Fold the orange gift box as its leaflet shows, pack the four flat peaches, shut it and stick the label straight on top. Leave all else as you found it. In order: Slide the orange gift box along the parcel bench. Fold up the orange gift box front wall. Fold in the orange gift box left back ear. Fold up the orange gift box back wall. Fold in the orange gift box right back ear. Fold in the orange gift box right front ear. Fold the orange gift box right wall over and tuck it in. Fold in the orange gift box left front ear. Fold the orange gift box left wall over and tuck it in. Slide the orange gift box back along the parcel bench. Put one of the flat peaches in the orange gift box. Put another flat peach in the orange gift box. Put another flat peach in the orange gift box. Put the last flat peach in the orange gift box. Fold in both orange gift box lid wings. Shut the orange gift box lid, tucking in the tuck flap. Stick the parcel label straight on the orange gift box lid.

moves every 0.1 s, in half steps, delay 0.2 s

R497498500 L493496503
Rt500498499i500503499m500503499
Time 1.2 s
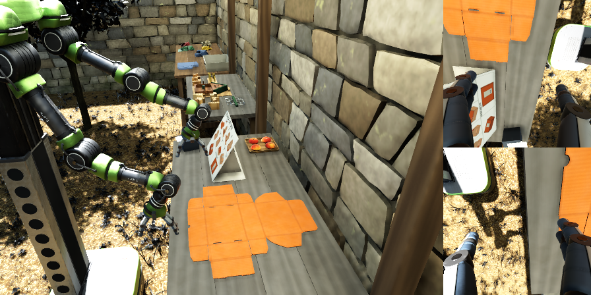C529 R426722483500600500599500512126t500425646i512574647m488574647e363635495 L453690588500600500401500488126t500575645i512426647m488426647e393595599

Rt500490495i500510495m500510495
Rt500480488i500520489m500520489
Rt500476484i500524485m500524485 L492496501
Rt500482486i500519486m500519486
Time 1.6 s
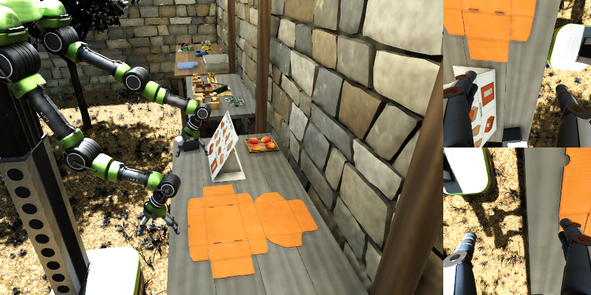C529 R426722483500600500599500512126t500419643i512580644m488580644e363635495 L453690588500600500401500488126t500575645i512426647m488426647e394595599

hold
Rt500496496
hold
Lt500499500i500501500m500501500
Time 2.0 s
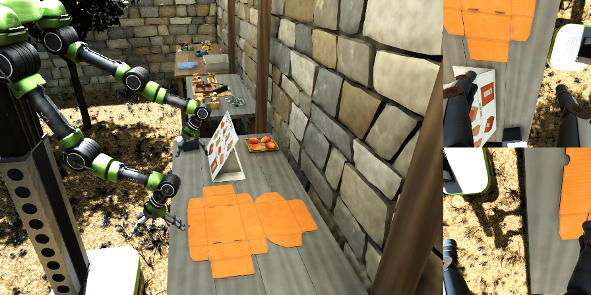C529 R426722483500600500599500512126t500398628i512601630m488601630e363635495 L453690588500600500401500488126t500575645i512426647m488426647e394594599

R501498508501504498500 L490504503497500498500t500491500i500509500m500509500
R509498519504508495500 L480514503493500493500t500488500i500512500m500512500
R515496528507514493500 L471524506488502489500t500489500i500511500m500511500
R517496534510516490500 L465526507488502486500t500489500i500511500m500511500
R516496536511518488500 Lt500489500i500511500m500511500
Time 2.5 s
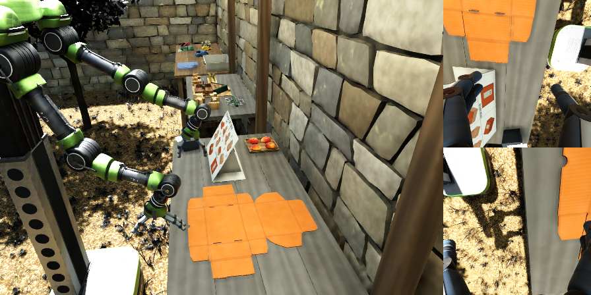C529 R427722484501600501600499510126t500398627i512601629m488601629e363635495 L453691588501600498401501488111t500565646i512436647m488436647e392597600

R513496529509514491500 L483508503t500489500i500511500m500511500
R509498519 Lt500489500i500511500m500511500
Lt500497500i500502500m500502500
Lt500487500i500510500m500510500
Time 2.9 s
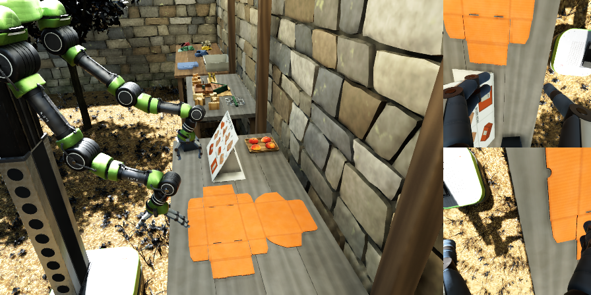C529 R429722489506600505600494502126t500398627i512601629m488601629e362636495 L450694589506600494401506489088t500554646i512448647m488448647e380613602

Lt500500499i500500499m500500499
Lt500489499i500509500m500509500
Lt500502500i500500499m500500499
Li500499500m500499500
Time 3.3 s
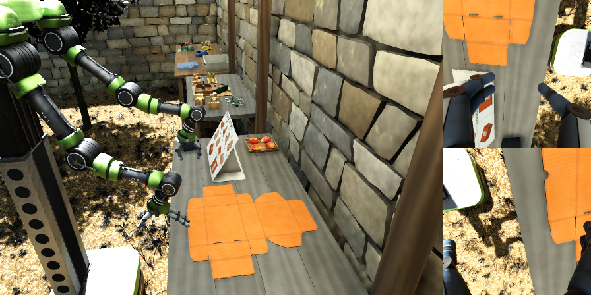C529 R430722490507600506600493500126t500398627i512601629m488601629e363635495 L450694589506600494401506489070t500543646i512456647m488456647e380614602

Lt500504500i500498500m500498500
R496498502
hold
hold
hold
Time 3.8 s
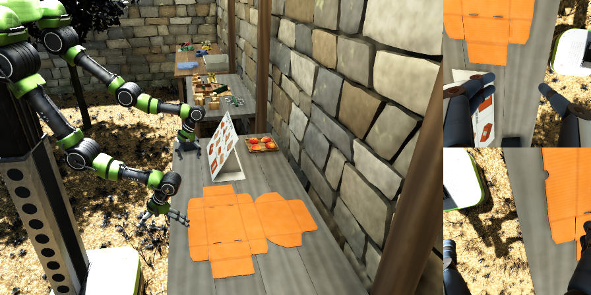C529 R430722490507600506600493500126t500398627i512601629m488601629e363635495 L450694589506600494401506489071t500545646i512456646m488456646e380614602

R505492521506514495500 L481518499489502485500
R517488542511526491500 L466538495478504469500
R532484572518544486500 L440558494465510463500
R545482599523558482500 L420568494456518466500
R557484622527568480500 L402572499447522467500
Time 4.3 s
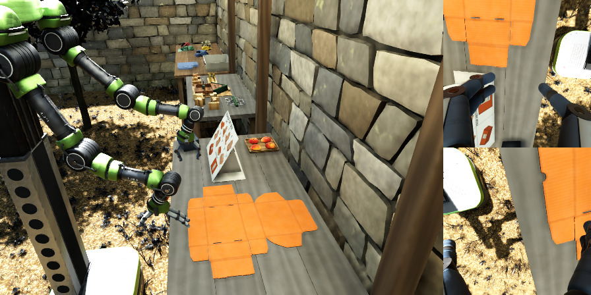C529 R431721492509599508600492495126t500398627i512601629m488601629e362636495 L448696588512599490401510489072t500545645i512456646m488456646e375619603

R564484637529576477500 L388570501442522461500
R570486646532580476500 L377558507439514451500
R570486649533582475500 L365544514439508444500
R572486650535582476500 L353530520446496439500
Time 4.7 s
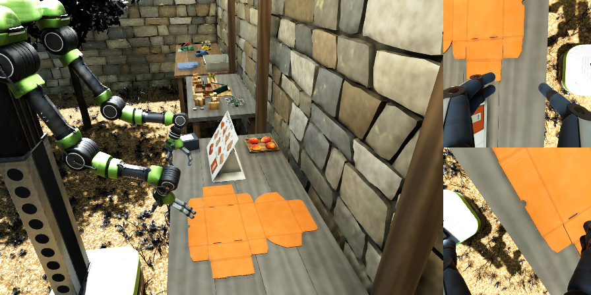C529 R439719509522596515591485462126t500398627i512601629m488601629e360637498 L436707587527589463404527494072t500545645i512456646m488456646e353634609

R570488649534582473500 L342520524452484436500
R571490645533580475500 L337522518463470442500
R567494639533578475500 L336532505479458450500
R563500624531572478500 L338544485496452465500
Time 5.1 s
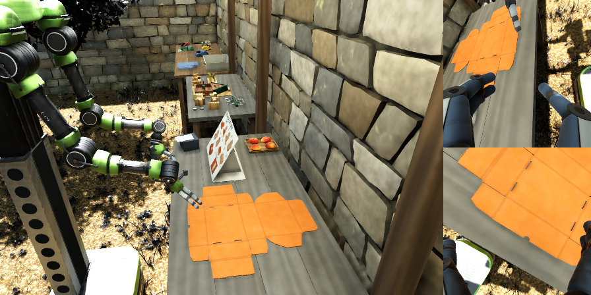C529 R451717532541590516564484425126t500398627i512601629m488601629e357638502 L415713589550562440416551483072t500545645i512456647m488456647e320643610

R556510604527562480500 L342552466511450478500
R542512572519544484500 L352546460518456486500
R525510540 L363532468521462488500
R512504518505512494500 L375516482521468488500
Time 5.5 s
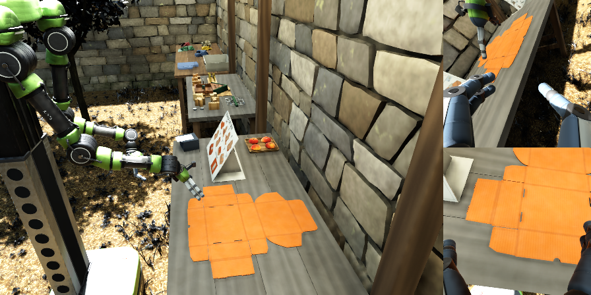C529 R462717552557582510529492404126t500398627i512601629m488601629e358637508 L391718588575544450436566461072t500545645i512456647m488456647e288640602

L390504499519474484500
L406500511513480482500
L437496516509486484500
hold
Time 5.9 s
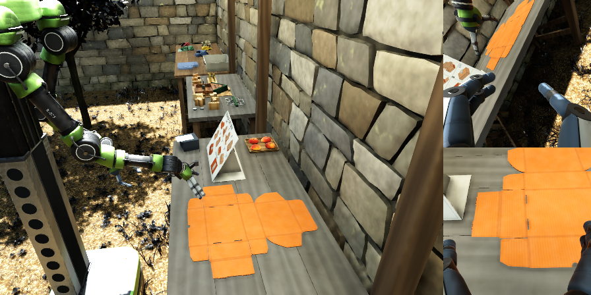C529 R465718557561579507517496402126t500398627i512601629m488601629e360636511 L371723584585543470448574459072t500545645i512456647m488456647e266631611

hold
hold
hold
hold
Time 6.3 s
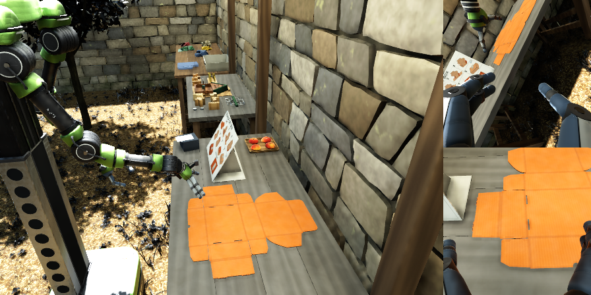C529 R465718557562579507517496402126t500398627i512601629m488601629e360636511 L364722586589539477455579459072t500545645i512456647m488456647e261627622

hold
hold
L497498498
R500498497 L497498498
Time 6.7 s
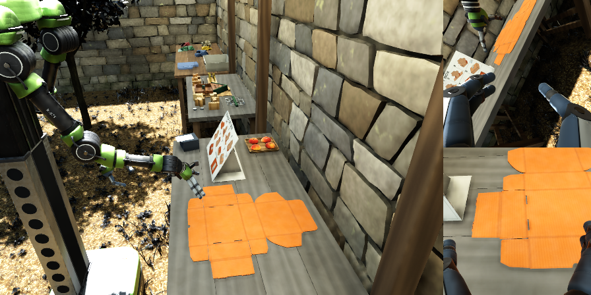C529 R465718557562579507517496402126t500398627i512601629m488601629e360636511 L364722586589539477455579459072t500545645i512456647m488456647e261627622

hold
hold
hold
hold
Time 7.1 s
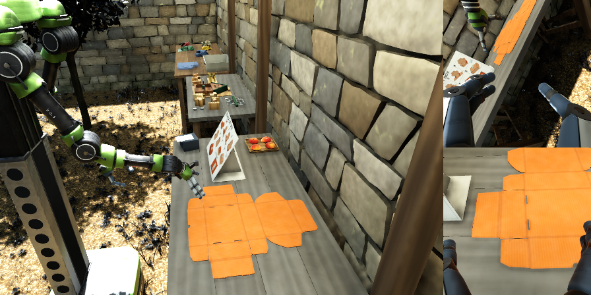C529 R465718557561579507517496402126t500398627i512601629m488601629e360636511 L363722586589539477455579459072t500545645i512456647m488456647e261627624

B504494500
B510483500
B517470500
B523459499
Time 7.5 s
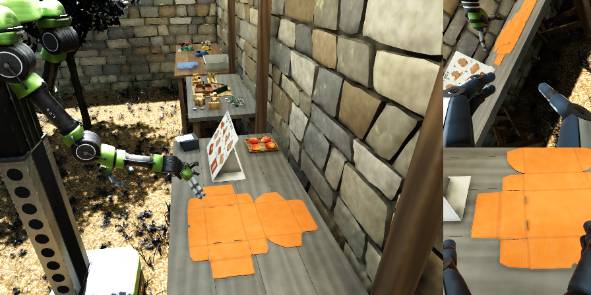C529 R466718556562578507517495402126t500398627i512601629m488601629e361636510 L364722585590538477456579458072t500545645i512456647m488456647e262627623

B528451499
B531445499
R501502498 B532443500
B532443500
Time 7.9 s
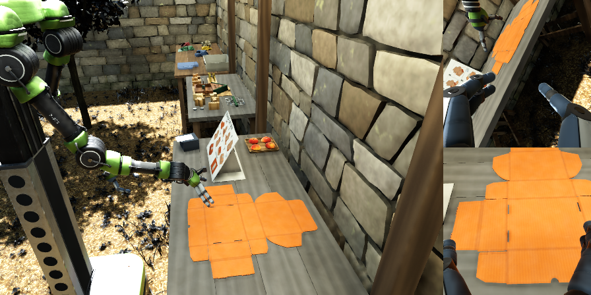C529 R476718542562578507517496402126t500398627i512601629m488601629e371636496 L374722572589538477455579459072t500545645i512456647m488456647e272627610

B529448500
B525454499
B520464499
L495500504498500499500 B515475499
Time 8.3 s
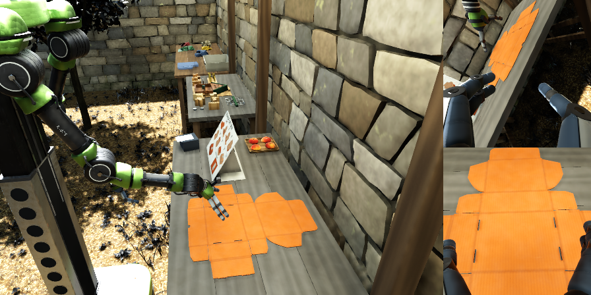C529 R494718518561579507517496402126t500398627i512601629m488601629e387636475 L392722548589539477455579459072t500545645i512456647m488456647e288627588

B508487500
hold
hold
hold
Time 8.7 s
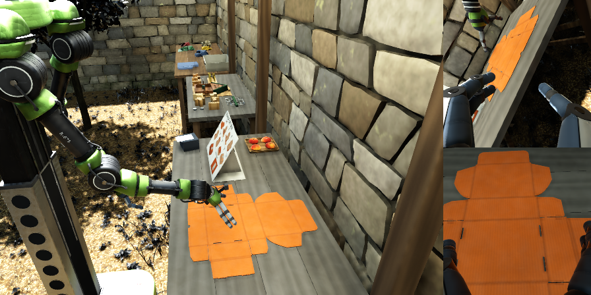C529 R500719509561579507517496401126t500398627i512601629m488601629e394636464 L398722539589539477455579459072t500545645i512456647m488456647e295627577

hold
hold
hold
hold
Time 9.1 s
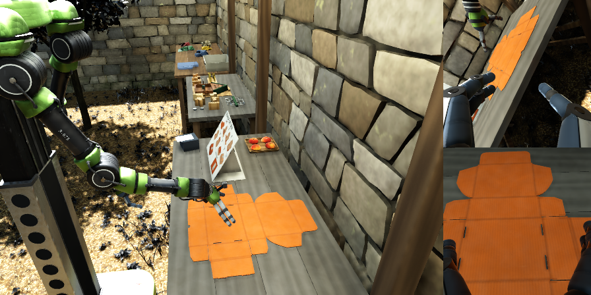C529 R499718511562578507517495402126t500398627i512601629m488601629e394636464 L397722540590538477455579458072t500545645i512456647m488456647e295627577

hold
hold
hold
R497504500e502506501 L498506499e500506500
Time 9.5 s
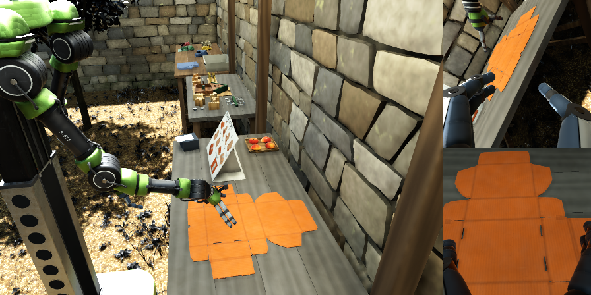C529 R500718510561579507517496401126t500398627i512601629m488601629e394636464 L398722539589538477455579458072t500545645i512456647m488456647e296627577

R498520499e502520501 L500520497e501522498
R501540498e504536501 L501540498e501540498
R500558497e504550501 L498556499e504554498
R500566500e508554503 L498568499e504562498
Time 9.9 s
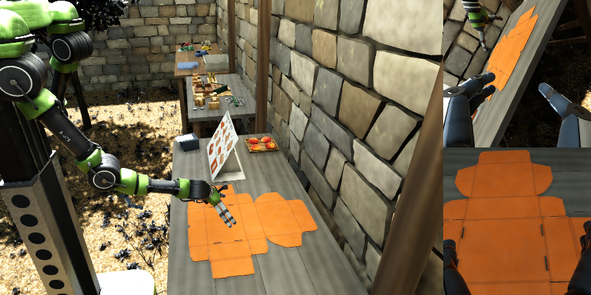C529 R499720510562579507517496402126t500398627i512601629m488601629e394636464 L398724540589538477455579458072t500545645i512456647m488456647e296628577

R498566499e504556501 L497566500e504562498
R497558500e500558500 L497560500e500560500
R498542499e492560497 L498542499e492552501
L498524499
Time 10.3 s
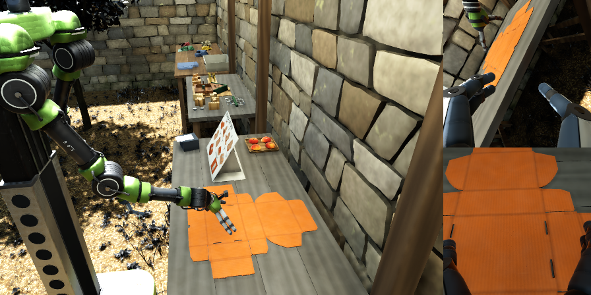C529 R500730510561579507517496402126t500398627i512601629m488601629e395644465 L398734540589538477455579458072t500545645i512456647m488456647e296637576

hold
hold
hold
hold
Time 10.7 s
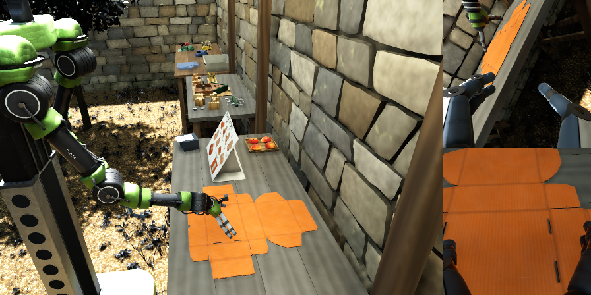C529 R500734510562578507517496401126t500398627i512601629m488601629e394652464 L398738540589538477455579458072t500545645i512456647m488456647e295643577

R498506499e500506500 L498508499e500508500
R498520499e500520500 L498520499e500520500
R498532499e500534500 L498534499e500534500
R498536499e500538500 L498536499e500538500
R498526499e500528500 L498526499
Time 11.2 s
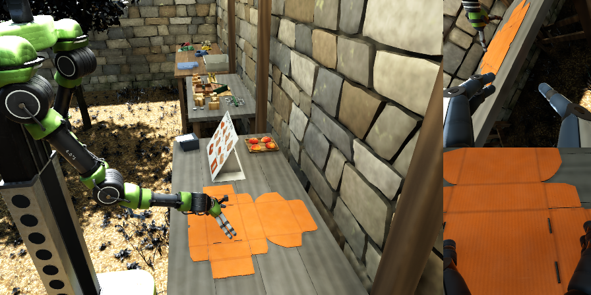C529 R500735510562579507517496402126t500398627i512601629m488601629e394652464 L398739540589538477455579458072t500545645i512456647m488456647e296644577

hold
hold
hold
hold
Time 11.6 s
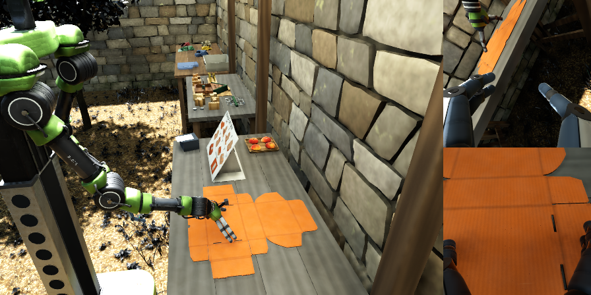C529 R500740510562579507517496401126t500398627i512601629m488601629e394657464 L398744540589538477455579458072t500545645i512456647m488456647e295649577

R505512489 L504500501
R514526481 L508500503
R516542477500498500500 L508500503
R513546482 L504500501
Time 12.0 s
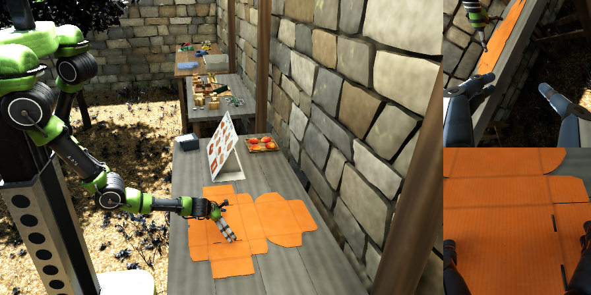C529 R500740510562579507517496402126t500398627i512601629m488601629e395657464 L398744540589538477455579458072t500545645i512456647m488456647e296649577

R505536489
L500500500
hold
hold
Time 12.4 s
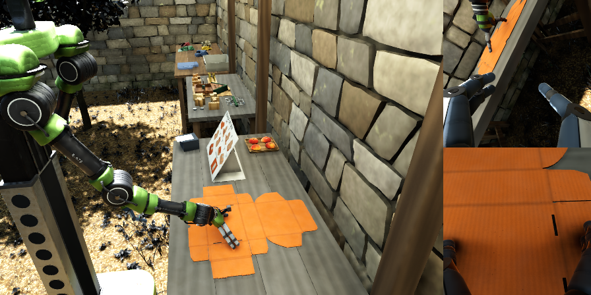C529 R502746507562578508518496402126t500397627i512601629m488602629e402654465 L399744540589538477455579458072t500545645i512456647m488456647e295649573

Rm500501499
hold
hold
hold
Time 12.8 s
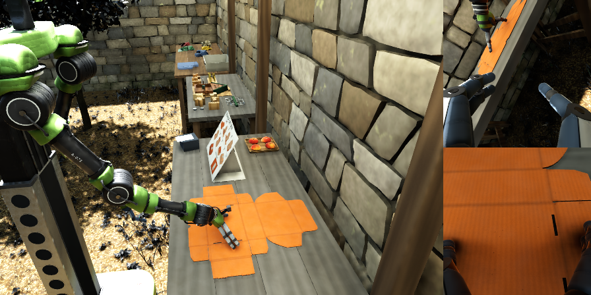C529 R502746507562578508518496402126t500397626i512601629m488602629e403653465 L399744540590538477456579458072t500545645i512456647m488456647e295650572

L504500498
Rm500502499
hold
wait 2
Rm500498501
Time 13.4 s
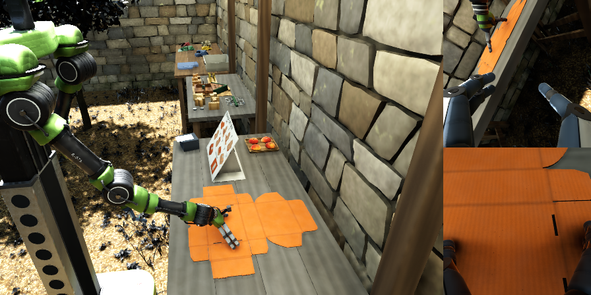C529 R502746507561578508518497402126t500397626i512601629m488604627e403653465 L399744540590538477455579458072t500545645i512456647m488456647e296650573

hold
Rt500501501m500497502
R494512498497502500500
R492512497
R481512496498504503500
R467514494497504508500m500498501
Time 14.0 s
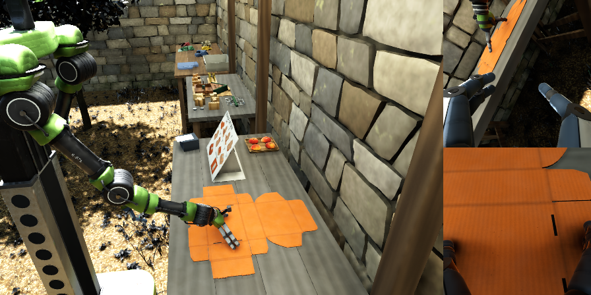C529 R502746507561578508518496402126t500396626i512601629m488603628e403653465 L399744540590538477455579458072t500545645i512456647m488456647e296650573

R445514495496504512500t500503502m500498501
R421514493496502516500
R401514490495502521500t500503502
R388516488495502524500
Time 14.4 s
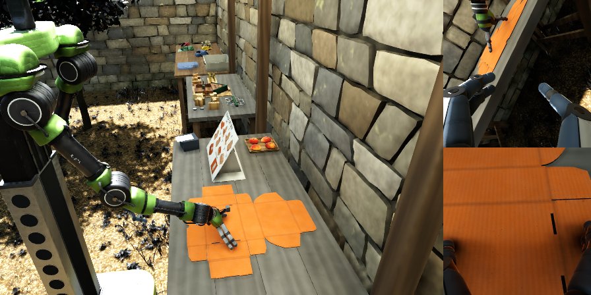C529 R499746507559581506516496401126t500397626i512601629m488602629e400655465 L399744540589538477455579458072t500545645i512456647m488456647e296650573

R382516489494502525500
R379516490494500525500
R378516491493500527500t500499499
R380518492493500527500t500498499m500501499
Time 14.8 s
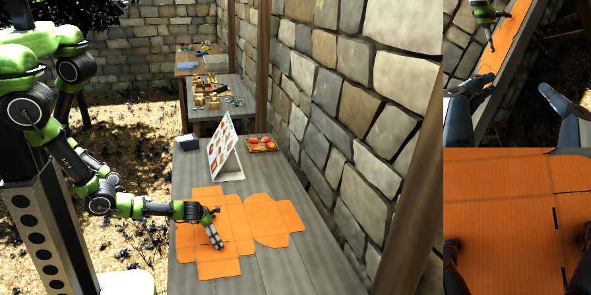C529 R484746506549587505515497401126t500399628i512601629m488601629e387660462 L399744540589538477455579458072t500545645i512456647m488456647e296650573

R380516492494500525500t500498498
R380516495495500524500t500499499
R380514495498500520500m500501499
R382514496m500501499
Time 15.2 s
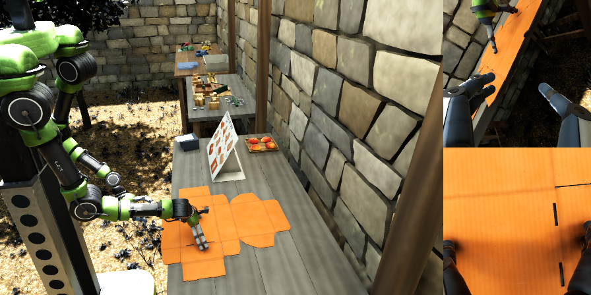C529 R467747505538592503516497401126t500397626i512601629m488602629e375664458 L399744540589538477455579458072t500545645i512456647m488456647e296650573

R392514499
R408512498496498505500
R432512498
R458512497
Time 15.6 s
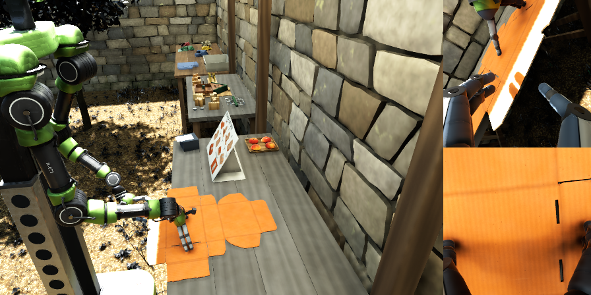C529 R451747505532595503516498401126t500397626i512601629m488603628e363665454 L399744540589538477455579458072t500545645i512456647m488456647e296650573

hold
R487512498497500500500
hold
hold
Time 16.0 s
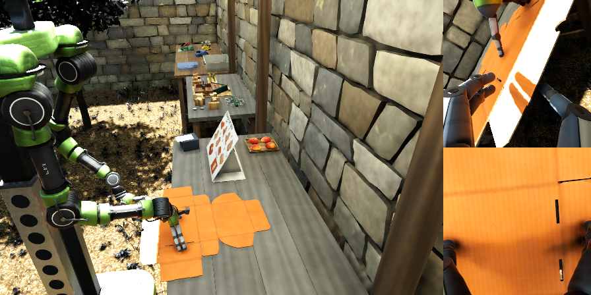C529 R445747505531595503516498401126t500397626i512601629m488603628e357665452 L399744540590538477455579458072t500545645i512456647m488456647e296650573

Rm500499500
R485514497497502500500
R480514500497506500500t500501500
R474516501499510502500t500501501
R470516501499514502500
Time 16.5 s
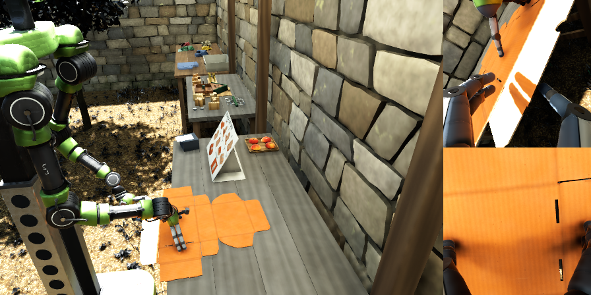C529 R445747505531595503516498401126t500397626i512601629m488602628e357665452 L399744540589538477455579458072t500545645i512456647m488456647e296650573

R471516499497512500500
hold
R485516497499506502500t500501501
Rm500501499
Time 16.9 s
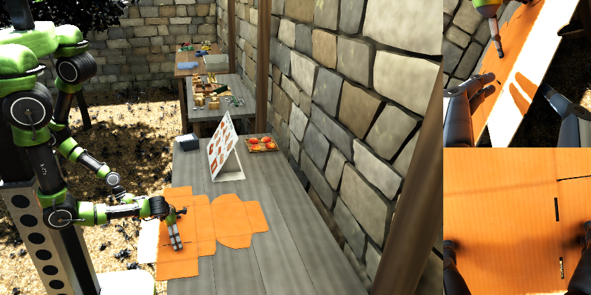C529 R442747506531595501511497401126t500396626i512601629m488601629e355665451 L399744540590538477455579458072t500545645i512456647m488456647e296650573

hold
Rm500502499
Rt500502502
L500494503
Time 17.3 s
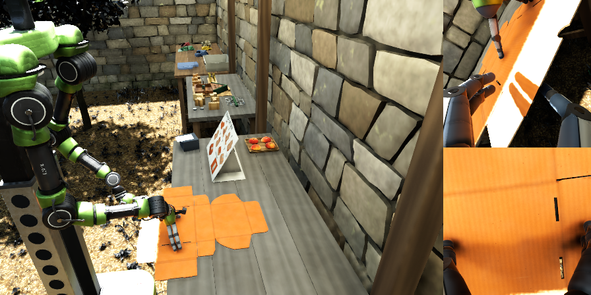C529 R442747506531595501510497401126t500396626i512601629m488602629e354665450 L399744540590538477455579458072t500545645i512456647m488456647e296650573

R491516496t500503502 L503480507500498503500
Rm500497502 L506466509497496508500
Rt500503502 L507454507496494516500
Rm500495503 L518446506492492524500
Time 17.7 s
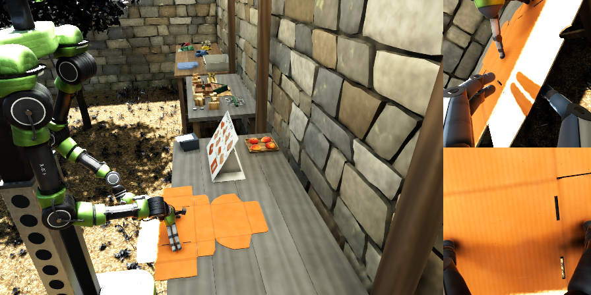C529 R442747506531595502509499400126t500397626i512601629m488606626e354665450 L399743540589539477455579458072t500545645i512456647m488456647e295649572

Rm500495503 L535436506492492529500
Rm500495503 L554432507491492530500
Rt500501501 L573430511491492530500
R494518495m500496503 L588440514492490531500t500496500
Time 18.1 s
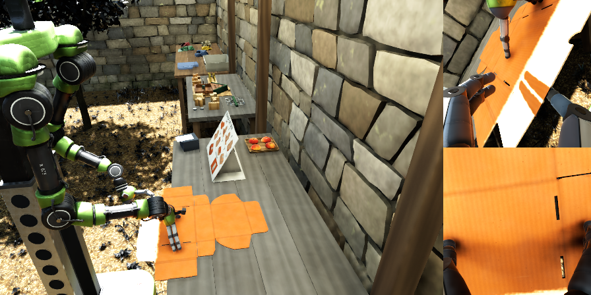C529 R442747506531595501509499400126t500397627i512601629m488604627e354665450 L401735541585549479447571454074t500548645i512456647m488456647e292648566

Rm500496503 L602454516492490531500t500493500
Rm500496503 L606474517493490530500t500492501
L607494515494490525500t500491501
Rm500495503 L596510514495490521500t500491501
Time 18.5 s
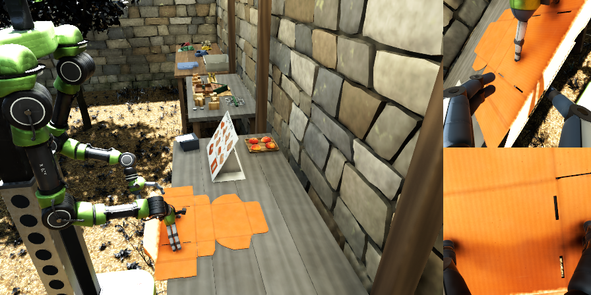C529 R442747506531595500508498400126t500396626i512601629m488603628e354665450 L413727543576562480438559448076t500550645i512456647m488456647e299652561

Rt500503503 L578520512496492516500t500491500
Rt500504503 L556520511496494512500
L535514506t500491500
Rt500505504
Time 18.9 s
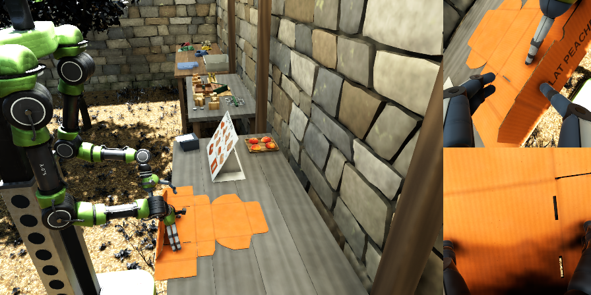C529 R442747505531595500508497400126t500395625i512601629m488602628e354665450 L426728545569570481434550444073t500547645i512456647m488456647e314660560

hold
hold
L510500507491492509500t500491501
L505494511482486522500
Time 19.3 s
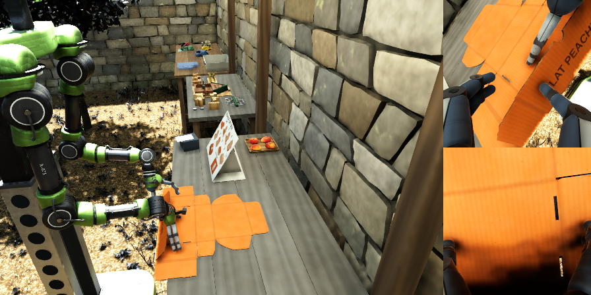C529 R442747506531595500508498400126t500397626i512601629m488602628e355665450 L427729546566572480432546443073t500546645i512456647m488456647e319661560

L498486516468480534500
L489480515461478541500
L487472518454476543500
R491516496t500504504 L490468520450474543500t500498499
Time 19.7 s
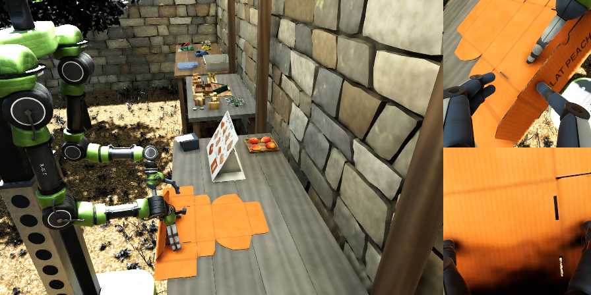C529 R442747506531595500507498400126t500397626i512601629m488602628e354665450 L427728547558578477432532434068t500541646i512456647m488456647e322662559

R491504496 L506470526450474535500t500499499
R490490497499496502500t500505504m500496503 L523478534453476528500t500501499
R485480507501480498500 L549494548457476518500t500502500
R483476517504462495500t500505504 L571510559462476512500t500503500
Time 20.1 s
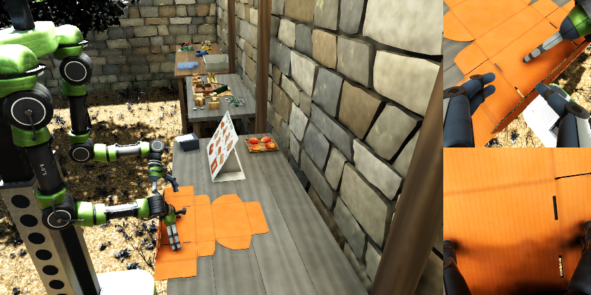C529 R442747505531595500507497400126t500396626i512601629m488601629e354665450 L426723550545581463438499422066t500540645i512456647m488456647e330664557

R480476528503444492500m500499500 L590526570464474509500t500504500
R479482532503434490500t500498498m500503498 L603538576465474507500
R477488535504428488500t500497497 L608544575467476505500
R479496536505426489500t500497497 L606546571468478507500t500501500
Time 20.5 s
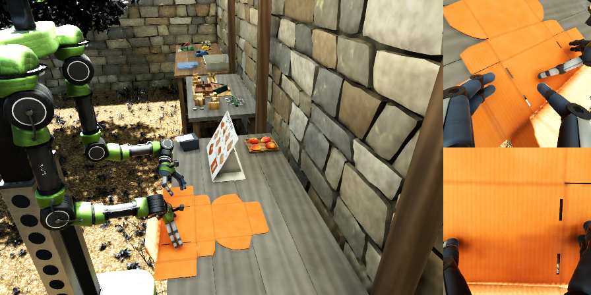C529 R439744508532595507527498404126t500401630i512601629m488598631e353665450 L436725559545575452449477417070t500543645i512456647m488456647e344665561

R480506535504430491500t500497498m500501499 L593542559472480505500t500501500
R482514529505440494500 L575536546479484505500
R486526519504458495500 L547524527486488502500
R491532509502478497500
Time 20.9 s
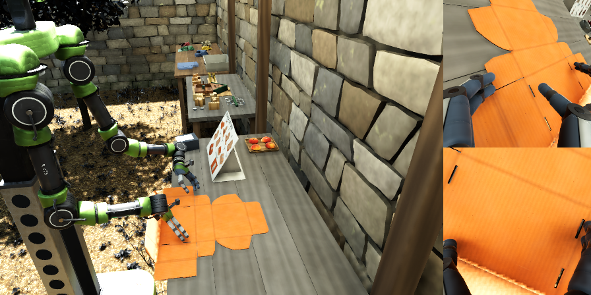C529 R436744514532592521561497421126t500398627i512601629m488602629e355665451 L453732570548568445460461417071t500544645i512456647m488456647e365663574

R494526501500492493500
R496514499501498488500
R494508498501500478500
R494506498501498471500t500502501
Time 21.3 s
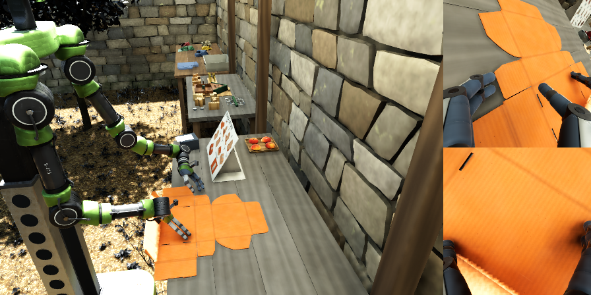C529 R436747516532591527570496429126t500396626i512601629m488602629e358665452 L457734572550566444463457417071t500545645i512456647m488456647e373659579

R492504497501498464500 L500500500
R492504497502498462500t500502502m500501499
R494504495501500461500t500501501
R495504496501500464500
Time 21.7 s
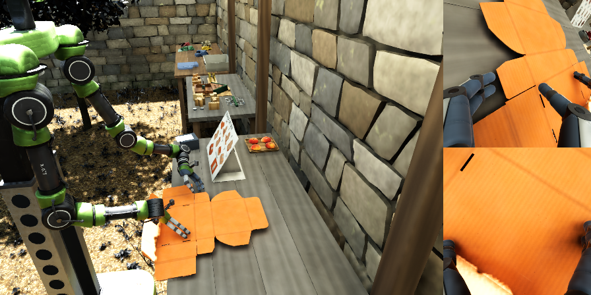C529 R435746516543585529570489429126t500397627i512601629m488602628e354665450 L457734572550566444463457417071t500545645i512456647m488456647e374659580

R495506496499500470500t500502501
R495506496499500477500
Rt500502501
R500508497497500490500
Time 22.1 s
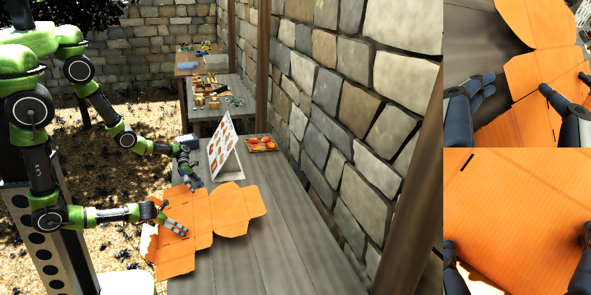C529 R435745516557576531567479429126t500397627i512601629m488603628e348664446 L457734572550566444463457417071t500545645i512456647m488456647e374659580

hold
hold
Rt500499499m500499501
hold
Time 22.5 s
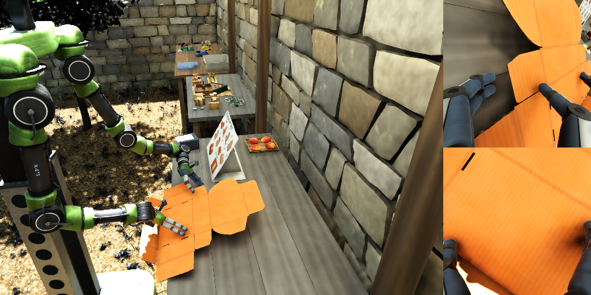C529 R435745516559574531566477429126t500398628i512601629m488603628e346664445 L457734572550566444463457417071t500545645i512456647m488456647e374659580

Rt500499499 L498498496
Rt500499499 L494496481500504497500
Rm500498502 L491490461499508492500
Rt500499499 L487480446499510484500
Rm500497502 L482466440499510477500
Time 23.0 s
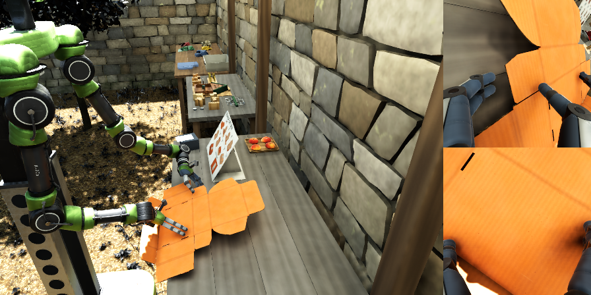C529 R435745516560574531566477429126t500398627i512601629m488604627e346664445 L457734571550565443463457418071t500545645i512456647m488456647e373659579

Rt500499499 L476452438500508473500
L473440439501508471500
L477434436501508471500
L482432433501508471500
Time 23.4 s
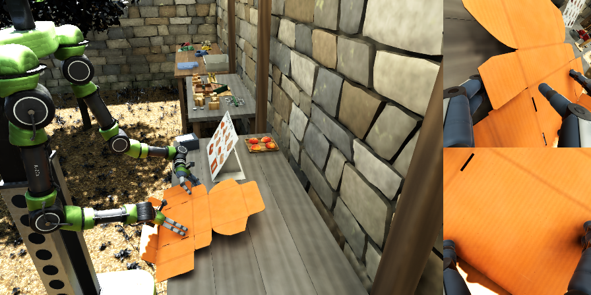C529 R435745516560574531566477429126t500397626i512601629m488602629e346664445 L455729562554560441454462420072t500545645i512455646m488456647e367662574

L491438427500510473500
R500510497 L501448420500512476500i500503500
L513466413500516480500
L520486411500516483500
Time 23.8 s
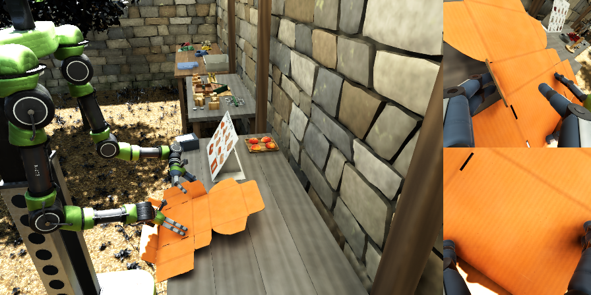C529 R435745516560574531566476429126t500397626i512601629m488602629e346664445 L452719552560552439446470422072t500545645i512454646m488456647e356664567

L524512419501516488500i500503500
L523532433500512493500i500501500
L519540460500510497500
L514534488501506498500i500499500
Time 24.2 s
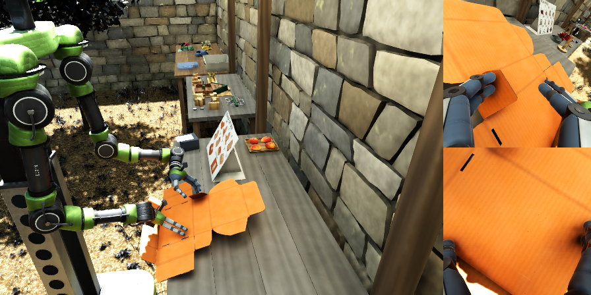C529 R435745516560574531566477429126t500397626i512601629m488602629e346664445 L455716539559547434437476426071t500545645i512457646m488455646e355665565

L504514522504502498500
L492494549508498496500
Rt500501500 L484484570508496496500
Rm500500501 L482488580507496497500
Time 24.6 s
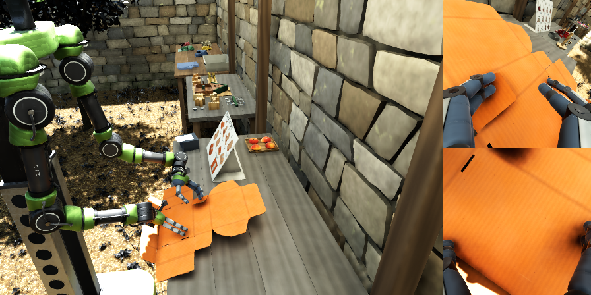C529 R435745516559574532566477428126t500396626i512601629m488602629e346664445 L457721537557547433434477428071t500545645i512456646m488456647e361664566

Rt500501500m500500501 L485514583507496500500
Rt500499499m500499501 L492542576504498505500
Rm500497502 L502564556503504510500
L512574531500508510500
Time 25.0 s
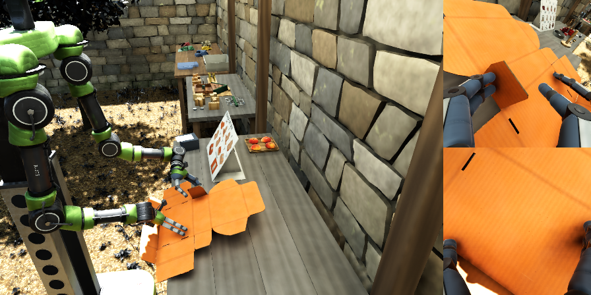C529 R434745516559574532566477429126t500399628i512601629m488604627e346664445 L454720549560549436436481426071t500545645i512456646m488456647e359664567

Rt500498499m500497502 L514568498499514509500
Rt500499499 L514554471497516508500
L508532451498518503500
L502514445497518500500
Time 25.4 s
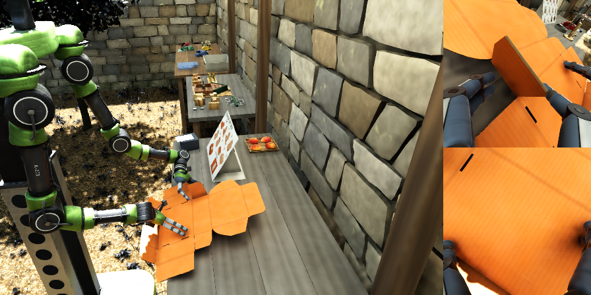C529 R435745516560574531566477429126t500395625i512601629m488602629e346664445 L456731553554551433433478429071t500545645i512456646m488456647e369662573

L499504457
Rt500501501
Rt500501501 Li500501500
hold
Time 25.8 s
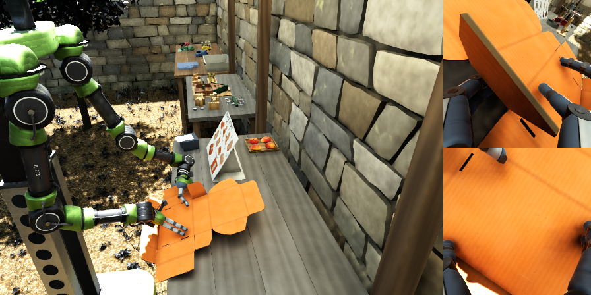C529 R435745516560574531566476429126t500396626i512601629m488602629e346664445 L457734547549550428428476435072t500545645i512455646m488456647e377659574

Rt500502502 Li500502500
Li500503500
R500510497499500502500t500503502 L498500499
R506514499495502521500 L492508497501500498500
R511518498492502541500t500503502 L491516496504500498500i500504501
R515522496490504555500 L495518496507500500500
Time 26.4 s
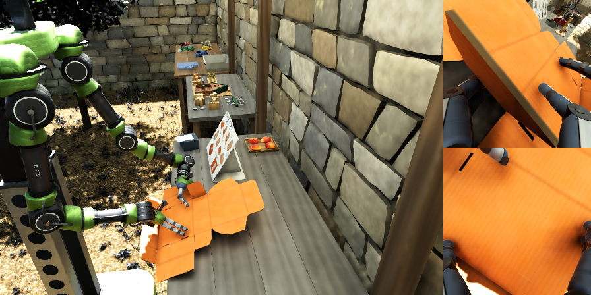C529 R435745516559574531566477429126t500397626i512601629m488602629e346664445 L456734546548550428428476435072t500545645i512454646m488456647e378659574

R515524496491504557500 L504512498509502501500
R512524497495502545500 L500502500510504497500i500508500
R509524494498502530500 L488494499509508487500i500510500
R506522495502500518500m500496503 L473490500511512471500i500510500
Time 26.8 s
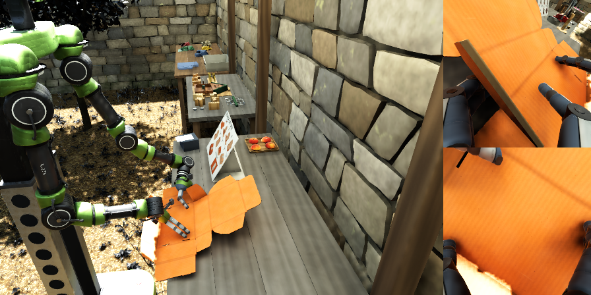C529 R435746516542587526569488429126t500398627i512601629m488604627e354665450 L456737545548552429428477435074t500545645i512451647m488456647e378659574

Rt500501500 L462494502515516459500i500510500
Rt500500499m500495503 L457504501518518451500i500511499
Rt500499500m500495504 L460514501520522448500i500511499
L468518499522528449500i500511499
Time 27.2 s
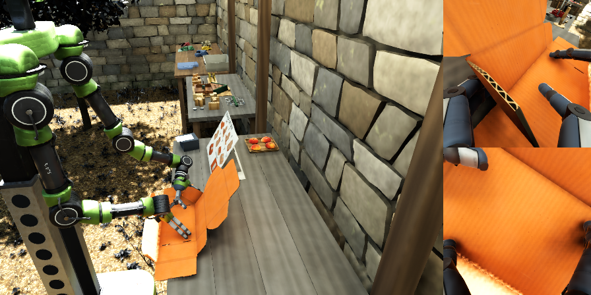C529 R436747516532592523570494429126t500398628i512601629m488604627e359665453 L453736546550550429421491439073t500545645i512453647m488456647e374660572

Rm500495503 L478518499523532450500
Rt500503502 L484510498522534452500i500510500
L490502497520532458500
Rt500505503 L492498497514524471500i500510500
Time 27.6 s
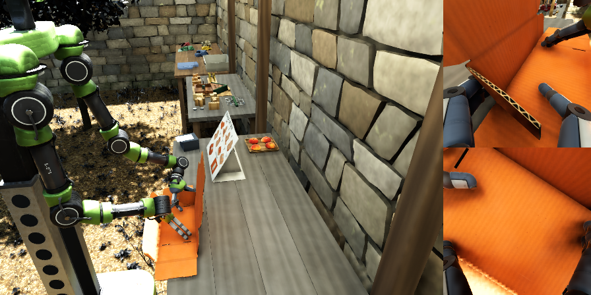C529 R436747516531592524570495429126t500394625i512601629m488602629e359665453 L449739546552544427415518451072t500545645i512455646m488456647e369662571

Rt500505503m500498501
Rt500504503
L497500498502502497500i500507500
hold
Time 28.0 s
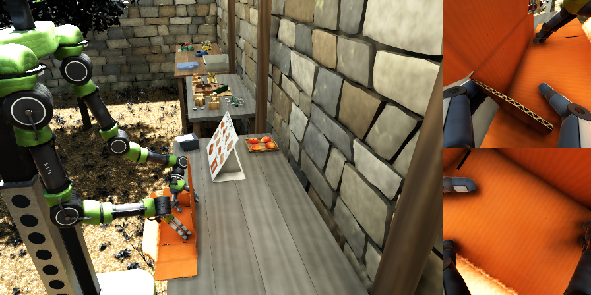C529 R436747516530592525570497429126t500397627i512601629m488602628e360665453 L448739546549541423414534463070t500545645i512458646m488456647e368662571

Li500506500
hold
L501498498
L506500499501498498500i500505500
L508504499
L506510499i500504500
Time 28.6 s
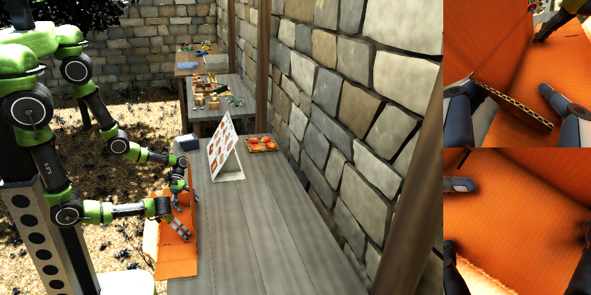C529 R436747516530592525570497429126t500397626i512601629m488602628e360665453 L448739546549541423414535463070t500545645i512458647m488456647e368662571

L501514498i500503500
R500516497 L498518499
R498510496498502499500 L498520499i500502500
R498502496497502498500 L498522499
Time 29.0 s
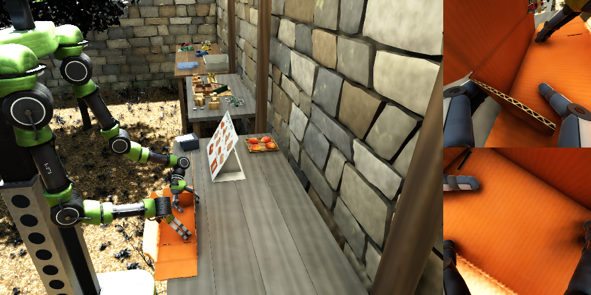C529 R436747516530592526570497429126t500397626i512601629m488602629e360665453 L449739546550541424414535462070t500544645i512458646m488456647e370662571

R498496496 L500522500t500502501
R498492496t500503502 L500522500t500503501i500502500
R500492497m500500501 Lt500504501
Rm500502499 Lt500505501
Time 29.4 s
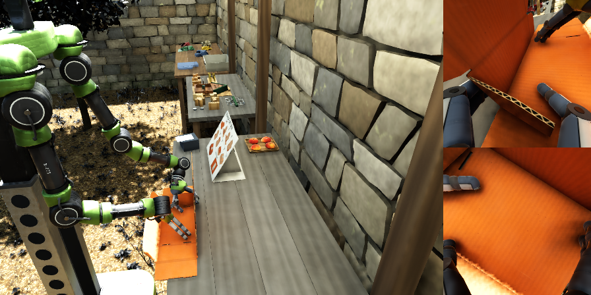C529 R436746516530592525570497429126t500398628i512601629m488599631e359665453 L449740546549540423414533462068t500542645i512457646m488456647e372661572

Rt500499499m500503498
Rt500498498 Lt500506501
Rt500497497 Lt500507501i500503501
Rt500496497m500501499
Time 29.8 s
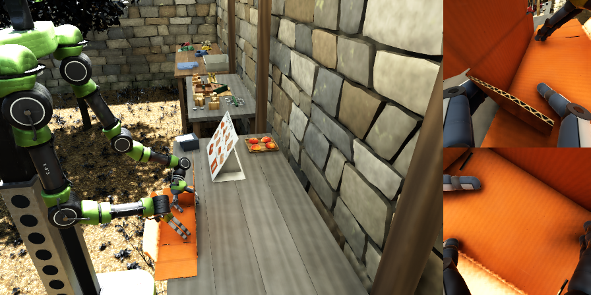C529 R435745516531592524570496428126t500401629i512601629m488601630e358665452 L449740546549540422413532462069t500542645i512456646m488456647e373661572

Rt500495496 Lt500508501
Li500503500
R503502500t500499499 Lt500508501
R506502499 Lt500509500
R507502500
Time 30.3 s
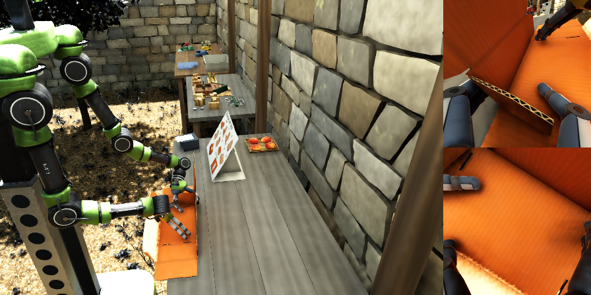C529 R435745516531592524570496428126t500398627i512601629m488602629e358665452 L449740546549540422413532462070t500543646i512456647m488456647e373661572

R504502501
Lt500509500
Lt500510500
hold
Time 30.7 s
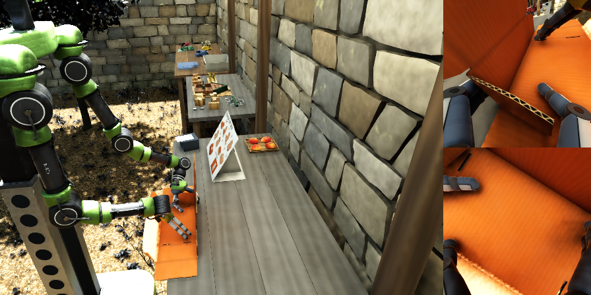C529 R436746516531592524570496428126t500398628i512601629m488602629e359665453 L449740546549540422413532462070t500543645i512456647m488456647e373661572

hold
R508490486501504496500t500507504i500493504m500493504
R514480471503506492500t500513509i500487508m500487508 Lt500511500
R521468454504510488500t500513509i500487508m500487508
R522462445503510485500t500512509i500488508m500488508
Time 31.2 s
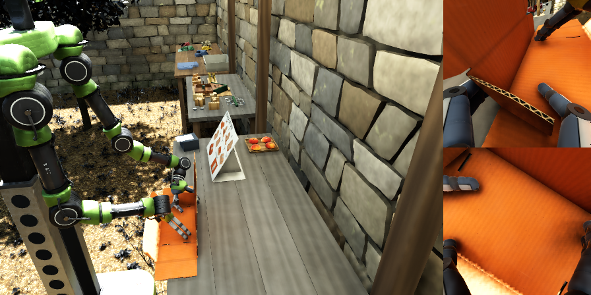C529 R436745515531592524569496428126t500400629i512599631m488600630e359665453 L449740546549540422413532462070t500544645i512456647m488456647e373661572

R521456436503510482500t500512508i500488508m500488508
R519454432503510482500t500512508i500489508m500488508 Li500502499
R517452428501508481500t500513505i500489506m500488507 Lt500512500
R518452427501504481500t500513503i500487504m500488504
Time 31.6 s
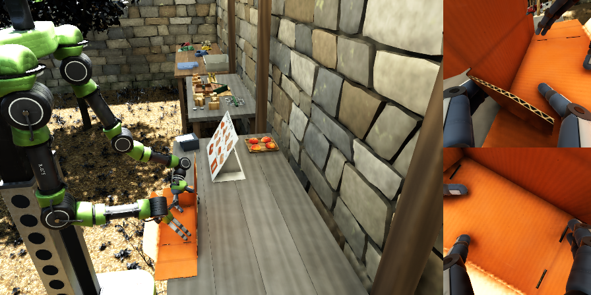C529 R440740508539589525565492425126t500416640i512584641m488585640e353665450 L449740546549540422413532462071t500544645i512456647m488456647e373661572

R524452429500500480500t500511501i500486502m500488502
R530454431500494480500t500512500i500488500m500488500 Li500502500
R541458433500490480500t500511500i500489500m500488500
R548464436501484481500t500511500i500489500m500488500 Lt500513500
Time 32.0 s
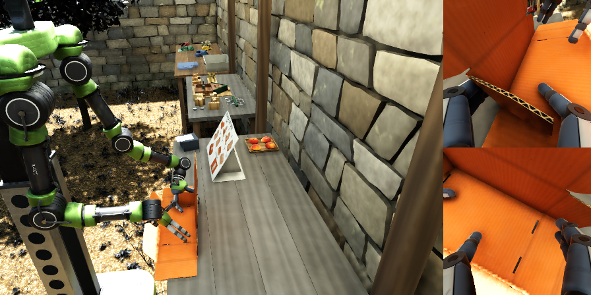C529 R442732496548584524562487423119t500432646i512568647m488569647e345664449 L449740546549540422413532462071t500544645i512456646m488456647e373660572

R559474442503478482500t500511500i500489500m500488500 Li500502501
R565486448503470485500t500511500i500489500m500488500
R566504459504462488500t500501500i500501500m500499500 Li500502501
R561520470506456492500t500507500i500495500m500494500 Lt500513500
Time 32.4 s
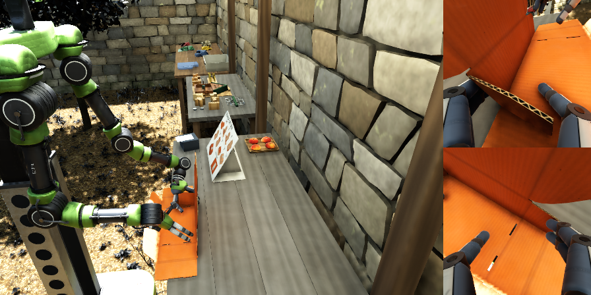C529 R449726487555579529566481427091t500446646i512554647m488554647e346664452 L449740546549540422413532462071t500544645i512456646m488456647e373660572

R547538482508454496500t500503500i500497500m500496500
R530546492510456500500t500504500m500495500 Lt500513500
R504546498508464506500i500496499m500501500
R480542503506474512500t500506500i500496500m500493501 Li500503500
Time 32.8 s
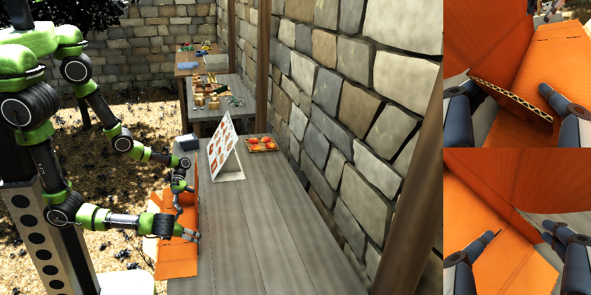C529 R459728481551574543579478443077t500453646i512548647m488548646e360665453 L450740546549540422413532462072t500545646i512455647m488456647e373660573

R460518504503490517500t500507499i500496500m500494500 Lt500513500
R440502504500504520500t500499499i500499500m500497500
R427494509499510526500m500499500
R421490517497510528500t500496500 Li500503499
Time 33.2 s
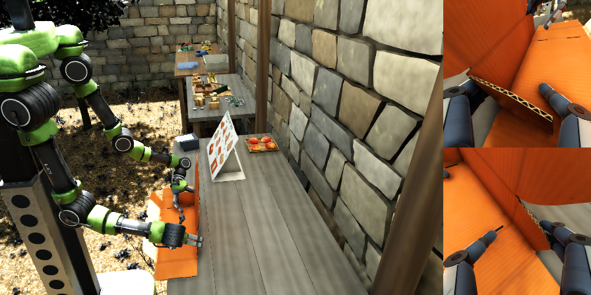C529 R458734481541574553588484455069t500458646i512544647m488545647e369665452 L450740547549540422413532462072t500545646i512455647m488456647e373660573

R426492528496508526500
R435492539494504525500
R448496551492498519500
R464500560489490512500i500496500 Li500501500
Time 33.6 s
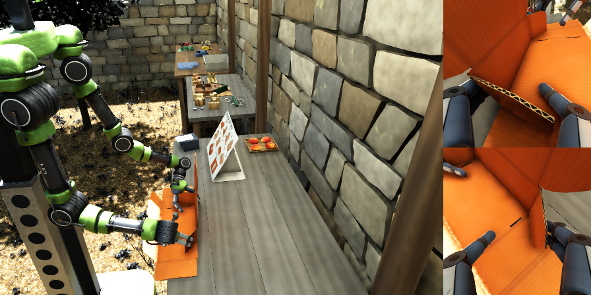C529 R447733483533580550587495451073t500455645i512546647m488545647e361665453 L450740547549540422413532462071t500545646i512457646m488456647e373660573

R479504564487482501500
R493508564486476492500i500495500
R507510559484470484500 Li500501501
R516510553483466476500i500496500 Lt500514499i500501501
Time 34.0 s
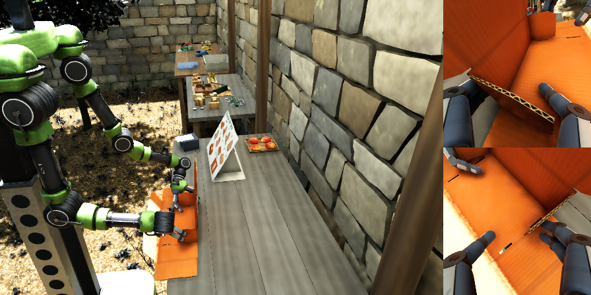C529 R439732492525585547589499454073t500455645i512546646m488544647e358665453 L450740547549540422413532462071t500545646i512457646m488456647e373660572

R522502541482464470500
R523492526482462467500 Li500502500
R513472507482462467500
R498456486483464468500i500501500 Lt500513499
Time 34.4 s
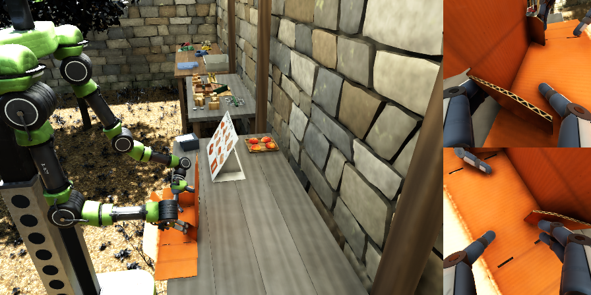C529 R441734500527586543594486470071t500455645i512542646m488544647e360665453 L450740547549540422413532462072t500545646i512455647m488456647e373660573

R475440463483464468500
R454430447484466471500i500502500 Li500503500
R438428436484468471500i500503501
R424434431484468474500i500502500
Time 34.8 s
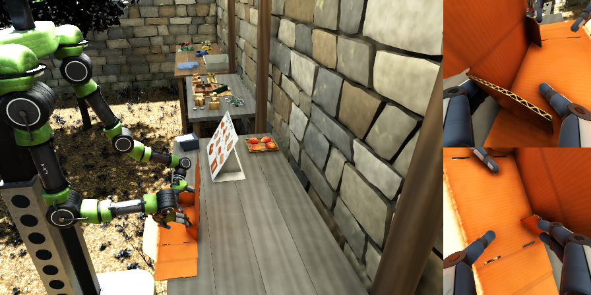C529 R442729499533585541594467491071t500455645i512541646m488544647e357665452 L450740547549540422413532462073t500545645i512455647m488456647e373660573

R413454430485468477500
R405476430484466478500
R403504433483466483500
R404526438483468486500 Li500504500
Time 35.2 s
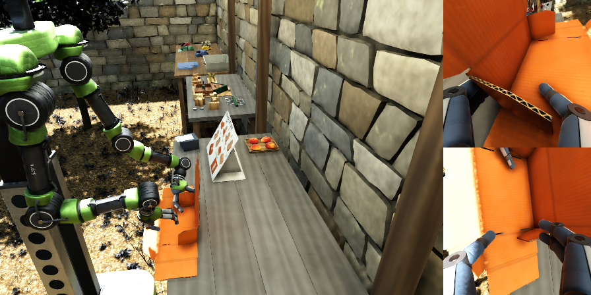C529 R431718489539583541588454510072t500455645i512544647m488544647e341663449 L450740547549540422413532462072t500545645i512455647m488456647e373660573

R419536449487472491500
R436538462490478493500 Lt500512500
R460526476494486495500
hold
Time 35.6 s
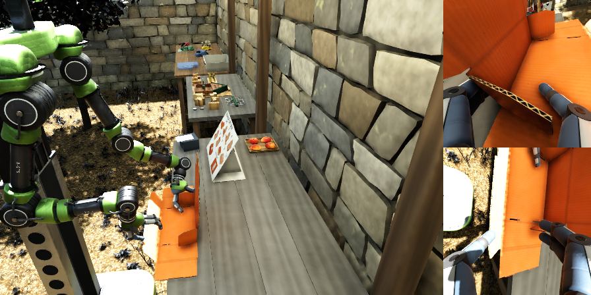C529 R416720479539583541580448529072t500455645i512544646m488544647e325658447 L450740546549540422413532462072t500545645i512456647m488456647e373660573

hold
hold
hold
R508518499497490498500
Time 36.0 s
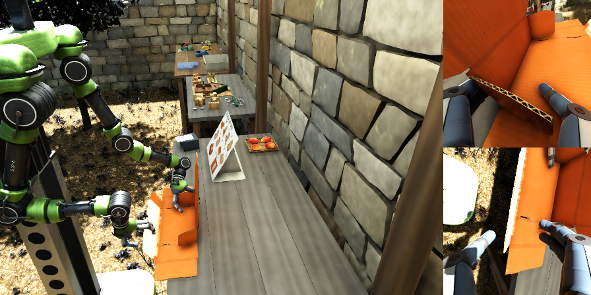C529 R411723476538583541577447535072t500455645i512544646m488544647e320656447 L450740546549540422413532462072t500545645i512456647m488456647e373660573

R517534497495478494500
R533540499494468491500
R545534503493462490500 Lt500513500
R561512512494462488500
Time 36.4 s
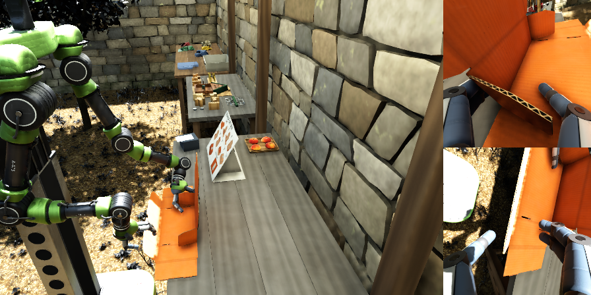C529 R412726476537583542574446541072t500455645i512544646m488544647e320657447 L450740546549540422413532462072t500545645i512456647m488456647e373660573

R569494520494462491500 Li500504500
R575478529496462492500
R578472539497462493500
R568474549499458494500
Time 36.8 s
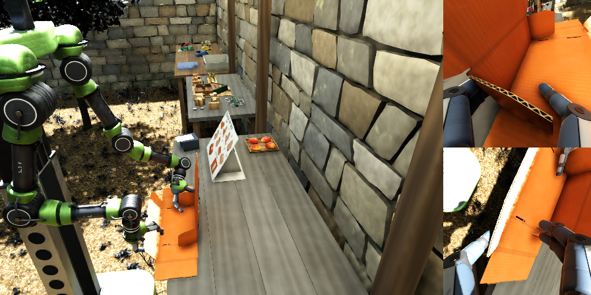C529 R421728478533582547561444556072t500454645i512544646m488544647e328660448 L450740547549540422413532462072t500545646i512456647m488456647e373660573

R554476561501452496500
R527478571506450499500t500502500
R507478579509450501500t500503500 Li500503500
R485484583515452506500
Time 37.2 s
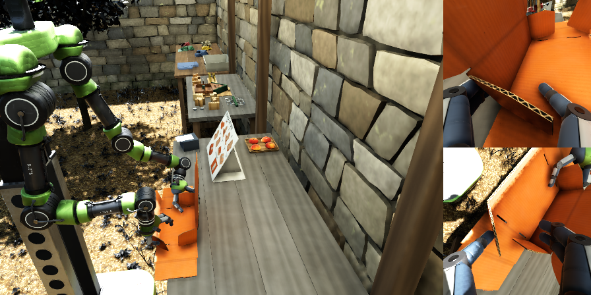C529 R431724485523582553545443569074t500453645i512544646m488544647e341663449 L450740547549540422413532462072t500545646i512456646m488456647e373660573

R469490581519456508500
R452498574523460512500t500503501
R437504561527466514500t500503501
R430504539527476514500
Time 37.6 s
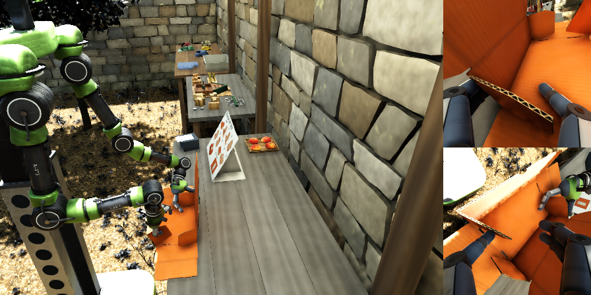C529 R428721498507578562528438574073t500454645i512544646m488544647e348664449 L450740547549540422413532462072t500545646i512456646m488456647e373660573

R430494519525484513500t500502500
R440474494522492511500
R452452478517496507500 Li500502500
R472436463513502502500t500499500
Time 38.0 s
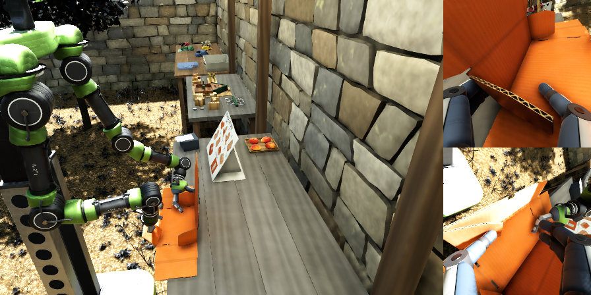C529 R418721504492569572523431568070t500457646i512544646m488544647e346664448 L450740547549540422413532462072t500545646i512457646m488456647e373660573

R490428459509504494500
R504438461507508487500t500498499
R503456465504508484500
R483486473503506485500t500499500
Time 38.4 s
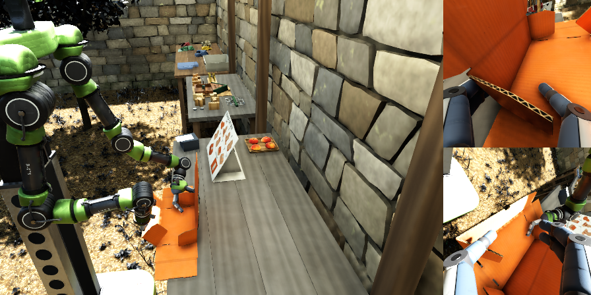C529 R413712499492563577524426563070t500456646i512544646m488544647e339663448 L450740547549540422413532462072t500545646i512456646m488456647e373660573

R458512477
R432542481
R421564483500500500500
R433582487
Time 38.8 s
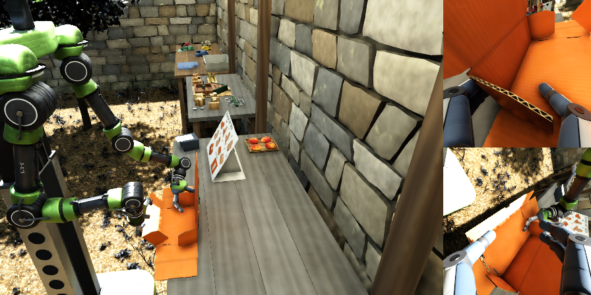C529 R410709495499562578520423561072t500455646i512544646m488544647e331661448 L450740547549540422413532462072t500545646i512456646m488456647e373660573

R458588490
R492580494500500503500
R521564498
R550536502501502506500 Li500502501
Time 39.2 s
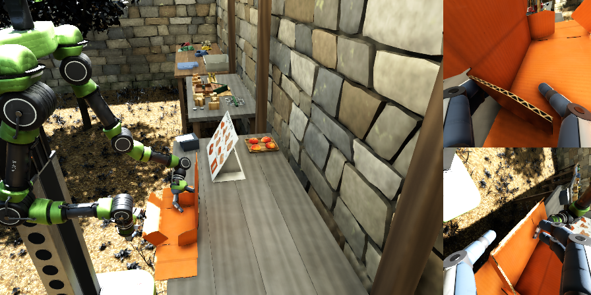C529 R400721493499562578520423561072t500455646i512544646m488544647e321657447 L450740547549540422413532462072t500545646i512456646m488456647e373660573

R569510503503504510500
R581492507503506512500
R583482508503506512500
R578482504505504511500 Li500503500
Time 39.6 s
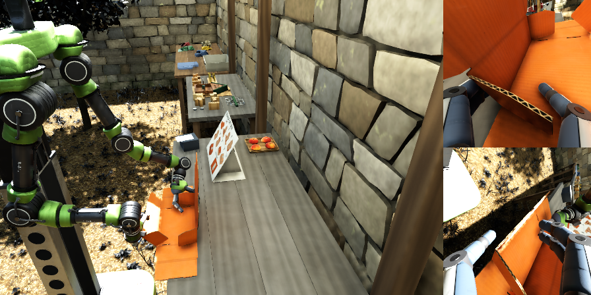C529 R407727493498561579523423560072t500455646i512544646m488544647e328660449 L450740547549540422413532462072t500545646i512455647m488456647e373660573

R570484496505504511500
R549490476506504512500
R528494454506506512500
R507500429506504512500 Li500503499
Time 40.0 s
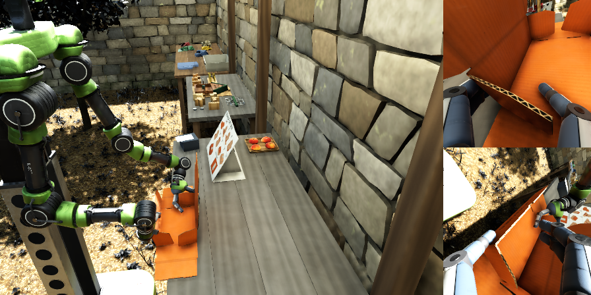C529 R419724493496559581530424557072t500455646i512544646m488544647e340663451 L450740547549540422413532462072t500545646i512455647m488456647e373660573

R494504409507504510500
R489512396506502509500
R490520387506502509500
R499534381504506508500
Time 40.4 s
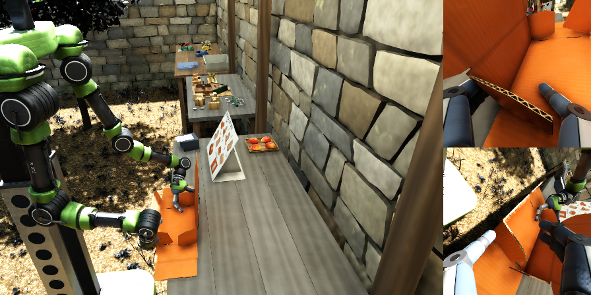C529 R420724483495555583536423553072t500455646i512544646m488544647e345664454 L450740547549540422413532462072t500545646i512456646m488456647e373660573

R510544379506512505500
R520556386507520500500
R528560399508528496500
R528556419506530495500
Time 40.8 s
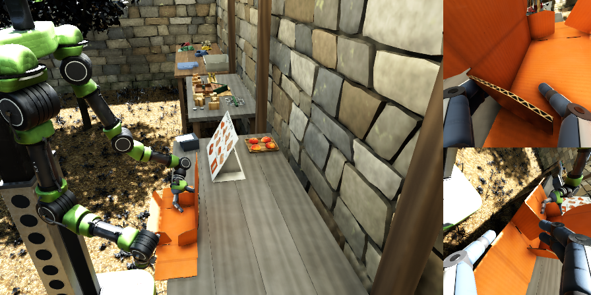C529 R420727467495553585540423550072t500455646i512544646m488544647e351665456 L450740547549540422413532462072t500545646i512456646m488456647e373660573

R526548440505526494500 Li500502501
R517532463501518496500
R511518481500510497500 Lt500513499
R505506494
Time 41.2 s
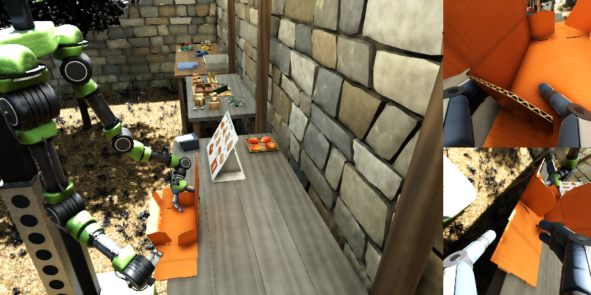C529 R425737452510548587545420539072t500455646i512544646m488544647e358665453 L450740547549540422413532462072t500545646i512456646m488456647e373660573

hold
hold
hold
hold
R499500502 Lt500513500
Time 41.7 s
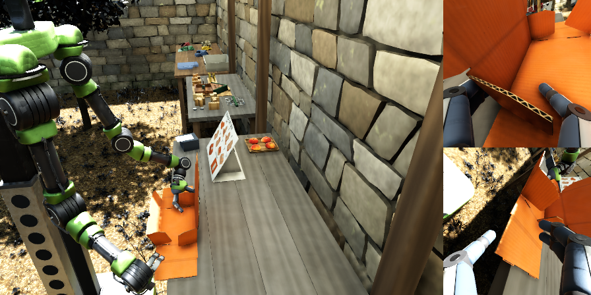C529 R426738451513548586545419538072t500455646i512544646m488544647e360665452 L450740546549540422413532462072t500545645i512455647m488456647e373660573

Li500504500
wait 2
R512508494506508499500
R522514486511516498500
R533518482517524497500
R536514481518526498500
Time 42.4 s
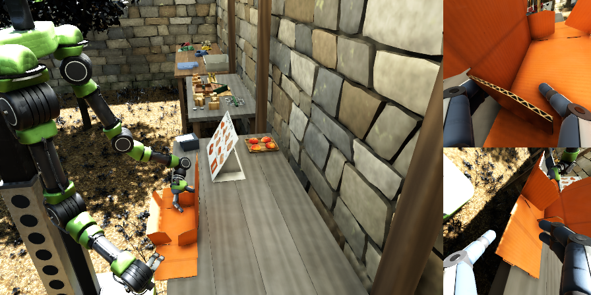C529 R426738450515547587546419536072t500455646i512544646m488544647e360665452 L450740547549540422413532462072t500545645i512456647m488456647e373660573

R535502486519528501500
R531490491518528506500
R525476496517526507500
R522468501515526511500
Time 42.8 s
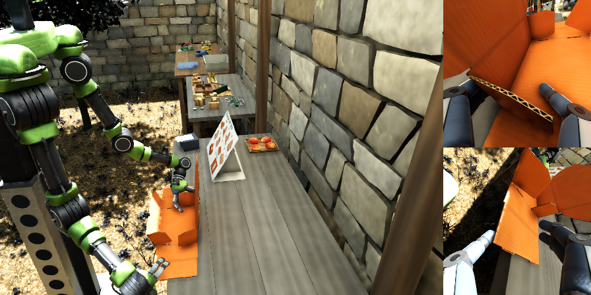C529 R432740448527539588549416522072t500455646i512544646m488544647e364665449 L450740547549540422413532462072t500545645i512456647m488456647e373660573

R519460504513524512500
R517456507514524515500 Lt500512500i500503499
R516454512516526516500
R518452513513528519500
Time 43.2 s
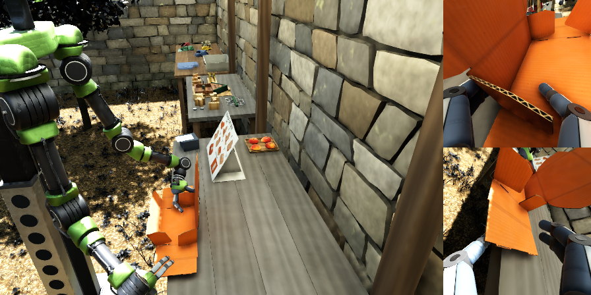C529 R436735448537533587556418508072t500455646i512544646m488544647e364665449 L450740547549540422413532462072t500545645i512456647m488456647e373660573

R524450518514532522500 Li500503500
R530448524511536525500
R537446534508538530500
R542446545504538532500 Li500503501
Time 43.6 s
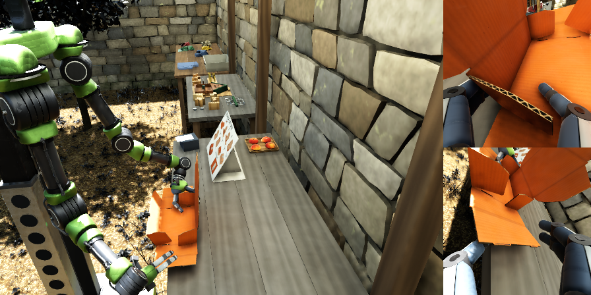C529 R439728449547532582564424493072t500454646i512544646m488544647e361665451 L450740546549540422413532462071t500545645i512456646m488456647e373660573

R544444556499536536500t500501499
R543444563492534539500
R535450572482532542500
R520456578474530543500
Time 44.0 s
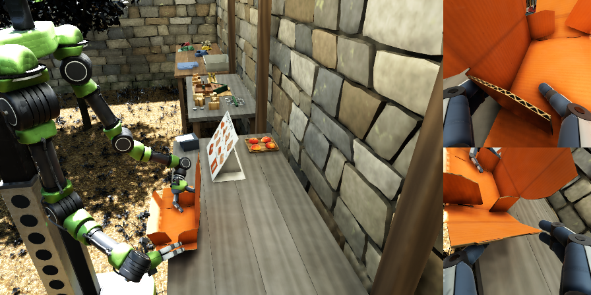C529 R445719456556540572574436478072t500454645i512544646m488544647e356665454 L450740546549540422413532462072t500545646i512455647m488456647e373660573

R498470582465526539500
R473480582460522535500t500501501
R449490574460520528500
R432496564464520523500
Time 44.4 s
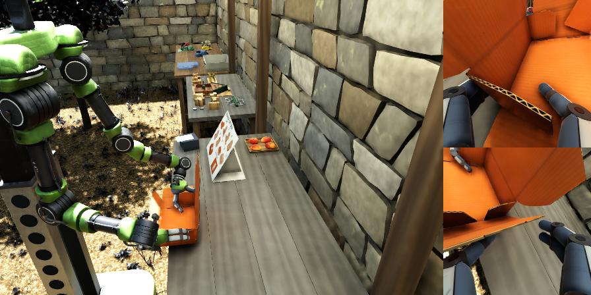C529 R448713467555562556583450475071t500456645i512544646m488544647e351665455 L450740547549540422413532462072t500545646i512455647m488456647e373660573

R419500548472522519500t500499500 Li500505500
R411504532478526514500t500498500
R410510516484526508500
R409514506489526505500t500497500
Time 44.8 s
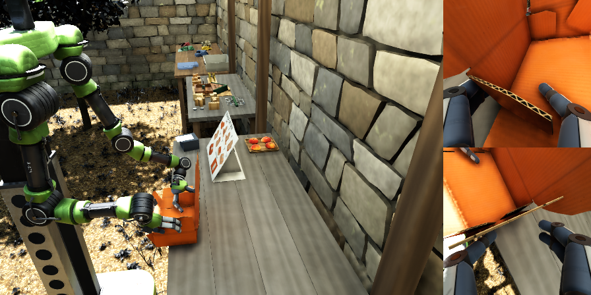C529 R438713477551578536586456474070t500457646i512544646m488544647e340663453 L450740547549540422413532462072t500545646i512456647m488456647e373660573

R414518503494522501500
R419520506498520496500t500497500
R426524514499514492500t500499500
R436530521498510489500t500501500
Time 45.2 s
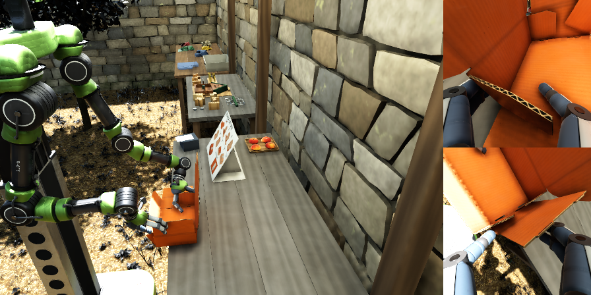C529 R424715478553581524583456465072t500455646i512544646m488544647e326659450 L450740547549540422413532462072t500545646i512456646m488456647e373660573

R456536523497506483500t500501500
R480542525496502478500 Li500504500
R508542523493498475500
R528534523490494473500
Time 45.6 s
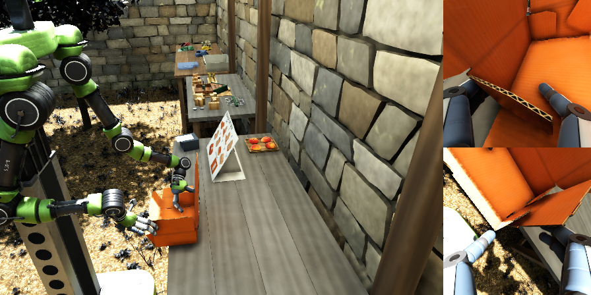C529 R415720480560578520578450461073t500455646i512545646m488544647e314653442 L450740547549540422413532462072t500545646i512456646m488456647e373660573

R543516526487486473500
R548500529483480476500i500498501
R542492535478470482500
R531490539473460490500 Li500503500
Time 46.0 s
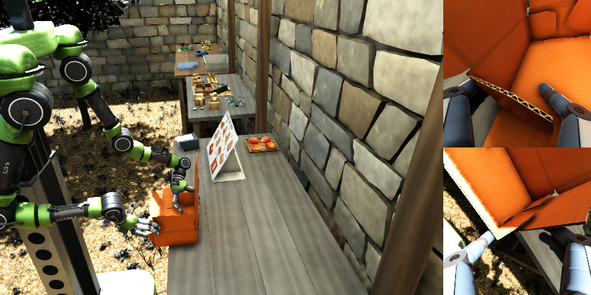C529 R418724484569570519571438467072t500455646i512544646m488544647e316652434 L450740547549540422413532462071t500545646i512456646m488456647e373660573

R520498541467454498500
R515506540465450504500
R512516538462448512500
R512522535461448516500t500502500i500499499 Li500503501
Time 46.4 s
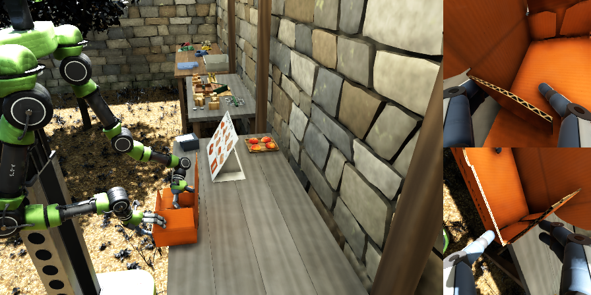C529 R422723488570568522571431487073t500454645i512544647m488544647e323655432 L450740546549540422413532462071t500545646i512456646m488456647e373660573

R511528530460450521500
R511530523458450524500t500503500m500498500
R509530511458450524500t500506500i500495500m500495500 Li500504500
R506528502458450524500 Lt500513499
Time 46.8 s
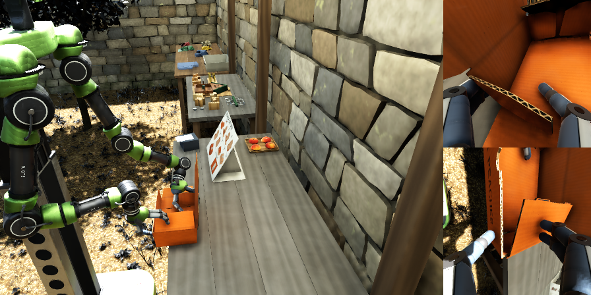C529 R424726494557578525575438524074t500454645i512545646m488544647e334660435 L450740547549540422413532462072t500545646i512455647m488456647e373660573

R497520488459450520500t500506500i500495500m500495500
R489512475461452516500t500504500
R489506467465452512500t500501500i500499500m500496500
R495506467467452508500i500501500m500496500 L495522496509500494500
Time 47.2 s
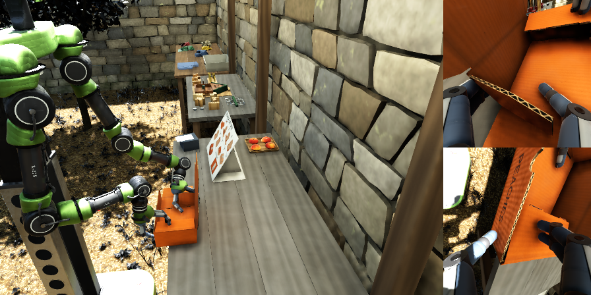C529 R424730495542588520570454555066t500458645i512541646m488543647e344663441 L450740547549540422413532462072t500545645i512456647m488456647e373660573

R513508472468452507500
R526510481472456505500t500499500i500501500m500495500
R525508489479468505500t500496500i500503500m500498500
R519506494
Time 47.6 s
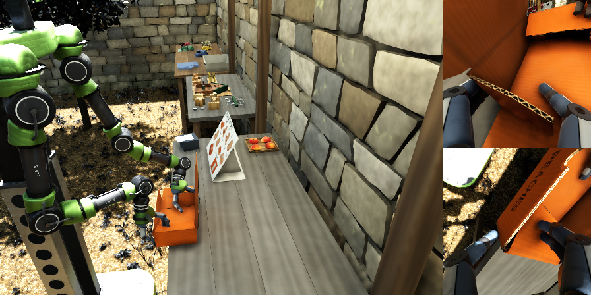C529 R423731490534593515554468578067t500459645i512542646m488545646e346664443 L450740546549540422413532462072t500545645i512456647m488456647e373660573

Ri500502500
Lt500512500
hold
Rm500497501
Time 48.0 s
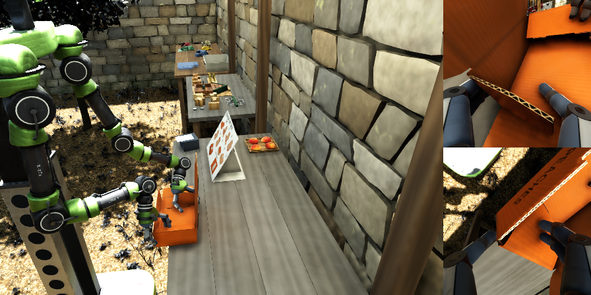C529 R426731490532594512545473585072t500455645i512544646m488545646e349664445 L450740546549540422413532462072t500545645i512456647m488456647e373660572

R505504496499500502500t500504500i500496500m500499500 Li500503500
R518508496492490501500t500512500i500488500 L495520496
R533510495486478502500t500512500i500488500
R546514494480468503500t500512500i500501500 L495518496
R552516493478460504500t500512500
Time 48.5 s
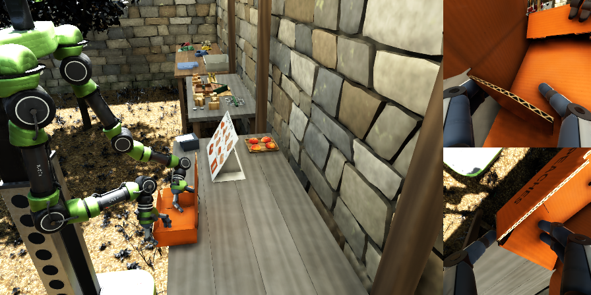C529 R427731490532594512544474586066t500460645i512541646m488545646e349664445 L450740546549540422413532462071t500545645i512456647m488456647e373660572

R553516494478456504500t500512500 Li500502499
R552514496478454504500t500512500
R550512496478452504500t500512500
R548510498478452504500t500501499i500496500m500496500 Li500501500
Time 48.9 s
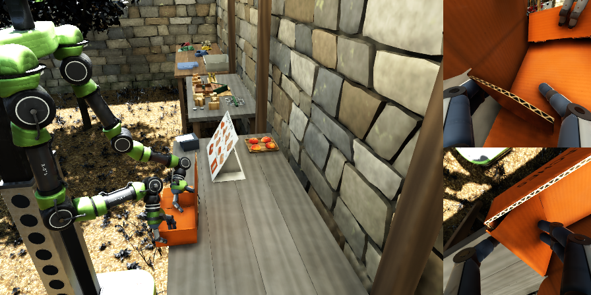C529 R434733489529595508526484595051t500475645i512542646m488545646e355665449 L450740547549540423413532462071t500545645i512457646m488456647e373661572

R542508496479454502500t500500498i500494500m500494500
R538506495482460502500t500502498i500490500m500492500
R525504496487472501500i500491500 Li500500501
hold
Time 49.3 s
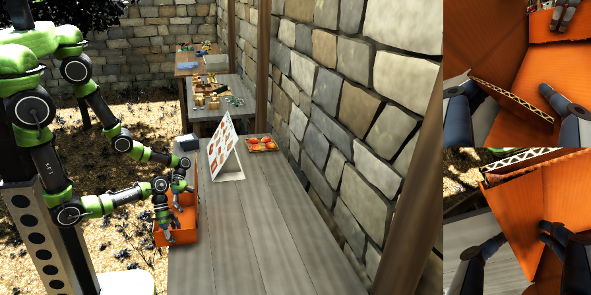C529 R441735489525597504501495600043t500482645i512543646m488543646e359665453 L450740546549540423413532462071t500545646i512457646m488456647e373661572

Rm500497500
Rt500501500i500494500m500497500
Rt500501500
Rt500501500
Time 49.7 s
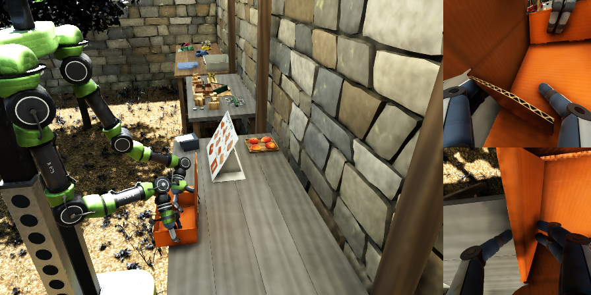C529 R444735488524597502489501599035t500485643i512539646m488537646e361665454 L450740546549540423413532462072t500545646i512456647m488456647e372661572

Rt500501500i500494499m500498500
Rt500501500
R501498498506500502500t500501500m500498500
R501498496512500501500t500501500i500494500m500498500
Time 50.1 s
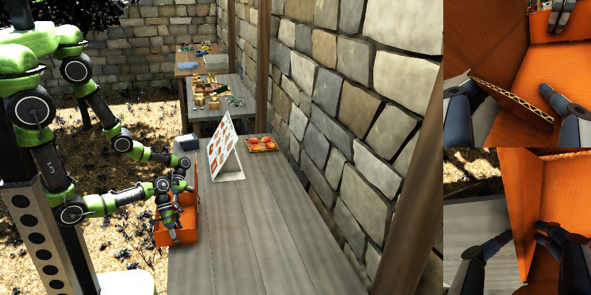C529 R444735488524597502489501599033t500487643i512537647m488536646e361665454 L450740546549540423413532462072t500545646i512456647m488456647e372661572

R501496496516500502500t500501500m500498500
R501496496519502501500t500501500m500498500 Li500502500
R500496497520502502500t500501500i500494499m500498500
R501494496520502502500t500502500i500493499m500497500
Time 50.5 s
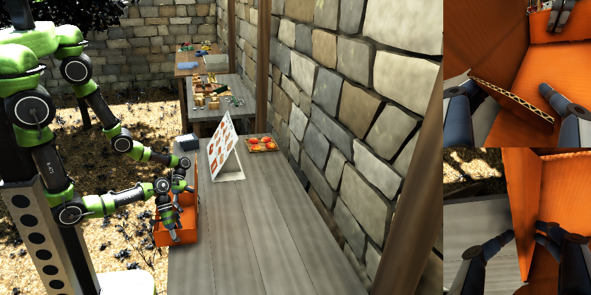C529 R444735488524597506488497599031t500488643i512536647m488535646e360665453 L450740546549540423413532462072t500545646i512456647m488456647e372661572

R498494496520500502500t500503500i500493499m500496500
R501494496520500502500t500504499i500492499m500495499
R498496496519500501500t500505499i500491499m500495499
R498496496516502502500t500506498i500491499m500494499
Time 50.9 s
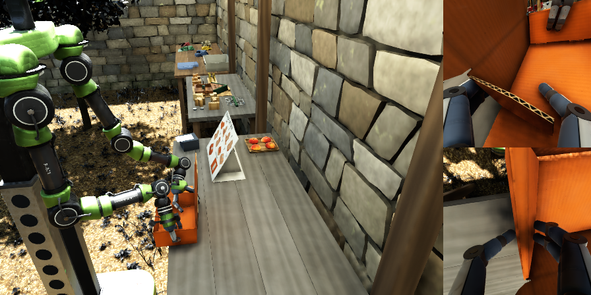C529 R444734488522596516489486598027t500490643i512534647m488533646e358665452 L450740546549540423413532462072t500545646i512456647m488456647e372661572

R500496497t500506498i500490498m500494499
Rt500507497i500490498m500493499
R500498500503500500500t500508497i500490498m500493499
Rt500509496i500491498m500493499
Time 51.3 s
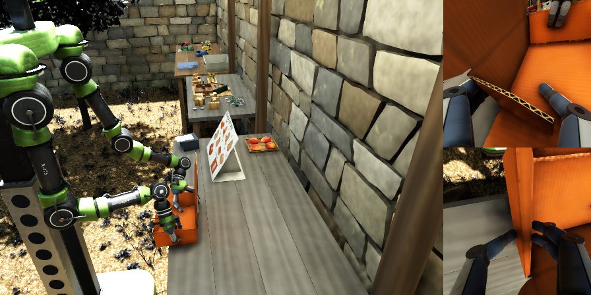C529 R444734488522595524489478597021t500492643i512530647m488530646e355665451 L450740546549540423413532462072t500545646i512456647m488456647e372661572

Rt500510496i500491498m500493499
Rt500511495i500491498m500493498
Rt500512495i500491498m500492498
Rt500513494i500490498
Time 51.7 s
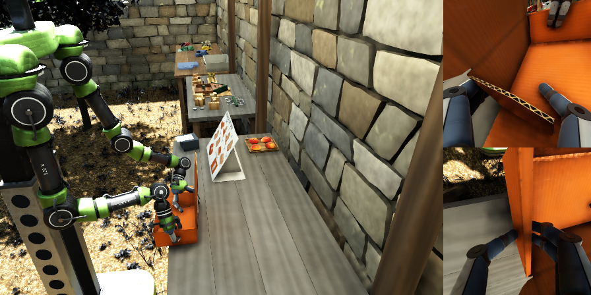C529 R444734487522594525489477597015t500494643i512526646m488526646e355665451 L450740546549540423413532462072t500545646i512456647m488456647e372661572

Rt500514494i500489498m500491498
Rt500515493i500488497m500490498
R499498502503500500500t500516492m500489497
R499496502513500502500t500516491i500487496
R499494502524498505500t500517491i500486496m500488497
R499492502526498504500 Li500501500
R499490502523498502500t500518489i500485495m500487496
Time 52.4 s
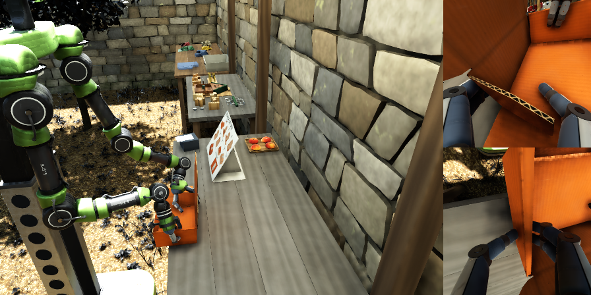C529 R444734487521594528489474596014t500494644i512526646m488526646e355665450 L450740546549540423413532462072t500545646i512456647m488456647e372661572

hold
Rt500520488i500484495m500485495
hold
hold
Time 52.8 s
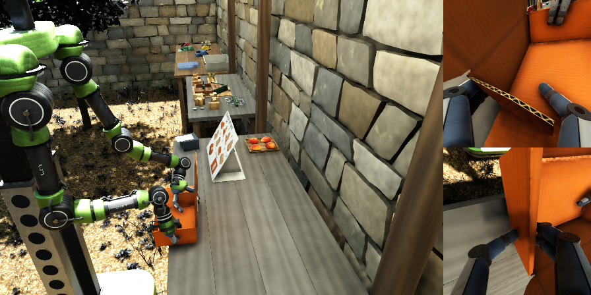C529 R444733487520591537489464593013t500495643i512525646m488526646e353665450 L450739546549540422413532462072t500545646i512456647m488456647e372661572

R500492503509500501500t500521487i500482494m500483494
R500492503513500502500
R500490503516500502500
R500490503517500500500
R500490503 Li500502500
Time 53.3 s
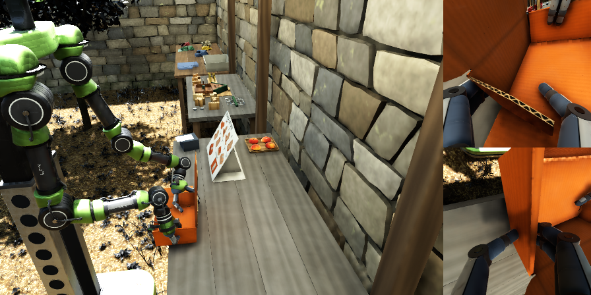C529 R444733487519590540489461592013t500495643i512525646m488526646e352665450 L450739546549540422413532462072t500545646i512456647m488456647e373661572

hold
R500492503
hold
hold
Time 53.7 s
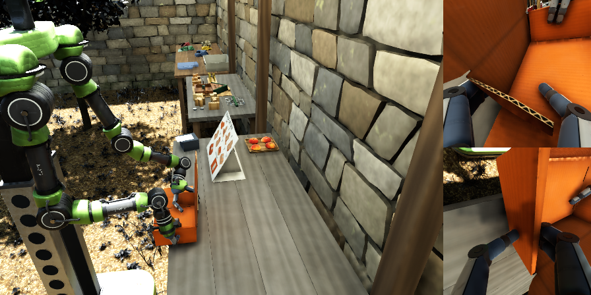C529 R444732487519587545489456589012t500496642i512524646m488526646e351665450 L450739547549540422413532462072t500545646i512456647m488456647e373661572

hold
hold
hold
R500490503500502500500 L495520496
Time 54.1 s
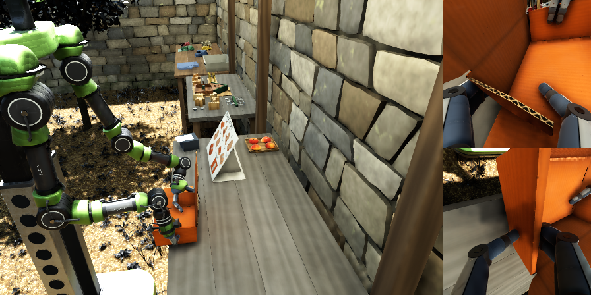C529 R444732487519587546489456589011t500496642i512524646m488525646e351665450 L450739547549540422413532462072t500545646i512456647m488456647e373661572

R499488504 L495518496i500503500
R500486503503500500500
R500486503507500500500
hold
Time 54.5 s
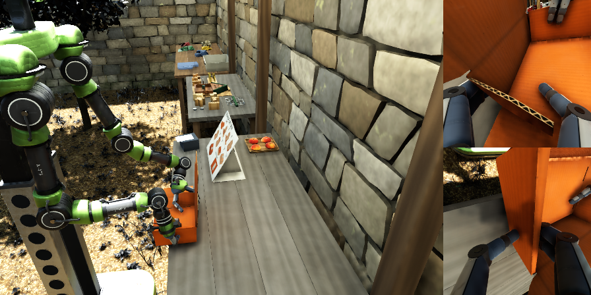C529 R444732487519587545490456589011t500496642i512523646m488525646e351665450 L450739547549540422413532462072t500545646i512456646m488456647e373661572

hold
R500488503
hold
Lt500511500
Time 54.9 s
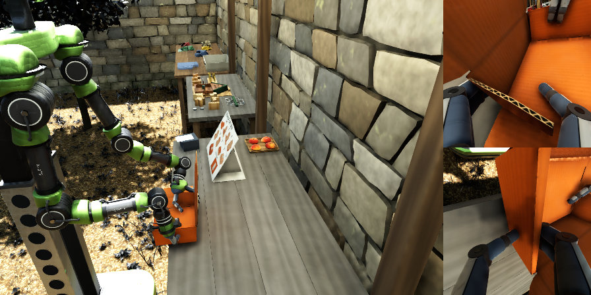C529 R444732487518587547490455589010t500496642i512522646m488524646e351665450 L450739547549540422413532462072t500545646i512456646m488456647e372661572

hold
hold
hold
hold
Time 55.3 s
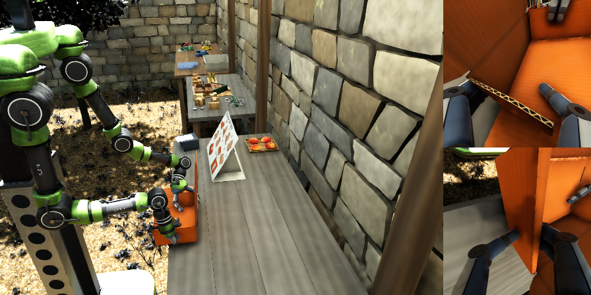C529 R444732487518586547490454588010t500496642i512522646m488524646e351665450 L450739547549540422413531462072t500545646i512456646m488456647e372661572

hold
R500488503498500499500
R500486503497500498500
R500484503501500498500
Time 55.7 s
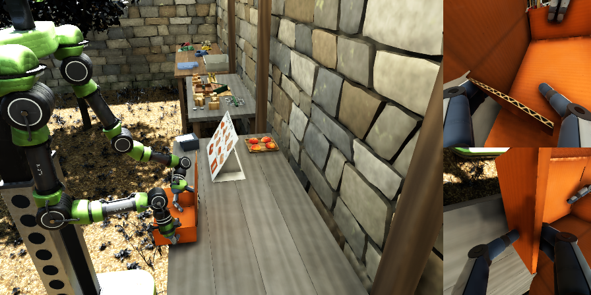C529 R444732487518586547490454588010t500496642i512521646m488523646e351665450 L450739547548540422413531462072t500545646i512456646m488456647e373661572

R500484503506500499500
R502484501
R502486501
Li500503501
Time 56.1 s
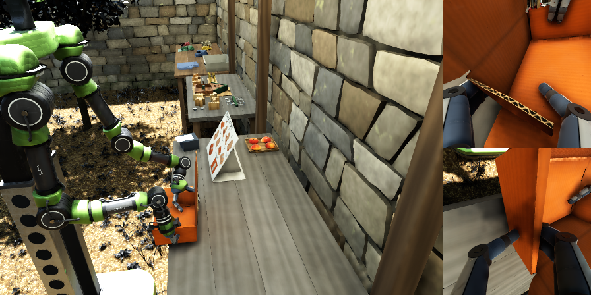C529 R444731487519587546490455589009t500496642i512521646m488523646e351665450 L450739547548540422413531462072t500545646i512456646m488456647e373661572

Rt500522487i500485494m500484494
hold
hold
hold
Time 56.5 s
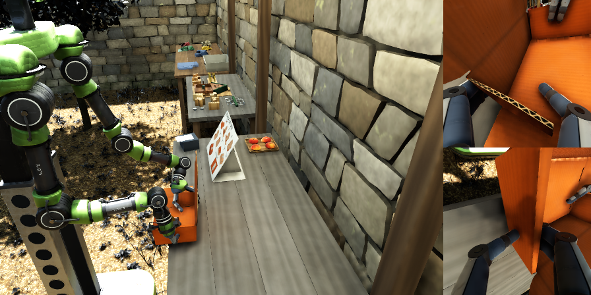C529 R444731487518586547490454588009t500496642i512521646m488523646e351665450 L450739547548540422413531462072t500545646i512455647m488456647e373661572

Li500504500
hold
Rt500516492i500491497m500489497
R500492503491500499500t500505498i500497499m500497499 L495518496
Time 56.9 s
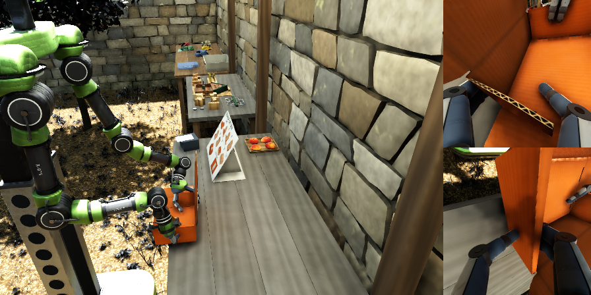C529 R444731487518586547490454588008t500496643i512520646m488522646e351665450 L450739547548540422413531462072t500545646i512455647m488456647e373661572

R501496506480500498500t500499500i500502500m500502500 L495516496
R500504507466500495500t500498499i500503500m500503500
R499512509456500493500t500498499i500505500m500505500
R499518509450500494500t500497499i500506500m500506500 L494512495t500509499i500503499
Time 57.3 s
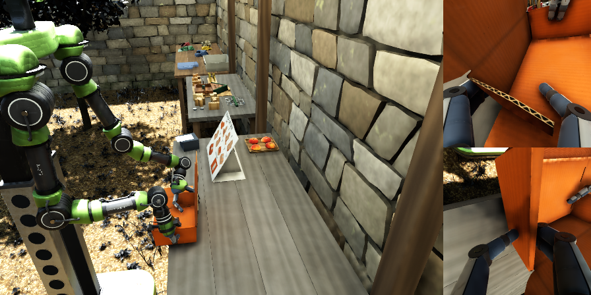C529 R444731487519588544489458590010t500493644i512520646m488522646e351665450 L450739547549540423413532462073t500546646i512456647m488456647e372661572

R499520509447500494500t500482501i500508500m500508500
R499518509450500494500t500478502i500504501m500504501 Lt500500499i500503500m500503500
R498514506459500495500t500484502i500500501m500500501 Lt500495500i500505500m500505500
R498508503474500496500t500495501m500496501 Lt500494500
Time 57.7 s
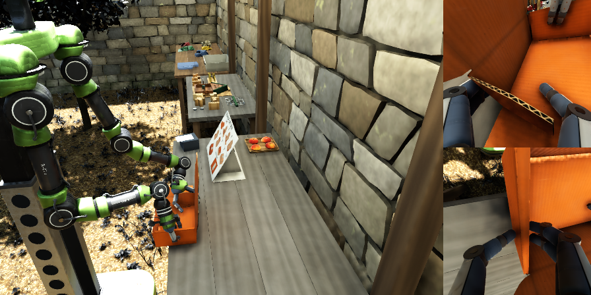C529 R444732488521595525488477597019t500489643i512525646m488527646e356665451 L450739547549541423413533462073t500546646i512457646m488456647e372661572

R499504502m500496500 Lt500497501i500504500m500502500
Lt500499500i500503500m500499500
R500502500497500500500t500501500 Lt500501500i500502500m500498500
R500500500
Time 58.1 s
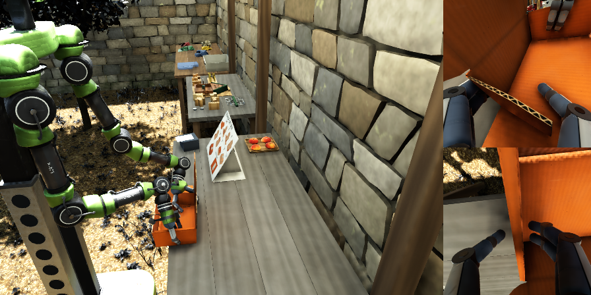C529 R444735489524597505488498599038t500472645i512527647m488528647e360665454 L449740546549541423413533462068t500544645i512456646m488460647e371661572

Lt500502501m500498500
Li500502501
hold
Lt500503500m500499500
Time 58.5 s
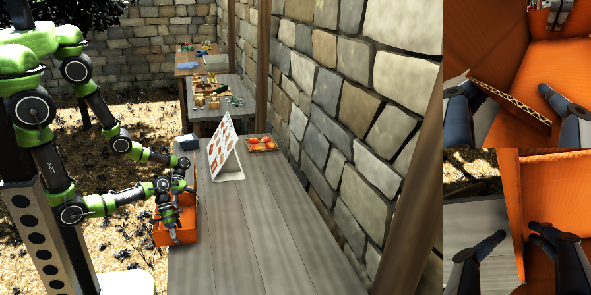C529 R444735489524597503488500599036t500473645i512526647m488526647e361665454 L449740546549541423413533462070t500544645i512455646m488458647e371661572

R500500497
Li500503500
hold
R498500499 Lm500499500
hold
R498500499
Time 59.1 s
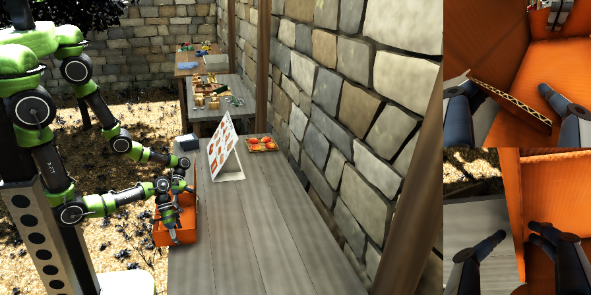C529 R444735488524597503488500599036t500473645i512526647m488526647e361665454 L449740546549541423414533462071t500544645i512455647m488457647e371661572

hold
Ri500499500m500499500
Rt500509500i500491500m500491500 L498512499
Rt500512500i500488500m500488500 L498518499
Rt500512500i500488500m500488500
Rt500503499i500497499m500497499 L498520499
Rt500509496i500492497m500492497
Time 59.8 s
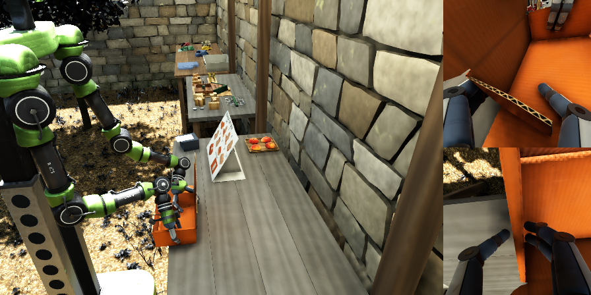C529 R444735488524597503488500599019t500482645i512518647m488518647e361665454 L449740546549540423413533462071t500544645i512455647m488457647e371661572

Rt500516491i500485493m500485493
R501500498504500501500t500521488i500480491m500481491
R501496496512500501500t500516491
R501492496520500502500t500516492i500483493m500482493
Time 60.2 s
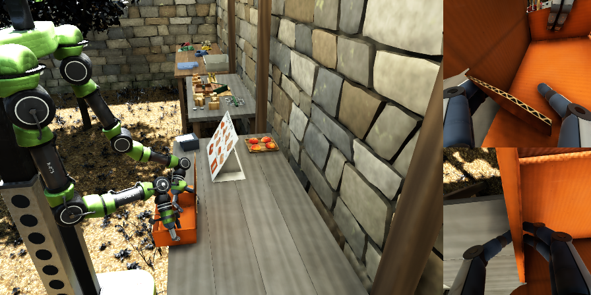C529 R444735489524597503488500599007t500491642i512515646m488515646e361665454 L449740546549540422413532462070t500543645i512454646m488457647e372661572

R501490496523502502500m500483493
R501490496520500502500i500483493
Rm500482492
R500492497507500500500i500482492m500481491
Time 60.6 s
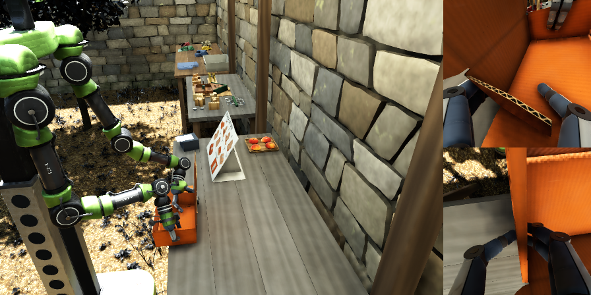C529 R444735488523597512488490599003t500492641i512513645m488513646e359665453 L449740546549540422413532462070t500543645i512454646m488457647e372661572

hold
hold
hold
R500498500496500499500
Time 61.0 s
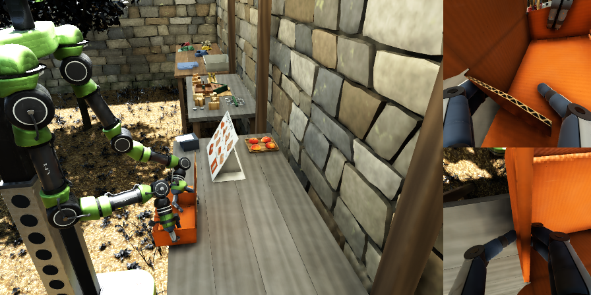C529 R444735488522596517488486598003t500493641i512513646m488513646e357665452 L449740546549540422413532462070t500543645i512454646m488457647e372661572

R500502500491500499500
R499504502487500498500
R500506503484500498500
R500506503484500498500
R500508503486500499500
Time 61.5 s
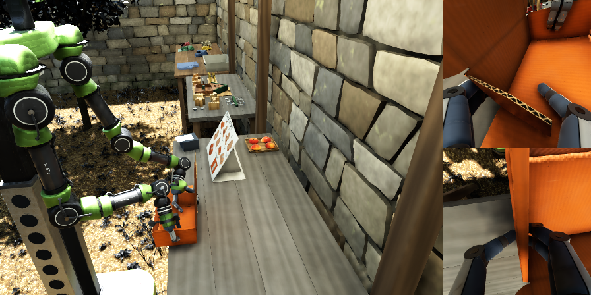C529 R444735488523597512488490599003t500492641i512512646m488513646e358665452 L449740546549540422413532462070t500543645i512454646m488457647e373661572

R500510503488502499500
R499512502490500500500
R499512502493500500500
hold
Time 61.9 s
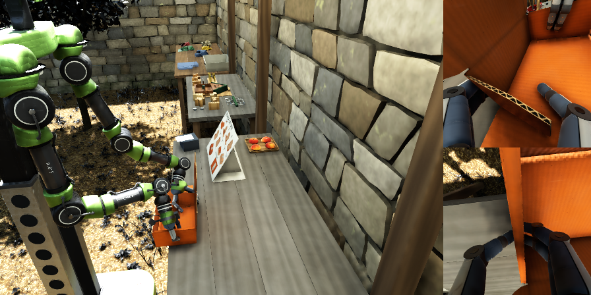C529 R444736488524597505488498599003t500492641i512512645m488512645e360665454 L449740546549540422413532462070t500543645i512454646m488457647e373661572

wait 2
R500508500t500512495i500487495m500487495
R498502499t500504498i500496498m500496498
R497484500499500512500t500499500i500501500m500501500
R496466502495500524500t500498500i500502500m500502500
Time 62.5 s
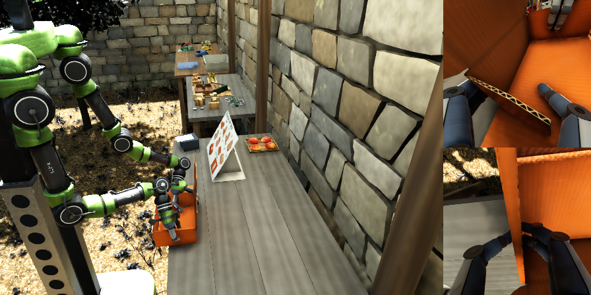C529 R444736489524597503488500599003t500491641i512512645m488512645e361665454 L449740546549540422413532462070t500543645i512454646m488457647e373661572

R498440503495500534500t500497500i500503500m500503500
R499422502498500538500
R500424493508500533500
R502436484518500523500
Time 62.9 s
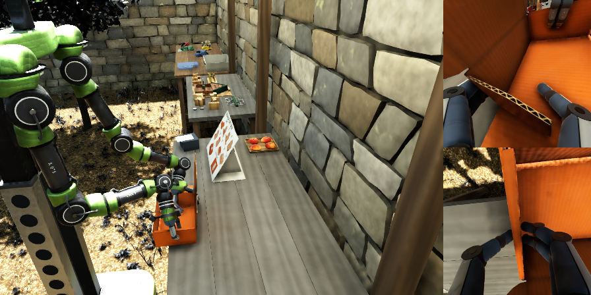C529 R443732489516599502488500599009t500488642i512515645m488515645e363665456 L449740546549540422413532462070t500543645i512454646m488457647e372661572

R503462475525500513500t500499500i500501500m500501500
R502486470527500507500t500496502i500503501m500502501
R503504475522500504500t500494503m500503501
R502514484t500494503i500503501m500503501
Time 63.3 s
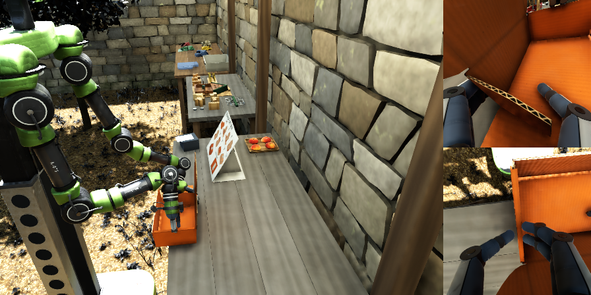C529 R443721487501600508489492599012t500487642i512516645m488516645e366665457 L449740546549540422413532462070t500543645i512454646m488457647e373661572

R502518494
R501518498t500497501
R502520501
R502526501
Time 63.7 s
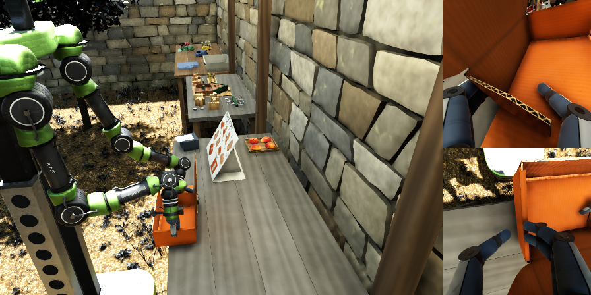C529 R443722484500598518489482598021t500481645i512519646m488519646e364665455 L449740546549540422413532462070t500543645i512454646m488457647e373661572

R501528498m500501501
R501530498497500500500i500501502
R501530498m500502502
hold
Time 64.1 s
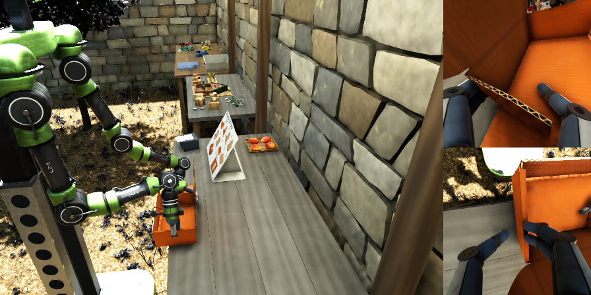C529 R443723484500598519489481598023t500479645i512519645m488519645e364665455 L449740546549540423413533462069t500542645i512454646m488457647e373661572

Ri500501503
hold
Ri500502503
Rm500503503
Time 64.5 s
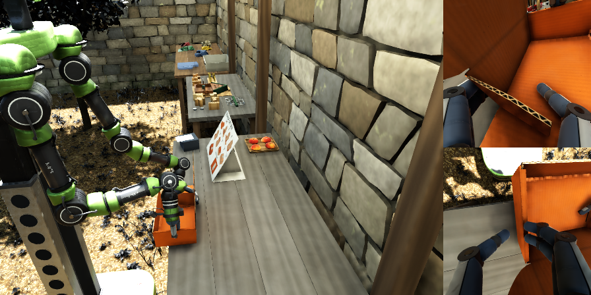C529 R443723484500598520488480597023t500479645i512520645m488519645e364665455 L449740546549540423414533462069t500542645i512454646m488457647e373661572

R501526498t500495500i500508504m500508503
R501508498496498502500t500486500i500518503m500519502
R500486500499498502500t500479500i500530502m500531501
R495464506504508495500t500475500i500539501m500539499
R492440511509520484500t500473500i500532498m500527498
R486438517515538476500t500474500i500522498m500520499
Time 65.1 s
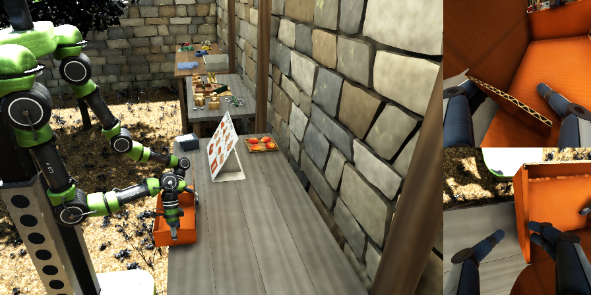C529 R443723484498598520488480597050t500467646i512533648m488535648e364665455 L449740546549540422413533462069t500542645i512454646m488457647e372661572

R480446520520550472500i500510499m500510500
R482456522524560473500i500503500
R483464520526566477500
R486470517529568484500m500499500
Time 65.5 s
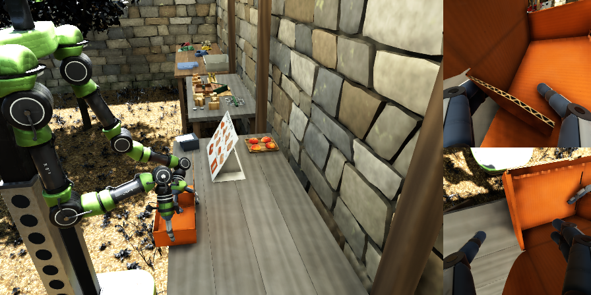C529 R442714486512596525501475597113t500436646i512566646m488566646e358665452 L449740546549540422413532462069t500542645i512456647m488457647e372661572

R487474515531570488500
R491478513532570493500
R492482511532572496500
R495484511534572500500
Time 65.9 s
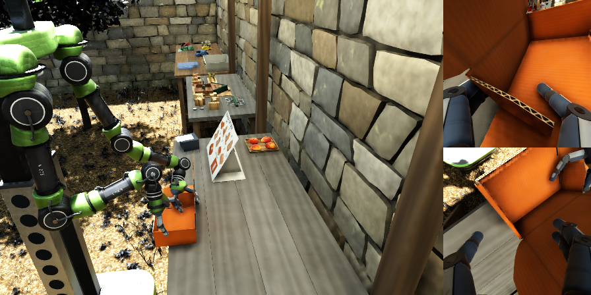C529 R440709489532589531530459586116t500433646i512566647m488566646e351665449 L449740546549540422413532462069t500542645i512456647m488457647e372661572

R493486510534572505500
R493488513534570507500
R493492513533570509500
R494496515531570512500
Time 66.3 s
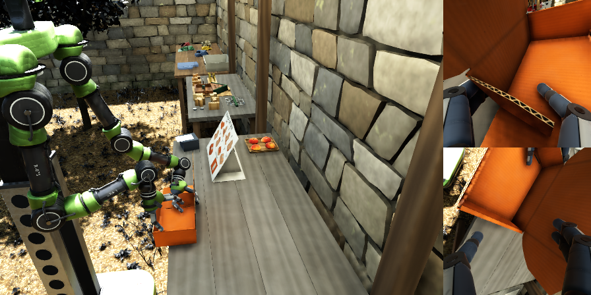C529 R438706491546583531558446560116t500433646i512566647m488566646e347664447 L449740546549540422413532462069t500542645i512456647m488457647e372661572

R496500516531570515500
R496504519530568519500
R496510522528568523500
R497516525526566529500
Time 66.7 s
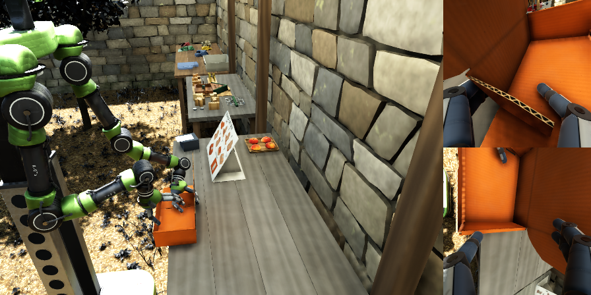C529 R437705493552581528576442530116t500433646i512566647m488566646e346664446 L449740546549540422413532462069t500542645i512456647m488457647e372661572

R498522530523564534500
R500532534521560540500
R502538541518558543500
R505544545519554546500
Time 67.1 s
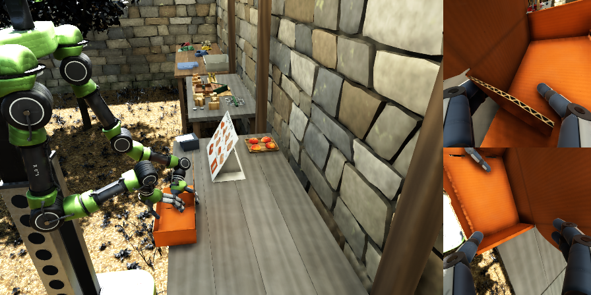C529 R437707497549585520587452487116t500433646i512566647m488566646e347664447 L449740546549540422413532462069t500542645i512456647m488457647e372661572

R508550547518552547500
R514556549515548545500
R521562550512542541500
R522570545509532531500
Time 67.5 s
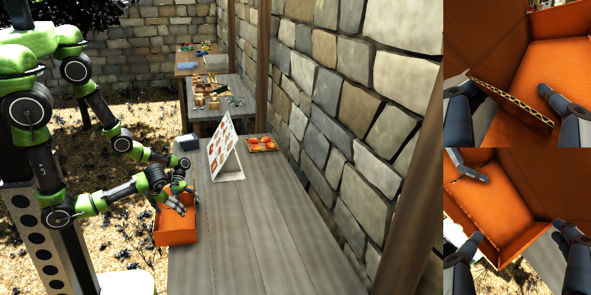C529 R437713503534593516587476457116t500433646i512566647m488566646e355665451 L449740546549540422413532462069t500542645i512456647m488457647e372661572

R520578534508522523500
R510588520
R505594506502504504500
R500592500
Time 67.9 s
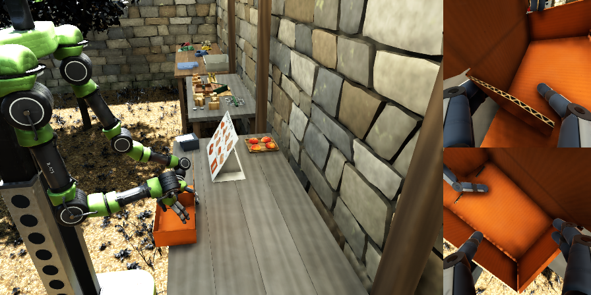C529 R439723510519597516579495439116t500433646i512566647m488566646e364665455 L449740546549540422413532462069t500542645i512456647m488457647e372661572

R500584500
R500570500
R500556500
R500536500
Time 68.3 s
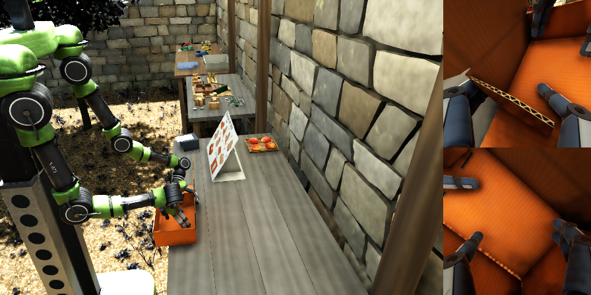C529 R440737511517597517578497438116t500433646i512566647m488566646e367665456 L449740546549540422413532462069t500542645i512456647m488457647e372661572

hold
hold
Rt500501500m500500501
hold
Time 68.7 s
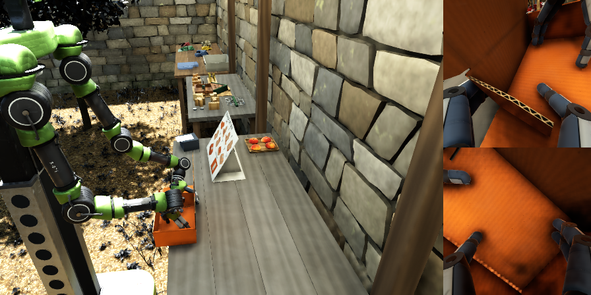C529 R440742511517597518578497438117t500432645i512566647m488566646e369664457 L449740546549540423413533462068t500542645i512455647m488457647e373661572

Rt500502500
L502516501508498496500
Rt500502501 L500506503509492504500
L500494507511486513500
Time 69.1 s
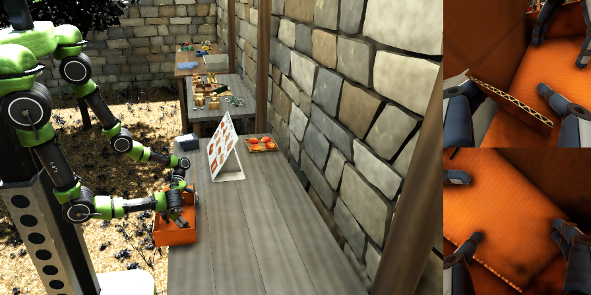C529 R440742511517597517578497438117t500432645i512566647m488566646e369664457 L449740546549540422413533462068t500542645i512455647m488457647e373661572

L499484512513480519500
Rm500500501 L497474518513476527500t500502501i500501500
L495470524513472529500i500499500
Rt500503502 L492474529513470534500i500499500
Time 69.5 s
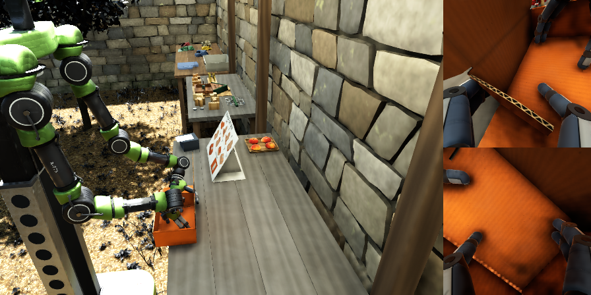C529 R440742511517597517578497438117t500432645i512566647m488566646e369665457 L449740547550545426413529459070t500544645i512456647m488457647e368662570

L485478531512468535500
L475482534512470535500
L462484529513472537500
Rt500503501 L452488522515474538500
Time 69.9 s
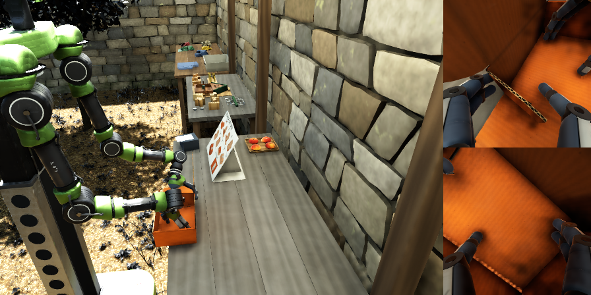C529 R440742511517597517578497438117t500432645i512566647m488566647e369664457 L448736551552559438417517447071t500545646i512456647m488457647e360664568

L442490505518478540500
L438494490519482538500
Rt500503501 L449494468518490533500
L462498450515500523500
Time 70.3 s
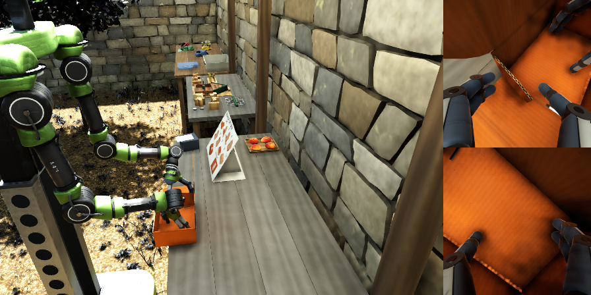C529 R440742511517597517578497438116t500432646i512566647m488566647e369664457 L441734555546574451423506436071t500545646i512456647m488457647e353665565

L483504434516512512500
L502510425520524500500
Rt500504501 L520512428525536486500i500501500
L533508440528542475500
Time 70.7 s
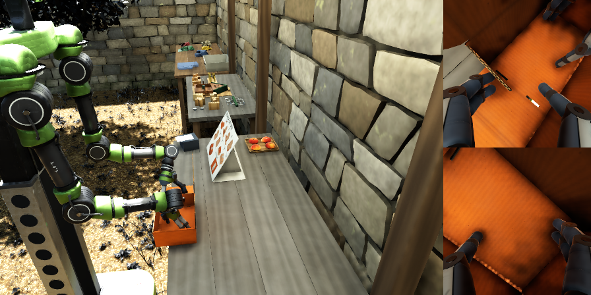C529 R440742511517597517578497438116t500432646i512566647m488566647e369664457 L434733549536584459424501434071t500545646i512455647m488457647e347665563

L532498462528544471500
L526482481527542470500i500501500
L502464504525540471500
L481446523523536472500
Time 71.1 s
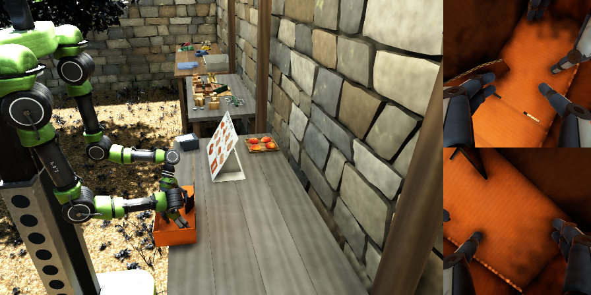C529 R440742511517597517578497438116t500433645i512566647m488566647e369664457 L437735540536586464414516452071t500545646i512456647m488457647e349665563

L458434538523536472500
L444426551523534475500
L432428557525536476500i500499500
Rm500499500 L427436561524536478500
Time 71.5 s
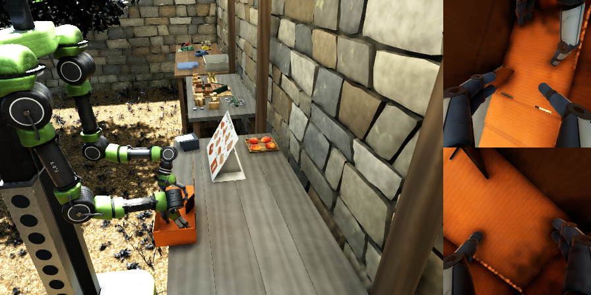C529 R440742511517597517578497438116t500433645i512566647m488566647e369664457 L436728542543584467410535473071t500545646i512457647m488457647e343665562

L418458562524538480500
L415480557522540484500
L422498547520536490500
L436508535515530493500
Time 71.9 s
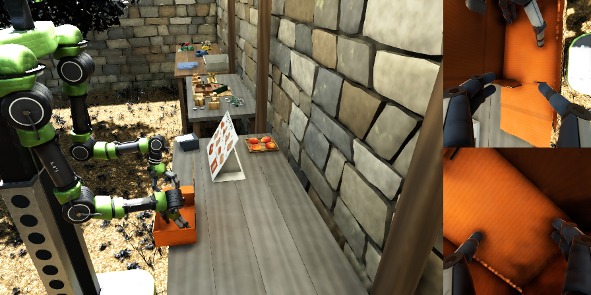C529 R440742511517597517578497438116t500433645i512566647m488566646e369664457 L427718550547583469412547493071t500545646i512456647m488457647e329663561

L458508521
Rt500504502 L479506512506510499500
Rm500498501
hold
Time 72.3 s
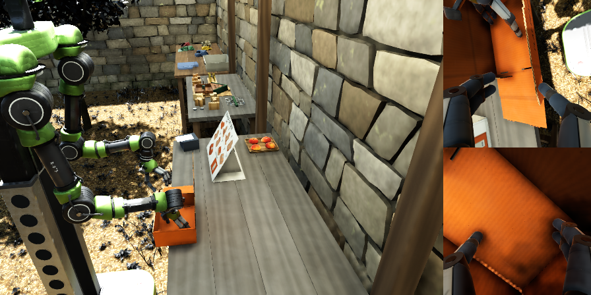C529 R440742511517597517578498438116t500433645i512566647m488567646e369664457 L414717557546583468416553515071t500545646i512456647m488457647e319661558

Rt500505501
Rm500498502 L501502498
L501504498501502498500
L499518502502512497500
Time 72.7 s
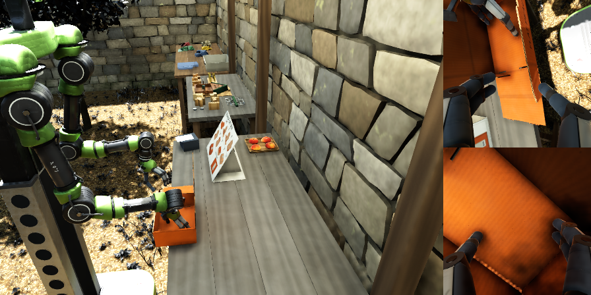C529 R440742511517597517578498438116t500433645i512566647m488566646e369664457 L413717558546583468417552517071t500545646i512456647m488457647e318661557

L500536503506524495500
L509546501509534491500
L523546499510542490500
L545534493510544490500
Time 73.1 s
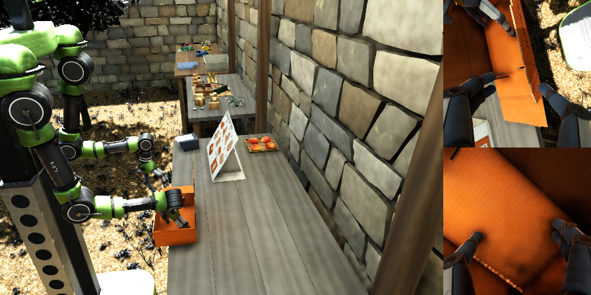C529 R440742511517597517578497438116t500433645i512566647m488567647e369664457 L413720558545583466419554524071t500545646i512456647m488457647e317660557

Rm500497501 L564522487508546489500
L576512473507548490500
Rt500504502 L580506461503552492500
L571502445499552494500
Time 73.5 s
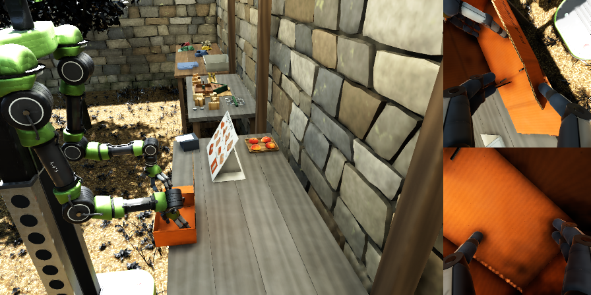C529 R440742511517597517578497438116t500433645i512566647m488567647e369664457 L419726557541582460430556544071t500545646i512456647m488457647e322662559

L558500433494552498500t500500499
Rt500505502m500497501 L539498422489550502500
L522498415482548504500
L500498414477544505500t500498500
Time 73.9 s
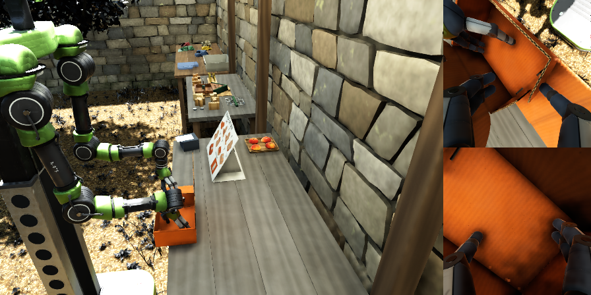C529 R440742511517597517578497438116t500432646i512566647m488566647e369664457 L429726548531581450447558561072t500546645i512456647m488457647e334664562

L484494420471540506500
L471484435470532508500
L464470454470524508500t500498500
L467450481474514506500t500498501
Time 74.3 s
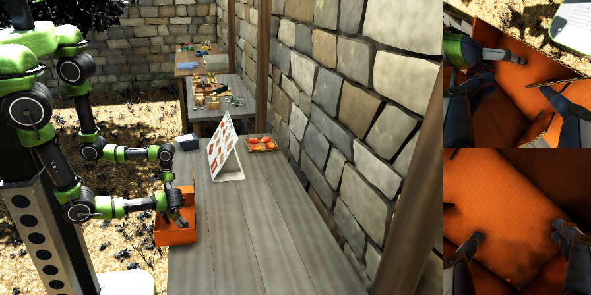C529 R440742511517597517578497438117t500432646i512566647m488566647e369664457 L430725536517576437459563565072t500546645i512456647m488457647e342665562

Rt500506501 L474432506479506505500
L477422532486500502500
L475422556489496502500t500499500
L465438583493492500500
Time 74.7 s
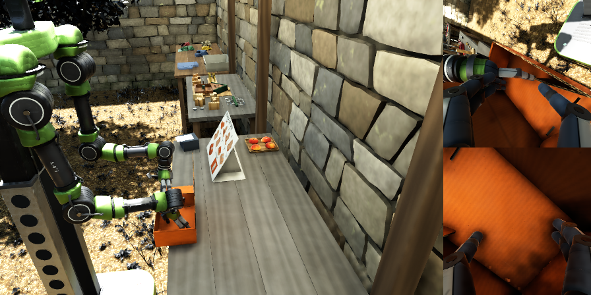C529 R440742511517597517578497438116t500432645i512566647m488566646e369664457 L424717532507566425463572559070t500544646i512456647m488457647e341665562

L457460605495490496500t500501500
Rt500506502 L450492624494488498500
L450522634494488501500
Rm500496501 L456552636493486507500
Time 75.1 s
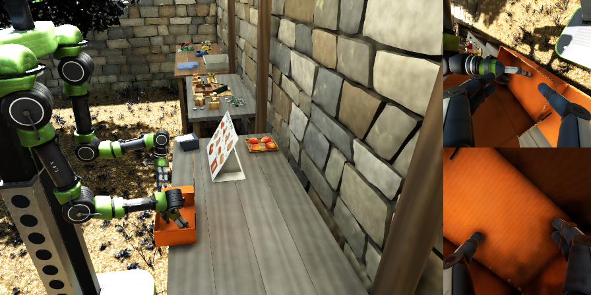C529 R440742511517597517578497438116t500433645i512566647m488567646e369664457 L418708544511562423461574555070t500544646i512456647m488457647e336664561

L467574632491486509500
L477592621490482507500
Rm500496502 L484604612487478505500
L490608596486474502500
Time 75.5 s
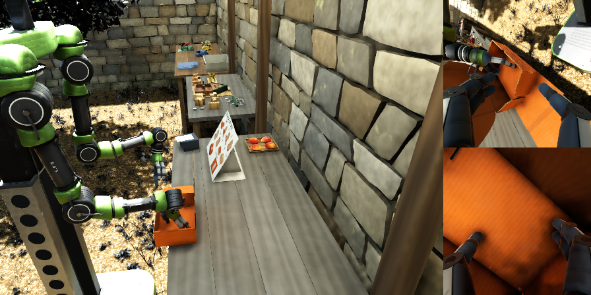C529 R440742511517597517578497438116t500433645i512566647m488567646e369664457 L412715565515559421456576548071t500545646i512456647m488457647e336664557

L496606581484474501500
L500592562486476499500
L503574547488478499500
Rt500506503 L502548528
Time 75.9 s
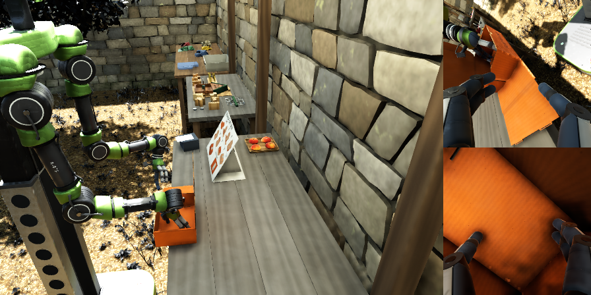C529 R440742511517597517578497438116t500433645i512566647m488567646e369664457 L410731579525552418450579535071t500545646i512456647m488457647e344665561

Rm500495502
L502510504
hold
Rt500503501i500499500m500497501
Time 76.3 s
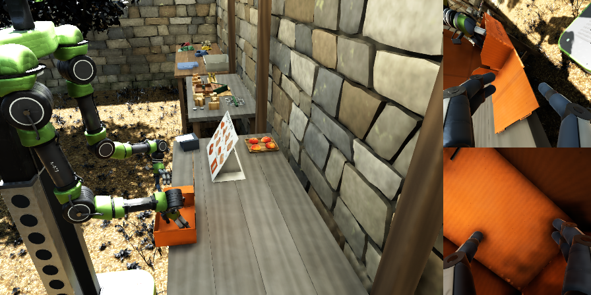C529 R440742511516597517578498438116t500433646i512566647m488566647e369664457 L411738584532548418448581527071t500545646i512456647m488457647e349665566

Rt500505501i500496501m500496501
Rt500508502i500493502m500493502 L502502501500498500500
Rt500511502i500492502m500491502 L511508508494492498500
Rt500509502i500496501m500492502 L520514517491484496500
Rt500507502i500499500m500493502 L528516523485476494500
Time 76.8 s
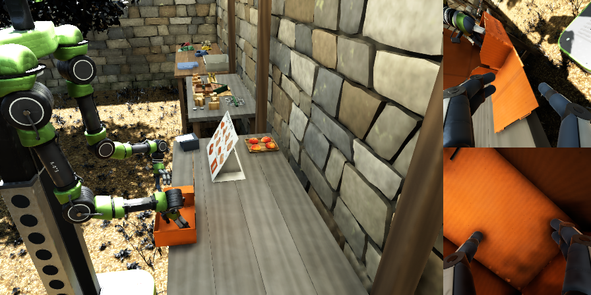C529 R440742511517597517578498438114t500433646i512561648m488566646e369664457 L411738584532548419448581527071t500545646i512456647m488457647e349665566

Rt500506501i500503499m500495501 L530512527484472496500
Rt500504501i500504499m500496501 L528502523480470498500
Rt500503501i500504499m500497501 L526492521480472500500
L521480515482472502500
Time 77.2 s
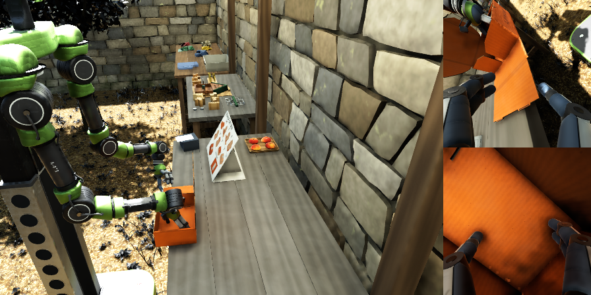C529 R440742511517597517578498438113t500433645i512560648m488567646e369664457 L415740588543541419447584514071t500545646i512456647m488457647e352665569

Rt500503501i500502499m500498501 L518470513482474504500
Rt500502501i500502500 L514462508484476506500
Ri500502500 L512458504484476508500
Rm500499501 L513454499485476511500
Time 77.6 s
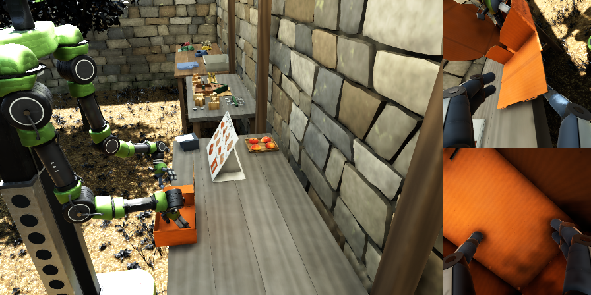C529 R440742511517597517578498438115t500432645i512563647m488566646e369664457 L418737590554533423446584498071t500545646i512456647m488457647e353664572

L517450497485472514500
L520446492486470517500t500500499
L525442486486468519500
L530440475486468522500
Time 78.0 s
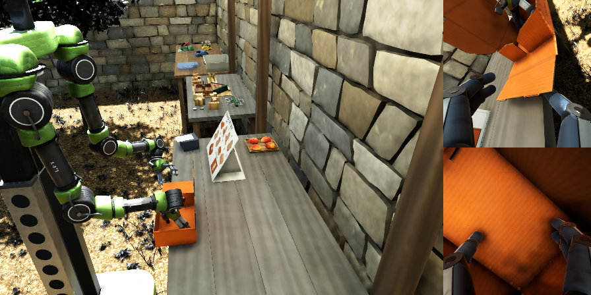C529 R440742511517597517578497438116t500432645i512565647m488566646e369664457 L421730591563531429442580484072t500546646i512456647m488457647e351665569

L537438465487470525500
Rt500501501 L542438456486470529500t500498500
L546438449488468533500
L549444442489466536500
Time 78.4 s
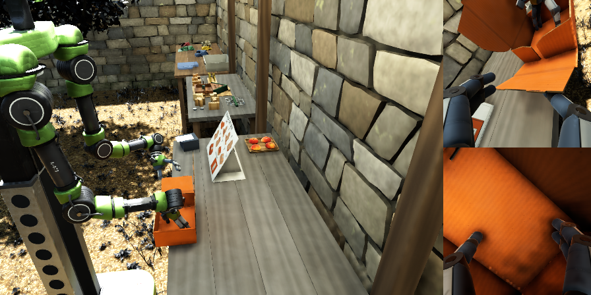C529 R440742511517597517578497438116t500432645i512565647m488566646e369664457 L426721587570535438437571468073t500546645i512456647m488457647e347665564

L550450437491466540500t500498501
L546458432490464542500t500498501
Rt500503501m500499501 L541466429490464545500
Ri500499500 L534476428490464545500
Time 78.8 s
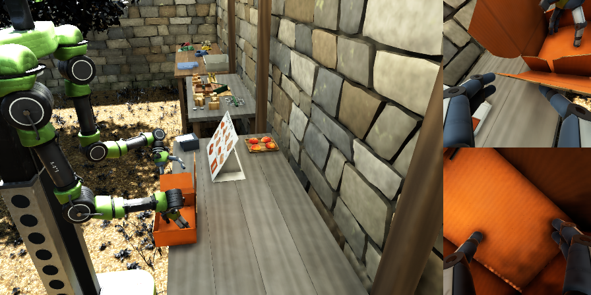C529 R440742511517597517578497438116t500432645i512565647m488566646e369664457 L433712579572546448431555453071t500545645i512456647m488457647e343665559

L527484431491466540500
L516492450493476530500
hold
Ri500501500 L505500489t500501500
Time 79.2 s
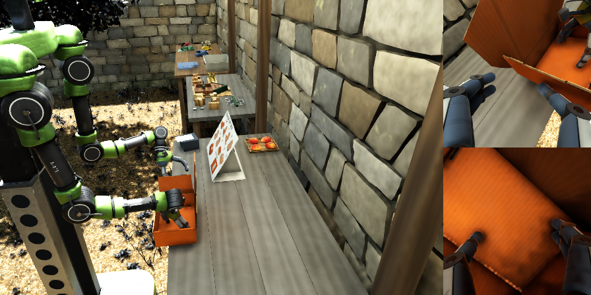C529 R440742511517597517578498438116t500432645i512564647m488566646e369664457 L438709568569560459431537438070t500544646i512456647m488457647e339665558

Rt500502501
hold
hold
Lt500501499
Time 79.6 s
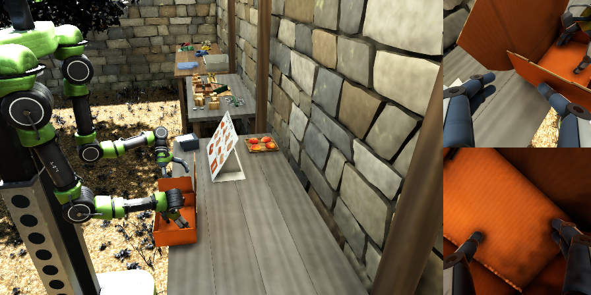C529 R440742511517597517578498438116t500432645i512565647m488566646e369664457 L439709566567563461431533435070t500544646i512456647m488457647e338665558

Rt500503501i500499500m500498501 Lt500502499
hold
Lt500502500
L502502501
hold
Rt500502501i500501500m500499501
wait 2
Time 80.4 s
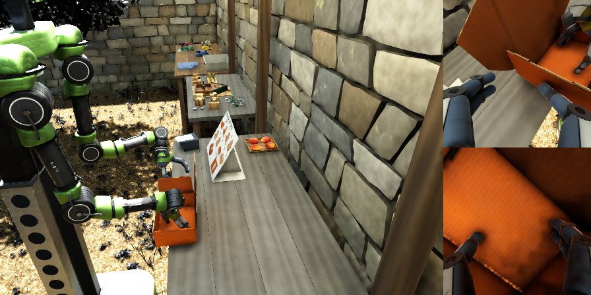C529 R440742511517597517578497438116t500432645i512564647m488566646e369664457 L439709566567563461431533435071t500545645i512456647m488457647e338665558

L500502480497490508500t500491501i500508500m500508500
Rt500503501i500499500 L500502463497482515500t500488500i500512500m500512500
Rm500498501 L499504447494474523500t500488500i500512500m500512500
L499506443491468526500t500489500i500512500m500511500
L498510444490464527500t500493499i500505499m500505499
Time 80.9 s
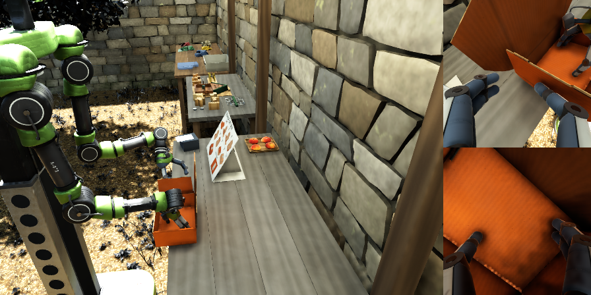C529 R440742511517597517578497438116t500432645i512565647m488566646e369664457 L439709563566566464434529431054t500536645i512464647m488465647e337665558

L497516446490460527500t500483495i500513497m500513497
Rm500499501 L495522452489456526500t500475490i500520494m500520494
Rt500502501i500501500 L492530457489452526500t500480493
L491536464488450523500t500514506i500493503m500493503
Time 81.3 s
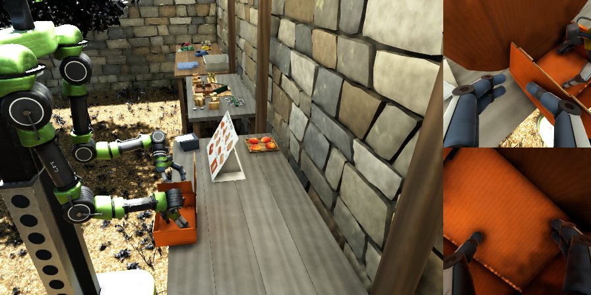C529 R440742511517597517578497438116t500432645i512564647m488566646e369664457 L438711555562573473445517418025t500519642i512477645m488477645e333664558

Rt500502500 L492542470488450523500t500524509
L493544475489450522500t500527508
Ri500499500 L491548481491450523500t500521504i500495501
Rt500502501 L491550486491452523500t500516502
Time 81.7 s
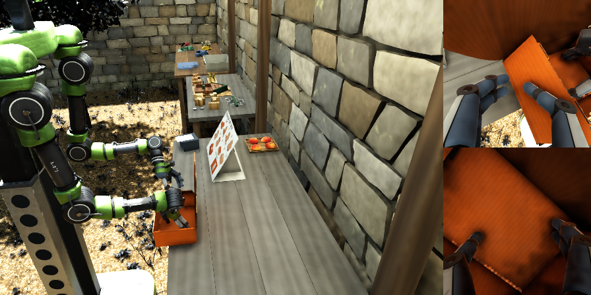C529 R440742511517597517578497438116t500432645i512565647m488566646e369664457 L437716550558580484467505406027t500521645i512477646m488477646e327663558

L491550491494452523500
Ri500501499 L494550495495458521500t500504500
Ri500501500 L495548496498466520500t500500499
Rt500502501m500499500 L498536499t500496499
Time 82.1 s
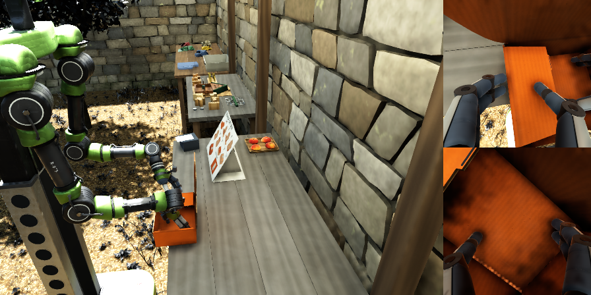C529 R440742511517597517578497438116t500432645i512564647m488566646e369664457 L435723548550586494492498400047t500538647i512474647m488474647e325662560

Lt500494499
L503510500500496503500t500493500
Lt500493500
Rt500502501 Lt500492499
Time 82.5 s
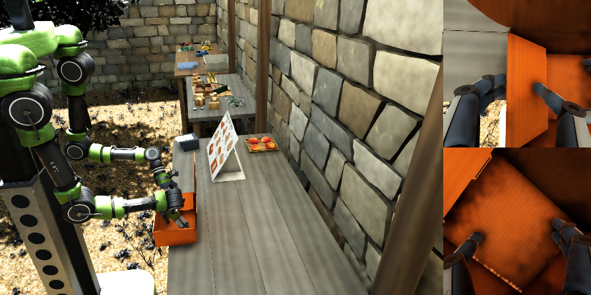C529 R440742511517597517578497438117t500432645i512565647m488566646e369664457 L435729548544590499504497400044t500535646i512474647m488474647e325663561

Lt500493498i500505499m500505499
hold
Lt500494498i500506499m500506499
hold
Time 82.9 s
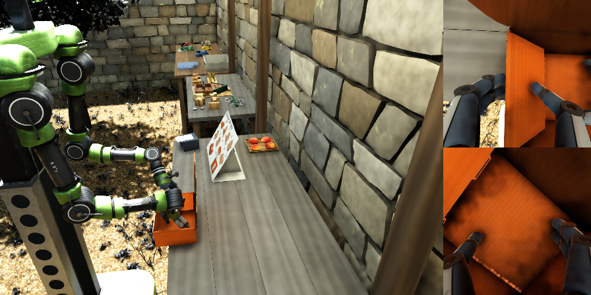C529 R440742511517597517578497438117t500432645i512565647m488566646e369664457 L435729548544590499505497400039t500531646i512475647m488475647e325663561

Lm500504499
hold
L502502501501500498500
L508514506503496485500
L513528509505492469500
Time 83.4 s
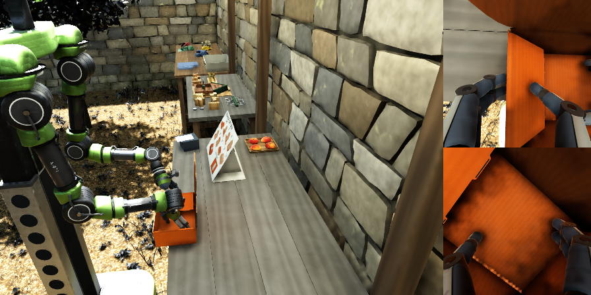C529 R440742511517597517578497438117t500432645i512565647m488566646e369664457 L435729548544590499504497400036t500530645i512476646m488477646e325663561

L518538513508490459500
L518540516507488456500t500497500
L514534515508490464500
L509524514506492475500
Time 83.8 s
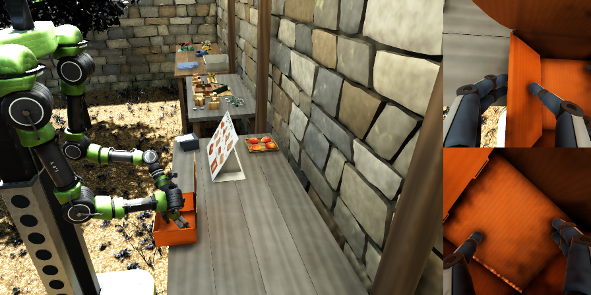C529 R440742511517597517578497438117t500432645i512565647m488566646e369664457 L436731549554584502507498400032t500528644i512478646m488479646e322662561

Lt500496500i500502500m500502500
Lt500495500i500503500m500503500
Lt500494499i500504499m500504499
Lt500493499i500504499m500504499
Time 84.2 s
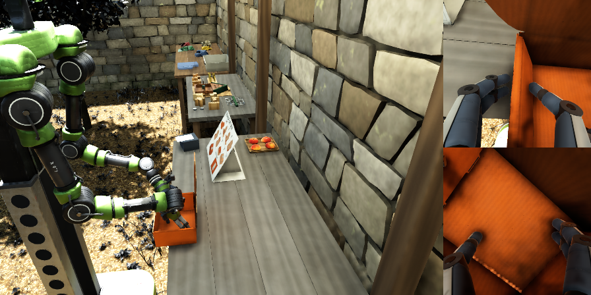C529 R440742511517597517578497438117t500432645i512565647m488566646e369664457 L438735551567574507511500401029t500527645i512480646m488480646e320661561

R502500501500500500500 L502500501500500500500t500492498i500505499m500505499
Lt500492498i500504499m500504499
L502500501t500491498i500505499m500505499
Lt500491498i500505499m500505499
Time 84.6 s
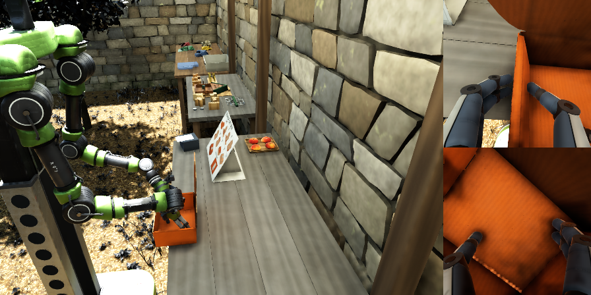C529 R440742511517597517578497438117t500432645i512565647m488566646e369664457 L438735551567574507511500401021t500524644i512485645m488485645e319661561

Lt500490497i500506498m500506498
R498502499 Lt500489497i500507498m500507498
R497506498 L497500500496500499500i500508498m500508498
R494514495500502497500 L499498502491500499500t500488496i500508497m500509497
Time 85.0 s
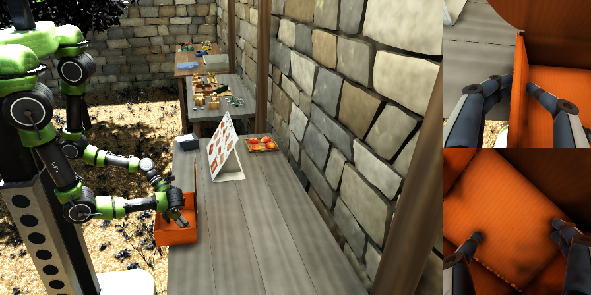C529 R440742512517597517578497438116t500432645i512565647m488566646e369664457 L439735551567574507511500401019t500522644i512486645m488486645e319661561

R494516495 L498496503487500498500t500487496i500510497m500510497
L498494503485500497500t500486495m500511496
L499494502485500497500t500485495i500511496m500512496
L499492502482500497500t500484494m500513495
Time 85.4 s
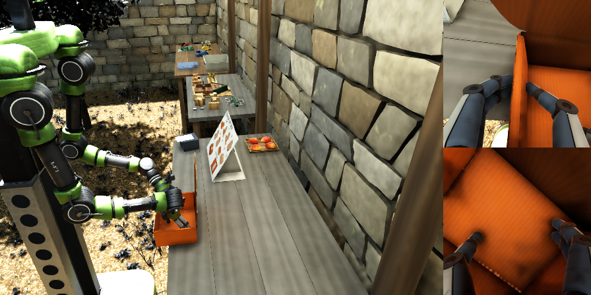C529 R440742512518597518578497438116t500432645i512565647m488566646e368664457 L438735551568573504511495401017t500521644i512487645m488486645e320661561

L499490502482500497500i500512495m500514495
L499490502482500497500t500483493m500515494
L499488502485500497500t500482493i500513495m500516494
L500488500487500498500t500482493m500517493
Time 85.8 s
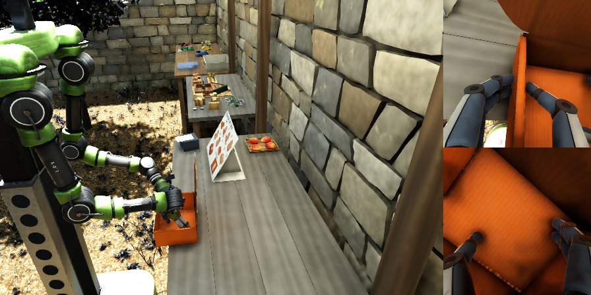C529 R440742512518597518578497438116t500432645i512565647m488566646e368664457 L438735551569573498511486402016t500520644i512488645m488486646e320661559

Lt500481492i500514494m500518492
R494516495
Lt500480491i500515493m500520491
hold
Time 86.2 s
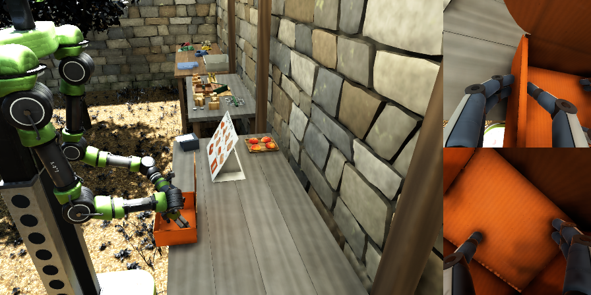C529 R440742512518597518578497438116t500432645i512565647m488566646e368664457 L438734551569572493511480403015t500519644i512488645m488486646e321661558

Lt500478491i500516493m500521491
Lt500477490m500522490
hold
Li500517492m500523489
L497494500498500499500
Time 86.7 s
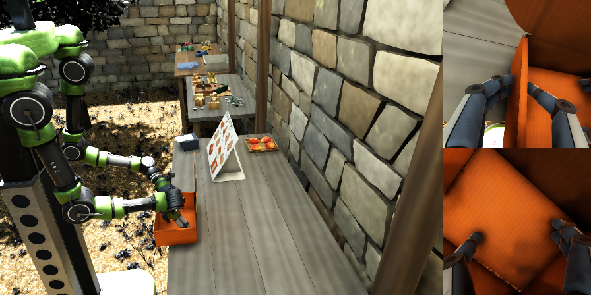C529 R440742512518597518578498438116t500432645i512565647m488566646e368664457 L439734551569572493511480403015t500519644i512489645m488486646e321662558

R494518495 L497496500487500498500
R494520495 L496496502472500497500
R494522495 L498494503466500495500
L498492503471500496500
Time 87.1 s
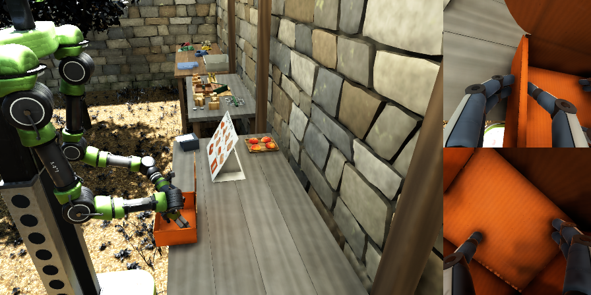C529 R440742512518597518578498438116t500432645i512565647m488566646e368664457 L438734551569572492511479403014t500519644i512489645m488486646e321662557

L499490502481500496500
L498490499m500524489
hold
Li500515493m500526487
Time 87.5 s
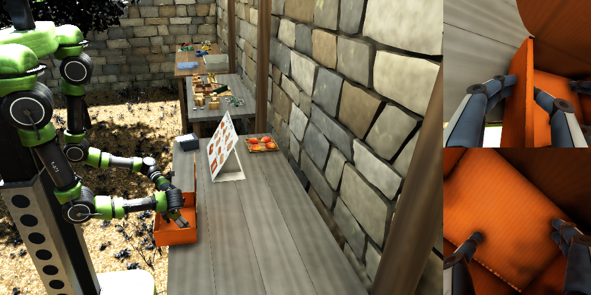C529 R440742512517597518578498438116t500432645i512565647m488566646e368664457 L438734552570569482510465407009t500515644i512491645m488486646e324662556

hold
hold
L497498493520500502500t500485494i500512495m500521491
L498502489543500506500t500490496i500509496m500518493
L498502489560500506500t500494498i500506497m500515494
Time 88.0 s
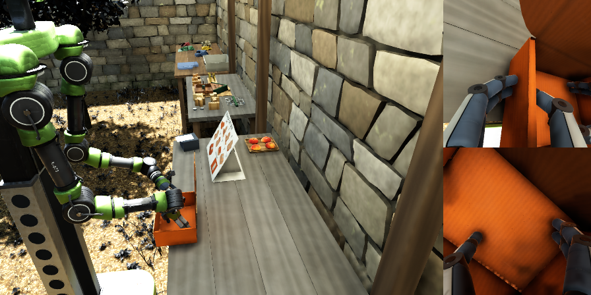C529 R440742512517597518578498438116t500432645i512565647m488566646e369664457 L438734552571568481511464407006t500513643i512493644m488487646e324662555

L498502489561500507500t500497499i500505498m500513495
L499506492546500504500t500499500i500505498m500511495
L497514493t500500501m500512495
L499520494t500501500m500511495
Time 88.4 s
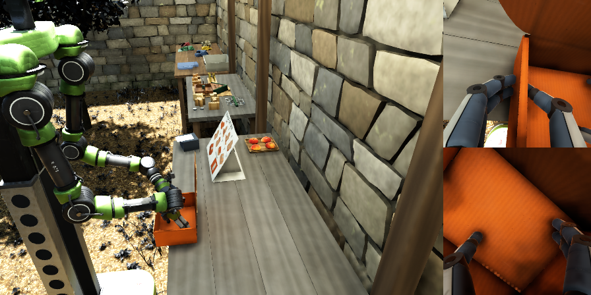C529 R440742512517597518578498438116t500432645i512565647m488566646e369664457 L439735552568573502512491401005t500513643i512491645m488489646e320661559

L499524494t500501500i500505498m500510496
L497528493m500508497
L497532493i500504499m500506498
L497530493
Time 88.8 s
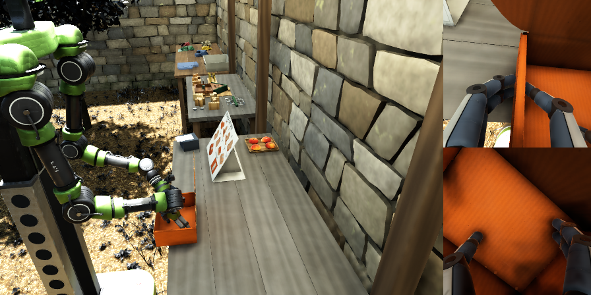C529 R440742512517597518578498438116t500433645i512565647m488567646e369664457 L439736552568573508512499401006t500514644i512491645m488491644e320661561

L496530495m500507498
L496526495
L496524495
Lt500498499i500503499m500503499
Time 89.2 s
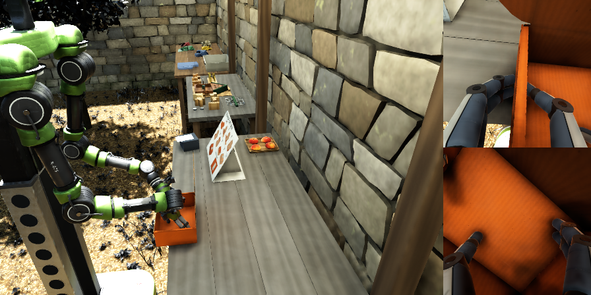C529 R440742512518597518578498438116t500433645i512565647m488567646e369664457 L439739552568573508512499401007t500515644i512490645m488490645e321662561

L496522495
hold
Lm500504499
hold
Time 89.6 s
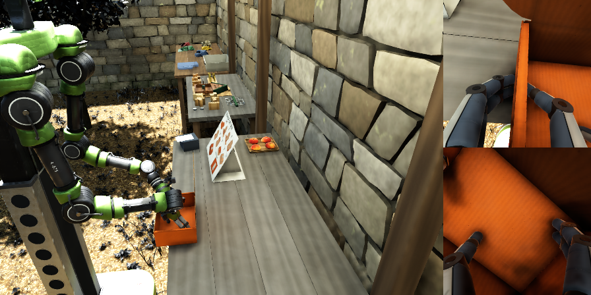C529 R440742512518597518578498438116t500433645i512565647m488567646e369664457 L439740552566574507512499401007t500514643i512489646m488489645e322662561

hold
R494494495t500506502i500494501m500493502 L498514496501502498500t500494498i500508497m500508497
R492466494497500498500t500515503i500487502m500487503 L498510496500502500500t500487494i500513494m500514494
R491424496499500487500t500524503i500482502m500480503 L497506498502502501500t500487494i500514494m500514494
R491386499503500472500t500523501i500483501m500481502 L495504496500502500500t500487494i500514494m500515494
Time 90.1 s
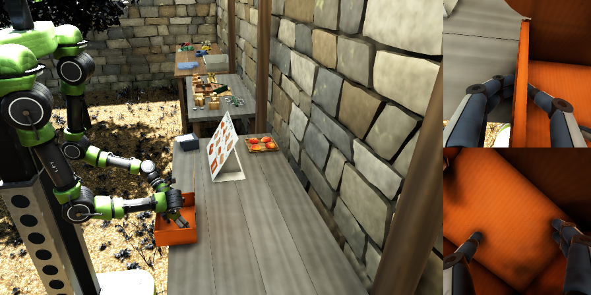C529 R440742511518597518578498437115t500433645i512564647m488567646e369664457 L438740552566575507512499401006t500513643i512490646m488489646e322662561

R483364493504502456500t500518499i500486499m500485500 L494504498500500500500
R476362482506504447500t500491497i500506497m500505498 L494504498500500500500
R478396482505504459500t500494498i500502498m500501498
R486436485t500502498i500498498m500497498
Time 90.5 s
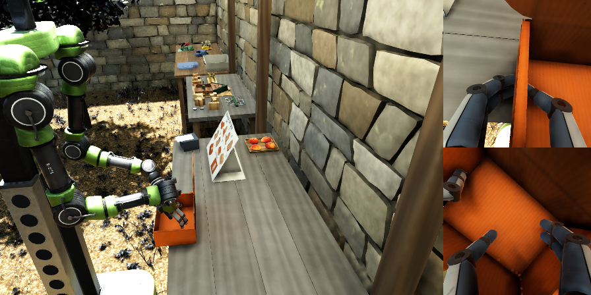C529 R439729511528594518577490437068t500459648i512544649m488545649e360665453 L439740552564576506511499401004t500512642i512491645m488490645e322662561

Ri500490499m500490499
R500492497501500496500i500494500m500495500
Rt500501500i500499500m500499500
Rt500504500i500497500m500497500
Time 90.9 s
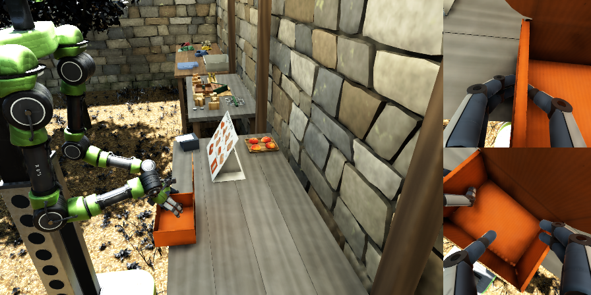C529 R437716509544588520573478436067t500458645i512543646m488543646e349664447 L438740551564576506511499401004t500512643i512491645m488491645e322662561

Rt500512498i500491499m500491499
Rt500519496i500485498m500485498 L498498499
Rt500518496i500484498m500484498
Rt500511498
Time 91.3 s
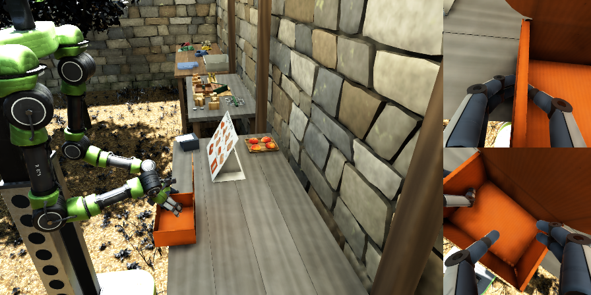C529 R437715509545587520573477436056t500464645i512538646m488538646e348664447 L438740551564576506511499401004t500512643i512491645m488491645e322662561

Rt500504499i500495499m500495499
hold
Rt500485504i500510502m500510502 L497500500t500490496i500509497m500510496
Rt500480504i500516502m500516502 Lt500492496i500508497m500509496
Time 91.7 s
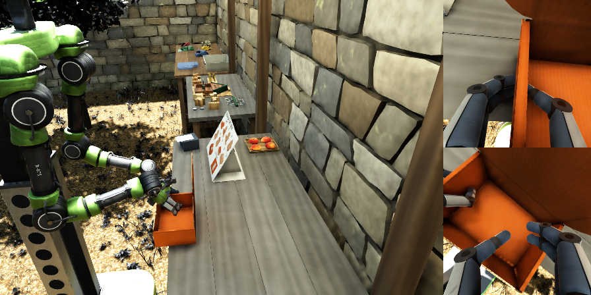C529 R437716509545587520573477436025t500481641i512523644m488523644e348664447 L438740551564576506511499401004t500512643i512491645m488491645e322662561

Ri500513502
R500496497501500498500
R497472483501498486500 L499500502500500497500
R495446462502492470500 L502498501501498496500
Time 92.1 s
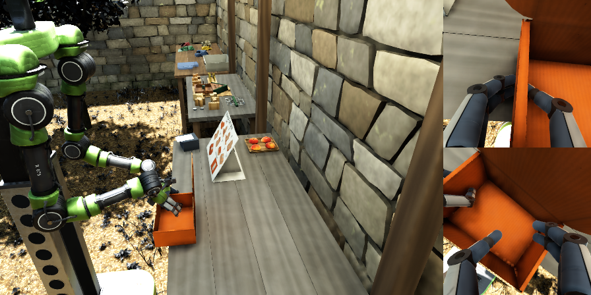C529 R437716509545587520573477436054t500464645i512535646m488535646e348664447 L438740551564576507511499401004t500513643i512491645m488491646e322662561

R496434433499480457500i500501500 L508498496
R502436408493466451500 L516498484501498496500
R511450389486454451500 L530500472
R516464381479444453500 L541500460
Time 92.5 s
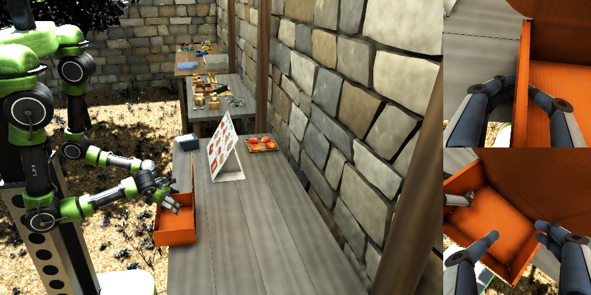C529 R437710504553581522572469438059t500461645i512537646m488538646e342663445 L439740552565576507511499401004t500513643i512491645m488491645e322662561

R520476376475440460500 L551500453t500489496i500509497m500510496
R522484373471438465500 L556500446t500490496i500508497m500509496
R525490370471438469500 L557500445t500489496i500509497m500510496
R525492365469438471500 L555500448t500487495i500510496m500511496
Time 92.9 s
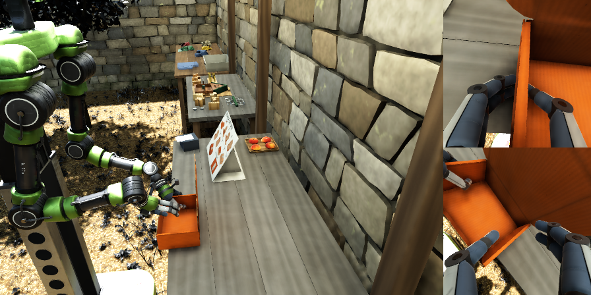C529 R440702487565568533575446462059t500461645i512538646m488538646e332661448 L444740547566575507512499401004t500513643i512491645m488491645e326663563

R522494363469438475500 L547500455t500485494i500512495m500513495
R520496362468438477500 L537500462t500484493i500512494m500514494
R518498375470446481500 L526500474t500486494i500511495m500512495
R516498396473454486500 Lt500485493i500512495m500514494
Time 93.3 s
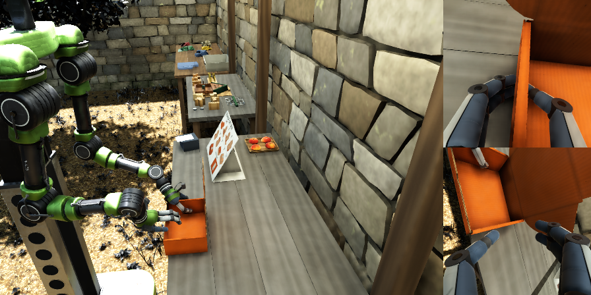C529 R444701467563563545572431496059t500461645i512538646m488538646e337662457 L452740539565576507512499401004t500513643i512492646m488491646e335664564

R510498428481470492500
hold
hold
hold
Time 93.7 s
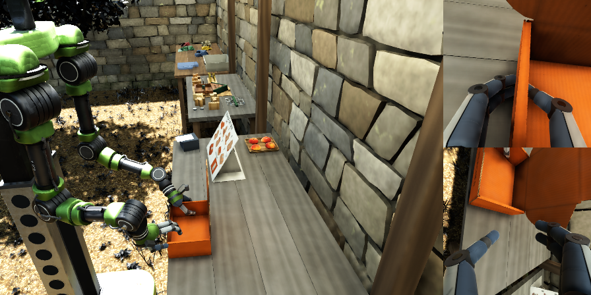C529 R446700450556564552562426524059t500461645i512538646m488538646e347664458 L456740536565576507512499401004t500512643i512492646m488491646e339665564

R498500499498500499500
hold
hold
hold
B501504496
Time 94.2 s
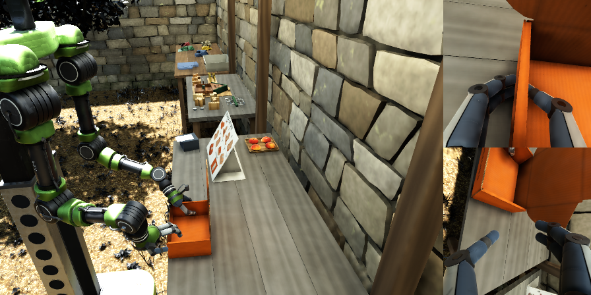C529 R446700448555565552561426528059t500461645i512538646m488538646e348664458 L456740535565576507512499401004t500512643i512492646m488491646e339665564

B504511488
B508520478
B511529469
R501498508 Lt500490496i500508497m500509496 B514538460
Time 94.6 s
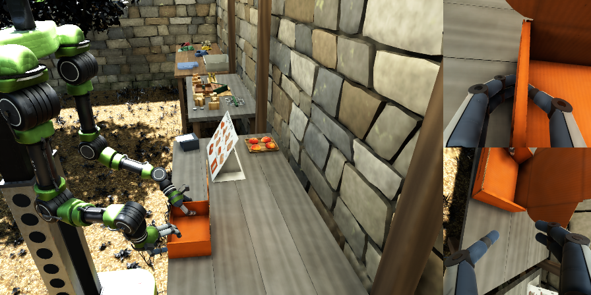C529 R446701448557565551562426526059t500461645i512538646m488538646e347664459 L457739535565575506510500400004t500512643i512492646m488491646e340665565

L501500506t500491497i500507497m500508497 B517545452
Lt500489495i500509496m500510496 B521552444
Lt500487494i500510495m500511495 B523557438
Lt500491496i500507497m500508496 B525561433
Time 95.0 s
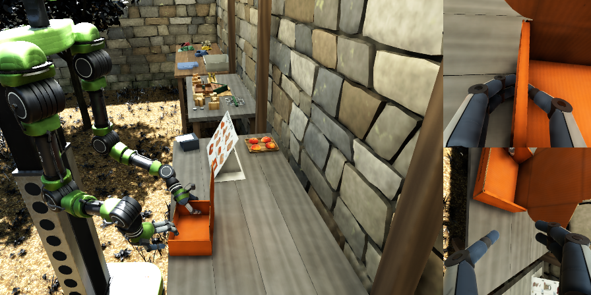C529 R443700451561565545564426520059t500461645i512538646m488538646e346664473 L463740537566575500500500400004t500513643i512491646m488491646e350665579

B527564429
Lt500490496i500508497m500509496 B529567426
Lt500487494i500510495m500511495 B529568425
Lt500485493i500512494m500513494 B529568425
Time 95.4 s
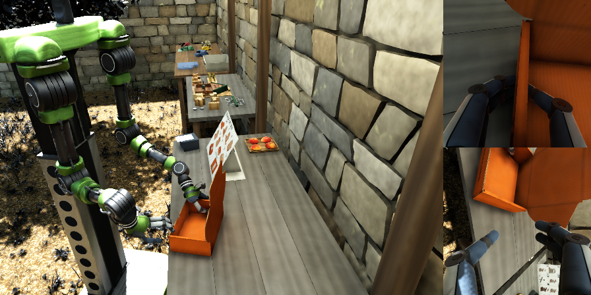C529 R439700457569565532566426508059t500461645i512538646m488538646e348664496 L474739537565575487481499402004t500513643i512491646m488491646e372665600

Lt500484493i500513494m500514494 B528567427
Lt500484492 B527565429
B525561433
B524557438
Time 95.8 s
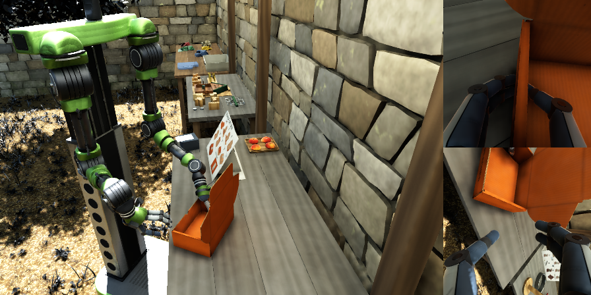C529 R436700465574565515567426492059t500461645i512538646m488538646e355664521 L489740535560575472459499409004t500512643i512491646m488491646e400665618

B521551444
B518545451
B514537459
B511529468
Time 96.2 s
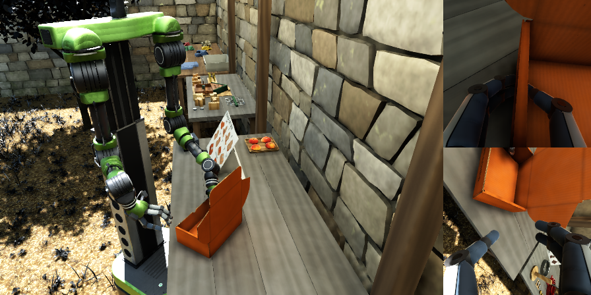C529 R435700472576565502564426481059t500461645i512538646m488538646e366664541 L500740531554576463444499417004t500512643i512491646m488491646e427665628

B507521477
B504512487
hold
hold
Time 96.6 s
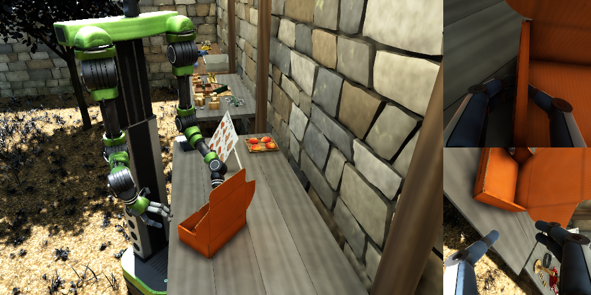C529 R435700475576565496562426475059t500461645i512538646m488538646e372664551 L504740528550576458437499422004t500512643i512491646m488491646e442665632

hold
hold
hold
hold
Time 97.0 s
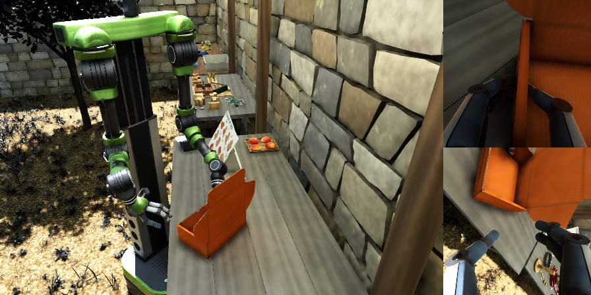C529 R434700474576565496562426475059t500461645i512538646m488538646e373664552 L504740528551575458436500423004t500512643i512491646m488491646e444665632

R500498503
hold
hold
L499498502500500500500t500491496i500507497m500508497
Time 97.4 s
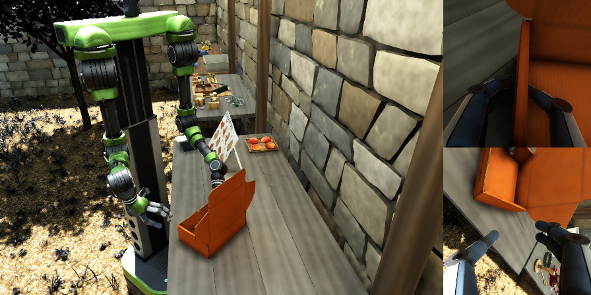C529 R435700474576565496562426475059t500461645i512538646m488538646e373664552 L504740528550576458437499423004t500512643i512491646m488491646e444665632

L499496502t500499500i500501500m500501500
L499488502t500501500i500499500m500499500
L499478502t500502500i500497500m500497500
L499458502t500503500i500496500m500496500
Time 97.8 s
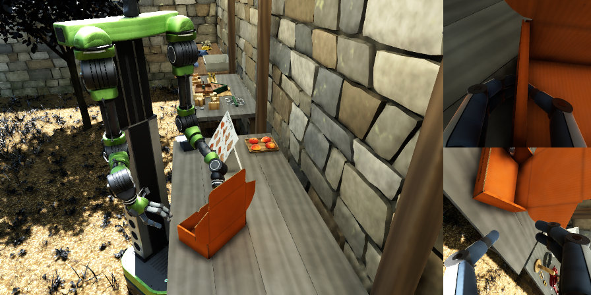C529 R435700474576565496562426475059t500461645i512538646m488538646e373664552 L504740528550576459437500423006t500514644i512491646m488490646e444665632

L499440502t500508500i500490500m500490500
L499422502t500518501i500482500m500482500
L504408505501500498500t500525501i500476500m500476500
L528402520506504492500t500528501i500472500m500473500
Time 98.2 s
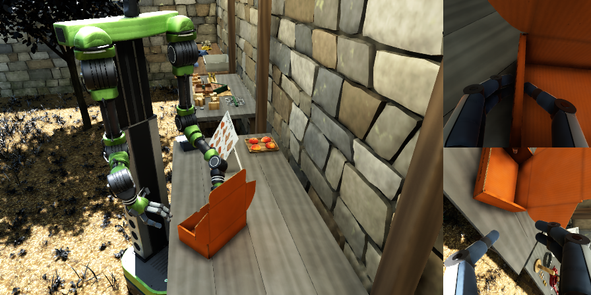C529 R435700474576565496562426475059t500461645i512538646m488538646e373664552 L504733528550576458437500423019t500520644i512483646m488483646e443665634

L557404541514510483500t500522501i500476500m500477500
L590416570525514476500t500511500i500485500m500485500
L613430593534518470500t500504500
L624446616539520469500
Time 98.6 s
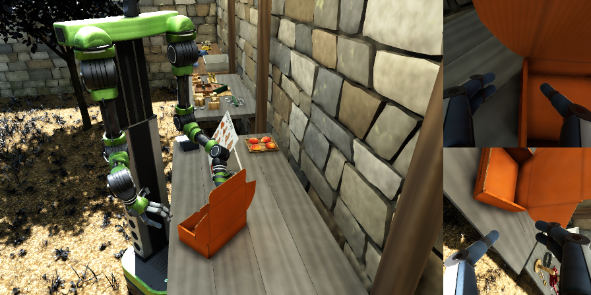C529 R435700474576565496562426475059t500461645i512538646m488538646e373664552 L507721530552575459435503424074t500548645i512456647m488457647e440664636

L625456631544522470500
L618466644546522474500
L610474653547524475500
L600480658550524479500
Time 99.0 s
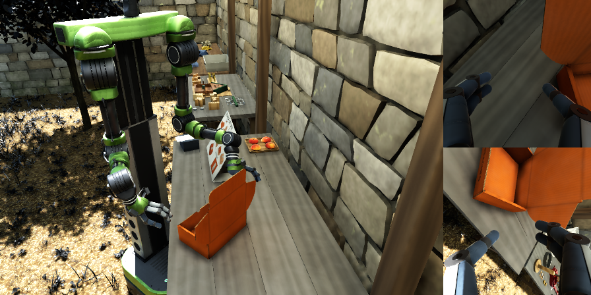C529 R435700474576565496562426475059t500461645i512538646m488538646e373664552 L527710548560573468429530436085t500552645i512450647m488450647e439664633

L594486664552526483500
L585490669553526489500
L578494672552528493500
L570496676551530497500
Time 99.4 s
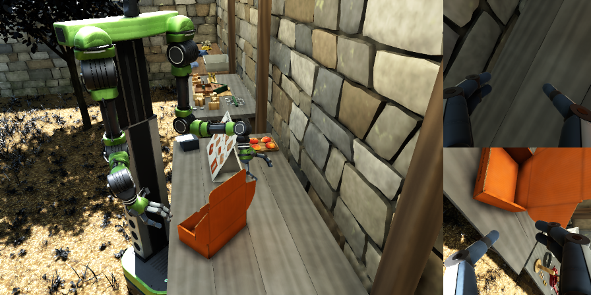C529 R435700474576565496562426475059t500461645i512538646m488538646e373664552 L543707573565573478427552457085t500552645i512450647m488450647e441665629

L564498679549532501500
L557498681546534504500
L550496684544534507500
L542494685540536509500
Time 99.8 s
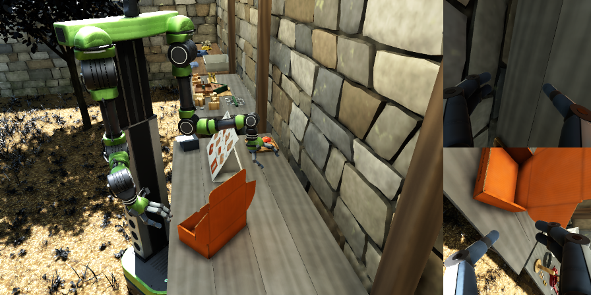C529 R435700474576565496562426475059t500461645i512538646m488538646e373664552 L554706600564576487423562484085t500552645i512450647m488450647e448665626

L535490688536536511500
L527488689531534512500
L518490690527532514500
L508496691526528516500
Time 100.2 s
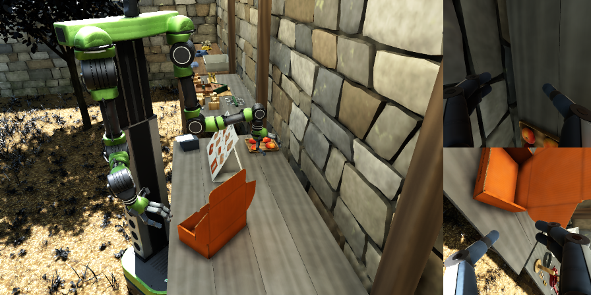C529 R435700474576565496562426475059t500461645i512538646m488538646e373664552 L561706628558581491420559512085t500552645i512450647m488450647e457665626

L501504690525526520500
L491512688525520523500
L482520686524516525500
L471530684523512529500
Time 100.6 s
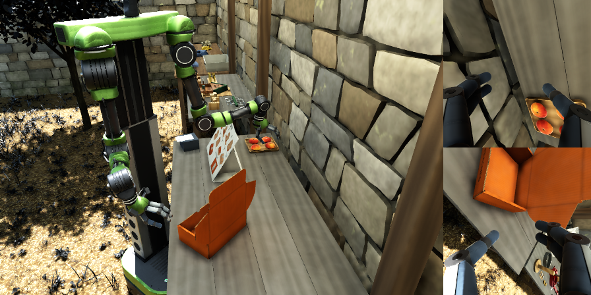C529 R435700474576565496562426475059t500461645i512538646m488538646e373664552 L563705657550587494418549531085t500552645i512450647m488450647e466663631

L463536682524510532500
L453542678524508535500
L445546672525506537500
L437552659522506538500
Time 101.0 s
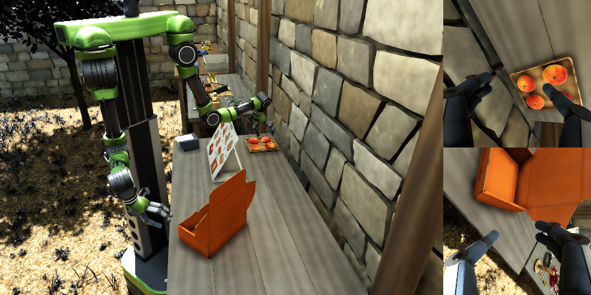C529 R435700474576565496562426475059t500461645i512538646m488538646e373664552 L558710686536593501415532541085t500552645i512450647m488450647e475660639

L436556644520506537500
L443562614517506532500
L452562584512504524500
L469548549508504516500
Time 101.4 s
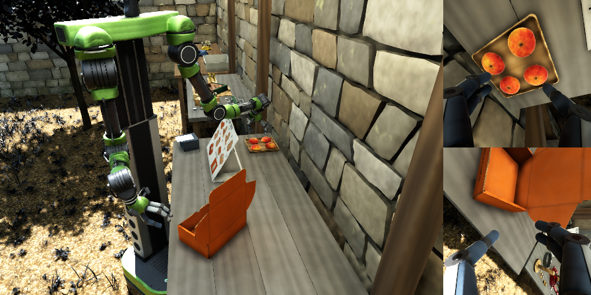C529 R435700475576565496562426475059t500461645i512538646m488538646e373664552 L549718710517598511412510546085t500552645i512450647m488450647e482656648

L482528524504502508500
hold
hold
hold
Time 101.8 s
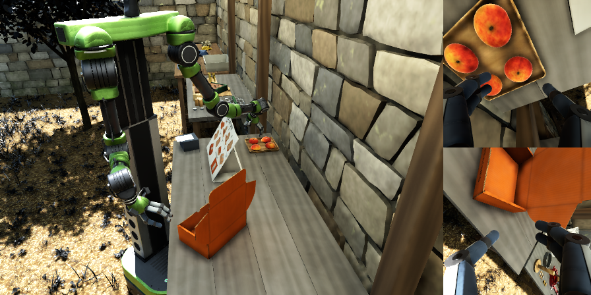C529 R435700475576565495562426475059t500461645i512538646m488538646e373664552 L544725719508599515412500548085t500552645i512450647m488450647e486653653

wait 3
L494496501
hold
hold
L494496501
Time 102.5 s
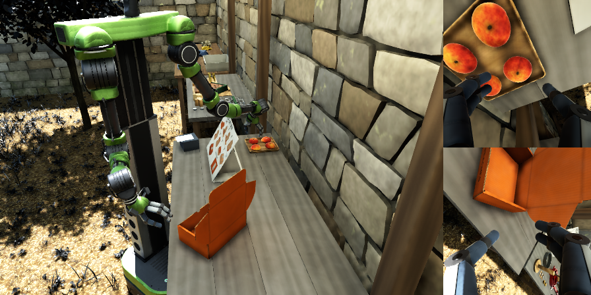C529 R435700475576565495562426475059t500461645i512538646m488538646e373664552 L544726719508599515412500548085t500552645i512450647m488450647e486653653

hold
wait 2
L502518501489516509500t500499500i500501500
L505540504479532515500t500493500i500505500m500504500
L506562505474538519500t500496500i500504500m500503500
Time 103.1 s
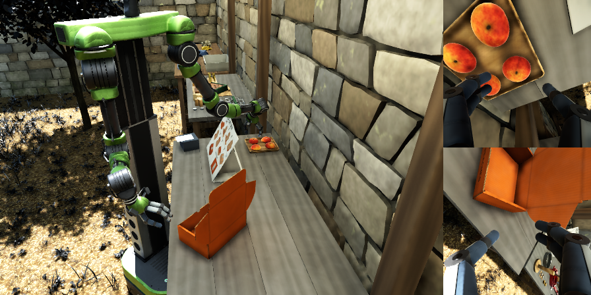C529 R435700475576565495562426475059t500461645i512538646m488538646e373664552 L543725719508599515412500548085t500552645i512450647m488450647e485653653

L504572505478532514500t500494500i500505500m500505500
L500568503486520509500t500486499i500512500m500512500
L497556500t500501500i500501500m500501500
L497534498t500504500i500497500
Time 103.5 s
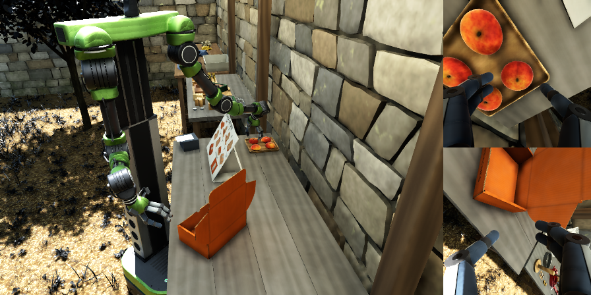C529 R435700475576565496562426475059t500461645i512538646m488538646e373664552 L544733720502600503421499562076t500547645i512454646m488453647e492647659

hold
Lt500503500
hold
hold
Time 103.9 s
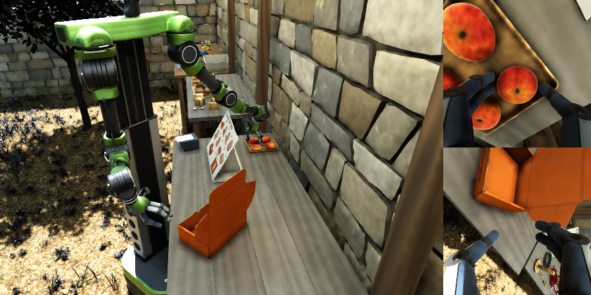C529 R435700475576565495562426475059t500461645i512538646m488538646e373664552 L544741720500600500424500565074t500546645i512455647m488455647e498641663

hold
Lt500495500i500505500m500505500
hold
Lt500495500i500505500m500505500
Lt500495500i500505500m500505500
Lt500495500i500505500m500505500
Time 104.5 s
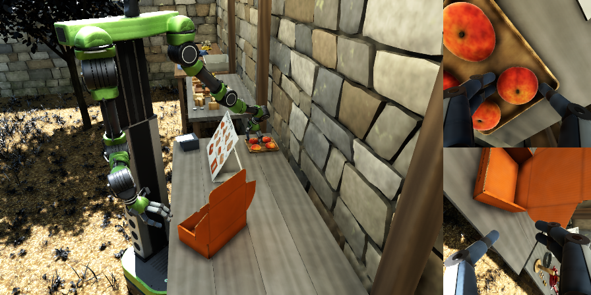C529 R435700475576565495562426475059t500461645i512538646m488538646e373664552 L544741720500600500424500565069t500544645i512457647m488457647e498641663

Lt500495500i500505500m500505500
Lt500499500i500501500m500501500
Lt500496500i500502500m500502500
Lt500493499i500505499m500505499
Lt500492499
Lt500492499i500506499m500507499
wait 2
L497490500
L497478500
L497460500
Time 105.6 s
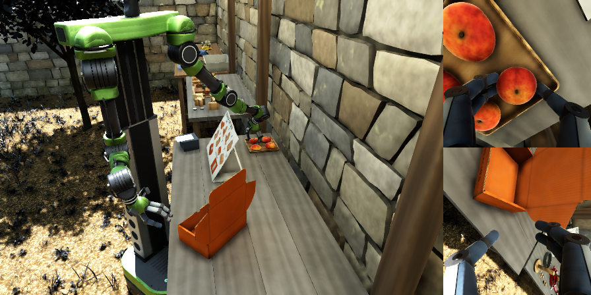C529 R435700475576565495562426475059t500461645i512538646m488538646e373664552 L544741719500600500424500565058t500538645i512463646m488462646e498641663

L498440496498502499500
L497422480492510501500
L495410459485520504500
L492408425473536507500
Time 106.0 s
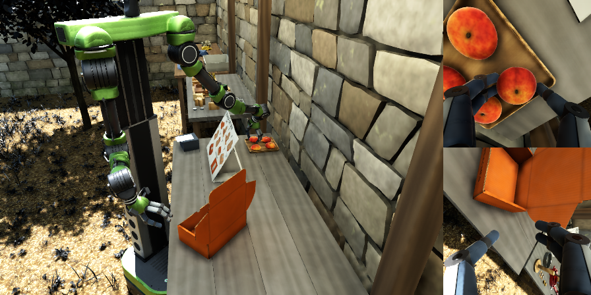C529 R435700475576565495562426475059t500461645i512538646m488538646e373664552 L544736720500600500424500565058t500538645i512463646m488462646e495645661

L488412393464550509500
L490422367460562511500
L490430353461568509500
L493440345467572508500
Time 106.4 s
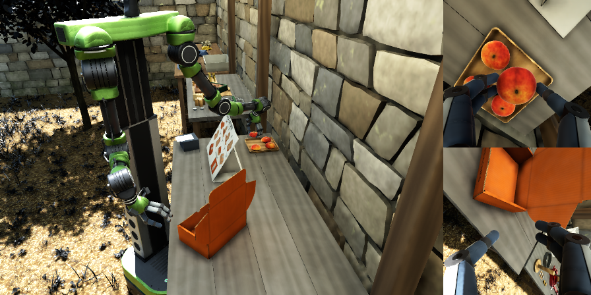C529 R435700475576565495562426475059t500461645i512538646m488538646e373664552 L544723710496599489435506575058t500538645i512463646m488462646e488651654

L497450340472572505500
L499460337479572505500
L499468334484570501500
L500474332490568500500
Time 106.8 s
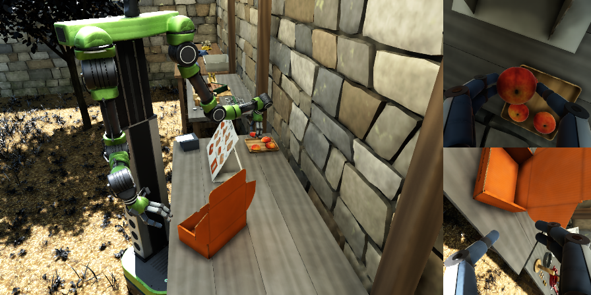C529 R435700474576565495562426475059t500461645i512538646m488538646e373664552 L543713687485596475465519592058t500538645i512463646m488462646e481657644

L498480331492566497500
L494484330495564496500
L491490331496562495500
L485492329499560494500
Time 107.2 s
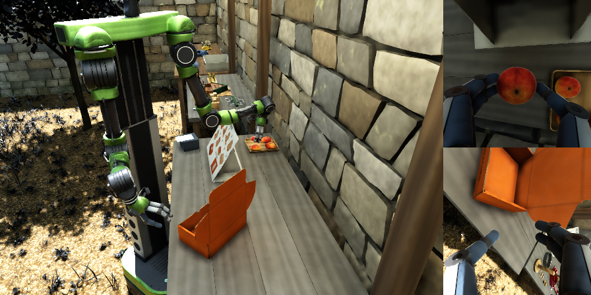C529 R435700474576565495562426475059t500461645i512538646m488538646e373664552 L543709661475594477501524597058t500538645i512463646m488462646e474661633

L479496330500560493500
L471498331499560492500
L464500334497560493500
L455500337496560495500
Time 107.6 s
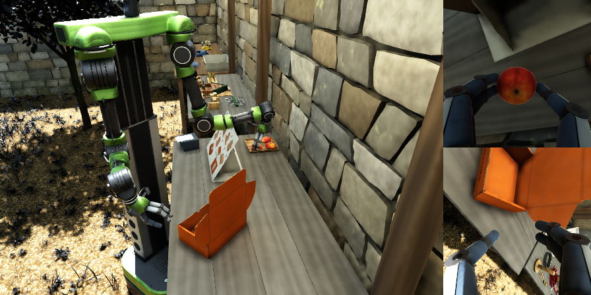C529 R435700474576565495562426475059t500461645i512538646m488538646e373664552 L542708635471595485533524591058t500538645i512463646m488462646e466663626

L445500340497562498500
L437500344496564499500
L429502345495566504500
L425504348494564505500
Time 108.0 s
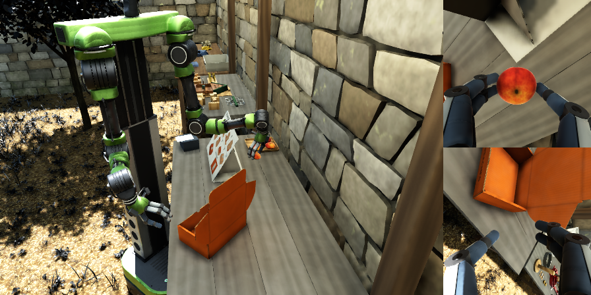C529 R435700474576565495562426475059t500461645i512538646m488538646e373664552 L536708610471595495562523575058t500538645i512463646m488462646e459664623

L419504348495562506500
L417506352495554506500
L417506352495548506500
L420508351496536505500
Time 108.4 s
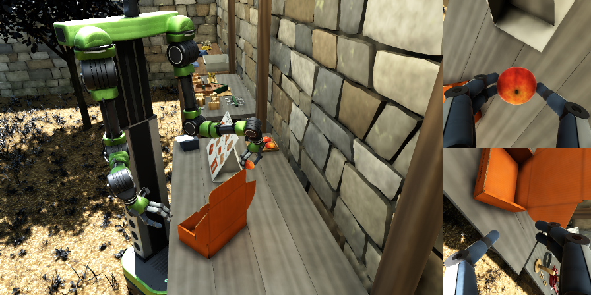C529 R435700474576565495562426475059t500461645i512538646m488538646e373664552 L525708586468595504583526549058t500538645i512463646m488462646e456665621

L422506348494526501500
L425506348494514498500
L428506347492502494500
L430504347489492492500
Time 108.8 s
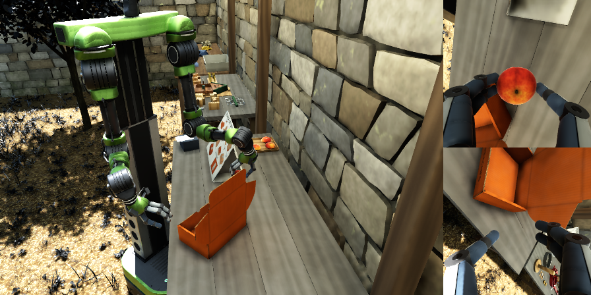C529 R435700474576565495562426475059t500461645i512538646m488538646e373664552 L512709563468594510592528529058t500538645i512463646m488462646e457664616

L434502345487482488500
L434500345484476484500
L436498346482470480500
L433494346479466478500
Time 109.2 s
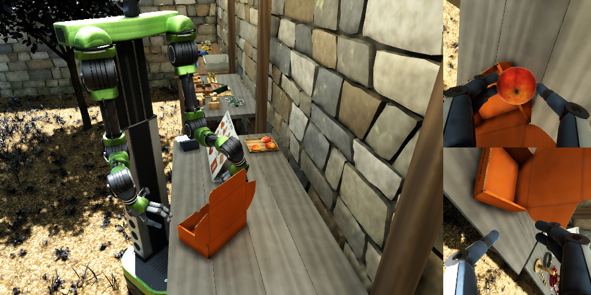C529 R435700474576565496562426475059t500461645i512538646m488538646e373664552 L502710539472596506593526528058t500538645i512463646m488462646e459662606

L434492349478464476500
L432490355475462477500
L433494363473462476500
L441502384475466477500
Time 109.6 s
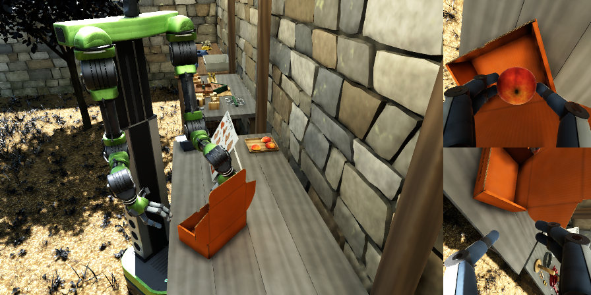C529 R435700474576565496562426475059t500461645i512538646m488538646e373664552 L492710515483598493589518541058t500538645i512463646m488462646e458658593

L450512408477472481500
L468512442484480488500
hold
hold
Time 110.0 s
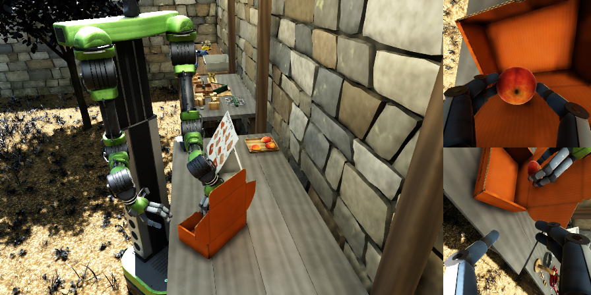C529 R434700474576565496562426475059t500461645i512538646m488538646e373664552 L483711495498598479582514555058t500538645i512463646m488462646e455654582

hold
hold
hold
hold
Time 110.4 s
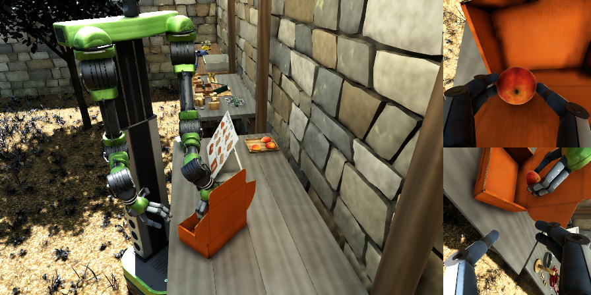C529 R434700474576565496562426475059t500461645i512538646m488538646e373664552 L481712491501597475580514559058t500538645i512463646m488462646e454653580

hold
hold
L501500506
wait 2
L500498503
hold
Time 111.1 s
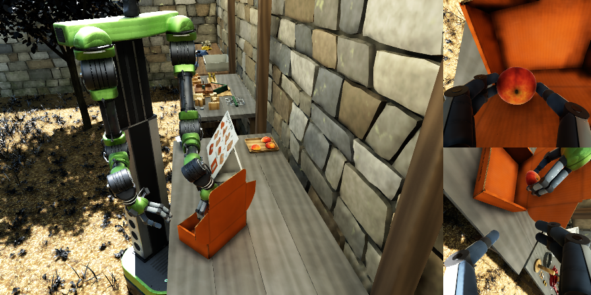C529 R434700474576565496562426475059t500461645i512538646m488538646e373664552 L481712491501597475580514559058t500538645i512463646m488462646e454653580

hold
L503518502
L506540502
L508566503501500498500
L506582502
L503590502
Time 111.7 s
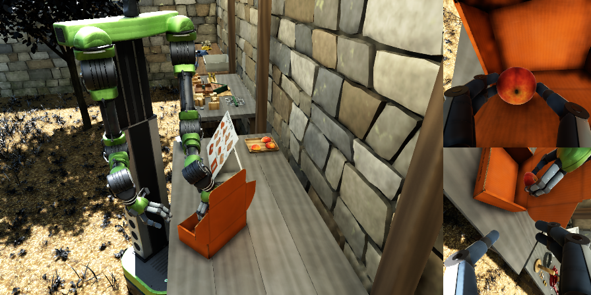C529 R434700474576565496562426475059t500461645i512538646m488538646e373664552 L482715491501597475580514559058t500538645i512463646m488462646e454653580

L500590503
L499582504
L499570504
L499556504
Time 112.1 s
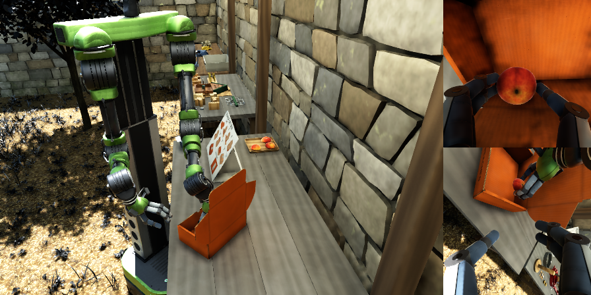C529 R434700474576565496562426475059t500461645i512538646m488538646e373664552 L482729491502597476580513559058t500538645i512463646m488462646e455651577

L499542504
L499526504
hold
hold
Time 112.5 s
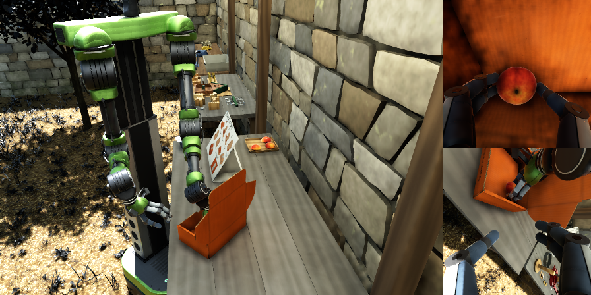C529 R434700474576565496562426475059t500461645i512538646m488538646e373664552 L482738491502597476580513559058t500538645i512463646m488462646e455649574

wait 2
Lt500496500i500503500m500503500
Lt500501500i500501500m500501500
Lt500502500i500498500m500498500
Lt500503500i500497500m500497500
Lt500503500i500496500m500496500
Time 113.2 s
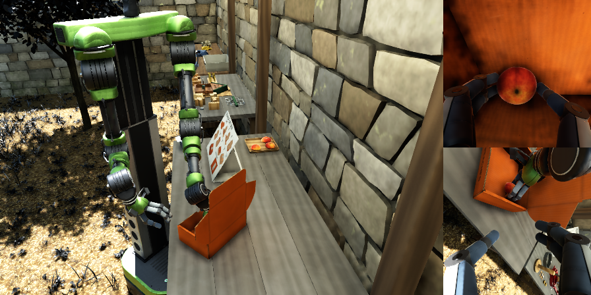C529 R434700474576565496562426475059t500461645i512538646m488538646e373664552 L482740491502597476580513559060t500540645i512462646m488462647e455648573

Lt500504500i500496500m500496500
L500500503
hold
hold
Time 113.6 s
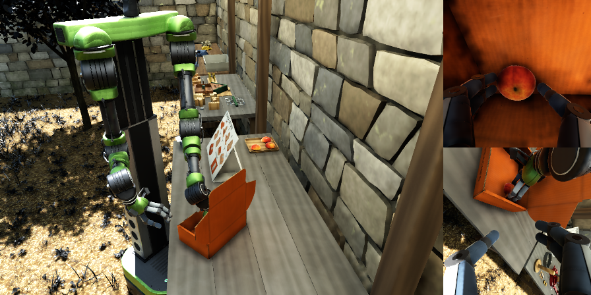C529 R434700474576565496562426475059t500461645i512538646m488538646e373664552 L482739491502597476580513559068t500543645i512458646m488458647e455648573

L500496503
L499488502
L499478502
L499460502
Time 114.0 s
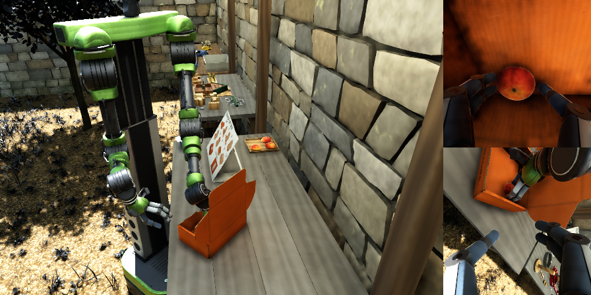C529 R434700474576565496562426475059t500461645i512538646m488538646e373664552 L482739491502597476580513559069t500544645i512458646m488457647e455648573

L500440503
L500436503
L500452503
hold
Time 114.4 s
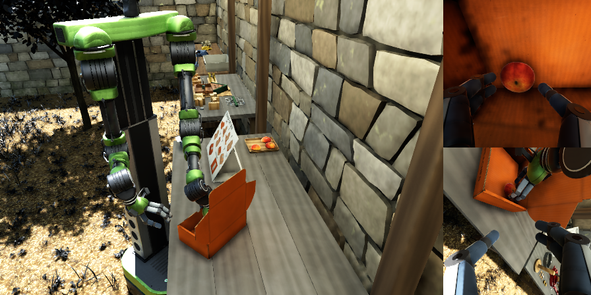C529 R434700474576565496562426475059t500461645i512538646m488538646e373664552 L482733491502597476580513559069t500544645i512458646m488457647e455650575

hold
hold
hold
L499464502t500504500i500496500m500496500
L504430508t500508500i500491500m500492500
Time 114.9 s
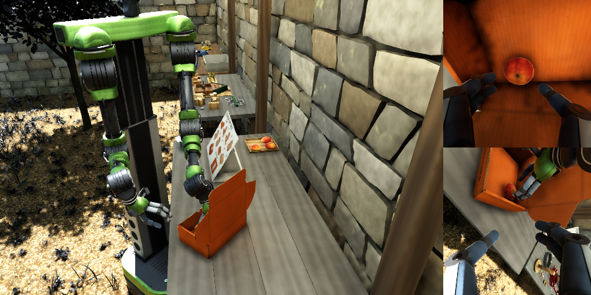C529 R434700474576565496562426475059t500461645i512538646m488538646e373664552 L482729491502597476580513559069t500544645i512458646m488457647e455651577

L524410532502498501500
L549412565505494506500
L576428604509490509500
L592444633510488510500
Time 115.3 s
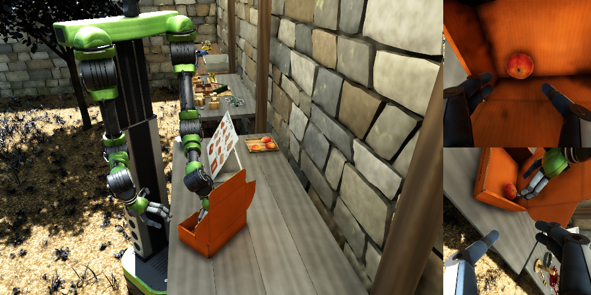C529 R434700474576565496562426475059t500461645i512538646m488538646e373664552 L483722492502597476580513559082t500551645i512451646m488451647e455653580

L597458653511486513500
L594464664511486513500
L588466669508488513500
L584466671507488515500
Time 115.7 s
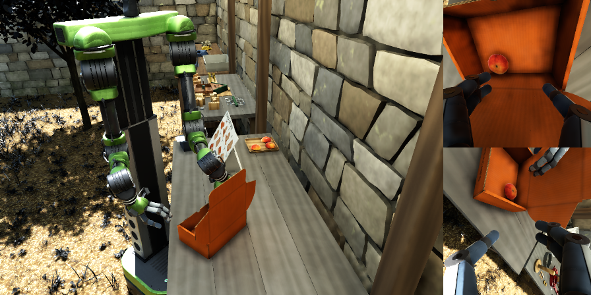C529 R435700474576565496562426475059t500461645i512538646m488538646e373664552 L496712509498598480576514564085t500552645i512449646m488450647e458658592

L582466674505488513500
L579464675502488514500
L578464676502490511500
L576464675499490512500
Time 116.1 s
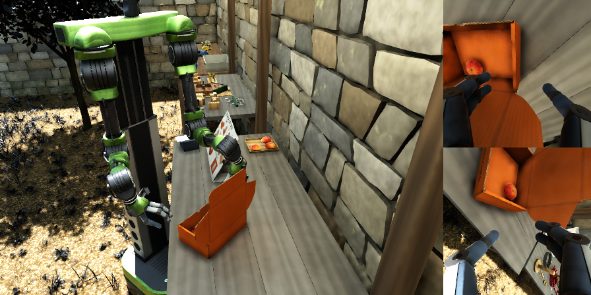C529 R435700474576565496562426475059t500461645i512538646m488538646e373664552 L509706535492598483570518569085t500552645i512449646m488450647e459662606

L575468677500490510500
L575472677500488510500
L574478679500488510500
L575484680501486508500
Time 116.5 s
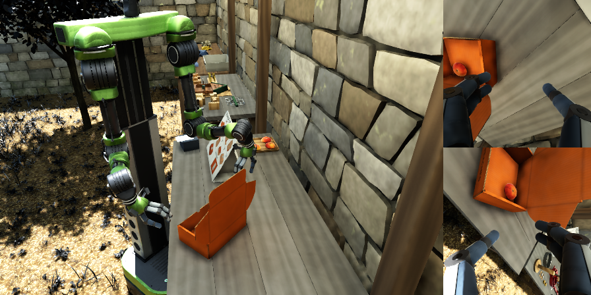C529 R435700474576565496562426475059t500461645i512538646m488538646e373664552 L521701562486597482565523573085t500552645i512449646m488450647e457664617

L574492681500484510500
L571500682502482511500
L569508682501480513500
L566514683502478514500
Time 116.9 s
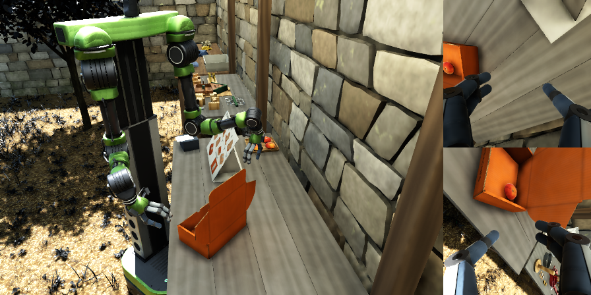C529 R435700474576565496562426475059t500461645i512538646m488538646e373664552 L532698589482596480558527577085t500552645i512449646m488450647e457664621

L565522684502476514500
L562528685502478514500
L559532685501480513500
L556534686500484507500
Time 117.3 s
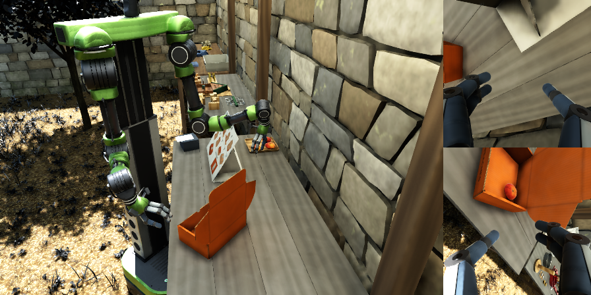C529 R435700474576565496562426475059t500461645i512538646m488538646e373664552 L542699617477595478547531583085t500552645i512449646m488450647e464664624

L552536685
L549538685501494498500
L547540684505500494500
L546540686507504487500
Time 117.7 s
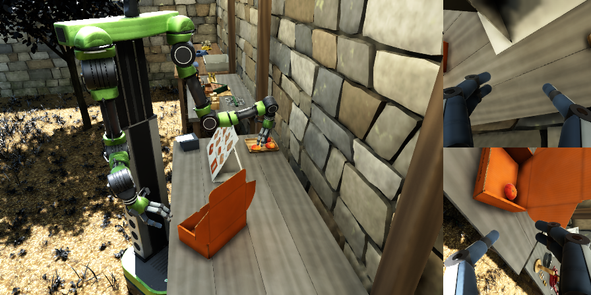C529 R435700474576565496562426475059t500461645i512538646m488538646e373664552 L550704641473593475537534586085t500552645i512449646m488450647e475661630

L545538685511508481500
L542536685515512476500
L539534686519516474500
L536534683523518472500
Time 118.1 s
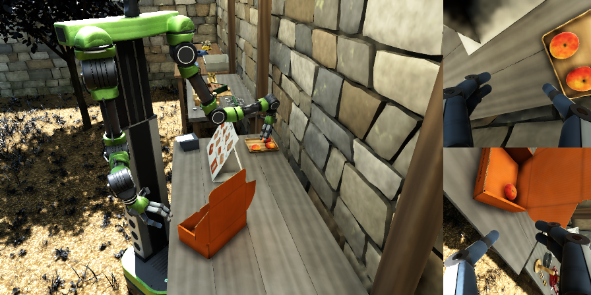C529 R435700475576565496562426475059t500461645i512538646m488538646e373664552 L558711673477594476539531587085t500552645i512449646m488450647e484657640

L532534675525518471500
L527536665525518471500
L520542637525514476500
L513546608521512481500
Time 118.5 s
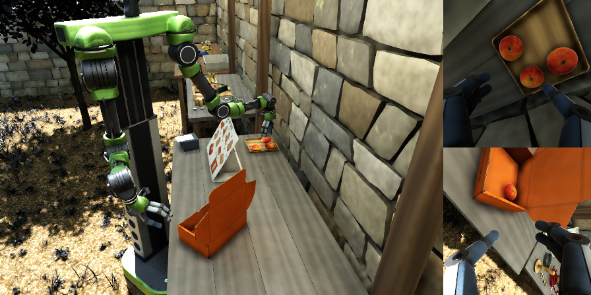C529 R435700475576565496562426475059t500461645i512538646m488538646e373664552 L564716698487598485548519585085t500552645i512449646m488450647e488652650

L508536567515508486500
hold
hold
hold
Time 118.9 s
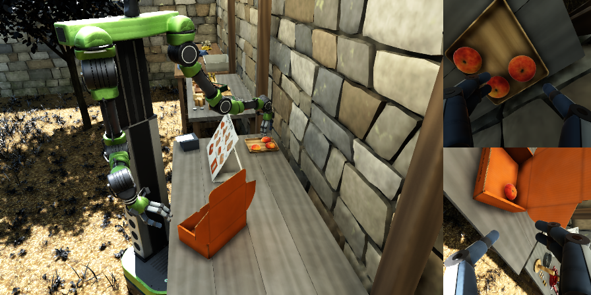C529 R435700475576565495562426475059t500461645i512538646m488538646e373664552 L567723721498600498556503583085t500552645i512449646m488450647e490649657

hold
hold
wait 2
L497498498
hold
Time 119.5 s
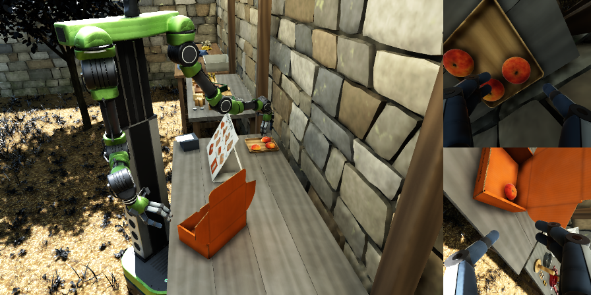C529 R435700475576565495562426475059t500461645i512538646m488538646e373664552 L568724722500600500557500582085t500552645i512449646m488450647e490649658

hold
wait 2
L493520500t500499500i500502500m500501500
L490544500t500491500i500508500m500507500
L489566502500498500500t500496500i500504500m500504500
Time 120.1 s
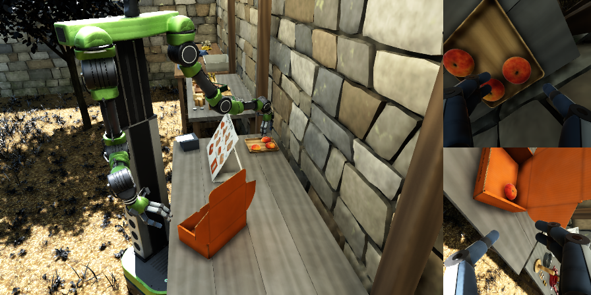C529 R435700474576565495562426475059t500461645i512538646m488538646e373664552 L568724722500600500557500582085t500552645i512449646m488450647e490649657

L492576501t500492500i500507500m500506500
L494570501t500501500i500500501m500501500
L496558499t500501500
L497536498m500499500
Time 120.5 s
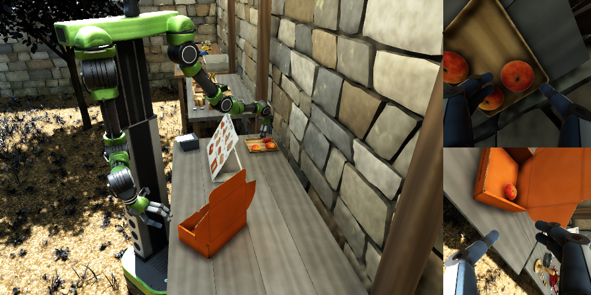C529 R435700474576565495562426475059t500461645i512538646m488538646e373664552 L567733722500600500557500582074t500546645i512454646m488454647e492647659

L497518498
Lm500499500
hold
hold
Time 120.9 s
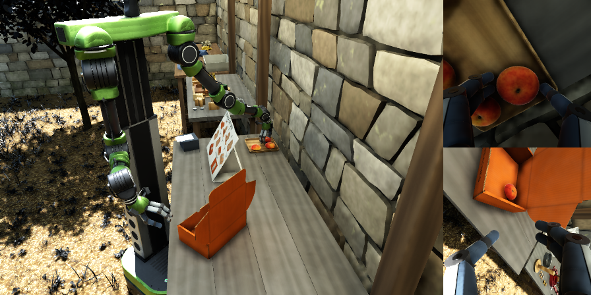C529 R435700475576565495562426475059t500461645i512538646m488538646e373664552 L566741722500600500556500583075t500547645i512454647m488455647e496643662

hold
Lt500495500i500504499m500505500
hold
Lt500495500i500505500m500505500
Lt500495500i500505500m500505500
Lt500495500i500505500m500505500
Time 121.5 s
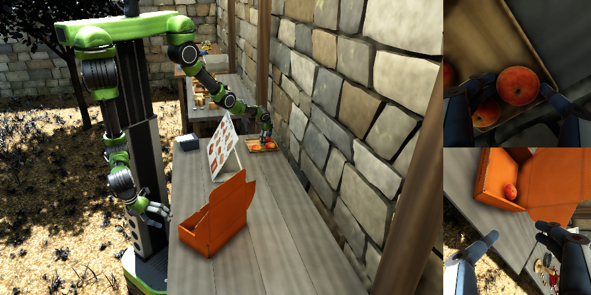C529 R435700475576565495562426475059t500461645i512538646m488538646e373664552 L566741722500600500556500583069t500544645i512456646m488458647e496643662

Lt500499500i500505500m500505500
Lt500498500i500501500m500501500
Lt500494500i500503500m500503500
Lt500491499i500504500m500504500
Lt500492499i500505500
Lt500492499i500507499m500507499
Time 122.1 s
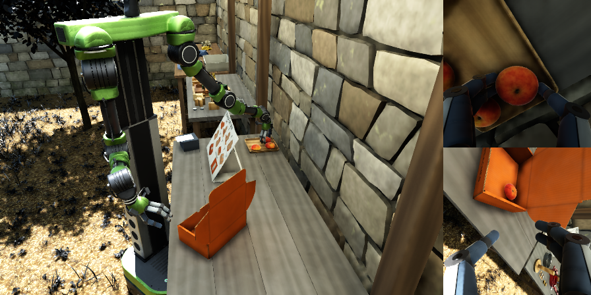C529 R435700475576565495562426475059t500461645i512538646m488538646e373664552 L566741722500600500556500583061t500540646i512461647m488461647e496643662

hold
hold
L497488500
L499478502
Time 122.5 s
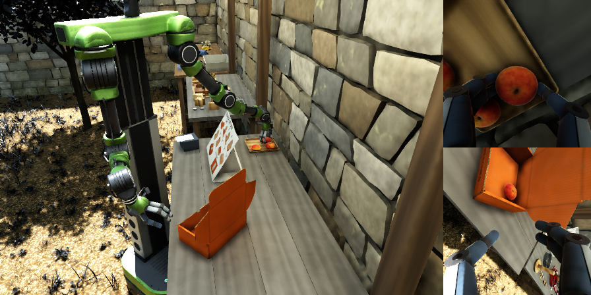C529 R435700475576565495562426475059t500461645i512538646m488538646e373664552 L566741722500600500556500583059t500538645i512461646m488462647e496643662

L499458502
L500440497
L496424478499502504500
L495414452497504510500
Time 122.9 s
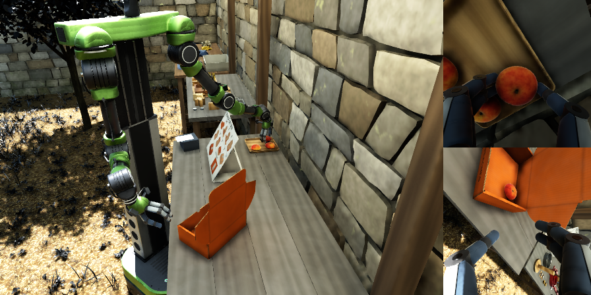C529 R435700475576565495562426475059t500461645i512538646m488538646e373664552 L567737723500600500556500583059t500538645i512462646m488462646e494645661

L492414415496506519500
L487420385497508525500
L482430361496508526500
L477438350496508526500
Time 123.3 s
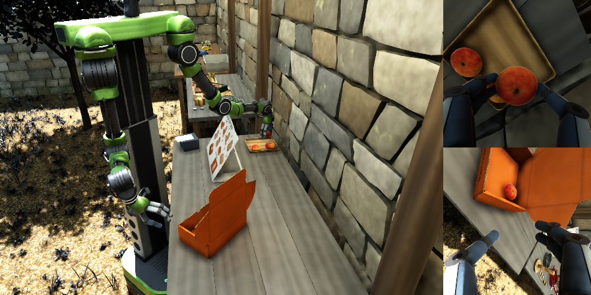C529 R435700475576565495562426475059t500461645i512538646m488538646e373664552 L566725715494600499558504581059t500538645i512462646m488462646e489650655

L474444344496506526500
L471448341497506525500
L470454340498504520500
L468458339498502516500
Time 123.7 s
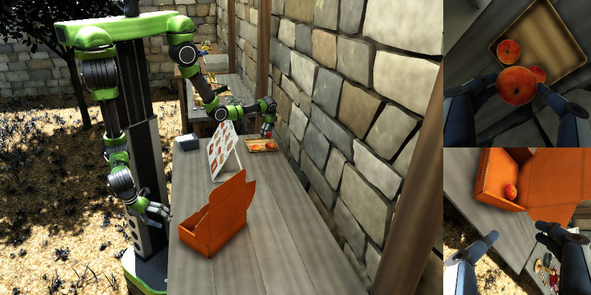C529 R435700474576565495562426475059t500461645i512538646m488538646e373664552 L563717695482598498560512579059t500538645i512462646m488462646e485655644

L467464336499502512500
L465468337499502509500
L463472336
L460476336500502503500
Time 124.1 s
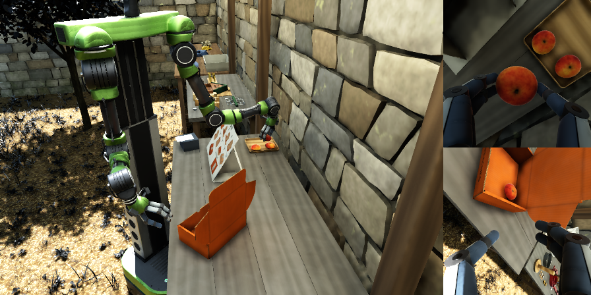C529 R435700475576565495562426475059t500461645i512538646m488538646e373664552 L558709667473596498560518578059t500538645i512462646m488462646e480659635

L459480338
L456484338502502497500
L451486339501504496500
L445490340503506492500
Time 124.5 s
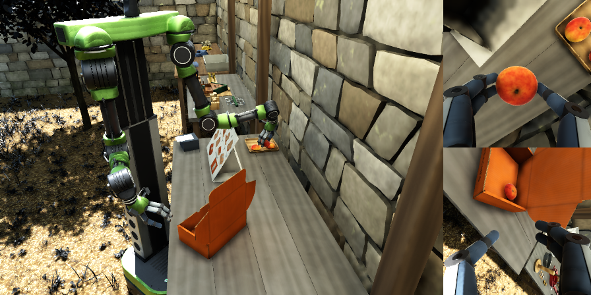C529 R435700474576565495562426475059t500461645i512538646m488538646e373664552 L554706645471596499561519577059t500538645i512462646m488462646e473661627

L440490341501508491500
L433494343503510490500
L426494346503512490500
L421496350504512488500
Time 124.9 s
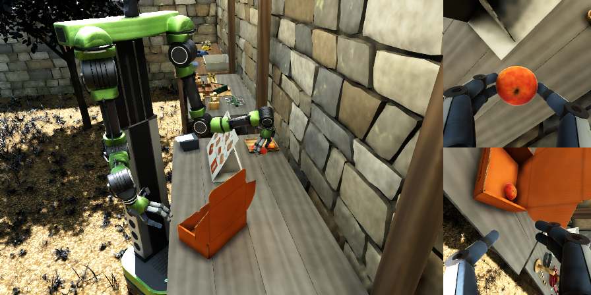C529 R435700474576565495562426475059t500461645i512538646m488538646e373664552 L545704617475597502564515575059t500538645i512462646m488462646e466663622

L417498352502514487500
L419500353503516485500
L420504351502516484500
L425506348500516483500
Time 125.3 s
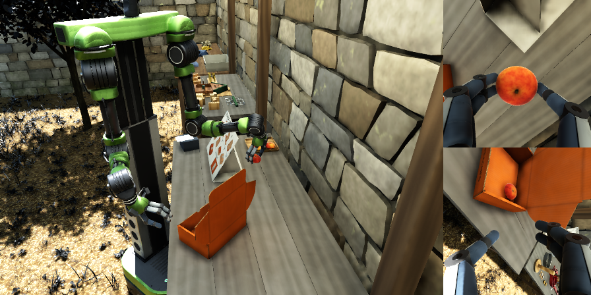C529 R435700474576565495562426475059t500461645i512538646m488538646e373664552 L533704594482598506570508571059t500538645i512462646m488462646e458664620

L430510347500514483500
L437512344498512482500
L441512342497510483500
L444512342496510482500
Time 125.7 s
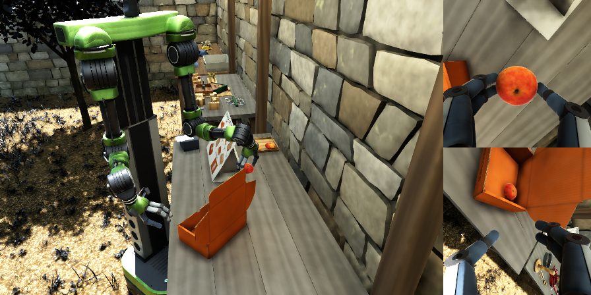C529 R435700474576565495562426475059t500461645i512538646m488538646e373664552 L522705571492599509576501565059t500538645i512462646m488462646e455664618

L444510342493508483500
L441508342493506483500
L438506342493506483500
L436504346493506483500
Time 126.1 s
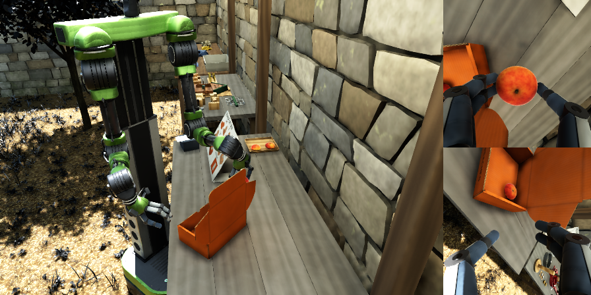C529 R435700474576565496562426475059t500461645i512538646m488538646e373664552 L514707546502600507579494561059t500538645i512462646m488462646e458663608

L434504352492504484500
L433506363491504486500
L440516385492502487500
L450524412493502490500
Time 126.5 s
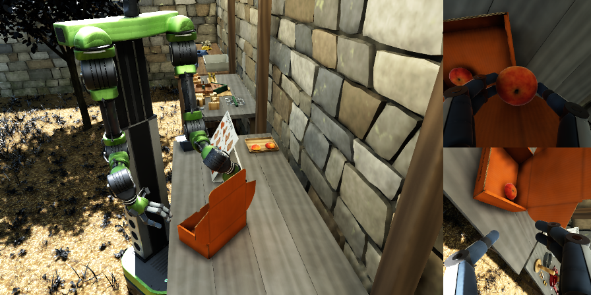C529 R435700474576565496562426475059t500461645i512538646m488538646e373664552 L505708522512599504580488559059t500538645i512462646m488462646e458659594

L465520446
L481512474495502496500
hold
hold
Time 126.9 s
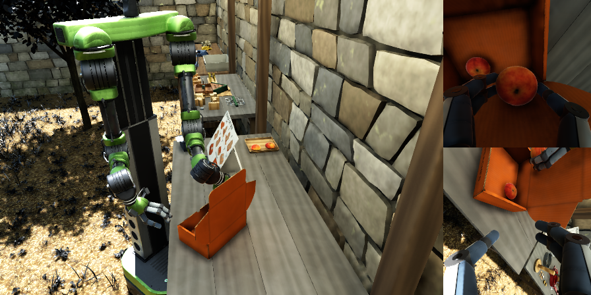C529 R434700474576565496562426475059t500461645i512538646m488538646e373664552 L498711509517599501579486559059t500538645i512462646m488462646e457654582

hold
L499498502
L499502502
L496518505
L495540506
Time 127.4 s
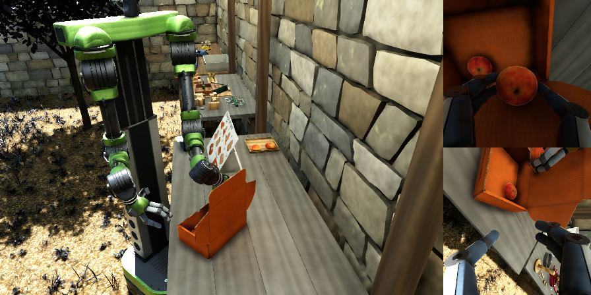C529 R434700474576565496562426475059t500461645i512538646m488538646e373664552 L497712507518598500580486559059t500538645i512462646m488462646e456654582

L496566509
L497582508
L498590506
L498590503
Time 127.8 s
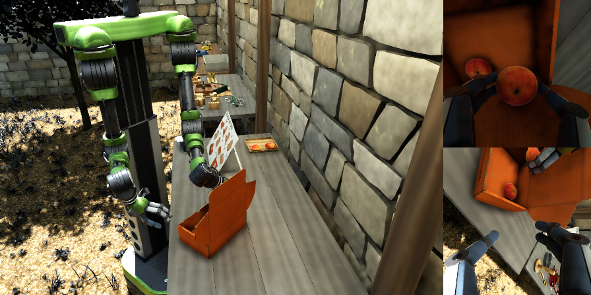C529 R434700474576565496562426475059t500461645i512538646m488538646e373664552 L497717508518598500580486559059t500538645i512462646m488462646e456654582

L498582503
L498572503
L498556503499500502500
L499544504
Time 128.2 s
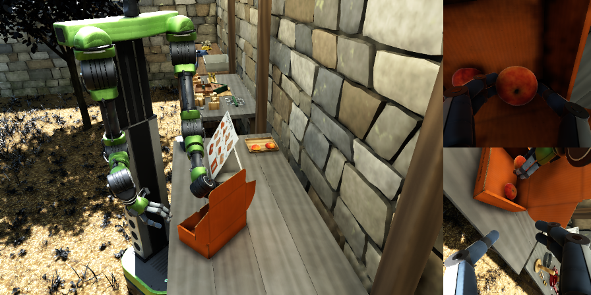C529 R435700474576565496562426475059t500461645i512538646m488538646e373664552 L496731508518598500580486559059t500538645i512462646m488462646e457652579

L500526503
hold
hold
hold
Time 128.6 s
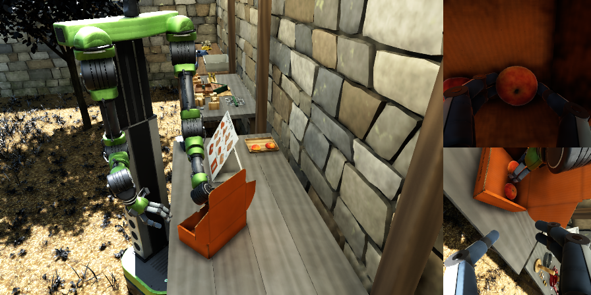C529 R434700474576565496562426475059t500461645i512538646m488538646e373664552 L496739508517599500580486559059t500538645i512462646m488462646e458649575

hold
hold
hold
L499498504
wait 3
Lt500495500i500504500m500505500
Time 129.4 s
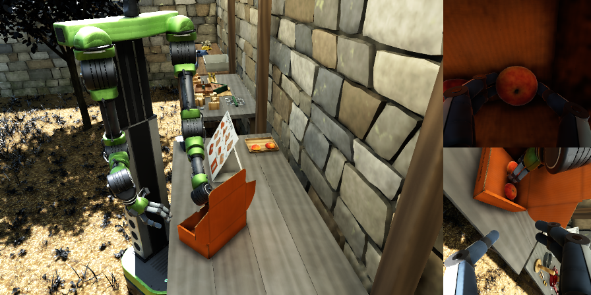C529 R434700474576565496562426475059t500461645i512538646m488538646e373664552 L496740508517599500580486559059t500538645i512462646m488462646e458649575

Lt500498500i500501500m500502500
L500498503t500501500i500499500m500499500
Lt500502500i500498500m500498500
Lt500503500i500497500m500497500
Lt500504500i500496500m500496500
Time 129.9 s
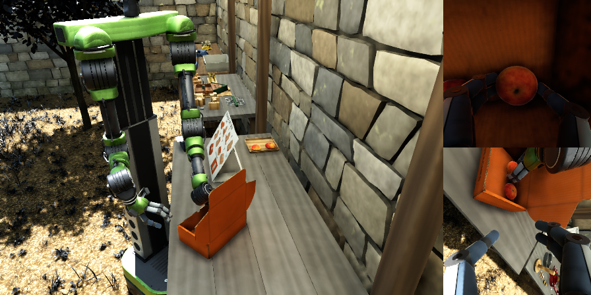C529 R434700474576565496562426475059t500461645i512538646m488538646e373664552 L496740508517599500580486559061t500539646i512460646m488461647e458649575

Lt500504500i500496500
Li500498500
hold
L500496503m500499500
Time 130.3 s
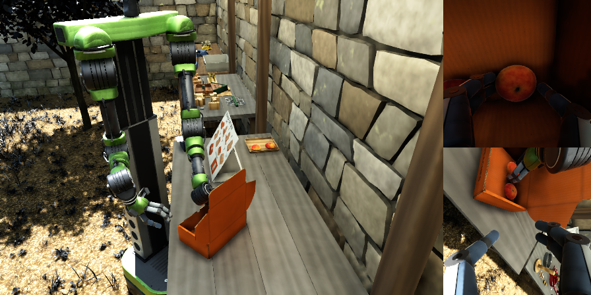C529 R434700474576565496562426475059t500461645i512538646m488538646e373664552 L496740508517599500580486559069t500544646i512456646m488458647e458649575

L500494503
L500484503
L499470502
L498450503
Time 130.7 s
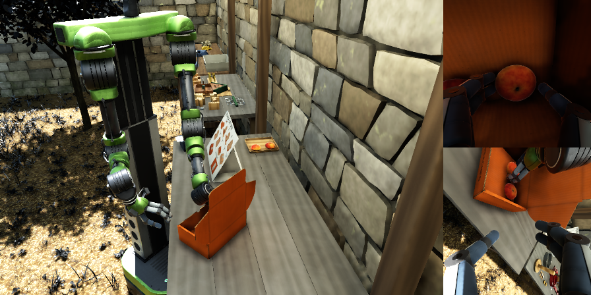C529 R434700474576565496562426475059t500461645i512538646m488538646e373664552 L496739508517599500580486559070t500544646i512456646m488457647e458649575

L498436503
L499444504
L499464504
hold
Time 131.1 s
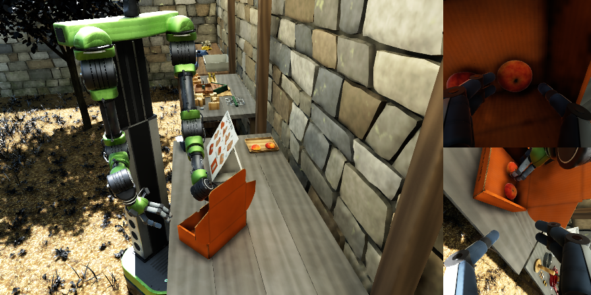C529 R434700474576565496562426475059t500461645i512538646m488538646e373664552 L496732508517599500580487559070t500544646i512456646m488457647e457652578

hold
hold
hold
L500464503t500508500i500493500m500492500
L504430508
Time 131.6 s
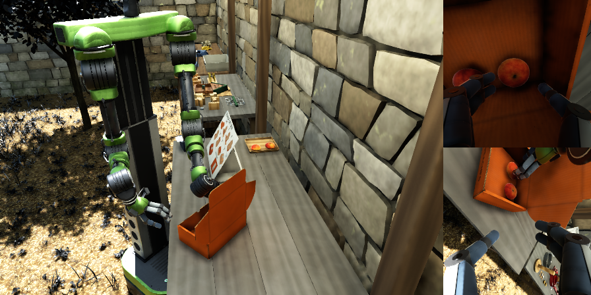C529 R434700474576565496562426475059t500461645i512538646m488538646e373664552 L496729509517599500580486559070t500544646i512456646m488457647e457653580

L524412532504496501500
L545418564507494500500
L569440603513490502500
L582460633515486503500
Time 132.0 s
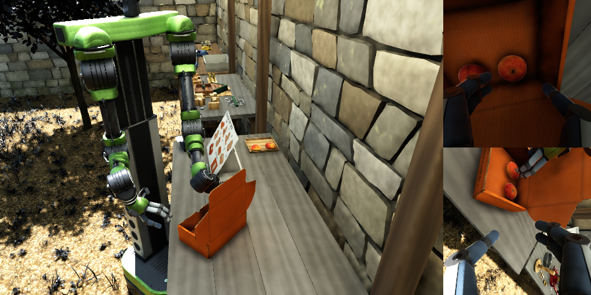C529 R434700474576565496562426475059t500461645i512538646m488538646e373664552 L497723509517599500580487559083t500551646i512451647m488450647e456654583

L585474652516484504500
L584480661516482504500
L577482666516480504500
L573480669515478506500
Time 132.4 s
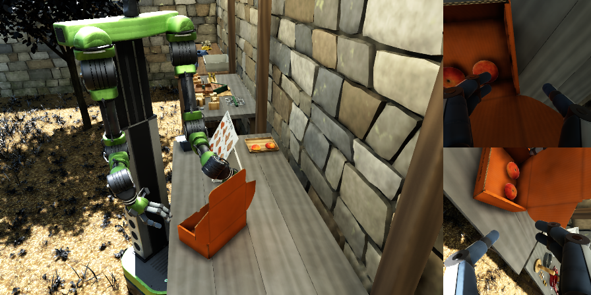C529 R434700474576565496562426475059t500461645i512538646m488538646e373664552 L507714524515599506577484562085t500552646i512450646m488449647e459659593

L571478669514476508500
L568476669511476508500
L567476671511472508500
L566474673509470509500
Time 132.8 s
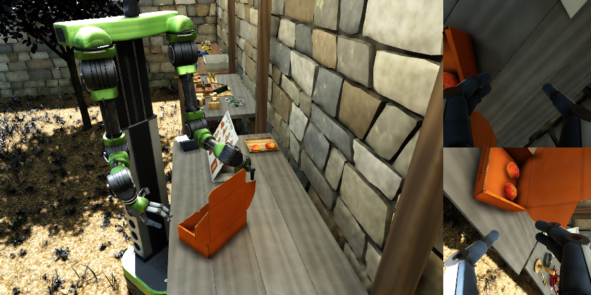C529 R435700474576565496562426475059t500461645i512538646m488538646e373664552 L519711549511598516571481568085t500552646i512450646m488449647e459662606

L566474673506468509500
L567474671503466510500
L570476671500464510500
L571480672496462512500
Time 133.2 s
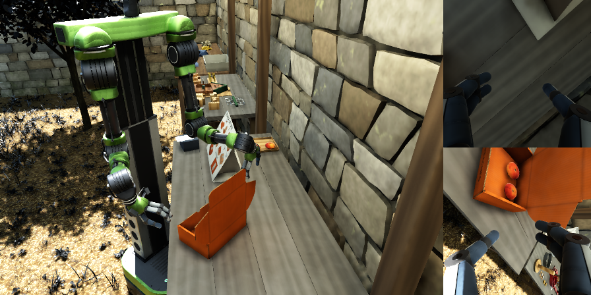C529 R435700474576565496562426475059t500461645i512538646m488538646e373664552 L529707576503598521561481577085t500552646i512450646m488449647e459664614

L574484671492460511500
L576490672486460512500
L574496674480460510500
L573500676477462508500
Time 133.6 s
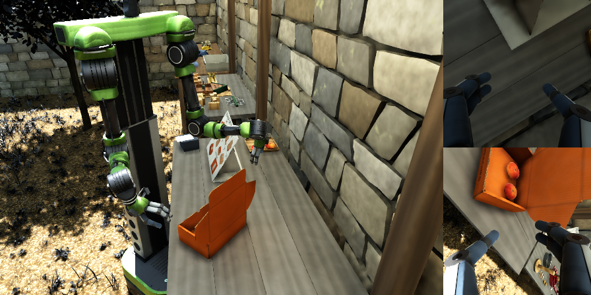C529 R435700474576565496562426475059t500461645i512538646m488538646e373664552 L540704602493598520546486588085t500552646i512450646m488449647e462664618

L572506677478466504500
L570510676478468499500
L566516675482474494500
L560522676486476492500
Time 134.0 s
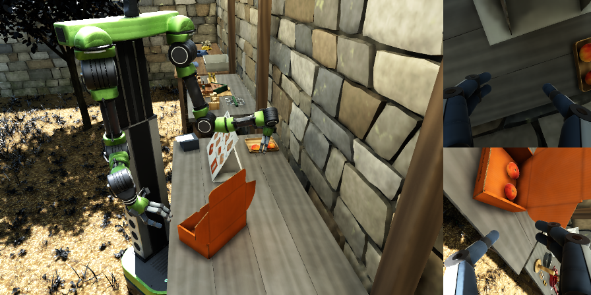C529 R435700474576565496562426475059t500461645i512538646m488538646e373664552 L552704631483598505525499597085t500552646i512450646m488449647e472662623

L553528676491482489500
L549534675498486486500
L542540675502490484500
L536546673507492483500
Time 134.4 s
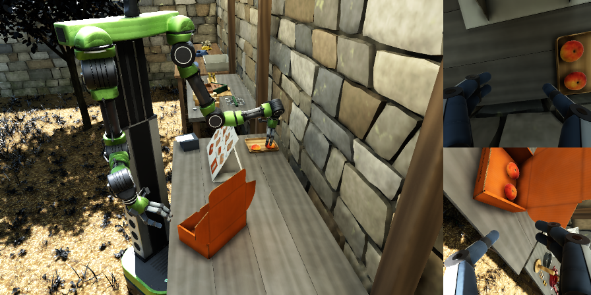C529 R435700474576565496562426475059t500461645i512538646m488538646e373664552 L562707658485599494512508599085t500552646i512450646m488449647e483658631

L527552665510496483500
L519558649512498484500
L511564619511500485500
L507564586508502489500
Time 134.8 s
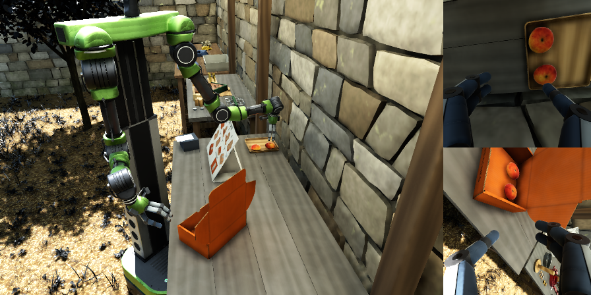C529 R435700475576565496562426475059t500461645i512538646m488538646e373664552 L568714685493600495507506600085t500552646i512450646m488449647e489654641

L504550550506502492500
hold
hold
hold
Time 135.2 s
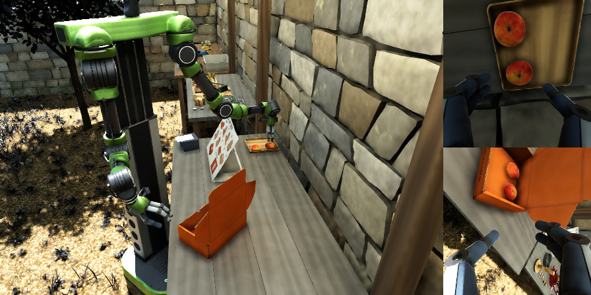C529 R435700475576565495562426475059t500461645i512538646m488538646e373664552 L569724701499600499508501600085t500552646i512450646m488449647e492651647

hold
hold
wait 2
L497498498
hold
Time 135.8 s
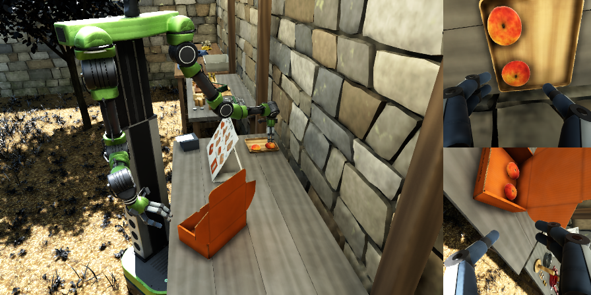C529 R435700474576565495562426475059t500461645i512538646m488538646e373664552 L570725702500600500508500600085t500552646i512450646m488449647e492651648

hold
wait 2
L500516497t500499500i500501500m500501500
L502536494t500492500i500507500m500506500
L502554494t500497500i500504500m500503500
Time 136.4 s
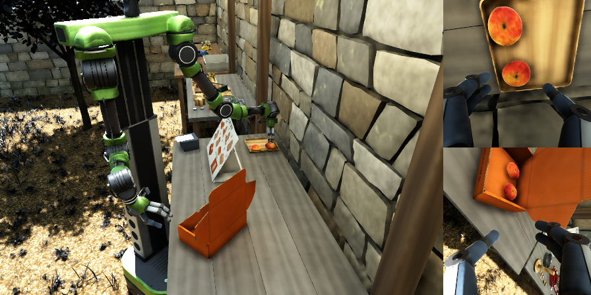C529 R435700474576565495562426475059t500461645i512538646m488538646e373664552 L570725702500600500508500600085t500552646i512450646m488449647e492651647

L501560496t500492500i500506500m500506500
L500556497t500499500i500501500m500501500
L498546499m500501500
L498528499t500502500i500499500
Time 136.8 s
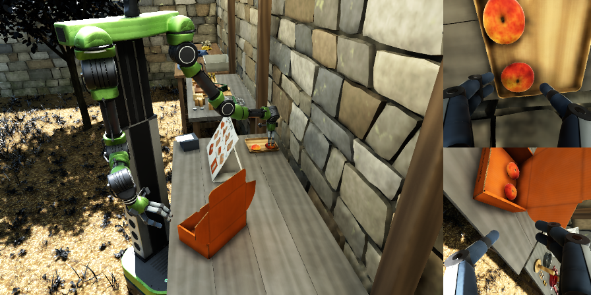C529 R435700475576565495562426475059t500461645i512538646m488538646e373664552 L570733701500600500508500600073t500545646i512455646m488454647e495649648

L497514500
hold
Li500499500
hold
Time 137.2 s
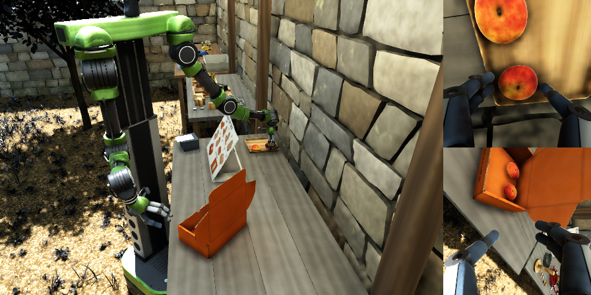C529 R435700475576565495562426475059t500461645i512538646m488538646e373664552 L570738701500600500508500600075t500547646i512455646m488454647e498647650

hold
L497500500t500495500i500505500m500505500
L497502500
L497506500t500495500i500505500m500505500
L496510499t500495500i500505500m500505500
L496512499t500495500i500505500
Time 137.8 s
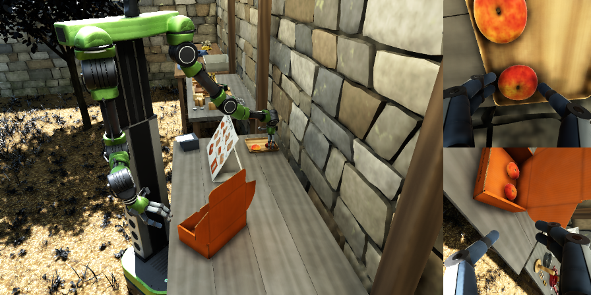C529 R435700474576565495562426475059t500461645i512538646m488538646e373664552 L571738701500600500508500600068t500543646i512458646m488456646e498647650

L496514499t500495500i500505500
Lt500501500i500501500m500506501
L497514500t500501500
hold
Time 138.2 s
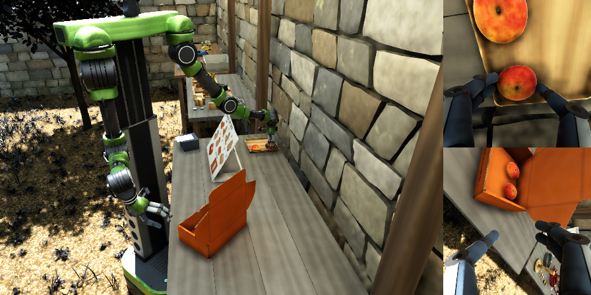C529 R434700474576565496562426475059t500461645i512538646m488538646e373664552 L571739701500600499508501600063t500539646i512462647m488456646e499646650

Lt500497500i500502500m500502501
Lt500494499i500504500m500505501
Lt500494499i500505500
Lm500506501
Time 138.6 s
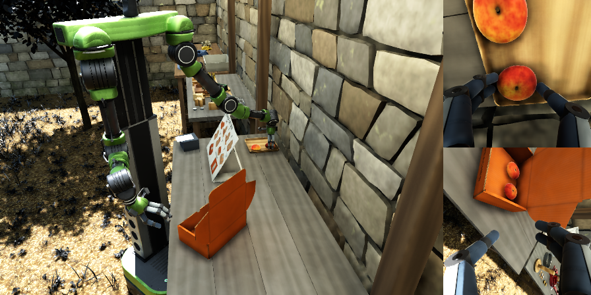C529 R434700474576565496562426475059t500461645i512538646m488538646e373664552 L571739701500600498509502600064t500540646i512461646m488456646e499646651

Li500506500m500507501
L496510499
L496504499i500506499
L496492499t500495500
L497472500
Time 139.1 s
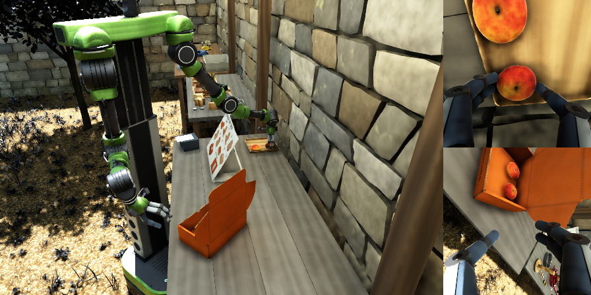C529 R434700474576565496562426475059t500461645i512538646m488538646e373664552 L571739701500600498509502600062t500538645i512462647m488456646e499646651

L497450498504498501500
L496426478498492499500t500495500i500507500m500504500
L492412450494484498500t500494499i500505500m500505500
L488414410486474495500t500494499i500506500m500506500
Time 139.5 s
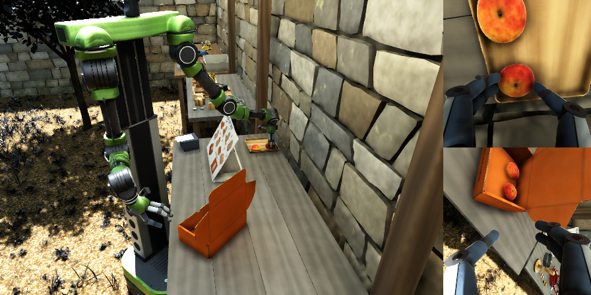C529 R435700475576565495562426475059t500461645i512538646m488538646e373664552 L571735701500600500508500600053t500534645i512466646m488462646e497648649

L485422383481470496500t500498500i500502500m500503500
L488448400484474496500t500497501i500504501m500505500
L491470437t500497501i500504501m500505500
Lt500496500i500504500m500505500
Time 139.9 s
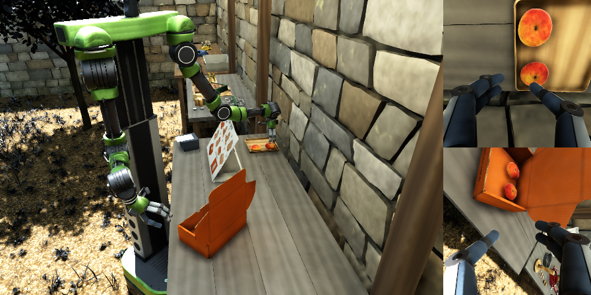C529 R435700474576565495562426475059t500461645i512538646m488538646e373664552 L569722688503600493495507600043t500529645i512471646m488467646e490653643

Lt500495500i500505500m500505500
L498498499497500500500t500495500i500506500m500505500
Lt500496500m500505500
Lt500495500i500505500m500505500
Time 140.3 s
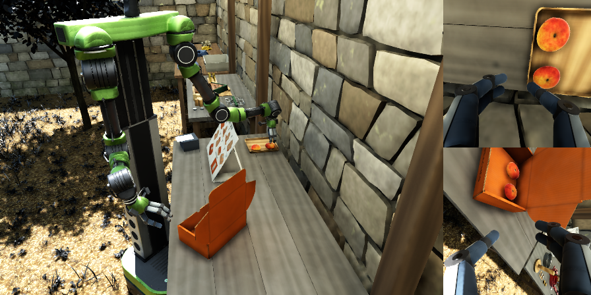C529 R435700475576565495562426475059t500461645i512538646m488538646e373664552 L569720683504599490490510599032t500524645i512476647m488473647e488655641

Lt500496500i500506500m500505500
Lt500496500i500506500m500505500
Lt500496500i500506500m500505500
Lt500496500i500506500m500505500
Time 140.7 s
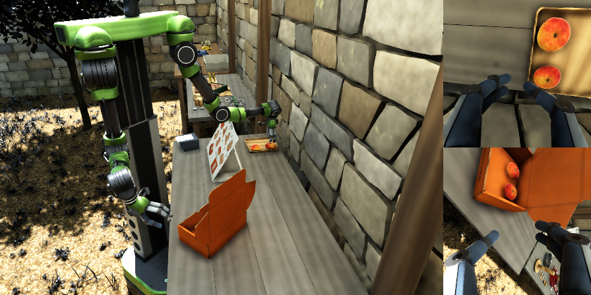C529 R435700474576565495562426475059t500461645i512538646m488538646e373664552 L569720683504599490491511599020t500518645i512483647m488479647e488655641

Lt500496500i500506500m500505500
Lt500496500i500506500m500505500
Lt500496500i500506500m500505500
Lt500496500i500506499m500505500
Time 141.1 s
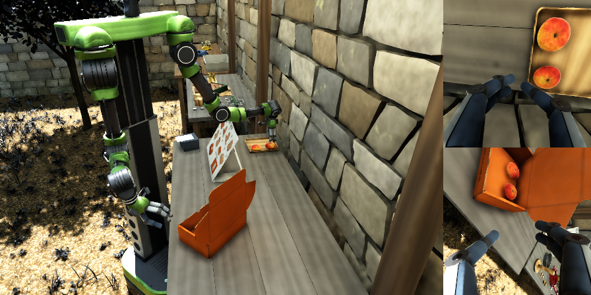C529 R435700475576565495562426475059t500461645i512538646m488538646e373664552 L569720683504599490491511599009t500514645i512490647m488484647e488655641

Lt500495500m500505500
L497496500500498500500t500504500i500493500m500499500
L495490504496488499500t500513500i500483500m500489500
L493484510491474499500t500522500i500479500m500480500
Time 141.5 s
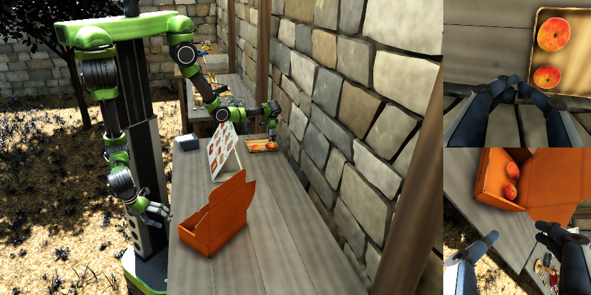C529 R435700474576565495562426475059t500461645i512538646m488538646e373664552 L569720683504599490491511599000t500509645i512495646m488489647e488655641

L490482517484454498500t500525500i500476500m500476500
L490484525481438499500t500527500i500472500m500473500
L488488531478426499500t500521500i500476500m500478500
L488494533479420502500
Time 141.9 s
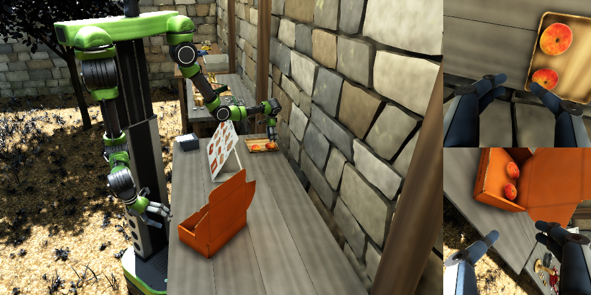C529 R435700474576565495562426475059t500461645i512538646m488538646e373664552 L568718684506599485476516596046t500533646i512471647m488469647e489654642

L484502536480416503500
L482508539484416506500
L478514541487416508500
L474520540490418510500
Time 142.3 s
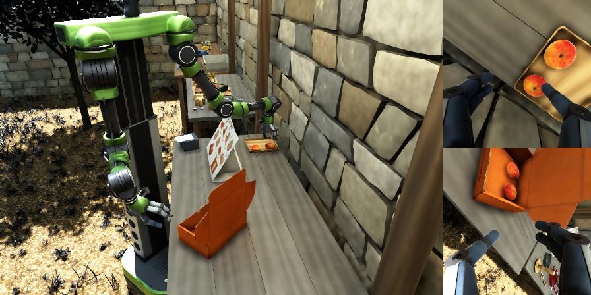C529 R435700475576565495562426475059t500461645i512538646m488538646e373664552 L567718689514597479439525575081t500550646i512452647m488451647e493650648

L469522537495418514500
L468522531498420516500
L467522525502420518500
L469520519503420520500
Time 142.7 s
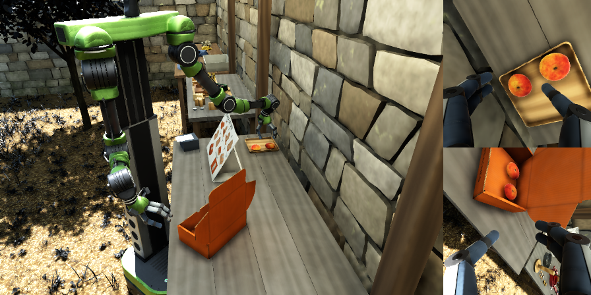C529 R435700475576565495562426475059t500461645i512538646m488538646e373664552 L564721694518596480414525545082t500550646i512451647m488451647e496646655

L470520515506418519500
L470520511508416520500
L468520507509418521500
L468518504508420523500
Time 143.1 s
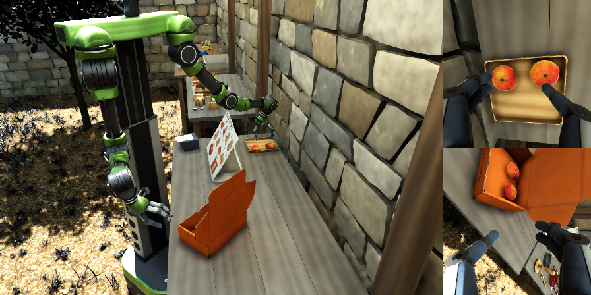C529 R435700475576565495562426475059t500461645i512538646m488538646e373664552 L559725698514598489401514499082t500550646i512451647m488451647e499643659

L467516501508430523500
L471514499506442522500
L478508499504462515500
hold
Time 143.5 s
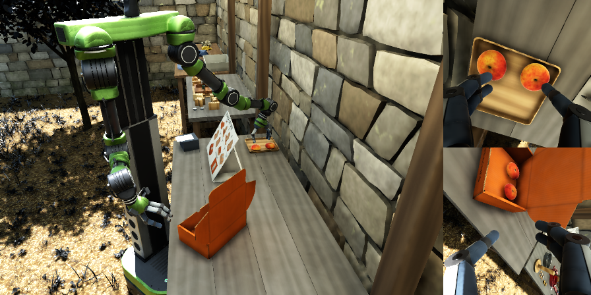C529 R435700475576565495562426475059t500461645i512538646m488538646e373664552 L554728699505600498409504459082t500550646i512451647m488451647e501639662

hold
hold
hold
hold
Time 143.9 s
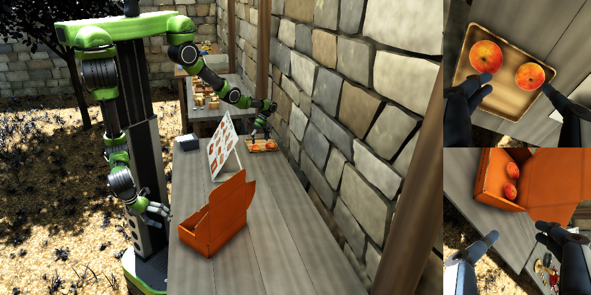C529 R435700475576565495562426475059t500461645i512538646m488538646e373664552 L552729699500600500414500448082t500550646i512451647m488451647e503637664

L491510496504496495500t500496500i500505500m500504500
L484522491506490492500
L476532485505486494500t500496500m500504500
L474532484504482495500t500497500
L476530485501478498500
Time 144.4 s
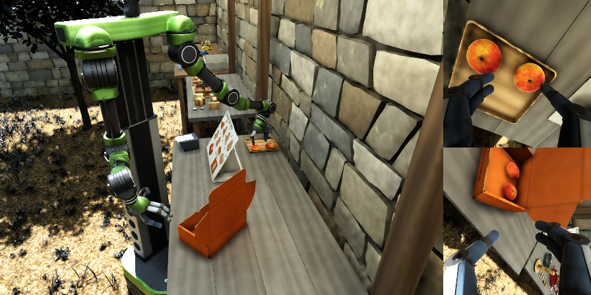C529 R435700475576565495562426475059t500461645i512538646m488538646e373664552 L551731698502600501416502446075t500547646i512455647m488454647e501639663

L479526488501476498500t500497500i500503500m500502500
L483526490500480500500t500500499i500501500m500501500
L487526493500486500500t500501500i500499500
L491524496t500501500i500499500
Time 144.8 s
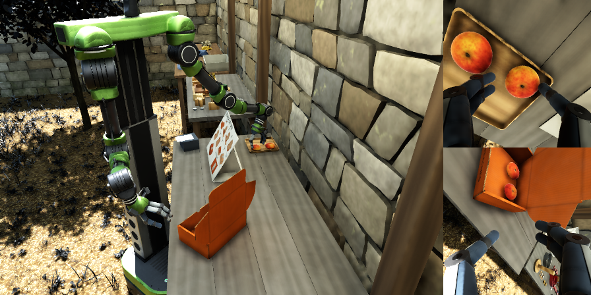C529 R435700474576565495562426475059t500461645i512538646m488538646e373664552 L548736696503600503422504437070t500544646i512457647m488456647e496644661

L492520497
L495514496
hold
hold
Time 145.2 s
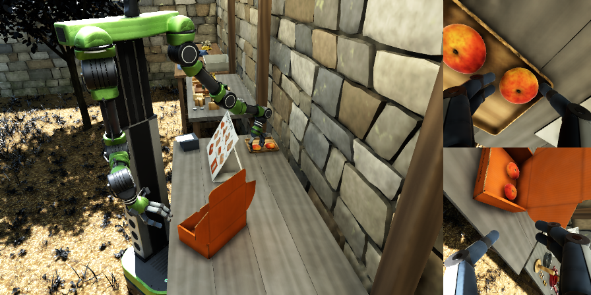C529 R435700475576565495562426475059t500461645i512538646m488538646e373664552 L547740696502600503425503433072t500545645i512456647m488456647e497643661

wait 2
Lt500495500i500505500m500505500
hold
Lt500495500i500505500m500505500
Lt500495500i500505500m500505500
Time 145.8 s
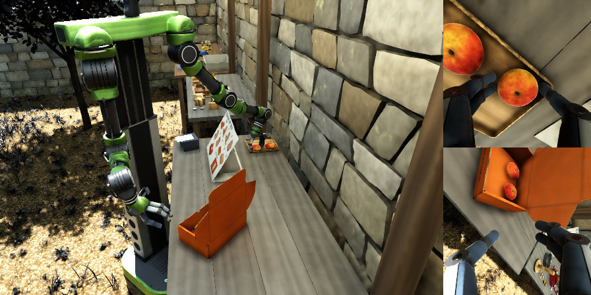C529 R435700475576565495562426475059t500461645i512538646m488538646e373664552 L547741695502600503425504433067t500543645i512458647m488458647e497643661

Lt500495500i500505500m500505500
Lt500501500i500505500m500500499
Lt500501500i500501500
Lt500496500i500502500m500503500
Lt500491499i500503500m500506500
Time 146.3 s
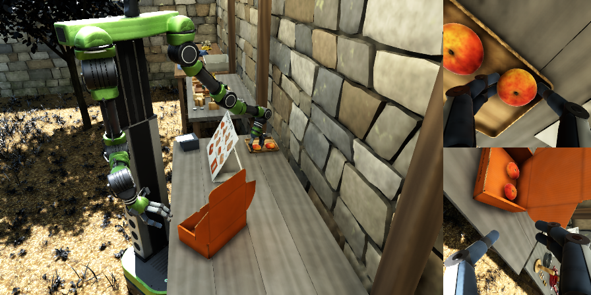C529 R435700475576565495562426475059t500461645i512538646m488538646e373664552 L547741695502600503425504433059t500539646i512464647m488462647e497643661

Lt500491499i500504500
Lt500492499i500506499m500507499
hold
hold
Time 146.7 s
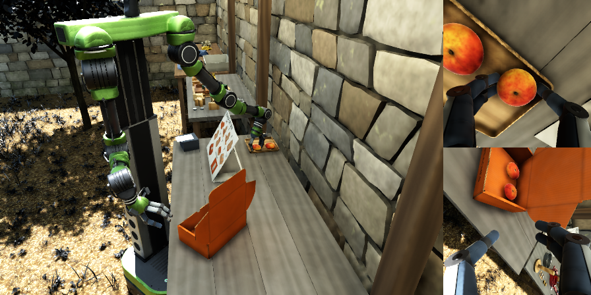C529 R435700475576565495562426475059t500461645i512538646m488538646e373664552 L547741695502600503425504433057t500538645i512464647m488462647e497643661

L499488502t500493499
L500480503500504500500
L505466506500512500500
L515456511500522500500
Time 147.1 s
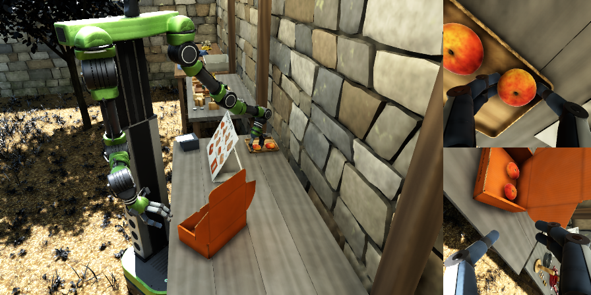C529 R435700475576565495562426475059t500461645i512538646m488538646e373664552 L547741695502600503425504433056t500537645i512465647m488463646e497643661

L526446519500534500500
L538440522501542496500
L555442510509526484500
L572444485516502467500
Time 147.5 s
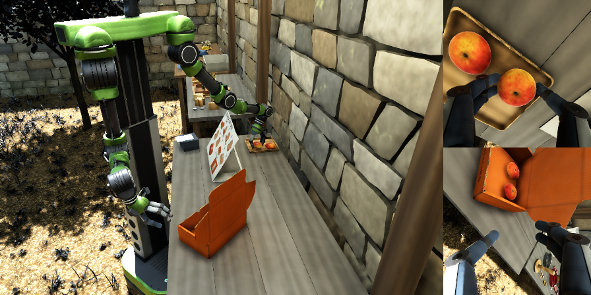C529 R435700475576565495562426475059t500461645i512538646m488538646e373664552 L548736696503600502421504439056t500537645i512465647m488463646e497643661

L585440453522478452500
L588434423522464439500
L574422393517460438500
L555416372510462441500
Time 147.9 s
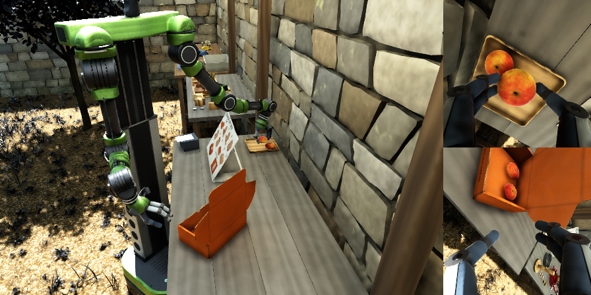C529 R435700475576565495562426475059t500461645i512538646m488538646e373664552 L560727697515598508417518447056t500537645i512465647m488463646e495646656

L528416355505466452500
L504424347500474463500
L481434341496480475500
L462444340495486487500
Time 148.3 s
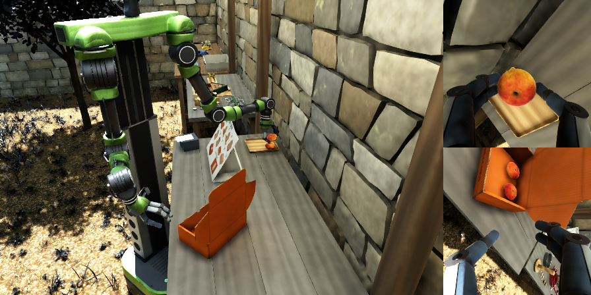C529 R435700474576565495562426475059t500461645i512538646m488538646e373664552 L571715679541588522439545435055t500537645i512465647m488463646e480658641

L447456341494490495500
L436466343493494503500
L426478346494498508500
L420484347496500512500
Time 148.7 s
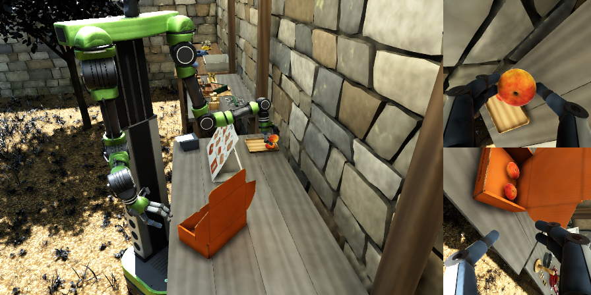C529 R435700474576565495562426475059t500461645i512538646m488538646e373664552 L568707658548584525450550429055t500537645i512465647m488463646e467663631

L413492351496500516500
L410498354496502519500
L406502356493502520500
L406506356492502521500
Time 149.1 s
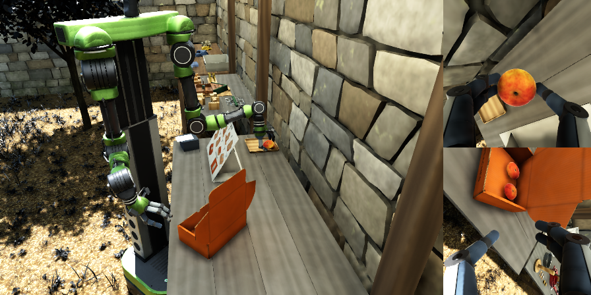C529 R435700474576565495562426475059t500461645i512538646m488538646e373664552 L556703631543587524449546427055t500537645i512465647m488463646e457665626

L406508356489502522500
L405510358488502523500
L405512358487504525500
L405512358484504526500
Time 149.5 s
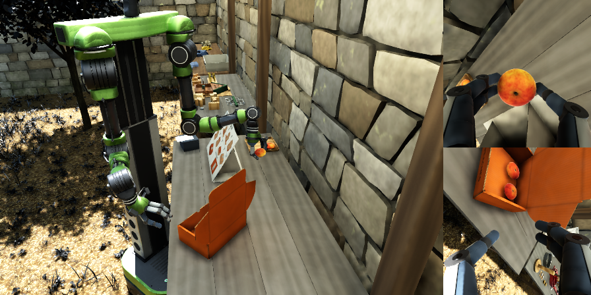C529 R435700474576565495562426475059t500461645i512538646m488538646e373664552 L541704608534592521444538426055t500537645i512465647m488463646e450665625

L405514358484504526500
L405512358484506526500
L403512357486506527500
L403512357486508527500
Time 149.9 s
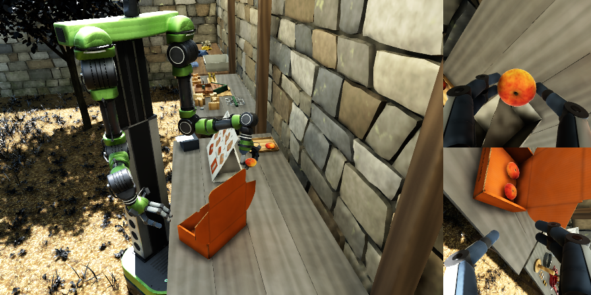C529 R435700474576565496562426475059t500461645i512538646m488538646e373664552 L527706586522596514439525425055t500537645i512465647m488463646e448665626

L405510355487508525500
L406510356485510524500
L406508356486512522500
L403508357486512519500
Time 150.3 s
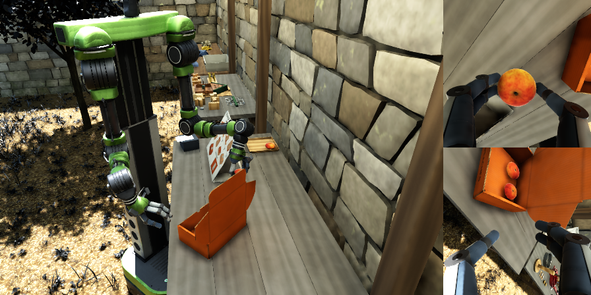C529 R435700474576565495562426475059t500461645i512538646m488538646e373664552 L512708563509599507434512426055t500537645i512465647m488463646e450665624

L402504356488514516500
L401504357488514513500
L397502359488514513500
L394502363489514512500
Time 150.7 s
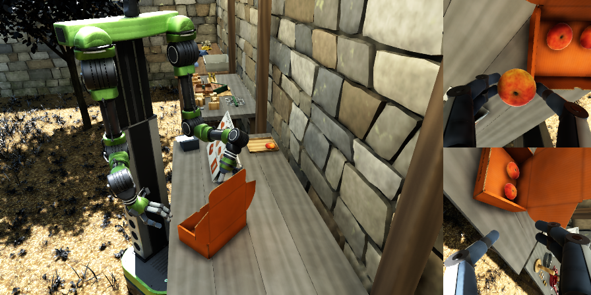C529 R435700474576565496562426475059t500461645i512538646m488538646e373664552 L497709541499600501429500430055t500537645i512465647m488463646e454664618

L394502370487514511500
L394504380489514509500
L404508397490514507500
L419512417492510504500
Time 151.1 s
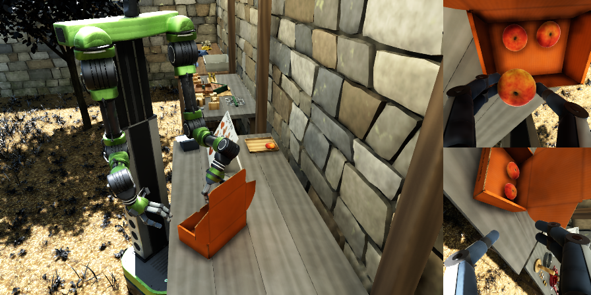C529 R435700474576565496562426475059t500461645i512538646m488538646e373664552 L481709520493600496424492435055t500537645i512465647m488463646e457663609

L447512447495508504500
L471508472496504502500
hold
hold
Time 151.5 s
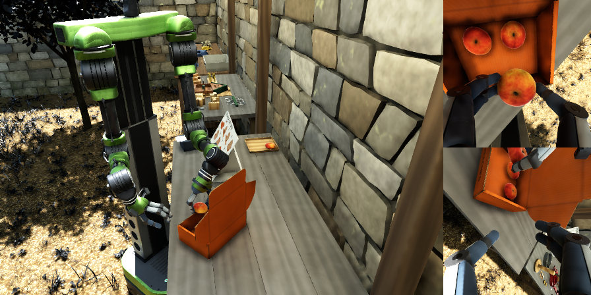C529 R434700474576565496562426475059t500461645i512538646m488538646e373664552 L467711505490599493420487441055t500537645i512465647m488463646e457661601

hold
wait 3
L502498504
hold
hold
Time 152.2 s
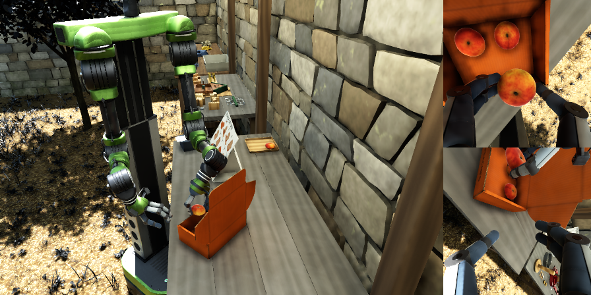C529 R434700474576565496562426475059t500461645i512538646m488538646e373664552 L466712504489599492420486441055t500537645i512465647m488463646e457661600

hold
hold
L499520504
L499544504
L499570504
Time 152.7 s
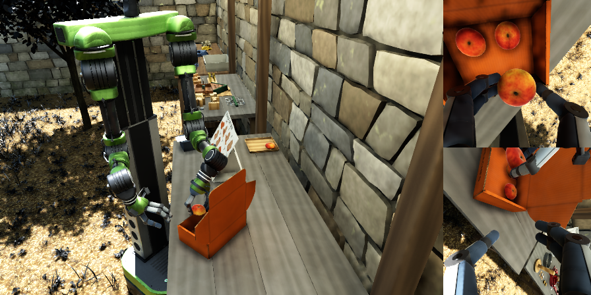C529 R435700474576565496562426475059t500461645i512538646m488538646e373664552 L466712504489599492420486441055t500537645i512465647m488463646e457661600

L500584503
L500590503
L500590503
L499582504
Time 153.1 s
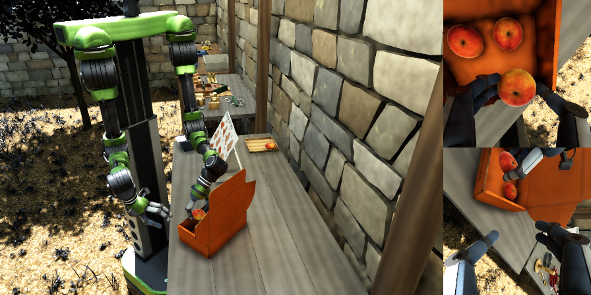C529 R434700474576565496562426475059t500461645i512538646m488538646e373664552 L466720504489599492420486441055t500537645i512465647m488463646e457661600

L498572503
L498558503
L499544502
L500526503
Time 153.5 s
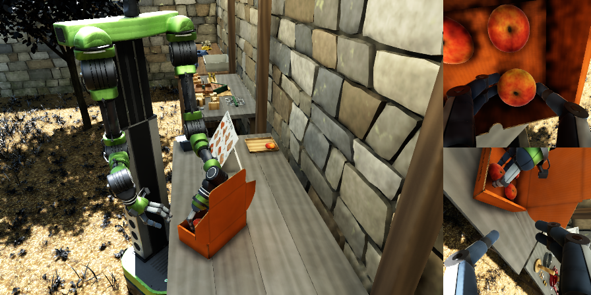C529 R435700474576565496562426475059t500461645i512538646m488538646e373664552 L467734504489599492420486441055t500537645i512465647m488463646e458660598

hold
hold
hold
hold
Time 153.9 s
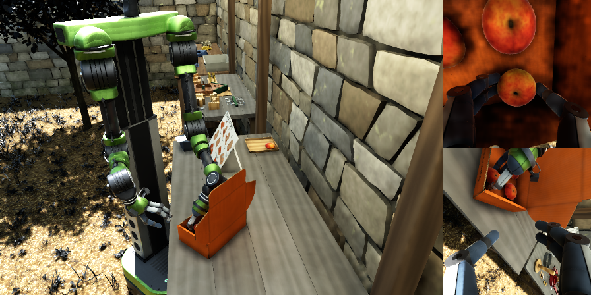C529 R435700474576565496562426475059t500461645i512538646m488538646e373664552 L467740504489599492420486442055t500537645i512465647m488463646e459660596

L499500502t500497500i500503500m500503500
Lt500501500i500501500m500501500
Lt500502500i500498500m500498500
Lt500502500i500497500m500497500
Lt500503500i500496500m500496500
Lt500504500i500496500m500496500
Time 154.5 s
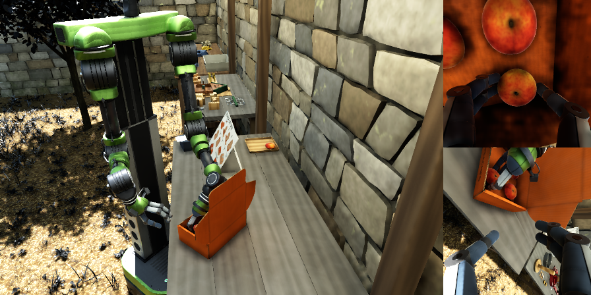C529 R435700474576565496562426475059t500461645i512538646m488538646e373664552 L467740504489599492420486441058t500539645i512464647m488462647e459660596

Lt500503500i500496500m500498500
hold
L499496502
hold
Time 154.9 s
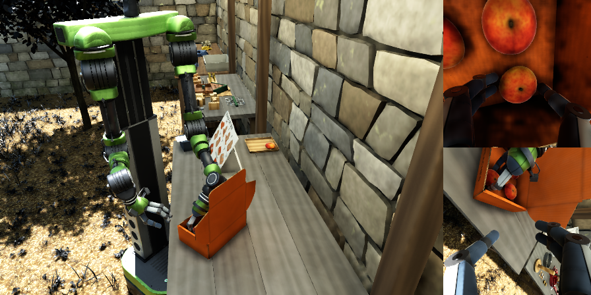C529 R434700474576565496562426475059t500461645i512538646m488538646e373664552 L466740504489599492420486441066t500542645i512460647m488458647e459660596

L499488502
L500478503
L500460503
L500440503
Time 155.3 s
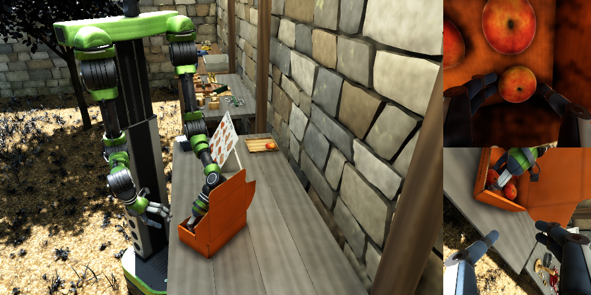C529 R435700474576565496562426475059t500461645i512538646m488538646e373664552 L466739504489599492420486441067t500543645i512459647m488458647e458660596

L499438502
L499454502
hold
hold
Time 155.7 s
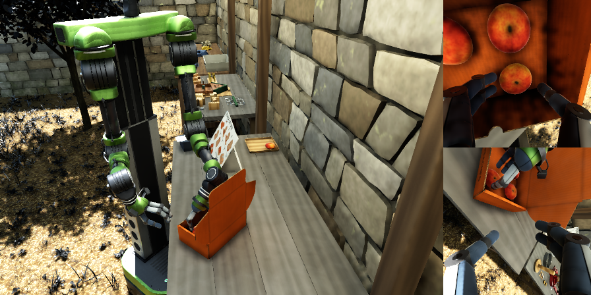C529 R435700474576565496562426475059t500461645i512538646m488538646e373664552 L467732504489599492420486441067t500543645i512459647m488458647e458660598

hold
hold
L500464503t500508500i500491500m500492500
L504430508
L526412529504492501500
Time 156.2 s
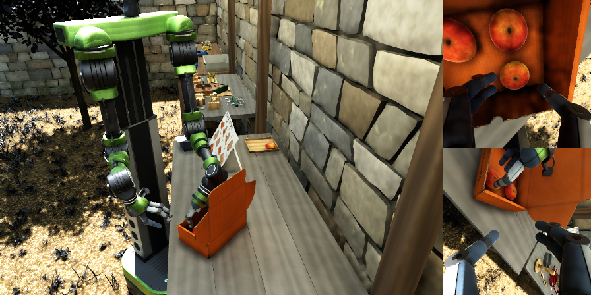C529 R435700474576565496562426475059t500461645i512538646m488538646e373664552 L466729504489599492420486441067t500543645i512459647m488458647e458661599

L554418556512484501500t500503500
L583438590522474501500i500499500
L605456615527466500500
L612470632529462501500
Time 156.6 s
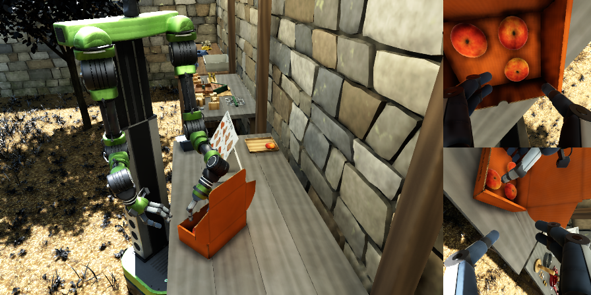C529 R434700474576565496562426475059t500461645i512538646m488538646e373664552 L469719507489599493422487439082t500550645i512450647m488451647e457661602

L614478643530460499500
L609482650530458499500
L605484652528458498500
L600484656527458497500
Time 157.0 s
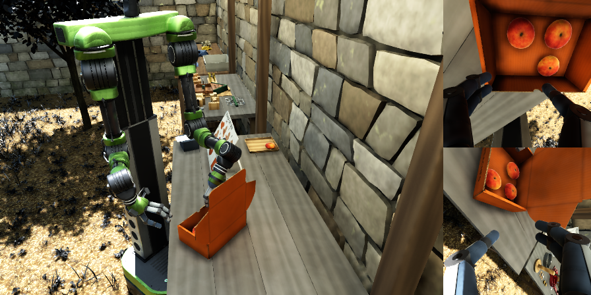C529 R435700474576565496562426475059t500461645i512538646m488538646e373664552 L486713526488599505435496424083t500551645i512450647m488450647e458663609

L599484657524460498500
L598484659521460495500
L598484659519462494500
L599486657516462492500
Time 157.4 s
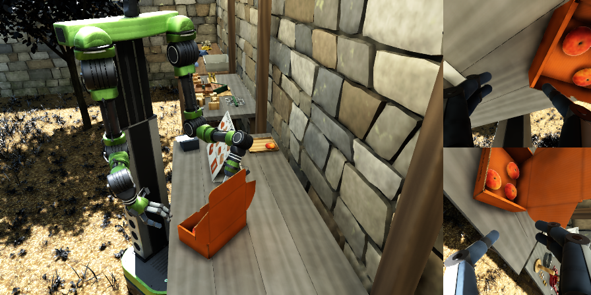C529 R435700474576565496562426475059t500461645i512538646m488538646e373664552 L502710549487598516453508412083t500551645i512450647m488450647e457664617

L599486657514464491500
L600488658513464489500
L600490658510466490500
L599492660507466493500
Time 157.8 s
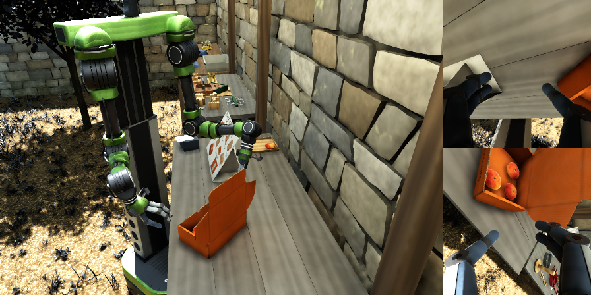C529 R435700474576565496562426475059t500461645i512538646m488538646e373664552 L517708573486597521472516405083t500551645i512450647m488450647e456665621

L598494662506464495500
L594496664504462498500
L589496667502460501500
L582498670498458503500
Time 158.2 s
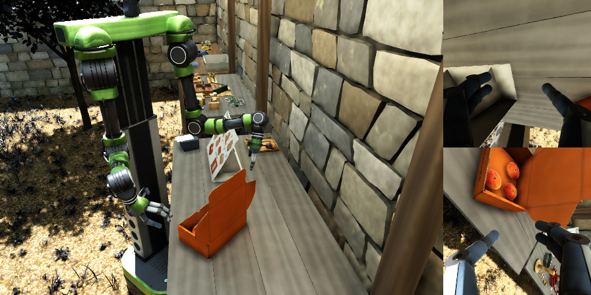C529 R435700474576565496562426475059t500461645i512538646m488538646e373664552 L531706594486597522489520403083t500551645i512450647m488450647e460664623

L577500674495454504500
L572502677493452503500
L568504679493450500500
L563508680492448497500
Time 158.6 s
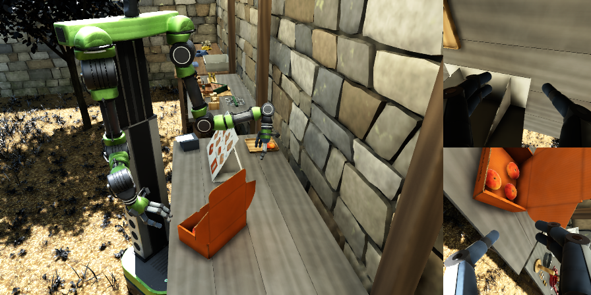C529 R435700474576565496562426475059t500461645i512538646m488538646e373664552 L544706619480596518510520403083t500551646i512450647m488450647e470662627

L559512678493446493500
L556520678495446487500
L556526678500446480500
L554534675504446474500
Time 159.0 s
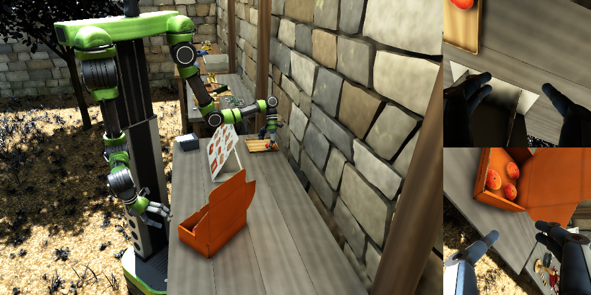C529 R435700474576565496562426475059t500461645i512538646m488538646e373664552 L556707650476597506539515409083t500551645i512450647m488450647e480659636

L552542671509448470500
L544550662513450468500
L537556650518456468500
L527564620517464473500
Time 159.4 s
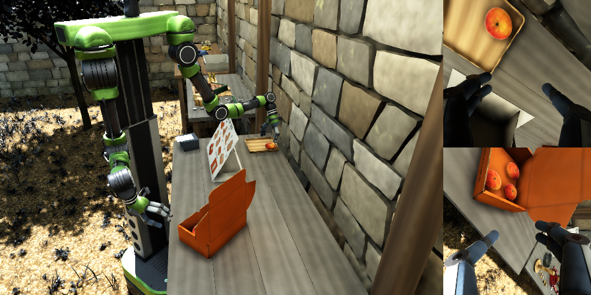C529 R435700475576565496562426475059t500461645i512538646m488538646e373664552 L564711673484599500562510422083t500551645i512450647m488450647e486654647

L517566589515474479500
L509550553
L501528526507492493500
L499510509
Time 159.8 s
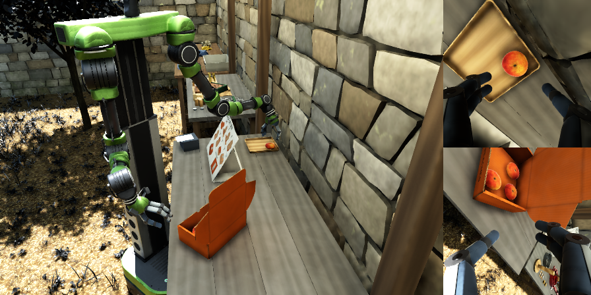C529 R435700475576565495562426475059t500461645i512538646m488538646e373664552 L570720695498600505579505439083t500551645i512450647m488450647e487652654

hold
hold
hold
hold
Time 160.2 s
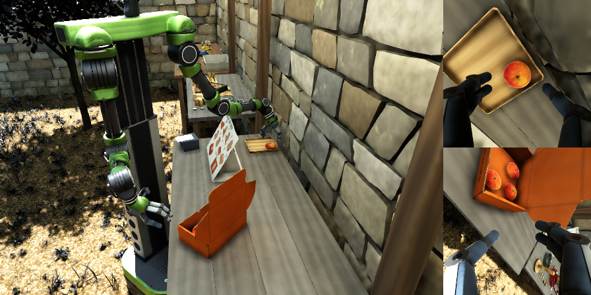C529 R435700474576565495562426475059t500461645i512538646m488538646e373664552 L571725700502600509582504443083t500551645i512450647m488450647e487651655

hold
L497498498
hold
hold
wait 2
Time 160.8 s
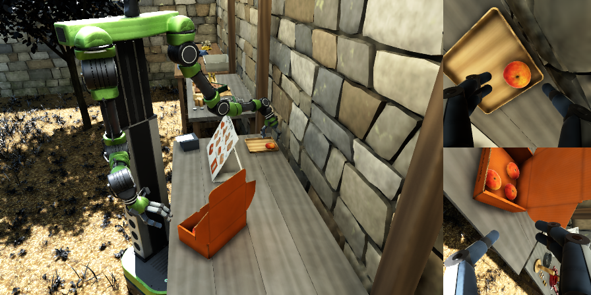C529 R435700475576565495562426475059t500461645i512538646m488538646e373664552 L571725700502600509582504443083t500551645i512450647m488450647e487651655

L497518500494506498500t500497500i500502500m500502500
L496540502492510497500t500488500i500509500m500509500
L495562504490510497500t500497500i500502500m500503500
L498570503t500486499i500511500m500511500
L496566502496504499500t500503500i500499500m500499500
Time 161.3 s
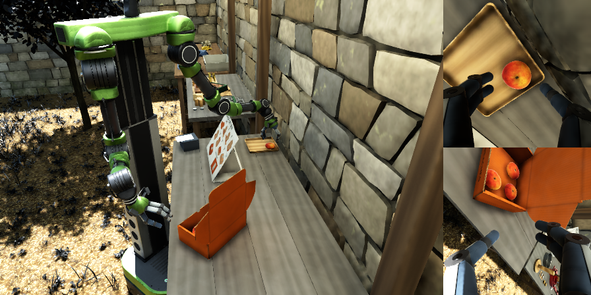C529 R435700474576565495562426475059t500461645i512538646m488538646e373664552 L570728700502600507581502441077t500547646i512453647m488453647e488650656

L497554500
L497532500m500495500
L496516499
hold
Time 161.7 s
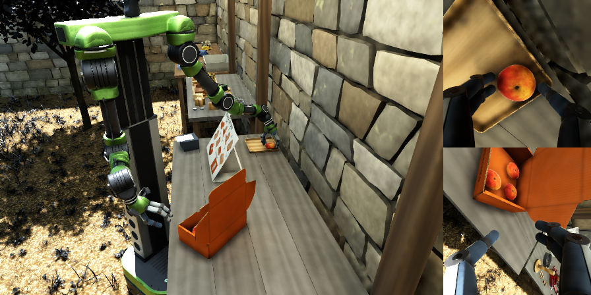C529 R435700475576565495562426475059t500461645i512538646m488538646e373664552 L570739700503600504579500439072t500545646i512455647m488456647e493645661

hold
hold
hold
Lt500495500i500505500m500505500
hold
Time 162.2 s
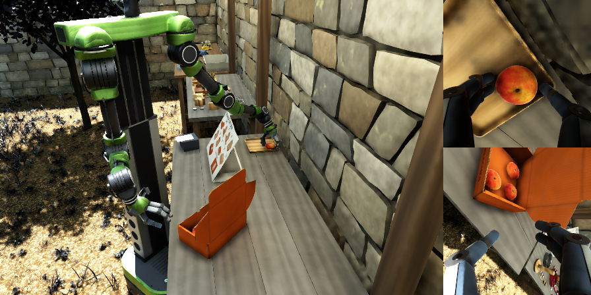C529 R435700474576565495562426475059t500461645i512538646m488538646e373664552 L570741700503600504579500439075t500547646i512454647m488454647e494644662

Lt500495500i500505500m500505500
Lt500495500i500505500m500505500
Lt500495500i500505500m500505500
Lt500495500i500505500m500505500
Lt500499500i500501500m500501500
Lt500495499i500503499m500503499
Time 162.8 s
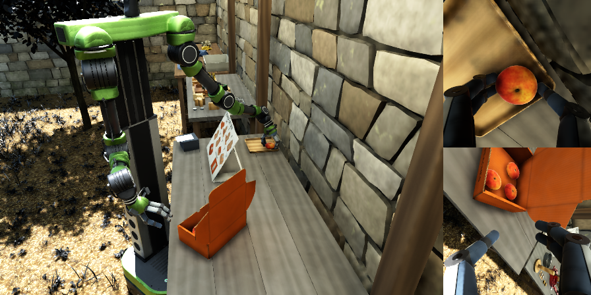C529 R435700475576565495562426475059t500461645i512538646m488538646e373664552 L570741700503600504579500439062t500540646i512461647m488461647e494644662

Lt500492499i500505499m500505499
hold
Lt500492499i500507500m500506500
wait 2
L500488500
L500478500
L500458500
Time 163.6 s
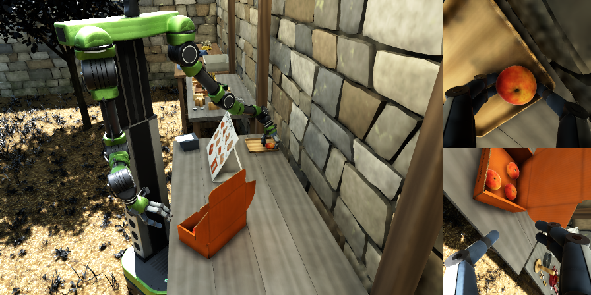C529 R435700475576565495562426475059t500461645i512538646m488538646e373664552 L570741700503600504579500439058t500538645i512462647m488462647e494644662

L495442496
L488422482496506502500
L478410462491510506500
L461408430487520511500
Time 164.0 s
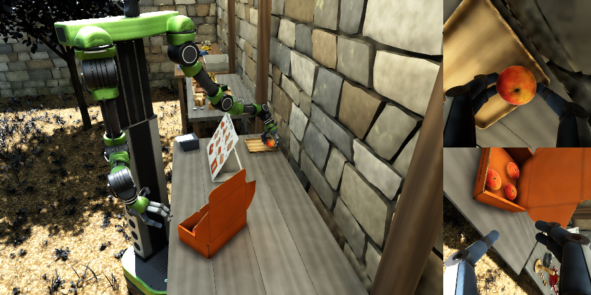C529 R435700475576565495562426475059t500461645i512538646m488538646e373664552 L571735700503600504579500439058t500538645i512462647m488463647e492647660

L447414403484528516500
L434424379485534521500
L429432365486538522500
L431442357491540523500
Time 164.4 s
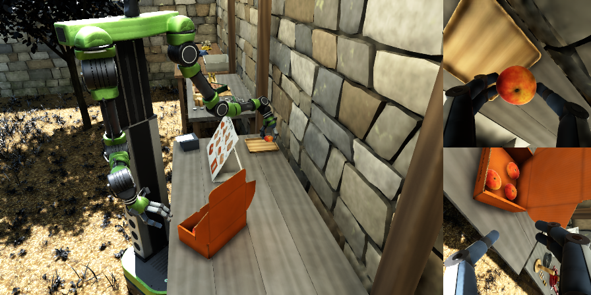C529 R435700475576565495562426475059t500461645i512538646m488538646e373664552 L565721690498600498572500431058t500538645i512462647m488463647e485653654

L434448352495542521500
L440456346500542520500
L444462342504544515500
L446468338506544512500
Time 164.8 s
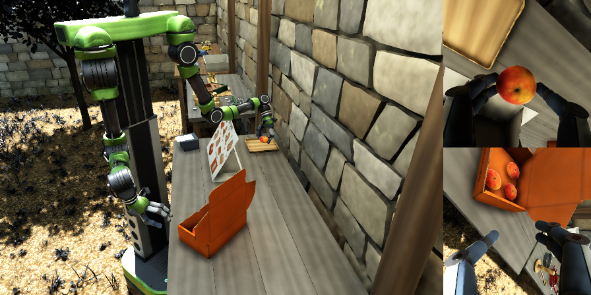C529 R435700474576565495562426475059t500461645i512538646m488538646e373664552 L555712668486599495556504417058t500538645i512462647m488463647e478658644

L450474336510544507500
L450478336510544503500
L449482335511544498500
L445486337511546495500
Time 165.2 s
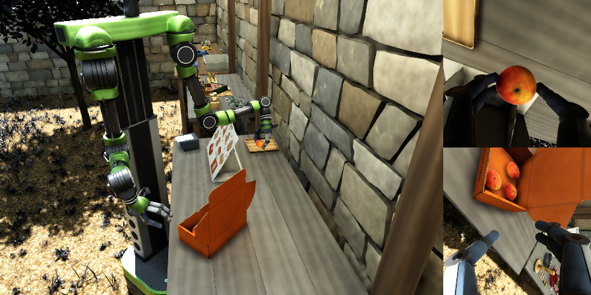C529 R435700474576565495562426475059t500461645i512538646m488538646e373664552 L547708643480598504535511407058t500538645i512462647m488463647e471662634

L442490338511546495500
L437492341510548493500
L431496342509548491500
L423500346508548489500
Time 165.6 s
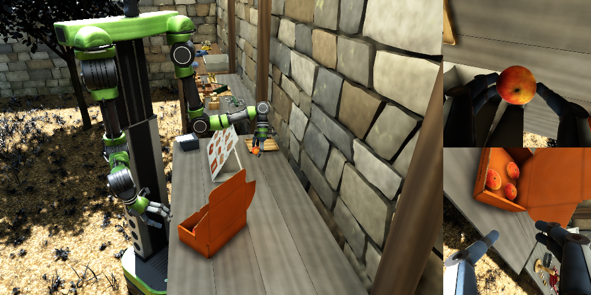C529 R435700474576565495562426475059t500461645i512538646m488538646e373664552 L539706618484598515512517402058t500538645i512463647m488463647e462664627

L418504350507550490500
L414508352505550489500
L411512353504550491500
L413512354501548491500
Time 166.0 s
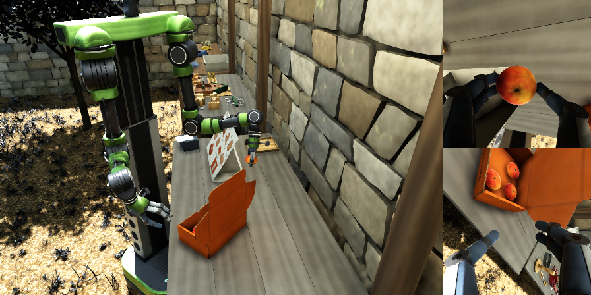C529 R435700474576565495562426475059t500461645i512538646m488538646e373664552 L530706597493597523490522403058t500538645i512463647m488463647e454665624

L414514352499546492500
L417512352495540494500
L417508352492536494500
L417502352487532493500
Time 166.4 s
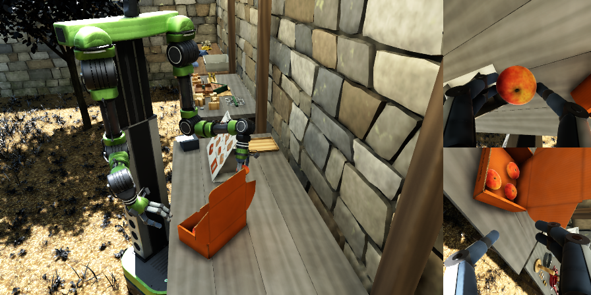C529 R435700474576565495562426475059t500461645i512538646m488538646e373664552 L516708572506596526464526410058t500538645i512463647m488463647e450665624

L415498355485530494500
L409496359484528496500
L403496364484524496500
L397498372482522497500
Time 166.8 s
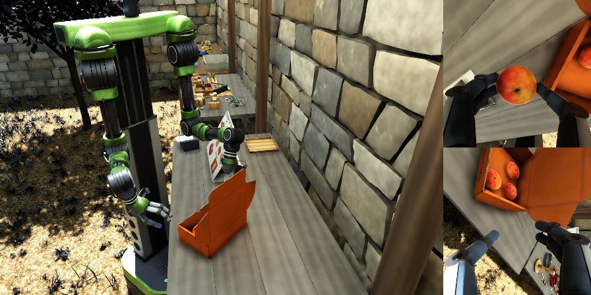C529 R435700474576565496562426475059t500461645i512538646m488538646e373664552 L503708549514597519450523417058t500538645i512463647m488463647e452665621

L398502382484520498500
L408514405484518501500
L426524425487514501500
L453524456
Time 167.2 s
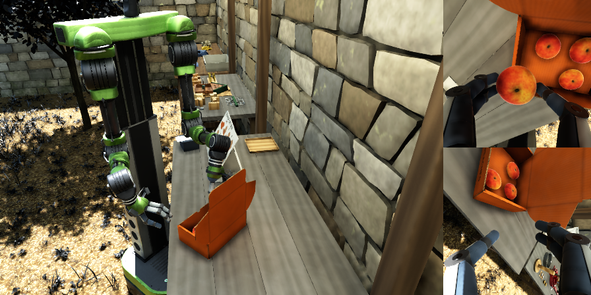C529 R435700474576565496562426475059t500461645i512538646m488538646e373664552 L488708529517598510440518422058t500538645i512463647m488463647e453664616

L475514477
hold
hold
hold
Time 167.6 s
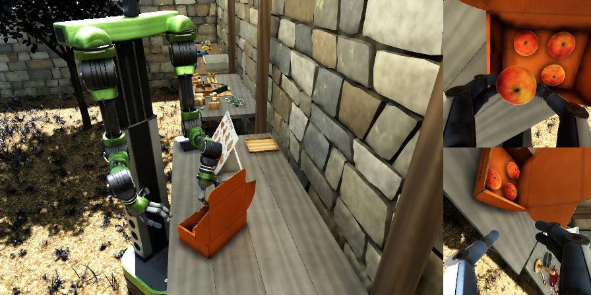C529 R434700474576565496562426475059t500461645i512538646m488538646e373664552 L480712521518598505437515424058t500538645i512463647m488463647e452664613

hold
hold
hold
L502500504
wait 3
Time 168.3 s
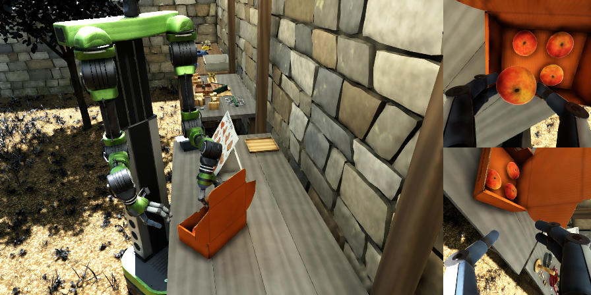C529 R435700474576565496562426475059t500461645i512538646m488538646e373664552 L480712521517598504437514424058t500538645i512463647m488463647e452664613

L498498503
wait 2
L499520502499500502500
L500542503
L500568503
L500582503
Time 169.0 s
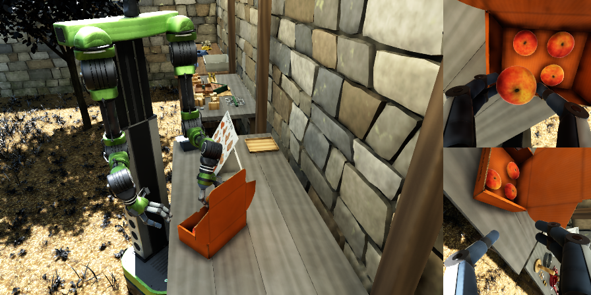C529 R435700474576565496562426475059t500461645i512538646m488538646e373664552 L481712521517598504437514424058t500538645i512463647m488463647e452664613

L499590502
L499592502
L499584502
L499572502
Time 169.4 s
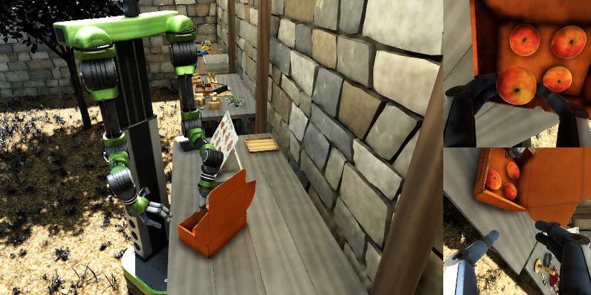C529 R435700474576565496562426475059t500461645i512538646m488538646e373664552 L481724521516599504436514424058t500538645i512463647m488463647e452664613

L499556502
L499542502
L500526503
hold
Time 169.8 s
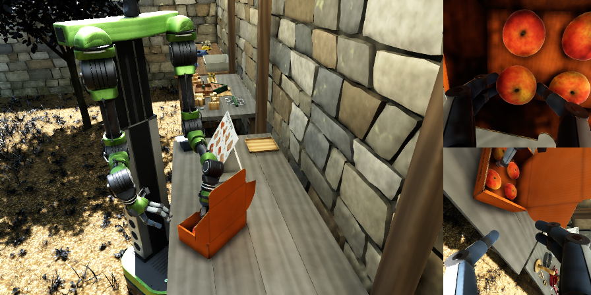C529 R435700474576565496562426475059t500461645i512538646m488538646e373664552 L481735521516599504437514424058t500538645i512463647m488463647e453664612

L500504503
hold
hold
hold
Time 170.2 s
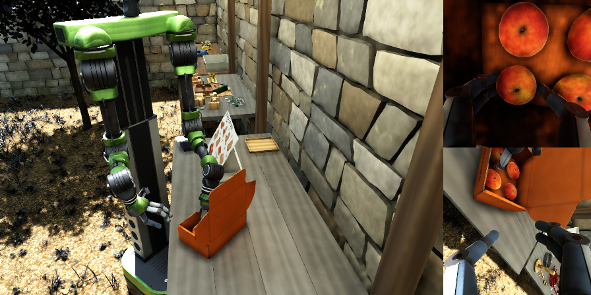C529 R435700474576565496562426475059t500461645i512538646m488538646e373664552 L481739521517599504436514424058t500538645i512463647m488463647e453664612

Lt500497500i500503500m500503500
Lt500501500i500501500m500501500
Lt500502500i500499500m500498500
Lt500502500i500497500m500497500
Lt500503500i500496500m500496500
Lt500504500i500495500m500496500
Li500497500
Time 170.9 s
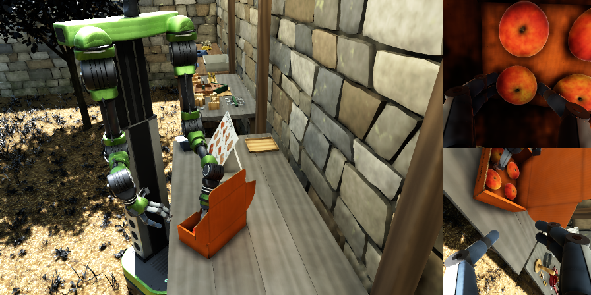C529 R435700474576565496562426475059t500461645i512538646m488538646e373664552 L481740521516599504437514424062t500540645i512461647m488461647e453664612

hold
L499498502
L499496502
L499490502
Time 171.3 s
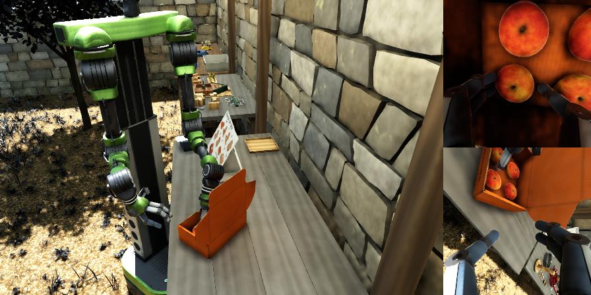C529 R435700474576565496562426475059t500461645i512538646m488538646e373664552 L481740521516599504437514424069t500544645i512457647m488458647e453664612

L499478502
L499460502
L499440502
L499438502
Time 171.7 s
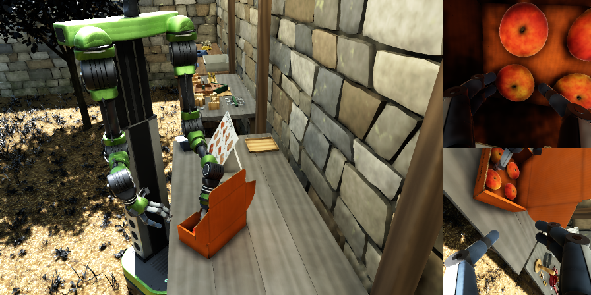C529 R435700474576565496562426475059t500461645i512538646m488538646e373664552 L481738521516599504437514424069t500544645i512457647m488457647e453664612

L499454502
hold
hold
hold
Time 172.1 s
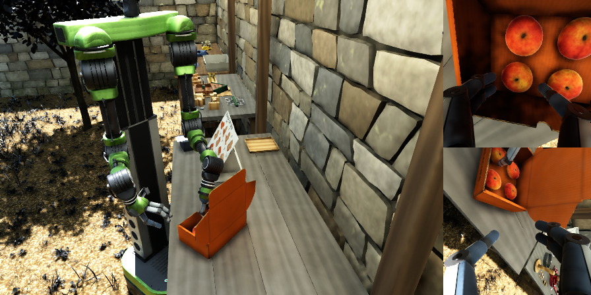C529 R435700474576565496562426475059t500461645i512538646m488538646e373664552 L481730521517599504437513424069t500544645i512457647m488457647e452664613

hold
hold
R499490502e500492500 L499490502e500492500
R499474502e500476500 L499476502e500476500
R499456502e500458500 L499456502e500458500
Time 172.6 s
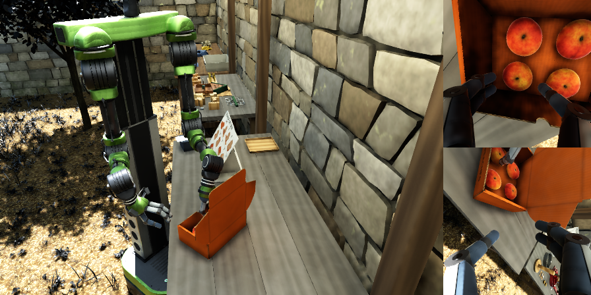C529 R435700474576565496562426475059t500461645i512538646m488538646e373664552 L481729521516599504436514424069t500544645i512457647m488457647e452664613

R499438502e501446498 L500440503e500446500
R499428502e501442498 L500428503e500442500
R500430503e501442498 L500432503e500442500
R500436503e501442498 L499436502e500442500
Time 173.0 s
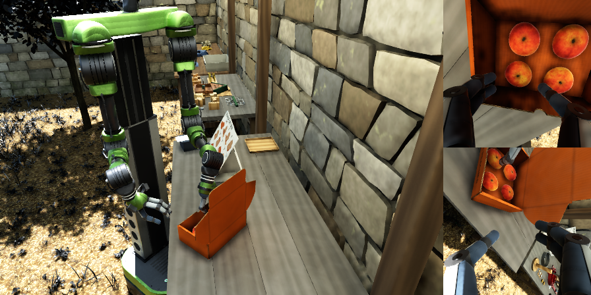C529 R434694474576565496562426475059t500461645i512538646m488538646e373659552 L481722521517599504436514424069t500544645i512457647m488457647e452659613

R499442504e500442500 L499442502e500442500
R499442502e500442500 L499440502e500442500
R498444503e500442500 L499442502e500442500
R499452502e500442500 L499450502e500442500
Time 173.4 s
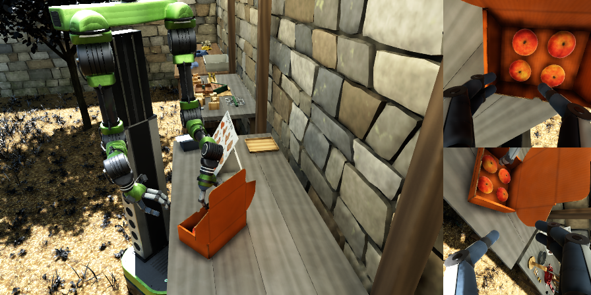C529 R435684474576565496562426475059t500461645i512538646m488538646e373650552 L481713521516599504437514424069t500544645i512457647m488457647e452650613

R499466502e499454502 Le500454500
hold
hold
L500496503
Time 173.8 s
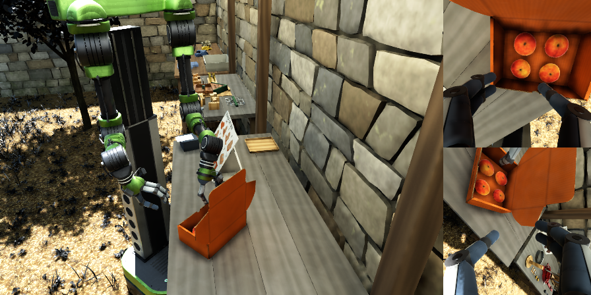C529 R434677474576565496562426475059t500461645i512538646m488538646e373642552 L481706521517599504436514424069t500544645i512457647m488457647e452642613

hold
hold
hold
R516496482506512495500t500502500i500498500m500498500 L522482511491512491500t500497500i500502500m500502500
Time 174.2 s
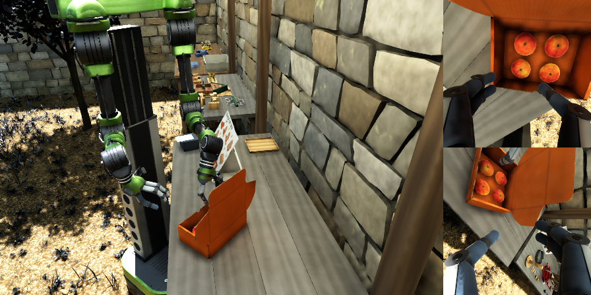C529 R435677474576565496562426475059t500461645i512538646m488538646e373640552 L481705521516599504436514424069t500544645i512457647m488457647e452640613

R532496456514524491500t500505500i500495500m500490500 L548464519482526484500t500489500i500511500m500511500
R551504426525536489500 L580448533471542472500t500488500i500512500m500512500
R562514407537542490500t500505500i500495500m500495500 L598442541466554465500t500489500i500512500m500512500
R572532399547538492500t500505500i500495500m500497500 L614440547465560463500t500493499i500505499m500505499
R576546402557528496500t500505500i500495500 L621442550468560465500t500497500i500504500m500503500
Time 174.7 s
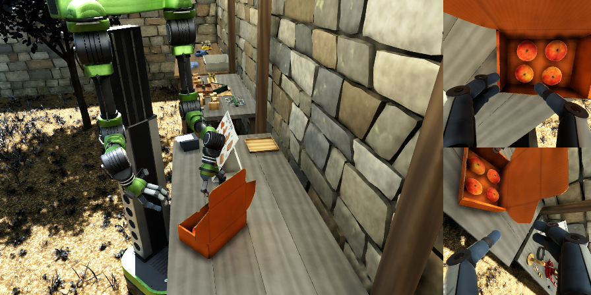C529 R438676469577563492557425465051t500465645i512534646m488531646e375641547 L486701523523597495430512430053t500535645i512465647m488465647e451641618

R579556414566522498500t500502500i500498500m500498500 L629448551472560470500t500492499i500507499m500506499
R582560431568518497500t500509498i500493499m500492499 L632458553476560475500t500485496i500513497m500513497
R576558463562516500500t500503500i500498500m500498500 L631466555472566480500t500501500i500499500m500501500
R563550494549510501500t500509498i500493499m500494499 L622476556468570482500i500495501m500496501
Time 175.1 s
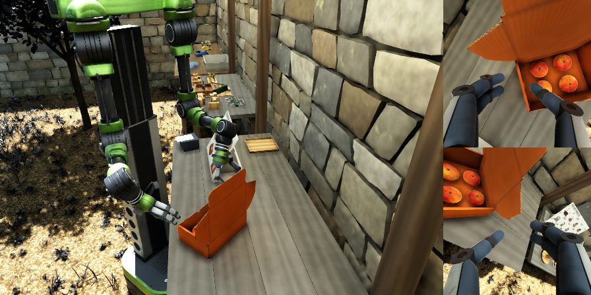C529 R450683454578562496546438437042t500470645i512529646m488529646e383640525 L505692530534589469414516452038t500528645i512472647m488472646e449641624

R541534512532506501500t500496501i500502501m500503501 L604482550462574480500
L586490542460576481500
L569498525461580482500i500499500
L556510508466578485500
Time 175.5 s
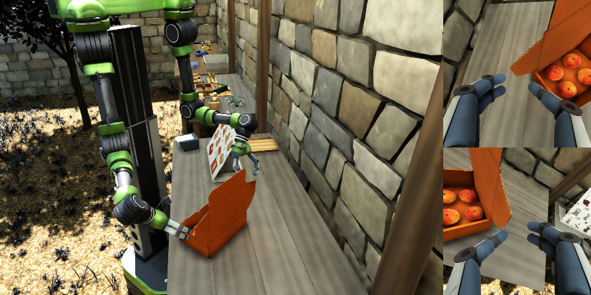C529 R460691449579561508541458419030t500477644i512525646m488524646e391635509 L522688536528580448404520479036t500527645i512473647m488474646e455641621

R499500502 L535522486474570489500
L515530472483556493500
L503524472491538496500
L496514482497520498500
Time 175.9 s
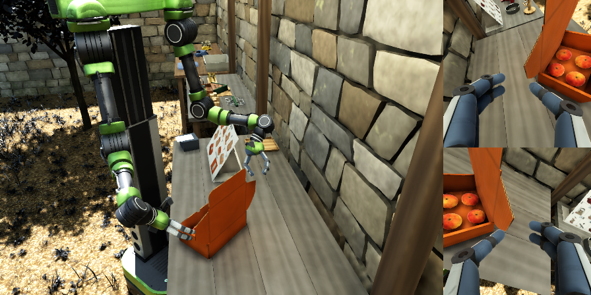C529 R462692451579561510540461417040t500471645i512528647m488527647e391634508 L534689539505564424406529518039t500529645i512472647m488472647e470638615

hold
hold
hold
hold
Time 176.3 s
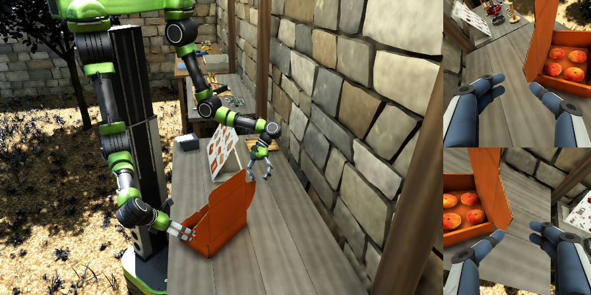C529 R462692450579561510541462417040t500471645i512528647m488527647e391634508 L534692535494561421410531531039t500529645i512472647m488472647e477635612

hold
hold
R502498501
hold
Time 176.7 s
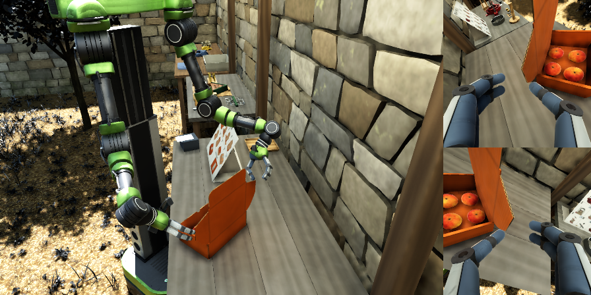C529 R462692450579561510540461417040t500471645i512528647m488527647e391634508 L534692535494561421411531532039t500529645i512472647m488472647e477635611

hold
R511510513506496502500t500505500i500494500m500495500 L487512488t500496500i500505500m500505500
R522524524512490504500 L475524472
R533534533515488503500t500505500i500494500m500495500 L467534464500500503500t500496500i500505500m500505500
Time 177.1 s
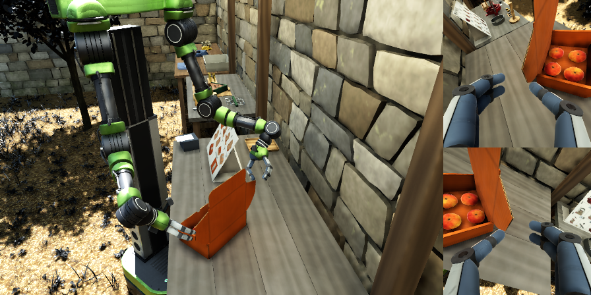C529 R462692450579561510541461417040t500471645i512528647m488527647e391634508 L534692535494561421411531532039t500529645i512472647m488472647e477635611

R532536535514490505500t500502499i500498499m500498499 L466536461t500499500i500501500m500501500
R527532534t500508498i500493498m500493498 L472532467t500494499i500505499m500505499
R522524528504496501500t500503499i500497499m500497499 L476524475t500498500i500502500m500502500
R514516522t500507498i500493498m500494498 L482516484t500494499i500505499m500505499
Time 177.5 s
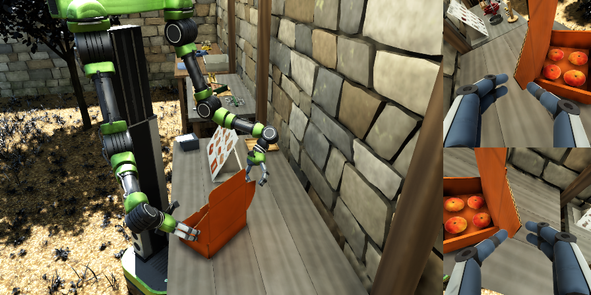C529 R467697455577562519546468417028t500476645i512522646m488522646e395632504 L529697530493561421410530532030t500524645i512477647m488477646e476635610

R508508516t500498501i500502501m500502501 L487510491t500487496i500511497m500511497
R503504510500500500500 Lt500501501i500499500m500499500
Rt500496502 Lm500496501
Li500494502
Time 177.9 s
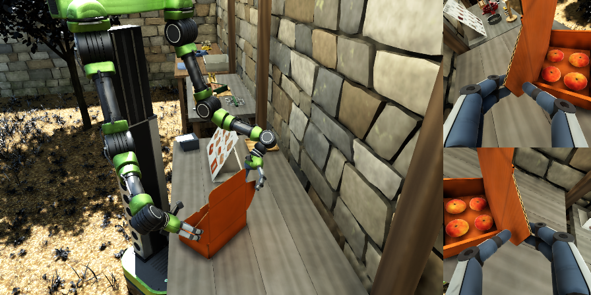C529 R469700458576561521547469417020t500481644i512518646m488518646e396632504 L527700527493561421410530532012t500515643i512485645m488485645e476635609

Ri500501500 L499498502m500497501
hold
hold
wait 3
R498498503
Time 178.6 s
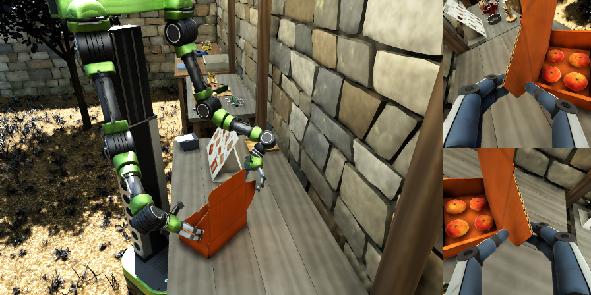C529 R469700458576561520547470417026t500478646i512521647m488520646e396632504 L526700527493561421410530532025t500522646i512479647m488479646e476635608

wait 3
Rt500504500i500496500m500496500 Lt500496500i500505500m500504500
Rt500505500i500495500 Lt500495500m500505500
Rt500505500i500495500m500495500 Lt500495500i500506500m500505500
Rt500505500i500495500m500495500 Lt500495500i500506500m500505500
Rt500505500i500495500m500495500 Lt500495500i500506500m500505500
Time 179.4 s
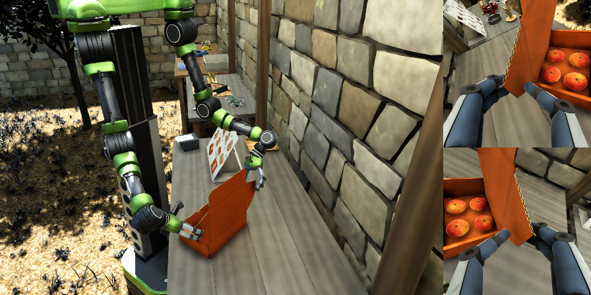C529 R469700458576561520547470417020t500481646i512518647m488518646e396632505 L526700527493561421410530532020t500519646i512482647m488482647e476635608

Rt500505500i500495500m500495500 Lt500495500i500506500m500505500
Rt500505500i500495500m500495500 Lt500495500i500506500m500505500
Rt500505500i500495500m500495500 Lt500495500i500506500m500505500
Rt500505500i500495500m500495500 Lt500495500i500506500m500505500
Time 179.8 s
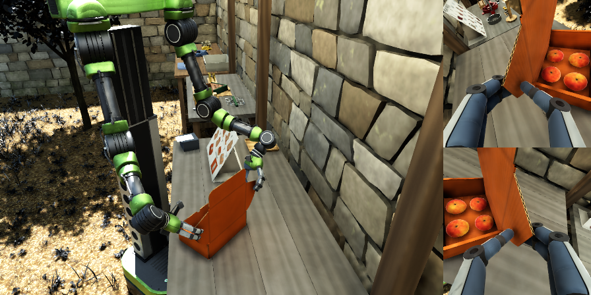C529 R469700458576561520547470417009t500487646i512512647m488513646e396632505 L526700527493561421410530532007t500513646i512489647m488488647e476635608

Rt500501500i500499500m500495500 Lt500500499i500501499m500505500
Rt500507497i500495498m500495498 Lt500495498i500505498m500503499
R499498502t500513493i500489495m500490495 Lt500488494i500510495m500508496
Rt500519489i500485492m500486492 Lt500481491i500515493m500512494
Rt500518490i500486493 Lt500481490i500516492m500513493
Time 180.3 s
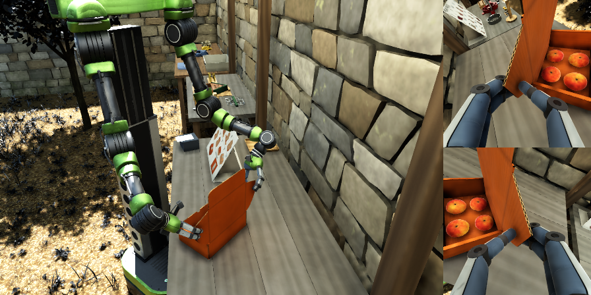C529 R469700458576561520547470417001t500491646i512509647m488508647e396632505 L526700527493561421410530532001t500510646i512492647m488492647e476635608

Ri500485493m500486493 Lm500513493
Lm500514493
hold
hold
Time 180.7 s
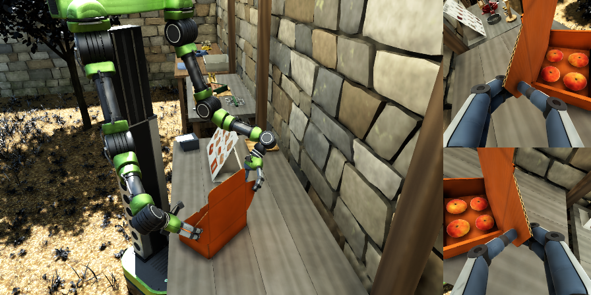C529 R469700458576561521547470417000t500492644i512508646m488508646e396632505 L526701526493562422410530532000t500508645i512493647m488493646e476635608

R491498506501512498500 L493498507497488500500
R486498509504526498500 L486498512496474502500
R479500519505540496500 L476498517495460504500
R476498527506550495500 L469498519494450505500
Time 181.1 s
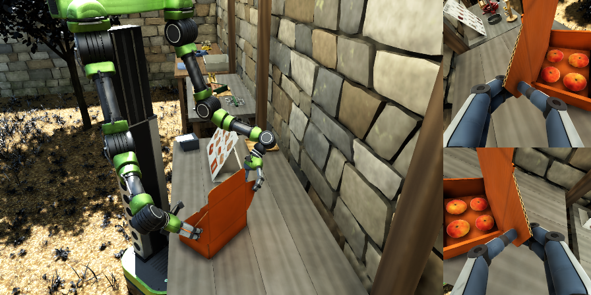C529 R469701459577561519545470416000t500492644i512508646m488508646e396632505 L526701527494561421409530530000t500508645i512493647m488493646e475635609

R473500535506560492500 L462498519492442504500
R475500541507566490500 L456500517491434506500
R479500546508572489500 L451500514488428506500
R483500552511572488500t500516492i500487494m500483492 L446500510484426508500t500484492m500516492
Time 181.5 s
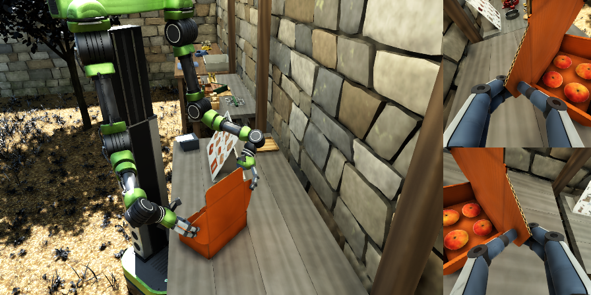C529 R466701461580560504525472407000t500493644i512507646m488509646e389637517 L523701529510559420405529509000t500508644i512494647m488492647e463639616

R489500553515568486500 L447498506482432512500
R493500554520558482500 L446498500478440516500
R497500552525548479500 L449500495475452521500
R503502551528540475500 L453502491472460525500
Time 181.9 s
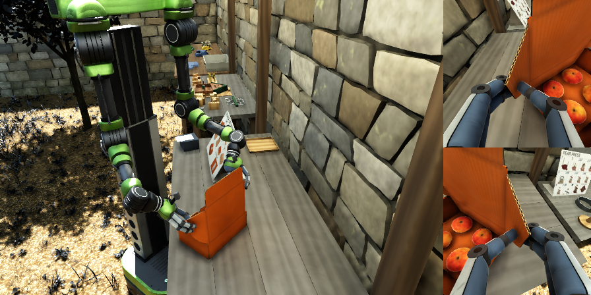C529 R463701468579556474484477404000t500493644i512507646m488509646e379641537 L515701530540555427408523467000t500508644i512494647m488492646e446641627

R507502549528534475500 L456502486471466523500
R511502547526530477500 L458502482472470522500
R512502541525528479500i500486493m500486494 L463500483473472520500
R513502537521524481500 L468500482477476518500
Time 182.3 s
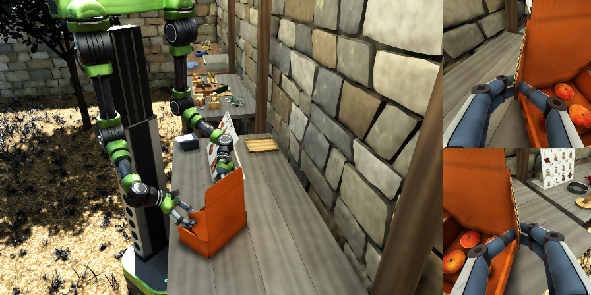C529 R463701474578552464463491407000t500493644i512507646m488507645e373641548 L509701529549552430415508448000t500508644i512494647m488493645e439640634

R511502530517520483500 L473500486481482516500m500513495
R510502524514514488500 L481500489485486511500
R502506521510508490500 L482506497
R493512520 L481512506493496503500
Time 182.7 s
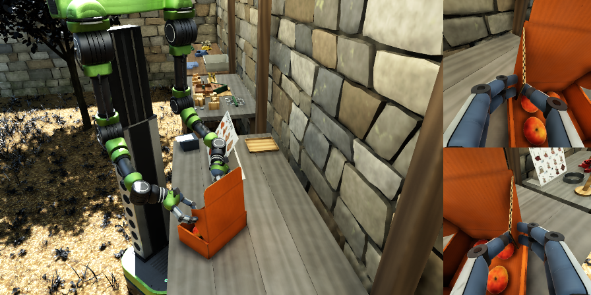C529 R465701480577548459449508414000t500492645i512507646m488506645e370640552 L504701526554548431424492436000t500508645i512494646m488494645e438640637

R484520523497498488500m500488495 L478520514489502495500
R477528525490494480500 L473526520482506487500
R472534525483490476500 L472534525478510479500
R471540523481488472500 L474538526476512475500
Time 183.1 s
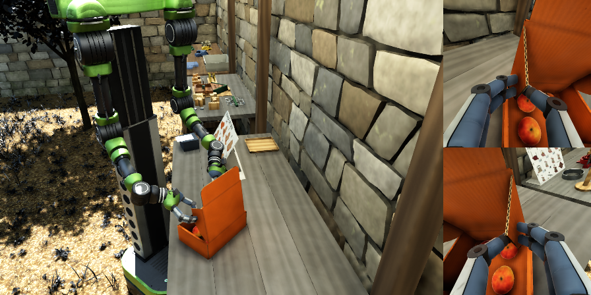C529 R464703482579546458448512416000t500492645i512507646m488506645e368640554 L501704526555545430426488434000t500509645i512494646m488494645e438640638

R473542520478486472500 L477542525475512472500
R474544519477486471500 L479542522475512472500t500482491i500514494m500512495
R478544516477486474500 L483542520477512474500
R481540513479488478500t500518491i500488495 L486538517481512474500
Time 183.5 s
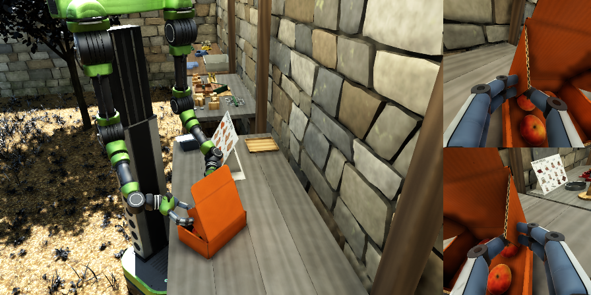C529 R460709485586529459454511412000t500492645i512506645m488507645e371640552 L498709530556529422421490440000t500509645i512494646m488494645e439640637

R486534509483490483500 L489532515486510478500
R490526507485492487500 L493524510490508483500
R494518505 L495516506494506488500
hold
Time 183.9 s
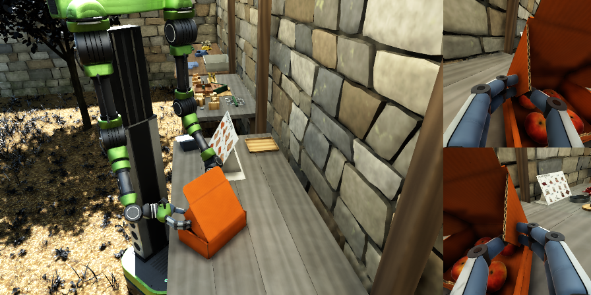C529 R457714487591514461460506409000t500491645i512506645m488507645e376641544 L496714532554514417417495445000t500509645i512495646m488494646e444641630

R499506504497496500500
Lt500481490i500513495
hold
hold
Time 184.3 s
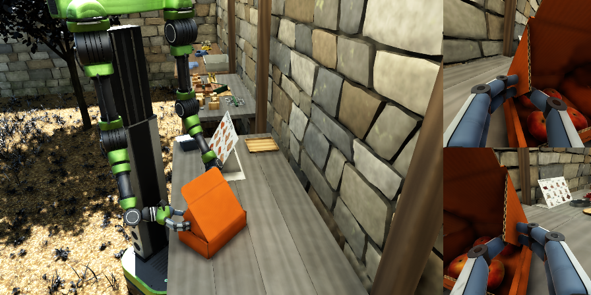C529 R457715487592510462461504408000t500491645i512506645m488507646e378641539 L496716533554510416416497446000t500509645i512495646m488494646e447641627

Lt500485493i500510496m500509496
Rt500519490i500489496 L497500500t500495498i500503499m500503499
L496500502t500501500i500499500m500499500
Lt500502500i500498500m500498500
Lt500503500i500497500m500497500
Lt500504500i500496500m500496500
Lt500511500i500486500m500487500
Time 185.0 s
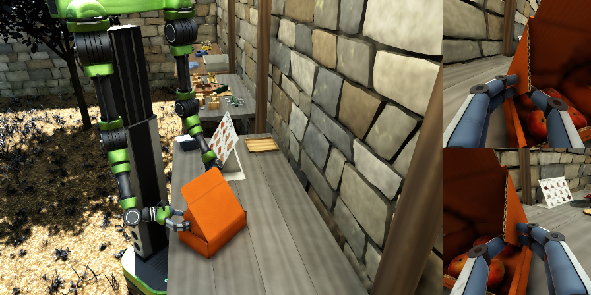C529 R457716487592510462462503408000t500491645i512506645m488507646e378641538 L495716533553510416416497446002t500511646i512493646m488492646e447641627

Lt500518500i500476500m500479500
Lt500524499i500474500m500475500
Lt500526499i500473500m500473500
Lt500519499i500481500m500480500
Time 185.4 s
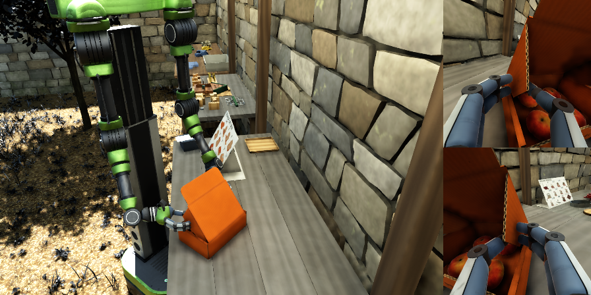C529 R457716487592510462462503408000t500491645i512506645m488507646e378641538 L495716533553510416416497447025t500522646i512480646m488480646e446641627

Ri500490497m500487494 Lt500511500i500489500
hold
hold
hold
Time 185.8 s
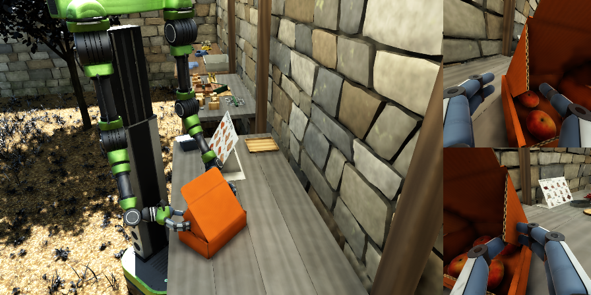C529 R457716487592510462462503408000t500492645i512506645m488507646e378641538 L495716533553510416415497447076t500547645i512454646m488454647e446641627

L496498502
L494498505
L485500514
L474500523
L456500537
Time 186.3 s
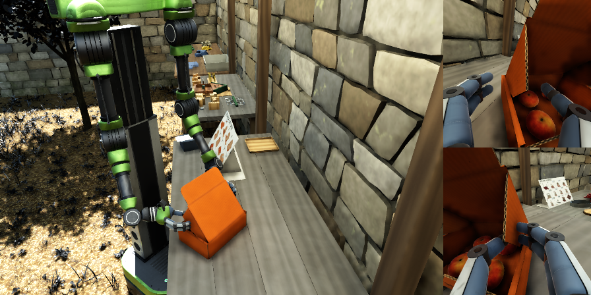C529 R457716487592510462462503408000t500492645i512506645m488507646e378641538 L495716533553510416416497447079t500549646i512453646m488452647e446641627

L447494550498502499500
L452472567498504489500
L468444575495508477500
L471408571493514458500
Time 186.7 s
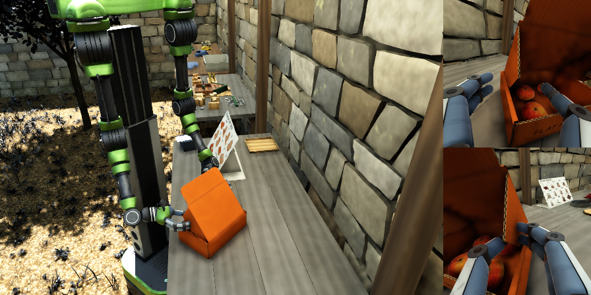C529 R457716487592510462462503408000t500492645i512506645m488507646e378641538 L488716539553510416415497447079t500549646i512453646m488452647e442641632

L466382557492522443500
L454364536495532435500
L448356514496540433500
L447356489503552441500
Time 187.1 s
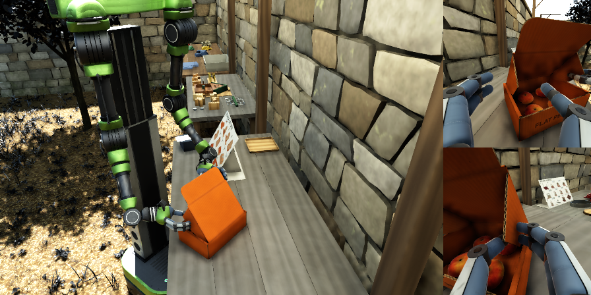C529 R457716487592510462462503408000t500492645i512506645m488507646e378641538 L483702549546497411412514454079t500549646i512453646m488452647e429638641

L451362465512560449500
L460380439525566461500
L471398420539568474500
L484412400556562481500
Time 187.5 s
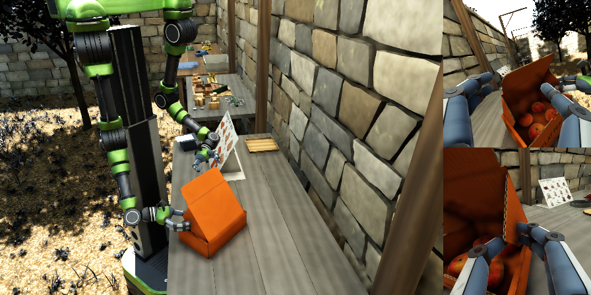C529 R457716487592510462462503408000t500492645i512506645m488507646e378641538 L475682548523488403412540474079t500549646i512453646m488452647e418634645

L497422384567550482500
L513426372575530475500
Rt500519489i500491497 L530430366576512466500
L541448367573492456500
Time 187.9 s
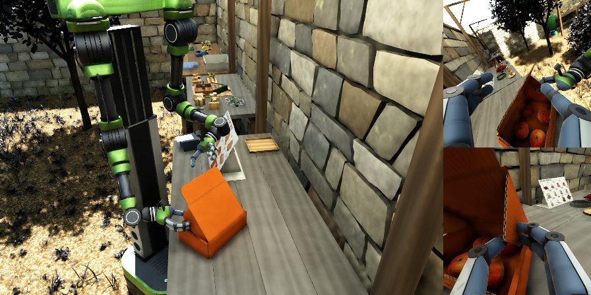C529 R457715487592510462462503408000t500492645i512506645m488507646e378641538 L471667531486517402417552521079t500549646i512453646m488452647e429638642

L545470372569478451500
L538498379563468447500
L524516387558464443500
L504528399551462443500
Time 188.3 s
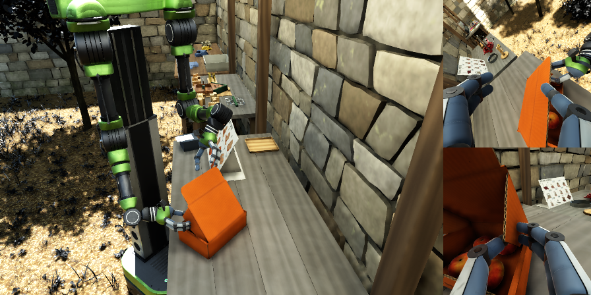C529 R457716487592510462462503408000t500492645i512506645m488507646e378641539 L477661511496556417428556541079t500549646i512452646m488452647e448641625

L486532413544464443500
L467536439533470450500
L457538464523478458500
L456530493
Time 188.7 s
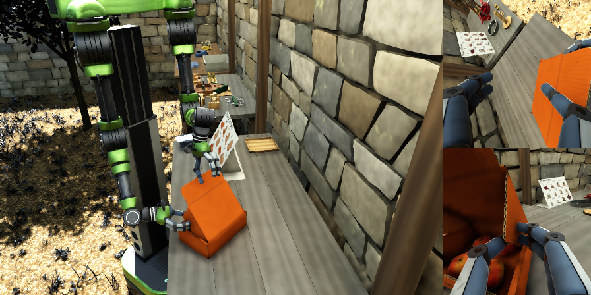C529 R457716487592510462462503408000t500492645i512506645m488507646e378641539 L479666496529572438438564545079t500549646i512452646m488452647e454638605

L462520512508494486500
L468514524506498499500
L471512526506500505500
L475516524507500510500
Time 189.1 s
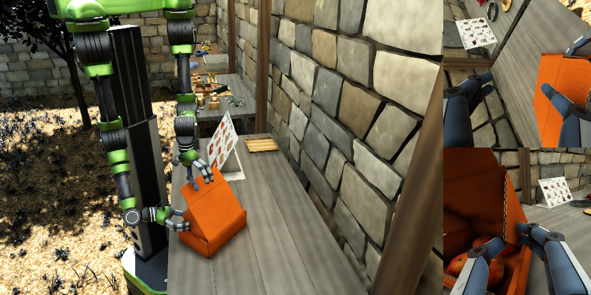C529 R457716487592510462462503408000t500492645i512506645m488507646e378641539 L473670493545572446445569546079t500549646i512452646m488452647e450637599

L476520522509500511500
L479524519509500511500
L480528520509500511500
Ri500492498m500486493 L483532517509500511500
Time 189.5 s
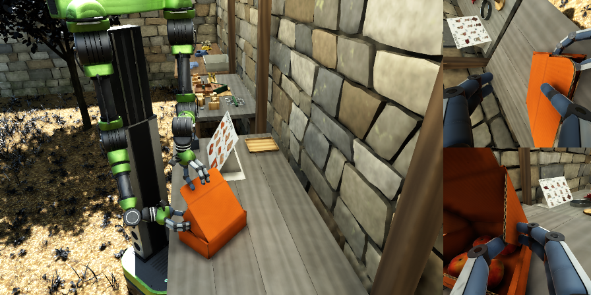C529 R457716487592510462462503408000t500492645i512506645m488507646e378641539 L469673497541576450441565549079t500548646i512452646m488452647e450638600

L486536517511500513500t500502500
L488540513511500513500
L491544509511500513500t500505499
L495548506511500513500t500507499
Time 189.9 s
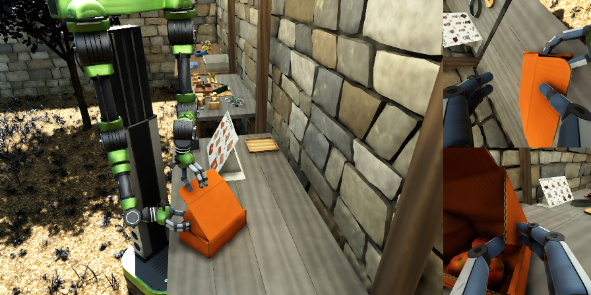C529 R457716487592510463462503407000t500492645i512506645m488507646e378641538 L466678499536581454438558552075t500545646i512452646m488452647e450638601

L500550503512500514500t500509500
L504550501511500515500t500511500
L506548499509500514500t500511500
L506536499506500509500t500511500
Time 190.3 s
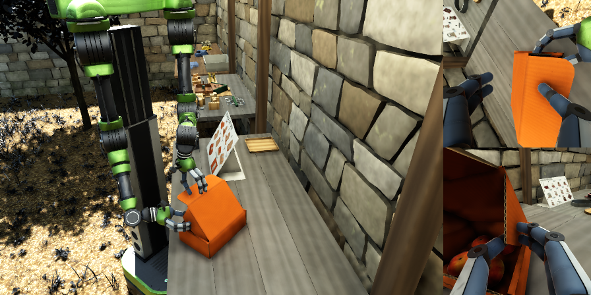C529 R457716487592510463462503407000t500492645i512506645m488507646e379641538 L465684500530586459434550556075t500544645i512452646m488452647e450637599

Lt500510500
hold
Lt500503500
Lt500501500
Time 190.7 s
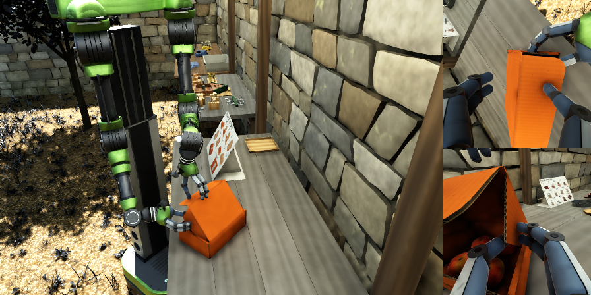C529 R457716487592510463462503407000t500492645i512507646m488507646e378641538 L466689499525589463431544558084t500554645i512452646m488452647e452636596

Lt500499500
L502504501500500500500t500497500i500505500m500504500
L504514501502500501500t500488500i500512500m500512500
L508524499505500504500t500487500i500512500m500512500
L510530497505498506500t500487500i500512500m500512500
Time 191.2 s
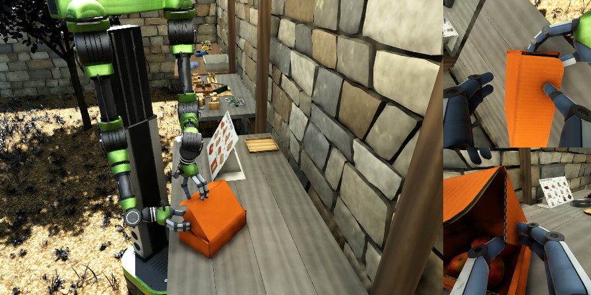C529 R457716487592510463462503407000t500492645i512507646m488507646e378641538 L466690499525590463431543558081t500553645i512455646m488454647e452636595

L511530495505498506500t500487500i500512500m500512500
L511528495504500505500t500487500i500512500m500512500
L511526495502500504500t500488500i500510500m500511500
L512524494502500504500t500488500i500505500m500505500
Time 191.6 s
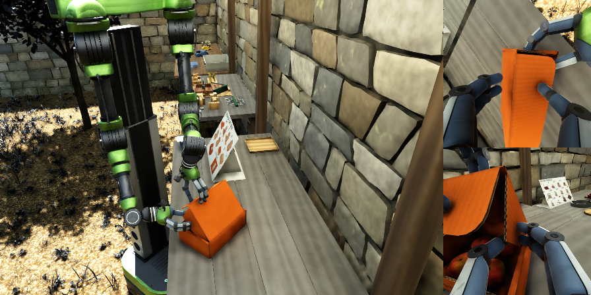C529 R457716487592510463462503407000t500492645i512507646m488507646e378641538 L467694499522592466429538559055t500542645i512470647m488469647e453635593

L512524494t500488500i500503500m500504500
L513522492502500501500t500498499m500502499
L513520492t500498499i500504499m500504499
L513518492498500499500
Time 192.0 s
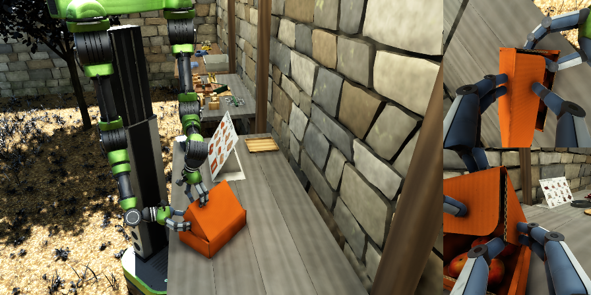C529 R457716487592510463462503407000t500492645i512507646m488507646e378641538 L468698498520593468428536560040t500533646i512477647m488476647e454634591

L513516492
L512514494497500498500i500501499
L513512492498500496500i500501500
L513510492496500495500
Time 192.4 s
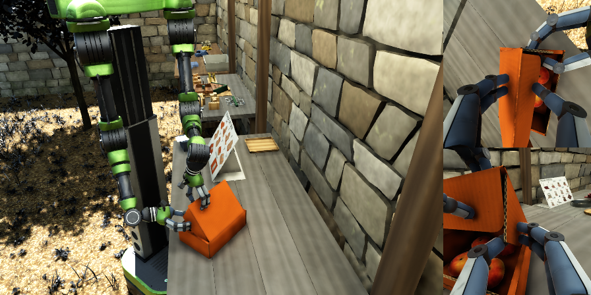C529 R457716487592510463462503407000t500492645i512507646m488507646e378641538 L469700497519593468428536560037t500533645i512479646m488478646e455633589

L513508492496500495500
L513506492495500494500
L513504492495500494500
L510502493495500494500
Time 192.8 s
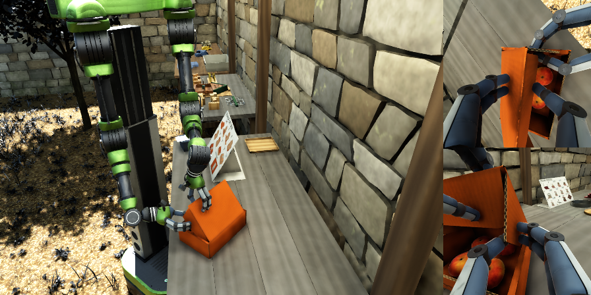C529 R457716487592510463462503407000t500492645i512507646m488507646e378641538 L471702496521592467429537559036t500533645i512480646m488479646e455633588

L509500494
Lt500494499i500504499m500504499
L504498498497500498500t500493499
Lt500492499i500505499m500505499
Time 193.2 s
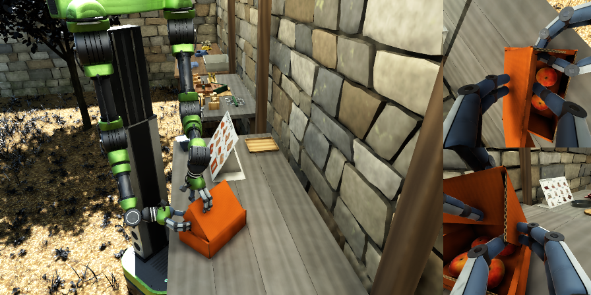C529 R457716487592510463462503407000t500492645i512507646m488507646e378641538 L472702495523591466430540559036t500533645i512480646m488480646e455633588

L503498500t500492499i500505499m500504499
Lt500492499i500505499m500505499
R499498502500500500500 L500498503500500500500t500491498i500505499m500506499
Lt500491498i500506499m500506499
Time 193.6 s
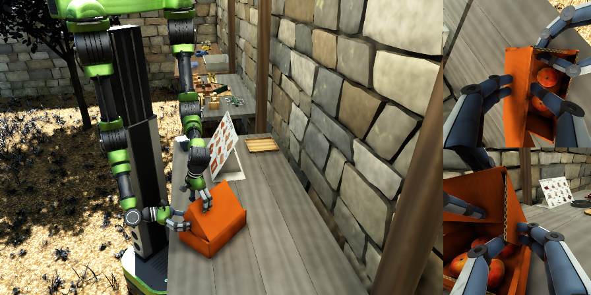C529 R457716487592510463462503407000t500492645i512507646m488507646e378641538 L472702494524591465430541559027t500529644i512485645m488484645e455633588

L498498503t500490498i500506499m500507499
Lt500490498i500508498m500508498
Lt500489497i500509497m500509497
Lt500493498i500507498m500507498
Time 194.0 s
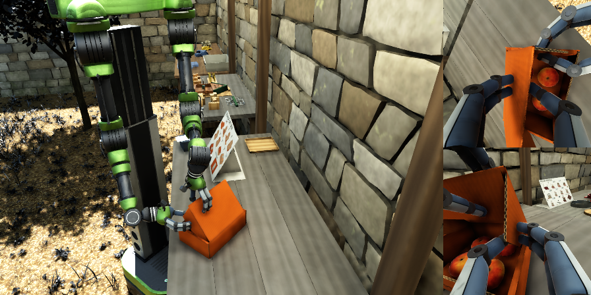C529 R457716487592510463462503407000t500492645i512507646m488507646e378641538 L473702494524591465430541558020t500524644i512487645m488487645e455633588

Lt500498500i500504499m500504499
Lt500502501i500501500m500502500
Ri500493498m500487494 Lt500503501i500500501m500500501
Rt500518490i500494498 Lt500503500
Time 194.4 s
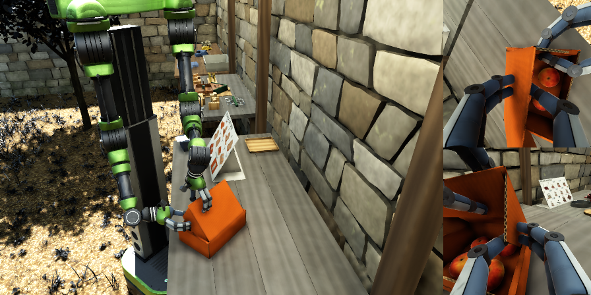C529 R457716487592510463462503407000t500492645i512507646m488507646e378641539 L472702494524591465430541558017t500522644i512488645m488488645e455633588

R500500503m500488495 L499500502498502499500t500501500i500500501
Rt500517491i500494499 Lm500501500
L500500500t500500501
Li500501499m500500499
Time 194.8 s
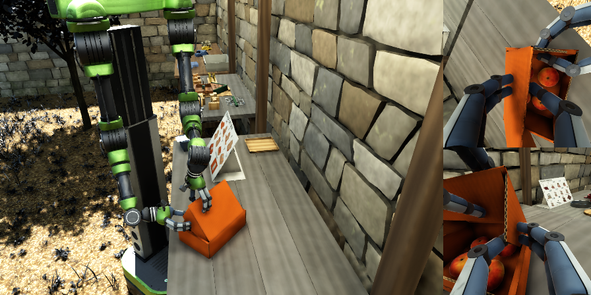C529 R457715487592510463462503407000t500492645i512507646m488507646e378641538 L472702495524591465430541559024t500527645i512486647m488486647e455633588

Rt500516491i500494498m500488495
hold
hold
Rt500511495i500496499m500492497 L496498505502496504500t500499500i500501500
Rt500503499i500499500m500498499 L494498508506494509500i500500501
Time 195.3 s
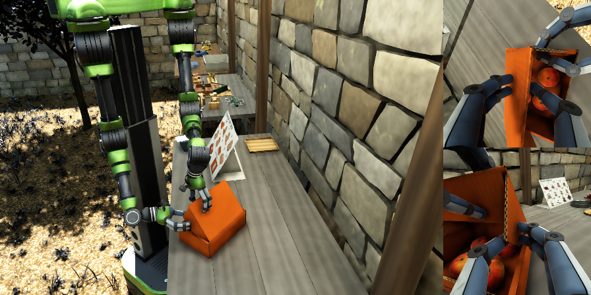C529 R457716487592510463462503407000t500492645i512507646m488508646e378641538 L472702494524590464431541559026t500529646i512486646m488485646e455633588

R496500505t500499500i500501500m500501500 L493498510509494514500t500501500i500499500m500499500
R493500507t500498500i500502500m500502500 L493498510513496519500t500502500i500498500m500498500
R482498514t500497500i500503500m500503500 L493498510514498518500t500503500i500498499m500498500
R470498525t500495500i500506500m500505500 L490498510514500518500t500504499i500495499m500495499
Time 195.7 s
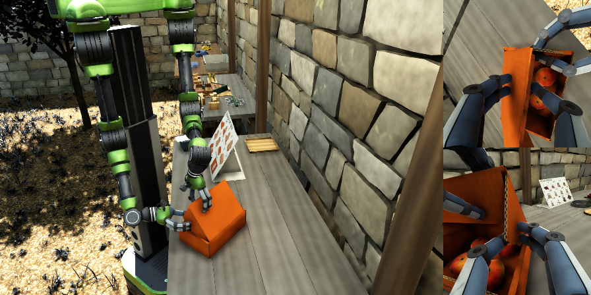C529 R457716487592510463462503407001t500490645i512508647m488509646e378641538 L471702495520592468427536558031t500531646i512483647m488482647e455632587

R447496536t500488500i500512500m500511500 L488500513511500515500t500508499i500485499m500486499
R425498542i500511500m500510500 L485504514507500510500t500507499i500484499m500486499
R405492533 L483512517500500500500i500488499m500488499
R392490516 L482520519491500489500t500500499i500501500m500499500
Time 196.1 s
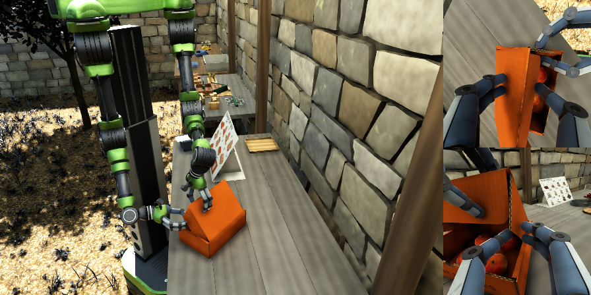C529 R453716490592510463463503407013t500484645i512514647m488514646e377641542 L470702496513596474425526560046t500537646i512475647m488474647e457631584

R387484490 L479530519484500478500t500493500i500510500m500508500
R391480466 L478538521478500472500t500492500m500511500
R401476449m500501500 L478542521477500471500i500509499
R417474440 L478542521475500470500
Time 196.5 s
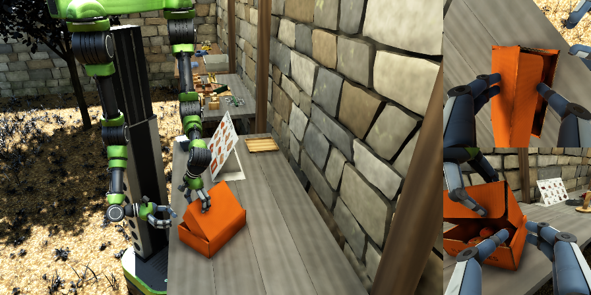C529 R438715493592510463463503407027t500477645i512522647m488521646e377641549 L467704498515595472425530559058t500541645i512466647m488465646e455632587

R436474442 L479542519475500472500
R455476450 L483540517477500474500
R472484467 L485536514480500476500
R487490483 L489530512484500481500
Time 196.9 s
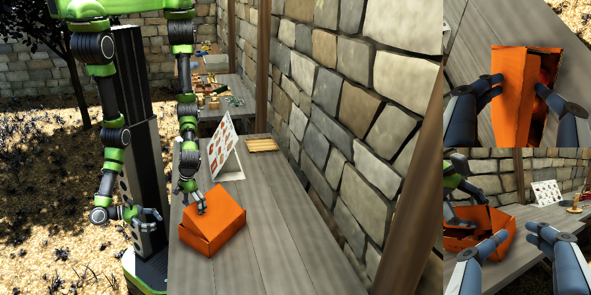C529 R424711485592510463462503407028t500477645i512522647m488522646e378641545 L465710501530587461431548555050t500537645i512470647m488469647e451637597

L491522509488500486500
L494516508491500491500
L496508505
R499498502
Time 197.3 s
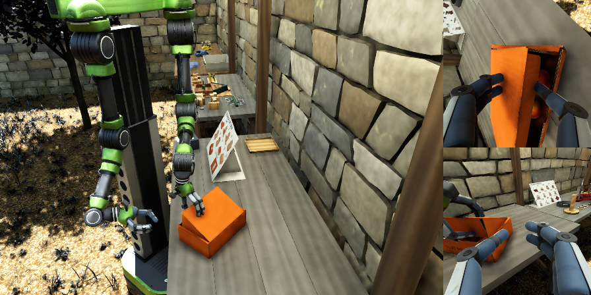C529 R421709480592510463463503407028t500477645i512522647m488522646e378641542 L463715502540579453438561549050t500537645i512470647m488469647e449638603

hold
hold
L496496505510500510500t500499500i500502500m500503500
L493494507522498521500t500501500i500501500m500501500
L491494509532496531500t500502500i500499500m500499500
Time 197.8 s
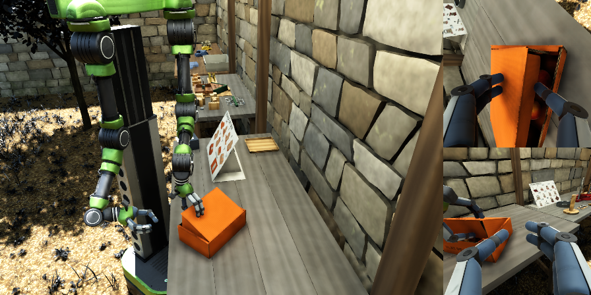C529 R421709480592510463462503407028t500477645i512522647m488522646e378641542 L463716502541577451439563548050t500537645i512470647m488469647e448638604

L489498509536496536500t500503500i500498500m500498500
L486506512536496536500t500503500i500497500m500498500
L482510514535498533500t500507500i500490499m500492499
L482516514532498531500t500510500i500487499m500490499
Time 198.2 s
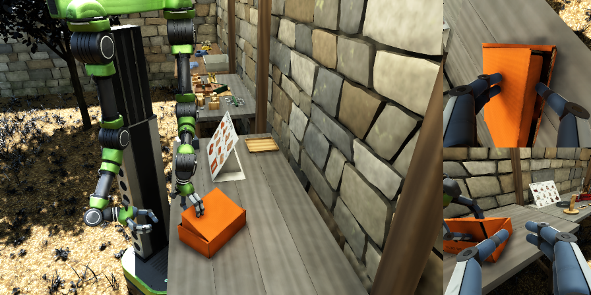C529 R421709480592510463462503407028t500477645i512522647m488522646e378641542 L461716503531587463431548555057t500540645i512466647m488465647e450637598

L482522514530500527500t500506500i500488499m500491499
L487524511524500522500t500501500i500492499
L491526509519500518500t500498500i500498500m500498500
L495522506512498514500i500502500
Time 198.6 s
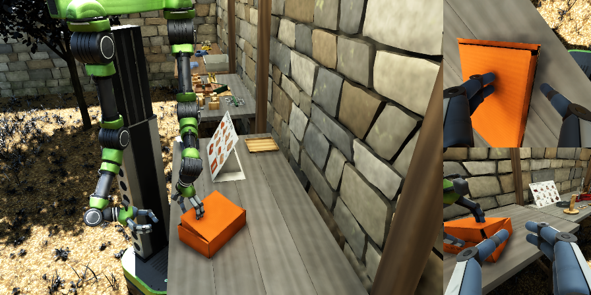C529 R421709480592510463462503407028t500477645i512522647m488522646e378641542 L458718505516597480424525560077t500548645i512454646m488453646e452633588

L496518505509500509500i500504501m500502501
Lm500503501
L499506504503500502500m500505501
Li500503500m500505501
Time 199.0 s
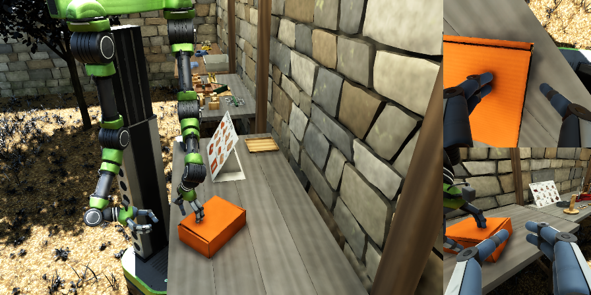C529 R421709480592510463462503407028t500477645i512522647m488522646e378641542 L457722506508599488422514562078t500547645i512452646m488450646e454629580

Li500504500m500506501
Lm500507500
Li500501500
Lm500508500
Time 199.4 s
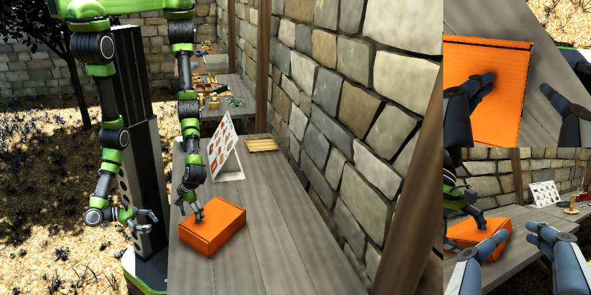C529 R421709480592510463462503407028t500477645i512522647m488522646e378641542 L457723506508599489422513562076t500547645i512455647m488451647e455628579

L499504504i500499500
L499510504
L499514504m500506500
L500516503m500506500
L500518503
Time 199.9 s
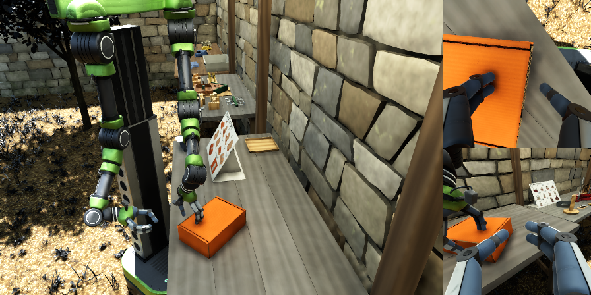C529 R421709480592510463462503407028t500477645i512522647m488522646e378641542 L457724506508599489422513562074t500547645i512455647m488454646e455628579

L499522504
L500498503502500501500
L499498504m500504502
hold
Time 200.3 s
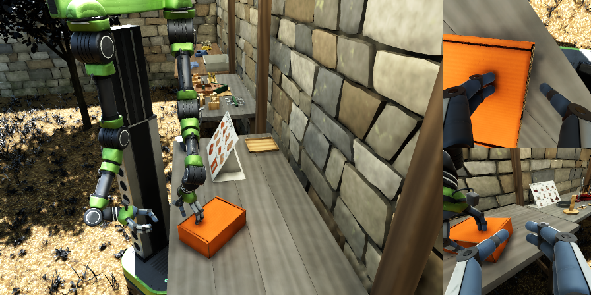C529 R421709481592510463462503407028t500477645i512522647m488522646e378641542 L457724506509599488422515561073t500547645i512456646m488456645e455627578

hold
hold
Lm500503501
R500496503498498503500 L499494504499502504500t500495500i500505500m500507500
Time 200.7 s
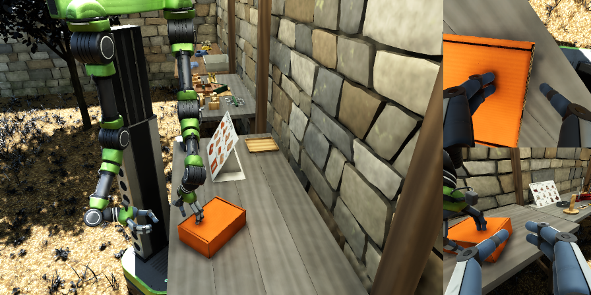C529 R421709480592510463462503407028t500477645i512522647m488522646e378641542 L457724506509599489422514561074t500547645i512455647m488456647e455628578

R509486494492494511500 L499468504t500488500i500512500m500512500
R521476485484488523500 L503440510499500502500t500488500i500512500
R532468476473480535500 L517422534495498496500t500488500i500512500m500512500
R539466469465472546500 L534424569492498494500t500489500i500511500m500505500
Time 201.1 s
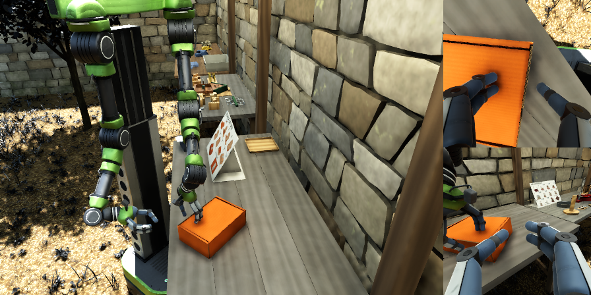C529 R421708480593512464464500407028t500477645i512522647m488522646e378641543 L457722506507599489423513562059t500539646i512462647m488464647e455628579

R543464467458468551500 L551442601487496491500t500495500i500505500m500506500
R545462471456464555500 L562458619481496492500t500496500i500505500m500505500
R542462479458462556500 L570472629477496491500t500496499i500503499m500505499
R537462487461460558500 L572476633475498494500t500499500i500501500m500501500
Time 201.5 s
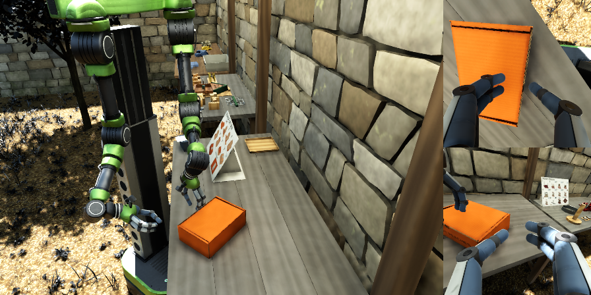C529 R426705476593526473477480405028t500477645i512522647m488522646e378641547 L461712513510599486422516561039t500528646i512472647m488471647e454635594

R528464495467462560500 L569474633478500496500t500494499i500504499m500505499
R518468503469466564500 L565470633483500500500t500500501i500501500m500501500
R510472510472472566500 L554468635492498497500t500501500m500499500
R506476516471480568500 L541474635498494489500m500498500
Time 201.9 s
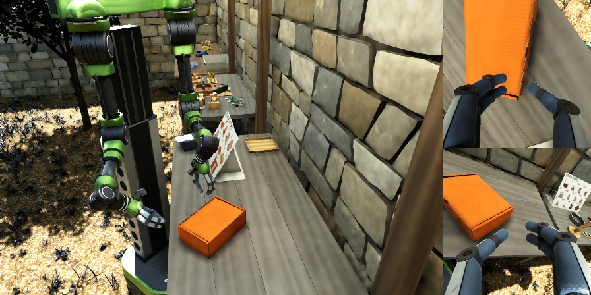C529 R433699473584552485511456411028t500477645i512522647m488522646e376641549 L473707535513595473422527557031t500524645i512476646m488476646e450641618

R501478523468486568500 L517490630498490472500
R493480530462492566500 L497506621491490454500
R478480538457492563500 L484508602482492443500
R461482548454490558500 L480504582478496442500
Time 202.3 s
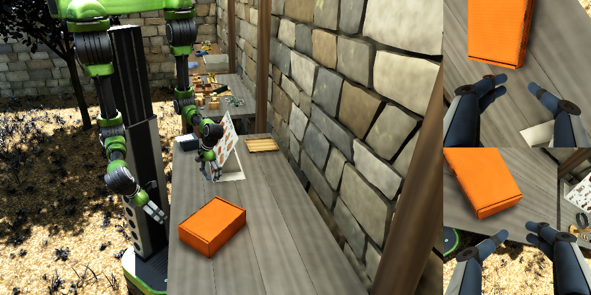C529 R433696475562577483538452421028t500477645i512522647m488522646e374640551 L479704555520593470423534553033t500526645i512476646m488475646e442640636

R444480551454486553500 L487496552480500459500
R436480548459482547500 L492496529488500476500
R451484531471486533500
R470492515 L499500502
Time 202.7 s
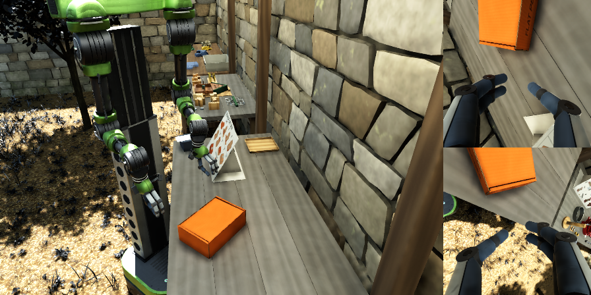C529 R428694481540586468555449434028t500477645i512522647m488522646e365639557 L477705567544582464433557548034t500526645i512476646m488475646e436634658

hold
hold
hold
hold
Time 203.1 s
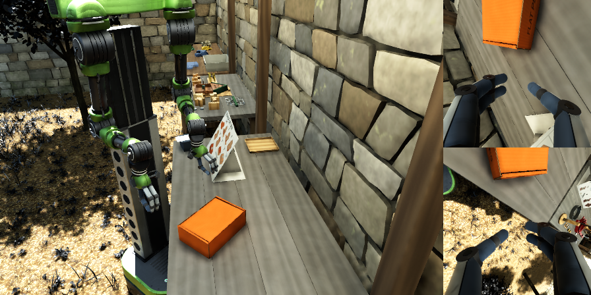C529 R422692485530586459566450444028t500477645i512522647m488522646e359637561 L477704568547579461436561546034t500526645i512476646m488475646e436633662

hold
hold
R500500500
hold
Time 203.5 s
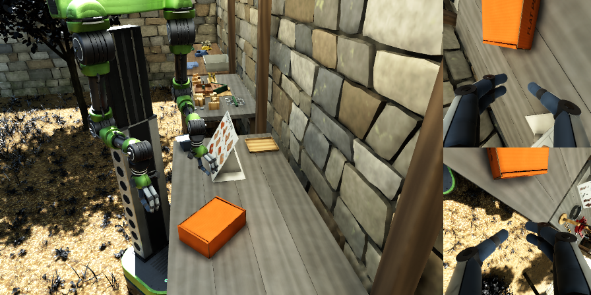C529 R422692485530586459566451444028t500477645i512522647m488522646e359637561 L477704568547579461436561546034t500526645i512476646m488475646e436633662

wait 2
B500500501
B499498506
B499494514
B498490525
B497486535
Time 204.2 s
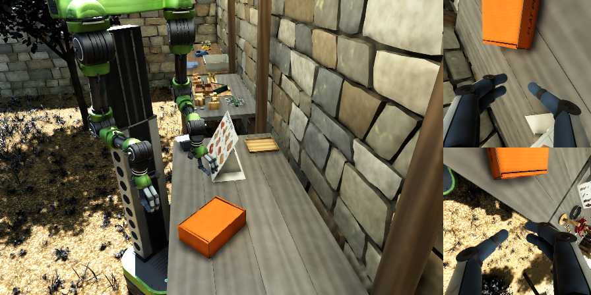C529 R422692485530586459567451444028t500477645i512522647m488522646e359637561 L477704568547579462435561546034t500526645i512476646m488475646e435633662

B496482545
B496479553
B495476561
B495473568
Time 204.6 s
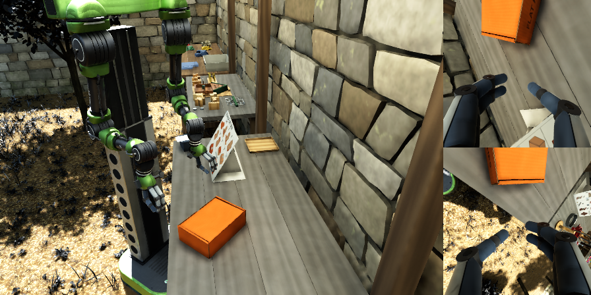C529 R428692484533586462571451450028t500477645i512522647m488522646e358637554 L476704573551579466431561540034t500526645i512476646m488475646e425633662

B495471575
B495469579
B494468583
B494466585
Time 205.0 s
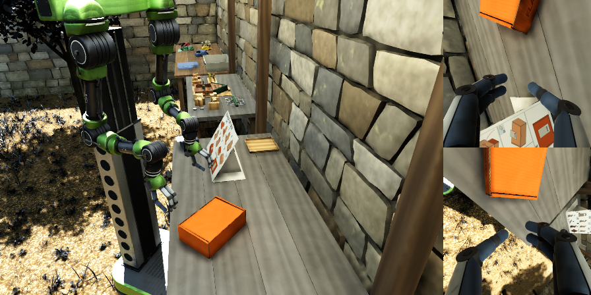C529 R440692485540586469579451465028t500477645i512522647m488522646e358637540 L470704581556579476425561526034t500526645i512476646m488475646e404633658

B495466586
B495466586
B494467584
B494468582
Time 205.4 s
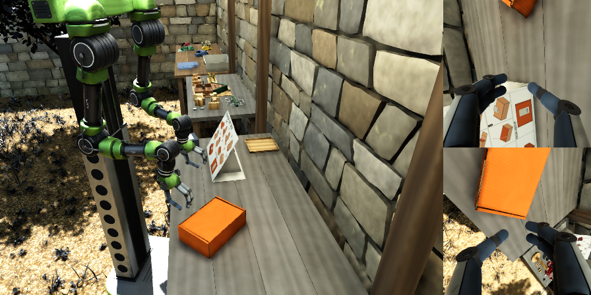C529 R456692489546586480586451485028t500477645i512522647m488522646e363637523 L462704589560579490421561507034t500526645i512476646m488475646e379633649

B495469577
B495471573
B495474566
B495478559
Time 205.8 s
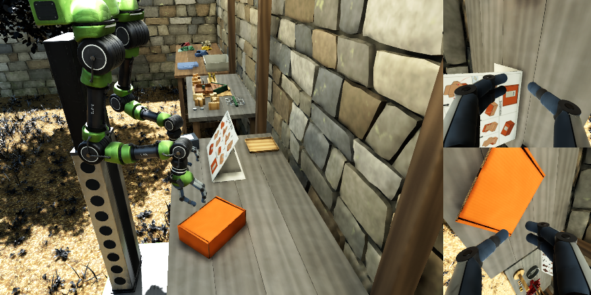C529 R469692496550586491587451505028t500477645i512522647m488522646e371637508 L452704595561579505422561489034t500526645i512476646m488475646e357633634

B496481550
R500500503 B497484541
B498487532
B498491522
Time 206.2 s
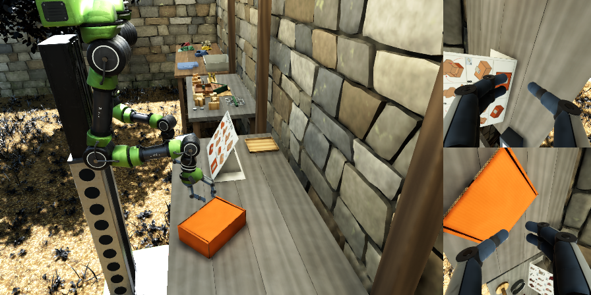C529 R478693503550586500585451520028t500477645i512522647m488522646e379637498 L444704598559579515425561476034t500526645i512476646m488475646e344633620

B499496512
hold
hold
hold
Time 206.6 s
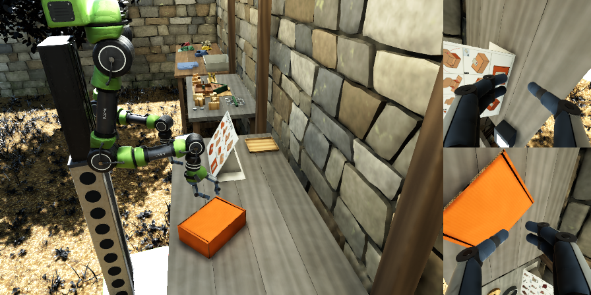C529 R481693507550586503583451526028t500477645i512522647m488522646e383637495 L441704598558579519426561470034t500526645i512476646m488475646e339633614

hold
hold
hold
L496498526493498510500
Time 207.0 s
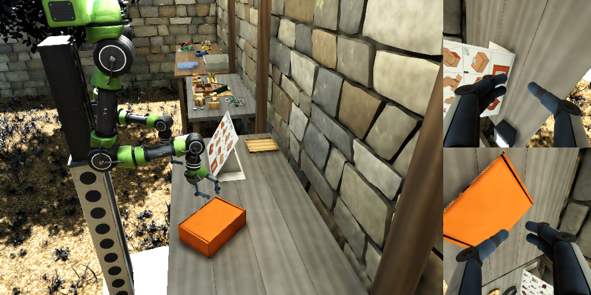C529 R481693508550586503583451526028t500477645i512522647m488522646e383637495 L441704599558579519426561470034t500526645i512476646m488475646e339633614

L492502556486494519500
L489514588479494526500
L487530604473496527500
L485544620469502527500
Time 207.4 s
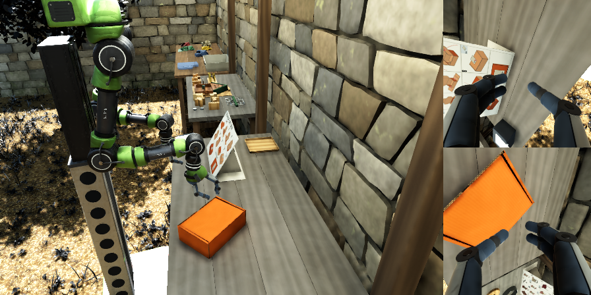C529 R481693507550586503583451526028t500477645i512522647m488522646e383637495 L441704600556581518425559469034t500526645i512476646m488475646e339633610

L486554636471512523500
L483560650472520519500
L473564658472526512500
L452560655468524499500
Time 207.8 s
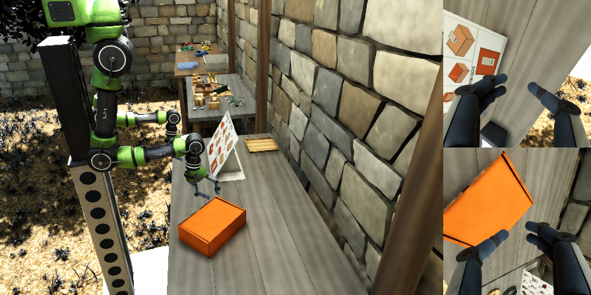C529 R481693507550586503583451526028t500477645i512522647m488522646e383637495 L438710619543590504417541461034t500526645i512476646m488475646e349637595

L429552646464518482500
L409540634464506464500
L397524623472496446500
L390512615488486435500
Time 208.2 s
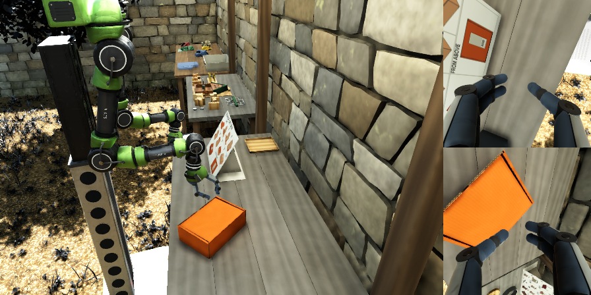C529 R481693507550586503583451526028t500477645i512522647m488522646e383637495 L433720642540590483412533466034t500526645i512476646m488475646e368640597

L388498614509478430500
L390490615528472434500
L392482619545468444500
L394478623559464456500
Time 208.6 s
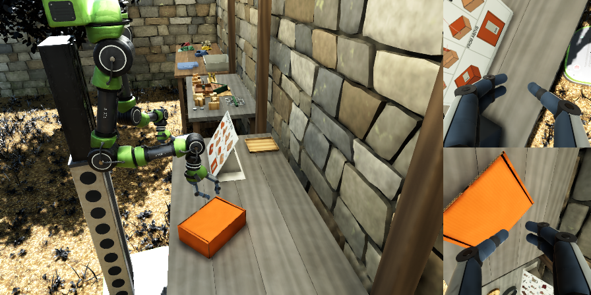C529 R481693507550586503583451526028t500477645i512522647m488522646e383637495 L420722658563573474424551458034t500526645i512476646m488475646e376641603

L393474625567462469500
L402476619568462480500
L425480608561466490500
L452488591550472496500
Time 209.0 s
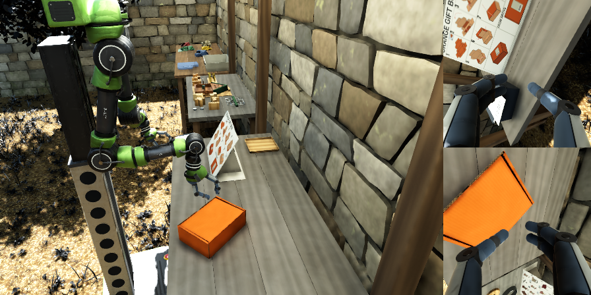C529 R481693507550586503583451526028t500477645i512522647m488522646e383637495 L402719680586551505454582465034t500526645i512476646m488475646e376641606

L476494561530480499500
hold
hold
hold
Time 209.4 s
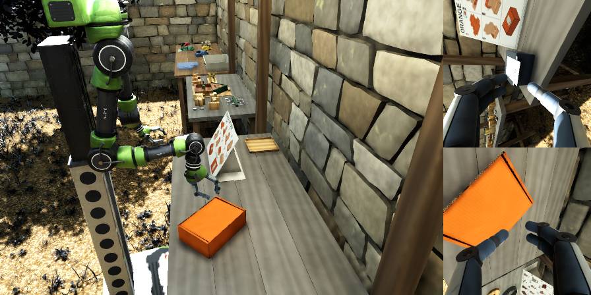C529 R481693507550586503583451526028t500477645i512522647m488522646e383637495 L392716696585541531462591483034t500526645i512476646m488475646e375641606

hold
L500498500502500501500
hold
hold
L520514507503500492500t500496500i500503500m500504500
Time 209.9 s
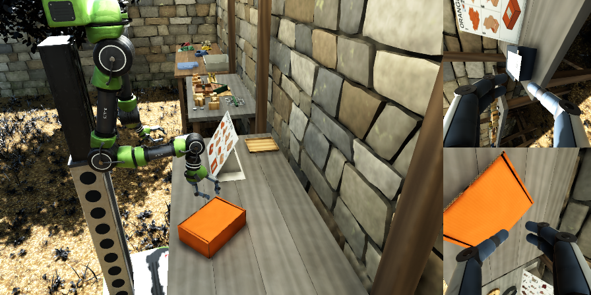C529 R481693507550586503583451526028t500477645i512522647m488522646e383637495 L392716697585541534462591484034t500526645i512476646m488475646e375641606

L538528515507502483500i500502500m500503500
L555542522509502477500t500498500
L559544528510502475500t500497500i500502500m500503500
L557544526509502477500t500491497i500507498m500507498
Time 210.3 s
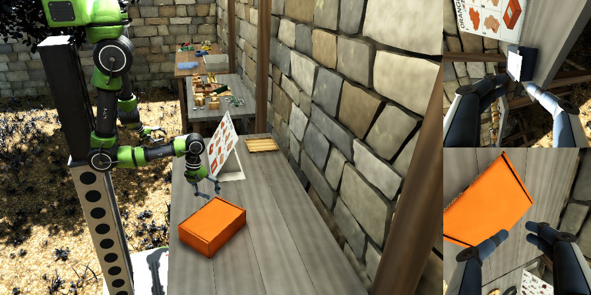C529 R481693507550586503583451526028t500477645i512522647m488522646e383637495 L394717698586538535465592486029t500524645i512477646m488477646e375641608

L550538523508502479500t500498500i500501500m500502500
L536526516t500502501m500499501
hold
Li500499501
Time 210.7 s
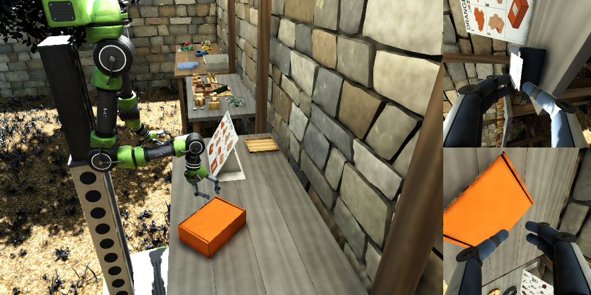C529 R481693507550586503583451526028t500477645i512522647m488522646e383637495 L403724703590525535477597491019t500518644i512481645m488482645e373640618

Lm500499500
hold
hold
hold
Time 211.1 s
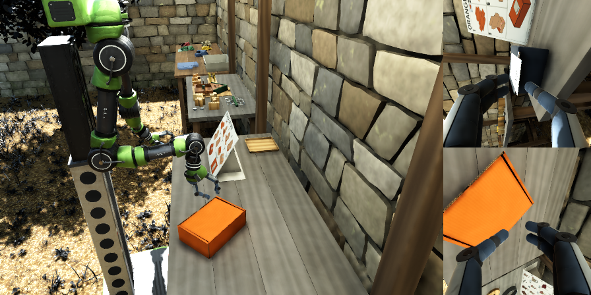C529 R481693508550586503583451526028t500477645i512522647m488522646e383637495 L406726704591521535480598492025t500522645i512479647m488479647e372639622

hold
hold
L501498498501500498500
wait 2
L500500497
hold
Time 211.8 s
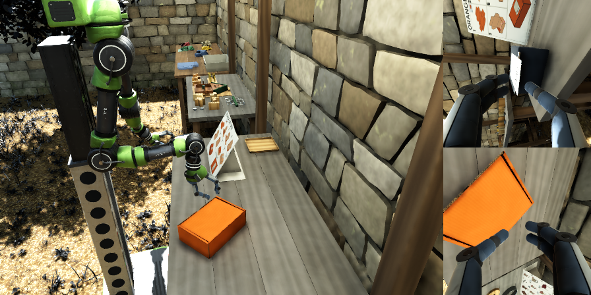C529 R481693507550586503583451526028t500477645i512522647m488522646e383637495 L406726704591521535480598493025t500522646i512479647m488479647e372639622

hold
hold
L515502506t500498500i500501500m500502500
L529506511t500493498i500505499m500505499
L540508516t500498499i500502499m500502499
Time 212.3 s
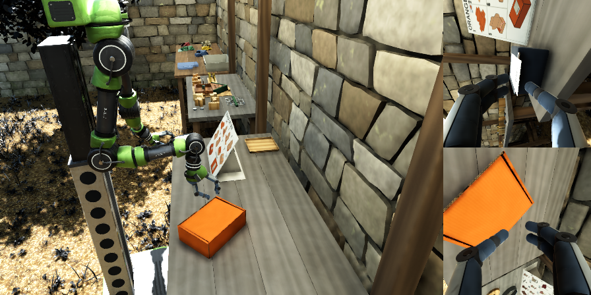C529 R481693507550586503583451526028t500477645i512522647m488522646e383637495 L406726703591521535481598493025t500522646i512479647m488479647e372639622

L539508514t500493497i500506498m500506498
L532506513t500502501i500500501m500500501
L523504509m500499501
hold
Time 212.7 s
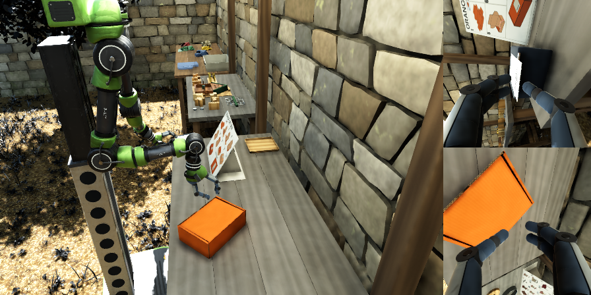C529 R481693507550586503583451526028t500477645i512522647m488522646e383637495 L411727706591521535481598493017t500517644i512483646m488483646e373639625

L506500502
hold
hold
hold
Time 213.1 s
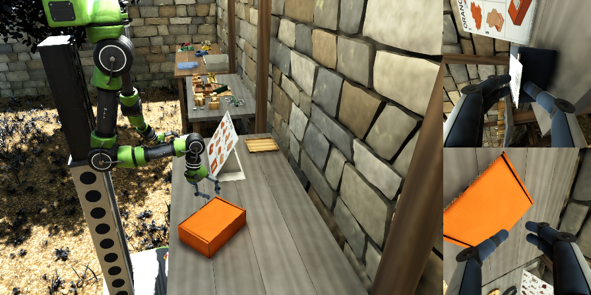C529 R481693508550586503583451526028t500477645i512522647m488522646e383637495 L414728707591521535481598493020t500519645i512482647m488482647e373638628

Lt500495500i500506500m500505500
hold
Lt500495500i500506500m500505500
Lt500495500i500506499m500505500
Lt500495500i500506499m500505500
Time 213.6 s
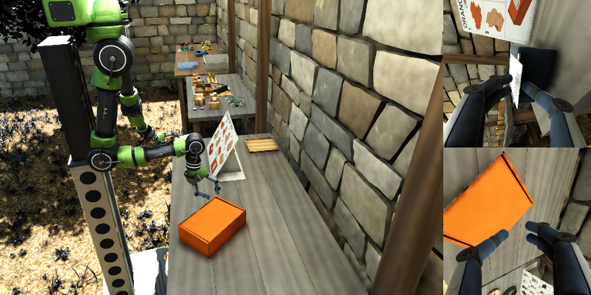C529 R481693507550586503583451526028t500477645i512522647m488522646e383637495 L414728707591521535481598493013t500516645i512485647m488485647e373638628

Lt500495500i500506500m500505500
Lt500495500i500505500m500505500
Lt500495500i500504500m500505500
Lt500496498i500503498m500503498
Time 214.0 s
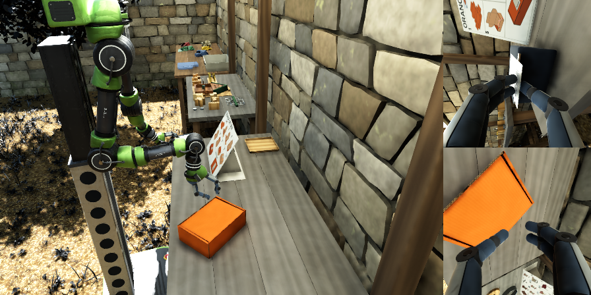C529 R481693507550586503583451526028t500477645i512522647m488522646e383637495 L414728707591521535481598493001t500510645i512492647m488491647e373638628

Lt500491495i500508496m500507496
Lt500487492i500511494m500510494
Lm500510495
Lt500488494i500512495m500510496
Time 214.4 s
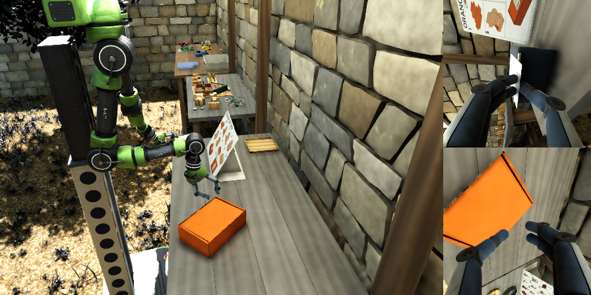C529 R481693507550586503583451526028t500477645i512522647m488522646e383637495 L414728707591521535481598493000t500507645i512493647m488493646e373638628

hold
hold
L498492496
L499482494
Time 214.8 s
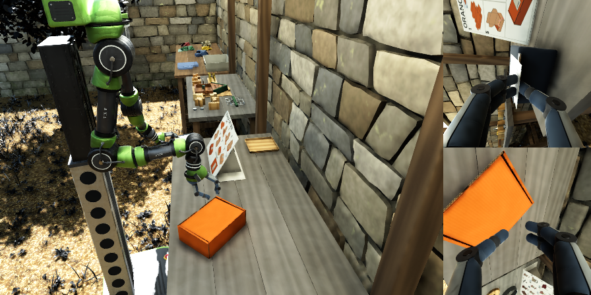C529 R481693507550586503583451526028t500477645i512522647m488522646e383637495 L414728707591521535481598493000t500507644i512494646m488494646e373638628

L501466496
L501450496
L496432495
L492420494
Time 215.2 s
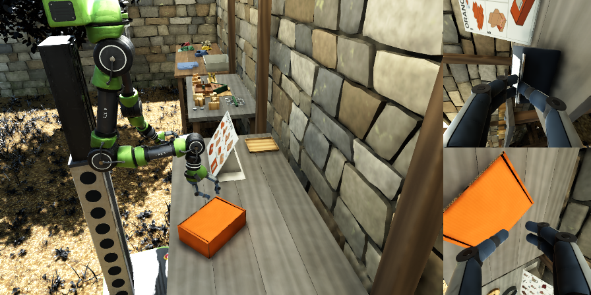C529 R481693508550586503583451526028t500477645i512522647m488522646e383637495 L414725707591521535481598493000t500507644i512494646m488494646e374639625

L486410492
L487406491500502500500
L504408481498510503500
L530414465493522507500
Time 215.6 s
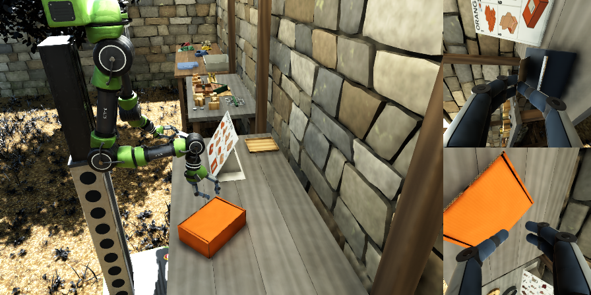C529 R481693507550586503583451526028t500477645i512522647m488522646e383637495 L413713706591521535480598493000t500507644i512495646m488494646e375640615

L559426439486538512500
L580436417480550520500
L591448393476554527500
L595456381471552533500
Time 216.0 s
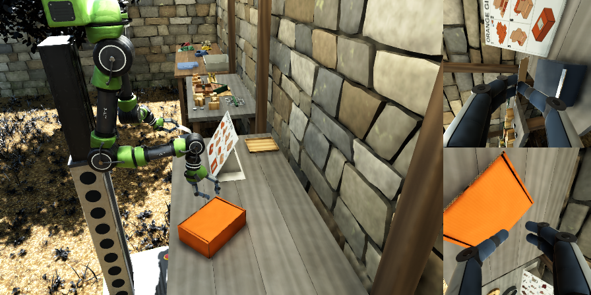C529 R481693507550586503583451526028t500477645i512522647m488522646e383637495 L416702702593525527476597491000t500507644i512495646m488494646e376641608

L593466370468544541500
L588474364469532547500
L584482359471518553500
L581490354479506556500
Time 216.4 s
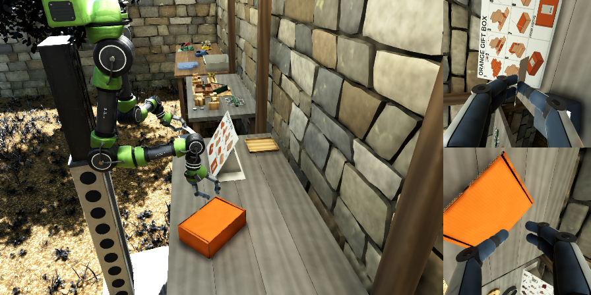C529 R481693507550586503583451526028t500477645i512522647m488522646e383637495 L433694682589545493455588486000t500507644i512495646m488494646e376641604

L577494348488494558500
L571498347498486555500
L566496343509480546500
L560494341516480536500
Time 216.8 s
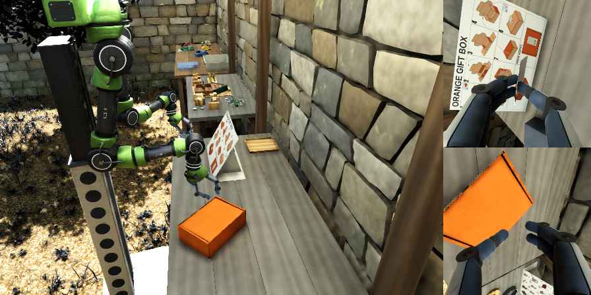C529 R481693507550586503583451526028t500477645i512522647m488522646e383637495 L445693659572568485430568478000t500507644i512495646m488494646e373641599

L554488339521482522500
L548484337522486511500
L542482336520490500500
L536484336520494492500
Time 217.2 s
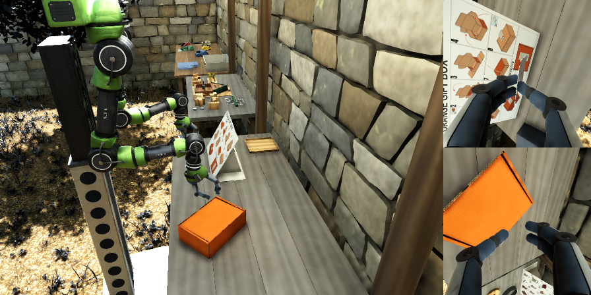C529 R481693507550586503583451526028t500477645i512522647m488522646e383637495 L455693636557582498420555476000t500507644i512495646m488494646e364640597

L529490333521494485500
L524498333522494476500
L521510330526494464500
L521518330528496454500
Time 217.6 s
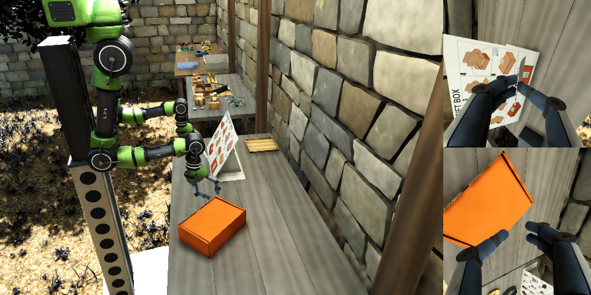C529 R481693507550586503583451526028t500477645i512522647m488522646e383637495 L460690611559580511423560479000t500507644i512495646m488494646e356639602

L520526332529500439500
L518526331525504427500
L510526335516514423500
L501522338506522426500
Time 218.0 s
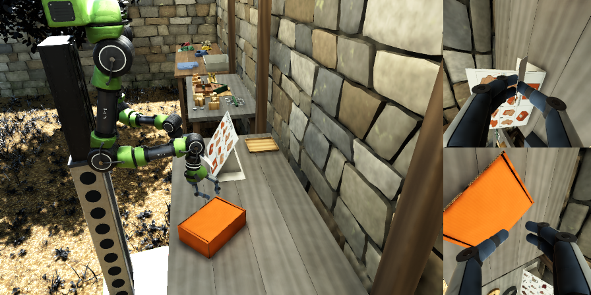C529 R481693507550586503583451526028t500477645i512522647m488522646e383637495 L465692586575561526440579489000t500507644i512495646m488494646e356639614

L489524357500526438500
L484526382495526452500
L484522422495520469500
hold
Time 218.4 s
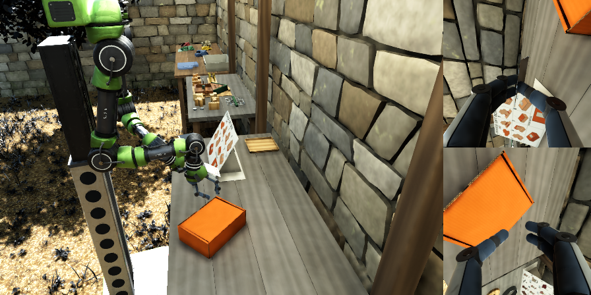C529 R481693507550586503583451526028t500477645i512522647m488522646e383637495 L466695563594527521473596498000t500507644i512495646m488494646e366640617

hold
hold
L498502499
hold
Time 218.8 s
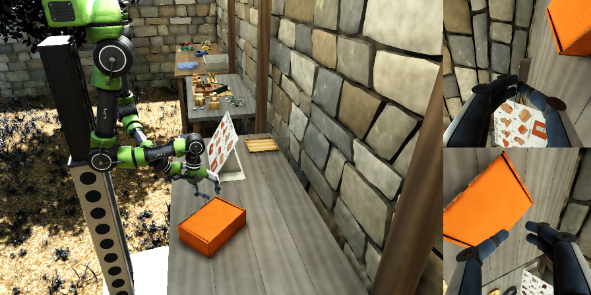C529 R481693507550586503583451526028t500477645i512522647m488522646e383637495 L464697556597517514483598497000t500507644i512495646m488494646e369640616

hold
Lt500489495i500512494m500511495 B502502494
B504504484
B508507472
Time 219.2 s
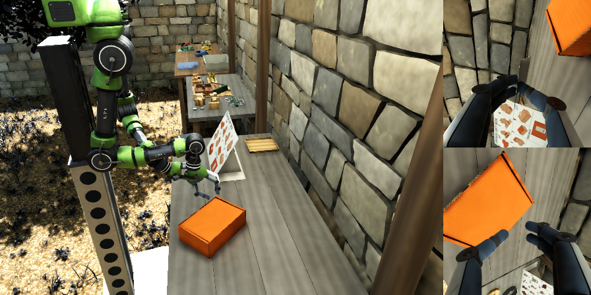C529 R481693507550586503583451526028t500477645i512522647m488522646e383637495 L464697555598517514483598497000t500507644i512495646m488494646e369640616

B511510461
B514513450
B516516441
B519517433
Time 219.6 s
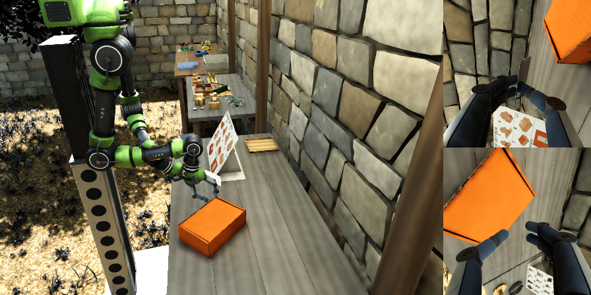C529 R480693503551586500585450520028t500477645i512522647m488522646e381637498 L466697552598517507483598499000t500507644i512495646m488494646e375640619

B521518426
B522519421
B523520418
B524521416
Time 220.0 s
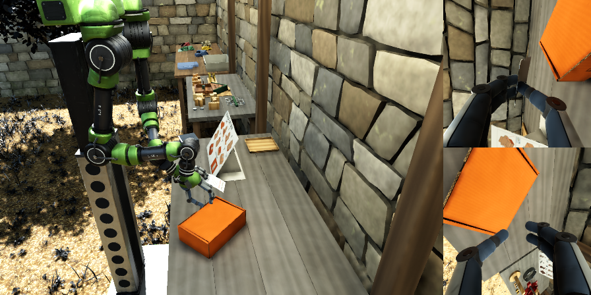C529 R475692493550586490587450504028t500477645i512522647m488522646e377637506 L471697544598517488483598502000t500507644i512495646m488494646e394640626

B524521416
B523520419
B521519423
B520517428
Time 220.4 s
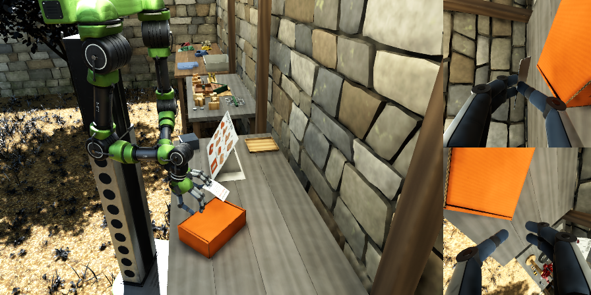C529 R466693480545586478585451481028t500477645i512522647m488522646e375637517 L475697530591517463484598506000t500507644i512495646m488494646e419640630

B518516435
B516514444
B512512454
B510509464
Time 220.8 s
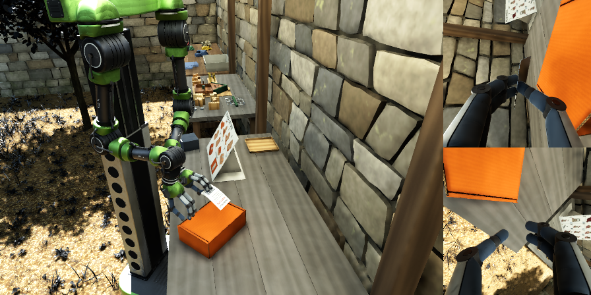C529 R457693472540586469579451465028t500477645i512522647m488522646e375637527 L476697519582517446485598509000t500507644i512495646m488494646e442640628

B506506476
B503503488
hold
hold
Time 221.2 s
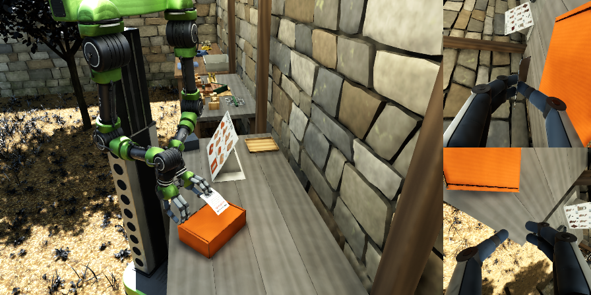C529 R452693469537586466576451457028t500477645i512522647m488522646e375637532 L476697514577518438486598511000t500507644i512495646m488494646e453640625

hold
hold
hold
L492510497
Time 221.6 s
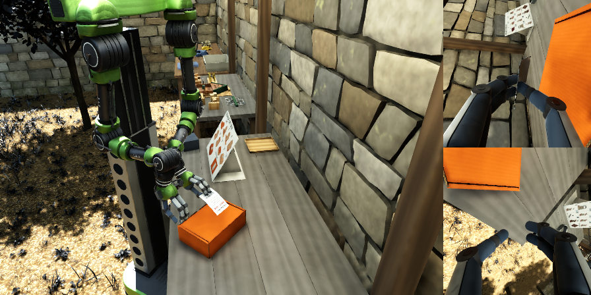C529 R451693469537586466576451457028t500477645i512522647m488522646e375637532 L475697514577517438486598511000t500507644i512495646m488494646e454640625

L483520493500498500500
L480534493
L485542494
L493550500
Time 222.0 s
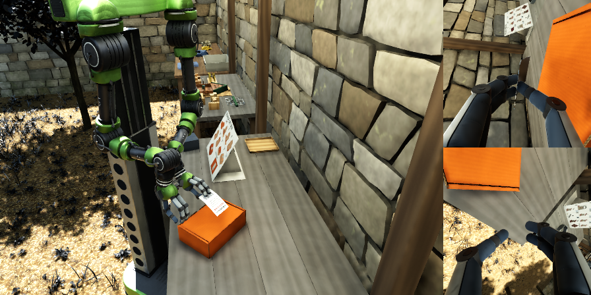C529 R452693469537586466576451457028t500477645i512522647m488522646e375637532 L474699513577517439486598511000t500507644i512495646m488494646e454640624

L497552500
L499554502502500501500
L500552503504500505500
L499546502507500510500
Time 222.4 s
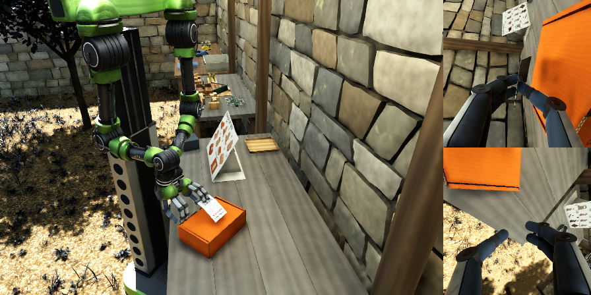C529 R452693469537586466576451457028t500477645i512522647m488522646e375637532 L473707513577517439486599511000t500507644i512495646m488494646e453641620

L499538502511500515500
L499532502516500522500
L499526502521500525500
L499522502523500529500
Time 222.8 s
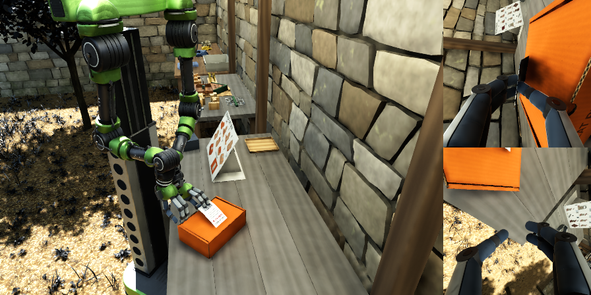C529 R452693469537586466576451457028t500477645i512522647m488522646e375637532 L473714513576523440481597514000t500507644i512495646m488494646e452641617

L500518500523500529500
L500516500523500529500
L498512499520500527500
L500508500515500521500
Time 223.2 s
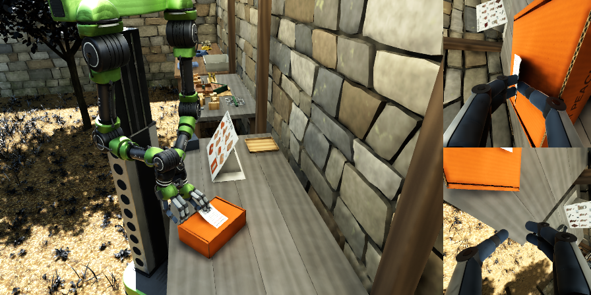C529 R452693469537586466576451457028t500477645i512522647m488522646e375637532 L473718513572541444468591526000t500507644i512495646m488494646e451641616

hold
hold
hold
L497498500
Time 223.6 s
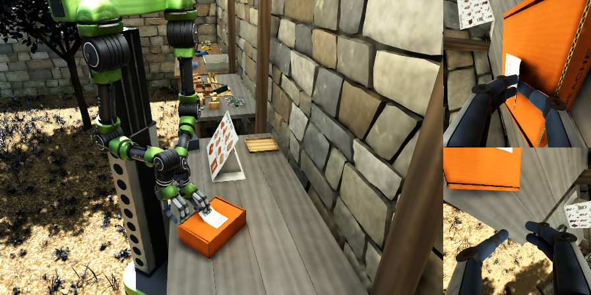C529 R452693469537586466576451457028t500477645i512522647m488522646e375637532 L473720513567553447458585533000t500507644i512495646m488494646e451641615

hold
Lt500492497i500509495m500508496
L500498500t500497499i500503499m500503499
L503496500t500501500i500499500m500499500
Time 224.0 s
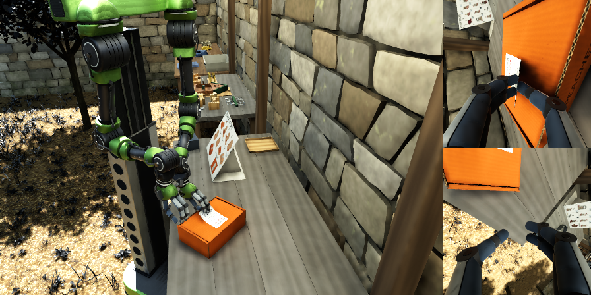C529 R452693469537586466576451457028t500477645i512522647m488522646e375637532 L473720513566553448458585533000t500507644i512495646m488494646e451641615

L504494498504500505500t500502500i500498500m500498500
L505492496511500513500t500503500i500497500m500497500
L505490496518500523500t500504500i500496500m500496500
L508490496525500530500t500514500i500487500m500487500
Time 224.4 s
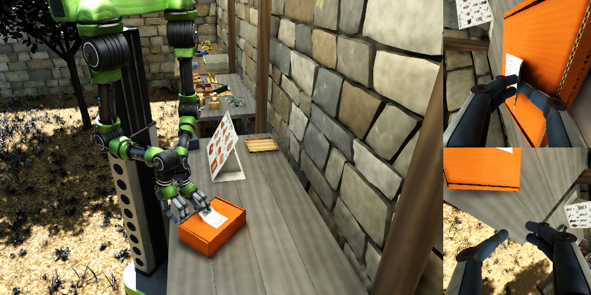C529 R452693469537586466576451457028t500477645i512522647m488522646e375637532 L473719513566554448457584534000t500509645i512493646m488492646e451641615

L508492496530500537500t500525500i500479500m500480500
L509492494531500539500t500527499i500481500m500482500
L509494491532500541500t500522498
L509496494531500542500t500516499
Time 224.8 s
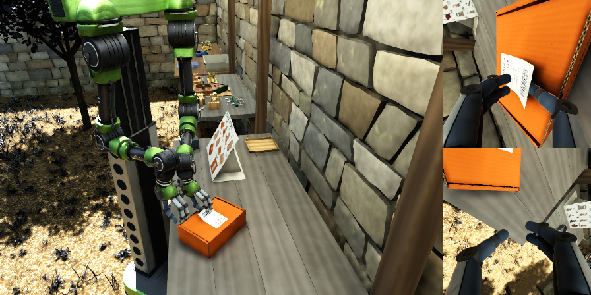C529 R452693469537586466576451457028t500477645i512522647m488522646e375637532 L474718512556570456445571544032t500527645i512478646m488478646e451641612

L509500494534500542500
L509504494534500542500t500508501
L510504493532500541500t500504502
L510506493532500541500t500500502
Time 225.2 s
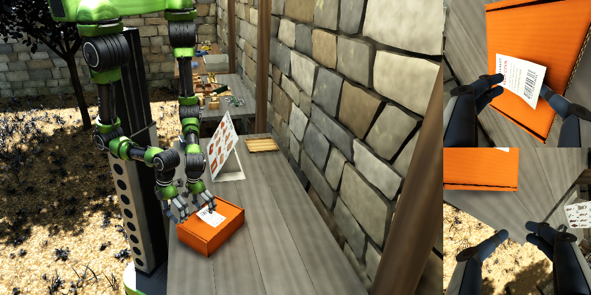C529 R452693469537586466576451457028t500477645i512522647m488522646e375637532 L475718511538587470431549554054t500541643i512470646m488470646e452641603

L509506494532500541500t500497502
L506508495532500541500t500495501
L504508498529500538500t500494501
L503508500525500533500t500494500
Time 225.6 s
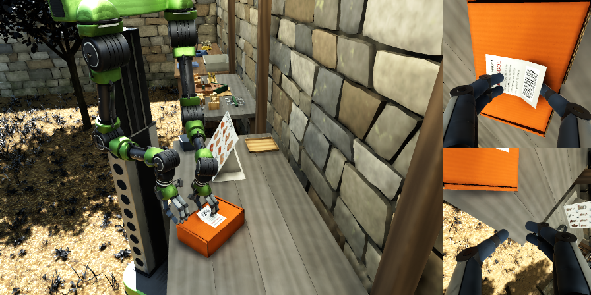C529 R452693469537586466576451457028t500477645i512522647m488522646e375637532 L476720510518597486424523560054t500541646i512470646m488470646e457638589

L500504500518500523500t500493500
Lt500493500
Lt500494500
Lt500495500
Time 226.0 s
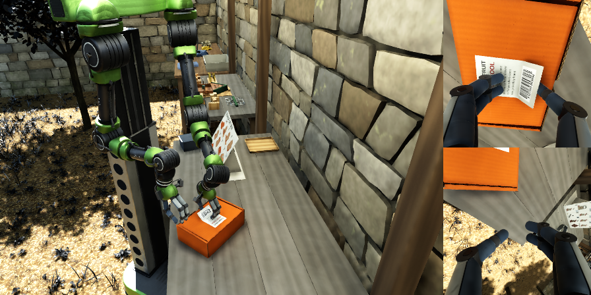C529 R452693469537586466576451457028t500477645i512522647m488522646e375637532 L476721510501600499422501562049t500536646i512470646m488470646e463633576

Lt500495499
hold
L502502501
L502506501
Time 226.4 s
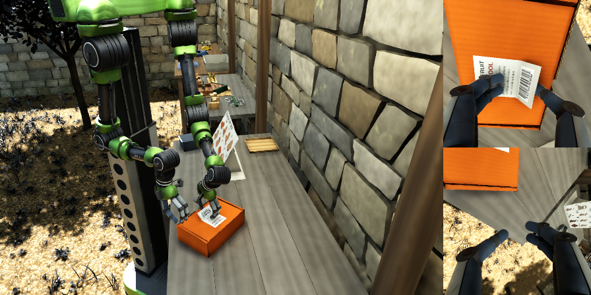C529 R452693469537586466576451457028t500477645i512522647m488522646e375637532 L476721510500600500422499562045t500532646i512470646m488470646e464632575

L502510501t500498500
L502512501
L499512502t500499500
L499512502
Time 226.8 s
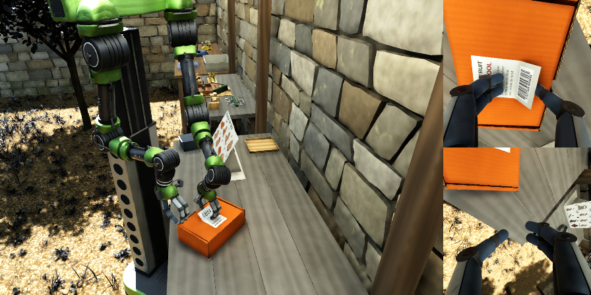C529 R452693469537586466576451457028t500477645i512522647m488522646e375637532 L476721510500600500422500562044t500531645i512470646m488470646e464632574

L498514503
L499498502t500499500i500499501m500499501
hold
hold
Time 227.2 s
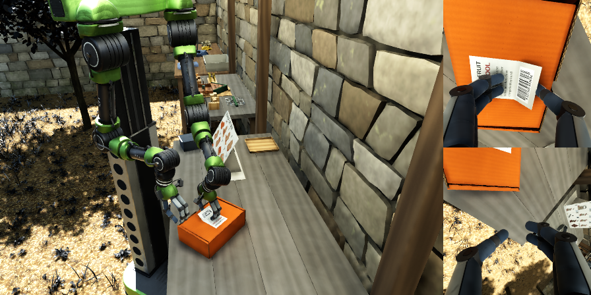C529 R452693469537586466576451457028t500477645i512522647m488522646e375637532 L476722510500600500421501562044t500532645i512470646m488470646e464632574

Lm500498501
Li500498501
L498500503t500500501
L496500505t500508501i500492501m500491501
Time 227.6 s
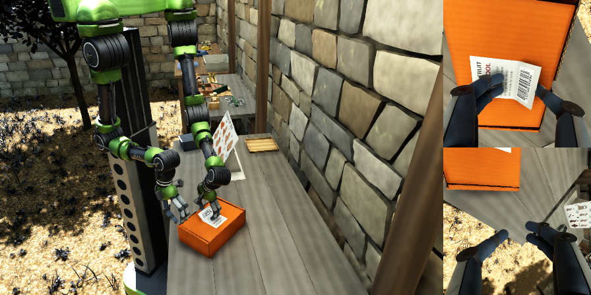C529 R452693469537586466576451457028t500477645i512522647m488522646e375637532 L476722510500600500422500562044t500531645i512470647m488470647e464632574

L495502506t500518500i500481500m500481500
L491504509t500524499i500476499m500476499
L490504510t500524498i500477498m500477498
L489504512t500515498i500482498m500483498
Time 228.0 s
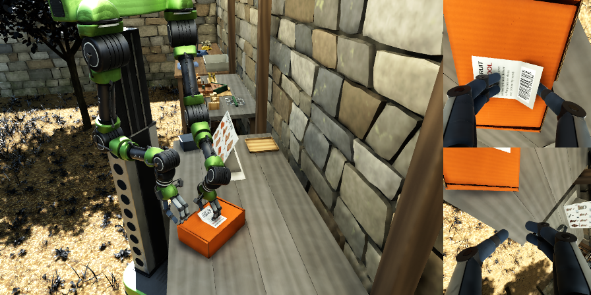C529 R452693469537586466576451457028t500477645i512522647m488522646e375637532 L476722510500600500422501562061t500539646i512461647m488461647e464632574

L491502509t500499499
L491502509t500493500i500496499m500496499
L491500509t500493501i500501500m500503500
L490500510i500504501m500509502
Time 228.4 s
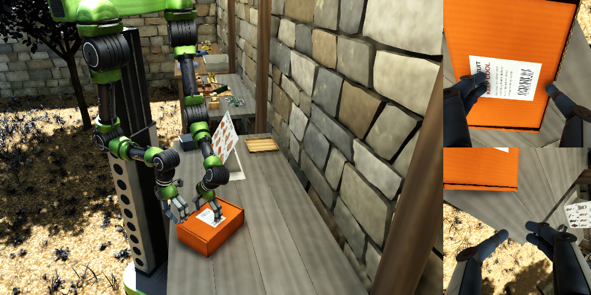C529 R452693469537586466576451457028t500477645i512522647m488522646e375637532 L475722511500600500422500562096t500554645i512441645m488441645e463633576

L487500511i500506501m500511502
L489500509i500507501m500511501
L491502509i500507501m500511501
Li500506501m500510501
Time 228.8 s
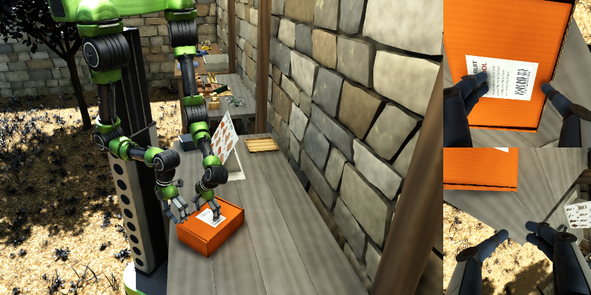C529 R452693469537586466576451457028t500477645i512522647m488522646e375637532 L474722512501600500422501562087t500549645i512445646m488446646e462634577

L496502505i500506501m500508501
hold
Li500505500
hold
Li500504500
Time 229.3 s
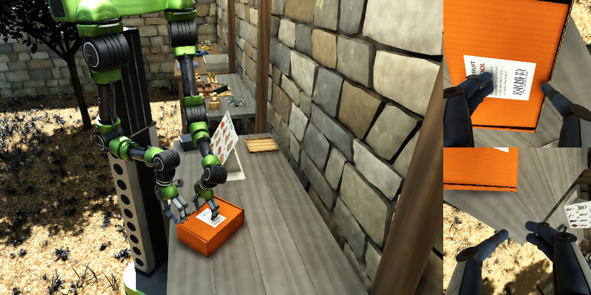C529 R452693469537586466576451457028t500477645i512522647m488522646e375637532 L473722512501600499422501562080t500549646i512450647m488453647e462634578

hold
L499500504t500499500m500502500
L502492501500500500500t500494500i500504500m500505500
L507484497t500488500i500509500m500509500
L517480487498500499500t500483498i500514499m500513499
L526482481t500502500i500499500m500498500
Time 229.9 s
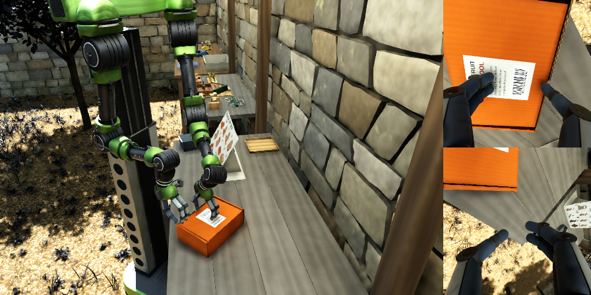C529 R452693469537586466576451457028t500477645i512522647m488522646e375637532 L473722513501600500422501562076t500548646i512455647m488455647e462634578

L531490478
L531498478
L527508480m500497500
L518514486t500501500
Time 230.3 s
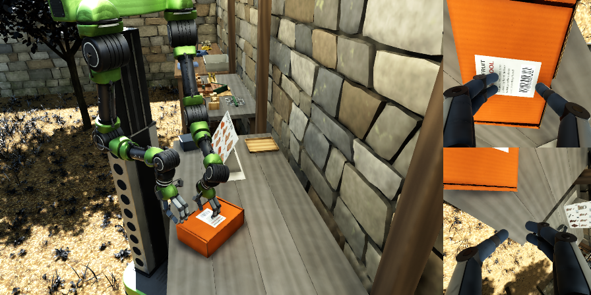C529 R452693469537586466576451457028t500477645i512522647m488522646e375637532 L476719510501600499422501562065t500542645i512460647m488459647e463633576

L510518493i500499500
L504516498
L500514500
L499510502
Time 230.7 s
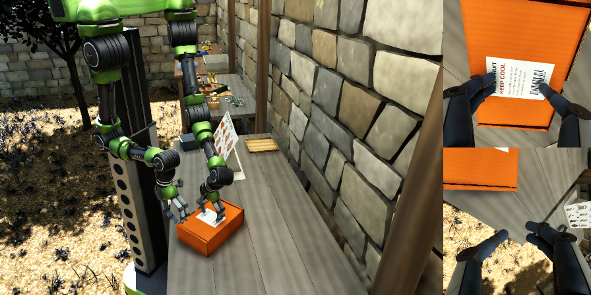C529 R452693469537586466576451457028t500477645i512522647m488522646e375637532 L480721507501600499422501562071t500545646i512457647m488456647e466630571

L498510503
Li500498501
hold
Li500497501m500498501
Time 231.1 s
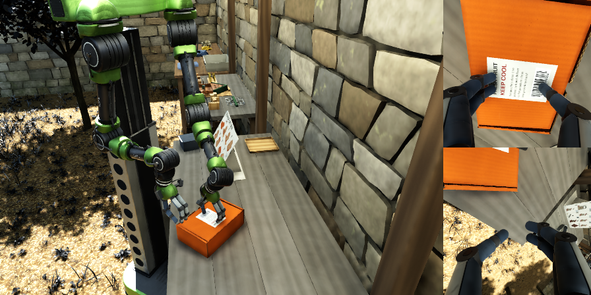C529 R452693469537586466576451457028t500477645i512522647m488522646e375637532 L480722507502600498422503562070t500545646i512457646m488457646e466630570

hold
hold
L498496503i500496501
L496482505500500500500m500497501
L489462509493500490500
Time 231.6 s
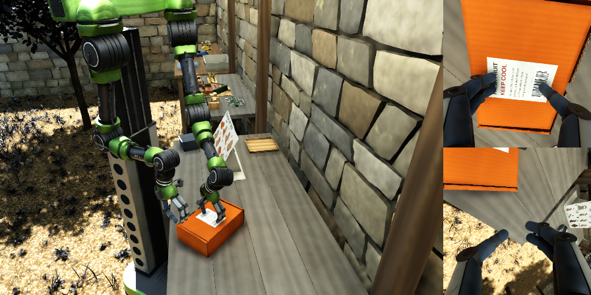C529 R452693469537586466576451457028t500477645i512522647m488522646e375637532 L480722507502600498422503562070t500545645i512458646m488457646e466630571

L480442518482500477500i500499500m500499500
L463428530470500463500i500501499m500501499
L443418548459500451500i500502499
L426414562453500442500
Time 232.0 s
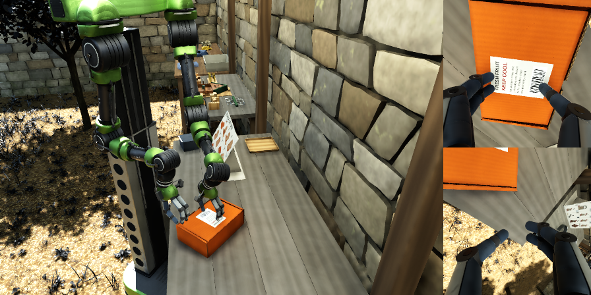C529 R452693468537586466576451457028t500477645i512522647m488522646e375637532 L479717508508599494422511562073t500545646i512454647m488455647e463633577

L413418573451500438500
L417430571455500443500
L441452551466500461500
hold
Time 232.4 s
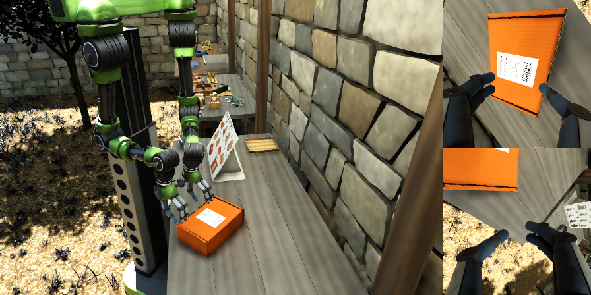C529 R452693469537586466576451457028t500477645i512522647m488522646e375637532 L470706514533591475429542557072t500545646i512456646m488456646e452641604

L487488511
L496496505497500498500
hold
L499500502
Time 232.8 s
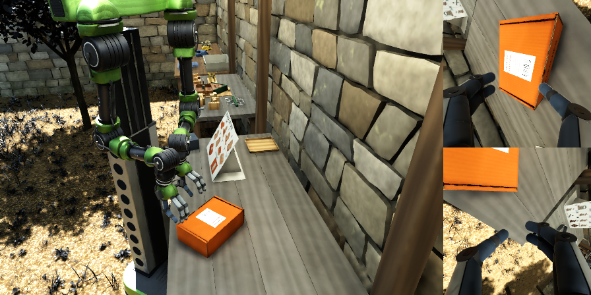C529 R452693469537586466576451457028t500477645i512522647m488522646e375637532 L463700520548579462438561549072t500545646i512456646m488456646e451641619

hold
hold
hold
hold
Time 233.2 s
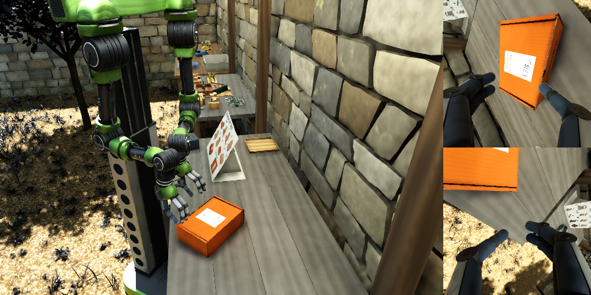C529 R452693469537586466576451457028t500477645i512522647m488522646e375637532 L463700520548579462438561549072t500545646i512456646m488456646e451641619

hold
hold
hold
hold
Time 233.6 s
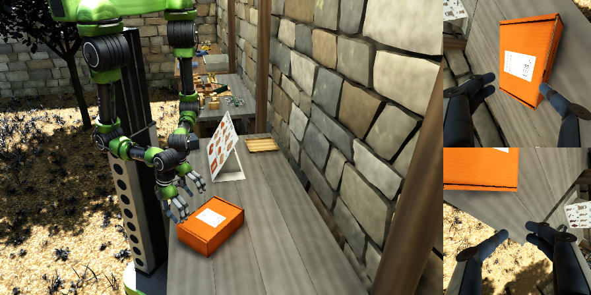C529 R452693469537586466576451457028t500477645i512522647m488522646e375637532 L463700520548579462438561549072t500545646i512456646m488456646e451641619

hold
hold
hold
hold
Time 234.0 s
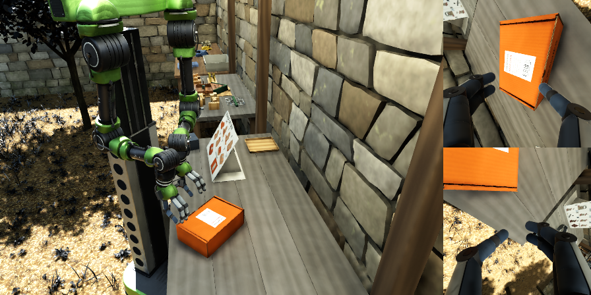C529 R452693469537586466576451457028t500477645i512522647m488522646e375637532 L463700520548579462438561549072t500545646i512456646m488456646e451641619

done
